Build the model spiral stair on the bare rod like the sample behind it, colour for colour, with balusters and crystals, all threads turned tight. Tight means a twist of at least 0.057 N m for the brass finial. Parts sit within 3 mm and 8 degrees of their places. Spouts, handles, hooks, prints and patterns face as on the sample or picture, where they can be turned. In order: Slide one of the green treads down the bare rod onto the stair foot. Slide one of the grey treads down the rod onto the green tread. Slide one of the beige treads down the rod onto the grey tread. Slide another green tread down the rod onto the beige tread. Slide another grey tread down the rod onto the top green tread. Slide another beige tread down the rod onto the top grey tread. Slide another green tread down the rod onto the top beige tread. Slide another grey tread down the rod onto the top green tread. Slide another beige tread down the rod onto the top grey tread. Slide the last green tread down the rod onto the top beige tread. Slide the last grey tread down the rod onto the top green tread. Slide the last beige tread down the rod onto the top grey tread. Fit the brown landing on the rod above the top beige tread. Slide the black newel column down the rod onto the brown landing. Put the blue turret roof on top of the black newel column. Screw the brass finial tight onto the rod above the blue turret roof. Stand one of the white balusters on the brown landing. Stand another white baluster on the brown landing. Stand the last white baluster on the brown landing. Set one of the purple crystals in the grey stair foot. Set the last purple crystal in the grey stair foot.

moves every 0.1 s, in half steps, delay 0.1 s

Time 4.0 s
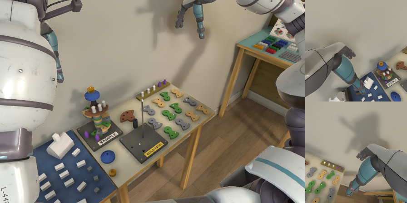C541 R541583466500600500442500581119t521486652i530630654m506630655e661571470 L427578381500600500558500419119t521514652i530370654m506370654e450597272

hold
B500500506
B500500521
B500500540
B500500553
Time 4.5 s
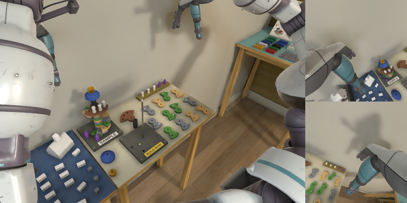C541 R535583463500600500439500579119t521486652i530630654m506630655e657571470 L424578374500600500562500421119t521514652i530370654m506370654e451597268

B500500556
B500500550
B500500536
B500500516
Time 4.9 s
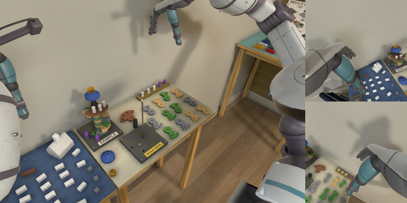C541 R511583446500600500427500569119t521486652i530630654m506630655e631571474 L416578341500600501573500432119t521514652i530370654m506370654e459597242

hold
hold
hold
hold
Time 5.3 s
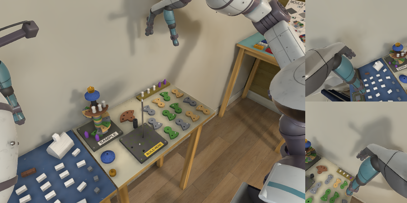C541 R510583446500600500426500568119t521486652i530630654m506630655e626571474 L416578339500600500574500432119t521514652i530370654m506370654e461597238

hold
Rm500499500
Ri497500500m500482500
Ri494500500m500450485
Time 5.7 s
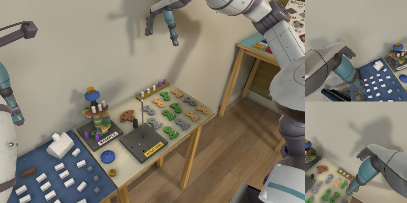C541 R510583445500600500426500568119t521486652i530630654m506630655e626571474 L416578338500600500574500433119t521514652i530370654m506370654e461597238

Ri493500499m502433457
Ri494500499m503445442 L500500500
Rm503473454
hold
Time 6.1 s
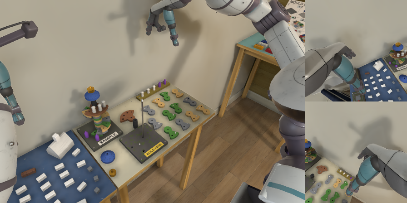C541 R510583445500600500426500568087t521486652i522629653m508558606e626571474 L416578339500600500574500433119t521514652i530370654m506370654e461597238

Rm500498493
hold
Rm500500499
Li498500500m500512500
Li495500500m500541491
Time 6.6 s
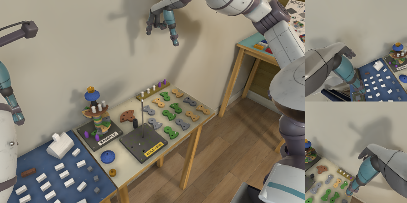C541 R510583445500600500426500568085t521486652i521629653m508554593e626571474 L416578339500600500574500433119t521514652i530370654m506370654e461597238

Li493500499m501567465
Li494500499m502560445
Lm501534453
Lm500511474
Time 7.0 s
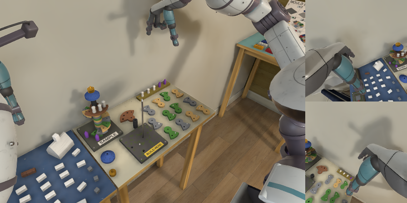C541 R510583445500600500426500568085t521486652i521629653m509554593e626571474 L416578339500600500574500433088t521514652i523371653m507441612e461597238

Lm501503491
Lm501501494
hold
hold
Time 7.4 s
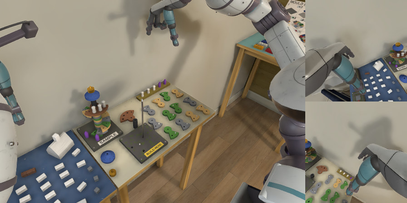C541 R510583445500600500426500568085t521486652i521629653m509554593e626571474 L416578339500600500574500433086t522514652i522371653m508446594e461597238

hold
hold
R501510498498494500500t500501500i500493502 L510514508502504500500t500499500i499507502
R503524497499488502500t500504501i500489502 L523530517503510497500t500496501i499512502
R507542494497478503500t500507502i500486502 L538550530505518495500t500493502i500514502
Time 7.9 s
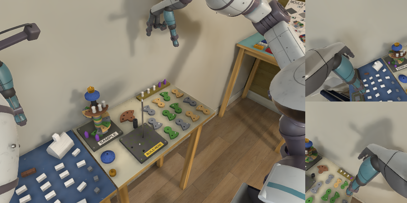C541 R510584445500600499424500566083t522487652i521626654m509554593e627572474 L417580340500600501572500431083t522513652i521374653m509446593e461597237

R508554492495470503500t500510501i500488500 L551564541506522492500t500490501i500513500
R508564492493466504500t500511501i500489500 L559574548508526490500t500489501i500511500
R508566490493466504500t500511500i500489500e541556519 L561578549510528489500t500489500i500511499
R507568488493464504500t499510500i500489494e541552515 L561580549509528488500t499490500i500510494e508524484
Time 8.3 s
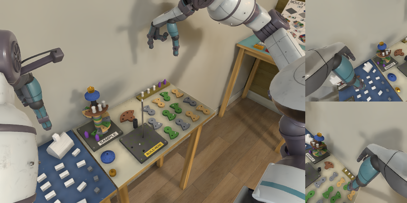C541 R512596443498600496412500548063t522499654i521610655m509554593e633582478 L428594349506600505560500420063t522501654i521391654m509446593e462603234

R507568488491464504500t500510499i502489488 L561578549507526488500t500490500i502511488
R510568489491464504500t500509499i503490483 L559574548507526488500t500491499i503510484
R508570490490464502500t501509495i503491486 L554572547505524488500t501491495i503509486
R508570490492464500500t501509489i501495492 L541556536504520491500t501491489i501504492
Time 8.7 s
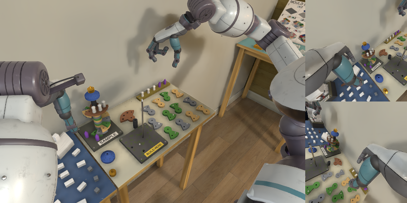C541 R514610440497599490403500523043t522511653i524594640m509554593e640594481 L441610359515599508543500410043t522489653i524406640m509446593e462608232

R505568488492464500500t502511482i500497497 L528538524504514493500t502490484i501503497
R507568488490464500500t501509484i500497499e517544504 L515518511t501491484i500503500
R507568488490464500500t501509490 Lt501490489
R508568490492464500500t500501502i501496499 Lt499499501i500503499m500500499
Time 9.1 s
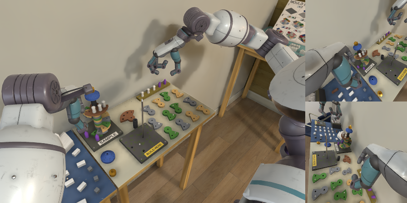C541 R515624437501599484400500496028t524524635i525589635m509554593e644605482 L447617363519598508536501407028t524477636i525411635m509446593e462612232

R507570488491464498500t500507502i501490497m500500497 Lt500493501i501510497m500500497
R505568488491464498500t500499499i500500501m499500500 Lt500501499i500500499m499500500
R505568488491464498500t500501496m500500501 Lt501499496i500498501m500500501
R505568486491464498500t500499497i499505502e481538498 Lt501501497
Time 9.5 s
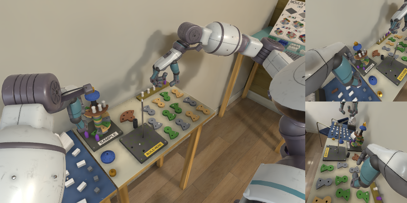C541 R517639434507598479405500470021t524528635i526584634m508554592e644615483 L447617363519598508536501407021t524472635i526416634m508446592e462612232

R505568486493464496500i500501500 Li500500501
R505568486493464496500t500502500i500501500 Lt500498500i500499500
R505568486493464496500
R505564486495466495500 Li500499500
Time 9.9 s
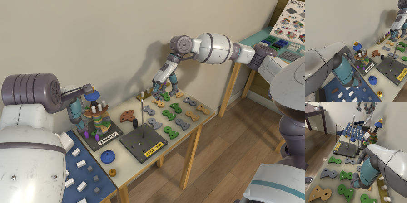C541 R519653431515596476416500446023t524528633i525587635m509554593e639623482 L447616363519598508536501407023t524472633i525413635m509446593e462612232

R505558486495468495500e468528495
R504544489497476495500
R503528493497484497500
R501514498
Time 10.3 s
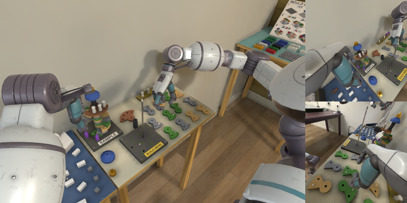C541 R520664429523595477429500430022t524529633i525588635m509554593e633630481 L447617363519598508536501407022t524471633i525412635m509446593e462612232

L500500500
hold
hold
R500510500502498500500
R500522500
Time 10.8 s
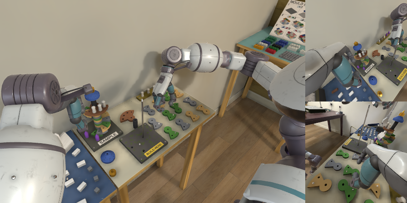C541 R520665429523594477430500428022t524529633i525588635m509554593e632631481 L447617363519598508536501407022t524471633i525412635m509446593e462612232

R500532498
R500532500500498500500
R500530500
R500522500
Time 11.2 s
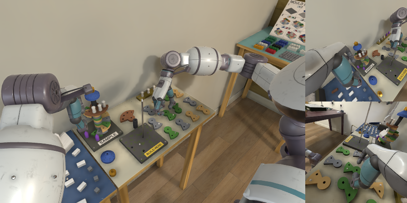C541 R520671428524595478432500427022t524529633i525588635m509554593e632634480 L447617363519598508536501407022t524471633i525412635m509446593e462612232

R500512500
R500504500
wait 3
Rt500501500i500498500
Rt500504500i500495500
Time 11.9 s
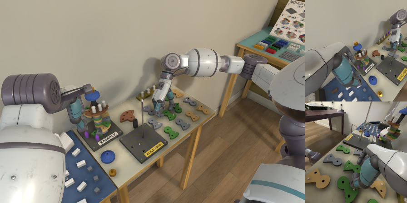C541 R520673428524595478432501427022t524529633i525588635m509554593e632635480 L447617363519598508536501407022t524471633i525412635m509446593e462612232

hold
Rt500504500i501495500
Rt500503500i501495500
Ri501495500
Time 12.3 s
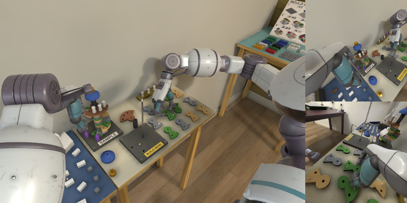C541 R520673428524595478432501427016t524532634i526583636m509554593e632635480 L447617363519598508536501407022t524471633i525412635m509446593e462612232

Rt500500499i500498499m500500499
Rt500501498i500497498m500500497
Rt500504498i500496498m500500496
hold
R500498500i501495499m500500498
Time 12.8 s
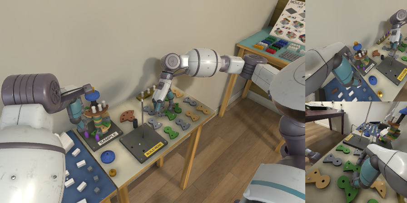C541 R520673428524595478432501427016t524532633i526581635m509554591e632635480 L447617363519598508536501407022t524471633i525412635m509446593e462612232

R500484500i501494498m500500498e499486502
R500466498500502500500t500505498m500500496
R496450491500506500500i501493497
R493440481500510500500t501506498m500500496
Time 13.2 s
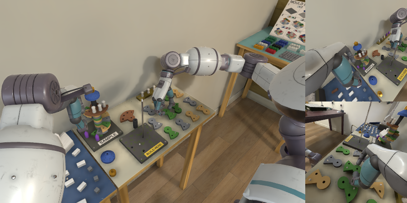C541 R520670428524595478431501427015t524533634i526581636m509555588e632633481 L446617363519598508536501407022t524471633i525412635m509446593e462612232

R487428464500520500500m500500496e499466504
R484420450500528500500e497456505
R482416443500532500500i501492497m500500496e497454505
R482414441498532500500t501508497i502491497e490454502
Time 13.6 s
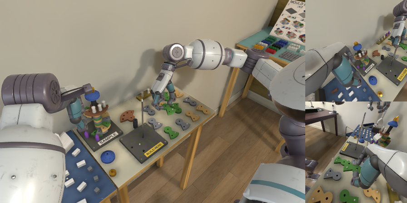C541 R517656421521595475422501437015t524533634i526581636m509555583e631626481 L447617363519598508536501407022t524471633i525412635m509446593e462612232

R482414441499532502500t501509496i502490496m500501497e488450501
R484414440499532502500t501510496i502489496m500501499e485442499
R484414440500534500500t501511496
R482412441500534500500i502488495m500500501
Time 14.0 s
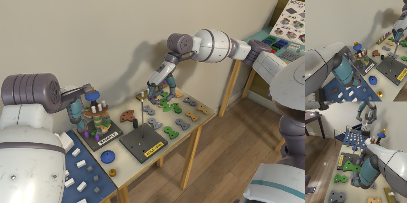C541 R513638409514595471409501457016t525532634i526581636m509555579e628615482 L447617363519598508536501407022t524471633i525412635m509446593e462612232

R476414440499534502500t501512495
R468420442499534502500i502487494
R452432445498534500500t501513495e446428482 Le500500500
R438446455500534500500
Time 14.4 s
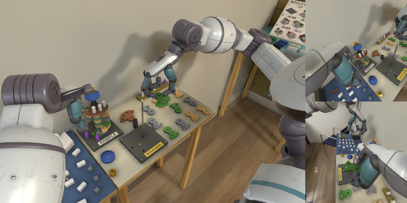C541 R508620396506595469402500481015t525532634i526581636m509555580e621602480 L447616363519598508536501407022t524471633i525412635m509446593e462612232

R436466466500528500500t501514494i502486493m500500499
R445486478500520502500
R465506492500512502500
R485518497500506502500
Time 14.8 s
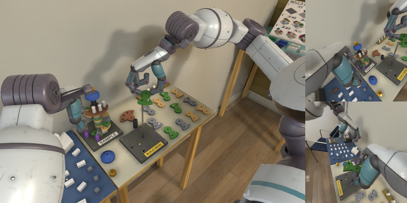C541 R495612388500595468400501501016t525532634i526581636m509555579e609591476 L446617363519598508536501407022t524471633i525412635m509446593e462612232

R498516500t501513494i503487494m500501499
Rt500509496i501491496
R500500500t500507497i501493497
hold
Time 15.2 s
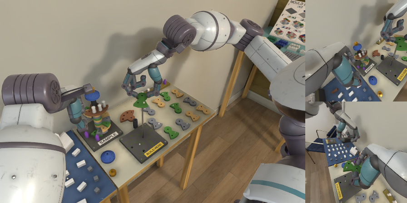C541 R493614388499595468400500504016t525533634i526581636m509556579e607591475 L447617363519598508536501407022t524471633i525412635m509446593e462612232

hold
R500504500496498499500
R500508500491496498500
R500510502494496499500
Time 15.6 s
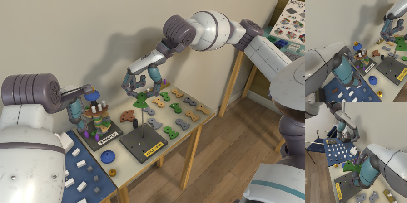C541 R493614388499594467400500504016t524533634i526581636m509556578e607592476 L447617363519598508536501407022t524471633i525412635m509446593e462612232

R499510502
R500512500
R500512500
R500508500
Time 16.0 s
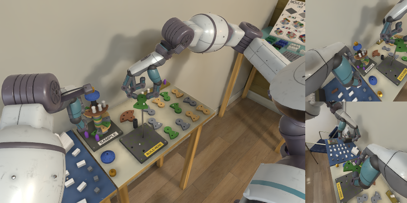C541 R493617388500594465400500502016t524533634i526581636m509556578e608595476 L447617363519598508536501407022t524471633i525412635m509446593e462612232

hold
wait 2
R500500500
R500504500e502494500
R500520500 Le500496500
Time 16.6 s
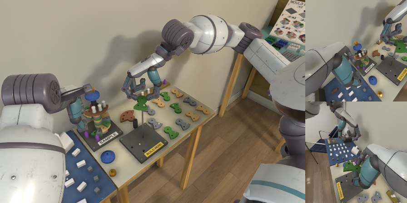C541 R493618388500594465400501502016t524533634i526581636m509556578e608596476 L447617363519598508536501407022t524471633i525412635m509446593e462612232

R500540500
R500566502i501492497
R500590502e506546507
R500602500500500498500e506550507
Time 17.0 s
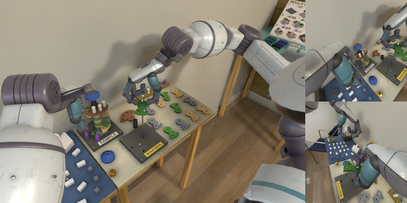C541 R493626388500594465400501502016t524533634i526581636m509556578e609599477 L447616363519598508536501407022t524471633i525412635m509446593e462611232

R500602500e505548505
R500604500e505554505
R500604500e507554504
R500600500e504554501
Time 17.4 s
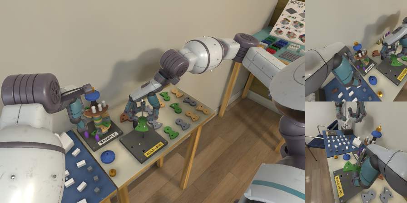C541 R493647388501593464400501502016t524533634i526581636m509556578e610610478 L447617363519598508536501407022t524471633i525412635m509446593e462611232

R500588500e506548501
R500568500e504538501
R500544500e502524500
R500526502500502500500e502514500
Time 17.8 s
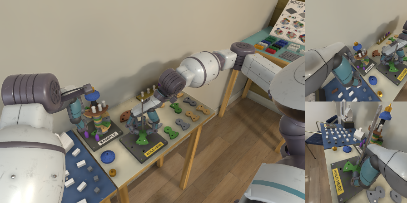C541 R493666388501593464400501501016t524533634i526581636m509556578e610620478 L447617363519598508536501407022t524471633i525412635m509446593e462611232

R500516500e502508500
R500508500
hold
R500502500
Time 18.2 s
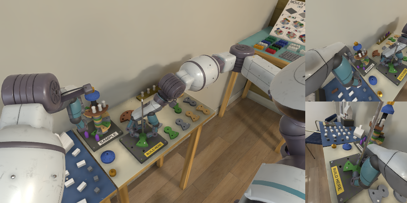C541 R493670388500593464400501502016t524533634i526581636m509556578e611622478 L447616363519598508536501407022t524471633i525412635m509446593e462611232

hold
Rt500506497i501493497
Rt500502499i500498499
R500500500t500499500i500501500
hold
R500496500t500498500i500501500
R500482502t500498500i500502500
R500468508t500497500i499505500m500499504
R500468535t500496500i499506500m500499507
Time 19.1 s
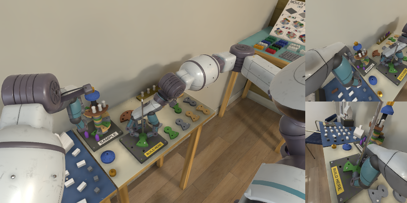C541 R493668388500593464400501502018t524531634i526582636m509556578e611621478 L447617363519598508536501407022t524471633i525412635m509446593e462611232

R503474563500498500500t500498499m500500507
R514482585500492500500i500502499m500500507e557488513
R528488592502486501500m500500507e562492512
R538496583504478501500m500499506e562502510
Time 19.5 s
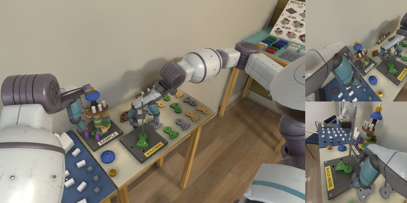C541 R494663399501593464400501500024t524528633i525588636m509556586e618619480 L446617363519598508536501407022t524471633i525412635m509446593e462611232

R542504564504474501500m500499504e555510508
R530514538502478501500e536512504
R514520517502484500500m500500501
R503514505502492500500
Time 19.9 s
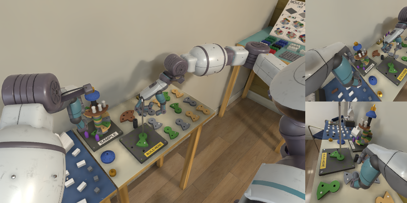C541 R502663413505594467401500484023t524528633i525588635m509554592e630620482 L447616363519598508536501407022t524471633i525412635m509446593e462611232

hold
hold
hold
hold
R500510500
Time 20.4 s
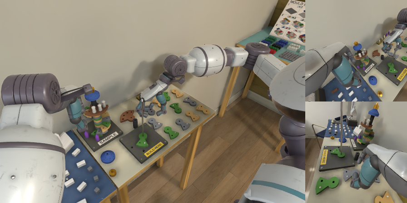C541 R503665414506595468402500481023t524528633i525588635m509555593e630621482 L447616363519598508536501407022t524471633i525412635m509446593e462611232

R500522500
R502530501
R500532502500498500500
R500530500
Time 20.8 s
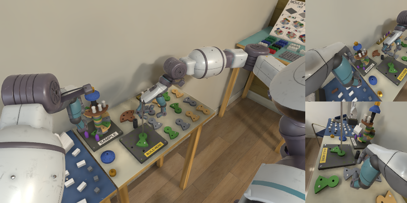C541 R503669414506595468402500480023t524528633i525588635m509555593e630623482 L447617363519598508536501407022t524471633i525412635m509446593e462611232

R500524500
R500512500
hold
hold
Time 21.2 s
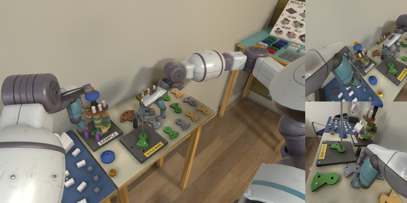C541 R503674414507595468402500480023t524528633i525588635m509555593e630626481 L447617363519598508536501407022t524471633i525412635m509446593e462611232

Rt500502500i500498500
Rt500505500i501495500
hold
Ri501495500
Rt500502500i500495500
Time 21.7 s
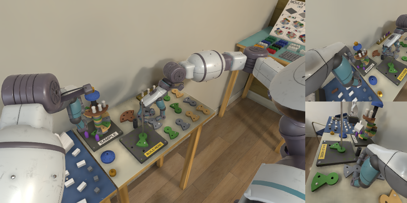C541 R503673414507595468402500480017t524532633i526584635m509555593e630626481 L447617363519598508536501407022t524471633i525412635m509446593e462611232

Ri500495500
Rt500501499i500497499m500500499
Rt501507497i502493496m500499496
Rt501512495i502489494
Rt501511496m500500496
R500498500t501513495i502486494m500500496
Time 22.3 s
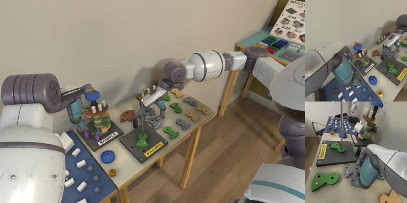C541 R503673414507595468402500480015t524533633i526582635m509554590e630625481 L447617363519598508536501407022t524471633i525412635m509446593e462611232

R500484500m500500496
R500466498m500500496e496478501
R499448494500502500500m500500496e494468501
R499436486500506500500e494466501
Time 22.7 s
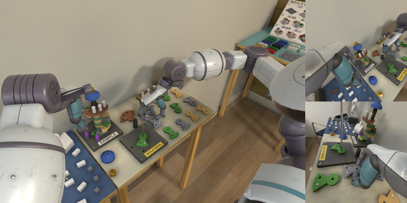C541 R503670414507595468402500480015t525533634i526581635m509554585e630624482 L447617363519598508536501407022t524471633i525412635m509446593e462611232

R502422473500510500500m500500496e494460501
R505408462500512500500e487450499
R506402455500514500500e487444499
R506402455500514500500m500502498e485442497
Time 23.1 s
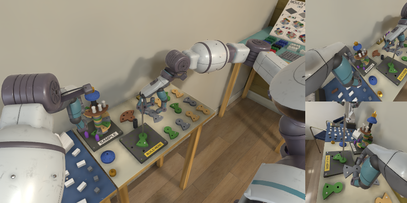C541 R503654409505595468401500486015t525533634i526581635m509554580e628615482 L447617363519598508536501407022t524471633i525412635m509446593e462611232

R504402456500514500500e480440494
R504400454500514500500e480442494
R504400454498514500500e479436490
R502404456498512500500
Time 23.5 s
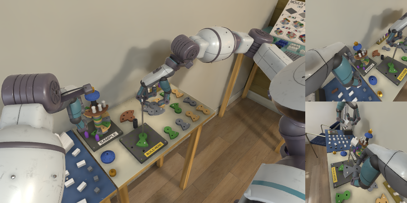C541 R504633400501595468400500497016t525533634i526581635m509556578e625602481 L447617363519598508536501407022t524471633i525412635m509446593e462611232

R486412458500508500500
R464426461
R449452469500500498500
R446478480e449478483
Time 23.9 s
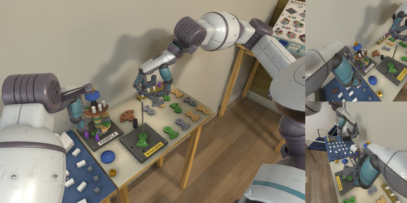C541 R501615391499595468400500503016t525533634i526581635m509556578e616591478 L447616363519598508536501407022t524471633i525412635m509446593e462611232

R463502490
R485514497
R498514500
hold
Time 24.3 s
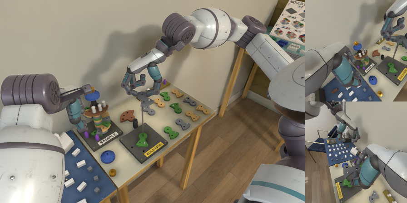C541 R493614388500595468400501503016t525533634i526581635m509556578e608588475 L446617363519598508536501407022t524471633i525412635m509446593e462611232

hold
hold
R500504500498498499500
R500508502497496495500
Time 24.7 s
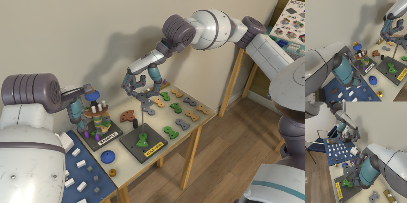C541 R493614388500595468400500503016t525533634i526581635m509556578e608589475 L447617363519598508536501407022t524471633i525412635m509446593e462611232

R500512502
R498512500
R500512500
R500510500
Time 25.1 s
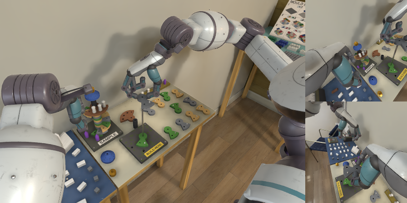C541 R493616388502594466400503501016t525533634i526581635m509556578e608590475 L447617363519598508536501407022t524471633i525412635m509446593e462611232

R500506500
hold
hold
R500518500
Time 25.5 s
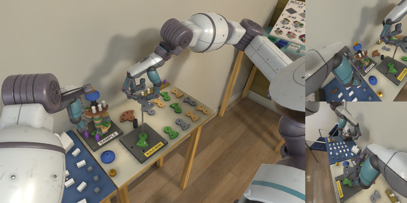C541 R493618388502594466400503501016t525533634i526581635m509556578e608591476 L447617363519598508536501407022t524471633i525412635m509446593e462611232

R500540500
R500568500e503528505
R500586500e504540507
R500596500e504548507
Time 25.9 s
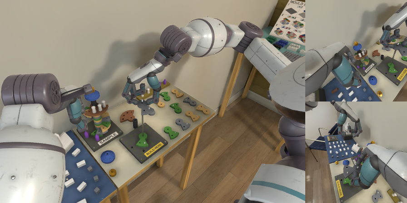C541 R493626388502594466400503501016t525533634i526581635m509556578e608595476 L447616363519598508536501407022t524471633i525412635m509446593e462611232

R500600500e504552507
R500598500t500514494i502487495e503550505
R502602500e503550503
R500592500500498500500e503548503
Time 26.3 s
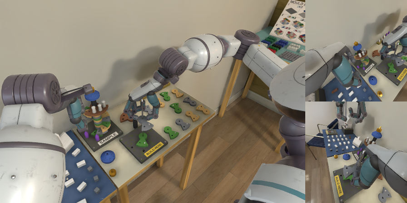C541 R493646388502594466400503501016t525533634i526581635m509556578e609606478 L447617363519598508536501407022t524471633i525412635m509446593e462611232

R500584500e500544500
R500566500
R500538500
R500524500
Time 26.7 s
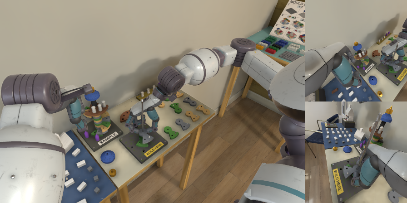C541 R493663388503594466400503500016t524533634i526581636m509556578e609615478 L446616363519598508536501407022t524471633i525412635m509446593e462610232

R500516500
R500510500
hold
hold
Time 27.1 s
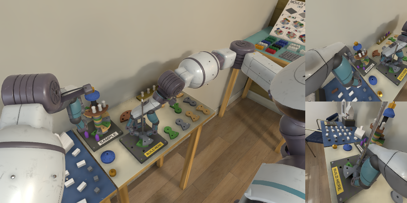C541 R493667388503594466400503500016t524533634i526582636m509556578e609617478 L447616363519598508536501407022t524471633i525412635m509446593e462611232

hold
R500502500t501507497i501493497
Rt500501500i500499500
R500500500t500499500i500501500
R500498502
R500482502t500498500i500502500
R500466508t500498500i500503500m500500501
R508464535t500496500i499506500m500499507e527476508
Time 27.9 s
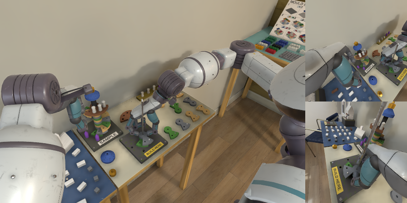C541 R493666388503594466400503500017t524532634i526582636m509556578e609616478 L447617363519598508536501407022t524471633i525412635m509446593e462611232

R522472560500496500500m500498509e557482515
R553486570500490502500i499503500m500498509e587496519
R581500563500486502500t501500500m500500507e603508517
R593510556500486502500m500500505e610514513
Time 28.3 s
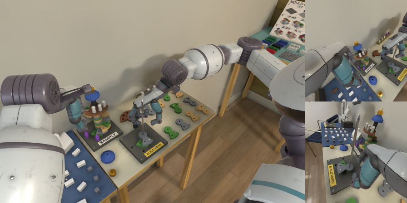C541 R499660398503594467400502497023t523528634i525588636m509554587e620613481 L446616363519598508536501407022t524471633i525412635m509446593e462611232

R593508554500484502500m500500504e613512508
R593510554500484500500m500500502e616512504
R595510556500484500500e612510496
R595510556500486500500e611508490
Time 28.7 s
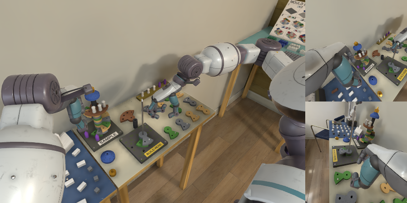C541 R518662410505594468401500486022t524528634i525588636m509554592e644616482 L447616363519598508536501407022t524471633i525412635m509446593e462611232

R595510556500488500500e609508485
R590510553e604504480
R583510548e597502477
R562506537
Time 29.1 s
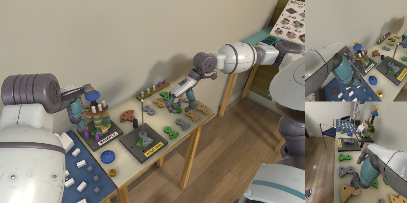C541 R538664421506595468402499479023t524528634i525588636m509554593e669617479 L447617363519598508536501407022t524471633i525412635m509446593e462611232

R543506525
R519504512
R505502503501498498500
hold
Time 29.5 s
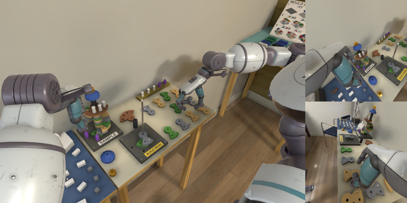C541 R548665427506594468402499478023t524528634i525588636m509554593e680618476 L447616363519598508536501407022t524471633i525412635m509446593e462611232

hold
R500510500
R500520500
R500530502
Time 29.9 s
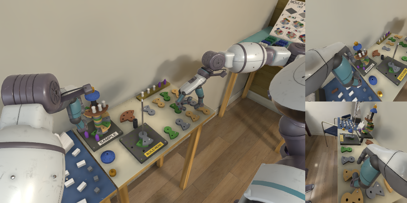C541 R548666427507595469403500478023t524528634i525588636m509554593e680618476 L447617363519598508536501407022t524471633i525412635m509446593e462611232

R500532502
R502530500
R502524500
R500514500
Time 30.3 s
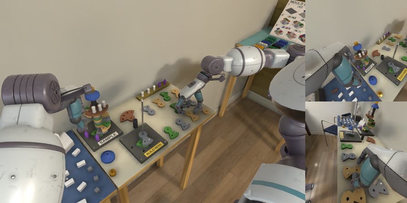C541 R548672427507595468403500478023t524528634i525588636m509554593e680620476 L447617363519598508536501407022t524471633i525412635m509446593e462611232

hold
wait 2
Rt500503500i501496500
Rt500505500i501494500
hold
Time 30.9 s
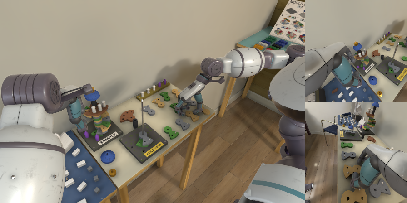C541 R548674427507595468403500478022t524529634i525588636m509554593e680621476 L447617363519598508536501407022t524471633i525412635m509446593e462611232

Ri501494500
Rt500498499i500499499
Rt500500498i500496498m500500499
Ri500497498m500500497
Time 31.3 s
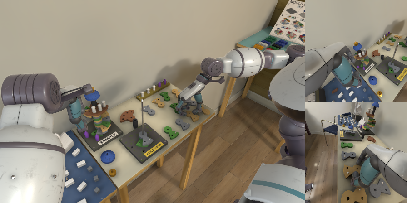C541 R548673427507595469403500478016t524532634i526582636m509554593e680621476 L447617363519598508536501407022t524471633i525412635m509446593e462611232

Rt500504499i500497499
R500492500m500500497
R500476500i500496499m500500498
R493458497t500504499i501495499m500500497e488482503
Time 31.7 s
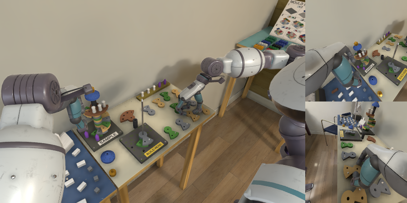C541 R548673427507595468403500478016t524532633i526581635m509554590e680620476 L447617363519598508536501407022t524471633i525412635m509446593e462611232

R486446491500498500500t500505498i501494498m500500497e479478507
R471438480500494500500i501493498m500500497
R453432468500492498500t500506497i501492497
R441426460500492500500t500507497m500500498
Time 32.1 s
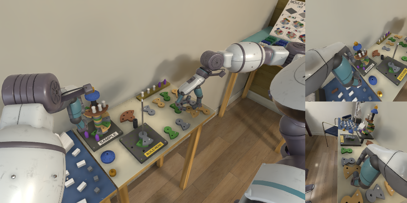C541 R545663425508595469403500476015t524533634i526581636m509554586e676617477 L447617363519598508536501407022t524471633i525412635m509446593e462611232

R438426455500492500500e412472519
R440426455500490500500t501508497i502490496m500501497e411464515
R440424455500490500500t500506498i501492497m500500497
R440424455500490500500m500500496
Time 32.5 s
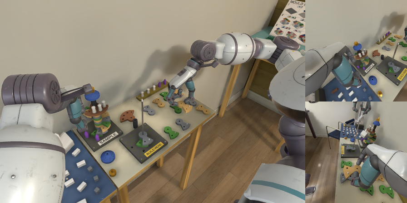C541 R533647416510595470405501470015t524533634i526581636m509555584e657611481 L447617363519598508536501407022t524471633i525412635m509446593e462611232

R438424455498490500500m500501497
R439424457498490500500
R440426456500492500500e414458493
R438428455500492502500e413452488
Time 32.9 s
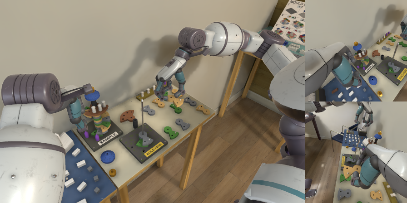C541 R520631407513595470407501463016t524533634i526581636m509556580e637605482 L447617363519598508536501407022t524471633i525412635m509446593e462611232

R435430452500490502500
R432440448500490500500
R428452447498492500500e401468474
R431468451498492500500t501507497m500500499e415474473
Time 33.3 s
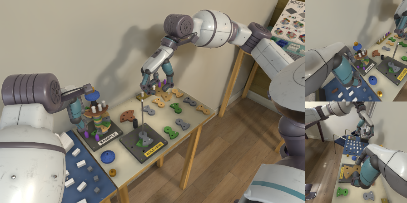C541 R506616397515595472410501456016t524533634i526581636m509556580e617596479 L447616363519598508536501407022t524471633i525412635m509446593e462611232

R443480458500494502500i502491497
R462498470500496502500t501509496i502490496
R480514486t501510496
R493518497
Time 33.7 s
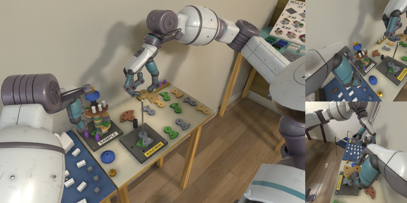C541 R494612388516595472412501452016t525533634i526581636m509556579e601592474 L446617363519598508536501407022t524471633i525412635m509446593e462611232

Rt501506497i501493497
hold
Rt500506497
hold
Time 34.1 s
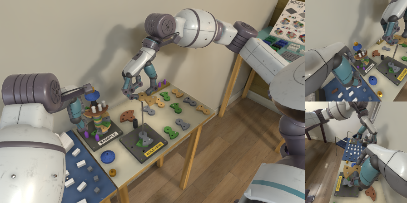C541 R493614388516595472412501452016t525533634i526581636m509556579e601593474 L447617363519598508536501407022t524471633i525412635m509446593e462611232

R500504500498500499500
R500506500495502495500
R499510502494504493500
R498510500
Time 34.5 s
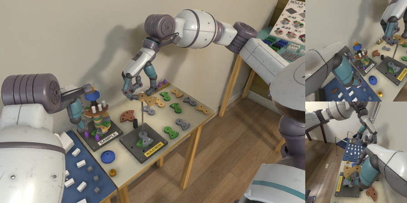C541 R493615388517594470412501452016t525533634i526581636m509556579e601594474 L447617363519598508536501407022t524471633i525412635m509446593e462611232

R500512500
R500512500500500498500
R500510500
hold
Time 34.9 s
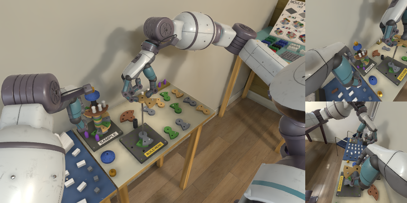C541 R493617388519593469412502453016t525533634i526581636m509556579e600596474 L447617363519598508536501407022t524471633i525412635m509446593e462611232

hold
hold
R500516500
R500538500e505518505
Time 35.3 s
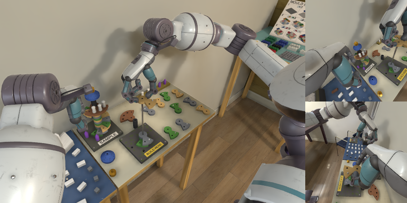C541 R493618388519593469412503453016t525533634i526581636m509556579e600596474 L447616363519598508536501407022t524471633i525412635m509446593e462611232

R500564502e510528508
R500580500e512538509
R502592500e512546509
R500596500e510548508
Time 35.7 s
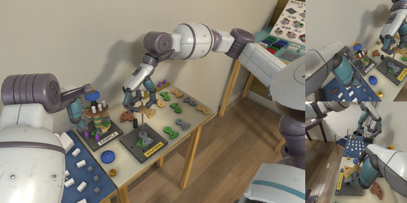C541 R493632388519593468412503453016t525533634i526581636m509556579e601601475 L447616363519598508536501407022t524471633i525412635m509446593e462611232

R500598500e508550506
R500596500500500502500i501492497e507548504
R500588500e509544504
R502578500t501507497i501491496e504538501
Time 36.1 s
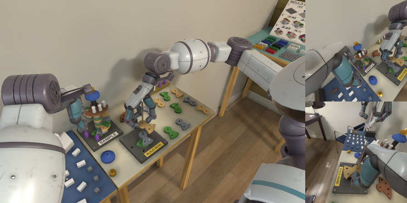C541 R493653388519593468412502453016t525533634i526581636m509556579e603612476 L446617363519598508536501407022t524471633i525412635m509446593e462611232

R502556500t501506498i501492497e504528501
R500538500e500518500
R500520500t501507497i502491496e500510500
R500514500t500506497i501493497e498508499
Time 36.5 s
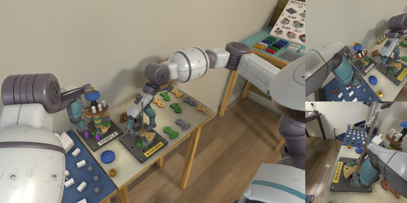C541 R494664388519593468412502453016t525533634i526581636m509556579e603618476 L447617363519598508536501407022t524471633i525412635m509446593e462611232

R500506500e498502499
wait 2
R500502500t500507497i501491496
Rt500504498i501494498
Rt500501499i500498499
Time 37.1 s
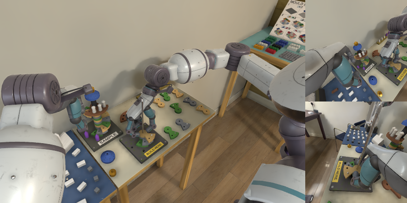C541 R494665388519593469412502453016t525533634i526581636m509556579e603619476 L447617363519598508536501407022t524471633i525412635m509446593e462611232

R500500500t500499500i500501500
hold
R500496500t500498500i500501500
R500482500t500498500i500502500
R499468504500502500500t500497500i499504500m500500501
R496466517500514500500t499497500i499505500m500499507
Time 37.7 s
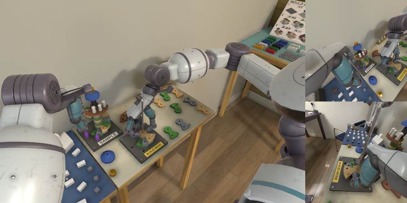C541 R494663388519593468412502453018t525531634i526583636m509556579e604618476 L447617363519598508536501407022t524471633i525412635m509446593e462611232

R497476530500524500500e529472510
R515490538500526500500m500500507e553476516
R538500540500524502500m500500507e570486518
R570514535500520502500i500500499m500500506e593496521
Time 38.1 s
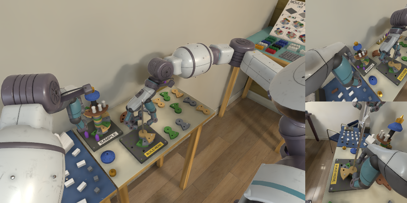C541 R494658393514593466406502466023t524528634i525588636m509555586e609614478 L446617363519598508536501407022t524471633i525412635m509446593e462611232

R590522526502514501500m500499505e605500520
R595524519504510501500e602502515
R588524516504510501500e594504509
R567520513504508501500m500500501
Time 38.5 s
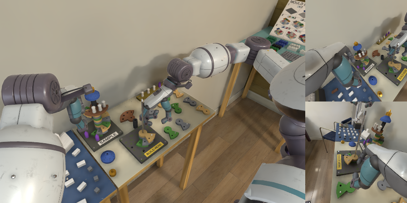C541 R511662399508594466403500477023t524528634i525588635m509554592e630613482 L447617363519598508536501407022t524471633i525412635m509446593e462611232

R543512508504506501500
R519506504502502500500
hold
hold
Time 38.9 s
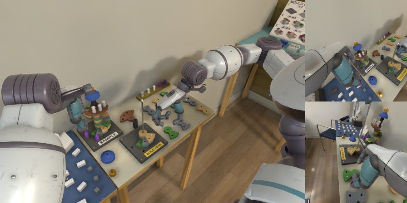C541 R521665401505595468402500482023t524528634i525588635m509554593e642614483 L447616363519598508536501407022t524471633i525412635m509446593e462611232

hold
R500510500
R502522500
R500530500
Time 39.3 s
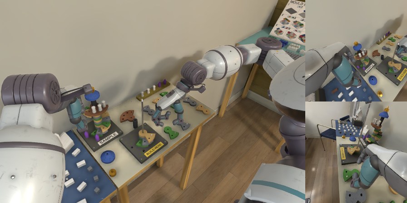C541 R521666401506595468402500482023t524528634i525588635m509554593e642614483 L447617363519598508536501407022t524471633i525412635m509446593e462611232

R500532500
R500530500
R502524500e498506499
R500514500
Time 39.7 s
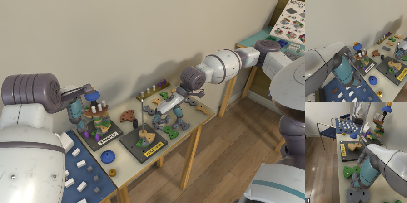C541 R521672401506595468402500482023t524528634i525588635m509554593e642618482 L447617363519598508536501407022t524471633i525412635m509446593e462611232

hold
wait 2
Rt500504499i500497500
Rt500505499i500495500
Rt500505500
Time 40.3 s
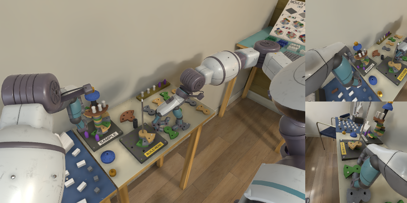C541 R521674401506595468402500482022t524528633i525587635m509554593e642618482 L447617363519598508536501407022t524471633i525412635m509446593e462611232

Ri500495500
Ri500495500
Rt500499499i500498499
Rt501501499i501498499m500500498
Rt501504499i501496499m500500497
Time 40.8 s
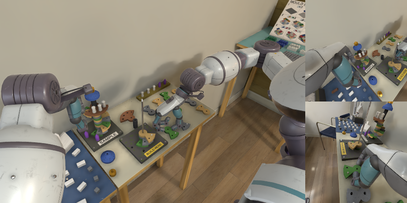C541 R521674401506595468402500482016t524532633i526581635m509554593e642618482 L447617363519598508536501407022t524471633i525412635m509446593e462611232

Rm500500496
Ri500496499m500500497
R500492500t500504498i500495498m500500497
R500476500t500505498i501494498
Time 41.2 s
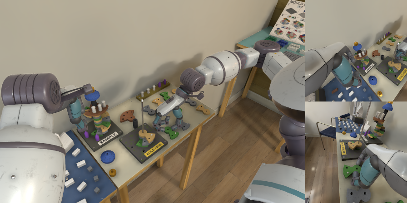C541 R521673401506595468402500482015t524532634i526581636m509554589e642618482 L447617363519598508536501407022t524471633i525412635m509446593e462611232

R496454501500496500500t500506498m500500498
R490438500500490500500
R480424501500482500500t500507497i501492497m500500498e467466498
R468408503500472500500e454464498
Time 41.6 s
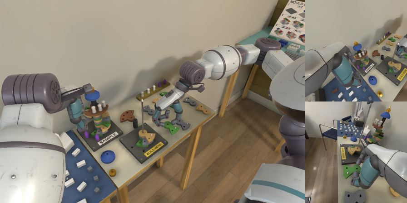C541 R520663401507595469403500477015t524533634i526581636m509554587e640615483 L447616363519598508536501407022t524471633i525412635m509446593e462611232

R460398505500466498500t501509497i501491497m500500498e437468496
R460396503500464498500e431472494
R460396503500462498500t501510496i502490496m500500498e424468489
R460394503500462500500e421468486
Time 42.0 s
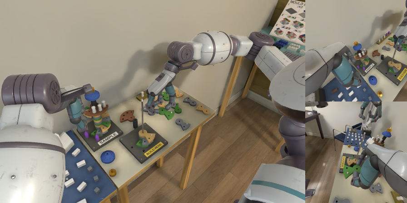C541 R512642402515595472411501454015t524533634i526581636m509554585e629608482 L446617363519598508536501407022t524471633i525412635m509446593e462611232

R459400499500464500500t501511496i502489495m500501498e411470480
R457404492500464498500e406472475
R455416474500462498500t501512495i502488494m500501498e400468468
R452434452500462498500e392472460
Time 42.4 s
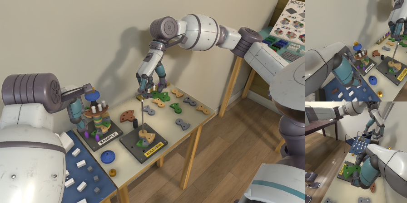C541 R504621402522595477427500432015t524533634i526581636m509555582e611601478 L447616363519598508536501407022t524471633i525412635m509446593e462611232

R453454439500466500500e397476456
R461472437500472500500t501514494i502486494m500500498e410482458
R473492453500482500500
R486512475500490500500
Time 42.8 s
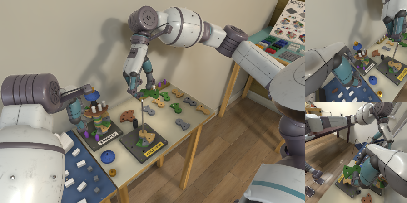C541 R495612390528595483445501416015t524533634i527581636m509556581e590596469 L446617363519598508536501407022t524471633i525412635m509446593e462611232

R496516493
R502512500t501510496i501489495m500500499
Rt501507497i501493497
hold
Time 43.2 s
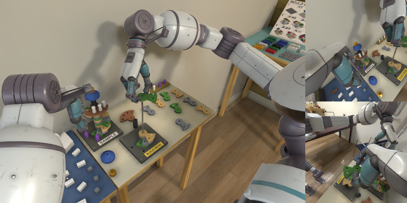C541 R494615388528595483447501415015t524533634i526581636m509556579e585598468 L447616363519598508536501407022t524471633i525412635m509446593e462611232

Ri501493497
R498500500500502498500
R498504500499504494500
R498506500496506493500
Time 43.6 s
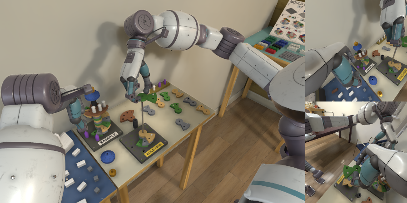C541 R494615388529594483446501416015t524533634i526581636m509556579e585598468 L447617363519598508536501407022t524471633i525412635m509446593e462611232

R498510500
R500512502500502498500
R500512500
R500508500
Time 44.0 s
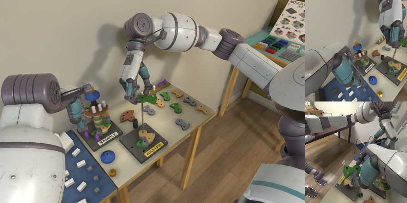C541 R494617388531593481444501417016t524533634i526581636m509556579e585599468 L447617363519598508536501407022t524471633i525412635m509446593e462611232

hold
R500502500
hold
hold
R500516500e502502501
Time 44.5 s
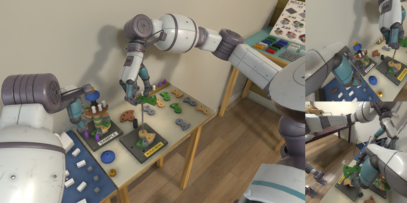C541 R493618388531593481444501417016t524533634i526581636m509556579e585600468 L447617363519598508536501407022t524471633i525412635m509446593e462611232

R500534500e507510504
R500560500e503530505
R500578500500498500500e508542508
R500590502i501492497e506548507
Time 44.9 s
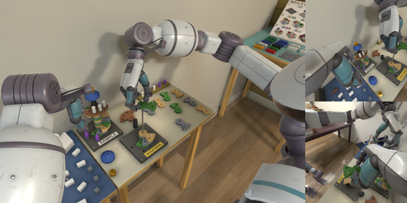C541 R493627388531593481444502417016t524533634i526581636m509556579e586602468 L447617363519598508536501407022t524471633i525412635m509446593e462611232

R500590500500498500500t501508497e508548506
R500592500e503550503
R502590500500498500500e505548503
R500584500e507542503
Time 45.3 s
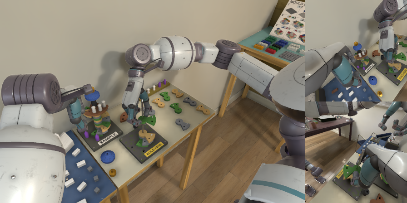C541 R494646388532593481446502416016t524533634i526581636m509556579e587613470 L447617363519598508536501407022t524471633i525412635m509446593e462611232

R500572500500498500500t501509496i502491496e504536501
R500552500i502490496e502526500
R500534500e502518500
R500520500t501510496e504510501
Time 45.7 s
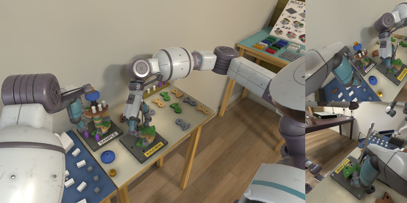C541 R494660388532593481447501415015t525533634i526581636m509556579e588621470 L446617363519598508536501407022t524471633i525412635m509446593e462611232

R502514500e502508501
Re500504500
R500502500t501511496i502489495
Rt501512495i502487494
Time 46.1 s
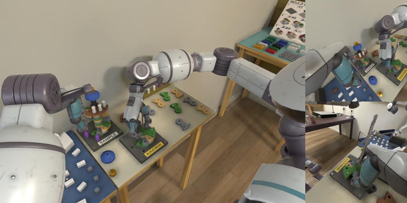C541 R494662388532593482447502415015t524533634i526581636m509556579e588622470 L447616363519598508536501407022t524471633i525412635m509446593e462611232

Rt501513495
Rt500510496i501489495
Rt500503499i500496499
R500500500t500499500i501500500
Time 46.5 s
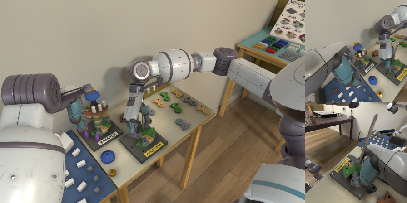C541 R494662388532593482447502415015t524533634i526581636m509556579e588622470 L447617363519598508536501407022t524471633i525412635m509446593e462611232

Ri501501500
R500496500t500499500i500502500
R498482500t500498500
R494466508t500496500i499504500m500499502
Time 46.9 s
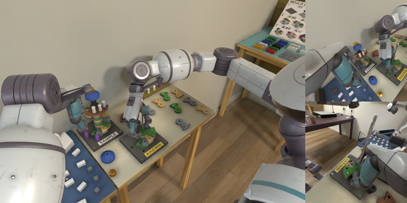C541 R494661388532593482447502415017t524532634i526583636m509556579e588622470 L447617363519598508536501407022t524471633i525412635m509446593e462611232

R484464528t500496500i499505500m500499507e496480499
R482474554t500498499i499504499m500500507e498482500
R508492576m500500508e530494515
R543508588m500500507e562506529
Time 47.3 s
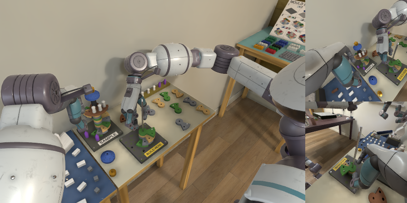C541 R491655396532593482447501415023t524528633i525587636m509555585e587619470 L446617363519598508536501407022t524471633i525412635m509446593e462611232

R565514594m500499506e582510534
R569512591m500500504e583508532
R566512589500504500500e587508529
R568512587500508500500e590506526
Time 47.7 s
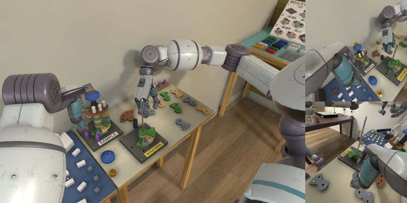C541 R504657415531593481446501416022t524528633i525588635m509554592e603620476 L447616363519598508536501407022t524471633i525412635m509446593e462611232

R575512583502510501500e600504524
R583514575502510501500e607506520
R590514567502510501500e610504515
R594512560502508500500e609504509
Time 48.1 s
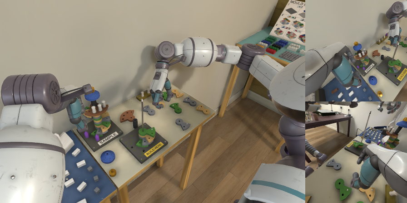C541 R520660432528594480440501420023t524528633i525588635m509554593e624622481 L447616363519598508536501407022t524471633i525412635m509446593e462611232

R595512556500508500500e612500504
R595514554500510502500e613498498
R592512552502510501500e607500493
R587510547502508500500e596498490
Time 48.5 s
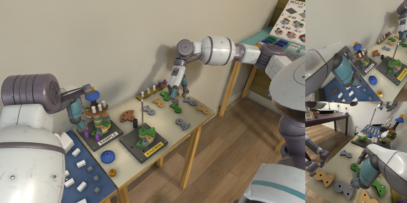C541 R540663443525594479434500425023t524528633i525588635m509554593e649622482 L446617363519598508536501407022t524471633i525412635m509446593e462611232

R566508536500506500500e570498490
R543506525e543498492
R519504512e522496497
R505502503e502500500
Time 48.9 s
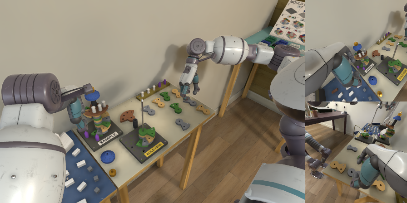C541 R553665450524595478432500427023t524528633i525588635m509554593e665622480 L447616363519598508536501407022t524471633i525412635m509446593e462611232

Re498500500
hold
hold
hold
hold
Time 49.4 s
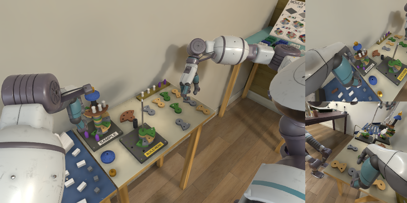C541 R553665450524595478432500427023t524528633i525588635m509554593e666622480 L447617363519598508536501407022t524471633i525412635m509446593e462611232

R503510497
R506522492
R510530491
R510532491
R510530491
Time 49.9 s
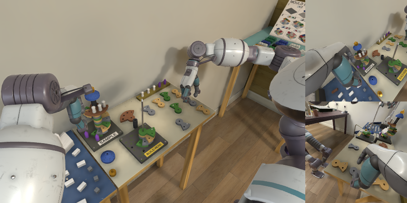C541 R554668449524595478432500427023t524528633i525588635m509554593e667623479 L447617363519598508536501407022t524471633i525412635m509446593e462611232

R508524492
R505512495
hold
hold
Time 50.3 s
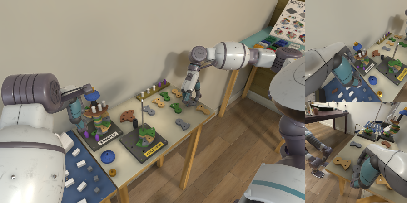C541 R556673447524595478432500427023t524528633i525588635m509554593e669625479 L447617363519598508536501407022t524471633i525412635m509446593e462611232

hold
Rt500503500i500497500
Rt500505500i501495500
hold
Ri501495500
Rt500502500i500495500
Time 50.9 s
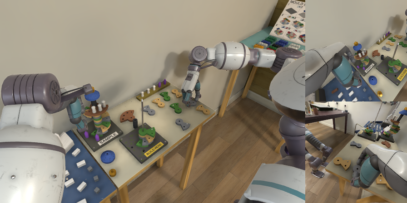C541 R556673447524595478432500427017t524532633i526583635m509554593e669625479 L447617363519598508536501407022t524471633i525412635m509446593e462611232

Rt500497500i500499500
R500502500t500502499i500496498m500500498
Rt501508497i502492496m500499496
Rt501512496i502489495
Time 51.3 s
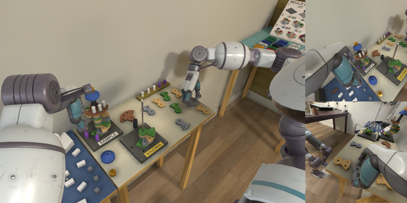C541 R556673447524595478432500427016t524531633i526581635m509554592e669625479 L447617363519598508536501407022t524471633i525412635m509446593e462611232

Rm500500496
Rt501513495i502486494m500500496
Rm500500496
R500492500m500500496
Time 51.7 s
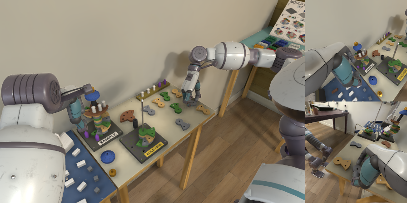C541 R556673447524595478432500427015t525533633i526581635m509554587e669625479 L447617363519598508536501407022t524471633i525412635m509446593e462611232

R500474500m500500496
R495458495500506500500
R487450489500512500500m500500496e502478501
R477448479500522500500
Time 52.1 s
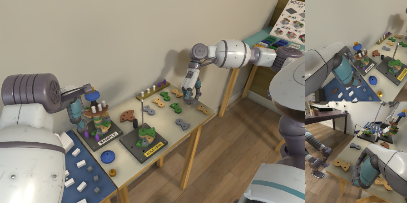C541 R556669447524595478431500428015t525532634i526581635m509554582e669623479 L447617363519598508536501407022t524471633i525412635m509446593e462611232

R466450469500530500500
R461452464500536500500m500502499
R460454462500538502500
R460454460499540502500
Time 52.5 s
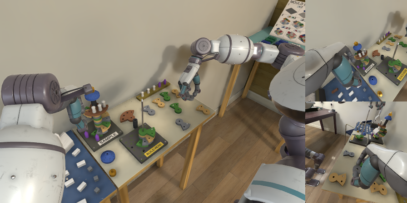C541 R549658441520594474418501443015t525532634i526581635m509554579e669619479 L447617363519598508536501407022t524471633i525412635m509446593e462611232

R460454460499540502500e498474500
R460454460500540502500
R460454460500540502500
R460452460499538502500
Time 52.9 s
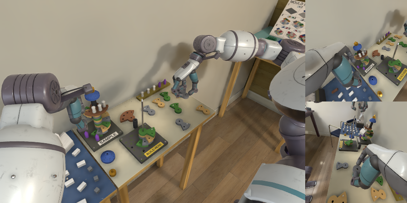C541 R540649433511595469405501469016t525532634i526581635m509556579e668614480 L447616363519598508536501407022t524471633i525412635m509446593e462611232

R460452460499538502500
R460454460500540502500
R457454459500540502500e464458504
R459454458500538502500
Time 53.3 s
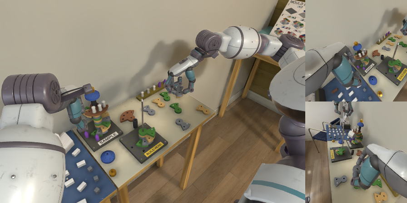C541 R531639424501595467400501497016t525532634i526581635m509556579e663609481 L447617363519598508536501407022t524471633i525412635m509446593e462611232

R459452458500538500500
R459452458500538500500
R459454458500540500500
R459454458500540502500
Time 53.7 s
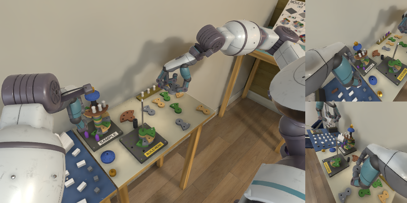C541 R522629416492595468403501525016t525532634i526581635m509556579e652599481 L447616363519598508536501407022t524471633i525412635m509446593e462611232

R459454458500538502500
R459456456502538500500e416432485
R456460455502538500500
R454466453500538500500
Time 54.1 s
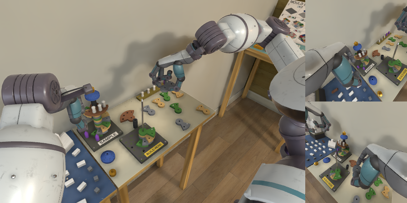C541 R513619407483595472414500551016t525532634i526581635m509556579e635588479 L447617363519598508536501407022t524471633i525412635m509446593e462611232

R452474452500540500500
R449478450502540500500e393434457
R448484446502538500500e391436448
R451488450500536500500e401444445
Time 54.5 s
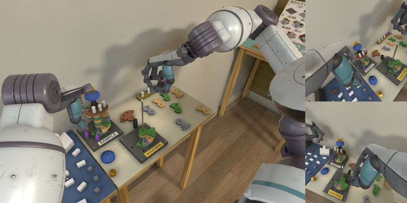C541 R502613398476595478432500574016t525532634i526581635m509556579e614575473 L447617363519598508536501407022t524471633i525412635m509446593e462611232

R459494456500530500500
R470502470502522500500
R486516485502512500500
R495518495
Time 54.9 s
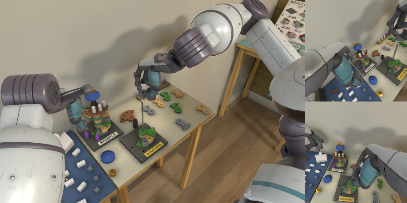C541 R493612389472595484450500587016t525532634i526581635m509556579e596566463 L446617363519598508536501407022t524471633i525412635m509446593e462611232

R500510500t500514494i502487495
hold
hold
hold
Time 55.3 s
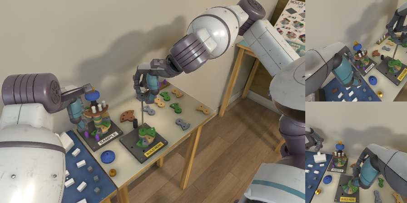C541 R493614389472595485452500588016t524533634i526581636m509556579e594566462 L447617363519598508536501407022t524471633i525412635m509446593e462611232

R500504502496498499500
R501506504493496497500
R501510504495496497500
R500512500
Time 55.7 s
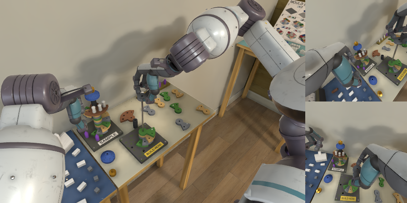C541 R493615389473595482451502587016t524533634i526581636m509556579e595568463 L446617363519598508536501407022t524471633i525412635m509446593e462611232

R500512498
R500510498
hold
hold
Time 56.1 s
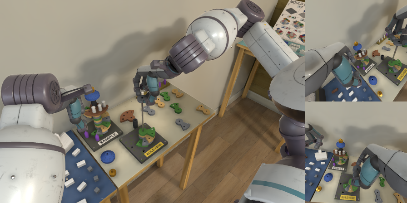C541 R493617389474595482450503587016t524533634i526581636m509556579e594569464 L447617363519598508536501407022t524471633i525412635m509446593e462611232

R500500500
hold
R500504500
R500520500
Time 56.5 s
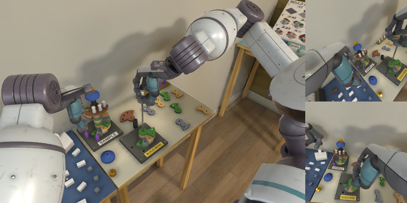C541 R493618389474595482450503587016t524533634i526581636m509556579e594570464 L447617363519598508536501407022t524471633i525412635m509446593e462611232

R500540500e492516502
R500568500500502500500e489528507
R500590500e483540506
R500602498500502502500e479550507
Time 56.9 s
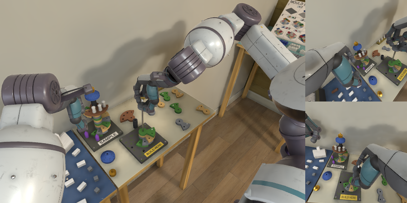C541 R493628389474595482451503587016t524533634i526582636m509556579e593573464 L447617363519598508536501407022t524471633i525412635m509446593e462611232

R500602500500504502500e479550507
R502600500e479552505
R502592500e480550503
R500570500500502500500e484536500
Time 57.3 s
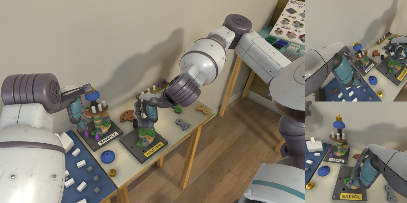C541 R493650388473595482452503588016t523533634i526582636m509556579e589584466 L447616363519598508536501407022t524471633i525412635m509446593e462611232

R500546500
R500524500
R502516500
R502508500
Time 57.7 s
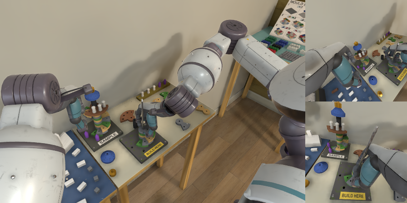C541 R493658388472594482453503588016t523533634i526582636m509556579e586590467 L447617363519598508536501407022t524471633i525412635m509446593e462611232

hold
hold
Rt501507497i501493497
R500498500t500499500i500499500
Ri500501500
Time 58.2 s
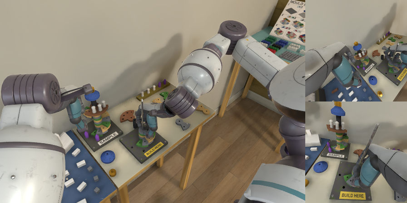C541 R493659388472594482453503588016t523533634i526582636m509556579e586591467 L447617363519598508536501407022t524471633i525412635m509446593e462611232

R500494500
R500482500500500502500t500499500i500502500
R502468501500496502500t500497500i499504500m500499504
R511468510500486500500t500496500i499506500m500500507
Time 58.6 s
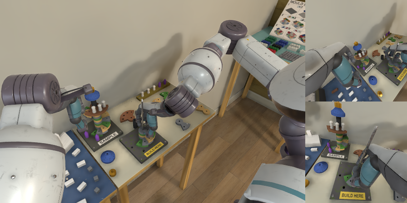C541 R493657388472594482453502588017t523532634i526583636m509556579e587590467 L447617363519598508536501407022t524471633i525412635m509446593e462611232

R522474522500476500500i500504499m500500507e564486526
R536484531500470500500t501499500i500502499m500500507
R548490536500466502500m500499506
R559502542500464500500m500499506
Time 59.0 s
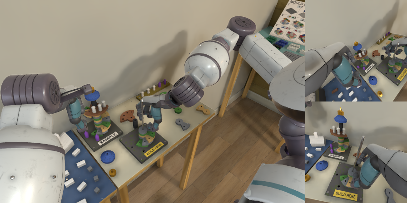C541 R497652392475595479440502580023t524528634i525588635m509556587e598588471 L446617363519598508536501407022t524471633i525412635m509446593e462611232

R571512547500462500500e639526541
R577516550500462500500e650528535
R579514549500464500500e652530526
R579516547500464500500e649528514
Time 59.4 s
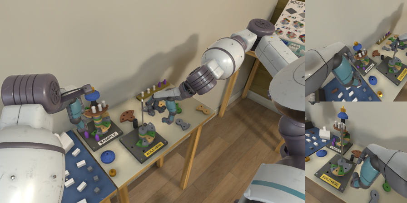C541 R512654400481595474421501561022t524529634i525588635m509554593e626593480 L446617363519598508536501407022t524471633i525412635m509446593e462611232

R577516548498464500500e646526503
R577516548498464500500
R577516548500464498500
R579518547500462498500
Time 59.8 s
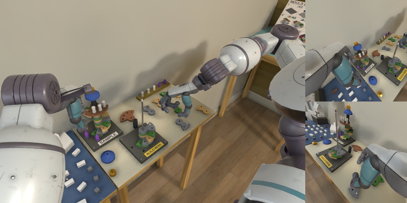C541 R528657410488595470407500538022t524529634i525588635m509554593e656599481 L446616363519598509536501407022t524471633i525412635m509446593e462611232

R577516548500462500500
R577516548500464500500
R577516548500464498500e592522470
R577516548498464499500e579516469
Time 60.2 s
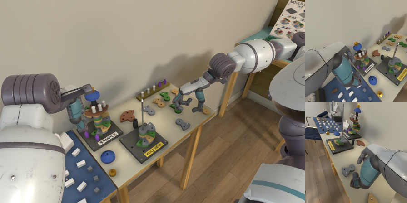C541 R545660419496595468401500512022t524529634i525588635m509554593e681606475 L447617363519598508536501407022t524471633i525412635m509446593e462611232

R576516546498464499500
R572516543500464498500
R565512540500468498500
R550510529499474496500
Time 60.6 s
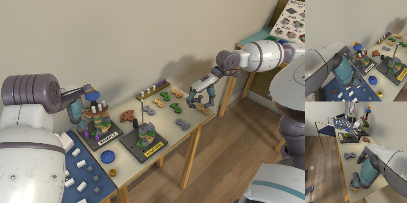C541 R561663429504595468401499486022t524529634i525588635m509555593e697610469 L447616363519598508536501407022t524471633i525412635m509446593e462611232

R533508519499482496500
R516504508
hold
hold
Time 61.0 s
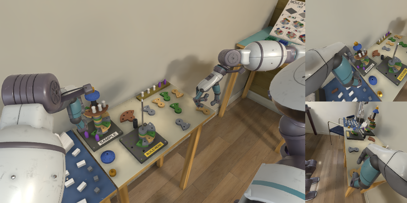C541 R569665433509595469404500473022t524529634i525588635m509555593e702611466 L447617363519598508536501407022t524471633i525412635m509446593e462611232

hold
R501512498
R501524496
R503530495
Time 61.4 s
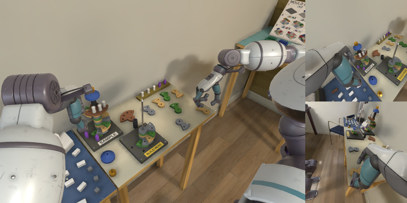C541 R570665433509594469404500473022t524529634i525588635m509555593e702612466 L447617363519598508536501407022t524471633i525412635m509446593e462611232

R503532495
R503530495
R503524495
R501514498
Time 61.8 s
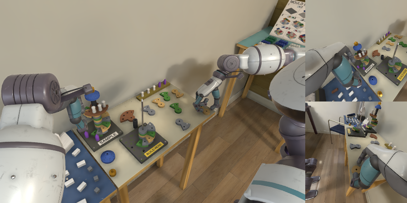C541 R570672432509594468404501473022t524529634i525588635m509555593e702613466 L447617363519598508536501407022t524471633i525412635m509446593e462611232

hold
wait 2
Rt500504500i500497500
Rt500505500i501495500
hold
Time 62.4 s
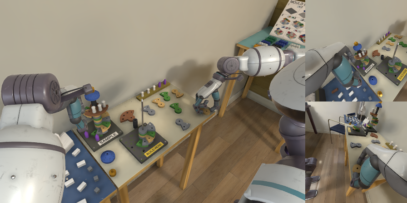C541 R570674432509594469404500473021t524529634i525587635m509555593e702613466 L447617363519598508536501407022t524471633i525412635m509446593e462611232

Ri501495500
Rt500497500i500499500
Rt500502498i500496498m500500498
Rt501508496i501492496m500499496
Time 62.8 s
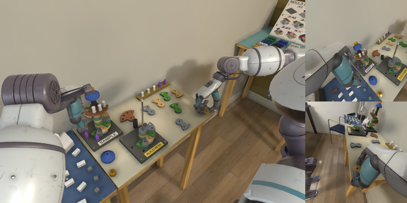C541 R570674432509594469404500473016t524532634i526583635m509555593e702613466 L447617363519598508536501407022t524471633i525412635m509446593e462611232

Rt501512495i502490495
Rt501509497i502491497m500500496
Rt501512496i502488496m500500496
R500490500m500500496
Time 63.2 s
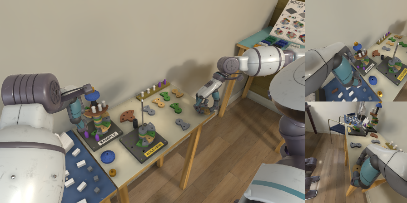C541 R570674432509594469404500473015t525533633i526582635m509554589e702613466 L447617363519598508536501407022t524471633i525412635m509446593e462611232

R500472500t501513495i502487495m500500496
R490454494500504500500t501514495i502486495m500500496
R474444486500512500500e488482509
R455440476500524500500m500500496e477476514
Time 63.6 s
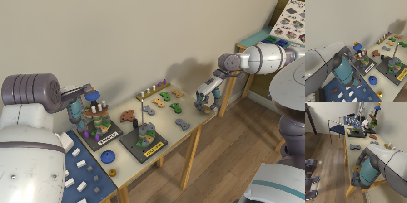C541 R570668431509594468403500474015t525533633i526582635m509554583e702613466 L447617363519598508536501407022t524471633i525412635m509446593e462611232

R440436465500532500500
R431434459500538502500
R426432458500540502500i502487493m500502498
R426432458500540502500
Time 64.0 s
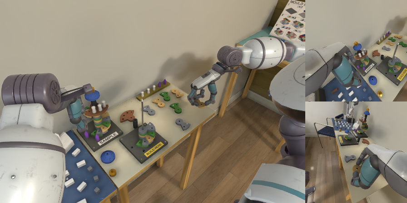C541 R558655425502595468400501495015t524533634i526581636m509554580e694607470 L447617363519598508536501407022t524471633i525412635m509446593e462611232

R426432456500540502500e416444526
R425432454500540502500e407436524
R425432454500540502500e398434520
R426434456500540502500e390426512
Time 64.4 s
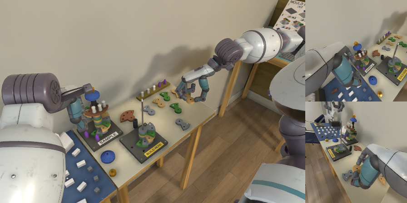C541 R542641416493595469403500524016t524533634i526581636m509556578e676596476 L447616363519598508536501407022t524471633i525412635m509446593e462611232

R426432456500540502500e382422503
R426432456500540500500e373440503
R427434453500540500500e365442493
R425440452500540500500e357448484
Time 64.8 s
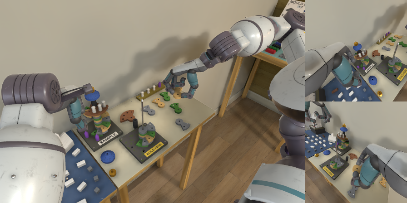C541 R526627407484595472414500551016t524533634i526581636m509556578e651581478 L447616363519598508536501407022t524471633i525412635m509446593e462611232

R421446451500540502500e350454474
R418458449500540500500e353446461
R414468448500540500500e348454449
R419478451502536500500e355478450
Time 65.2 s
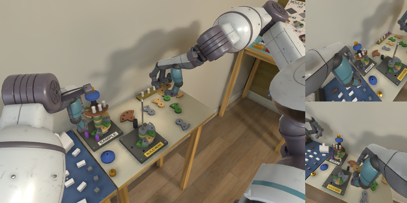C541 R509615398476595478433500574016t524533634i526581636m509556578e621570473 L447617363519598508536501407022t524471633i525412635m509446593e462611232

R431490459502530500500e379484450
R452502472500522500500
R476514485500512500500
R493518496
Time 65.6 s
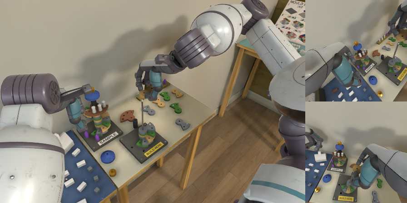C541 R494613389472595484451500587016t524533634i526581636m509556578e596566463 L446617363519598508536501407022t524471633i525412635m509446593e462611232

R500510500500502502500
hold
hold
hold
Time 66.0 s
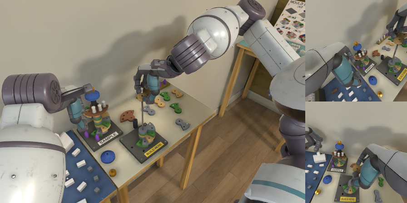C541 R493615389471595485453500588016t524533634i526581636m509556578e594566462 L447617363519598508536501407022t524471633i525412635m509446593e462611232

R500502500500500502500
R500506502499500504500
R500508502
R500510502
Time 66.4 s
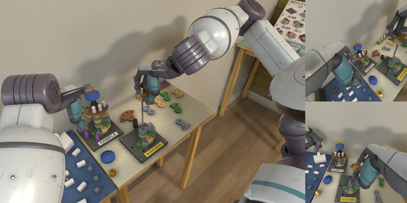C541 R493615389470594485453499588016t524533634i526581636m509556578e594567462 L447617363519598508536501407022t524471633i525412635m509446593e462611232

R500512500
R500510498
R500506498
hold
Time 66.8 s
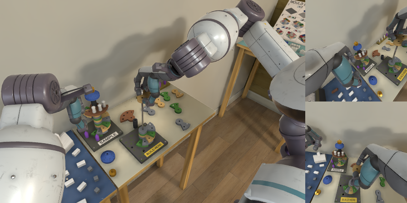C541 R493617389470594484453499588016t524533634i526581636m509556578e594568463 L447617363519598508536501407022t524471633i525412635m509446593e462611232

hold
hold
R500518500
R500540500e497516507
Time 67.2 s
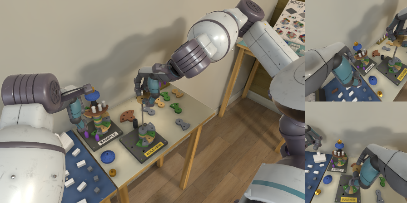C541 R493618389469594485453499588016t524533634i526581636m509556578e594569463 L447617363519598508536501407022t524471633i525412635m509446593e462611232

R500568500e492528508
R500584500e486540510
R500596500e479548507
R500598500e481546507
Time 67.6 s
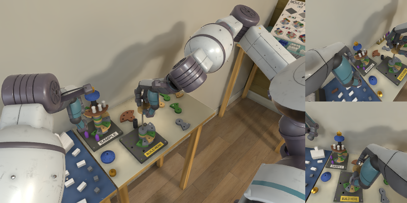C541 R493633389470594484453499588016t524533634i526581636m509556578e592574464 L447616363519598508536501407022t524471633i525412635m509446593e462611232

R500596500
R502586500
R500564500
R500542500502502500500e487518499
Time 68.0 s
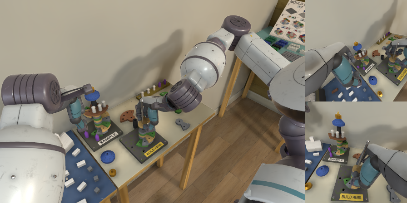C541 R493652389470594484453500588016t524533634i526581636m509556578e588585466 L446617363519598508536501407022t524471633i525412635m509446593e462611232

R500524500
R502514500
R502508500
R500502500
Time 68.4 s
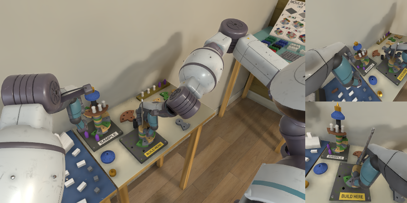C541 R493657389470594485453499588016t525533634i526581636m509556578e586589466 L447617363519598508536501407022t524471633i525412635m509446593e462611232

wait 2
Rt500507497i501493497
R500500500t500499500i500499500
R500498500i500501500
R500494500
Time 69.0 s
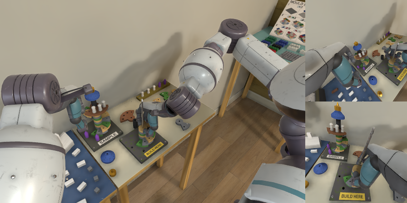C541 R493657389470594485453499588016t525533634i526582636m509556578e586589466 L447617363519598508536501407022t524471633i525412635m509446593e462611232

R502482500t500499500i500501500
R507468504500498500500t500498500i500503500m500499502
R528466522500496500500t500496500i499506500m500499507e548480520
R548474546500490500500e586484535
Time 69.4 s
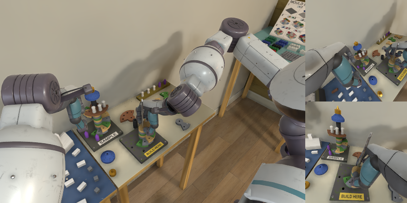C541 R494653389470594485453499588018t525531634i526583636m509556578e587587466 L446617363519598508536501407022t524471633i525412635m509446593e462611232

R550492574500480500500m500500507e623508551
R540512593500468498500t500500499m500500507e647534558
R534522603500464498500i500500499m500500507e656542550
R533526603500462500500m500499505e655546538
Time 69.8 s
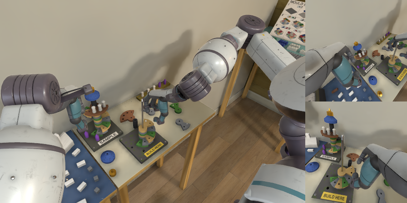C541 R503651402473594481441499581023t524528634i525588636m509555587e611588476 L447616363519598509536501407022t524471633i525412635m509446593e462611232

R532524599498462500500e650542526
R532522599498462500500e637534513
R532524601500462500500m500500501e620528503
R530524602500462500500
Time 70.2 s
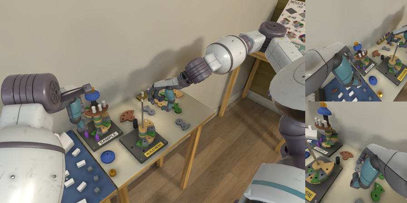C541 R510656422480594474421500561022t524528633i525588635m509554592e641596481 L447616363519598509536501407022t524471633i525412635m509446593e462611232

R530524602500462500500
R530524600500464500500
R531522596500466500500e552518494
R526520586500468500500e536516496
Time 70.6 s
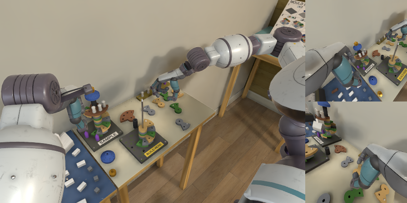C541 R517661443488595470407500538022t524528633i525588635m509554593e660602481 L447617363519598508536501407022t524471633i525412635m509446593e462611232

R519516565500474500500e518516498
R514514542500482500500e510516500
R505504519e502506500
R501500506e500502500
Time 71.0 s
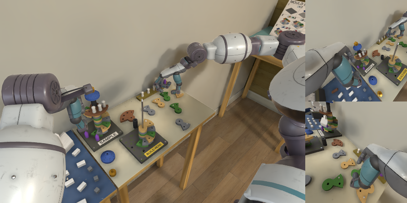C541 R522665457493594468402500519023t524528633i525588635m509554593e665605480 L447617363519598508536501407022t524471633i525412635m509446593e462611232

Re500498500
hold
hold
hold
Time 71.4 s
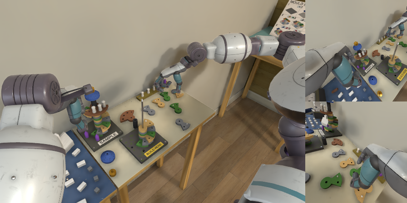C541 R522665458494594468402500519022t524528633i525588635m509554593e665605480 L447617363519598508536501407022t524471633i525412635m509446593e462611232

hold
R502500500
hold
hold
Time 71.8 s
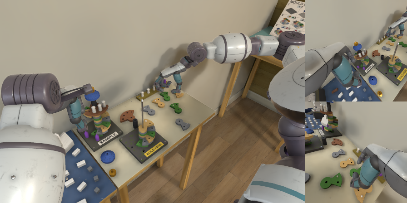C541 R522665458494595468402500519022t524528633i525588635m509554593e665605480 L447617363519598508536501407022t524471633i525412635m509446593e462611232

hold
R499512496
R500522492500500498500
R500532490
R500534492
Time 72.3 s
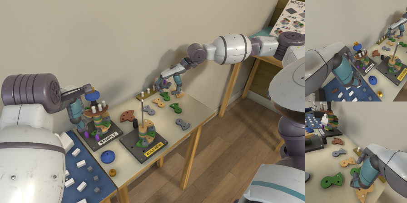C541 R522667457494595468402500519022t524528633i525588635m509554593e665606480 L447617363519598508536501407022t524471633i525412635m509446593e462611232

R501532496
R500524498e498502500
R500514500
hold
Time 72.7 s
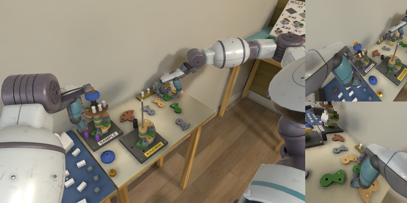C541 R522673456495594468402501519022t524528633i525588635m509554593e664608480 L447617363519598508536501407022t524471633i525412635m509446593e462611232

hold
hold
Rt500501500i500499500
Rt500505500i501495500
hold
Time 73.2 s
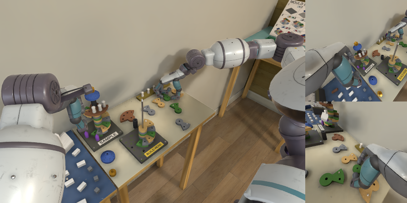C541 R522674456494594468402501519022t524529633i525588635m509554593e664608480 L447617363519598508536501407022t524471633i525412635m509446593e462611232

Ri501496500
Ri500496500
Rt500497500i499500500
Rt500500499i500497499m500500498
Rm500500497
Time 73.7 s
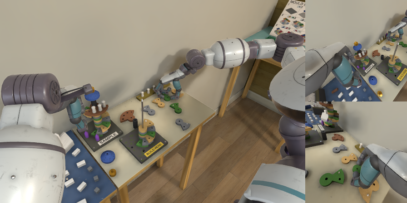C541 R522674456494594468402501519017t524531633i526583635m509554593e664608480 L447617363519598508536501407022t524471633i525412635m509446593e462611232

Rt500503499i501496499m500500496
Rt500503500m500500497
R500498500m500500497
R500482500t500503499i500496499
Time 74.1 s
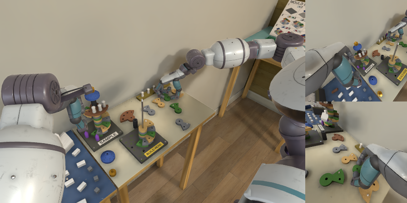C541 R522674456494594468402501519015t524533633i526582635m509554589e664608480 L447617363519598508536501407022t524471633i525412635m509446593e462611232

R500466498t500504499i500495499m500500498
R495450487t500505498i500494498m500500498
R487442472t500506498i501493498m500500498e488476501
R478432450i501492497m500500497e476466502
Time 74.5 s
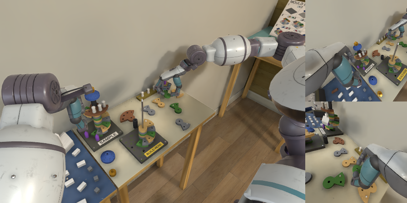C541 R522666455494594468402501519015t524533634i526582635m509554586e664606480 L447617363519598508536501407022t524471633i525412635m509446593e462611232

R472428433i501493498m500500496e466464504
R468424425e459460501
R468426423500502500500t501508497i502492497m500500496e455458500
R468424425500506500500t501509496i502491496m500501497e456450498
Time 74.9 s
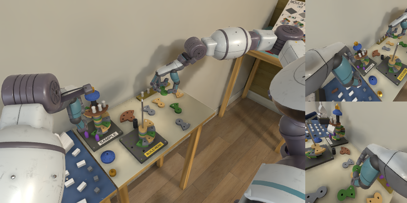C541 R516651441494595468402501519015t524533634i526581636m509554582e658599480 L447617363519598508536501407022t524471633i525412635m509446593e462611232

R468424425500512500500t501510496i502490496
R470424423500516502500t501511496i501489495
R470426423500518500500i501488495
R468424423500518500500t501512496e443434485
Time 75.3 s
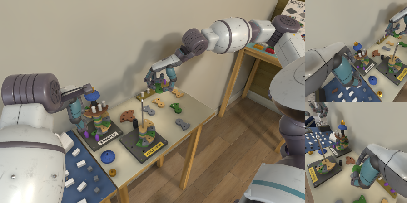C541 R509635425491595469404500528015t524533634i526581636m509555580e647588480 L447617363519598508536501407022t524471633i525412635m509446593e462611232

R468426423500516500500t501513495i502487495e438432480
R469430421500516500500i502487494e430456484
R466434418500518502500t501514494e422464481
R463448412500518500500e407472479
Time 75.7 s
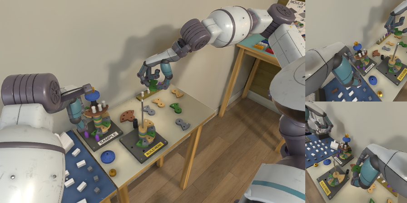C541 R502620409487595471409500540015t524533634i526581636m509555580e634576476 L447616363519598508536501407022t524471633i525412635m509446593e462611232

R462460410500516500500i502486494m500500499e402478476
R467476419500514500500e415474473
R475490438500512500500e438468471
R485504462e461484482
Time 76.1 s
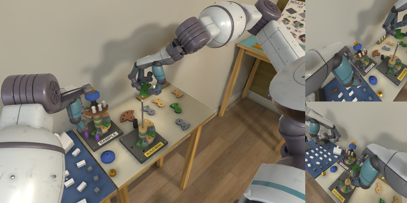C541 R494612392484595473414500551015t524533634i526581636m509555579e615570471 L446617363519598508536501407022t524471633i525412635m509446593e462611232

R494516483500502502500e481504496
R500516498t501513494i502487494e496506501
Rt501509496i502491496m500501499
Rt500507497i501493497
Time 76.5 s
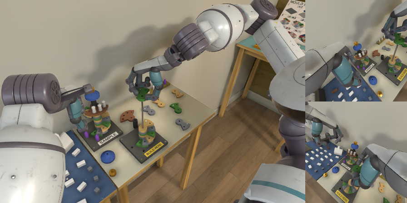C541 R493615388483595473415499553015t524533634i526581636m509555579e609568469 L447617363519598508536501407022t524471633i525412635m509446593e462611232

hold
hold
hold
R500502500500502498500
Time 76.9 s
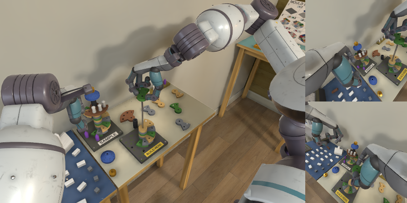C541 R493615388483595473415499552016t524533634i526581636m509556578e610568469 L447616363519598508536501407022t524471633i525412635m509446593e462611232

R500506500501504496500
R500508500
R500510500
R500512500
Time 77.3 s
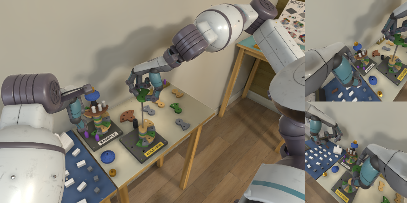C541 R493616388484595474416501554016t524533634i526581636m509556578e609568468 L446617363519598508536501407022t524471633i525412635m509446593e462611232

R500510500
R500506500
R500502500
hold
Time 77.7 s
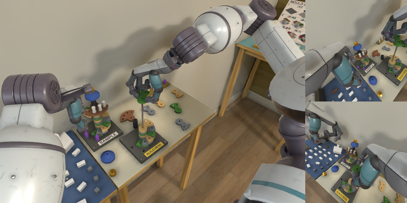C541 R493618388484595474416501554016t524533634i526581636m509556578e608569469 L447617363519598508536501407022t524471633i525412635m509446593e462611232

hold
R500518500
R500538500
R500562500500500498500e489526507
R500580500t501508497i501491497m500500501e487530507
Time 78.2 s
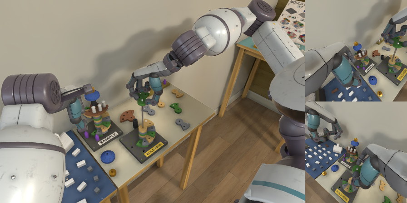C541 R493621388484595474416501554016t524533634i526582636m509556578e608571469 L447616363519598508536501407022t524471633i525412635m509446593e462611232

R500592500t501507497i501493497e486540510
R500594500e487550513
R500590502500502498500i501492497e484552512
R500578500e486544510
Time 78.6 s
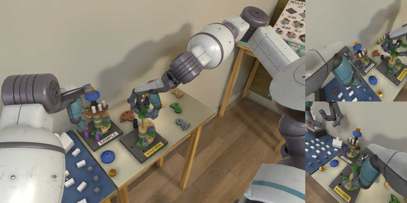C541 R493639388485595474416502554016t524533634i526582636m509556579e605579471 L447617363519598508536501407022t524471633i525412635m509446593e462611232

R500556500i501493497e491530506
R500534500e497516505
R502522500
R500514500
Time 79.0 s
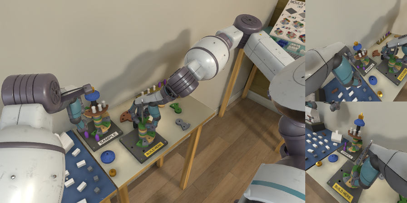C541 R493652388486595473416503554016t524533634i526581636m509556579e602586473 L446617363519598508536501407022t524471633i525412635m509446593e462611232

R500510500
hold
Ri501492496
Rt501509497i502490496
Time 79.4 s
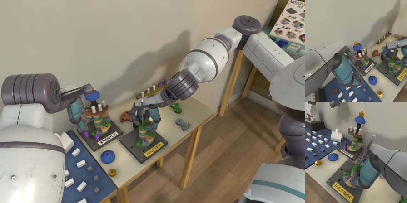C541 R494654388486595473416502555016t524533634i526582636m509556579e602587473 L447617363519598508536501407022t524471633i525412635m509446593e462611232

Rt501505498i501494498
R500500500t500502499i500498499
R500498500t500499500i500501500
hold
R500494500t500498500i500501500
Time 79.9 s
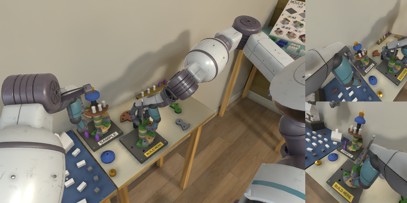C541 R494654388486595473416503555016t525533634i526582636m509556579e602587473 L447617363519598508536501407022t524471633i525412635m509446593e462611232

R500480500i500502500
R499466504499496502500t500497500i499504500m500499504
R504466516500484502500t500496500i499505500m500498508e538490512
R510476533500474500500t500498500m500498509e555494516
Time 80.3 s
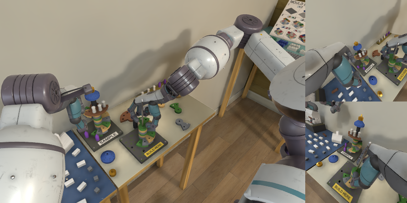C541 R493649389485595473415502552020t524530634i525585636m509556581e603586473 L446617363519598508536501407022t524471633i525412635m509446593e462611232

R513490546500466500500i500502499m500499509
R513504556498462500500
R513520565498462500500m500500504
R511532573498462500500
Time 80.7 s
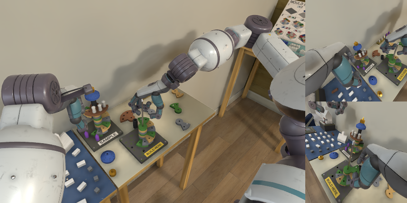C541 R496648398493595470405502530022t524529634i525588635m509554591e616588477 L447617363519598508536501407022t524471633i525412635m509446593e462611232

R510540576498462500500e554544518
R510540576499462502500e544542512
R509540574499462502500
R509540574498462500500
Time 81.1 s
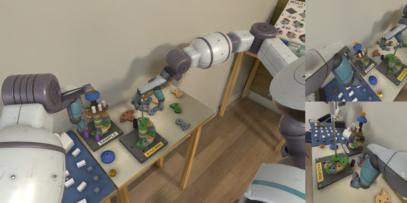C541 R499656414500595468400501502022t524529634i525588635m509554592e628597481 L447617363519598508536501407022t524471633i525412635m509446593e462611232

R510538570498462500500
R509534564500466500500
R507526548500474500500
R503516530500482500500e498516500
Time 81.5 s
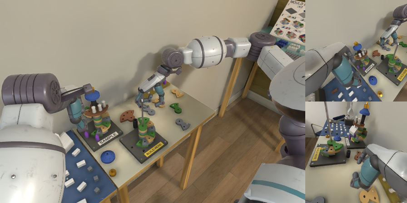C541 R501663428508595468403500477022t524529634i525588635m509554592e631608482 L447617363519598508536501407022t524471633i525412635m509446593e462611232

R501510514
R501502504
hold
hold
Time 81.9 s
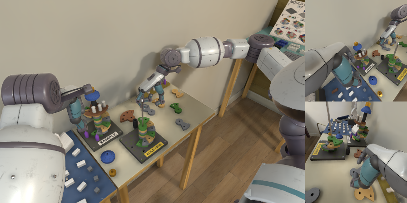C541 R502665431510594469404500471022t524529634i525588635m509554592e631610482 L447617363519598508536501407022t524471633i525412635m509446593e462611232

R501512498
R501522496
R503532493
R503532493
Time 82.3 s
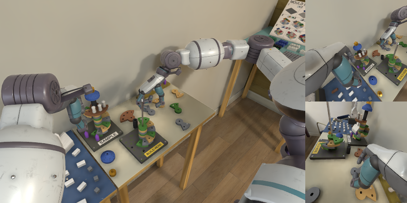C541 R502668430510594469404501471022t524529634i525588635m509554592e631611482 L447617363519598508536501407022t524471633i525412635m509446593e462611232

R503530493
R503524495
R501516498
hold
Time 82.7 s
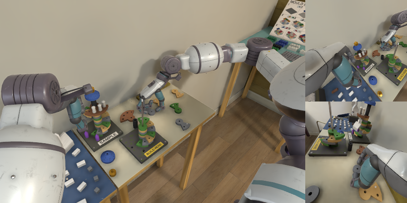C541 R503674429510594469404501471022t524529634i525588635m509554592e631615482 L447617363519598508536501407022t524471633i525412635m509446593e462611232

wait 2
Rt500504500i501497500
Rt500505500i501495500
hold
Ri500495500
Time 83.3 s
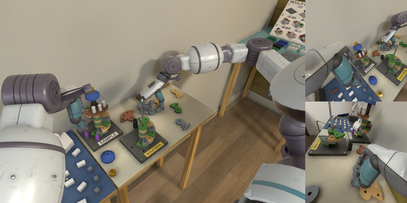C541 R502674429510595469404501471018t524531634i526586635m509554592e631615482 L447617363519598508536501407022t524471633i525412635m509446593e462611232

Rt500497499i499500500
Rt500501498i500496498m500500499
Rt500507497i501493497m500500496
Rt501511497i502489496
Rt501509497i502491497m500500496
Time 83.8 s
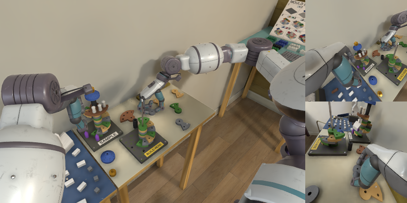C541 R502674429510595469404501471016t524532633i526582634m509554591e631615482 L447617363519598508536501407022t524471633i525412635m509446593e462611232

Rt501510497i502489497m500500496
R500490500t501511496i502489496m500500496e500490500
R500474500t501512496i502488495m500500496e500482500
R499454496t501513495i502487494m500500496e500476500
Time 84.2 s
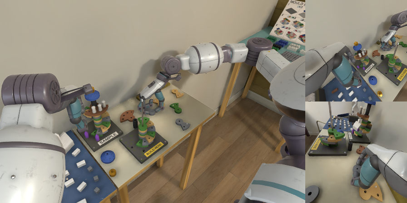C541 R502673429510594469404501471015t525533633i526582635m509554586e631614482 L447617363519598508536501407022t524471633i525412635m509446593e462611232

R497438488500502500500e500472500
R495420477500508500500m500500496e498460499
R494408464500512500500e497446497
R491400455500512500500e490440494
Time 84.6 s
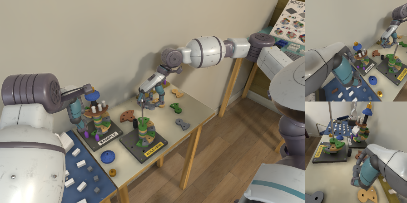C541 R502661427509595469403501474015t525533634i526582635m509554581e631608482 L447617363519598508536501407022t524471633i525412635m509446593e462611232

R490400449500514500500t501514495i502486494m500502499e488438493
R489404443500514500500m500502499e479438489
R488408439500514500500e478436487
R487408435500514500500e474434484
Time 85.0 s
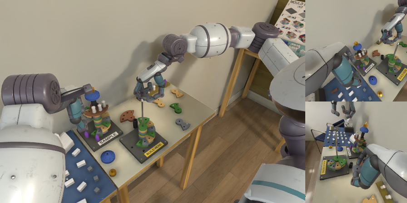C541 R500640416506595468401501484016t525533634i526581635m509556579e628595480 L447617363519598508536501407022t524471633i525412635m509446593e462611232

R486410433500514500500e471434480
R486410431500514502500e470430476
R485420429500514500500e467430473
R485436428498512500500
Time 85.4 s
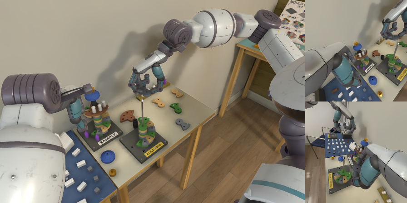C541 R497621402502595468400501495016t525533634i526581635m509556579e622580476 L447617363519598508536501407022t524471633i525412635m509446593e462611232

R486462431498510500500
R490490451500508502500
R494512475
R498520492
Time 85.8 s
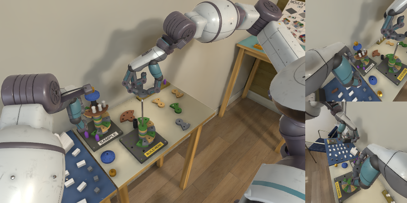C541 R494612389500595468400500502016t525533634i526581635m509556579e615570471 L446617363519598508536501407022t524471633i525412635m509446593e462611232

hold
R500502500
hold
hold
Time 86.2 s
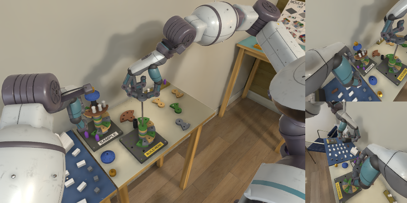C541 R493615388499595468400500503016t525533634i526581635m509556579e615571471 L447617363519598508536501407022t524471633i525412635m509446593e462611232

hold
R500504502500502498500
R500510502498502499500
R500512502e502500500
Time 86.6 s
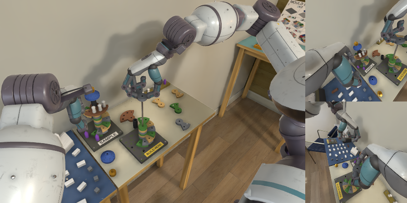C541 R493615388499595468400500503016t525533634i526581635m509556579e614571471 L447617363519598508536501407022t524471633i525412635m509446593e462611232

R500510500
R500506500
R500508500
R500506500
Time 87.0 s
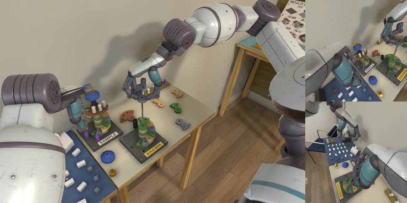C541 R493617388499594467400500504016t524533634i526581635m509556579e615571472 L447617363519598508536501407022t524471633i525412635m509446593e462611232

hold
hold
R500516500
R500536500
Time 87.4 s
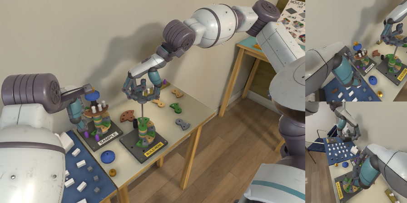C541 R493618388499594467400501504016t524533634i526581635m509556579e615572472 L447617363519598508536501407022t524471633i525412635m509446593e462611232

R500560500
R500576500500502502500e496528509
R500588500e494528508
R500590500e492532508
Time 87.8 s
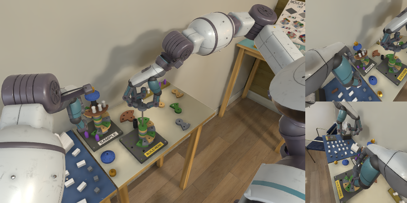C541 R493629388499594467400500504016t524533634i526581635m509556579e614576473 L446617363519598508536501407022t524471633i525412635m509446593e462611232

R500584500e490538509
R500572500e492536508
R502552500e495524505
R502532500
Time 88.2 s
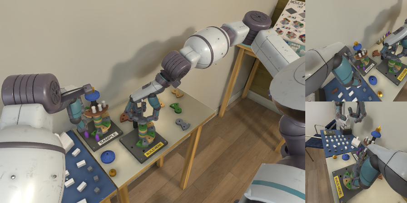C541 R493647388498594467400500504016t524533634i526581636m509556579e612584475 L446617363519598508536501407022t524471633i525412635m509446593e462611232

R500518500
R500514500
R500508500
hold
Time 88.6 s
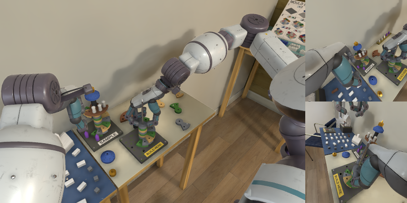C541 R494652388498594467400500504016t524533634i526581636m509556579e611586475 L447616363519598508536501407022t524471633i525412635m509446593e462611232

hold
Rt501507497i501493497
R500502500t499500500i500499500
R500500500t500499500i500501500
R500496500
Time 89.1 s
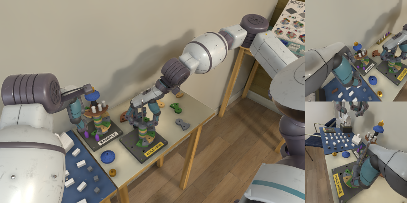C541 R494652388498594467400500504016t525533634i526582636m509556579e611586475 L447617363519598508536501407022t524471633i525412635m509446593e462611232

R500484500t500498500i500501500
R499470506t500498500i500502500
R501466531t500495500i499506500m500499505
R507474558t500497500m500498509e541498509
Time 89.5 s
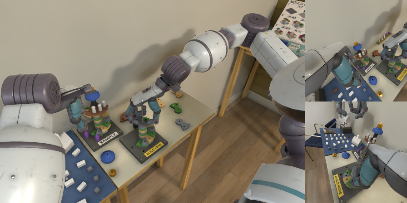C541 R493649388498594467400500504018t524531634i526583636m509556579e612585475 L446617363519598508536501407022t524471633i525412635m509446593e462611232

R519496580500496500500m500498509e559510515
R528520592500492500500m500500508e566532519
R535534595500492500500m500500506e571544520
R536538592500492500500i500499499e568546517
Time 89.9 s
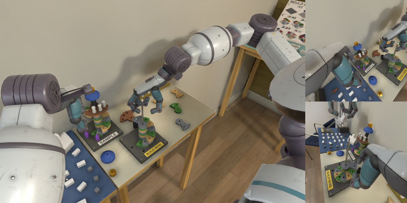C541 R497647403499595467400500502023t524528634i525588636m509554588e623588478 L447616363519598508536501407022t524471633i525412635m509446593e462611232

R536538590500490500500e562542512
R535538588500490498500e560538511
R536538590501492498500
R536538590501492498500
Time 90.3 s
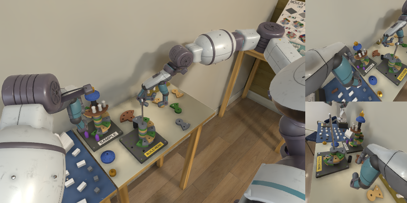C541 R505655422501594467400499495023t524528634i525588635m509554592e637597481 L447617363519598508536501407022t524471633i525412635m509446593e462611232

R534536584500492498500
R530532575500492500500e537528501
R523524556502494500500e527516500
R515514536e512508499
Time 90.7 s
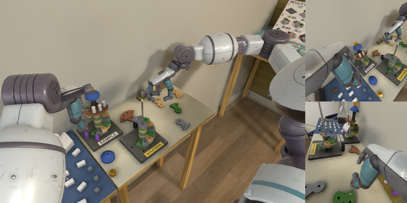C541 R512663440504594467401500489023t524528634i525588635m509554592e647605482 L447616363519598508536501407022t524471633i525412635m509446593e462611232

R507508519500498498500
hold
hold
hold
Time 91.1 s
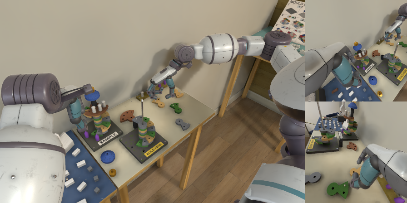C541 R514665445505594467401500487023t524528634i525588635m509554592e649607482 L447617363519598508536501407022t524471633i525412635m509446593e462611232

R501510496
R501522494
R501532494
R501532494
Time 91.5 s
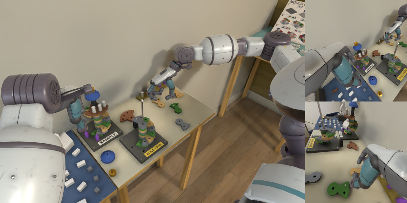C541 R514667444505594467401501487023t524528634i525588635m509554592e649607482 L447616363519598508536501407022t524471633i525412635m509446593e462611232

R501530494
R501524494
R501514496
hold
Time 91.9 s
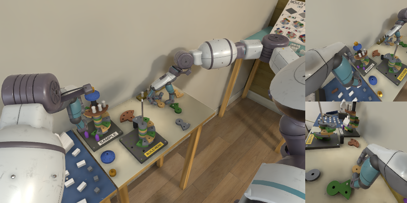C541 R514673443505594467401501487023t524528634i525588635m509554592e649610482 L447617363519598508536501407022t524471633i525412635m509446593e462611232

R500500500
hold
Rt500502499i500499500
Rt500505499i500495500
Rt500505500
Ri501495500
Rt500502500i501496500
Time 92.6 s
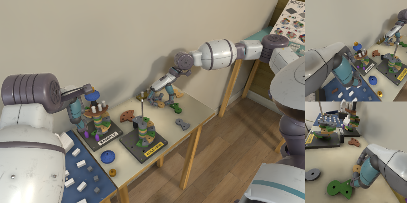C541 R514674443505594467401501487017t524531633i525584635m509554592e649611482 L447617363519598508536501407022t524471633i525412635m509446593e462611232

Rt500497500i500499500
Rt500501499i500498499m500500499
Rm500500498
Rt500504499i500497499m500500497
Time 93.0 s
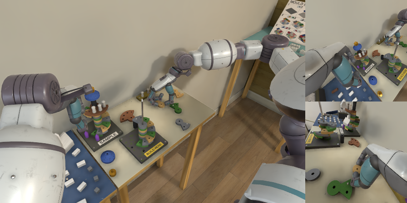C541 R514674443505594467401501487017t524531633i526582635m509554592e649610482 L447617363519598508536501407022t524471633i525412635m509446593e462611232

Ri501496499m500500497
R500498500
R500484500t500503499i501495499m500500498e500486500
R500464498t500504499e502480500
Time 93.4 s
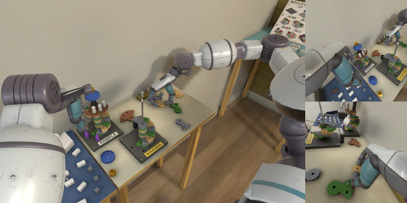C541 R514673443505594467401501487015t524533633i526582635m509554589e649610482 L447617363519598508536501407022t524471633i525412635m509446593e462611232

R495448489500498500500t500505498i500494498m500500498e496474499
R490436476500494500500t500506498i501493498m500500498
R482430457500490500500m500500497
R476422442500488500500m500500496
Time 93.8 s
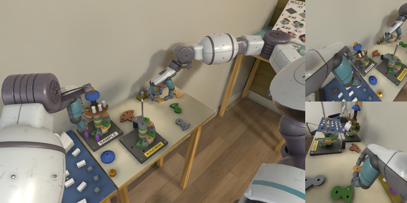C541 R513662439506594467401500485015t524533634i526581636m509554586e648605482 L447616363519598508536501407022t524471633i525412635m509446593e462611232

R474418432500486500500i501493497m500500496e452462497
R473414430500486500500m500500496e452456495
R475414430500486500500m500500497e447458492
R474414432500486500500e446456490
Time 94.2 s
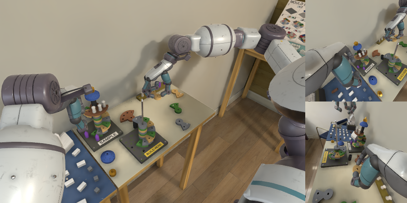C541 R507644426509595469403500475015t524532634i526581636m509554582e638598481 L446616363519598508536501407022t524471633i525412635m509446593e462611232

R476418432500486500500m500501498
R474418432500486500500
R473418430498486500500e441460483
R472422426498486500500e438458480
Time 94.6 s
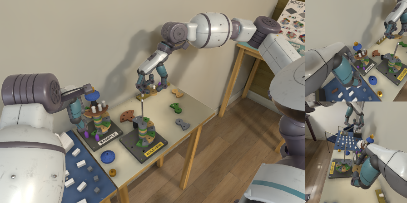C541 R502627411512595470406501465015t524532634i526581636m509555579e627589479 L447617363519598508536501407022t524471633i525412635m509446593e462611232

R471430421500486500500e435458476
R470444417500486500500e430464473
R472462424500488500500
R476482440498492500500
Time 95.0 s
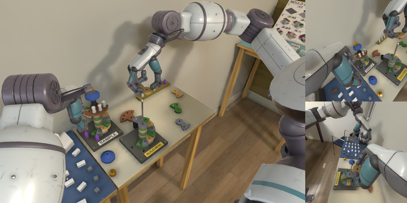C541 R496613395515595472410501456015t524532634i526581636m509555579e613580474 L447617363519598508536501407022t524471633i525412635m509446593e462611232

R485504462498494500500t501507497m500501499
R494516485
R499516496
hold
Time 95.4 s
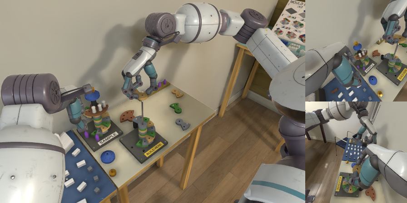C541 R494614388516595472412501452016t524532634i526581636m509556578e605580472 L446617363519598508536501407022t524471633i525412635m509446593e462611232

hold
hold
R500504500
R500510502500502498500
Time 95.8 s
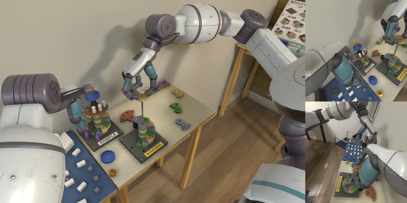C541 R493615388516595472412501452016t525532634i526581636m509556578e605580472 L447617363519598508536501407022t524471633i525412635m509446593e462611232

R500512502
R500510500
R500508498e502496500
R500508500
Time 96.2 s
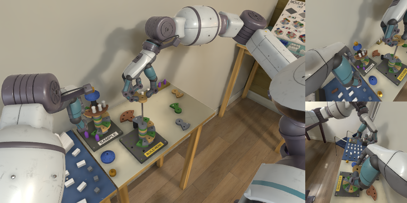C541 R494617388516594471412501453016t525532634i526581636m509556578e605581472 L447617363519598508536501407022t524471633i525412635m509446593e462611232

hold
R500504500
hold
hold
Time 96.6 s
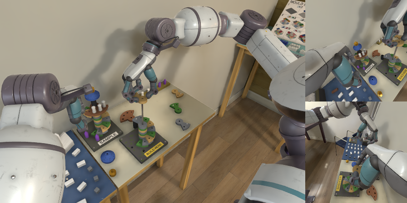C541 R494618388516594471412501453016t525532634i526581636m509556578e605581472 L447617363519598508536501407022t524471633i525412635m509446593e462611232

R500514500
R500532500
R500554500502498500500
R500570500i501492497e497522505
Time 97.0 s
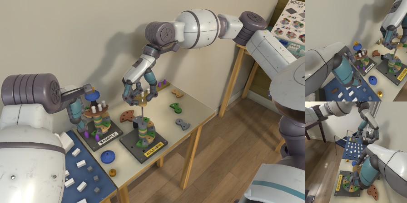C541 R493622388516594472412501453016t525533634i526581636m509556578e605583473 L447617363519598508536501407022t524471633i525412635m509446593e462611232

R500582500502500500500i501493497
R500584500504500499500
R500578500e493528504
R500564500e497520503
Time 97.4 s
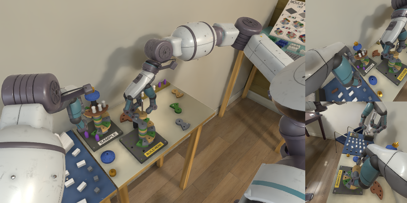C541 R494639388518595474412503452016t525533634i526581636m509556578e604589474 L447616363519598508536501407022t524471633i525412635m509446593e462611232

R500544500502500500500
R500530500
R500516500
R500512500
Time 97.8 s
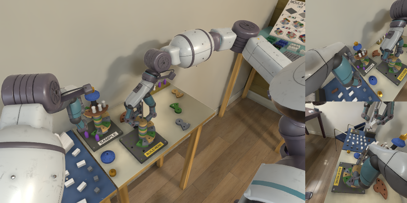C541 R494648388518595474412504452016t525533634i526581636m509556578e603593474 L447617363519598508536501407022t524471633i525412635m509446593e462611232

R500506500
Rt500506497
Rt500508497i501492497
Rt500509496i502490496
Rt500507497i501492497
Rt500503499i500497499
R500500500t500499500i500501500
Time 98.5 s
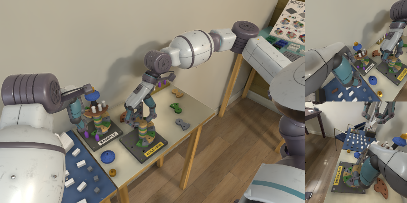C541 R494649388518595475412504452016t525533634i526581636m509556578e603593474 L447617363519598508536501407022t524471633i525412635m509446593e462611232

hold
R500496500t500498500i500501500
R499480502t500498500i500502500
R496464509t500497500i499505500m500499503
R496462536500504500500t500497500i499506500m500498508
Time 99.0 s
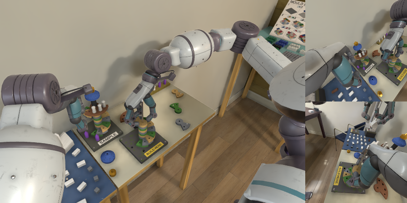C541 R494647388518595474412504452018t525531634i526582636m509556578e603593474 L447617363519598508536501407022t524471633i525412635m509446593e462611232

R503472563500508500500m500498509e540490511
R535488580498518500500m500499509e577496521
R567502583499526502500m500500507e613498527
R587514580499530502500i500500499e634504526
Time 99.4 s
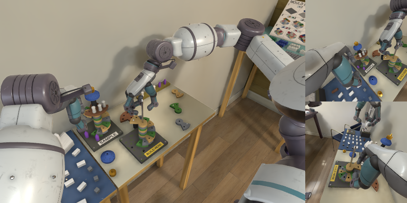C541 R495641399516595473409503458023t525528634i525588636m509554587e612591477 L446617363519598508536501407022t524471633i525412635m509446593e462611232

R588514576499530502500e634504518
R585532572500530500500m500500501e628512511
R578544570500530498500t500501499e623522506
R574556569500530500500e615530500
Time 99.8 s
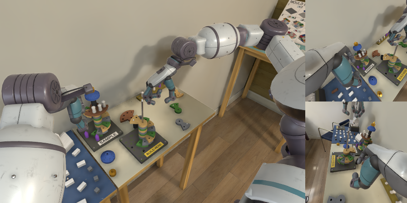C541 R513646415508595469402501480023t525528634i525588635m509554592e640593481 L447616363519598508536501407022t524471633i525412635m509446593e462611232

R571562566500530500500e610530495
R570562560498528500500e602534490
R564556555500524500500e591530487
R549544542500520500500
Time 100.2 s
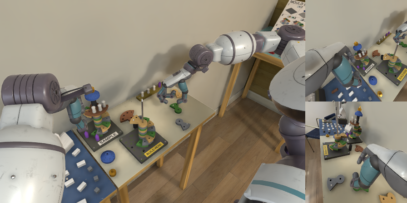C541 R528658429500595467400501501022t525529633i525588635m509554592e664600480 L447616363519598508536501407022t524471633i525412635m509446593e462611232

R531530528500514500500
R513516513
hold
R498500500502500500500
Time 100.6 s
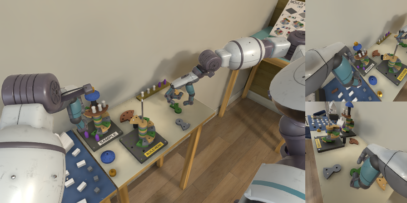C541 R536665435496594467401500512022t525529633i525588635m509554592e675604477 L447616363519598508536501407022t524471633i525412635m509446593e462611232

hold
hold
R500510498
R499522496
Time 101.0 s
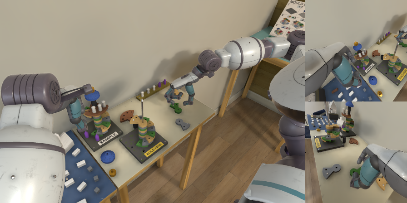C541 R535665435496595468401500512022t525529633i525588635m509554592e674604477 L447617363519598508536501407022t524471633i525412635m509446593e462611232

R499530494
R501532494
R501530494
R499526494
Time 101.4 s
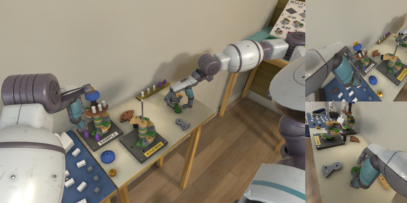C541 R535670434496595468401500512022t525529633i525588635m509554592e673605478 L447617363519598508536501407022t524471633i525412635m509446593e462611232

hold
hold
R500500500
hold
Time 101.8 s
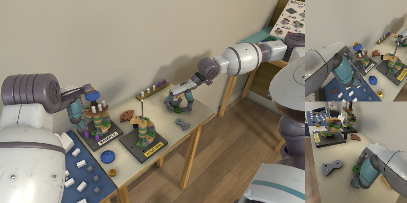C541 R535674433496595468401500512022t525529633i525588635m509554592e673607478 L447617363519598508536501407022t524471633i525412635m509446593e462611232

Rt499501500i500499500
Rt500505500i501495500
hold
Ri500496500
Rt500502500i500496500
Rt500498500i500500501
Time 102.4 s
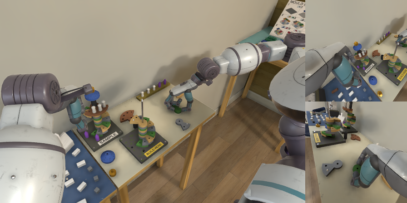C541 R535674433496595468401500512016t525533633i526584635m509554592e673607478 L447617363519598508536501407022t524471633i525412635m509446593e462611232

Rt500500499i501497499m500500499
Rm500500498
Rt500503500i500496499m500500497
Rt500503500m500500497
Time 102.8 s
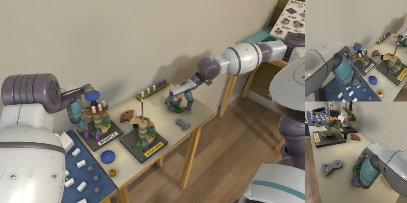C541 R535674433496595468401500512016t524532633i526582635m509554591e673607478 L447617363519598508536501407022t524471633i525412635m509446593e462611232

R500496500
R500482500t500503499i501496499m500500498e502486500
R498466499t500504499
R490448492500494500500i501495498
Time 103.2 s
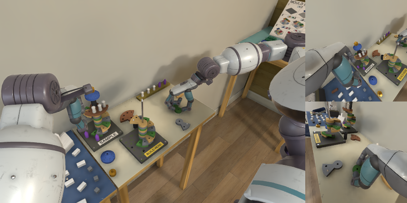C541 R535672433496595468401500512015t524532634i526582635m509554588e673606478 L447617363519598508536501407022t524471633i525412635m509446593e462611232

R481440482500484500500t500505498m500500499
R468432469500474500500
R459430456500466498500t501507497i501494498m500500498e433468512
R453428449500462498500i501493498e418466511
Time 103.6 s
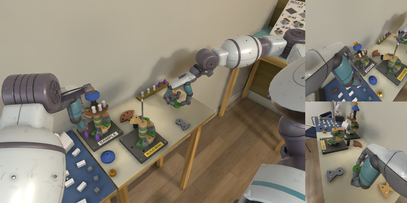C541 R532660430499595468400500502015t524533634i526581635m509554587e668602479 L447616363519598508536501407022t524471633i525412635m509446593e462611232

R453428449500462500500t501508497m500501497e415470508
R454428451498462500500t500506498m500500496e411478505
R454426451498462500500e412478502
R453426449498462500500t500507497m500500496e405478498
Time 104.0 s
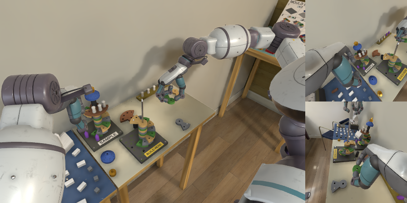C541 R522645419509595469403501474015t524533634i526582636m509555584e650595481 L447617363519598508536501407022t524471633i525412635m509446593e462611232

R455426449500462500500t501509496i501491496e402474492
R455428449500462498500t501507497i501493497m500501497e399478489
R453428449500462500500t501509496i501491496m500501498e397476483
R453432447500462500500t501510496i502490496e398478479
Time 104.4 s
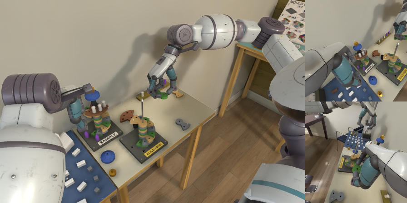C541 R513629409518595473415501448015t524533634i526582636m509555580e629590480 L447617363519598508536501407022t524471633i525412635m509446593e462611232

R452436445500462500500t500506497i501493497e393480472
R447444443500462498500t500508497i501492497e387482465
R445456439500464498500t500509496i501491496e386486459
R449472442500468500500t501511496i502489496e400492460
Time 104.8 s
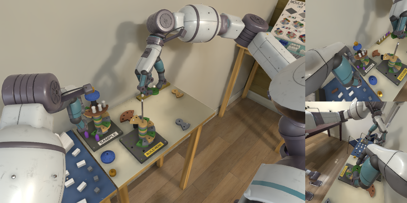C541 R503616398525595479432501426016t524533634i526582636m509556579e606585474 L447617363519598508536501407022t524471633i525412635m509446593e462611232

R458488450498474500500t501512495i502488495e418500464
R475506471500484500500t501513494i502487494e452506478
R489518488500494500500t501514494i502486494e480510492
R500514498t501512495i502488495e498506500
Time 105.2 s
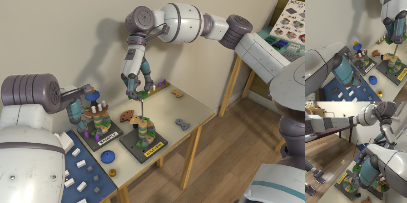C541 R494612388528594484448501415015t524533634i526581636m509556579e589585467 L446617363519598508536501407022t524471633i525412635m509446593e462611232

Rt501508497i502492497
R500500500t501506497i501493497
hold
hold
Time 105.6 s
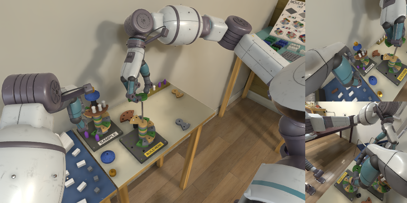C541 R494614388528595484448501415015t524533634i526581636m509556579e589586467 L447616363519598508536501407022t524471633i525412635m509446593e462611232

hold
R502504501500500502500
R502508500502502501500
R500510500502502501500
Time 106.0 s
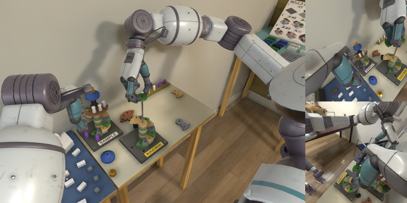C541 R494615388528595484448501415016t525533634i526581636m509556579e589586467 L447617363519598508536501407022t524471633i525412635m509446593e462611232

R498510500
R498512500
R500510500
hold
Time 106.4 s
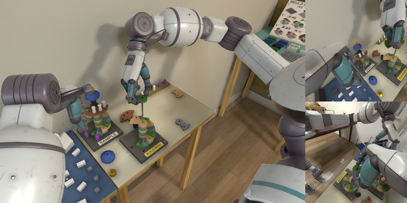C541 R494617388527595485447501415016t525533634i526581636m509556579e589587467 L447617363519598508536501407022t524471633i525412635m509446593e462611232

hold
R500500500
hold
R500504500
R500518500
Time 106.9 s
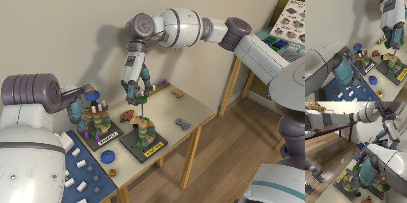C541 R494618388527595485447501415016t525533634i526581636m509556579e589587467 L447617363519598508536501407022t524471633i525412635m509446593e462611232

R500538500e501512504
R500566498502498501500e501522506
R500586498505498503500e501532506
R500594500504500501500e497538507
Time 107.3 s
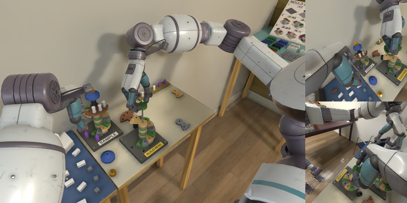C541 R494628388527595486448502415016t525533634i526581636m509556579e589590468 L447617363519598508536501407022t524471633i525412635m509446593e462611232

R500584498504500501500t500508497i501492497e499534506
R502564500t500509496i502491496e499528504
R502540500502500501500t500508497i502492497e503514503
R500522500t500509496i501491496
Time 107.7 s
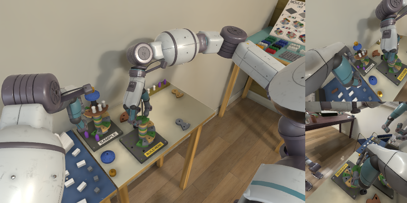C541 R494644388527596488448504415015t524533634i526581636m509556579e589597469 L446616363519598508536501407022t524471633i525412635m509446593e462611232

R500518500t500506497i500493497
Ri501493497
R500504500
Rt501508497i502492497
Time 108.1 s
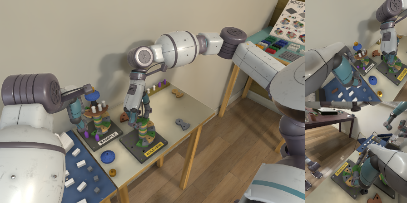C541 R494646388526596489448504415016t524533634i526582636m509556579e589598470 L447617363519598508536501407022t524471633i525412635m509446593e462611232

Rt501509496i501491496
Rt501508497i501492497
R500502500t500503499i500497499
Rt500499500i500501500
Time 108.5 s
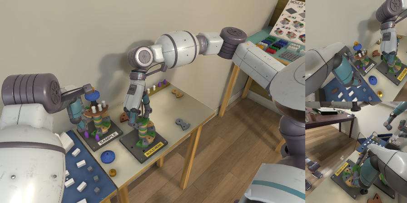C541 R494646388526596489448504415016t524533634i526582636m509556579e589598470 L447617363519598508536501407022t524471633i525412635m509446593e462611232

R500500500
R500496500t500498500
R498482500i500502500
R493466506500500502500t500497500i500504500m500499504
R479460525t500497500i499505500m500499508e492482494
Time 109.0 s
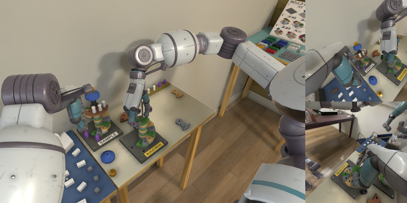C541 R493644388526596489448504415018t524531634i526583635m509556579e589598470 L447617363519598508536501407022t524471633i525412635m509446593e462611232

R475464549500504500500m500498509e497486497
R502478571498512499500m500499509e539496518
R544494582495518497500m499500506e581506537
R577518574496520499500m499501504e607514545
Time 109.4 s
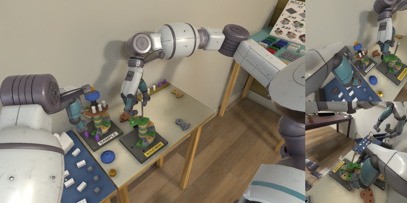C541 R492638399525596487443504418022t524528634i525588635m509553589e592596470 L446617363519598508536501407022t524471633i525412635m509446593e462611232

R589538555496520499500m500501502e612524541
R588554535496518499500e613528535
R587562523495516497500m500500501e609530528
R587566519497514497500e602534521
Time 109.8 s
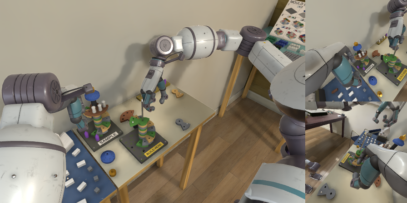C541 R510646409524595480432501426023t524528634i525588635m509554592e615600479 L447616363519598508536501407022t524471633i525412635m509446593e462611232

R586564517498510499500e598536516
R584560517e591528510
R575554515
R558544511
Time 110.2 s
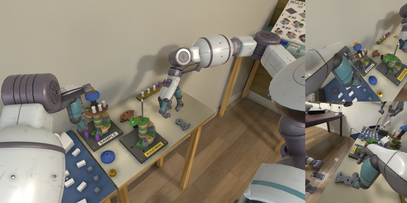C541 R528660413523595477428500431023t524528634i525588635m508554593e636607482 L447616363519598508536501407022t524471633i525412635m509446593e462611232

R538530505
R517514504
hold
hold
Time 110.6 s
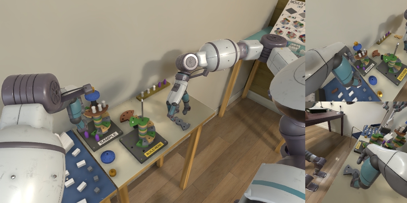C541 R536665414523595477428500430023t524528634i525588635m508554593e646610482 L447617363519598508536501407022t524471633i525412635m509446593e462611232

hold
hold
R500510500
R500522500
R500530500
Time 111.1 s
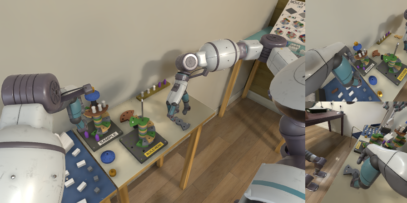C541 R535665414523595477428501430023t524528634i525588635m508554593e646611482 L447616363519598508536501407022t524471633i525412635m509446593e462611232

R502532500e500508500
R502530500
R500524500500502500500
R500514500
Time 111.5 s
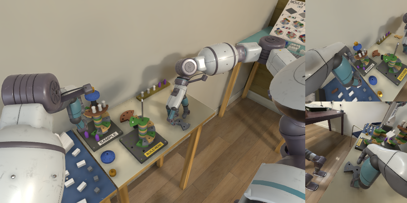C541 R536672414523594477428501430023t524528634i525588635m508554593e646613482 L447617363519598508536501407022t524471633i525412635m509446593e462611232

hold
hold
Rt500502500i500498500
Rt500505500i501495500
Ri501495500
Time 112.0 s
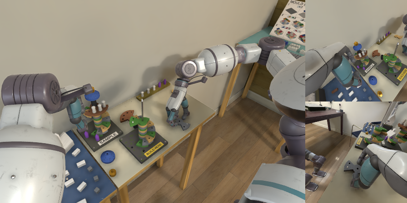C541 R536674414523594477428501431022t524528634i525587635m508554593e646614482 L447617363519598508536501407022t524471633i525412635m509446593e462611232

Rt500504500i501495500
Ri500495500
Rt500499499i500497499
Rt500500498i500497498m500500498
Rt501504498i501496498m500500497
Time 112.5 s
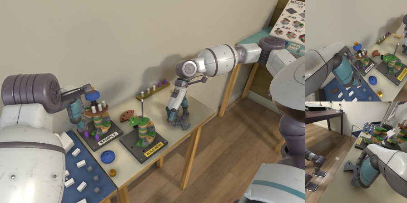C541 R536674414523594477428501431016t524532634i526582636m508554593e646614482 L447617363519598508536501407022t524471633i525412635m509446593e462611232

R500498500m500500496
R500482500
R498466499t500504499i501495499m500500498
R495454495500506500500m500500498e506476501
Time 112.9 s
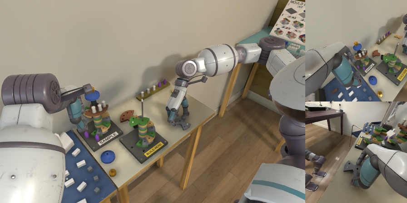C541 R536672414523594477428501431015t525532633i526582635m508554589e646613482 L447617363519598508536501407022t524471633i525412635m509446593e462611232

R489448490500516500500t500505498i501493498m500500498e506468499
R484448485500526500500t500506497m500500498
R481452480498532500500t500507497i501492497m500500498
R478454476499536502500
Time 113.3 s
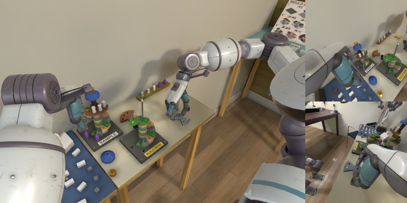C541 R533662412521594475421501439015t524533634i526581636m508554587e647607482 L447616363519598508536501407022t524471633i525412635m509446593e462610232

R478454476500538502500t500508497i501491496m500500498
R478454476500538500500e505454497
R478454476500538500500t501509497i502490496m500500498e503452495
R478452476500538502500e498450492
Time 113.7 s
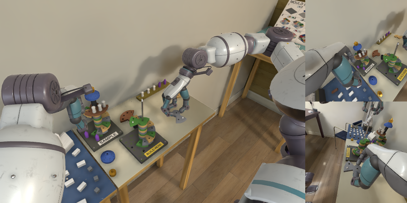C541 R529653407513594470407501462015t524533634i526581636m508554584e648600482 L447617363519598508536501407022t524471633i525412635m509446593e462611232

R478452474500538502500t501510496i502489495m500501498e496448493
R480454474499538502500e491448490
R478454474499538502500t501512495i501487494m500501498
R478454476500538500500
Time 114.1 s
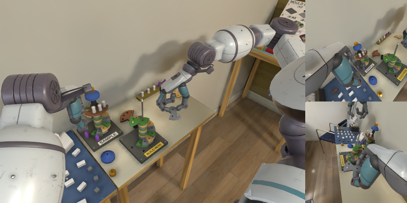C541 R523643401504594467401500489015t524533634i526581636m508555582e647589480 L447616363519598508536501407022t524471633i525412635m509446593e462611232

R478452474500536500500
R479454472500538500500t501514495i502486494m500500498e464458488
R479454472500538500500e457472492
R478454474500538500500i503485493e449482493
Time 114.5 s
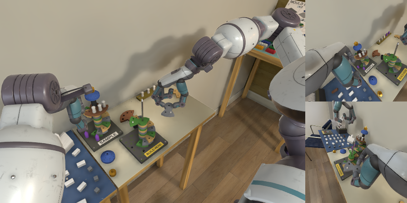C541 R518633396495594468401500517016t524533634i526581636m508556581e641579477 L447616363519598508536501407022t524471633i525412635m509446593e462611232

R478454474500538500500e442480491
R477456473500538500500e441464483
R477454473500536500500e436466480
R474458475502536500500e428474480
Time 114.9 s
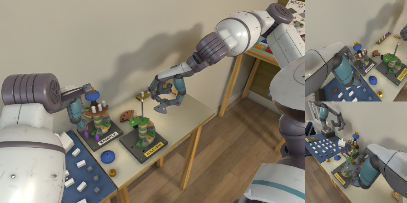C541 R513623391486594470410500544015t524533634i526581636m508556580e630574475 L447617363519598508536501407022t524471633i525412635m509446593e462611232

R469462483502538500500e419482478
R462470488500538500500e418486476
R459478491500538500500e423478471
R452482497500538500500
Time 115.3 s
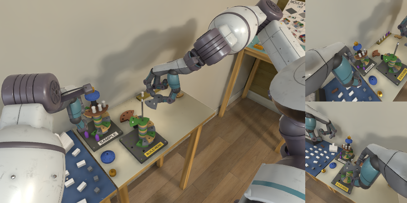C541 R506615388478594475425500566015t524533634i526581636m508556580e614570471 L447616363519598508536501407022t524471633i525412635m509446593e462611232

R451486501502536500500
R454490505501532498500
R462496505502526500500
R478510503500516500500
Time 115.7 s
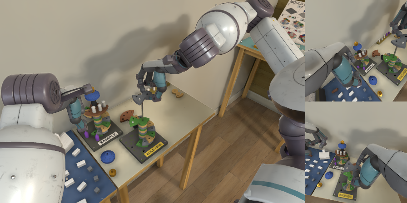C541 R496612388473595482445500584015t524533634i526581636m508556580e600564463 L447616363519598508536501407022t524471633i525412635m509446593e462611232

R490522502t502513494i502487494m500500499
R498518500500502500500t501509496i501491496
Rt501507497i501493497
hold
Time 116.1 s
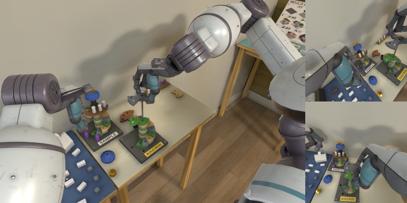C541 R493615389472595484452500587015t524533634i526581636m508556579e596564461 L447617363519598508536501407022t524471633i525412635m509446593e462611232

hold
R500502502497500503500e507502504
R500504502493502504500e513506511
R502508501493502504500
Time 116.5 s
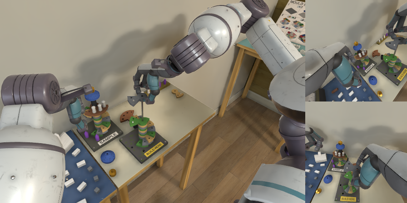C541 R493615388471594483452501588016t524533634i526581636m508556579e596564462 L446617363519598508536501407022t524471633i525412635m509446593e462611232

R500510502
R500510500498500500500
R500512500
R500508500
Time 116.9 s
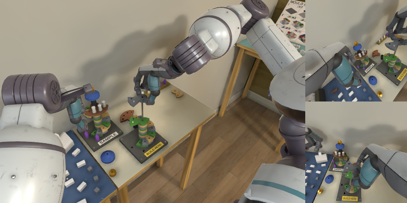C541 R493617389469593480452503588016t524533634i526581636m508556579e597566463 L447617363519598508536501407022t524471633i525412635m509446593e462611232

hold
hold
R500516500
R500538500
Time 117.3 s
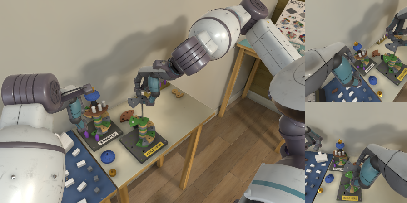C541 R493618389469593480452503588016t524533634i526581636m508556579e597566463 L447617363519598508536501407022t524471633i525412635m509446593e462611232

R500564500e489526507
R500580500i501492497e488532509
R500584500502498501500t501508496i501491496e484542510
R500578500t500509496i501490496e483542508
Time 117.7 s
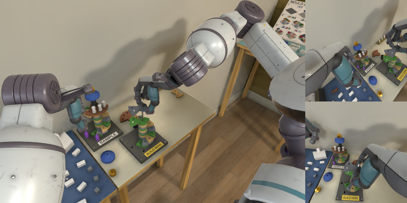C541 R493630389470593480452503588015t525533634i526581636m508556579e595571465 L447617363519598508536501407022t524471633i525412635m509446593e462611232

R500560500e487532505
R502538500e492518502
R502522500
R500514500
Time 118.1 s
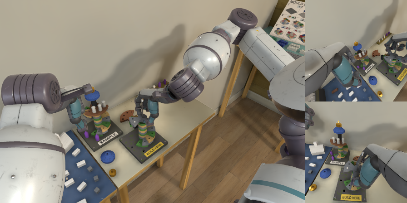C541 R493642389469593481451502587015t524533634i526581636m508556579e592578466 L446617363519598508536501407022t524471633i525412635m509446593e462611232

R500508500t501510496
hold
Rt501511496i502488495
Rt501512495i502487494
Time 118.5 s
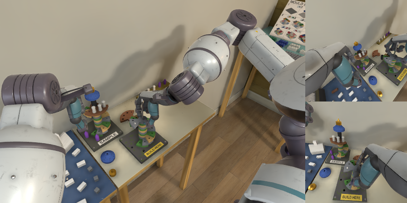C541 R493644389469593481451502587015t524533634i526581636m508556579e592579466 L447616363519598508536501407022t524471633i525412635m509446593e462611232

Rt501514495i503486494
Rt501514494i503485493
Rt501510496i502489495
Rt500503499i500497499
R500500500t500499500i499500500
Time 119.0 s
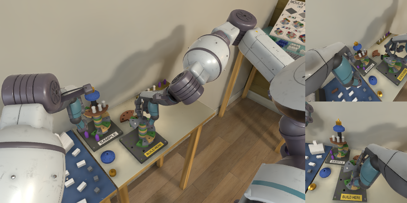C541 R493644389469593481451502587015t525533634i526581636m508556579e592579466 L447617363519598508536501407022t524471633i525412635m509446593e462611232

Ri499501500
R500496502t500498500i500501500
R500480502t500498500i500502500
R506468507500496500500t500496500i500504500
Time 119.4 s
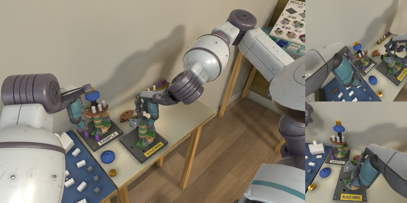C541 R493644389469593481451502587017t525532634i526582636m508556579e592579466 L446617363519598508536501407022t524471633i525412635m509446593e462611232

R525468521500486500500t500496500i499506500m500499506e556490522
R545476541500476500500t500498499i499504499m500500507e598502541
R555484561500468502500m500501509e627524550
R558498573500466500500m500500508e639542551
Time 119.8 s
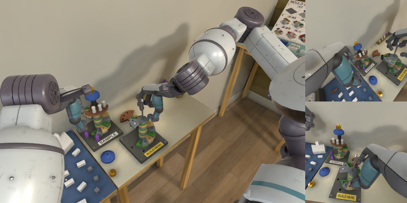C541 R498638393471593478443502582023t524528634i525588636m508555583e603578470 L446617363519598508536501407022t524471633i525412635m509446593e462611232

R549516585500464500500t500501500e643548542
R540530591500464500500m500499504
R535536597500464500500m500500502
R535538597500466500500m500500502e620552513
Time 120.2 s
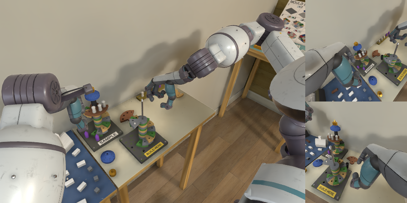C541 R509640409478593472424501565023t524528633i525588635m508555591e632587479 L447616363519598508536501407022t524471633i525412635m509446593e462611232

R535538597500466500500
R537536594502466500500
R537536594502466500500
R535536595502466500500
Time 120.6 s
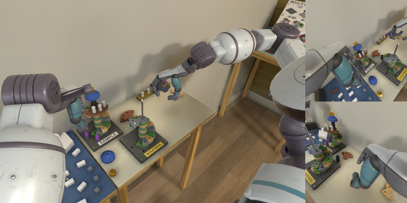C541 R517648429486594468410501544022t524529633i525588635m508555593e655598481 L447616363519598508536501407022t524471633i525412635m509446593e462611232

R535538595502464500500e554528493 Le500498500
R534538593502464500500e542522494
R534536593502464500500
R536536590502466500500
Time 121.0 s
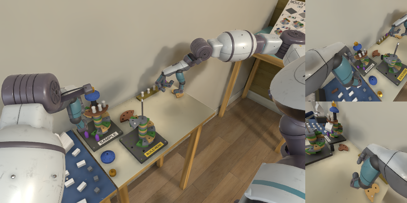C541 R524656448494594467402501520022t524529633i525588635m508555593e667604479 L447616363519598508536501407022t524471633i525412635m509446593e462611232

R533534587502468501500
R530532577502470500500
R522524557502478500500
R513514536502486500500e492502502
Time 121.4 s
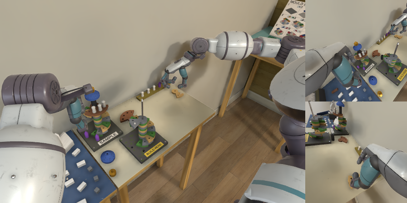C541 R532663466502594467400500496022t524529633i525588635m508555593e669611479 L447616363519598508536501407022t524471633i525412635m509446593e462611232

R506506517500492500500
hold
hold
R500502500
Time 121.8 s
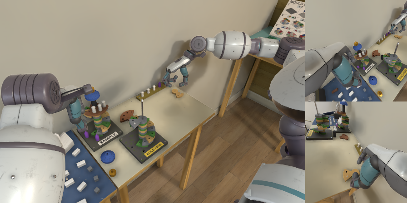C541 R534665471504594467401500489022t524529633i525588635m508555593e669612479 L447617363519598508536501407022t524471633i525412635m509446593e462611232

R500512500
R500522498
R500528498
R500532500
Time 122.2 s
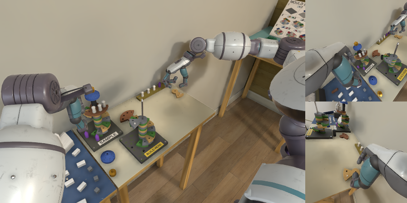C541 R533667471504594467401500489022t524529633i525588635m508555593e669612479 L447617363519598508536501407022t524471633i525412635m509446593e462611232

R500530500
R502524500
R500512498
R500504500
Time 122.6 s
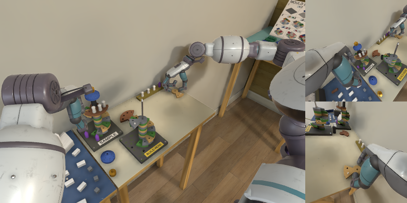C541 R534673471504594467401500489022t524529633i525588635m508555593e669615479 L447617363519598508536501407022t524471633i525412635m509446593e462611232

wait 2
Rt500502500i500498500
Rt500505500i501495500
hold
Ri501495500
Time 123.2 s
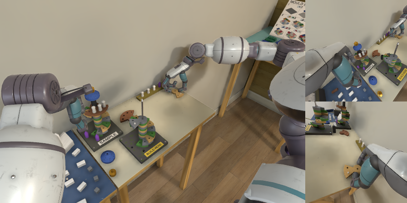C541 R534674471504594467401500489020t524530633i525586635m508555593e669615479 L447617363519598508536501407022t524471633i525412635m509446593e462611232

Ri501495500
Rt500497500i500499500
Rt500502498i500496498m500500498
Rt501507497i501493496m500499496
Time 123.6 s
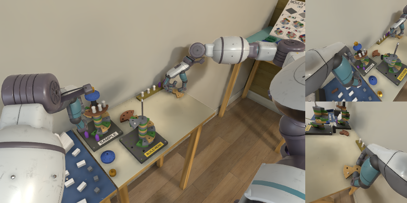C541 R534673471504594467401500489016t524531633i526582636m508555593e669615479 L447617363519598508536501407022t524471633i525412635m509446593e462611232

Rt500504499i500496498
Rt500506498i501493498m500500496
R500498500m500500496
R500482500t500507497i501491497m500500496
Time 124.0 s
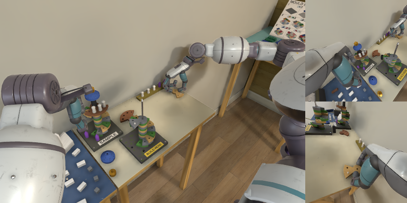C541 R534673471504594467401500489015t525533633i526582635m508554588e669615479 L447617363519598508536501407022t524471633i525412635m509446593e462611232

R498462499m500500497
R493446487500506500500t500508497i502490496m500501497e502474500
R487436472502514500500
R479424454502524500500t500510497i502489496m500501498
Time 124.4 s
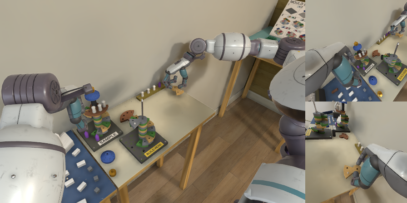C541 R533665469503594467400500492015t524533634i526581635m508555584e669612479 L447617363519598508536501407022t524471633i525412635m509446593e462611232

R471418439500530500500
R467420428500534500500t501511495i502488495m500500498e494456499
R466422424500536500500e485452499
R462426418500536502500e471454501
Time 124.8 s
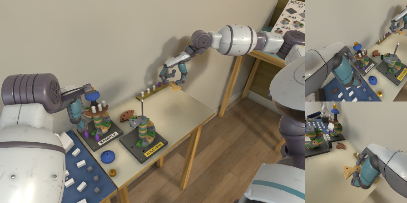C541 R526649456496595468401501515015t524533634i526581636m508555582e669604479 L447617363519598508536501407022t524471633i525412635m509446593e462611232

R461432415499536502500t501513494i502487494m500500498e461452501
R459438413498536500500e451444501
R459440413500534500500
R458440409500534500500
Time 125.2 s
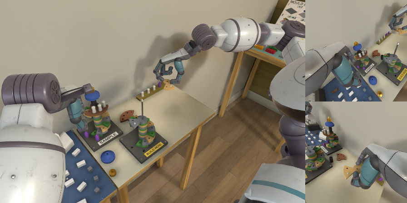C541 R518635439487595470408500540015t524533634i526581636m508555580e661594479 L447617363519598508536501407022t524471633i525412635m509446593e462611232

R458440409500536500500
R458442409500536500500e404424484
R456442408500536500500i502486494m500501499e393430480
R455444406500536500500e380446477
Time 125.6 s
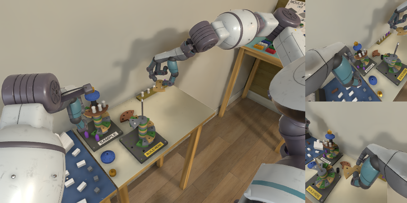C541 R509622420480595475422500562015t524533634i526581636m508555580e643580478 L447617363519598508536501407022t524471633i525412635m509446593e462611232

R455450406500536500500e366460470
R454462402500536500500e357464460
R454474402500534500500e362454446
R459488413500528500500e385450441
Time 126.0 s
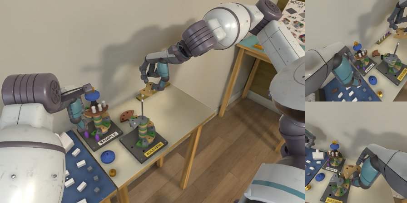C541 R499612401474595481441500581016t524533634i526581636m508556579e615570471 L447617363519598508536501407022t524471633i525412635m509446593e462611232

R467498432500522500500
R483512461500514500500
R494520485
R500518498
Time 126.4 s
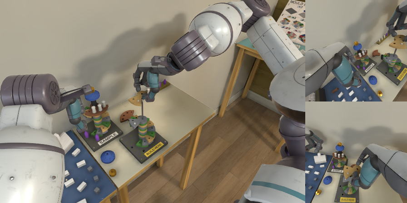C541 R493613388471595485453499588016t524533634i526581636m508556579e596562461 L446617363519598508536501407022t524471633i525412635m509446593e462611232

hold
hold
hold
hold
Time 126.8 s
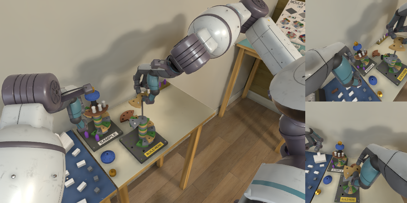C541 R493615388471595485453499588016t524533634i526581636m508556579e595563461 L447617363519598508536501407022t524471633i525412635m509446593e462611232

R500502502496502501500
R502504501493504504500
R502508501493502506500
R500510502
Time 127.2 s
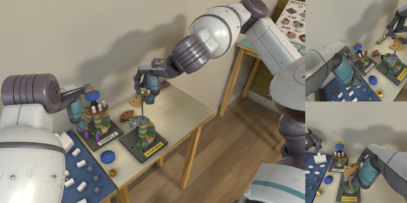C541 R493615389469594483454501589016t524533634i526581636m508556579e596564462 L447617363519598508536501407022t524471633i525412635m509446593e462611232

R500512500
R500512498
hold
R500502500
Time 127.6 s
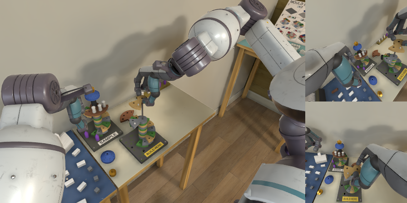C541 R493617389468593482454502589016t524533634i526581636m508556579e596566463 L446617363519598508536501407022t524471633i525412635m509446593e462611232

hold
hold
R500516500e500500500
R500534500
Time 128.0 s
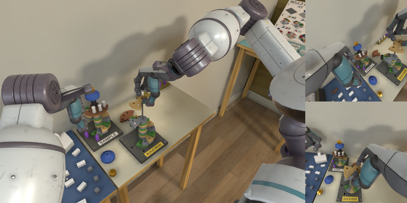C541 R493618389468593482454502589016t524533634i526581636m508556579e596567463 L447617363519598508536501407022t524471633i525412635m509446593e462611232

R500558502
R500574502
R500578500498502499500e486536510
R500568500e487530505
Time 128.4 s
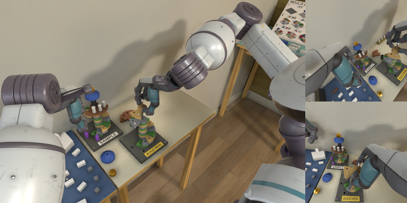C541 R493631389468593482454502589016t524533634i526581636m508556579e594572464 L447617363519598508536501407022t524471633i525412635m509446593e462611232

R500548500500500500500e490520502
R502532500
R502520500
R500516500
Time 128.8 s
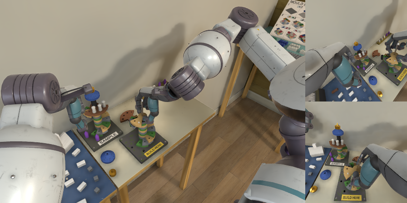C541 R493640389469593481454502589016t524533634i526581636m508556579e592576465 L447616363519598508536501407022t524471633i525412635m509446593e462611232

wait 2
Rt501510496i502489496
R500500500t500504499i500496499
Rt500499500i500501500
R500496500
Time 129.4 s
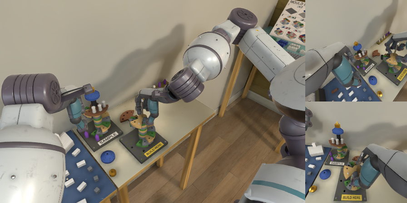C541 R493641389469593481454502589016t524533634i526581636m508556579e591578466 L447617363519598508536501407022t524471633i525412635m509446593e462611232

R500480500t500499500i500502500
R503466503500496500500t500498500i500503500m500500501
R515466513500484500500t500495500i499506500m500499506
R524476523500472500500t500492500i499508499m500498509e571502531
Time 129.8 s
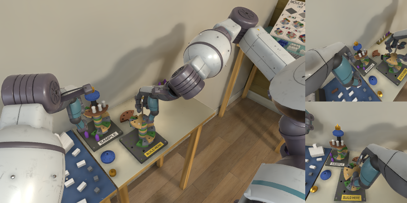C541 R493637389469593481453502588018t524531634i526583636m508556579e593576466 L446617363519598508536501407022t524471633i525412635m509446593e462611232

R522494540500466500500t498490505i498510502m500498509
R512512553502464500500t496490511i497510508m500500507
R495534567503462497500t497490515i497510514m500500505
R479550577503462497500t499492513i498509515e565554532
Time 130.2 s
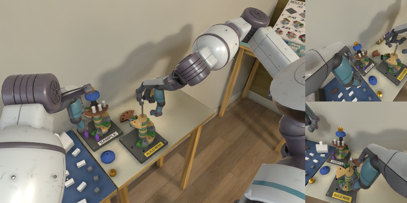C541 R498636396475594476434502575033t523521639i524594639m508554589e608580473 L447616363519598508536501407022t524471633i525412635m509446593e462611232

R466560576503462497500t502491509i499506510m500500502
R459560569506462499500t502494504i500507505
R448560557506462499500i500505502
R437560546506462499500t500498501e478536501
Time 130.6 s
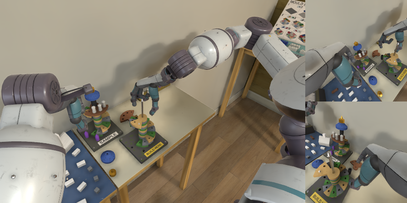C541 R492647410485595473416502554050t523510653i522605654m508554592e618591478 L447616363519598508536501407022t524471633i525412635m509446593e462611232

R430560535506464499500e460530495
R430554527506468501500t499499500e453532493
R444542517504476501500e464526494
R462526511502484501500e472518494
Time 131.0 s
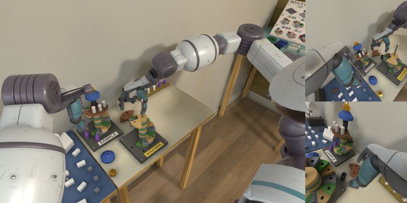C541 R479659418493596474405501530054t522508654i522609655m508554592e611598478 L446617363519598508536501407022t524471633i525412635m509446593e462611232

R481512505500492502500e487506497
R494506501500498502500e496504499
R498498500
hold
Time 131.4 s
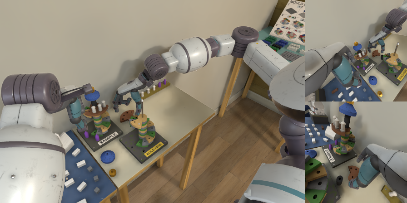C541 R474662420495597475403501523054t522508653i522609655m508554592e607600477 L447616363519598508536501407022t524471633i525412635m509446593e462611232

hold
hold
R499516496
R500530492
R501538494
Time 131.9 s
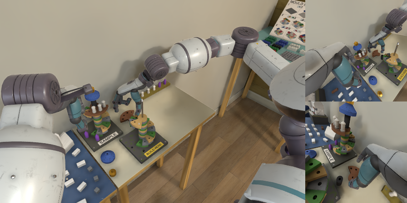C541 R473663420494597475403500523054t522508653i522609655m508554592e607601477 L447616363519598508536501407022t524471633i525412635m509446593e462611232

R500534498
R500522500
hold
hold
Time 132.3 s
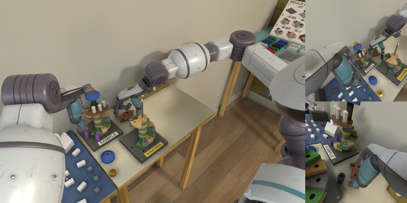C541 R473670419494597475403500523054t522508653i522609655m508554592e606605477 L447617363519598508536501407022t524471633i525412635m509446593e462611232

Rt499500500
Rt500502500i500499500
R500504500t500504499i500496500
R500506500t500505498
Rt500506496i500496498
R500506500t500505496i500495496
R500506500
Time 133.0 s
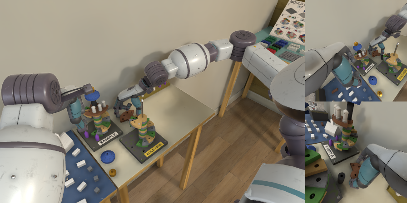C541 R473670419494597475403500523048t522512651i522606654m508554592e606605477 L447616363519598508536501407022t524471633i525412635m509446593e462611232

Rt500503502i500496502
Rt500506502i501494503m500500496
Rt500509502i501492503
hold
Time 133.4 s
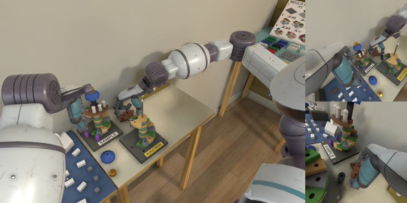C541 R474670419494597475403500523043t522515651i521602654m508554592e606605477 L447616363519598508536501407022t524471633i525412635m509446593e462611232

Rm500500496
Rm500500496
Ri500492500m500500496
Rm500500496
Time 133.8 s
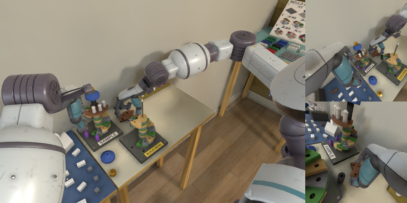C541 R474670419494597475403500523042t523516652i522602655m508554586e606605477 L447616363519598508536501407022t524471633i525412635m509446593e462611232

hold
R499506502500504498500m500500496
R499506506500510498500e500494500
R498508511500518500500m500501497
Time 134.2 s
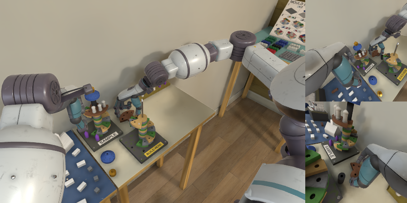C541 R473670419494597475403500524042t522516652i521602655m508555582e606605477 L447616363519598508536501407022t524471633i525412635m509446593e462611232

R497508515500522500500
R498508517500524500500
R498508517500524500500
R497508513500520500500
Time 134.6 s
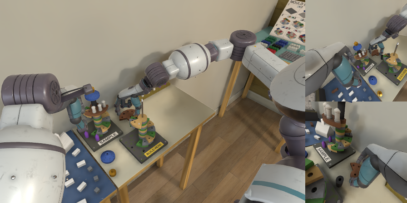C541 R473670422490596476407500537043t523516652i521602655m508555579e606605477 L447616363519598508536501407022t524471633i525412635m509446593e462611232

R498508509500514498500e493494497
R499508504501508498500
hold
Rt498507500i501493500
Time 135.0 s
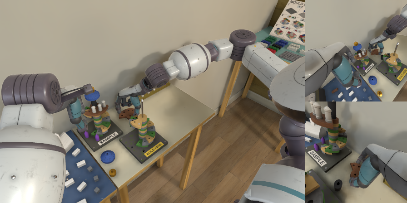C541 R472670423488596477412500547043t523516652i522602655m508555579e605604477 L447616363519598508536501407022t524471633i525412635m509446593e462611232

hold
Rt498506500i501494500
R500502500t500502500i500498500
R500498500t501500500i499500500
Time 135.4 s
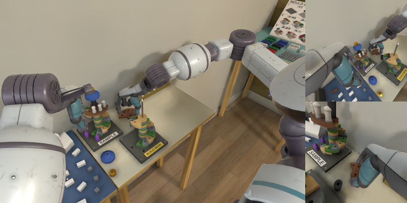C541 R473670424488597477412500547043t522515652i522602655m508555579e605604476 L447616363519598508536501407022t524471633i525412635m509446593e462611232

R498498500t502499500i500501500
R498496500i500501500
R500488498t501499500i500501500
R500478498t500497500i500503500
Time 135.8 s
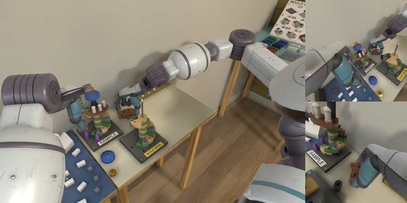C541 R472669424488597477412501547045t523514652i522603655m508555579e605603476 L447617363519598508536501407022t524471633i525412635m509446593e462611232

R500474500t499496501m500499503
R500478500t499495501i500504500m500500507
R500488500t499496501m500500507
Rt499498501m500500508
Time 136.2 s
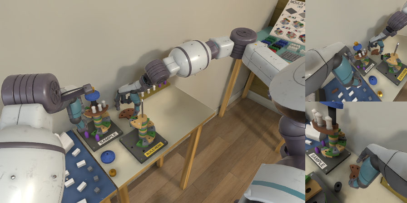C541 R472665423488597477412500547050t523510653i522606655m508555582e605601476 L447616363519598508536501407022t524471633i525412635m509446593e462611232

Rm500500507
Ri500501500m500499506
R500500500500498502500t500503500i500499500
R500500500500494502500t500505499i500496499
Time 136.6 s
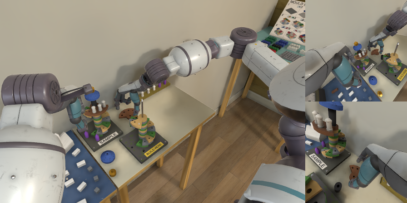C541 R472664423488597477412500547053t522508653i522608655m508555591e605601476 L447617363519598508536501407022t524471633i525412635m509446593e462611232

R500500500500486500500t501508493i500492493
R500500500501478498500t502511484i501490487e502494500
R500498500502470500500t502510481i502491483
R501498498502464500500t502507486i503491487
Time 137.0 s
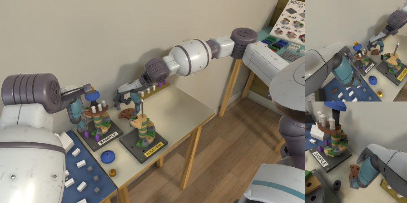C541 R472664423491597477408500539039t523518647i522599648m508554593e606601477 L447616363519598508536501407022t524471633i525412635m509446593e462611232

R503502497502462500500t500506494i501497493
R502500500504462499500t500505498i501496497
R500500500504462499500i501497499e496504499
R500500500502462500500t500501500
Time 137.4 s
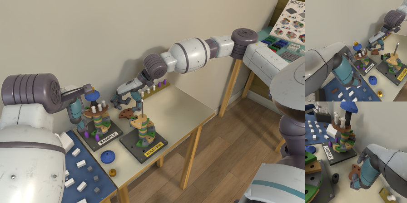C541 R473664423497597478401500512026t524526634i525591635m508554593e607603477 L447617363519598508536501407022t524471633i525412635m509446593e462611232

R501500498502462500500i500498500
R503502497502462500500t500501500
R501500498502462500500t500503499i500497499m500500498
R501500498502462501500t500500499i500499500m500501500
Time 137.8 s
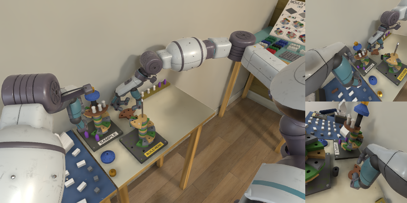C541 R474664422503598480401500484023t524528633i525588635m508554593e605606477 L447617363519598508536501407022t524471633i525412635m509446593e462611232

R503502495502462501500t500499500i500500501m500500501e480520494
R505504497502464501500t500499501
R505506497502466500500i500501500
R509512496502474500500
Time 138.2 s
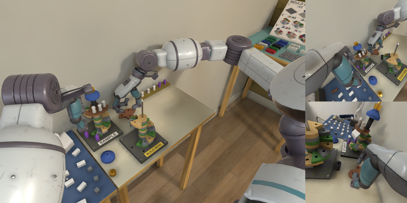C541 R474664422507598483409500458022t524528633i525587635m508554593e602611476 L447617363519598508536501407022t524471633i525412635m509446593e462611232

R509514496502484500500
R508510498500492500500
hold
hold
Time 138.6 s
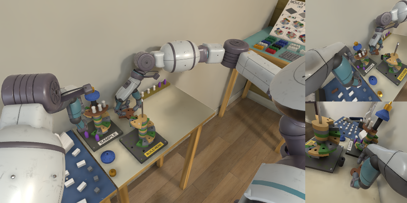C541 R476667421509598485416500446022t524528634i525588635m508554593e600614475 L447617363519598508536501407022t524471633i525412635m509446593e462611232

hold
R500514500
R500530502
R500536502
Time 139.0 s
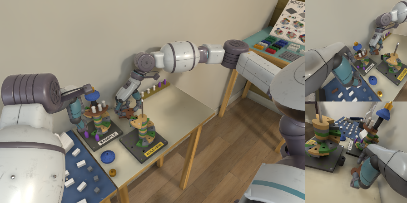C541 R476668421510598485416500446022t524528634i525588635m508554593e600615475 L447616363519598508536501407022t524471633i525412635m509446593e462611232

R500532502e496508499
R500518500
hold
hold
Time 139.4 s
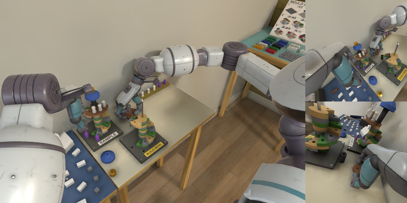C541 R476674422510598485416500446022t524528634i525588635m508554593e600617475 L446617363519598508536501407022t524471633i525412635m509446593e462611232

hold
Rt500502499i500499500
Rt500505499i500495500
hold
Rt500504500i500495500
Ri500495500
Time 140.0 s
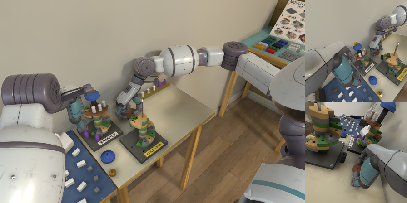C541 R476674422510598485416500446017t524532633i525584635m508554593e600617475 L447617363519598508536501407022t524471633i525412635m509446593e462611232

Rt500497500i500499500
Rt501502498i501496498m500500498
Rt501505498i501495497m500499496
Rt500503499i500497499
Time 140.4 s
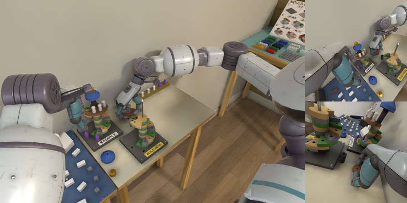C541 R476674422510598485416500446016t524531633i526582635m508554593e600617475 L447617363519598508536501407022t524471633i525412635m509446593e462611232

Rt500504499i501495499m500500496
R500498500i501494499m500500497
R500484500t500505499i501493498m500500497
R500466498t500506498i501492497m500500497
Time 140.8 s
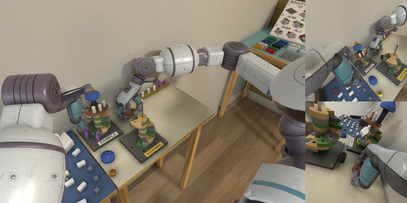C541 R476673422510598485416500446015t525533633i526582635m508554588e600617475 L447617363519598508536501407022t524471633i525412635m509446593e462611232

R501446494502498500500t500508497i501491497m500501497
R505432488e500464500
R510416479500496500500t500509496i501490496m500501498e498456499
R515406470500494500500e500452498
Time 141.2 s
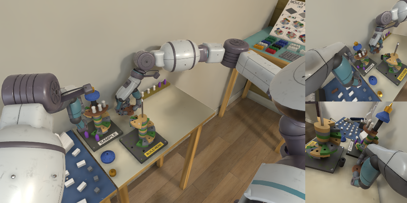C541 R477663420510599486416501445015t524533634i526581636m508554584e600613475 L447617363519598508536501407022t524471633i525412635m509446593e462611232

R519400460500494500500t501510496i502489495m500501498e501450498
R522402456500494500500e497450495
R524404453500494498500t501511496i502488495m500500498e499452494
R525406449500492498500e496454493
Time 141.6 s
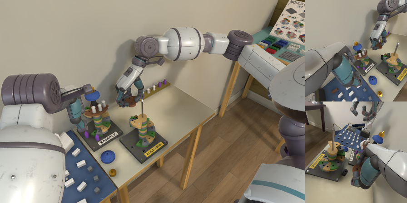C541 R481643413510599487419500442015t524533634i526581636m508555582e600602475 L447617363519598508536501407022t524471633i525412635m509446593e462611232

R526408447500492500500t501513495i502487494m500500498e498454492
R526408447498494500500e495452489
R529412442498494499500e495454489
R531424439500494498500m500501498e495458489
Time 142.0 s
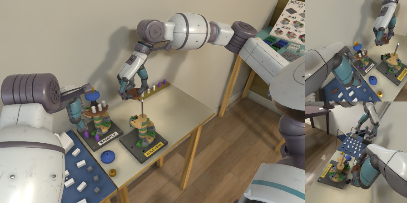C541 R486623402510599487422500438015t524533634i526581636m509555580e600592473 L446616363519598508536501407022t524471633i525412635m509446593e462611232

R527446442500494500500e496468491
R525474451e499480494
R517504469500498498500e498498499
R507516486e500506502
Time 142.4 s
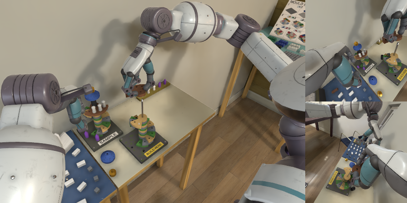C541 R492612390511599488424501435016t524533634i526581636m509556579e599585471 L447617363519598508536501407022t524471633i525412635m509446593e462611232

R501516498e500506502
R500508500e502502501
hold
hold
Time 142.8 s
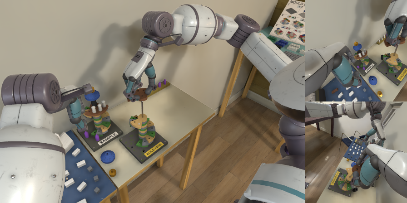C541 R493614388512599488424501435016t524533634i526581636m509556579e599585471 L446617363519598508536501407022t524471633i525412635m509446593e462611232

R500500500501500504500
R500502500504502507500
R502504500506504509500
R502502500508506508500
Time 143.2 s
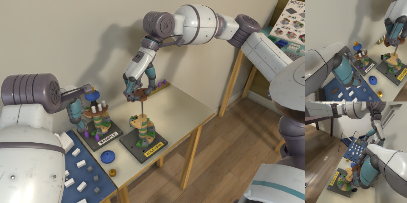C541 R493615388510599489424500435016t524533634i526581636m509556579e600585471 L446617363519598508536501407022t524471633i525412635m509446593e462611232

R501506498
R500508500
R498512500
R500510500
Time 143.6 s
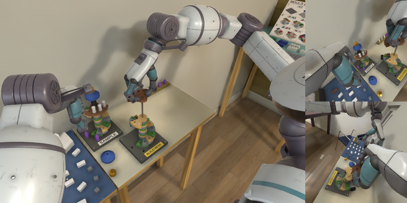C541 R493616388506600492422499437016t524533634i526581636m509556579e602584472 L447616363519598508536501407022t524471633i525412635m509446593e462611232

R500506500
hold
R500500500
hold
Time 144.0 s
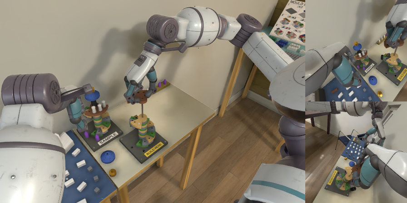C541 R493617388506600492422499437016t524533634i526581636m509556579e602585472 L447617363519598508536501407022t524471633i525412635m509446593e462611232

R500502500
R500514500
R500530500
R500550500500502498500e503516505
R500564500499502496500e497520503
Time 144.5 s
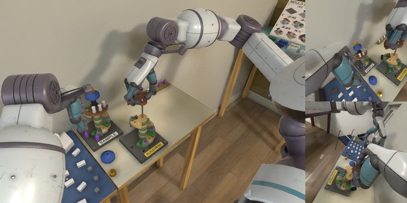C541 R493620388506600492422499437016t524533634i526581636m509556579e601587472 L447616363519598508536501407022t524471633i525412635m509446593e462611232

R500566500499502496500e495526503
R500560500499500496500e495526503
R500542502500500498500
R500526500
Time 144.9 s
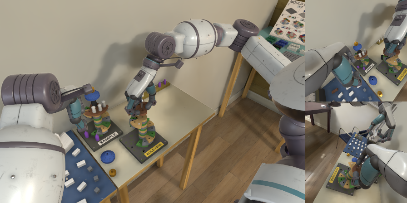C541 R493634388509599491422501438016t524533634i526581636m509556579e601592473 L446617363519598508536501407022t524471633i525412635m509446593e462611232

R500516500
R500514500
hold
hold
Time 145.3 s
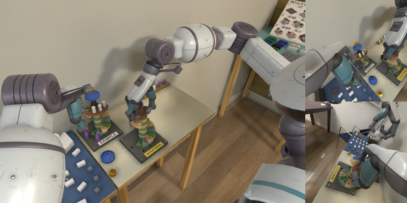C541 R493638388509599491422502438016t524533634i526581636m509556579e601594474 L447617363519598508536501407022t524471633i525412635m509446593e462611232

hold
Rt500507497i501493497
R500498500t500500501i500499500
Rt500499500i500501500
R500496500 L500500502500502500500
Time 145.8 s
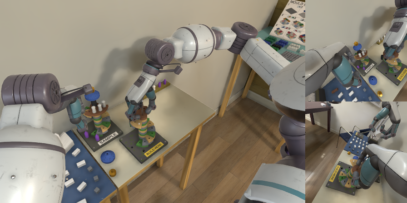C541 R493638388509599491422502438016t524532634i526581636m509556579e601594474 L447617363519598508536501407022t524471633i525412635m509446593e462611232

R499482502t500498500i500502500 L506502509500506500500
R496466507t500497500i499504500m500499502 L512506518500512500500
R483462531500504500500t500495499i499506499m500499507e503480497 L521510530498522500500
R474464557500508498500t500497499 L528512541498530500500
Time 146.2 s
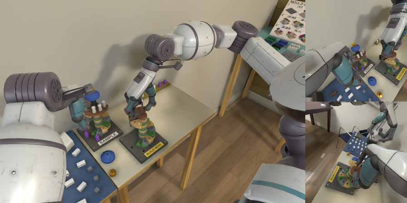C541 R493633389509599491421502438020t524530634i525584636m509556580e601593474 L448617366520598507530501405022t524471633i525412635m509446593e461611234

R487470585498518499500t500499499m500500507 L532514550500536500500
R505474601496528499500i500501500m500500507 L535514551500538500500
R517474609496534499500m500499506e572492520 L539514551500538500500
R521474608496534499500m500499505e572488516 L541514550500538502500
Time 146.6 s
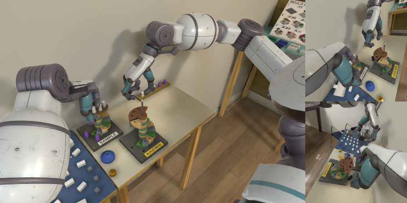C541 R491627408508599488413501451023t524528633i525588635m509555589e607591475 L455620376520598501504500400022t524471633i525412635m509446593e457613245

R520474604496534499500e569486513 L539516544500538502500
R518476605496534499500e564494512 L542516539500538500500
R518476601496534499500e558496509 L545516535498536500500
R518482592496530499500e553494506 L552518529498538500500
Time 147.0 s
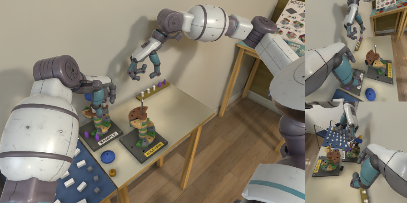C541 R495622430505598482403501474022t524528633i525588635m509554593e622589478 L464623384519598496476500403022t524471633i525412635m509446593e453615258

R514486569498522499500 L556516522500538500500
R509488545500516500500 L557514515500538500500
R503494520 L559516513500538500500
R499498506500502500500 L560518512500536500500e496508542
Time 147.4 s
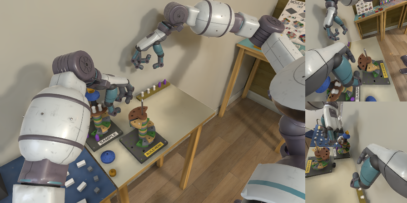C541 R497619443503598479401500490022t524528633i525588635m509554593e631588479 L476627388516598491450500413022t524471633i525412635m509446593e451618269

L559518513500534500500
R500500500 L552514512500532500500
L540510511500526500500
L526506506500518500500
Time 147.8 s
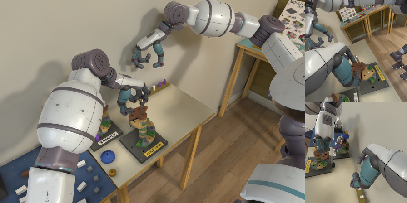C541 R497619443503598479401501490022t524528633i525588635m509554593e631588479 L488630391512598488430500428022t524471633i525412635m509446593e450620278

L513504503
L504502499
hold
hold
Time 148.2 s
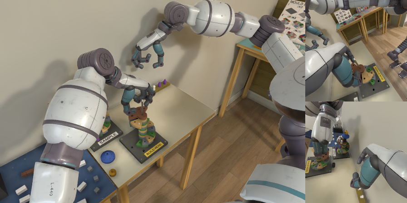C541 R497619443503598479401501490022t524528633i525588635m509554593e631588479 L490631391512598487427500432022t524471633i525412635m509446593e450621282

hold
hold
hold
L500500502
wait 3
L508512492500502500500
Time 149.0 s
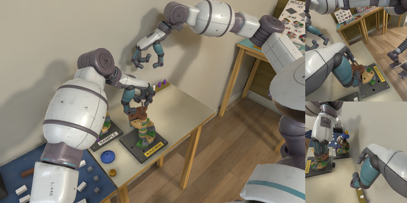C541 R497619443503598479401501490022t524528633i525588635m509554593e631588479 L490631392512598487427500432022t524471633i525412635m509446593e450621282

L517524484500504500500
L515532484500504500500
L508530490e502510481
L503520497
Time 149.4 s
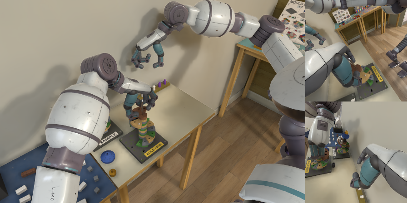C541 R497619443503598479401501490022t524528633i525588635m509554593e631588479 L492635389511598487425500434022t524471633i525412635m509446593e450623280

L500508500
hold
hold
Lt500498500i500502500
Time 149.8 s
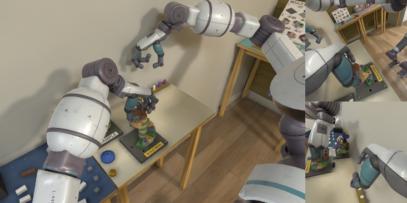C541 R497619443503598479401501490022t524528633i525588635m509554593e631588479 L493638389511598487425500434022t524471633i525412635m509446593e451624278

Lt500495500i500505500
hold
Li501505500
Lt500503500i501505500
Lt500501499i500502499
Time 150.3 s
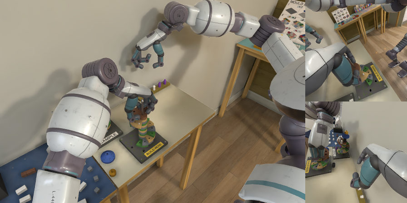C541 R497619443503598479401501490022t524528633i525588635m509554593e631588479 L493638389511598487425500434016t524468634i526417635m509446593e451624278

Lt500499499i500502499m500500498
Lt500496499i500503499m500500497
L500498500m500500496
L500488500t500497499
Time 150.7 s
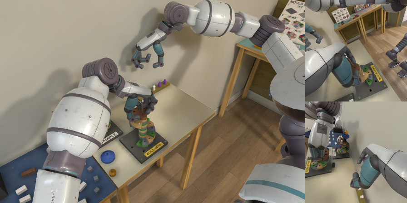C541 R497619443503598479401501490022t524528633i525588635m509554593e631588479 L493638389511598487425500434016t524468633i526418635m509446591e451624279

L500478500t500497499i501504499m500500498
L500476500500496500500t500496499i501505498
L500482500500490500500i501506498m500500498
L500490498502478500500t501495498i501507498
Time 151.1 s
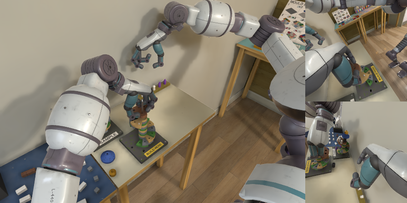C541 R497619443503598479401501490022t524528633i525588635m509554593e631588479 L493634389512598487426500433015t524468634i526419636m509446588e450623279

L500496498502470500500t501494497i501507497m500500498
L500500498500464500500
L500500500500462500500t500493497i501508496m500500498e503486458
L500500500500460500500
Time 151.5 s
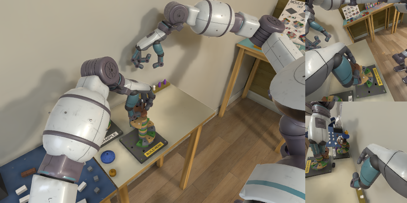C541 R497619443503598479401501490022t524528633i525588635m509554593e631588479 L493633389514598489440500420015t524467634i526419636m509446586e451622273

L500500498502460500500t500491496i501509496m500500498
L500500498502460500500
L500500500500462500500t501490496i502510496m500500498
L500500500500462500500
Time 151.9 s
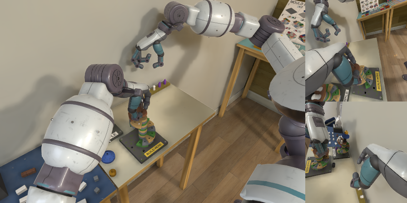C541 R497619443503598479401501490022t524528633i525588635m509554593e631589479 L493633389517598494466500406015t524467634i526419636m509446584e452619265

L500500500502462500500t501489495i502512495m500499498
L500498500502460501500e506482472
L502498500500460502500
L502498500500462500500t501487495i502513494m500500499
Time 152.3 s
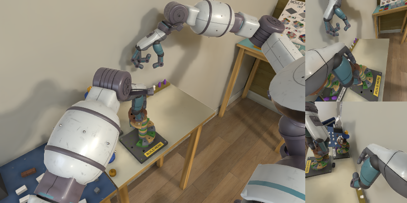C541 R497619443503598479401501490022t524528633i525588635m509554593e631588479 L492633389518598499494500400016t524467634i526419636m509445582e453617260

L500500500500462500500
L500500500500462502500
L500500500500462502500t502485494i503514494m500500498
L500500500500462500500
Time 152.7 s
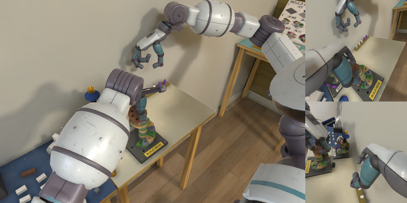C541 R497619443503598479401501490022t524528633i525588635m509554593e631588479 L492633389517598504523500403015t524468634i526419636m509445581e453614257

L502500500500460500500e498484509
L502500500500460500500
L502500501499462502500
L502500501499462502500
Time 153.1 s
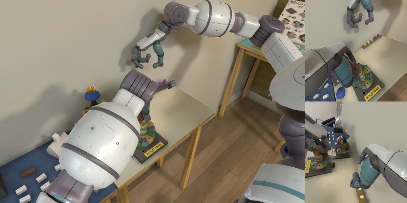C541 R497619443503598479401501490022t524528633i525588635m509554593e631588479 L492633389516598509550500413015t524467634i527419636m509445580e453611259

L502500500498462500500
L502500500500462500500
L500500500498460500500e495480540
L500500502499460502500
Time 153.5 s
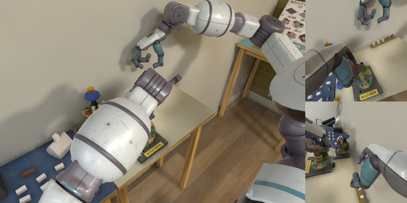C541 R497619443503598479401501490022t524528633i525588635m509554593e631588479 L492633389513598513572500430015t524467634i527419636m509445580e452610264

L502500501499462502500
L502502501498462500500
L500502502498462500500
L502500501498462500500e497472550
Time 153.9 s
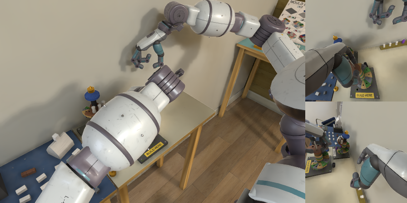C541 R497619443503598479401501490022t524528633i525588635m509554593e631588479 L492633389509598516589500454015t524467634i527419636m509445580e451606273

L502500501498460500500e503444547
Re498504500 L502500501498460500500e508426541
L502498501496462501500e512420540
L502498501496462501500e514420540
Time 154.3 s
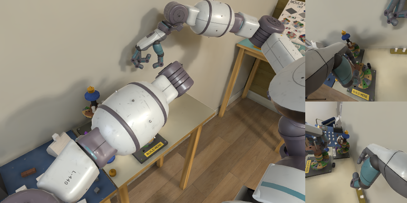C541 R497619443503598479401501490022t524528633i525588635m509554593e631589479 L492633389504598518598500481015t523467634i527419636m509445580e451597282

L502500501498460500500e520416542
L502500501498460500500e524414540
L502498501498462500500e528416539
L500498502498462500500e529428543
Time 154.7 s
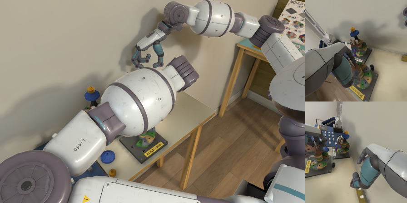C541 R497619443503598479401501490022t524528633i525588635m509554593e631589479 L492633389499598518600500510015t523467634i527419636m509445580e455580289

L500498502498462500500
L502498501498462500500e515474546
L500500502498466499500e518472541
L501500504498474499500t503485493m500499499e519464530
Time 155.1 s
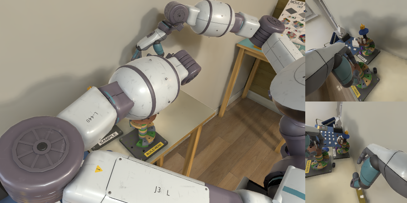C541 R497619443503598479401501490022t524528633i525588635m509554593e631589479 L492633389493598517593500537015t524467634i527419636m509445580e459570297

L502500501498482500500e517468521
L500500502498490500500
hold
hold
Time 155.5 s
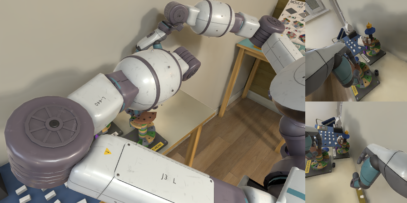C541 R497619443503598479401501490022t524528633i525588635m509554593e631589479 L492633389491598516587500550016t524467634i527419636m509444579e462565301

hold
L500508502
L500514500501502498500
L500518500
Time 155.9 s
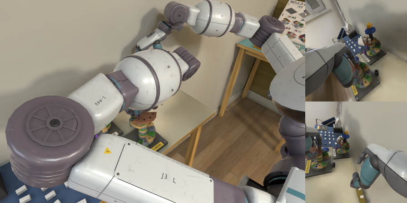C541 R497619443503598479401501490022t524528633i525588635m509554593e631589479 L492634389491598516587500550016t524467634i527419636m509444579e462565301

L500518500
L500516500
L500512500
hold
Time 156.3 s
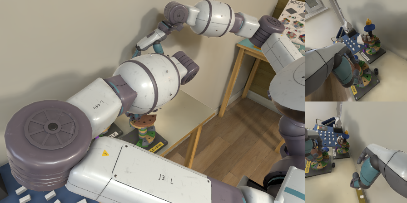C541 R497619443503598479401501490022t524528633i525588635m509554593e631589479 L492637389492598517587499549016t525467634i527419636m509444579e461567301

L498504500
hold
hold
Rt500502500i500499500 Lt502489496i501512495
Rt500505500i500495500 L500502500t500496499i500504499
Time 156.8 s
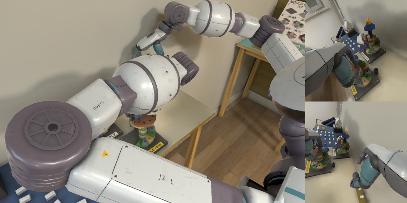C541 R497619443503598479401501490022t524528633i525588635m509554593e631589479 L492638389492598517587499549016t525467634i527419636m509444579e461567301

L500500500t500501500i500499500
Ri500495500 L500498500
Rt500502500i500496500 L500484500t500501500
L501468498500504500500t500502500i500498500e507478486
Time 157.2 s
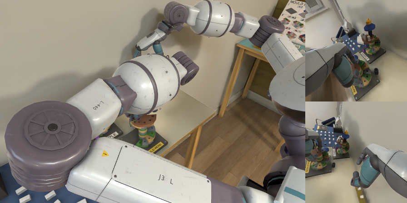C541 R497619443503598479401501490016t524533633i526583635m509554593e631589479 L492637389492598517587499549017t525468634i527418636m509444579e461567301

Rt500502500 L505468485500514500500t500504500i499495500m500501506
R501502496t500499500i500499500 L507476470500524500500t500504500i499494499m500500507
R494514485502498501500t501503498i501495498m500500498 L503484462502532500500i499496499m500500507
R487528472504496501500t500501500i500500501m500501500 L495488462502536501500t499500500i499498499m500500507
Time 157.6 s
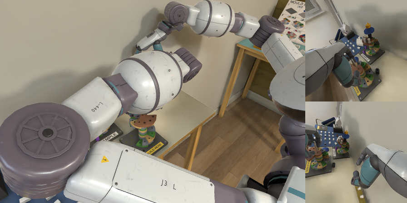C541 R497619443503598479401500490012t524535633i526581635m509554593e631589479 L493632386493598517591499541022t525471634i526414636m509445583e461564294

R481548453508494500500t500502499i500498499e475502498 L479496464504536501500m500501506
R475564438511492502500t500500501i500503501m500500501e466500496 L466502469506534501500m500501505
R472576426513490501500m500500501 L459504473508534500500m500501503
R471580422513490501500i500502501 L459506473510536500500
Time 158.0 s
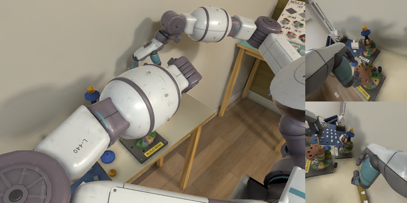C541 R494628434503599485401500485010t524536632i526579635m509555592e626589479 L490630379497598521599499516023t524472634i525412635m509445591e459570275

R471578422511490504500 L459504473510536500500
R472578424511490504500e448510488 L459504473510536500500m500500501e506580384
R475576428511490504500e444508489 L459504473510536500500
R476570432511490504500e446508488 L459506473510536500500
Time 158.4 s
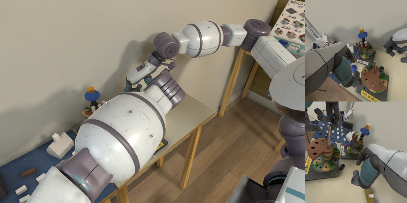C541 R488645419502600494402501478012t524536633i526581635m509555593e615592478 L481631373504596527599499490022t524471634i525412635m509446592e459583251

R481554447509492502500 L459504473510534498500
R488534466505496503500 L459504473509534496500
R494516485 L457504473511536495500
L457504475511536495500
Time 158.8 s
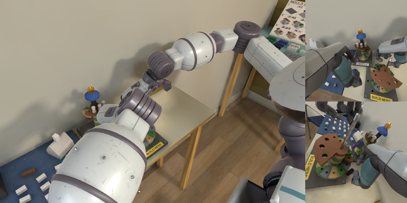C541 R484657407500600500404500473012t524536633i526581635m509555593e606594475 L473632368512595530593499464022t524471634i525412635m509446593e464596230

L460504477509534496500
L462502478507530496500
L472502484507522496500
L481502490505514497500
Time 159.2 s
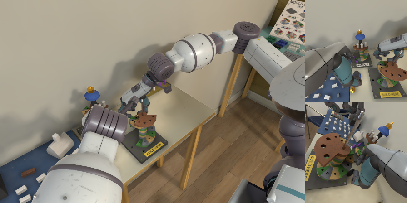C541 R484657407500600500404500473012t524536633i526581635m509555593e605594475 L465633363522592531582500442022t524471634i525412635m509446593e472604216

L491500496
hold
hold
hold
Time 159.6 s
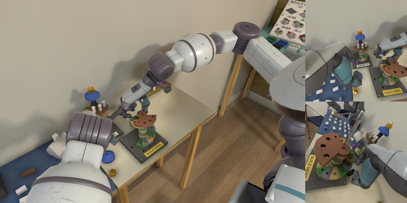C541 R484657407500600500404500473012t524536633i526581635m509555593e605595475 L463633361526591532578500437022t524471634i525412635m509446593e473606214

R500516500
R502532500500500498500
R502540500
R500534502
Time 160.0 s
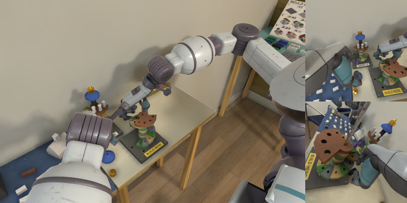C541 R484662407501600500404501473012t524536633i526581635m509555593e605596476 L463633361526591532578500437022t524471634i525412635m509446593e473606214

R500520500
hold
L500500498
hold
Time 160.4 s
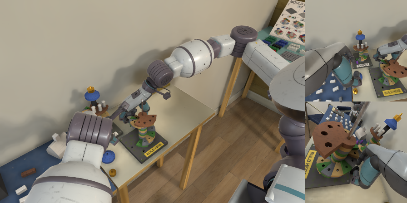C541 R484665407501600500404501473012t524536633i526581635m509555593e605599476 L463633361526591532578500437022t524471634i525412635m509446593e473606214

Rt500502500i500498500
Rt500505500i500495500
Ri500495500
Ri501495500
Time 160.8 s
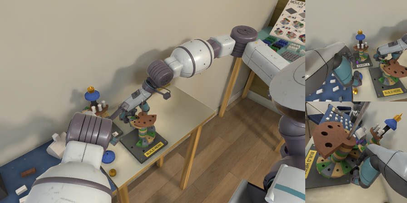C541 R484665407501600500404501473007t524539633i526578636m509555593e605599476 L463633361526591532578500437022t524471634i525412635m509446593e474606214

Rt500497500i500499500
Rt500501499i501497498m500500499
Rt501505497i501494496m500499496
Rt501509496i502491495
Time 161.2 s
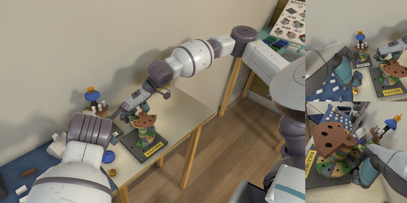C541 R484665407501600500404501473006t524539633i527575635m509555592e605599476 L463633361526591532578500437022t524471634i525412635m509446593e474606214

Rt501507497i501493497m500500496
Rt500509497i501491497m500500496
R500496500m500500496
R500482500i502490496m500500496e501482498
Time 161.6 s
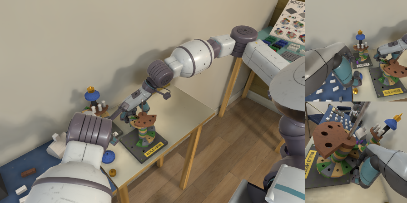C541 R484665407501600500404501473005t524540633i527575635m509554587e605599476 L463633361526591532578500437022t524471634i525412635m509446593e473606214

R500466500t501509496m500500496
R502448500500504502500
R508438498500510500500m500500496
R512416499500518500500e515446494
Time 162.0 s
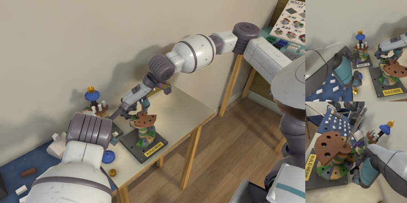C541 R484657407500600500403500475004t524540633i527575636m509554583e605595475 L463633361526591532578500437022t524471634i525412635m509446593e474605213

R518402500500524500500e519436492
R523394501502528500500m500501498e522428489
R525392500502530500500e522430487
R525394500500532500500e519432483
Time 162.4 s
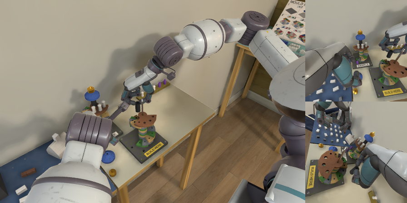C541 R488636407500600500400500493005t524540633i527575636m509555579e609583474 L463633361526591532578500437022t524471634i525412635m509446593e474606214

R522394499500532500500e516432480
R520394491500532500500e504446481
R519402477500532498500e485464481
R512420454501534498500e456478478
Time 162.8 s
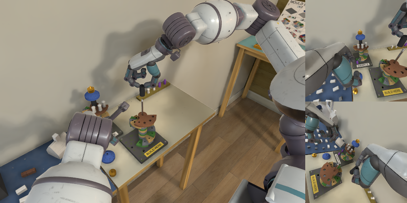C541 R493614406499600500401499517005t524540633i527575636m509555579e613570470 L463633361526591532578500437022t524471634i525412635m509446593e474606214

R504444431501532498500e436470466
R497468425501526498500e426484466
R495486435502520500500e433494470
R497508460500512500500
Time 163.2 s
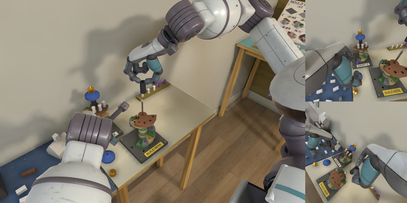C541 R494603393500600500407500537005t524540633i527575636m509555579e602565465 L462633361526591532578500437022t524471634i525412635m509446593e473606214

R498518484
R501516498
hold
hold
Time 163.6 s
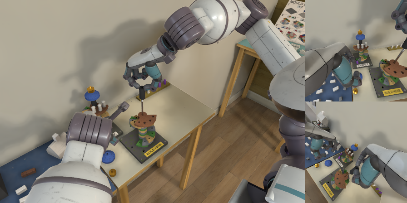C541 R494606389500600500409500541005t524540633i527575636m509555579e596566463 L463633361526591532578500437022t524471634i525412635m509446593e473606214

hold
L500500500
R500502500
R500506500
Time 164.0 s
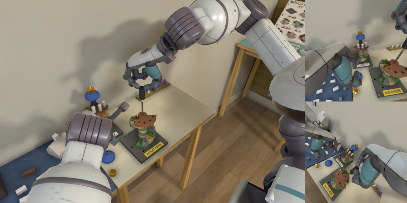C541 R493606389500600500409500541005t524540633i527575636m509555579e596566463 L463633361526591532578500437022t524471634i525412635m509446593e474606213

R500510500500500502500
R498510500
R499510502
R500510500
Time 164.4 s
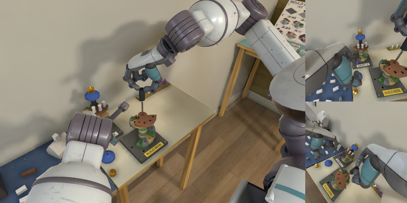C541 R493608389499600501409499541005t524540633i527575636m509555579e596566463 L463633361526591532578500437022t524471634i525412635m509446593e473606214

R502510500
hold
R500502500
hold
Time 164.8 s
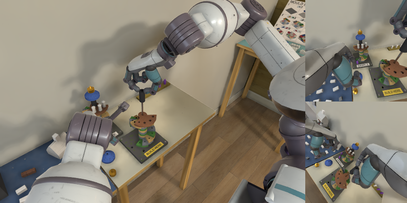C541 R493609389499600501409499541005t524540633i527575636m509555579e596567464 L463633361526591532578500437022t524471634i525412635m509446593e473606214

hold
R500514500
R500530500t502509497i501490494m500501500
R500550502e500518508
R500562502
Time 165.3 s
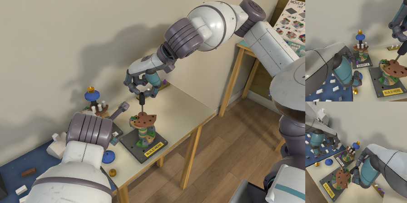C541 R493613389499600501409499541005t524540633i527574635m509556579e596569464 L463633361526591532578500437022t524471634i525412635m509446593e473606214

R500560500
R500550498
R500532498
R501520498t501506498i501493497
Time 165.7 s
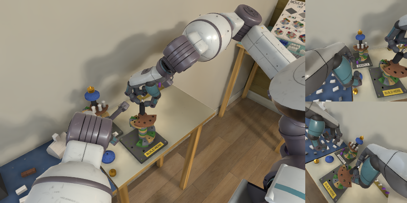C541 R494625390499600500409499541005t525540633i527574635m509556579e595574466 L463633361526591532578500437022t524471634i525412635m509446593e473606214

R501514498t501507497i501492496
R500512498t501508497
R500508498t501509496i502490495
R500506498500500500500
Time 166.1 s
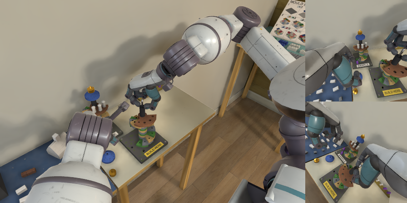C541 R494627389499600500409499541005t525540633i527574635m509556579e595576466 L463633361526591532578500437022t524471634i525412635m509446593e473606214

hold
hold
R500506498500500500500t501505499i501495498 L499508502499506502500t500504500i500497500
R500504498t500501500i500499500 L497516503495512503500t500507503i499494503
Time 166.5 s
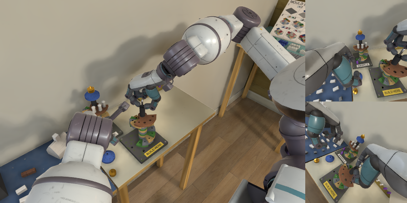C541 R494627389499600500409499541005t524540633i527574635m509556579e595577467 L463633361526591532578500437022t524471634i525412635m509446593e473606214

Rt500499500i500501500 L495528505491520506500t498507505i498493506
R500500500 L494536508490526509500t499505505
R500484500t500498500i500502500e503484495 L494542510490530511500i499498502
R500464500t500498500e506472492 L494546510491532512500
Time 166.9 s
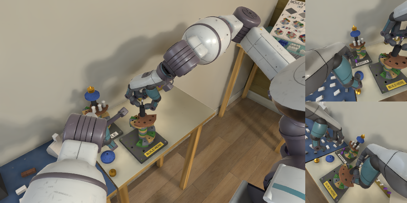C541 R494627389499600500409499541006t524539633i527575635m509556579e595577467 L462639362525594522567500426034t523479639i523404641m509446593e472606216

R500444498t500495500i499506500m500499505 L496546509491534514500
R503438503t500493501i499507500m500500507 L496546507492532516500
R507452531504500499500t500495500m500500507 L496544509492532516500e489496521
R517478564507500496500m500500507 L496544509492532516500e489498521
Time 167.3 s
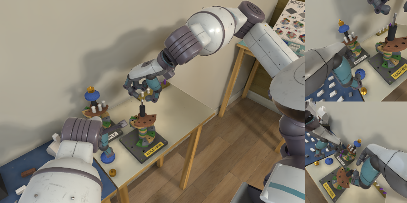C541 R494616390499600501409498541015t524534633i526582635m509556584e596571465 L460649364518598510547500412034t523479639i523404640m509446593e469606220

R523500589511500493500m500499506 L496546509493532516500e490500519
R526512603513500493500m500499506 L498548509493532516500
R527512605513500493500e564514526 L496542507495532515500
R528514602515500492500e563510522 L497540505497528513500
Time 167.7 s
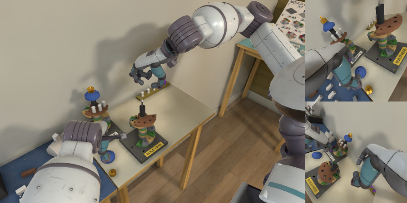C541 R499616409503600508409499541016t524533633i526583635m509555592e607572470 L459659365507600502524500403034t523479639i523404640m509446593e466606224

R527512596515500492500e558510519 L497528503498520511500
R525512589513502493500e549514517 L499518502500514508500
R518510570509502496500e536514512 L500510502
R511506547505500497500e524506507
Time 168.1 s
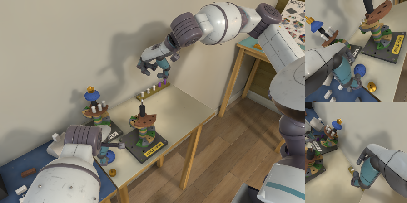C541 R505618429508598517409500541016t524533633i526583635m509555593e619575474 L458665366500600500510500401034t523479639i523404640m509446593e465607226

R505502521504500499500
hold
hold
hold
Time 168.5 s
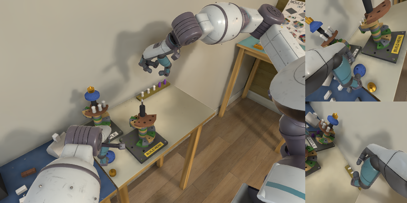C541 R506619434508598519409500541016t524533633i526583635m509555593e622576475 L458665366500600500511500401034t523479639i523404640m509446593e465607226

L500516500
L500530500
L500536498
L498532499
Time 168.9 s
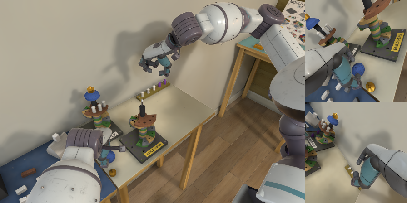C541 R506619434508598519409500541016t524533633i526583635m509555593e622576475 L458669366500600500511500401034t523479639i523404640m509446593e465608226

L500520500
hold
hold
L500500500
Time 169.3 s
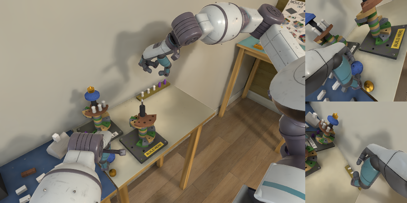C541 R506619434508598519409500541016t524533633i526583635m509555593e622576475 L458672366500600500511500401034t523479639i523404640m509446593e465609226

Lt501498496i501502497
L500506500t501495494i501505495
L500510500
L500508500t500498499i500499500
Lt499498502i500503501m500500499
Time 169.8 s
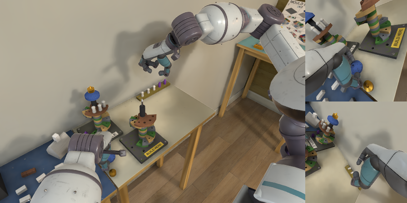C541 R506619434508598519409500541016t524533633i526583635m509555593e622576475 L458673366500600500511500401030t524476634i524407636m509446593e465609226

Lm500500497
Lt500498501i501505499m500500496
Lm500500496
hold
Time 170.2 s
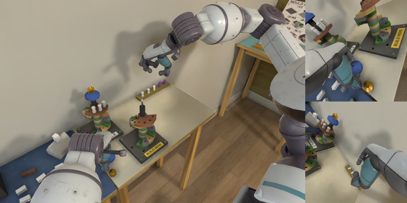C541 R506619434508598519409500541016t524533633i526583635m509555593e622576475 L458673366500600500511500401030t523477636i524407637m509446590e465609226

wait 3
L500502500
L500486500
L502466500
L507444503t501496499i500503499m500500499
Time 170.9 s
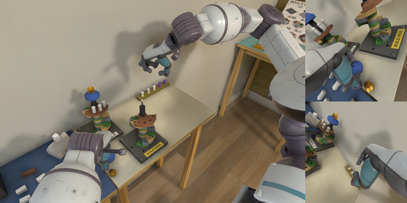C541 R505619434508598519409500541016t524533633i526583635m509555593e622576475 L458671366500600500511500401030t523477636i524408637m509446588e465609227

L514428509e496476507
L525412517e495468515
L532402523e491466523
L535398525e489464531
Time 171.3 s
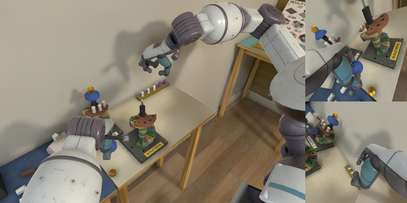C541 R506619433508598519409500541016t524533633i526583635m509555593e622576475 L462655368500600501511501401030t524477636i524408637m509446587e465605228

L535394527e488460536
L537394524e490456535
L537394526
L542400529
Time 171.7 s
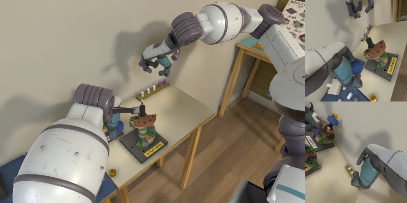C541 R506619434508598519409500541016t524533633i526583635m509555593e622576475 L470633373500600500511500401030t524477636i524408637m509446587e462597234

L549408536e482470556
L564426545e481468568
L574446552e484460572
L571466549e489460568
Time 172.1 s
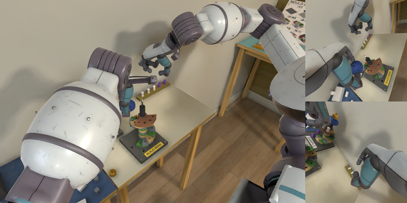C541 R506619433508598519409500541016t524533633i526583635m509555593e622576475 L481615381500600500511500401030t524477636i524408637m509446587e459589245

L559484542e492470553
L535502525
L514518509
L502516501
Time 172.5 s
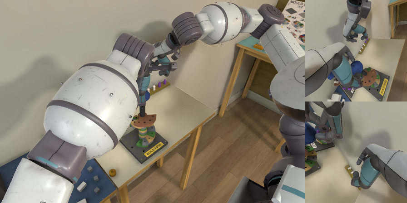C541 R506619434508598519409500541016t524533633i526583635m509555593e622576475 L492613389500600500511500401030t524477636i524408637m509446587e457583257

L500506500
hold
hold
L500502500497502497500
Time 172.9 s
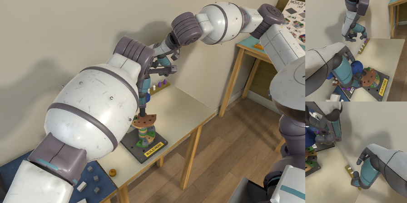C541 R506619434508598519409500541016t524533633i526583635m509555593e622576475 L492614389500600500511500401030t524477636i524408637m509446587e457583257

L498504500495500495500
L498506500497500497500
L500510500
L500510500
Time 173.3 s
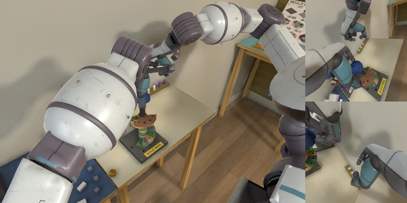C541 R505619434508598519409500541016t524533633i526583635m509555593e622576475 L492615389503600498510498401030t524477636i524408637m509446587e457584258

L500510500
hold
hold
hold
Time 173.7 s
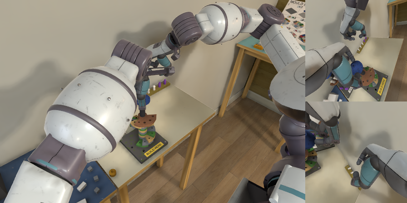C541 R506619434508598519409500541016t524533633i526583635m509555593e622576475 L492617389503600498510498401030t524477636i524408637m509446587e457585257

L500514500500500498500
L500528498499500496500
L500532498
L500526500501500498500
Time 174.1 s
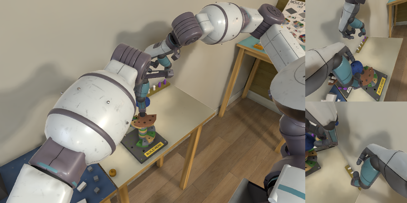C541 R506619434508598519409500541016t524533633i526583635m509555593e622576475 L492620389504600498510497401030t524477636i524408636m509446587e456586257

L502518500e502502491
L500512500e503496495
hold
L500502500
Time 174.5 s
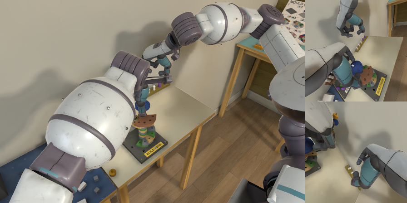C541 R506619434508598519409500541016t524533633i526583635m509555593e622576475 L492624389505600499510498401030t524477636i524408636m509446587e456587256

hold
hold
R500500502494500501500 L500496500t500497499i500502500
R502500501489500505500 L500490500t500499500i500501500
R503500505481500508500 L500490502t500500501i500500501
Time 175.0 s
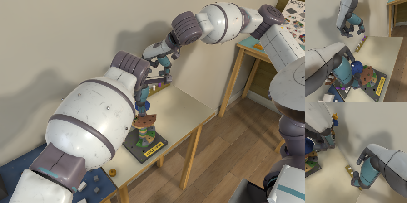C541 R505619434508598517409500541016t524533633i526583635m509555593e623576475 L492623389505600499510498401030t524477636i524407637m509446587e457587256

R503500505478500509500 L502490501t500501502i500499501
R501500506480500509500 L502480500t498501503i500499502
R500500502485500508500 L498468499t498503505i499497505m500500501
R500500500491500504500 L488464495500498500500t499503503m500500503
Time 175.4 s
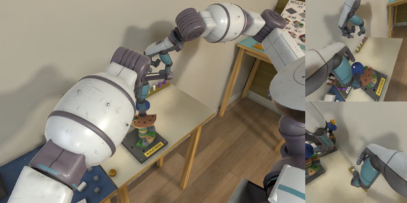C541 R506619434501600503409500541016t524533633i526583635m509555593e628582477 L492620389505600499510498401032t523478638i524406638m509446587e457586256

L475474491500494502500m500500504
R500500500 L453510484500488502500m500500504
L437550476501484504500
L436572464501482504500e509536442
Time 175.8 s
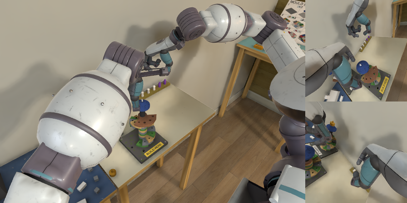C541 R506619434500600500409500541016t524533633i526583635m509555593e630584478 L485618386504600499516499401036t523481641i523404642m509446592e457586254

L443576452501484506500m500500501
L462576441501488506500
L474578432499492504500
L477578429
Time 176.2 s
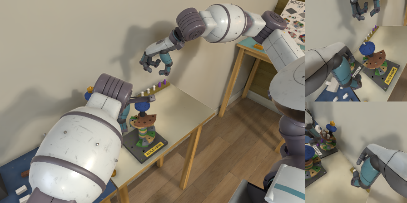C541 R506619434500600500409500541016t524533633i526583635m509555593e630584478 L475635376501600500526500404036t523481641i523404642m509446593e460595240

L477578429
L477578429
L478578431
L481574435
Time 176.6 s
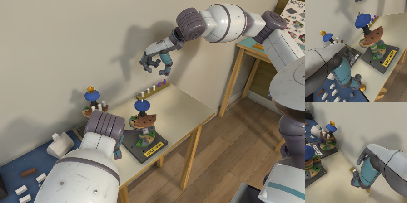C541 R506619434500600500409500541016t524533633i526583635m509555593e630584478 L470651361500600500527500404036t523481641i523404642m509446593e467605224

L481566439
L485550454
L489534470
L495516487
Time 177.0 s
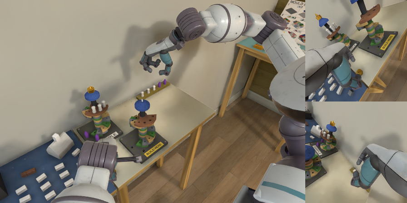C541 R506619434500600500409500541016t524533633i526583635m509555593e630584478 L466664349500600500527500404036t523481641i523404642m509446593e475612211

L499504496
L500500500
hold
L500502500t501498497i501501497
L500516502t501495493i501504493
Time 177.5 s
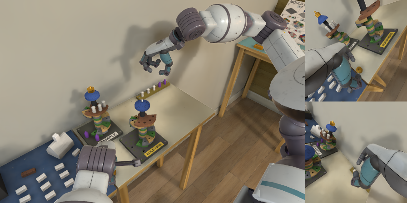C541 R506619434500600500409500541016t524533633i526583635m509555593e630584478 L466665348500600500527500404036t523481641i523404642m509446593e477612209

L500530502t501492493i501508493
L500536500t501490495i502510496
L500532500t500500501i500499500
L500518500t501499499i501502499m500500498
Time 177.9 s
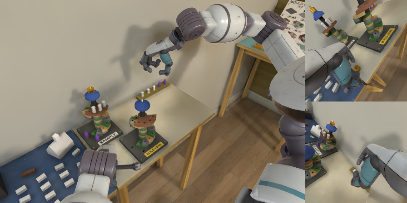C541 R506619434500600500409500541016t524533633i526583635m509555593e630584478 L465671349500600500527500404022t524472633i525413635m509446593e476613209

L500506500t500504500i500503500m499500500
Lt500498498
Lt500495499i500504500m500500501
Lt500495500
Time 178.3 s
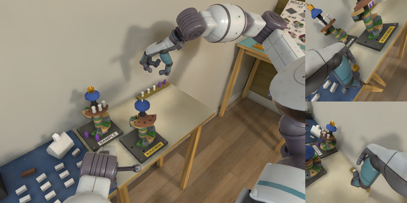C541 R506619434500600500409500541016t524533633i526583635m509555593e630584478 L466673349500600500527500404022t524473633i525415635m508446592e476613209

Lt500496500i501505500
Lt500497500i501505500
Lt500497500i501505500
Lt500497500i500505500
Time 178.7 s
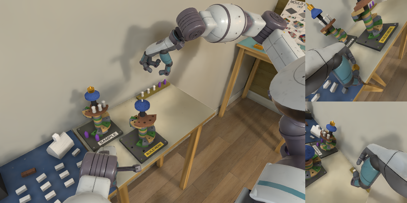C541 R506619434500600500409500541016t524533633i526583635m509555593e630584478 L466673349500600500527500404014t524467633i526420635m509446593e476613209

Lt500497500i500505500
Lt500497500i501505500
Lt500500499i500501499
Lt500498499i501503498m500500498
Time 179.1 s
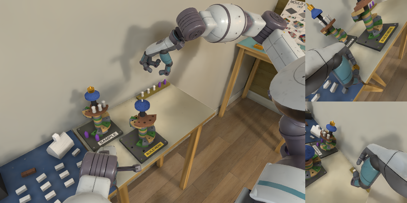C541 R506619434500600500409500541016t524533633i526583635m509555593e630584478 L466673349500600500527500404010t524465634i527424636m509446593e476613209

Lm500500496
Lt500496499i500504499
L500490500i500504499m500500496
L500474500
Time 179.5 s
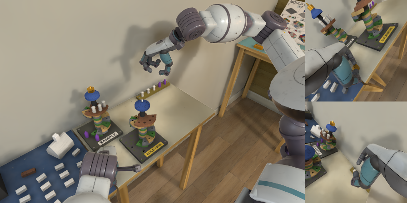C541 R506619434500600500409500541016t524533633i526583635m509555593e630584478 L466673349500600500527500404010t524464633i526424635m509446589e476613209

L503456503t500496499
L506444509i501505498m500500498
Re502500500 L512430518t500495498i501506498m500500498e488478517
L519416528t500494498i501507498m500500497
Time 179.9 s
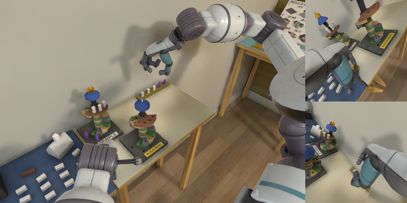C541 R506619434500600500409500541016t524533633i526583635m509555593e630584478 L466663350500600500527500404009t524465634i526424636m509446586e476612210

L526404539t500493497i501507497
L529406545t501492497i502508497m500499497
L530412548
L533414552t501491497i502509496m500499497e465456562
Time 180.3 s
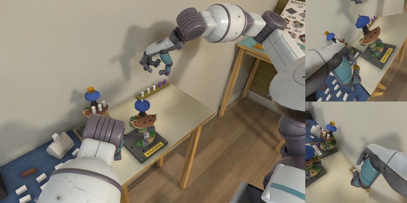C541 R506619434500600500409500541016t524533633i526583635m509555593e630583478 L472644358500600500527500404009t524465634i527425636m509445583e470606218

L536418555e468448563
L536420557t501490496i501509495m500500498
L537422559
L538422559
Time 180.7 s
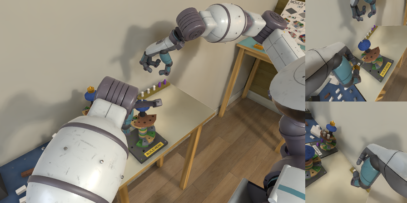C541 R506619434500600500409500541016t524533633i526583635m509555593e630583478 L479626369500600500527500404010t524465634i527425636m509445580e464596232

L539426561
L542434564m500500499e476466590
L539454561e480474583
L533480552e488476564
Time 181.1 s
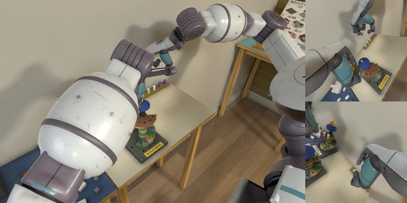C541 R506619434500600500409500541016t524533633i526583635m509555593e630583478 L488611382500600500527500404010t524465634i527425636m509445580e458586250

L523502536
L512516518
L503518503
L500510500
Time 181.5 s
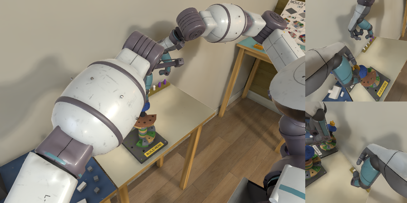C541 R506619434500600500409500541016t524533633i526583635m509555593e630583478 L492612389500600499527499404010t524465634i527425636m509445579e457583260

L500502500502500500500
hold
hold
L500500500496500501500
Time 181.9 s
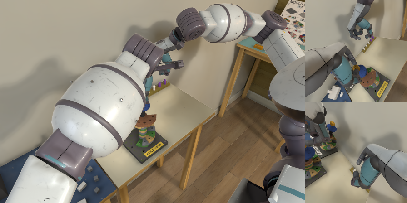C541 R506619434500600500409500541016t524533633i526583635m509555593e630583478 L492613389500600500527500404010t524465634i527425636m509445579e456584259

L499502502492500502500
L499502504490500502500
L501504506491500504500
L501506504
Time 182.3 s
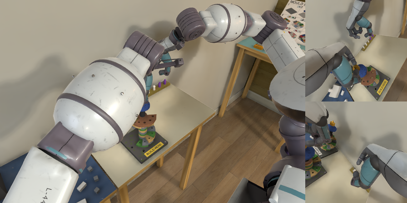C541 R506619434500600500409500541016t524533633i526583635m509555593e630583478 L492614389499600495527495404010t524465634i527425636m509445579e456583262

L500510500
L500508498498500500500
hold
hold
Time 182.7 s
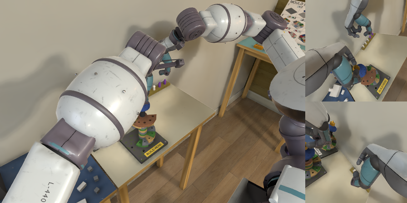C541 R506619434500600500409500541016t524533633i526583635m509555593e630583478 L492615390498600493527494404010t525465634i527425636m509445579e456582264

L500496500
L500490500
L500486500
L500482498
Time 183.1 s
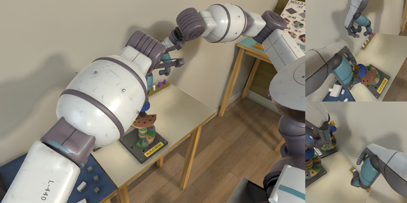C541 R506619434500600500409500541016t524533633i526583635m509555593e630583478 L492615390498600492527493404009t525465635i527425636m509445579e456582264

L500484498
L502494500
hold
hold
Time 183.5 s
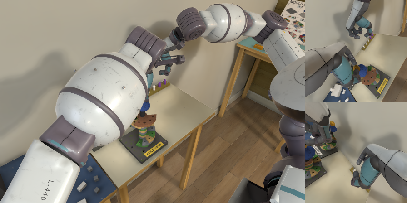C541 R506619434500600500409500541016t524533633i526583635m509555593e630583478 L492612389498600493527494404009t525464634i527425636m509445579e456581264

L500504502496500499500
L500506502494500499500
L500510502
L500512500
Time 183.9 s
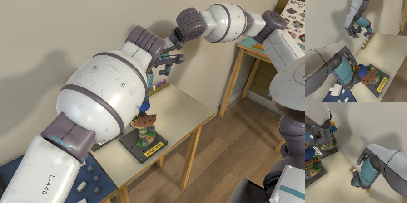C541 R506619434500600500409500541016t524533633i526583635m509555593e630583478 L492613390498599490527491404009t525464634i527425636m509445579e456581266

hold
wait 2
Lt501494498i501504499
L502502500502500500500t500499500i500501500
L512508497512500497500t500501500i500499500e504506481
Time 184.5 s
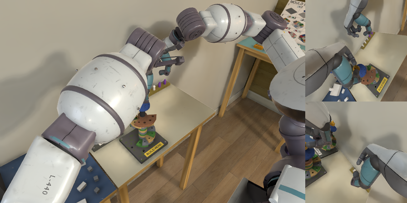C541 R506619434500600500409500541016t524533633i526583635m509555593e630583478 L492614390498599490527491404010t524465635i527426635m509445579e456581266

L522516499519500495500
L515512511516500496500t500502500i500498500
L499506523t500503500i499495500m500501504
L489500513t500503499i499493500m500500507
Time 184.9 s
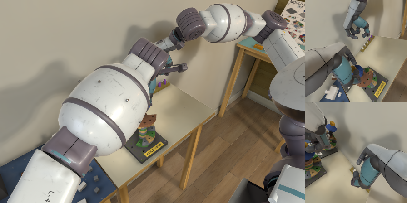C541 R506619433500600500409500541016t524533633i526583635m509555593e630583478 L495617390500600499527499404011t524466635i527424635m509445579e456584262

L484502493t500501499m500500507
L476500485t498499498m500500508
L471500488m500500507
L469502499t497497498
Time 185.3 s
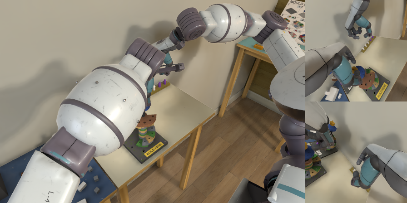C541 R506619434500600500409500541016t524533633i526583635m509555593e630583478 L493616391500600500527500404018t526470634i526418635m509445587e456585261

L472502504m500500503
L490500482t499497498
L506500457t500497498e510504456
L517498467t501499500e508498471
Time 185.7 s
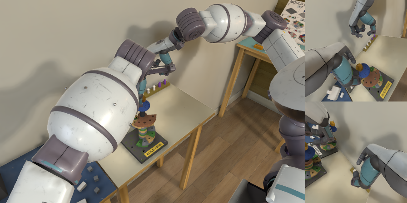C541 R505619434500600500409500541016t524533633i526583635m509555593e630583478 L488617389501600500527500404016t523467633i526418635m509445593e456587258

L518498498e501490504
L522502515t501500501
L530502514i501504498
L531500501i501505498
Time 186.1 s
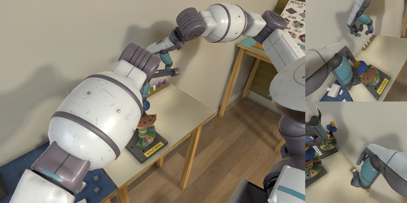C541 R505619434500600500409500541016t524533633i526583635m509555593e630583478 L491617386500600500528500404016t524466633i525414636m509445593e457586256

L526498496
L511498520
L494500545i500506498
L483502533i500502499
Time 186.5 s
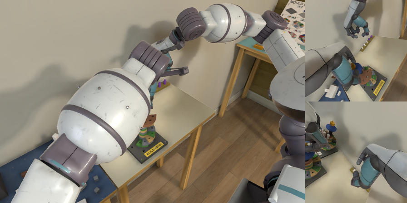C541 R506619433500600500409500541016t524533633i526583635m509555593e630583478 L496617388500600500527500404014t524466633i526418635m509445593e456585260

L482502502i499499500
L475500483i499498501
L468502485
L465504500t496497499i500499501
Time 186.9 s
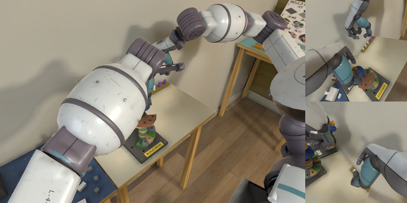C541 R506619434500600500409500541016t524533633i526583635m509555593e630583478 L493616391500600500527500404016t527468634i526419634m509445593e456585261

L471504507t496497499e500504492
L490502484e506500474
L508502457t500497499
L517500467t501499500
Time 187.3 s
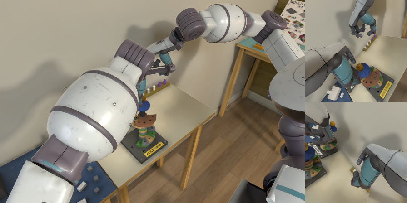C541 R505619434500600500409500541016t524533633i526583635m509555593e630583478 L488617389501600500527500404014t522466633i526418635m509445593e456587258

L518500498t502501500
L522500515
L528502514i501504498
L531500501
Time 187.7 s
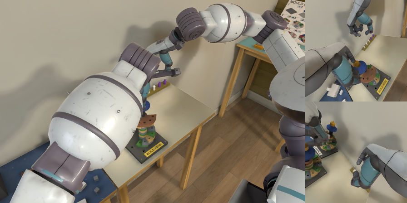C541 R505619433500600500409500541016t524533633i526583635m509555593e630583478 L491617386500600500528500404016t524466633i525414636m509445593e457587256

L528498496i500504498
L510500518
L492500545i501506498e494488543
L483502533i500502500e497492523
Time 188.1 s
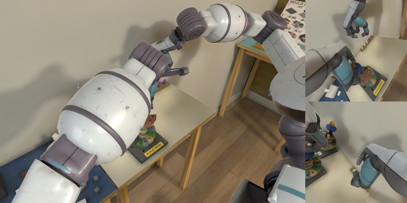C541 R506619433500600500409500541016t524533633i526583635m509555593e630583478 L496617388500600500527500404015t524466633i526418635m509445593e456585260

L482502502i500499501
L476502485
L468502487t496498500
L465502500t496497499i500499500
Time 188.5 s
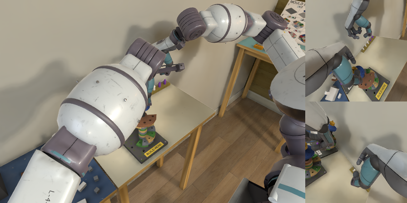C541 R506619434500600500409500541016t524533633i526583635m509555593e630583478 L493617391500600500527500404016t527468634i526419635m509445593e456585261

L471504507t496497498
L490504484t498497498
L508502457t500496498
L517498467t501499500
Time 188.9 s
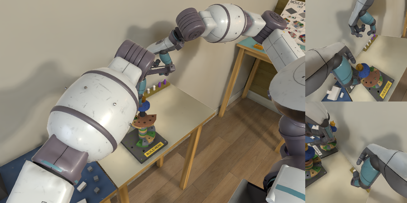C541 R505619434500600500409500541016t524533633i526583635m509555593e630583478 L488617389501600500527500404014t522466633i526418635m509445593e456587258

L518498496t502501501
L522502515e498484519
L530502514i501504499
L531500501i500504499
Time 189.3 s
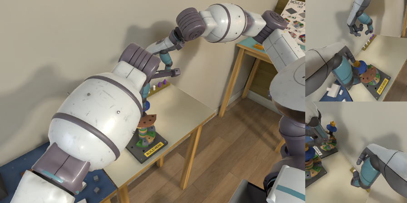C541 R505619434500600500409500541016t524533633i526583635m509555593e630583478 L491617386500600500528500404015t524466633i525415636m509445593e457587256

L528498496i500504499
L508500519
L492500545i501505498
L483502533i500501500
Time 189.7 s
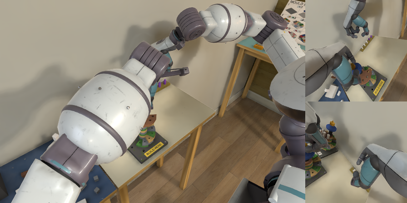C541 R506619433500600500409500541016t524533633i526583635m509555593e630583478 L496617388500600500527500404014t524466633i526418635m509445593e456585260

L484502502i500499500
L476500485
L468502487t497497499
L465504500t496497498
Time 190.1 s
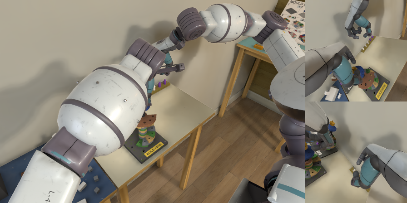C541 R506619434500600500409500541016t524533633i526583635m509555593e630583478 L493617391500600500527500404016t527468634i526418635m509445593e456586261

L470504511t496497498
L482502512t498497498e500498500
Lt500496498e501492498
Lt502497499
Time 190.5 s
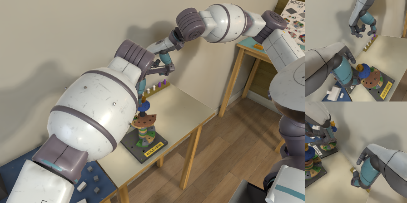C541 R505619434500600500409500541016t524533633i526583635m509555593e630583478 L487617391501600500527500404015t521467633i526418635m509445593e456587260

hold
L503500495t504498500
L510500473
L518498453t505499500
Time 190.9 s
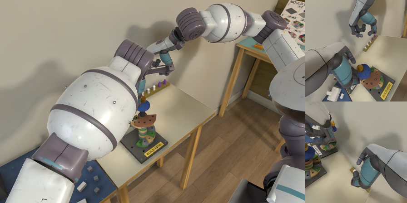C541 R506619434500600500409500541016t524533633i526583635m509555593e630583478 L487617391500600500527500404013t521465632i526418635m509445593e456586259

L521498468
L518500500t501501501
L524502515t499502501
L529502512
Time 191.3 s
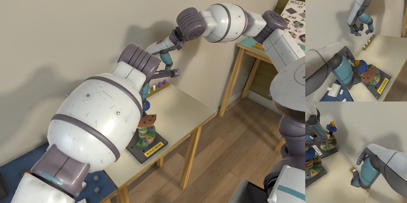C541 R506619433500600500409500541016t524533633i526583635m509555593e630583478 L490617386500600500528500404014t526464633i525414636m509445593e457587255

L531500499i501504499
L526500496i500504500
L509500520
L490500545i500504499e493490541
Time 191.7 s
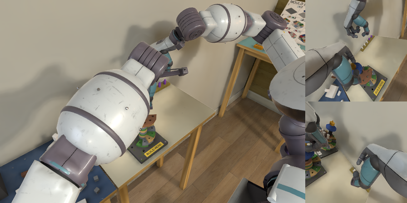C541 R506619434500600500409500541016t524533633i526583635m509555593e630583478 L496617387500600500527500404015t524466633i526416636m509445593e456586258

L483502533i500501500e497492523
L484502502i500499500
L478500485i500498500
L468502485t497498499
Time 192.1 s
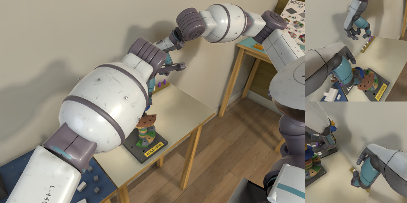C541 R506619434500600500409500541016t524533633i526583635m509555593e630583478 L494617392500600499527499404015t527468634i526419635m509445593e456584263

L465502498t496497499
L470504505t496497498
L488504484
L507502459t499496498
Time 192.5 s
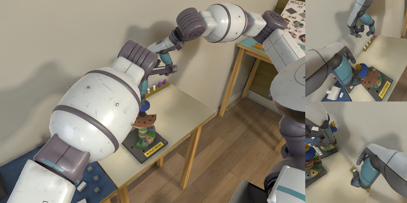C541 R505619433500600500409500541016t524533633i526583635m509555593e630583478 L488617390500600500527500404016t523468634i526417635m509445593e456587259

L517498469t501499500
L518498498e501490504
L522502515t501501501
L527502512t501501501i501504499
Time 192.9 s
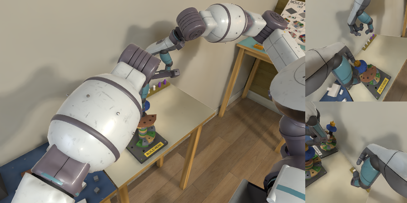C541 R506619433500600500409500541016t524533633i526583635m509555593e630583478 L490617386500600500528500404015t523465633i525414636m509445593e457587255

L531500501t501501500i501504499
L528498496i501504499
L509498520i500504499
L490500545i500504499
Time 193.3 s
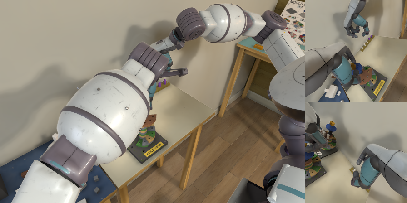C541 R506619434500600500409500541016t524533633i526583635m509555593e630583478 L496617387500600500527500404015t524466633i526416636m509445593e456585258

L483504533i499500500
L484504502i500498500
L475500483t498499500e504504474
L468502485
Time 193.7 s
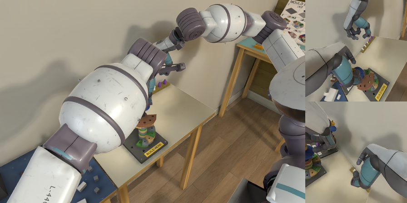C541 R506619434500600500409500541016t524533633i526583635m509555593e630583478 L494617392500600499527499404015t527467633i526419635m509445593e455585263

L465502498t495498500
L470504505t496497499
L488504484t497497499
L507504459
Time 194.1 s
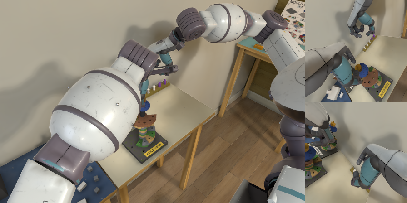C541 R505619433500600500409500541016t524533633i526583635m509555593e630583478 L488617390500600500527500404017t523468634i526417635m509445593e456586259

L515500470t501499499
L518498498t502500500
L524500513t502501500
L527502512i500504499e500486516
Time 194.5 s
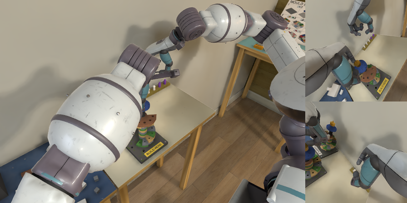C541 R506619433500600500409500541016t524533633i526583635m509555593e630583478 L490617386500600500528500404015t523465633i525414636m509445593e456588256

L531500501i501505499
L528498497
L513498520i501505499
L494500545
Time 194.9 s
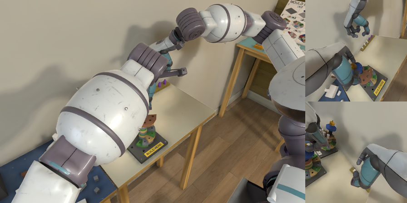C541 R506619434500600500409500541016t524533633i526583635m509555593e630583478 L495618387500600500527500404016t524466633i525415636m509445593e456585258

L483502533i500501500
L482504502i499498500
L476502485
L470502486t497498499
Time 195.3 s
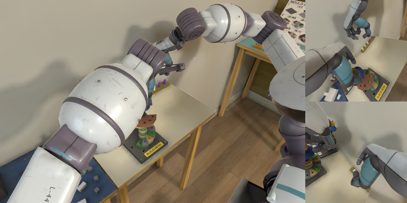C541 R506619434500600500409500541016t524533633i526583635m509555593e630583478 L494617392500600500527499404015t527468634i526419635m509445593e456585263

L465502498t494498499e502502483
L464504502
L477504481t491496498
L492506459t490494497
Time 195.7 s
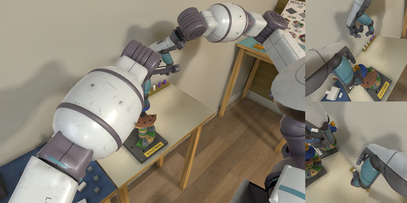C541 R506618433500600500409500541016t524533633i526583635m509555593e630583478 L490617390500600500528500404018t530470635i526418635m509445593e456586260

L508506471
L518500498t501500500
L526498514i500501500
L532498513t503502501
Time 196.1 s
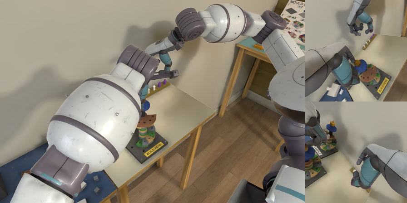C541 R505619433500600500409500541016t524533633i526583635m509555593e630583478 L490618386500600500528500404014t521464632i525415636m509445593e457587255

L533500502i501503499
L527500494i501504499
L512500505
L496500519i500505499e498490519
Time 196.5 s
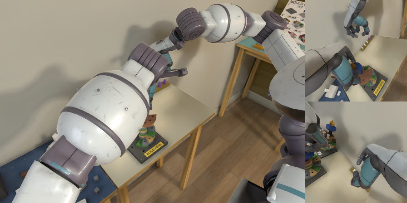C541 R506619434500600500409500541016t524533633i526583635m509555593e630583478 L496618387500600500527500404016t524466633i526415636m509445593e456586258

L481500517i500502499
L474498504i499499500
L481500496i500498500
hold
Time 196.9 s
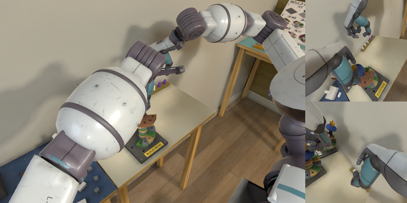C541 R506619434500600500409500541016t524533633i526583635m509555593e630583478 L493618390500600500527499404014t524466633i526419635m509446593e456585260

hold
hold
Lt500498500i500501500
Li500504500
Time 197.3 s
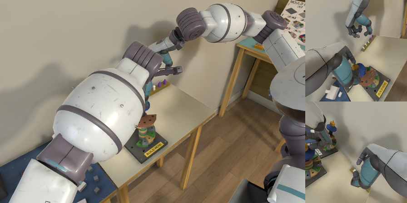C541 R506619434500600500409500541016t524533633i526583635m509555593e630583478 L492618389500600500527500404015t524466633i526418635m509445593e456586259

Lt500499500
Lt500501500i500504500
Lt500501500i500504500
Li500502500
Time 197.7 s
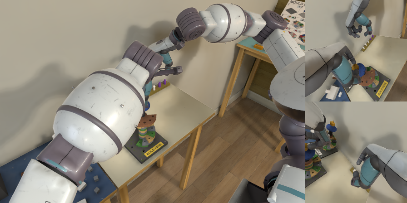C541 R506619434500600500409500541016t524533633i526583635m509555593e630583478 L492618389500600500527500404012t524466633i526421635m509445593e456586259

Lt500497499i500502499m500500499
Lt501494498i501503498m500501496
Lt500495499i500502499
Li500503499m500500496
Lt500496499m500500496
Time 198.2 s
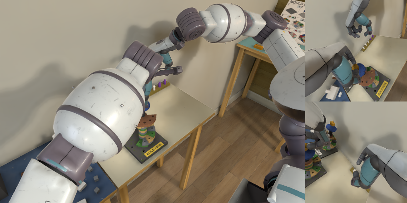C541 R506619434500600500409500541016t524533633i526583635m509555593e630583478 L492618389500600500527500404010t524465633i526423635m509446590e456586259

L500500500500506500500i501504499m500500496
L500500500500512500500t501495499m500500496
L500500500500520500500i501505498m500500496
L500500500500528500500t500495498m500500496
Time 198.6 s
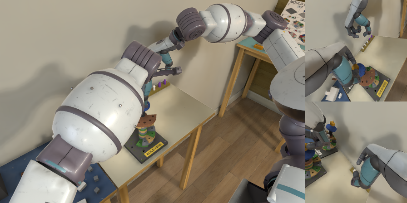C541 R506619434500600500409500541016t524533633i526583635m509555593e630583478 L492617389500600500523500403010t524464633i527423635m509446585e456587259

L500500500500534500500t500494498i501506498m500500496
L500500502500536500500m500499497
L500500500500536498500t499494498e498512499
L500500500500536498500t499493498i501507497m500498498
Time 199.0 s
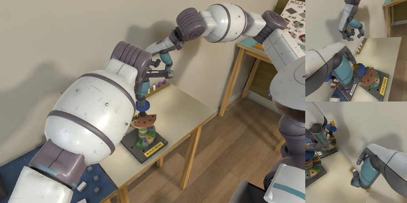C541 R506619434500600500409500541016t524533633i526583635m509555593e630583478 L492617389500600500501500400009t526464633i526423635m509446580e455590258

L500500500500536500500t498492497i501508496m500499499
L500502502500536500500i502509496
L500502502500536498500t498491496
L499502502500538498500t497491496e493514516
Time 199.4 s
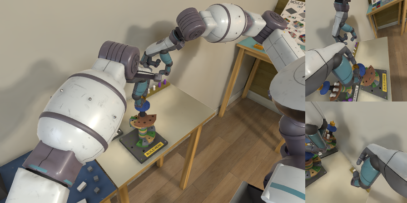C541 R506619434500600500409500541016t524533633i526583635m509555593e630583478 L492617389500600500475500403010t527463634i526423635m509444579e455593260

L499502502500538500500
L499502502500536500500
L499502502500536500500
L497502503500536498500e494510528
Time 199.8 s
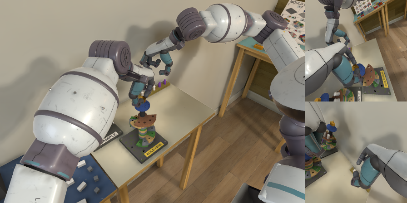C541 R506619434500600500409500541016t524533633i526583635m509555593e630583478 L493617389500600500450500413009t529463633i527423635m509444579e453595263

L497502503500534498500
L495502505498532500500
L495502505498524500500t492492496
L495502503500516500500
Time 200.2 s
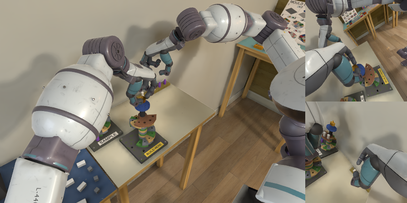C541 R506619433500600500409500541016t524533633i526583635m509555593e630583478 L493617389500600501431501428009t531463633i527424635m509444579e452598269

L493502506500508500500
L493502506t491491496i501510495
hold
hold
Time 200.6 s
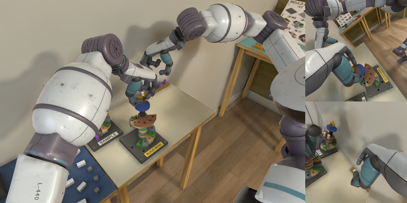C541 R506619433500600500409500541016t524533633i526583635m509555593e630583478 L493617389500600501426501433008t530462633i527424635m509444579e452598270

Ri500501500
Rt501497505i499505506
Rt501485515i497519516
Rt500470520i496535518
Rt498462514i498535511
Rt498470505i499526501
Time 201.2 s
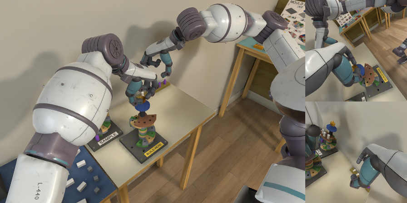C541 R506619433500600500409500541040t525519647i522603651m509555593e630583478 L493617389500600500426500433008t530462633i526424635m509444579e452598270

Rt498483499i500512498
Rt499492499
Rt499496499
Rt499500500i500498501 Lt495492496
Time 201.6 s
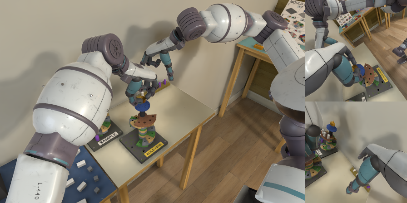C541 R506619433500600500409500541083t522489652i522629653m509555593e630583478 L493617389500600500426500433008t530462633i526424635m509444579e452598270

R495510505504496499500t499509501i500489502 Lt496496498i501505498
R491520512508492498500t500513501i500486502 L492500508t499500500i500500501
R483536523512486497500t500514501i500485501 Lt500501500i500499500
R476552530518482496500t500512500i500489500e490514502 L493500506
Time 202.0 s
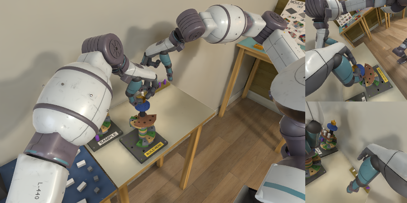C541 R505620434501600503408499538072t521495653i522619655m509555593e630584478 L493617389500600500425500433008t531463634i527424635m509444579e452598271

R473564535524476496500t500511500i500489500e488518503 L497488503t499501500i500498500e503488503
R472566537526474498500t500511500i500489500e491522504 L496472501t499502500i500498500e504480507
R474566539527474500500t500511500i500489500 L489456496500494500500t499506500i499494500m500500501e504476499
R476570538527472500500t500511500i500489500 L476452487500486500500t497507501i499492499m500501507
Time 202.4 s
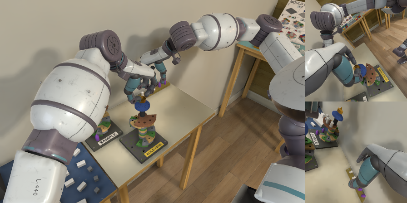C541 R500632442502598519403497523051t522509653i522605655m509555593e627588479 L492614390500600500425500433011t530464634i526422636m509444579e452596271

R474566537527472502500t500510500i500489500 L458458477500476500500t496504500
R473570535527472502500t500509500i501489500 L439472469500468500500t495501500m500500507
R475566535528474504500t500509500i501489500 L428492464500462500500i500499500m500500507
R480564536526474504500t500509500i501489500e507530504 L425512462500462500500m500500507e515504431
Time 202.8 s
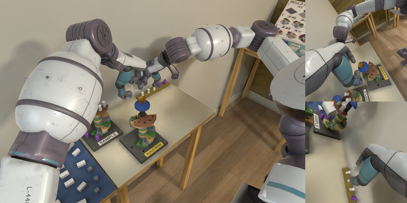C541 R494646451496593537400495501032t522521653i522592655m509555593e626595480 L484606386500600500437501422020t526470634i525415635m509445585e453594265

R484550528520478506500t500510500i501495500 L425528462498462500500m500501505
R489534521514486505500t500499500i500498500 L425536462500462500500
R493520512507492503500t500504499i501494499m500500499 L427540462500462502500
Rt500501500i500498500m500500501 L430540463500464502500
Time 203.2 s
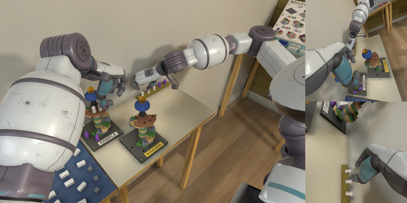C541 R490657457486586549401493485018t522531653i523583655m509555593e628601481 L468610378501600500461500408019t525470634i526414635m509446592e456596251

Rt500505500 L444532470500470502500
Rt500504500m500500501 L460524481500480500500e511506469
Ri500497499m500500499 L479514490500490502500
Rt500509498i501490498m500500496 L491504498500496502500
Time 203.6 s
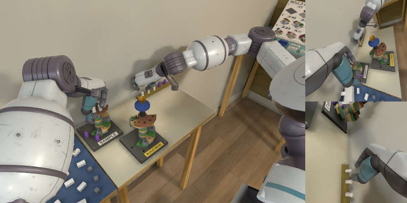C541 R490658458485585550402493483014t522533653i523581655m509555593e628601481 L456617371501600500482501402019t525470634i526414635m509446592e459600241

Rt499500500i500499500m500499500
Rt500500501i500504501m500500501
Rt500497501i499507501
hold
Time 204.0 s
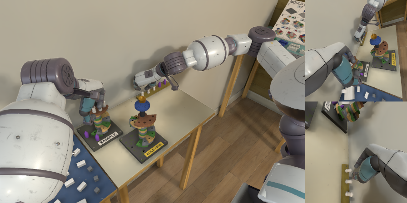C541 R490658458485586550402493484009t521536653i524577654m509554592e628601481 L455618371500600501484501401019t525470634i526414635m509446592e459600240

R500504500
R500516500
R500530500
R500536500
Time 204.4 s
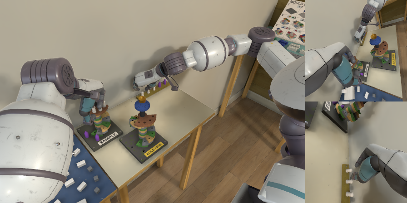C541 R490659458485586550402493484012t521535653i523581655m509555593e628602481 L455618371500600501484501401019t525470634i526414635m509446592e459600240

R500532500
R500518500
hold
hold
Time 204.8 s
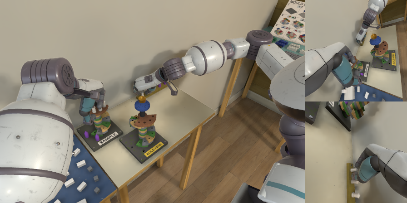C541 R490665458485586550402493484012t521535653i523581655m509555593e627606481 L455618371500600501484501401019t525470634i526414635m509446592e459600240

Rt500501500
Rt500504500i500497500
Rt500505500i500496500
Rt500505500
Rt500504500i501496500
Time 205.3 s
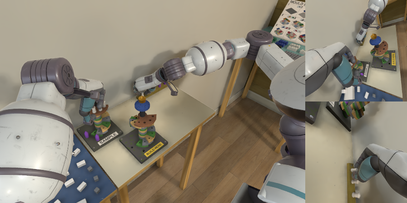C541 R490665458485586550402493484007t521539653i523578655m509555593e627606481 L455618371500600501484501401019t525470634i526414635m509446592e459600240

Rt500504500i501496500
Rt500504500i501496500
Rt500504500i500496500
Rt500500499i499500500
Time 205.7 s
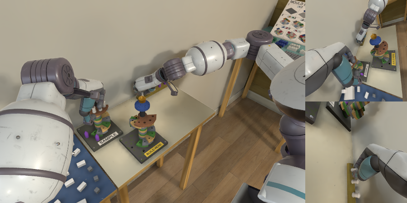C541 R490665458485586550402493484001t522543653i524575655m509555593e627606481 L455618371500600501484501401019t525470634i526414635m509446592e459600240

Rt500504498i500496498m500500499
Rt501508497i502492497m500499496
Rt501511497i502489497
Rm500500496
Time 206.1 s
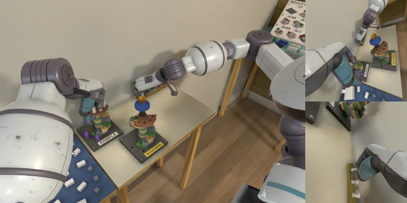C541 R490665458485586550402493484000t522544652i524573654m509554591e627606481 L455618371500600501484501401019t525470634i526414635m509446592e459600240

Ri501490497m500500496
Rm500500496
R500488500m500500496
R500470500t501510497m500500496e500478498
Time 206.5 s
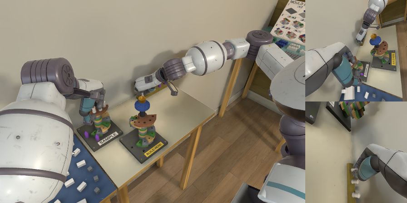C541 R490665458485586550402493484000t521545653i524572654m509554586e627606481 L455618371500600501484501401019t525470634i526414635m509446592e459600240

R505454488500496500500e510470500
R516446472500488500500m500500496e516470498
R529440450500480500500e533470500
R542436433500474502500m500501497e541468501
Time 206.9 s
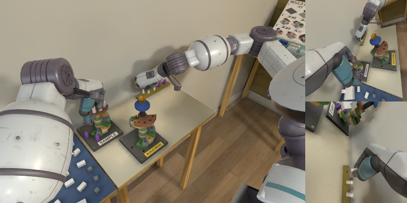C541 R492655454482585549403493478000t521545653i524572654m509554581e629601481 L455618371500600501484501401019t525470634i526414635m509446592e459600240

R548434423500470502500t502511497i502490497m500501498e545468498
R551438420498468500500e547470497 Lm500500501
R547438419498466499500m500501499e542466496
R544440416498466499500
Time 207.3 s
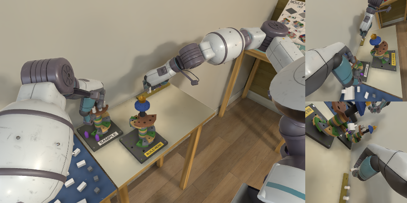C541 R501642437471585544410491457000t522545653i525573655m509555579e639594481 L455618371500600501484501401019t525470634i526414635m509446593e459600240

R536448407498466500500
R528454401498466500500
R519464397498466499500e482474494
R510474393498466499500e468472493
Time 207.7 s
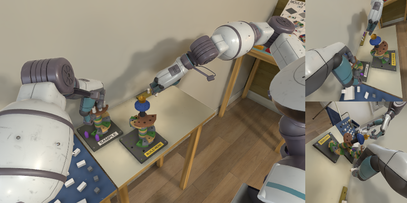C541 R508631417461585535423491437000t522545653i525573655m509556579e642589480 L455618371500600501484501401019t525470634i526414635m509446593e459600240

R501480391498466500500e455478494
R499482391498468500500e447484494
R496488406498472500500e447490494
R494494430496478499500e455494494
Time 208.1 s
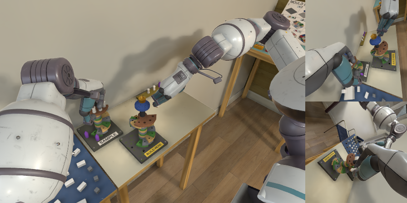C541 R509627394453585525440491421000t522545653i525573655m509556579e634584479 L455618371500600500484500401019t525470634i526414635m509446593e459600240

R486502458498486499500e464496496 L500500500
R480510484498494500500
R481512496
hold
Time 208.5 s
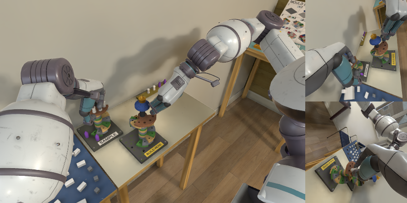C541 R505627387452585520447490416000t522545653i525573655m509556579e626583477 L455618371500600501484501401019t525470634i526414635m509446593e459600240

hold
hold
R500504502499500502500
R501508504497500503500
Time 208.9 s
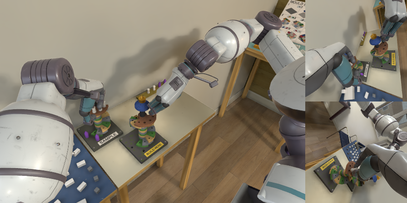C541 R505628387451585520447489416000t522545653i525573655m509556579e625584478 L455618371500600501484501401019t525470634i526414635m509446593e459600240

R501510504
R500506502
R501506498500500502500
R501508498501500506500
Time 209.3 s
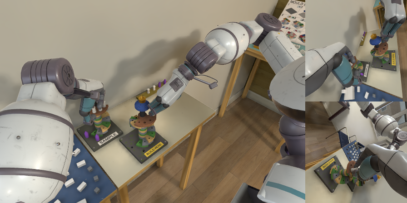C541 R505629387450585518447487416000t522545653i525573655m509556579e626586478 L455618371500600501484501401019t525470634i526414635m509446593e459600240

R504510499502500510500
R504510501500500510500
R502508501499500506500
hold
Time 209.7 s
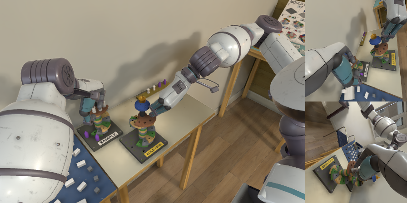C541 R505631387445581519448484416000t521545652i525573655m509556579e628588479 L455618371500600501484501401019t525470634i526414635m509446593e459600240

hold
R499510502498498500500t503512496i502487495
R499516502497496503500t503516495i502483494
R499518504
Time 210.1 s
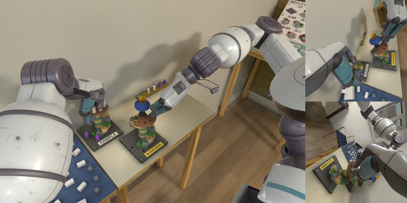C541 R505631387444581518449483416000t521546652i525573654m509556579e628589479 L455618371500600501484501401019t525470634i526414635m509446593e459600240

R499520504496498501500t504517494i503482493
R497518503498498500500
hold
hold
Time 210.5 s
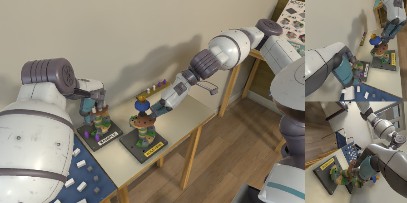C541 R505632387442580515451481415000t520547652i524573654m509556579e630592480 L455618371500600501484501401019t525470634i526414635m509446593e459600240

R496506501499500494500t505514495i502483494
R494502501498500490500t505512496i502485495e493482497
R494498499498500490500t505511497i502487496
R496496499498498492500t504510497i502488496
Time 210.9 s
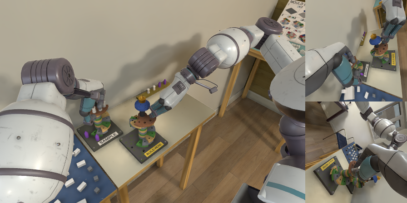C541 R505632387445582515450482415000t521546652i524573654m509556579e629591480 L455618371500600501484501401019t525470634i526414635m509446593e459600240

R496496501499498494500i502489497
Rt503509498
R500500500i501490497
hold
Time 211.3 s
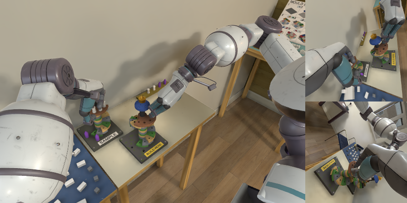C541 R505632387448584513450483415000t522545653i525573655m509556579e628589479 L455618371500600501484501401019t525470634i526414635m509446593e459600240

hold
L500500500
Rt502506498i501493498
Rt500502500i500498500
Rt500499500i500501500
hold
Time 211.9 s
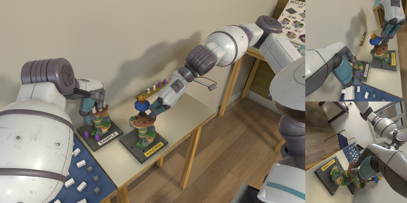C541 R505632387448584513450483415000t522545653i524573655m509556579e628589479 L455618371500600501484501401019t525470634i526414635m509446593e459600240

Rt501499500i500501500
Rt501499500i500501500
Rt501496500i500503500
Rt500491500i499507500m500500502
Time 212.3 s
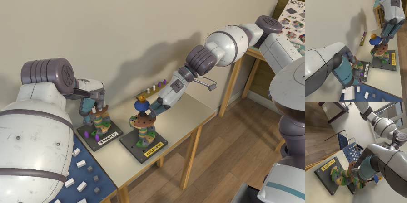C541 R505632387448584513450483415002t521543653i524575655m509556579e628589479 L455618371500600501484501401019t525470634i526414635m509446593e459600240

Rt500493500i499507500m500498508
Ri499504500m500499506
Rm500499509
Ri500499500m500500506
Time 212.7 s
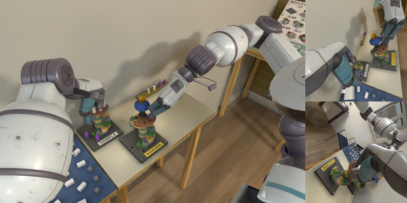C541 R505632387448584513450483415012t521536653i523582655m509554584e628589479 L455618371500600501484501401019t525470634i526414635m509446593e459600240

R501498498m500500506
R507488494
R514480489m500500503
R525474482
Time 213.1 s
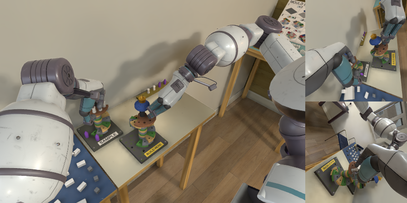C541 R505631386448584513450483415012t522536653i523581655m509554591e628588479 L455618371500600501484501401019t525470634i526414635m509446593e459600240

R534478486502504500500
R541492515502514501500e545484500
R542508548504526501500e561500504
R532524577504534499500e565514507
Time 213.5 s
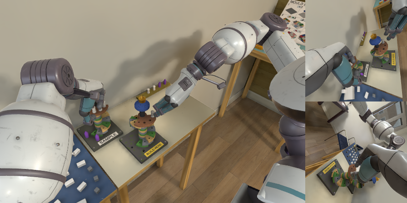C541 R512627386448584517447484417012t522536653i523581655m509554593e633585479 L455618371500600501484501401019t525470634i526414635m509446593e459600240

R518536592504538499500e553526506
R502540596504538499500e540524505
R491540594506538499500
R479540593506538499500
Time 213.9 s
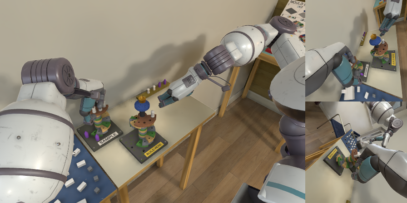C541 R516633404455583531427485433012t522536653i523581655m509554593e645590480 L455618371500600501484501401019t525470634i526414635m509446593e459600240

R469540596506540499500
R463540597506540499500e476518504
R463540595506540499500e467514501
R462540593508538498500e464514502
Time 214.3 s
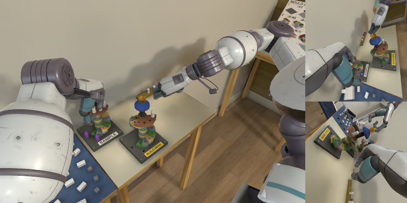C541 R511641425466583545411488456012t522536653i523581655m509554593e644595481 L455618371500600501484501401019t525470634i526414635m509446593e459600240

R460540594506538499500e457514502
R461542596506540499500
R460540594505538497500
R462538591505536497500
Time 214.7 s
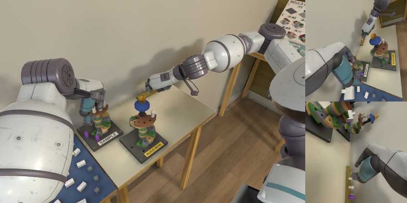C541 R504650445482581555402491482012t522536653i523581655m509554593e636598481 L455618371500600500484501401019t525470634i526414635m509446593e459601240

R466536582505534497500e454512498
R473526562504526499500e462506497
R481516540504516499500e470506497
R490510517e483502498
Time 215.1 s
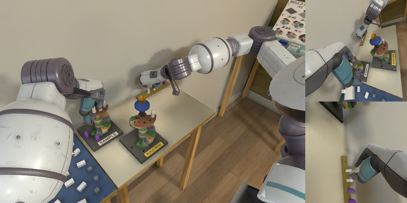C541 R498656463497580560400493506012t522536653i523581655m509554593e628601481 L455618371500600501484501401019t525470634i526414635m509446593e459600240

R497504505502502500500e494502499
hold
hold
R498512500
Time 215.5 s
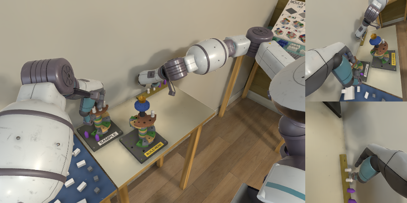C541 R497658465500580561401493509012t522536653i523581655m509554593e626602481 L455618371500600501484501401019t525470634i526414635m509446593e459601240

R498528500
R500536500
R500532500
R500520500
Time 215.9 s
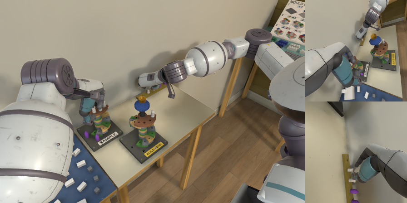C541 R497662465500580561401493509012t522536653i523581655m509554593e625604481 L455618371500600501484501401019t525470634i526414635m509446593e459600240

hold
hold
hold
Rt500503500i500496500
Rt500504500i501495500
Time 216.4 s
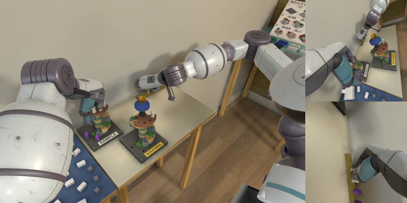C541 R497665465500580561401493509012t522536653i523581655m509554593e625606481 L455618371500600501484501401019t525470634i526414635m509446593e459600240

Rt500504500i501495500
Rt500504500i501495500
Rt499504500i500495500
Ri500495500
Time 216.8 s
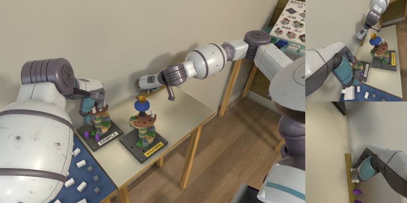C541 R497665465500580561401493509004t522540653i524575655m509554593e625606481 L455618371500600501484501401019t525470634i526414635m509446593e459600240

Rt500504500i501495500
Rt501503499i501496499m500500499
Rt501507498i501492497m500500496
Rt501511496i501489495
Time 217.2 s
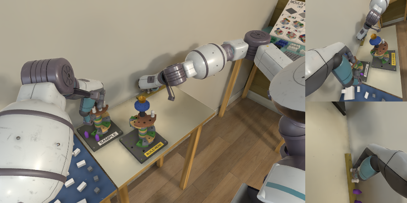C541 R497665465500580561401493509001t521542653i524572655m509554593e625606481 L455618371500600501484501401019t525470634i526414635m509446593e459600240

Rm500500496
Rt501512497i502489497m500500496
R500492500m500500496e502486500
R500474500i502488497m500500496
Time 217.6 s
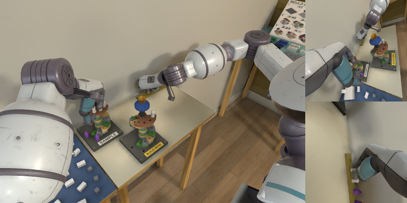C541 R497665465500580561401493509000t521543653i524571655m509554587e625606481 L455618371500600501484501401019t525470634i526414635m509446593e459600240

R502458489i502487496m500500496
R508454471t502512496m500500496
R514454447m500500496
R523458423m500500497e482472494
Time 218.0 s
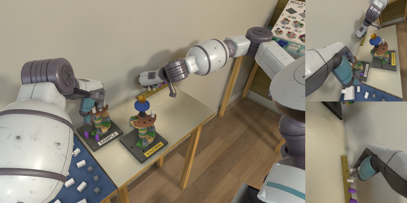C541 R498657461500580561401493509000t521543653i525571655m509554582e625602481 L455618371500600501484501401019t525470634i526414635m509446593e459600240

R527460407e475464491
R530460400m500501498e467466491
R530458400e465468490
R532466402e460470487 Le500504498
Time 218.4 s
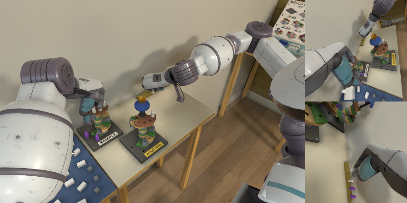C541 R504648442499579561401492508000t521543653i525571655m509555579e621595479 L455618371500600500484501401019t525470634i526414635m509446593e459600240

R529458403500500500500e455462484
R532462400500498500500e453466482
R530458400500496500500e449460477
R530460400500496500500e445460474
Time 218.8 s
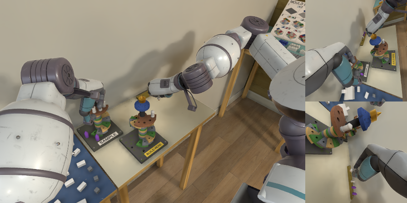C541 R511640421497579561401492507000t521543653i525571655m509555579e612589476 L455618371500600500484501401019t525470634i526414635m509446593e459600240

R528456401e439450469
R528460401498498500500e436452462
R522454400500496500500e430452457
R514450402500496500500e428448449
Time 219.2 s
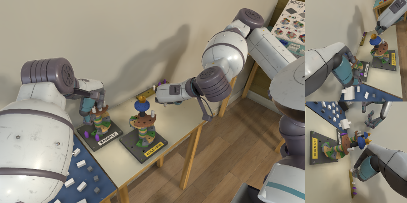C541 R517631401495579561401490504000t521543653i525571655m509555579e600579470 L455618371500600500484500401019t525470634i526414635m509446593e459600240

R502448403500496500500e427442441
R488448404500496500500e426446437
R466470426500496502500e431468444
R441506460499496502500e447502465
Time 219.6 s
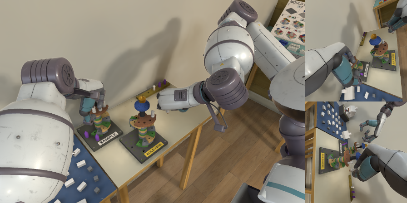C541 R516620381492579561401490501000t521543653i525571655m509555579e585568458 L455618371500600500484500401019t525470634i526414635m509446593e459600240

R437532492
R449534510
R464528515
R475520516500498502500t503512497
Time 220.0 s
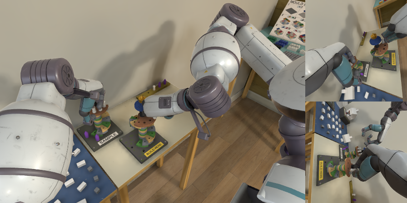C541 R504625379491579561401489500000t521543653i525571655m509555579e576570453 L455618371500600500484500401019t525470634i526414635m509446593e459600240

R485514514
hold
hold
hold
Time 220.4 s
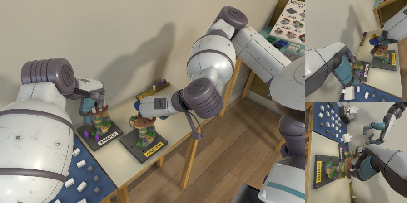C541 R501628381490579561401489499000t522543653i525571655m509555579e576573455 L455618371500600501484501401019t525470634i526414635m509446593e459600240

hold
R498502499
R496506499
R498508499
R500508500500500502500
R502506500503500503500
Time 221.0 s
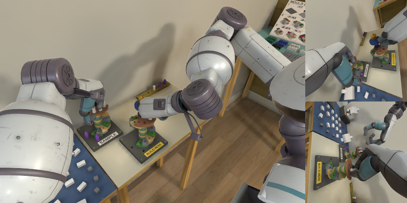C541 R501629381490579561401489499000t522543653i525571655m509555579e576574455 L455618371500600501484501401019t525470634i526414635m509446593e459600240

R502506500505500505500
R501508498506500507500
R501510498506500507500
hold
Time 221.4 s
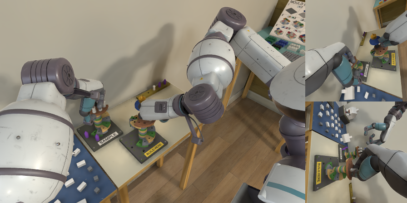C541 R501630381487577563401485498000t521543653i525571655m509555579e575574454 L455618371500600501484501401019t525470634i526414635m509446593e459600240

R500506502502500501500
hold
hold
R500510502500498500500t504514496i502485495
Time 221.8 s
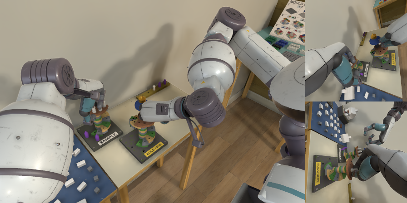C541 R501630381485575564402483498000t521543653i524571655m509555579e574574453 L455618371500600501484501401019t525470634i526414635m509446593e459600240

R502516501500496502500t505518494i503482493e505502505
R503518503501496504500i503481493
R501518506501496504500t505519494i504480493
Ri504480492
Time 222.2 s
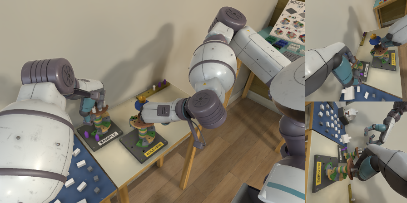C541 R502631381483574565402481496000t521544653i524571655m509555579e575574454 L455618371500600501484501401019t525470634i526414635m509446593e459600240

R501512504
hold
hold
R497508503497500497500t505516495i502481493
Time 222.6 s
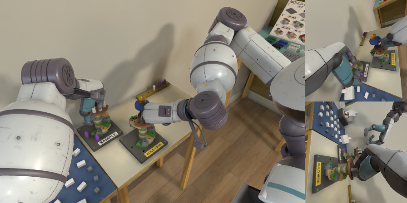C541 R502632381481574565402479495000t521545653i526571655m509555579e575574454 L455618371500600501484501401019t525470634i526414635m509446593e459600240

R497502503494500493500t504514496i501483494
R497500505492500492500t504513496i501485495
R497496503492498494500t504512496i502486495
Rt504512497i502487496
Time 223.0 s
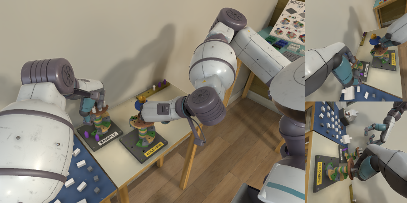C541 R501631381484577562402483495000t522544653i524571655m509555579e576575455 L455618371500600501484501401019t525470634i526414635m509446593e459600240

Rt504511497
R498500500t503511497
Ri502488496
Rt503511497
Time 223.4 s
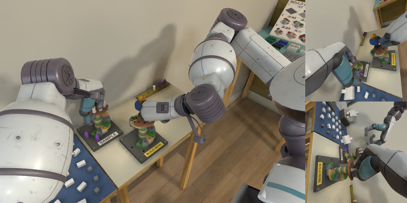C541 R501631381484578561401484495000t522543653i524571655m509555579e577575456 L455618371500600501484501401019t525470634i526414635m509446593e459600240

hold
Rt502505498i501494498
Rt500501500i499500500
Rt500499500i500501500
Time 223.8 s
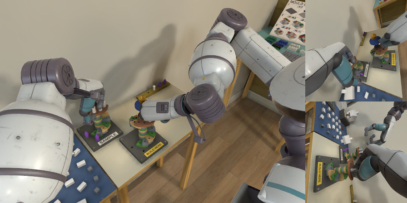C541 R501631381484578561401484495000t522543653i524571655m509555579e577575456 L455618371500600501484501401019t525470634i526414635m509446593e459600240

hold
Rt501499500i500501500
Ri500501500
Rt501495500i499505500m500500501
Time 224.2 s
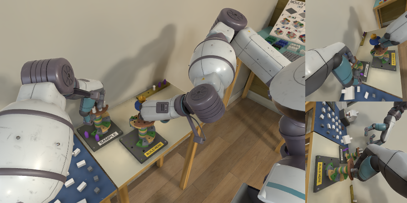C541 R501631381484578561401484495003t522541653i524573655m509555579e577575456 L455618371500600501484501401019t525470634i526414635m509446593e459600240

Rt500492500i498510499m500500502
Rt499494500i498508499m500499509
Rt499498500i499504500m500499506
Rm500497506
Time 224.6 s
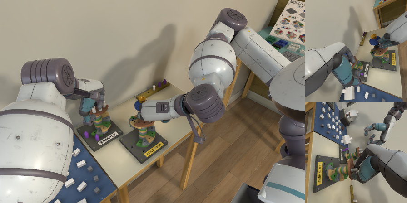C541 R501631381484578561401484495013t522535653i523581655m509554584e577575456 L455618371500600501484501401019t525470634i526414635m509446593e459600240

Ri500499500m499500506
R501494496m499500506
R499484488m500502505
R498476474
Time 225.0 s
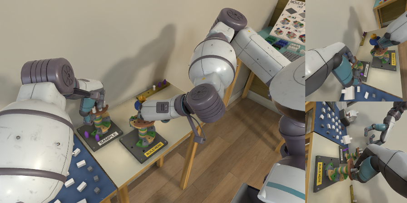C541 R501630381484578561401484495012t522535653i523581655m508554591e577575456 L455618371500600501484501401019t525470634i526414635m509446593e459600240

R499474461
R514474474500502498500e489474478
R543474508500504498500e527476508
R566478546500504498500e564486538
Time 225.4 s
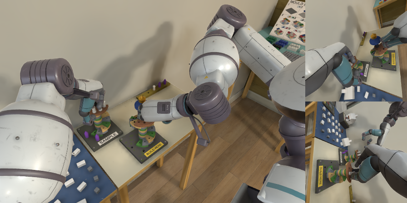C541 R503625375485578561401484496012t522535653i523581655m509555593e573571452 L454618371500600501484501401019t525470634i526414635m509446593e459600240

R577486572499504496500e589500557
R570496588499506496500e601514564
R554508598501506496500e608526565
R537520604501506494500e608536559
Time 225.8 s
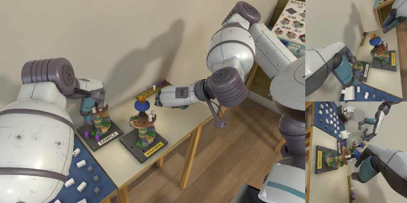C541 R518623391488578561401486499012t522535653i523581655m509555593e591571462 L455618371500600501484501401019t525470634i526414635m509446593e459600240

R521528608499506494500e607544553
R510532611499506496500e601550546
R506534612501506496500e596550539
R503536610501506498500e589550530
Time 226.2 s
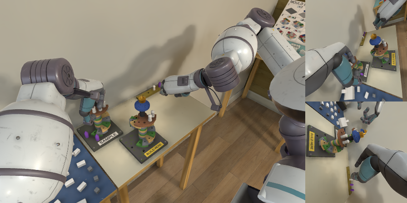C541 R522629413494579561401490503012t522535653i523581655m509555593e614580474 L455618371500600501484501401019t525470634i526414635m509446593e459600240

R503536608500506498500e593546527
R503536608500506498500e587544521
R505536610499504496500e583538513
R496540606500504498500
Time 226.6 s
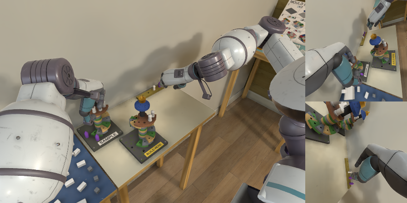C541 R523636436498580561401492507012t522535653i523581655m509555593e632590480 L455618371500600501484501401019t525470634i526414635m509446593e459600240

R483542601
R466550590502500500500
R447554580e497530505
R437556572e478526503
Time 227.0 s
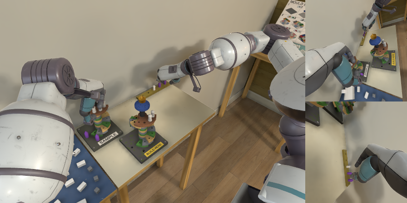C541 R519646457500580561401493509012t522535653i523581655m509555593e643598482 L455618371500600501484501401019t525470634i526414635m509446593e459600240

R436554567e472524503
R447548554
R460530538
R476518520
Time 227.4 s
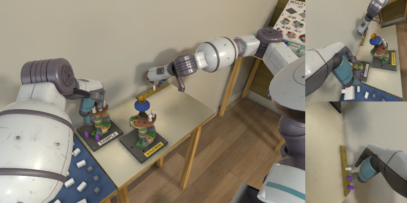C541 R507656470501579561401494509012t522535653i523581655m509555593e638603482 L455618371500600500484501401019t525470634i526414635m509446593e459600240

R489506507
hold
hold
R500500500
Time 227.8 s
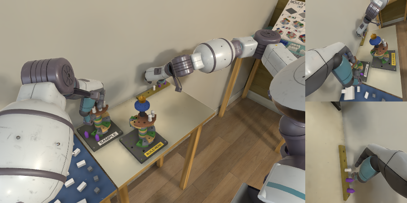C541 R505658472500579561401493509012t522535653i523581655m509555593e636605482 L455618371500600501484501401019t525470634i526414635m509446593e459600240

R500508500
R500522500498500500500
R500532498
R500534500
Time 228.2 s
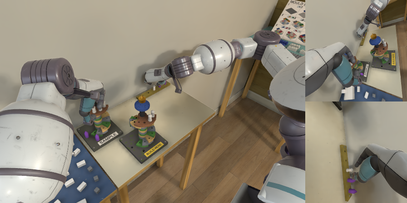C541 R505661472499580560401493509012t522535653i523581655m509555593e636606482 L455618371500600501484501401019t525470634i526414635m509446593e459600240

R500526500e498506500
R500514500
hold
hold
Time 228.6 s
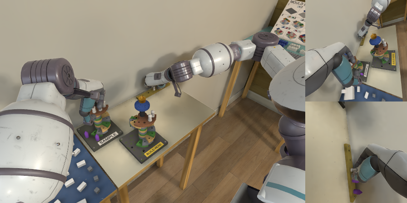C541 R505665472499580560401493509012t522535653i523581655m509555593e636608482 L455618371500600501484501401019t525470634i526414635m509446593e459600240

hold
Rt500504500i500497500
Rt500505500i501496500
Rt500505500i501496500
Rt500505500i501496500
Rt500505500i500496500
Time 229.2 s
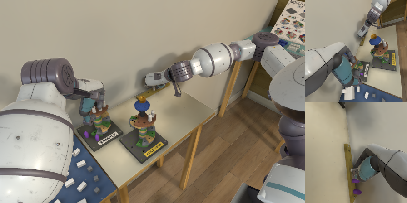C541 R505665472499580560401493508006t522540653i524577655m509555593e636608482 L455618371500600501484501401019t525470634i526414635m509446593e459600240

Rt500505500i500496500
Rt499505500i500496500
Rt500503499i500498499
Rt501507497i501493497m500499497
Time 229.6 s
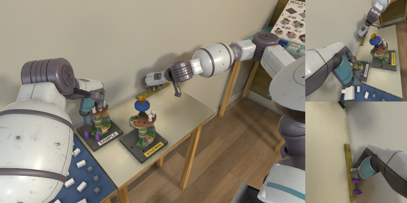C541 R505665472499580560401493509001t521544654i524574655m509555593e636608482 L455618371500600501484501401019t525470634i526414635m509446593e459600240

Rt502511496i502488496m500499496
Rt502512496
Rm500500496
R500490500m500500496
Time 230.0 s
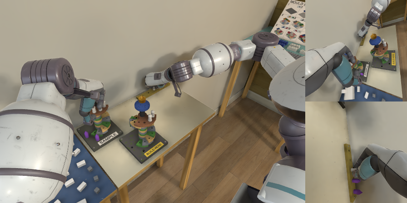C541 R505665472499580560401493509000t521545653i524573654m509554589e636608482 L455618371500600501484501401019t525470634i526414635m509446593e459600240

R500472500m500500496
R501458485500502500500m500500496
R505454462500504500500
R509456434502508500500m500500496e470472497
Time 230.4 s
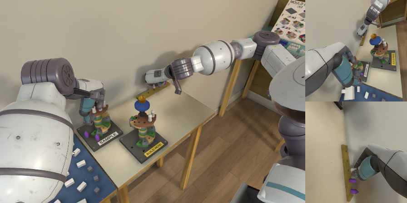C541 R505660471500580560401493509000t522545653i524573654m509554584e636606482 L455618371500600501484501401019t525470634i526414635m509446593e459600240

R514458410500512500500e455468494
R516460395500512500500m500501497e440468489
R518462391500512500500e431472487
R519464391500514500500e422470483
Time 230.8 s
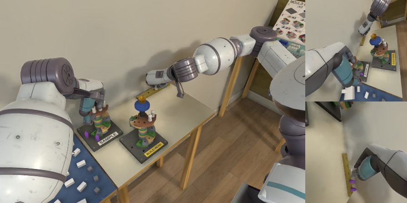C541 R508651454503580560402492516000t522545653i524573654m509554581e628600481 L455618371500600501484501401019t525470634i526414635m509446593e459600240

R519462391500514500500m500501499e414462477
R518460391502514500500e409460472
R518462391502514500500e403454465
R517462389500512500500e406418448
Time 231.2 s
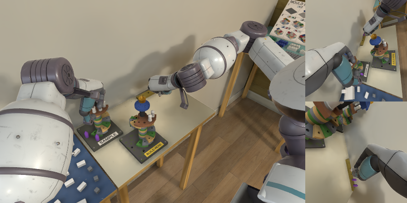C541 R512643432508579560404491525000t522545653i524573654m509556579e611593477 L455618371500600500484501401019t525470634i526414635m509446593e459600240

R517460389500512500500e415378434
R519460389500514498500e419362416
R517458389500514498500e418386413
R513460390500514500500e424394405
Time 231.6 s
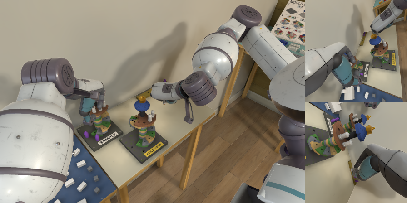C541 R516635409513579560406490533000t522545653i524573654m509556579e593572464 L455618371500600500484500401019t525470634i526414635m509446593e459600240

R507462391500514500500e423414401
R495458392500514500500e423432401
R479458394500514498500e435424390
R461458402500514500500e443430388
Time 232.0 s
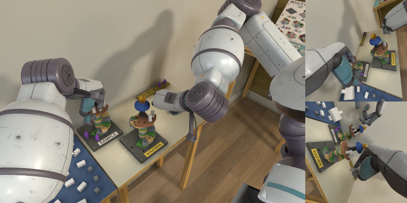C541 R518627387518579559410489542000t522545653i524573654m509556579e577554444 L455618371500600500484500401019t525470634i526414635m509446593e459600240

R441460413500512500500e442462401
R426480448500512500500e444494429
R421514496500514500500
R433536530499512502500
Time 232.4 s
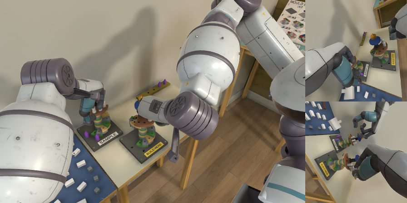C541 R507619369524578557414489550000t522545653i524573654m509556579e565544423 L455618370500600501484501401019t525470634i526414635m509446593e459600240

R456538539499506502500
R476530537500502502500
R489522531
R495516522
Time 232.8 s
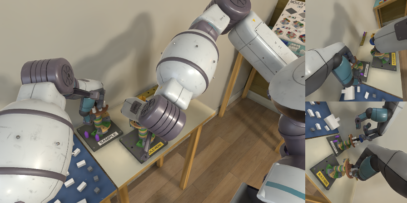C541 R496626375527579555418489556000t522545653i524573654m509556579e560550424 L455618371500600500484500401019t525470634i526414635m509446593e459600240

hold
hold
hold
hold
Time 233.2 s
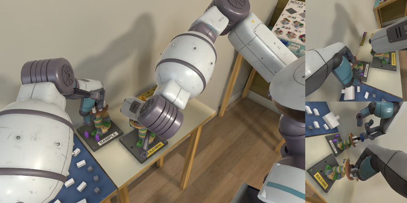C541 R495628378526579556418488556000t522545653i524573654m509556579e561551426 L455618371500600501484501401019t525470634i526414635m509446593e459600240

R500504500
R498506500502500501500
R498508500
R500508500e499496494
R501508498502500501500
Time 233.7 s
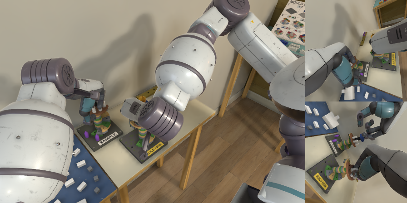C541 R495629378526578556418487555000t522545653i524573654m509556579e560552425 L455618371500600501484501401019t525470634i526414635m509446593e459600240

R501506498506500501500
R500508498509500502500e485510489
R500510498509500502500e484516493
R500508498e486516495
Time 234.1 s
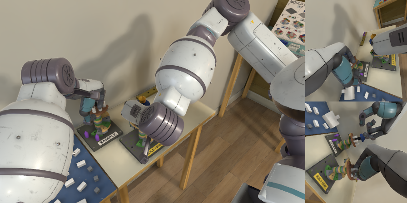C541 R495630378525576559418484555000t521545653i524573654m509556579e559552423 L455618371500600501484501401019t525470634i526414635m509446593e459600240

hold
hold
R500508500502500501500t503511497i502488496
R502512500502498501500
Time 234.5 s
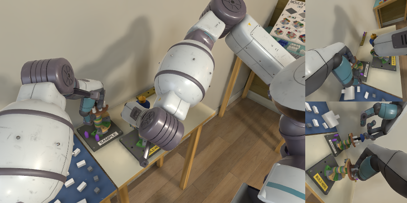C541 R495631378525575561418483555000t521545653i524573654m509556579e557553423 L455618371500600501484501401019t525470634i526414635m509446593e459600240

R502514500502496501500t503512497e495512505
R502514501t503512496e493524512
R502512501
R500510502500500500500i502487496
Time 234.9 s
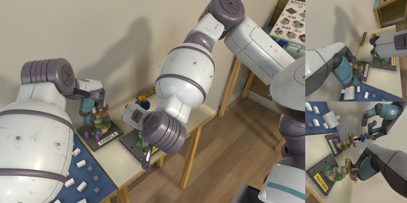C541 R496632377523574563417480553000t520546653i524573654m509556579e556555423 L455618371500600501484501401019t525470634i526414635m509446593e459600240

hold
hold
R499506504496500499500t504509497i502488496e508494508
R499500504491500498500i502489497e514486507
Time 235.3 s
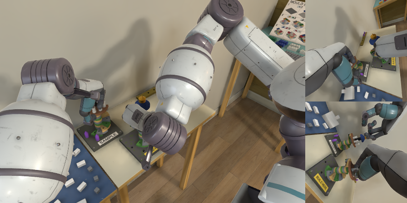C541 R496632377522574563418480553000t520546652i524573655m509556579e556556423 L455618371500600501484501401019t525470634i526414635m509446593e459600240

R499498504489500496500t505509498e518480508
R499498504489498498500t503509498i501490497e518482506
R499498502
R500500502498500499500i501491497
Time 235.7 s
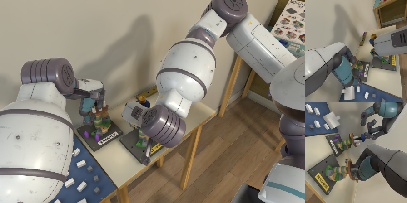C541 R495632378523578559417484554000t522545653i524572654m509556579e559552425 L455618371500600501484501401019t525470634i526414635m509446593e459600240

hold
Ri501492497
R500500500t502507498i501494498
Rt500502499i500498499
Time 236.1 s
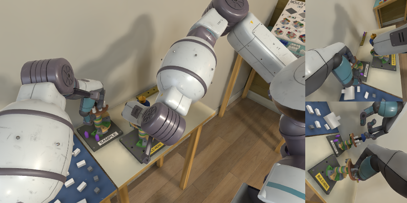C541 R496631378524578558417485554000t522545653i524572654m509556579e559552425 L455618371500600501484501401019t525470634i526414635m509446593e459600240

Rt500499500i500500501
Ri500501500
Rt500499500
Ri500501499
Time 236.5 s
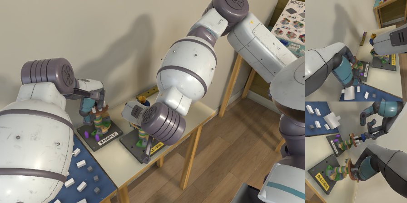C541 R495631378524578558417485554002t521543653i524574655m509556579e559552425 L455618371500600501484501401019t525470634i526414635m509446593e459600240

Rt501497500i500503500
Rt501492500i499507500m500499503
Rt500493500i499507500m500498505
Ri499504500m500499510
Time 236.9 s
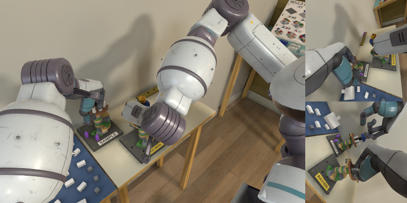C541 R496631378524578558417485554006t522540653i524577655m509556579e559552425 L455618371500600501484501401019t525470634i526414635m509446593e459600240

R498498499
R494490493
R490482486m499500503
R482476475m499500503
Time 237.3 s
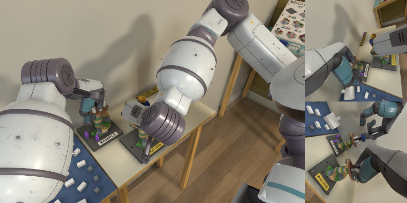C541 R495631378524578558417485554012t522536653i523582655m509555589e559552424 L455618371500600501484501401019t525470634i526414635m509446593e459600240

R478470474e488500482
R482454494498496500500m500500502e507496504
R491436523496490501500
R506422552497486503500m500500501
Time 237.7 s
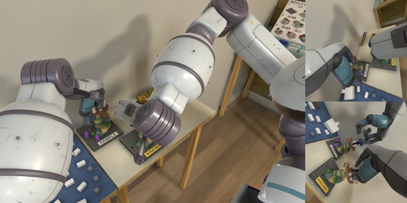C541 R491624373523578558416486553012t522536653i523581655m508554592e558551422 L455618371500600501484501401019t525470634i526414635m509446593e459600240

R516420570495486503500
R521422579494484501500e585494583
R518430584494484501500e588504584
R520454592494482501500
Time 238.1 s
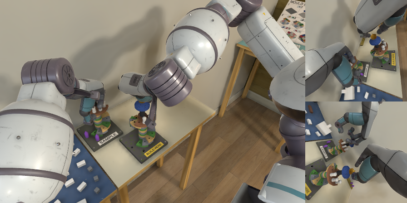C541 R493607386516581557411486544012t522536653i523581655m508554593e574547436 L455618371500600501484501401019t525470634i526414635m509446593e459600240

R521482600494482501500
R522518602494482501500
R521546598494484501500e587556580
R520560592496484499500e582558571
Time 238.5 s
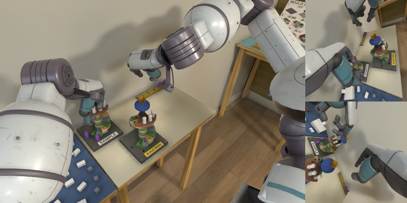C541 R497603406508583555406487533012t522536653i523581655m508554593e593554455 L455618371500600501484501401019t525470634i526414635m509446593e459600240

R519562588496484499500e581564565
R519564588494486499500e584566560
R519566590494486501500e587570556
R519566590494484501500e589568547
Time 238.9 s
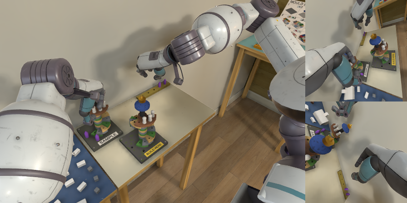C541 R501616425502585552403489522012t522536653i523581655m508554593e611567469 L455618371500600501484501401019t525470634i526414635m509446593e459600240

R519566588494484499500
R521564588494484499500
R519564588496484499500
R519564590496484499500e583556520
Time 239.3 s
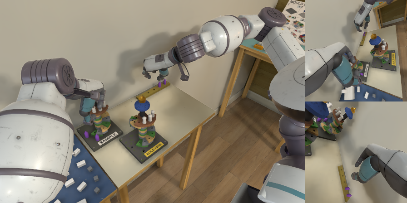C541 R505630443497588548401490511012t522536653i523581655m508554593e629581477 L455618371500600501484501401019t525470634i526414635m509446593e459600240

R519566590494486499500e579552514
R521564590494486499500e574548509
R521566588496484499500e569546506
R517560582496484499500e556540503
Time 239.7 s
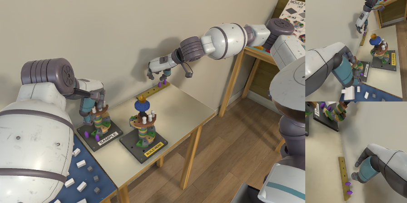C541 R509644462493589544400491501012t522536653i523581655m508554593e645593481 L455618371500600501484501401019t525470634i526414635m509446593e459600240

R516556576496486499500e548534501
R512542559496490499500e529522501
R509528539498494500500e520514499
R504514516
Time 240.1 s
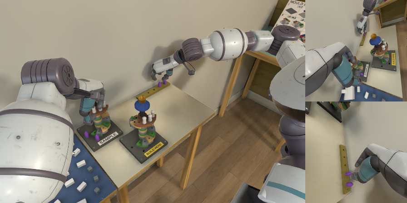C541 R512655477489591540401492491012t522536653i523581655m508554593e655600481 L455618371500600501484501401019t525470634i526414635m509446593e459600240

R501504506
R500500500500500500500
hold
R500502500
R500514500
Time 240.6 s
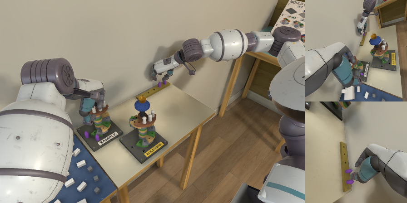C541 R512657480488591540401492490012t522536653i523581655m508554593e657601481 L455618371500600501484501401019t525470634i526414635m509446593e459600240

R500528500
R500534500
R500532500
R502520500
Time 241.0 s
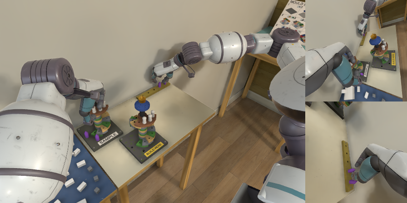C541 R512662480488591540401492490012t522536653i523581655m508554593e656603481 L455618371500600501484501401019t525470634i526414635m509446593e459600240

R500506500
hold
hold
Rt500501500
Rt500504500i501496500
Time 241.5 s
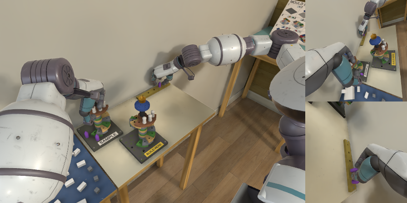C541 R512664480488591540401492490012t522536653i523581655m508554593e656604481 L455618371500600501484501401019t525470634i526414635m509446593e459600240

hold
Rt500504500
Rt500504500i500496500
hold
Rt500503500i500496500
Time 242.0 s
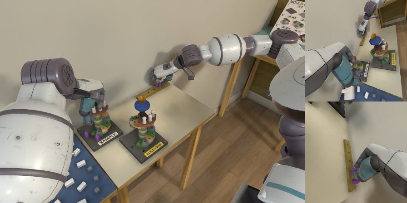C541 R512664480488591540401492490005t522540653i524577655m508554593e656604481 L455618371500600501484501401019t525470634i526414635m509446593e459600240

Rt499501500i500496500
Rt500502499i500498499
Rt501506498i501495498m500500497
Rt501508498i501494498m500499496
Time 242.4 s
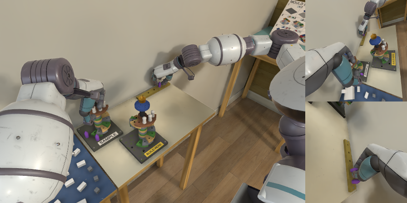C541 R512664480488591540401492490003t521541653i524574655m508554593e656604481 L455618371500600501484501401019t525470634i526414635m509446593e459600240

hold
R500498500m500500496
R500482500i501493498m500500496
R499466496t501507498m500500496e500480498
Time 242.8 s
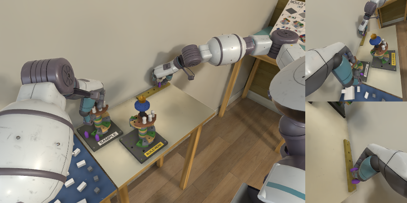C541 R512664480488591540401492490001t522543653i524574655m508554588e656604481 L455618371500600501484501401019t525470634i526414635m509446593e459600240

R502462475500504500500m500500496
R506470447500508500500
R512488419500512500500m500500496
R514496400500514500500e474492502
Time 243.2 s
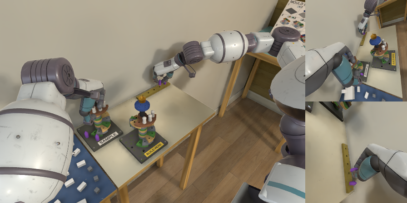C541 R513658474489591540401492493001t522543653i524574654m508554584e656601481 L455618371500600501484501401019t525470634i526414635m509446593e460599240

R515502390500516500500m500500497e462486503
R515500388500516500500m500501498
R515500388500516500500
R515502388500516498500m500502498
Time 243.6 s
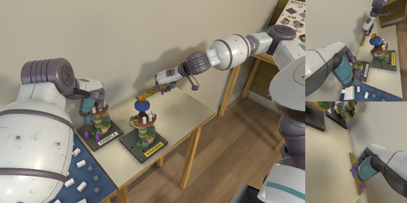C541 R516657452493591541400491504001t522543653i524574654m509554580e649599481 L455618371500600501484501401019t525470634i526414635m509446593e459600240

R515502390500516498500e415484497
R515502390500516498500e406478493
R515500388500516500500e392474484
R514500386500516500500e380478479
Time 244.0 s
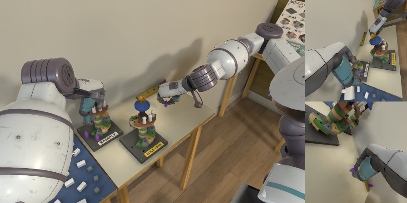C541 R520657429498591541402491515002t522543653i524574654m509556578e632596481 L455618371500600500484500401019t525470634i526414635m509446593e459600240

R514502386500516498500e370482471
R513502388500516498500e361484459
R508502387501516498500e352478447
R504502384501516498500e347448425
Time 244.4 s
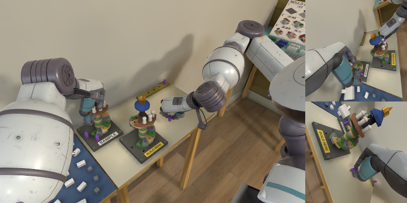C541 R524658406502591541404490527002t522543653i524574654m509556578e606593475 L455618371500600500484500401019t525470634i526414635m509446593e459600240

R493502383500516498500e350424402
R483500385500516498500e361400379
R467500393500516498500e376414373
R452500400500516498500e394428371
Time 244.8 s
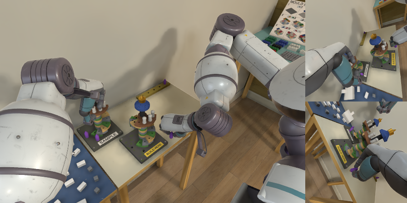C541 R523658382507591541408490538002t522543653i524574654m509556578e575578456 L455618371500600500484500401019t525470634i526414635m509446593e459600240

R434502413500518498500e408452380
R417500427500518500500
R403500447499516502500e431550442
R397502465499516502500e441578469
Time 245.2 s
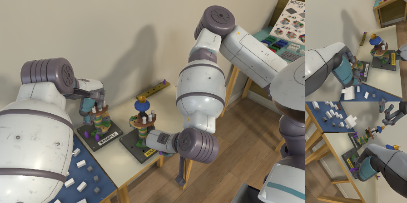C541 R510658364513590541414490550002t522543653i524574654m509556578e554568431 L455618371500600500484501401019t525470634i526414635m509446593e459600240

R393504490500516500500e456558471
R394502511500516500500e471530472
R417500542500516502500e493514497
R446500568501514504500e511522528
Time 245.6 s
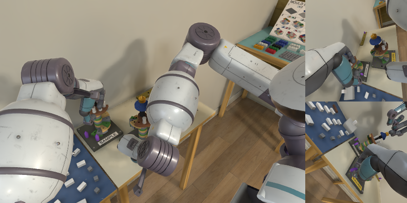C541 R488658360519590538421491560002t522543653i524574654m509556578e544580423 L455618371500600500484500401019t525470634i526414635m509446593e459600240

R478504573501510504500e521526544
R500510560499506502500e521516538
R510510541e522484524
R512510526e518464508
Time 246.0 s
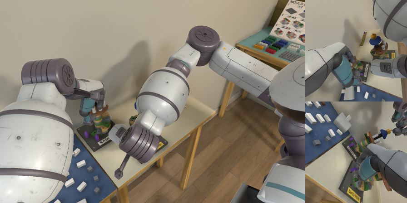C541 R481659372521591537426490567002t522543653i524574654m509556578e547584430 L455618371500600500484500401019t525470634i526414635m509446593e459600240

R511508510e510472500
hold
hold
hold
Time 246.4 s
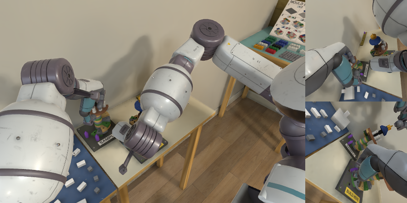C541 R483661375520591537426490567002t522543653i524574654m509556578e549579431 L455618371500600501484501401019t525470634i526414635m509446593e459600240

hold
R500500500502500501500
R500502502505500503500
R500506500
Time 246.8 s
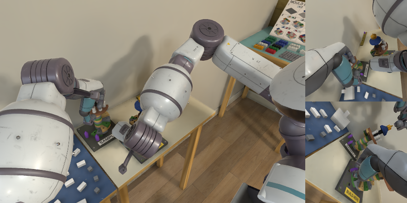C541 R483661376520591537426489567002t522543653i524574654m509556578e549578431 L455618371500600501484501401019t525470634i526414635m509446593e459600240

R498506500
R498506500e497516503
R500506500e498522509
R500508500e497518505
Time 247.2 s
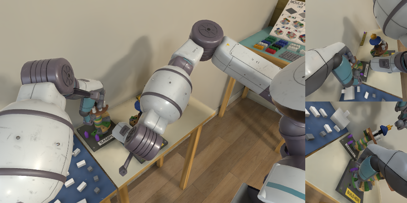C541 R483662376519590539426488566002t522543653i524574654m509556578e548580430 L455618371500600501484501401019t525470634i526414635m509446593e459600240

R500508500e499508502
R500506500e498508500
Re500502502
hold
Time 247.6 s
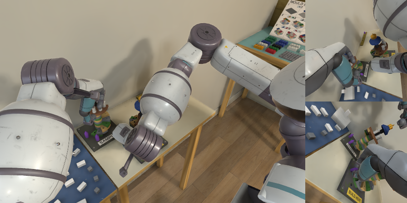C541 R483663376519590538426488566002t522543653i524574654m509556578e548583431 L455618371500600501484501401019t525470634i526414635m509446593e459600240

hold
R502506500e496516501
R501508498502500501500e495524503
hold
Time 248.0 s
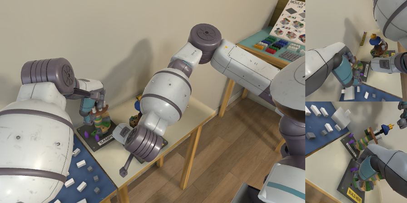C541 R483664376519590538426488566002t522543653i524574654m509556578e548584431 L455618371500600501484501401019t525470634i526414635m509446593e459600240

R500504500
R500502500
R500500500498500499500
hold
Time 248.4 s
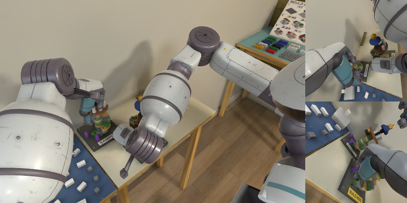C541 R483664376519590539426486566002t521543653i524574655m509556578e548585432 L455618371500600501484501401019t525470634i526414635m509446593e459600240

hold
hold
Rt502505499i501495499
Rt500502500i500498500
Rt500499500i500501500
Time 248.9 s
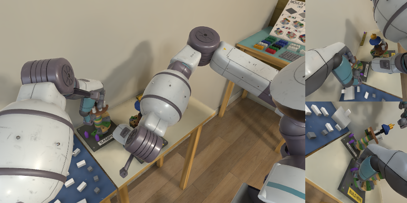C541 R483664375519590538426488566002t521543653i524575655m509556578e548586432 L455618371500600501484501401019t525470634i526414635m509446593e459600240

hold
Rt500499500
Rt500499500i500501500
Rt500497500i499503500
Rt500495500i499505500
Ri499503500m500500502
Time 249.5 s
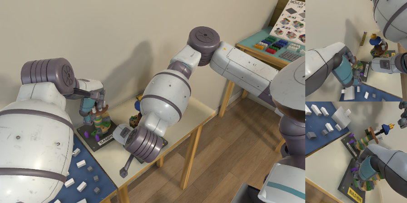C541 R483664375519590538426488566006t521541653i524577655m509556578e548586432 L455618371500600501484501401019t525470634i526414635m509446593e459600240

Rt500497500i500502500m500496505
R498498500t500498500m500498509
R493490496m500499506
R489480486m500500504e492510494
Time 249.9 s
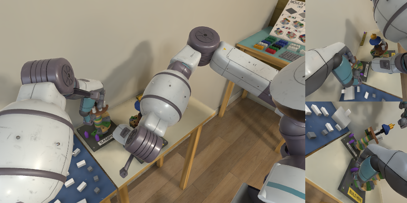C541 R483664376519590538426488566010t521537653i523581655m509553583e548586432 L455618371500600501484501401019t525470634i526414635m509446593e459600240

R486470477m500500503e486510483
R488468468e484500477
R503476444m500500503e476490460
R530490425m500500503e470498452
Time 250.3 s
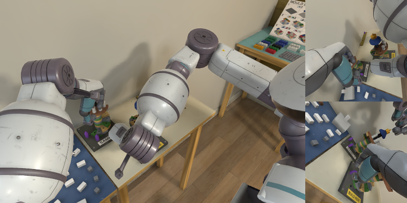C541 R480659371519590538426488566011t521536653i523581655m509553588e545586429 L455618371500600500484501401019t525470634i526414635m509446593e459600240

R565498435e484486467
R592502464m500500503e504470493
R604498498m500501502e522458513
R608500522500500498500m500501502e532464530
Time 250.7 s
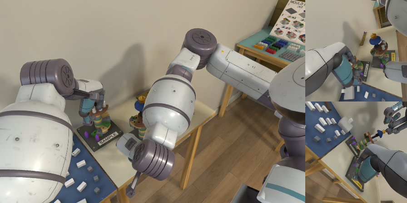C541 R492657359519590539426487566011t521536653i523581655m509553591e543583423 L454618371500600501484501401019t525470634i526414635m509446593e459600240

R603502544500498498500e549448542
R592500560500496498500e563438551
R580498578500490498500e578454570
R565498592499486496500e591478590
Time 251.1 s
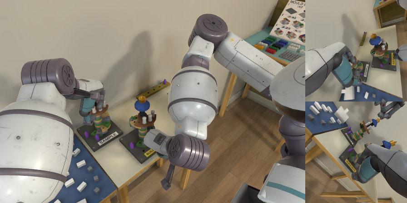C541 R513658366517590539425487564011t521536653i523581655m509554593e552572431 L455618371500600501484501401019t525470634i526414635m509446593e459600240

R549500604499482496500e609488604
R532502610500478498500e624494607
R518500613500476498500e637498601
R510498613500474498500e647504593
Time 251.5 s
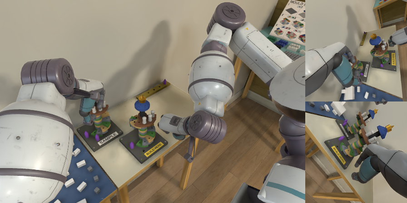C541 R524658387513590541416488554011t521536653i523581655m509554593e574569451 L455618371500600501484501401019t525470634i526414635m509446593e459600240

R502498613500474500500e651512584
R498498613500476500500e653522575
R496500614500476500500e652530563
R494500614498476500500e651530549
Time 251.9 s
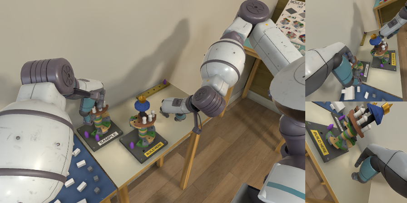C541 R525657410507590542408490537011t521536653i523581655m509554593e605571469 L455618371500600501484501401019t525470634i526414635m509446593e459600240

R494498614498476500500e647538539
R494498614500474500500e637554531
R496500614500474500500e626554522
R494500614500476500500e614540512
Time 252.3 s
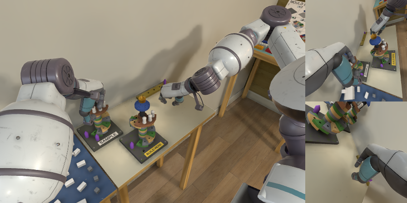C541 R523657434500591542402491520011t521536653i523581655m509554593e635579477 L455618371500600501484501401019t525470634i526414635m509446593e459600240

R494498614498476500500e600542505
R494500614498474500500e585552503
R494500614500474500500
R496500614500476500500
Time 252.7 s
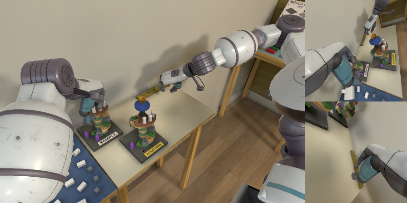C541 R522657458493591541400492501011t521536653i523581655m509554593e657589479 L455618371500600501484501401019t525470634i526414635m509446593e459600240

R495498608500478500500
R494498598500478500500
R495500573500482500500e512496497
R497500550500488500500e506498499
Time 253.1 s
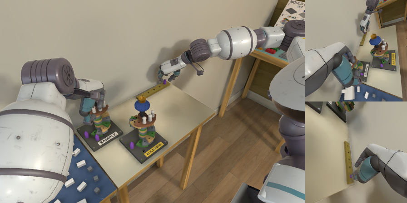C541 R521657480487591539402492485011t521536653i523581655m509554593e665592478 L455618371500600501484501401019t525470634i526414635m509446593e459600240

R500498525e502500500
hold
hold
hold
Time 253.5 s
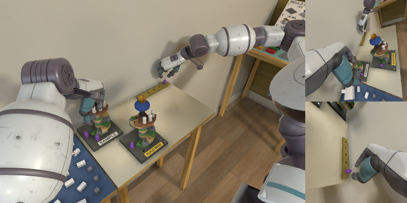C541 R520657487484591538403492479011t521536653i523581655m509554593e666592478 L455618371500600501484501401019t525470634i526414635m509446593e459600240

R500516500
R500530500
R500538500
R500534500
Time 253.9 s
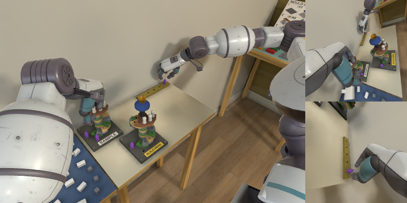C541 R520660487485591538402492479011t521536653i523581655m509554593e665593478 L455618371500600501484501401019t525470634i526414635m509446593e459600240

R502522500
hold
hold
hold
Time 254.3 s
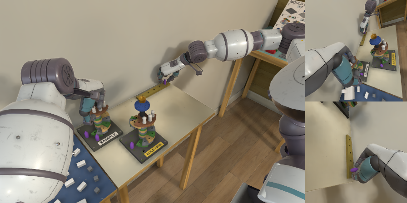C541 R520665487484591538402492479011t521536653i523581655m509554593e665595479 L455618371500600501484501401019t525470634i526414635m509446593e459600240

Rt501501500i500499500
Rt500504500i500495500
hold
Rt500504500i500495500
Rt500503500i501495500
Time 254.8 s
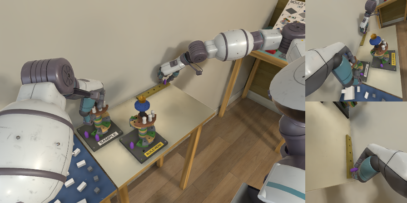C541 R520665487484591538402492479006t521539653i524577655m509554593e665595479 L455618371500600501484501401019t525470634i526414635m509446593e459600240

Rt500503500i500495500
Rt500503500i501495500
Rt500502499i500497499m500500499
Rt501505498i501494497m500500497
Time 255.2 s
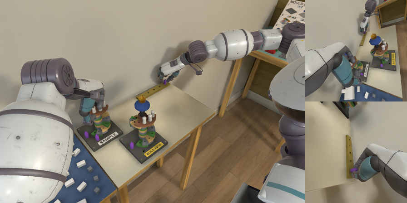C541 R520664487484591538402492479003t521541653i524573656m509554593e665595479 L455618371500600501484501401019t525470634i526414635m509446593e459600240

Rt501507498i501493497m500499496
Rm500500496
Rt501508498i501493498m500500496
R500496500m500500496
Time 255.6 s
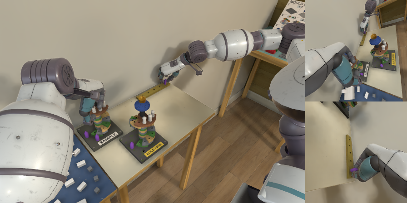C541 R520665487484591538402492479002t521541653i524573654m509554589e665595479 L455618371500600501484501401019t525470634i526414635m509446593e459600240

R498482500m500500496
R499464496e499480496
R498456474500502500500m500500496
R498458447500504500500
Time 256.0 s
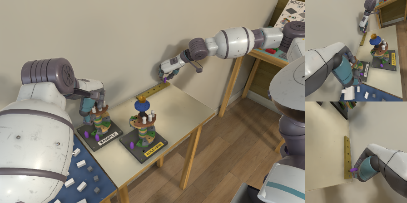C541 R520660486485591538402492480002t521541653i524573654m509554584e665594478 L455618371500600500484501401019t525470634i526414635m509446593e459600240

R499464418500506500500m500500496
R499470400500508500500
R499472389500508500500e475474500
R498474387500508500500m500501498e467468500
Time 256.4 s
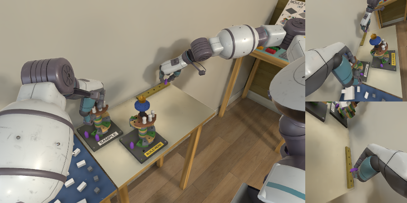C541 R520653468486591539402492484002t521541653i524573654m509554580e664590478 L455618371500600501484501401019t525470634i526414635m509446593e459600240

R498472387500508500500e458486504
R498474387500508500500e450500508
R499474389500508500500e441484504
R499474389498508500500e434466497
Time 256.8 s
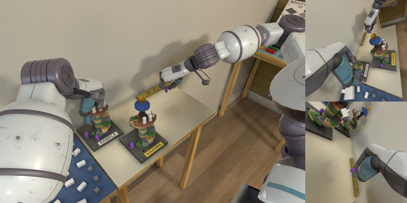C541 R520647444488591540401491490002t521542653i524573654m509555579e655587479 L455618371500600500484501401019t525470634i526414635m509446593e459600240

R496472388500508500500e422456494
R498474385500506500500e413456488
R498474387500508500500e405466488
R499474389498508500500e398478485
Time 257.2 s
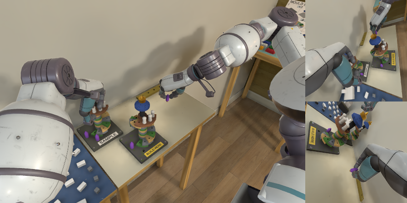C541 R520641421490591541401491496002t521542653i524573654m509555579e639579477 L455618371500600500484500401019t525470634i526414635m509446593e459600240

R499474389498508500500
R498474387500508500500
R494476386501508498500
R489480385500508498500e367476449
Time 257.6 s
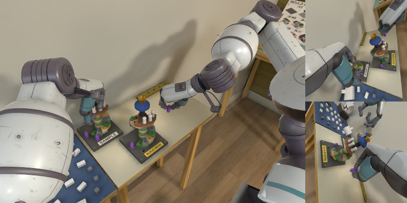C541 R520635398492591541401490502002t521542653i524573654m509555579e617572472 L455618371500600500484500401019t525470634i526414635m509446593e459600240

R478488388500508500500e360486438
R465498393500508500500e361482424
R443504405500508500500e374478417
R429512418500508500500e389490421
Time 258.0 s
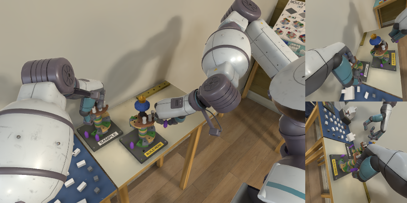C541 R514634375495591542401490508002t521542653i524573654m509555579e588566459 L455618371500600500484500401019t525470634i526414635m509446593e459600240

R428542447500508500500e407516438
R435574476500508500500e427538460
R451594503499508502500e448554481
R464596515499508502500e464556496
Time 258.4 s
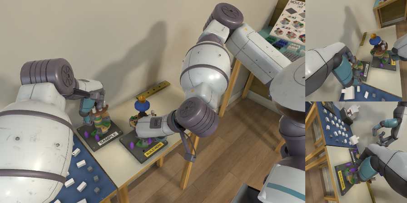C541 R500644365498591542402491515002t521542653i524573654m509555579e567568445 L455618371500600501484501401019t525470634i526414635m509446593e459600240

R478580520e481548505
R486558520500502502500
R493536522
R497524523
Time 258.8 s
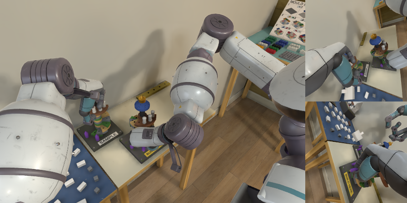C541 R495659369499591542402490518002t521542653i524573654m509555579e562578445 L455618371500600501484501401019t525470634i526414635m509446593e459600240

R500510516
hold
hold
hold
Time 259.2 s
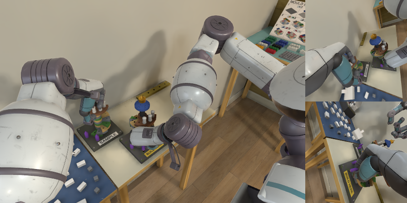C541 R495661372498591542402490518002t521542653i524573654m509555579e563580447 L455618371500600501484501401019t525470634i526414635m509446593e459600240

R500502500500502498500
R500502502499502496500
R499504502
R499504502
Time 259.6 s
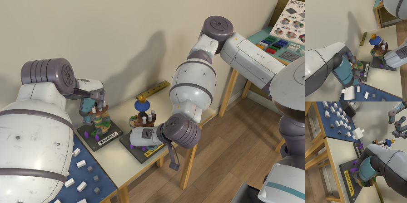C541 R495661372500591542402491519002t521542653i524573654m509555579e563580447 L455618371500600501484501401019t525470634i526414635m509446593e459600240

R500506500
R500506500
R500508500
R500508500
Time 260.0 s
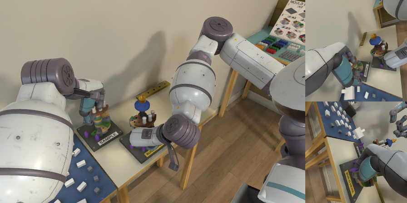C541 R495663372500591542402491519002t521542653i524573654m509555579e563581447 L455618371500600501484501401019t525470634i526414635m509446593e459600240

hold
R500502500
hold
hold
R500504500502498500500
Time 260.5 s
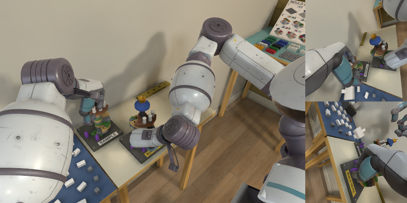C541 R495664372500591542402491519002t521542653i524573654m509555579e562582447 L455618371500600501484501401019t525470634i526414635m509446593e459600240

R500508500502498501500
R500508498
hold
R500502500
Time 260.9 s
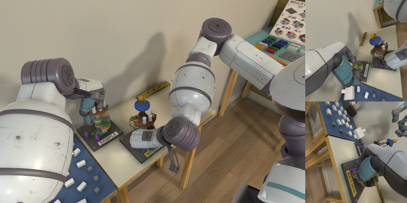C541 R495664372499590543402491518002t521542652i524573654m509555579e562582447 L455618371500600501484501401019t525470634i526414635m509446593e459600240

R500500500500500498500
hold
R500500500
hold
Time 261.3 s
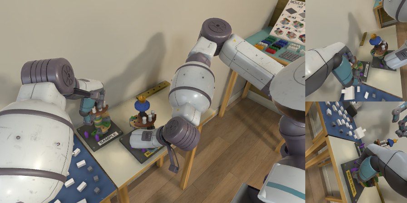C541 R495664372500590543402491518002t521542652i524573654m509555579e562582447 L455618371500600501484501401019t525470634i526414635m509446593e459600240

hold
Rt501504499i500497499
Rt499500500i500499500
Rt500499500i500501500
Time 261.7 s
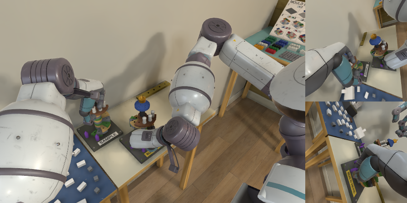C541 R495664372500590543402491518002t521542652i524573655m509555579e562582447 L455618371500600501484501401019t525470634i526414635m509446593e459600240

Rt500499500
Rt500499500i500501500
Rt501499500i500501500
Rt501498500i500502500
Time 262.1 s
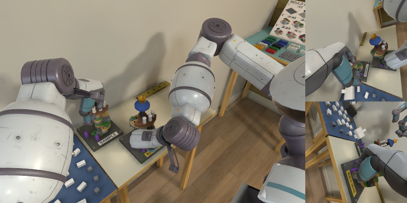C541 R495664372500591543402491518005t520540653i524575655m509555579e562582447 L455618371500600501484501401019t525470634i526414635m509446593e459600240

hold
Rt500499500m500500502
Ri499502500m500499506
R497494497t500499500m500499505e499490496
R495484489m500499509e496484491
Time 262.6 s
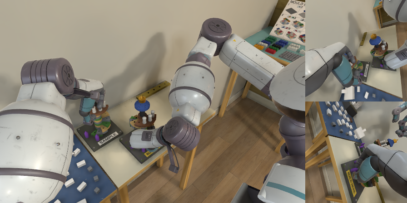C541 R495664372500591543402491518007t521539653i524577655m509555581e562582447 L455618371500600501484501401019t525470634i526414635m509446593e459600240

R497474478498502500500i500501500m500501506e492480485
R500466473498502499500t500499501m500501505e492480483
R516462463495502497500m500500503
R544460451489504496500m500500503
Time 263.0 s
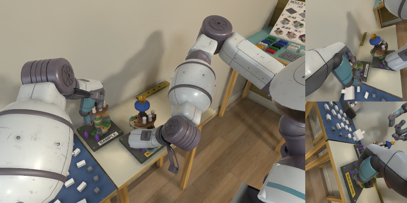C541 R494659368500591542402492519009t521538653i523579655m509555589e560579444 L455618371500600501484501401019t525470634i526414635m509446593e459600240

R562464442483504496500e497496495
R568466441480506494500m500500502e497496497
R560472449482506494500e497494495
R543482463486504495500
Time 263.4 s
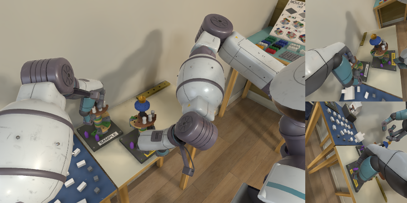C541 R506652356504595532403496523010t521537654i523579655m509555592e560577442 L455618371500600501484501401019t525470634i526414635m509446593e459600240

R524490478
R510498491
hold
hold
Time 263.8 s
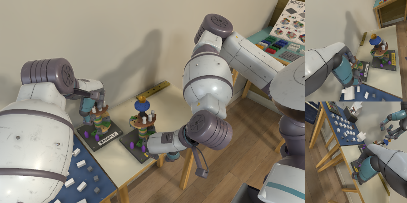C541 R512649351506596526403499524009t521537654i523579655m509554592e559576441 L455618371500600501484501401019t525470634i526414635m509446593e459600240

hold
R508494500t501499500i500501500
R518488498t500495500i499505500
R524482496t501492500i499508500
R524482496t500490500i498510500
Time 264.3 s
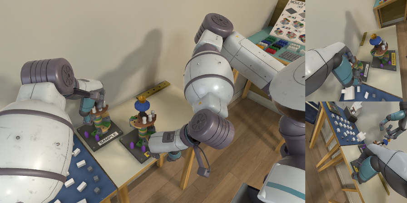C541 R514648350506596526403499524011t521536654i523580655m509554592e559576442 L455618371500600501484501401019t525470634i526414635m509446593e459600240

R522484497t500489500i498511500
R520486497t500488500i499511500
R512492497500500498500i499509500
hold
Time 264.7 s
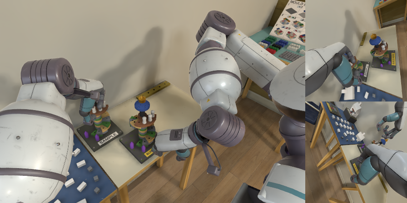C541 R518644350506596526403499524030t521523654i521593655m509554593e561574442 L455618371500600501484501401019t525470634i526414635m509446593e459600240

R500500500
hold
hold
hold
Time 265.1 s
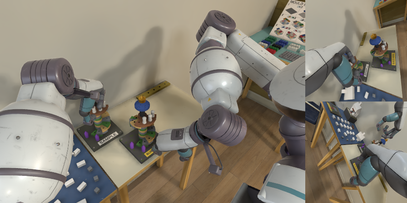C541 R519644349507596526403500524038t521518654i521598655m509554593e561573442 L455618371500600501484501401019t525470634i526414635m509446593e459600240

hold
hold
hold
hold
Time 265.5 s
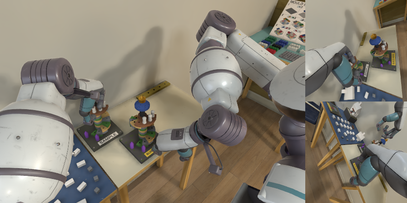C541 R519644349507596526403500524038t521518654i521598655m509554593e561573442 L455618371500600501484501401019t525470634i526414635m509446593e459600240

done
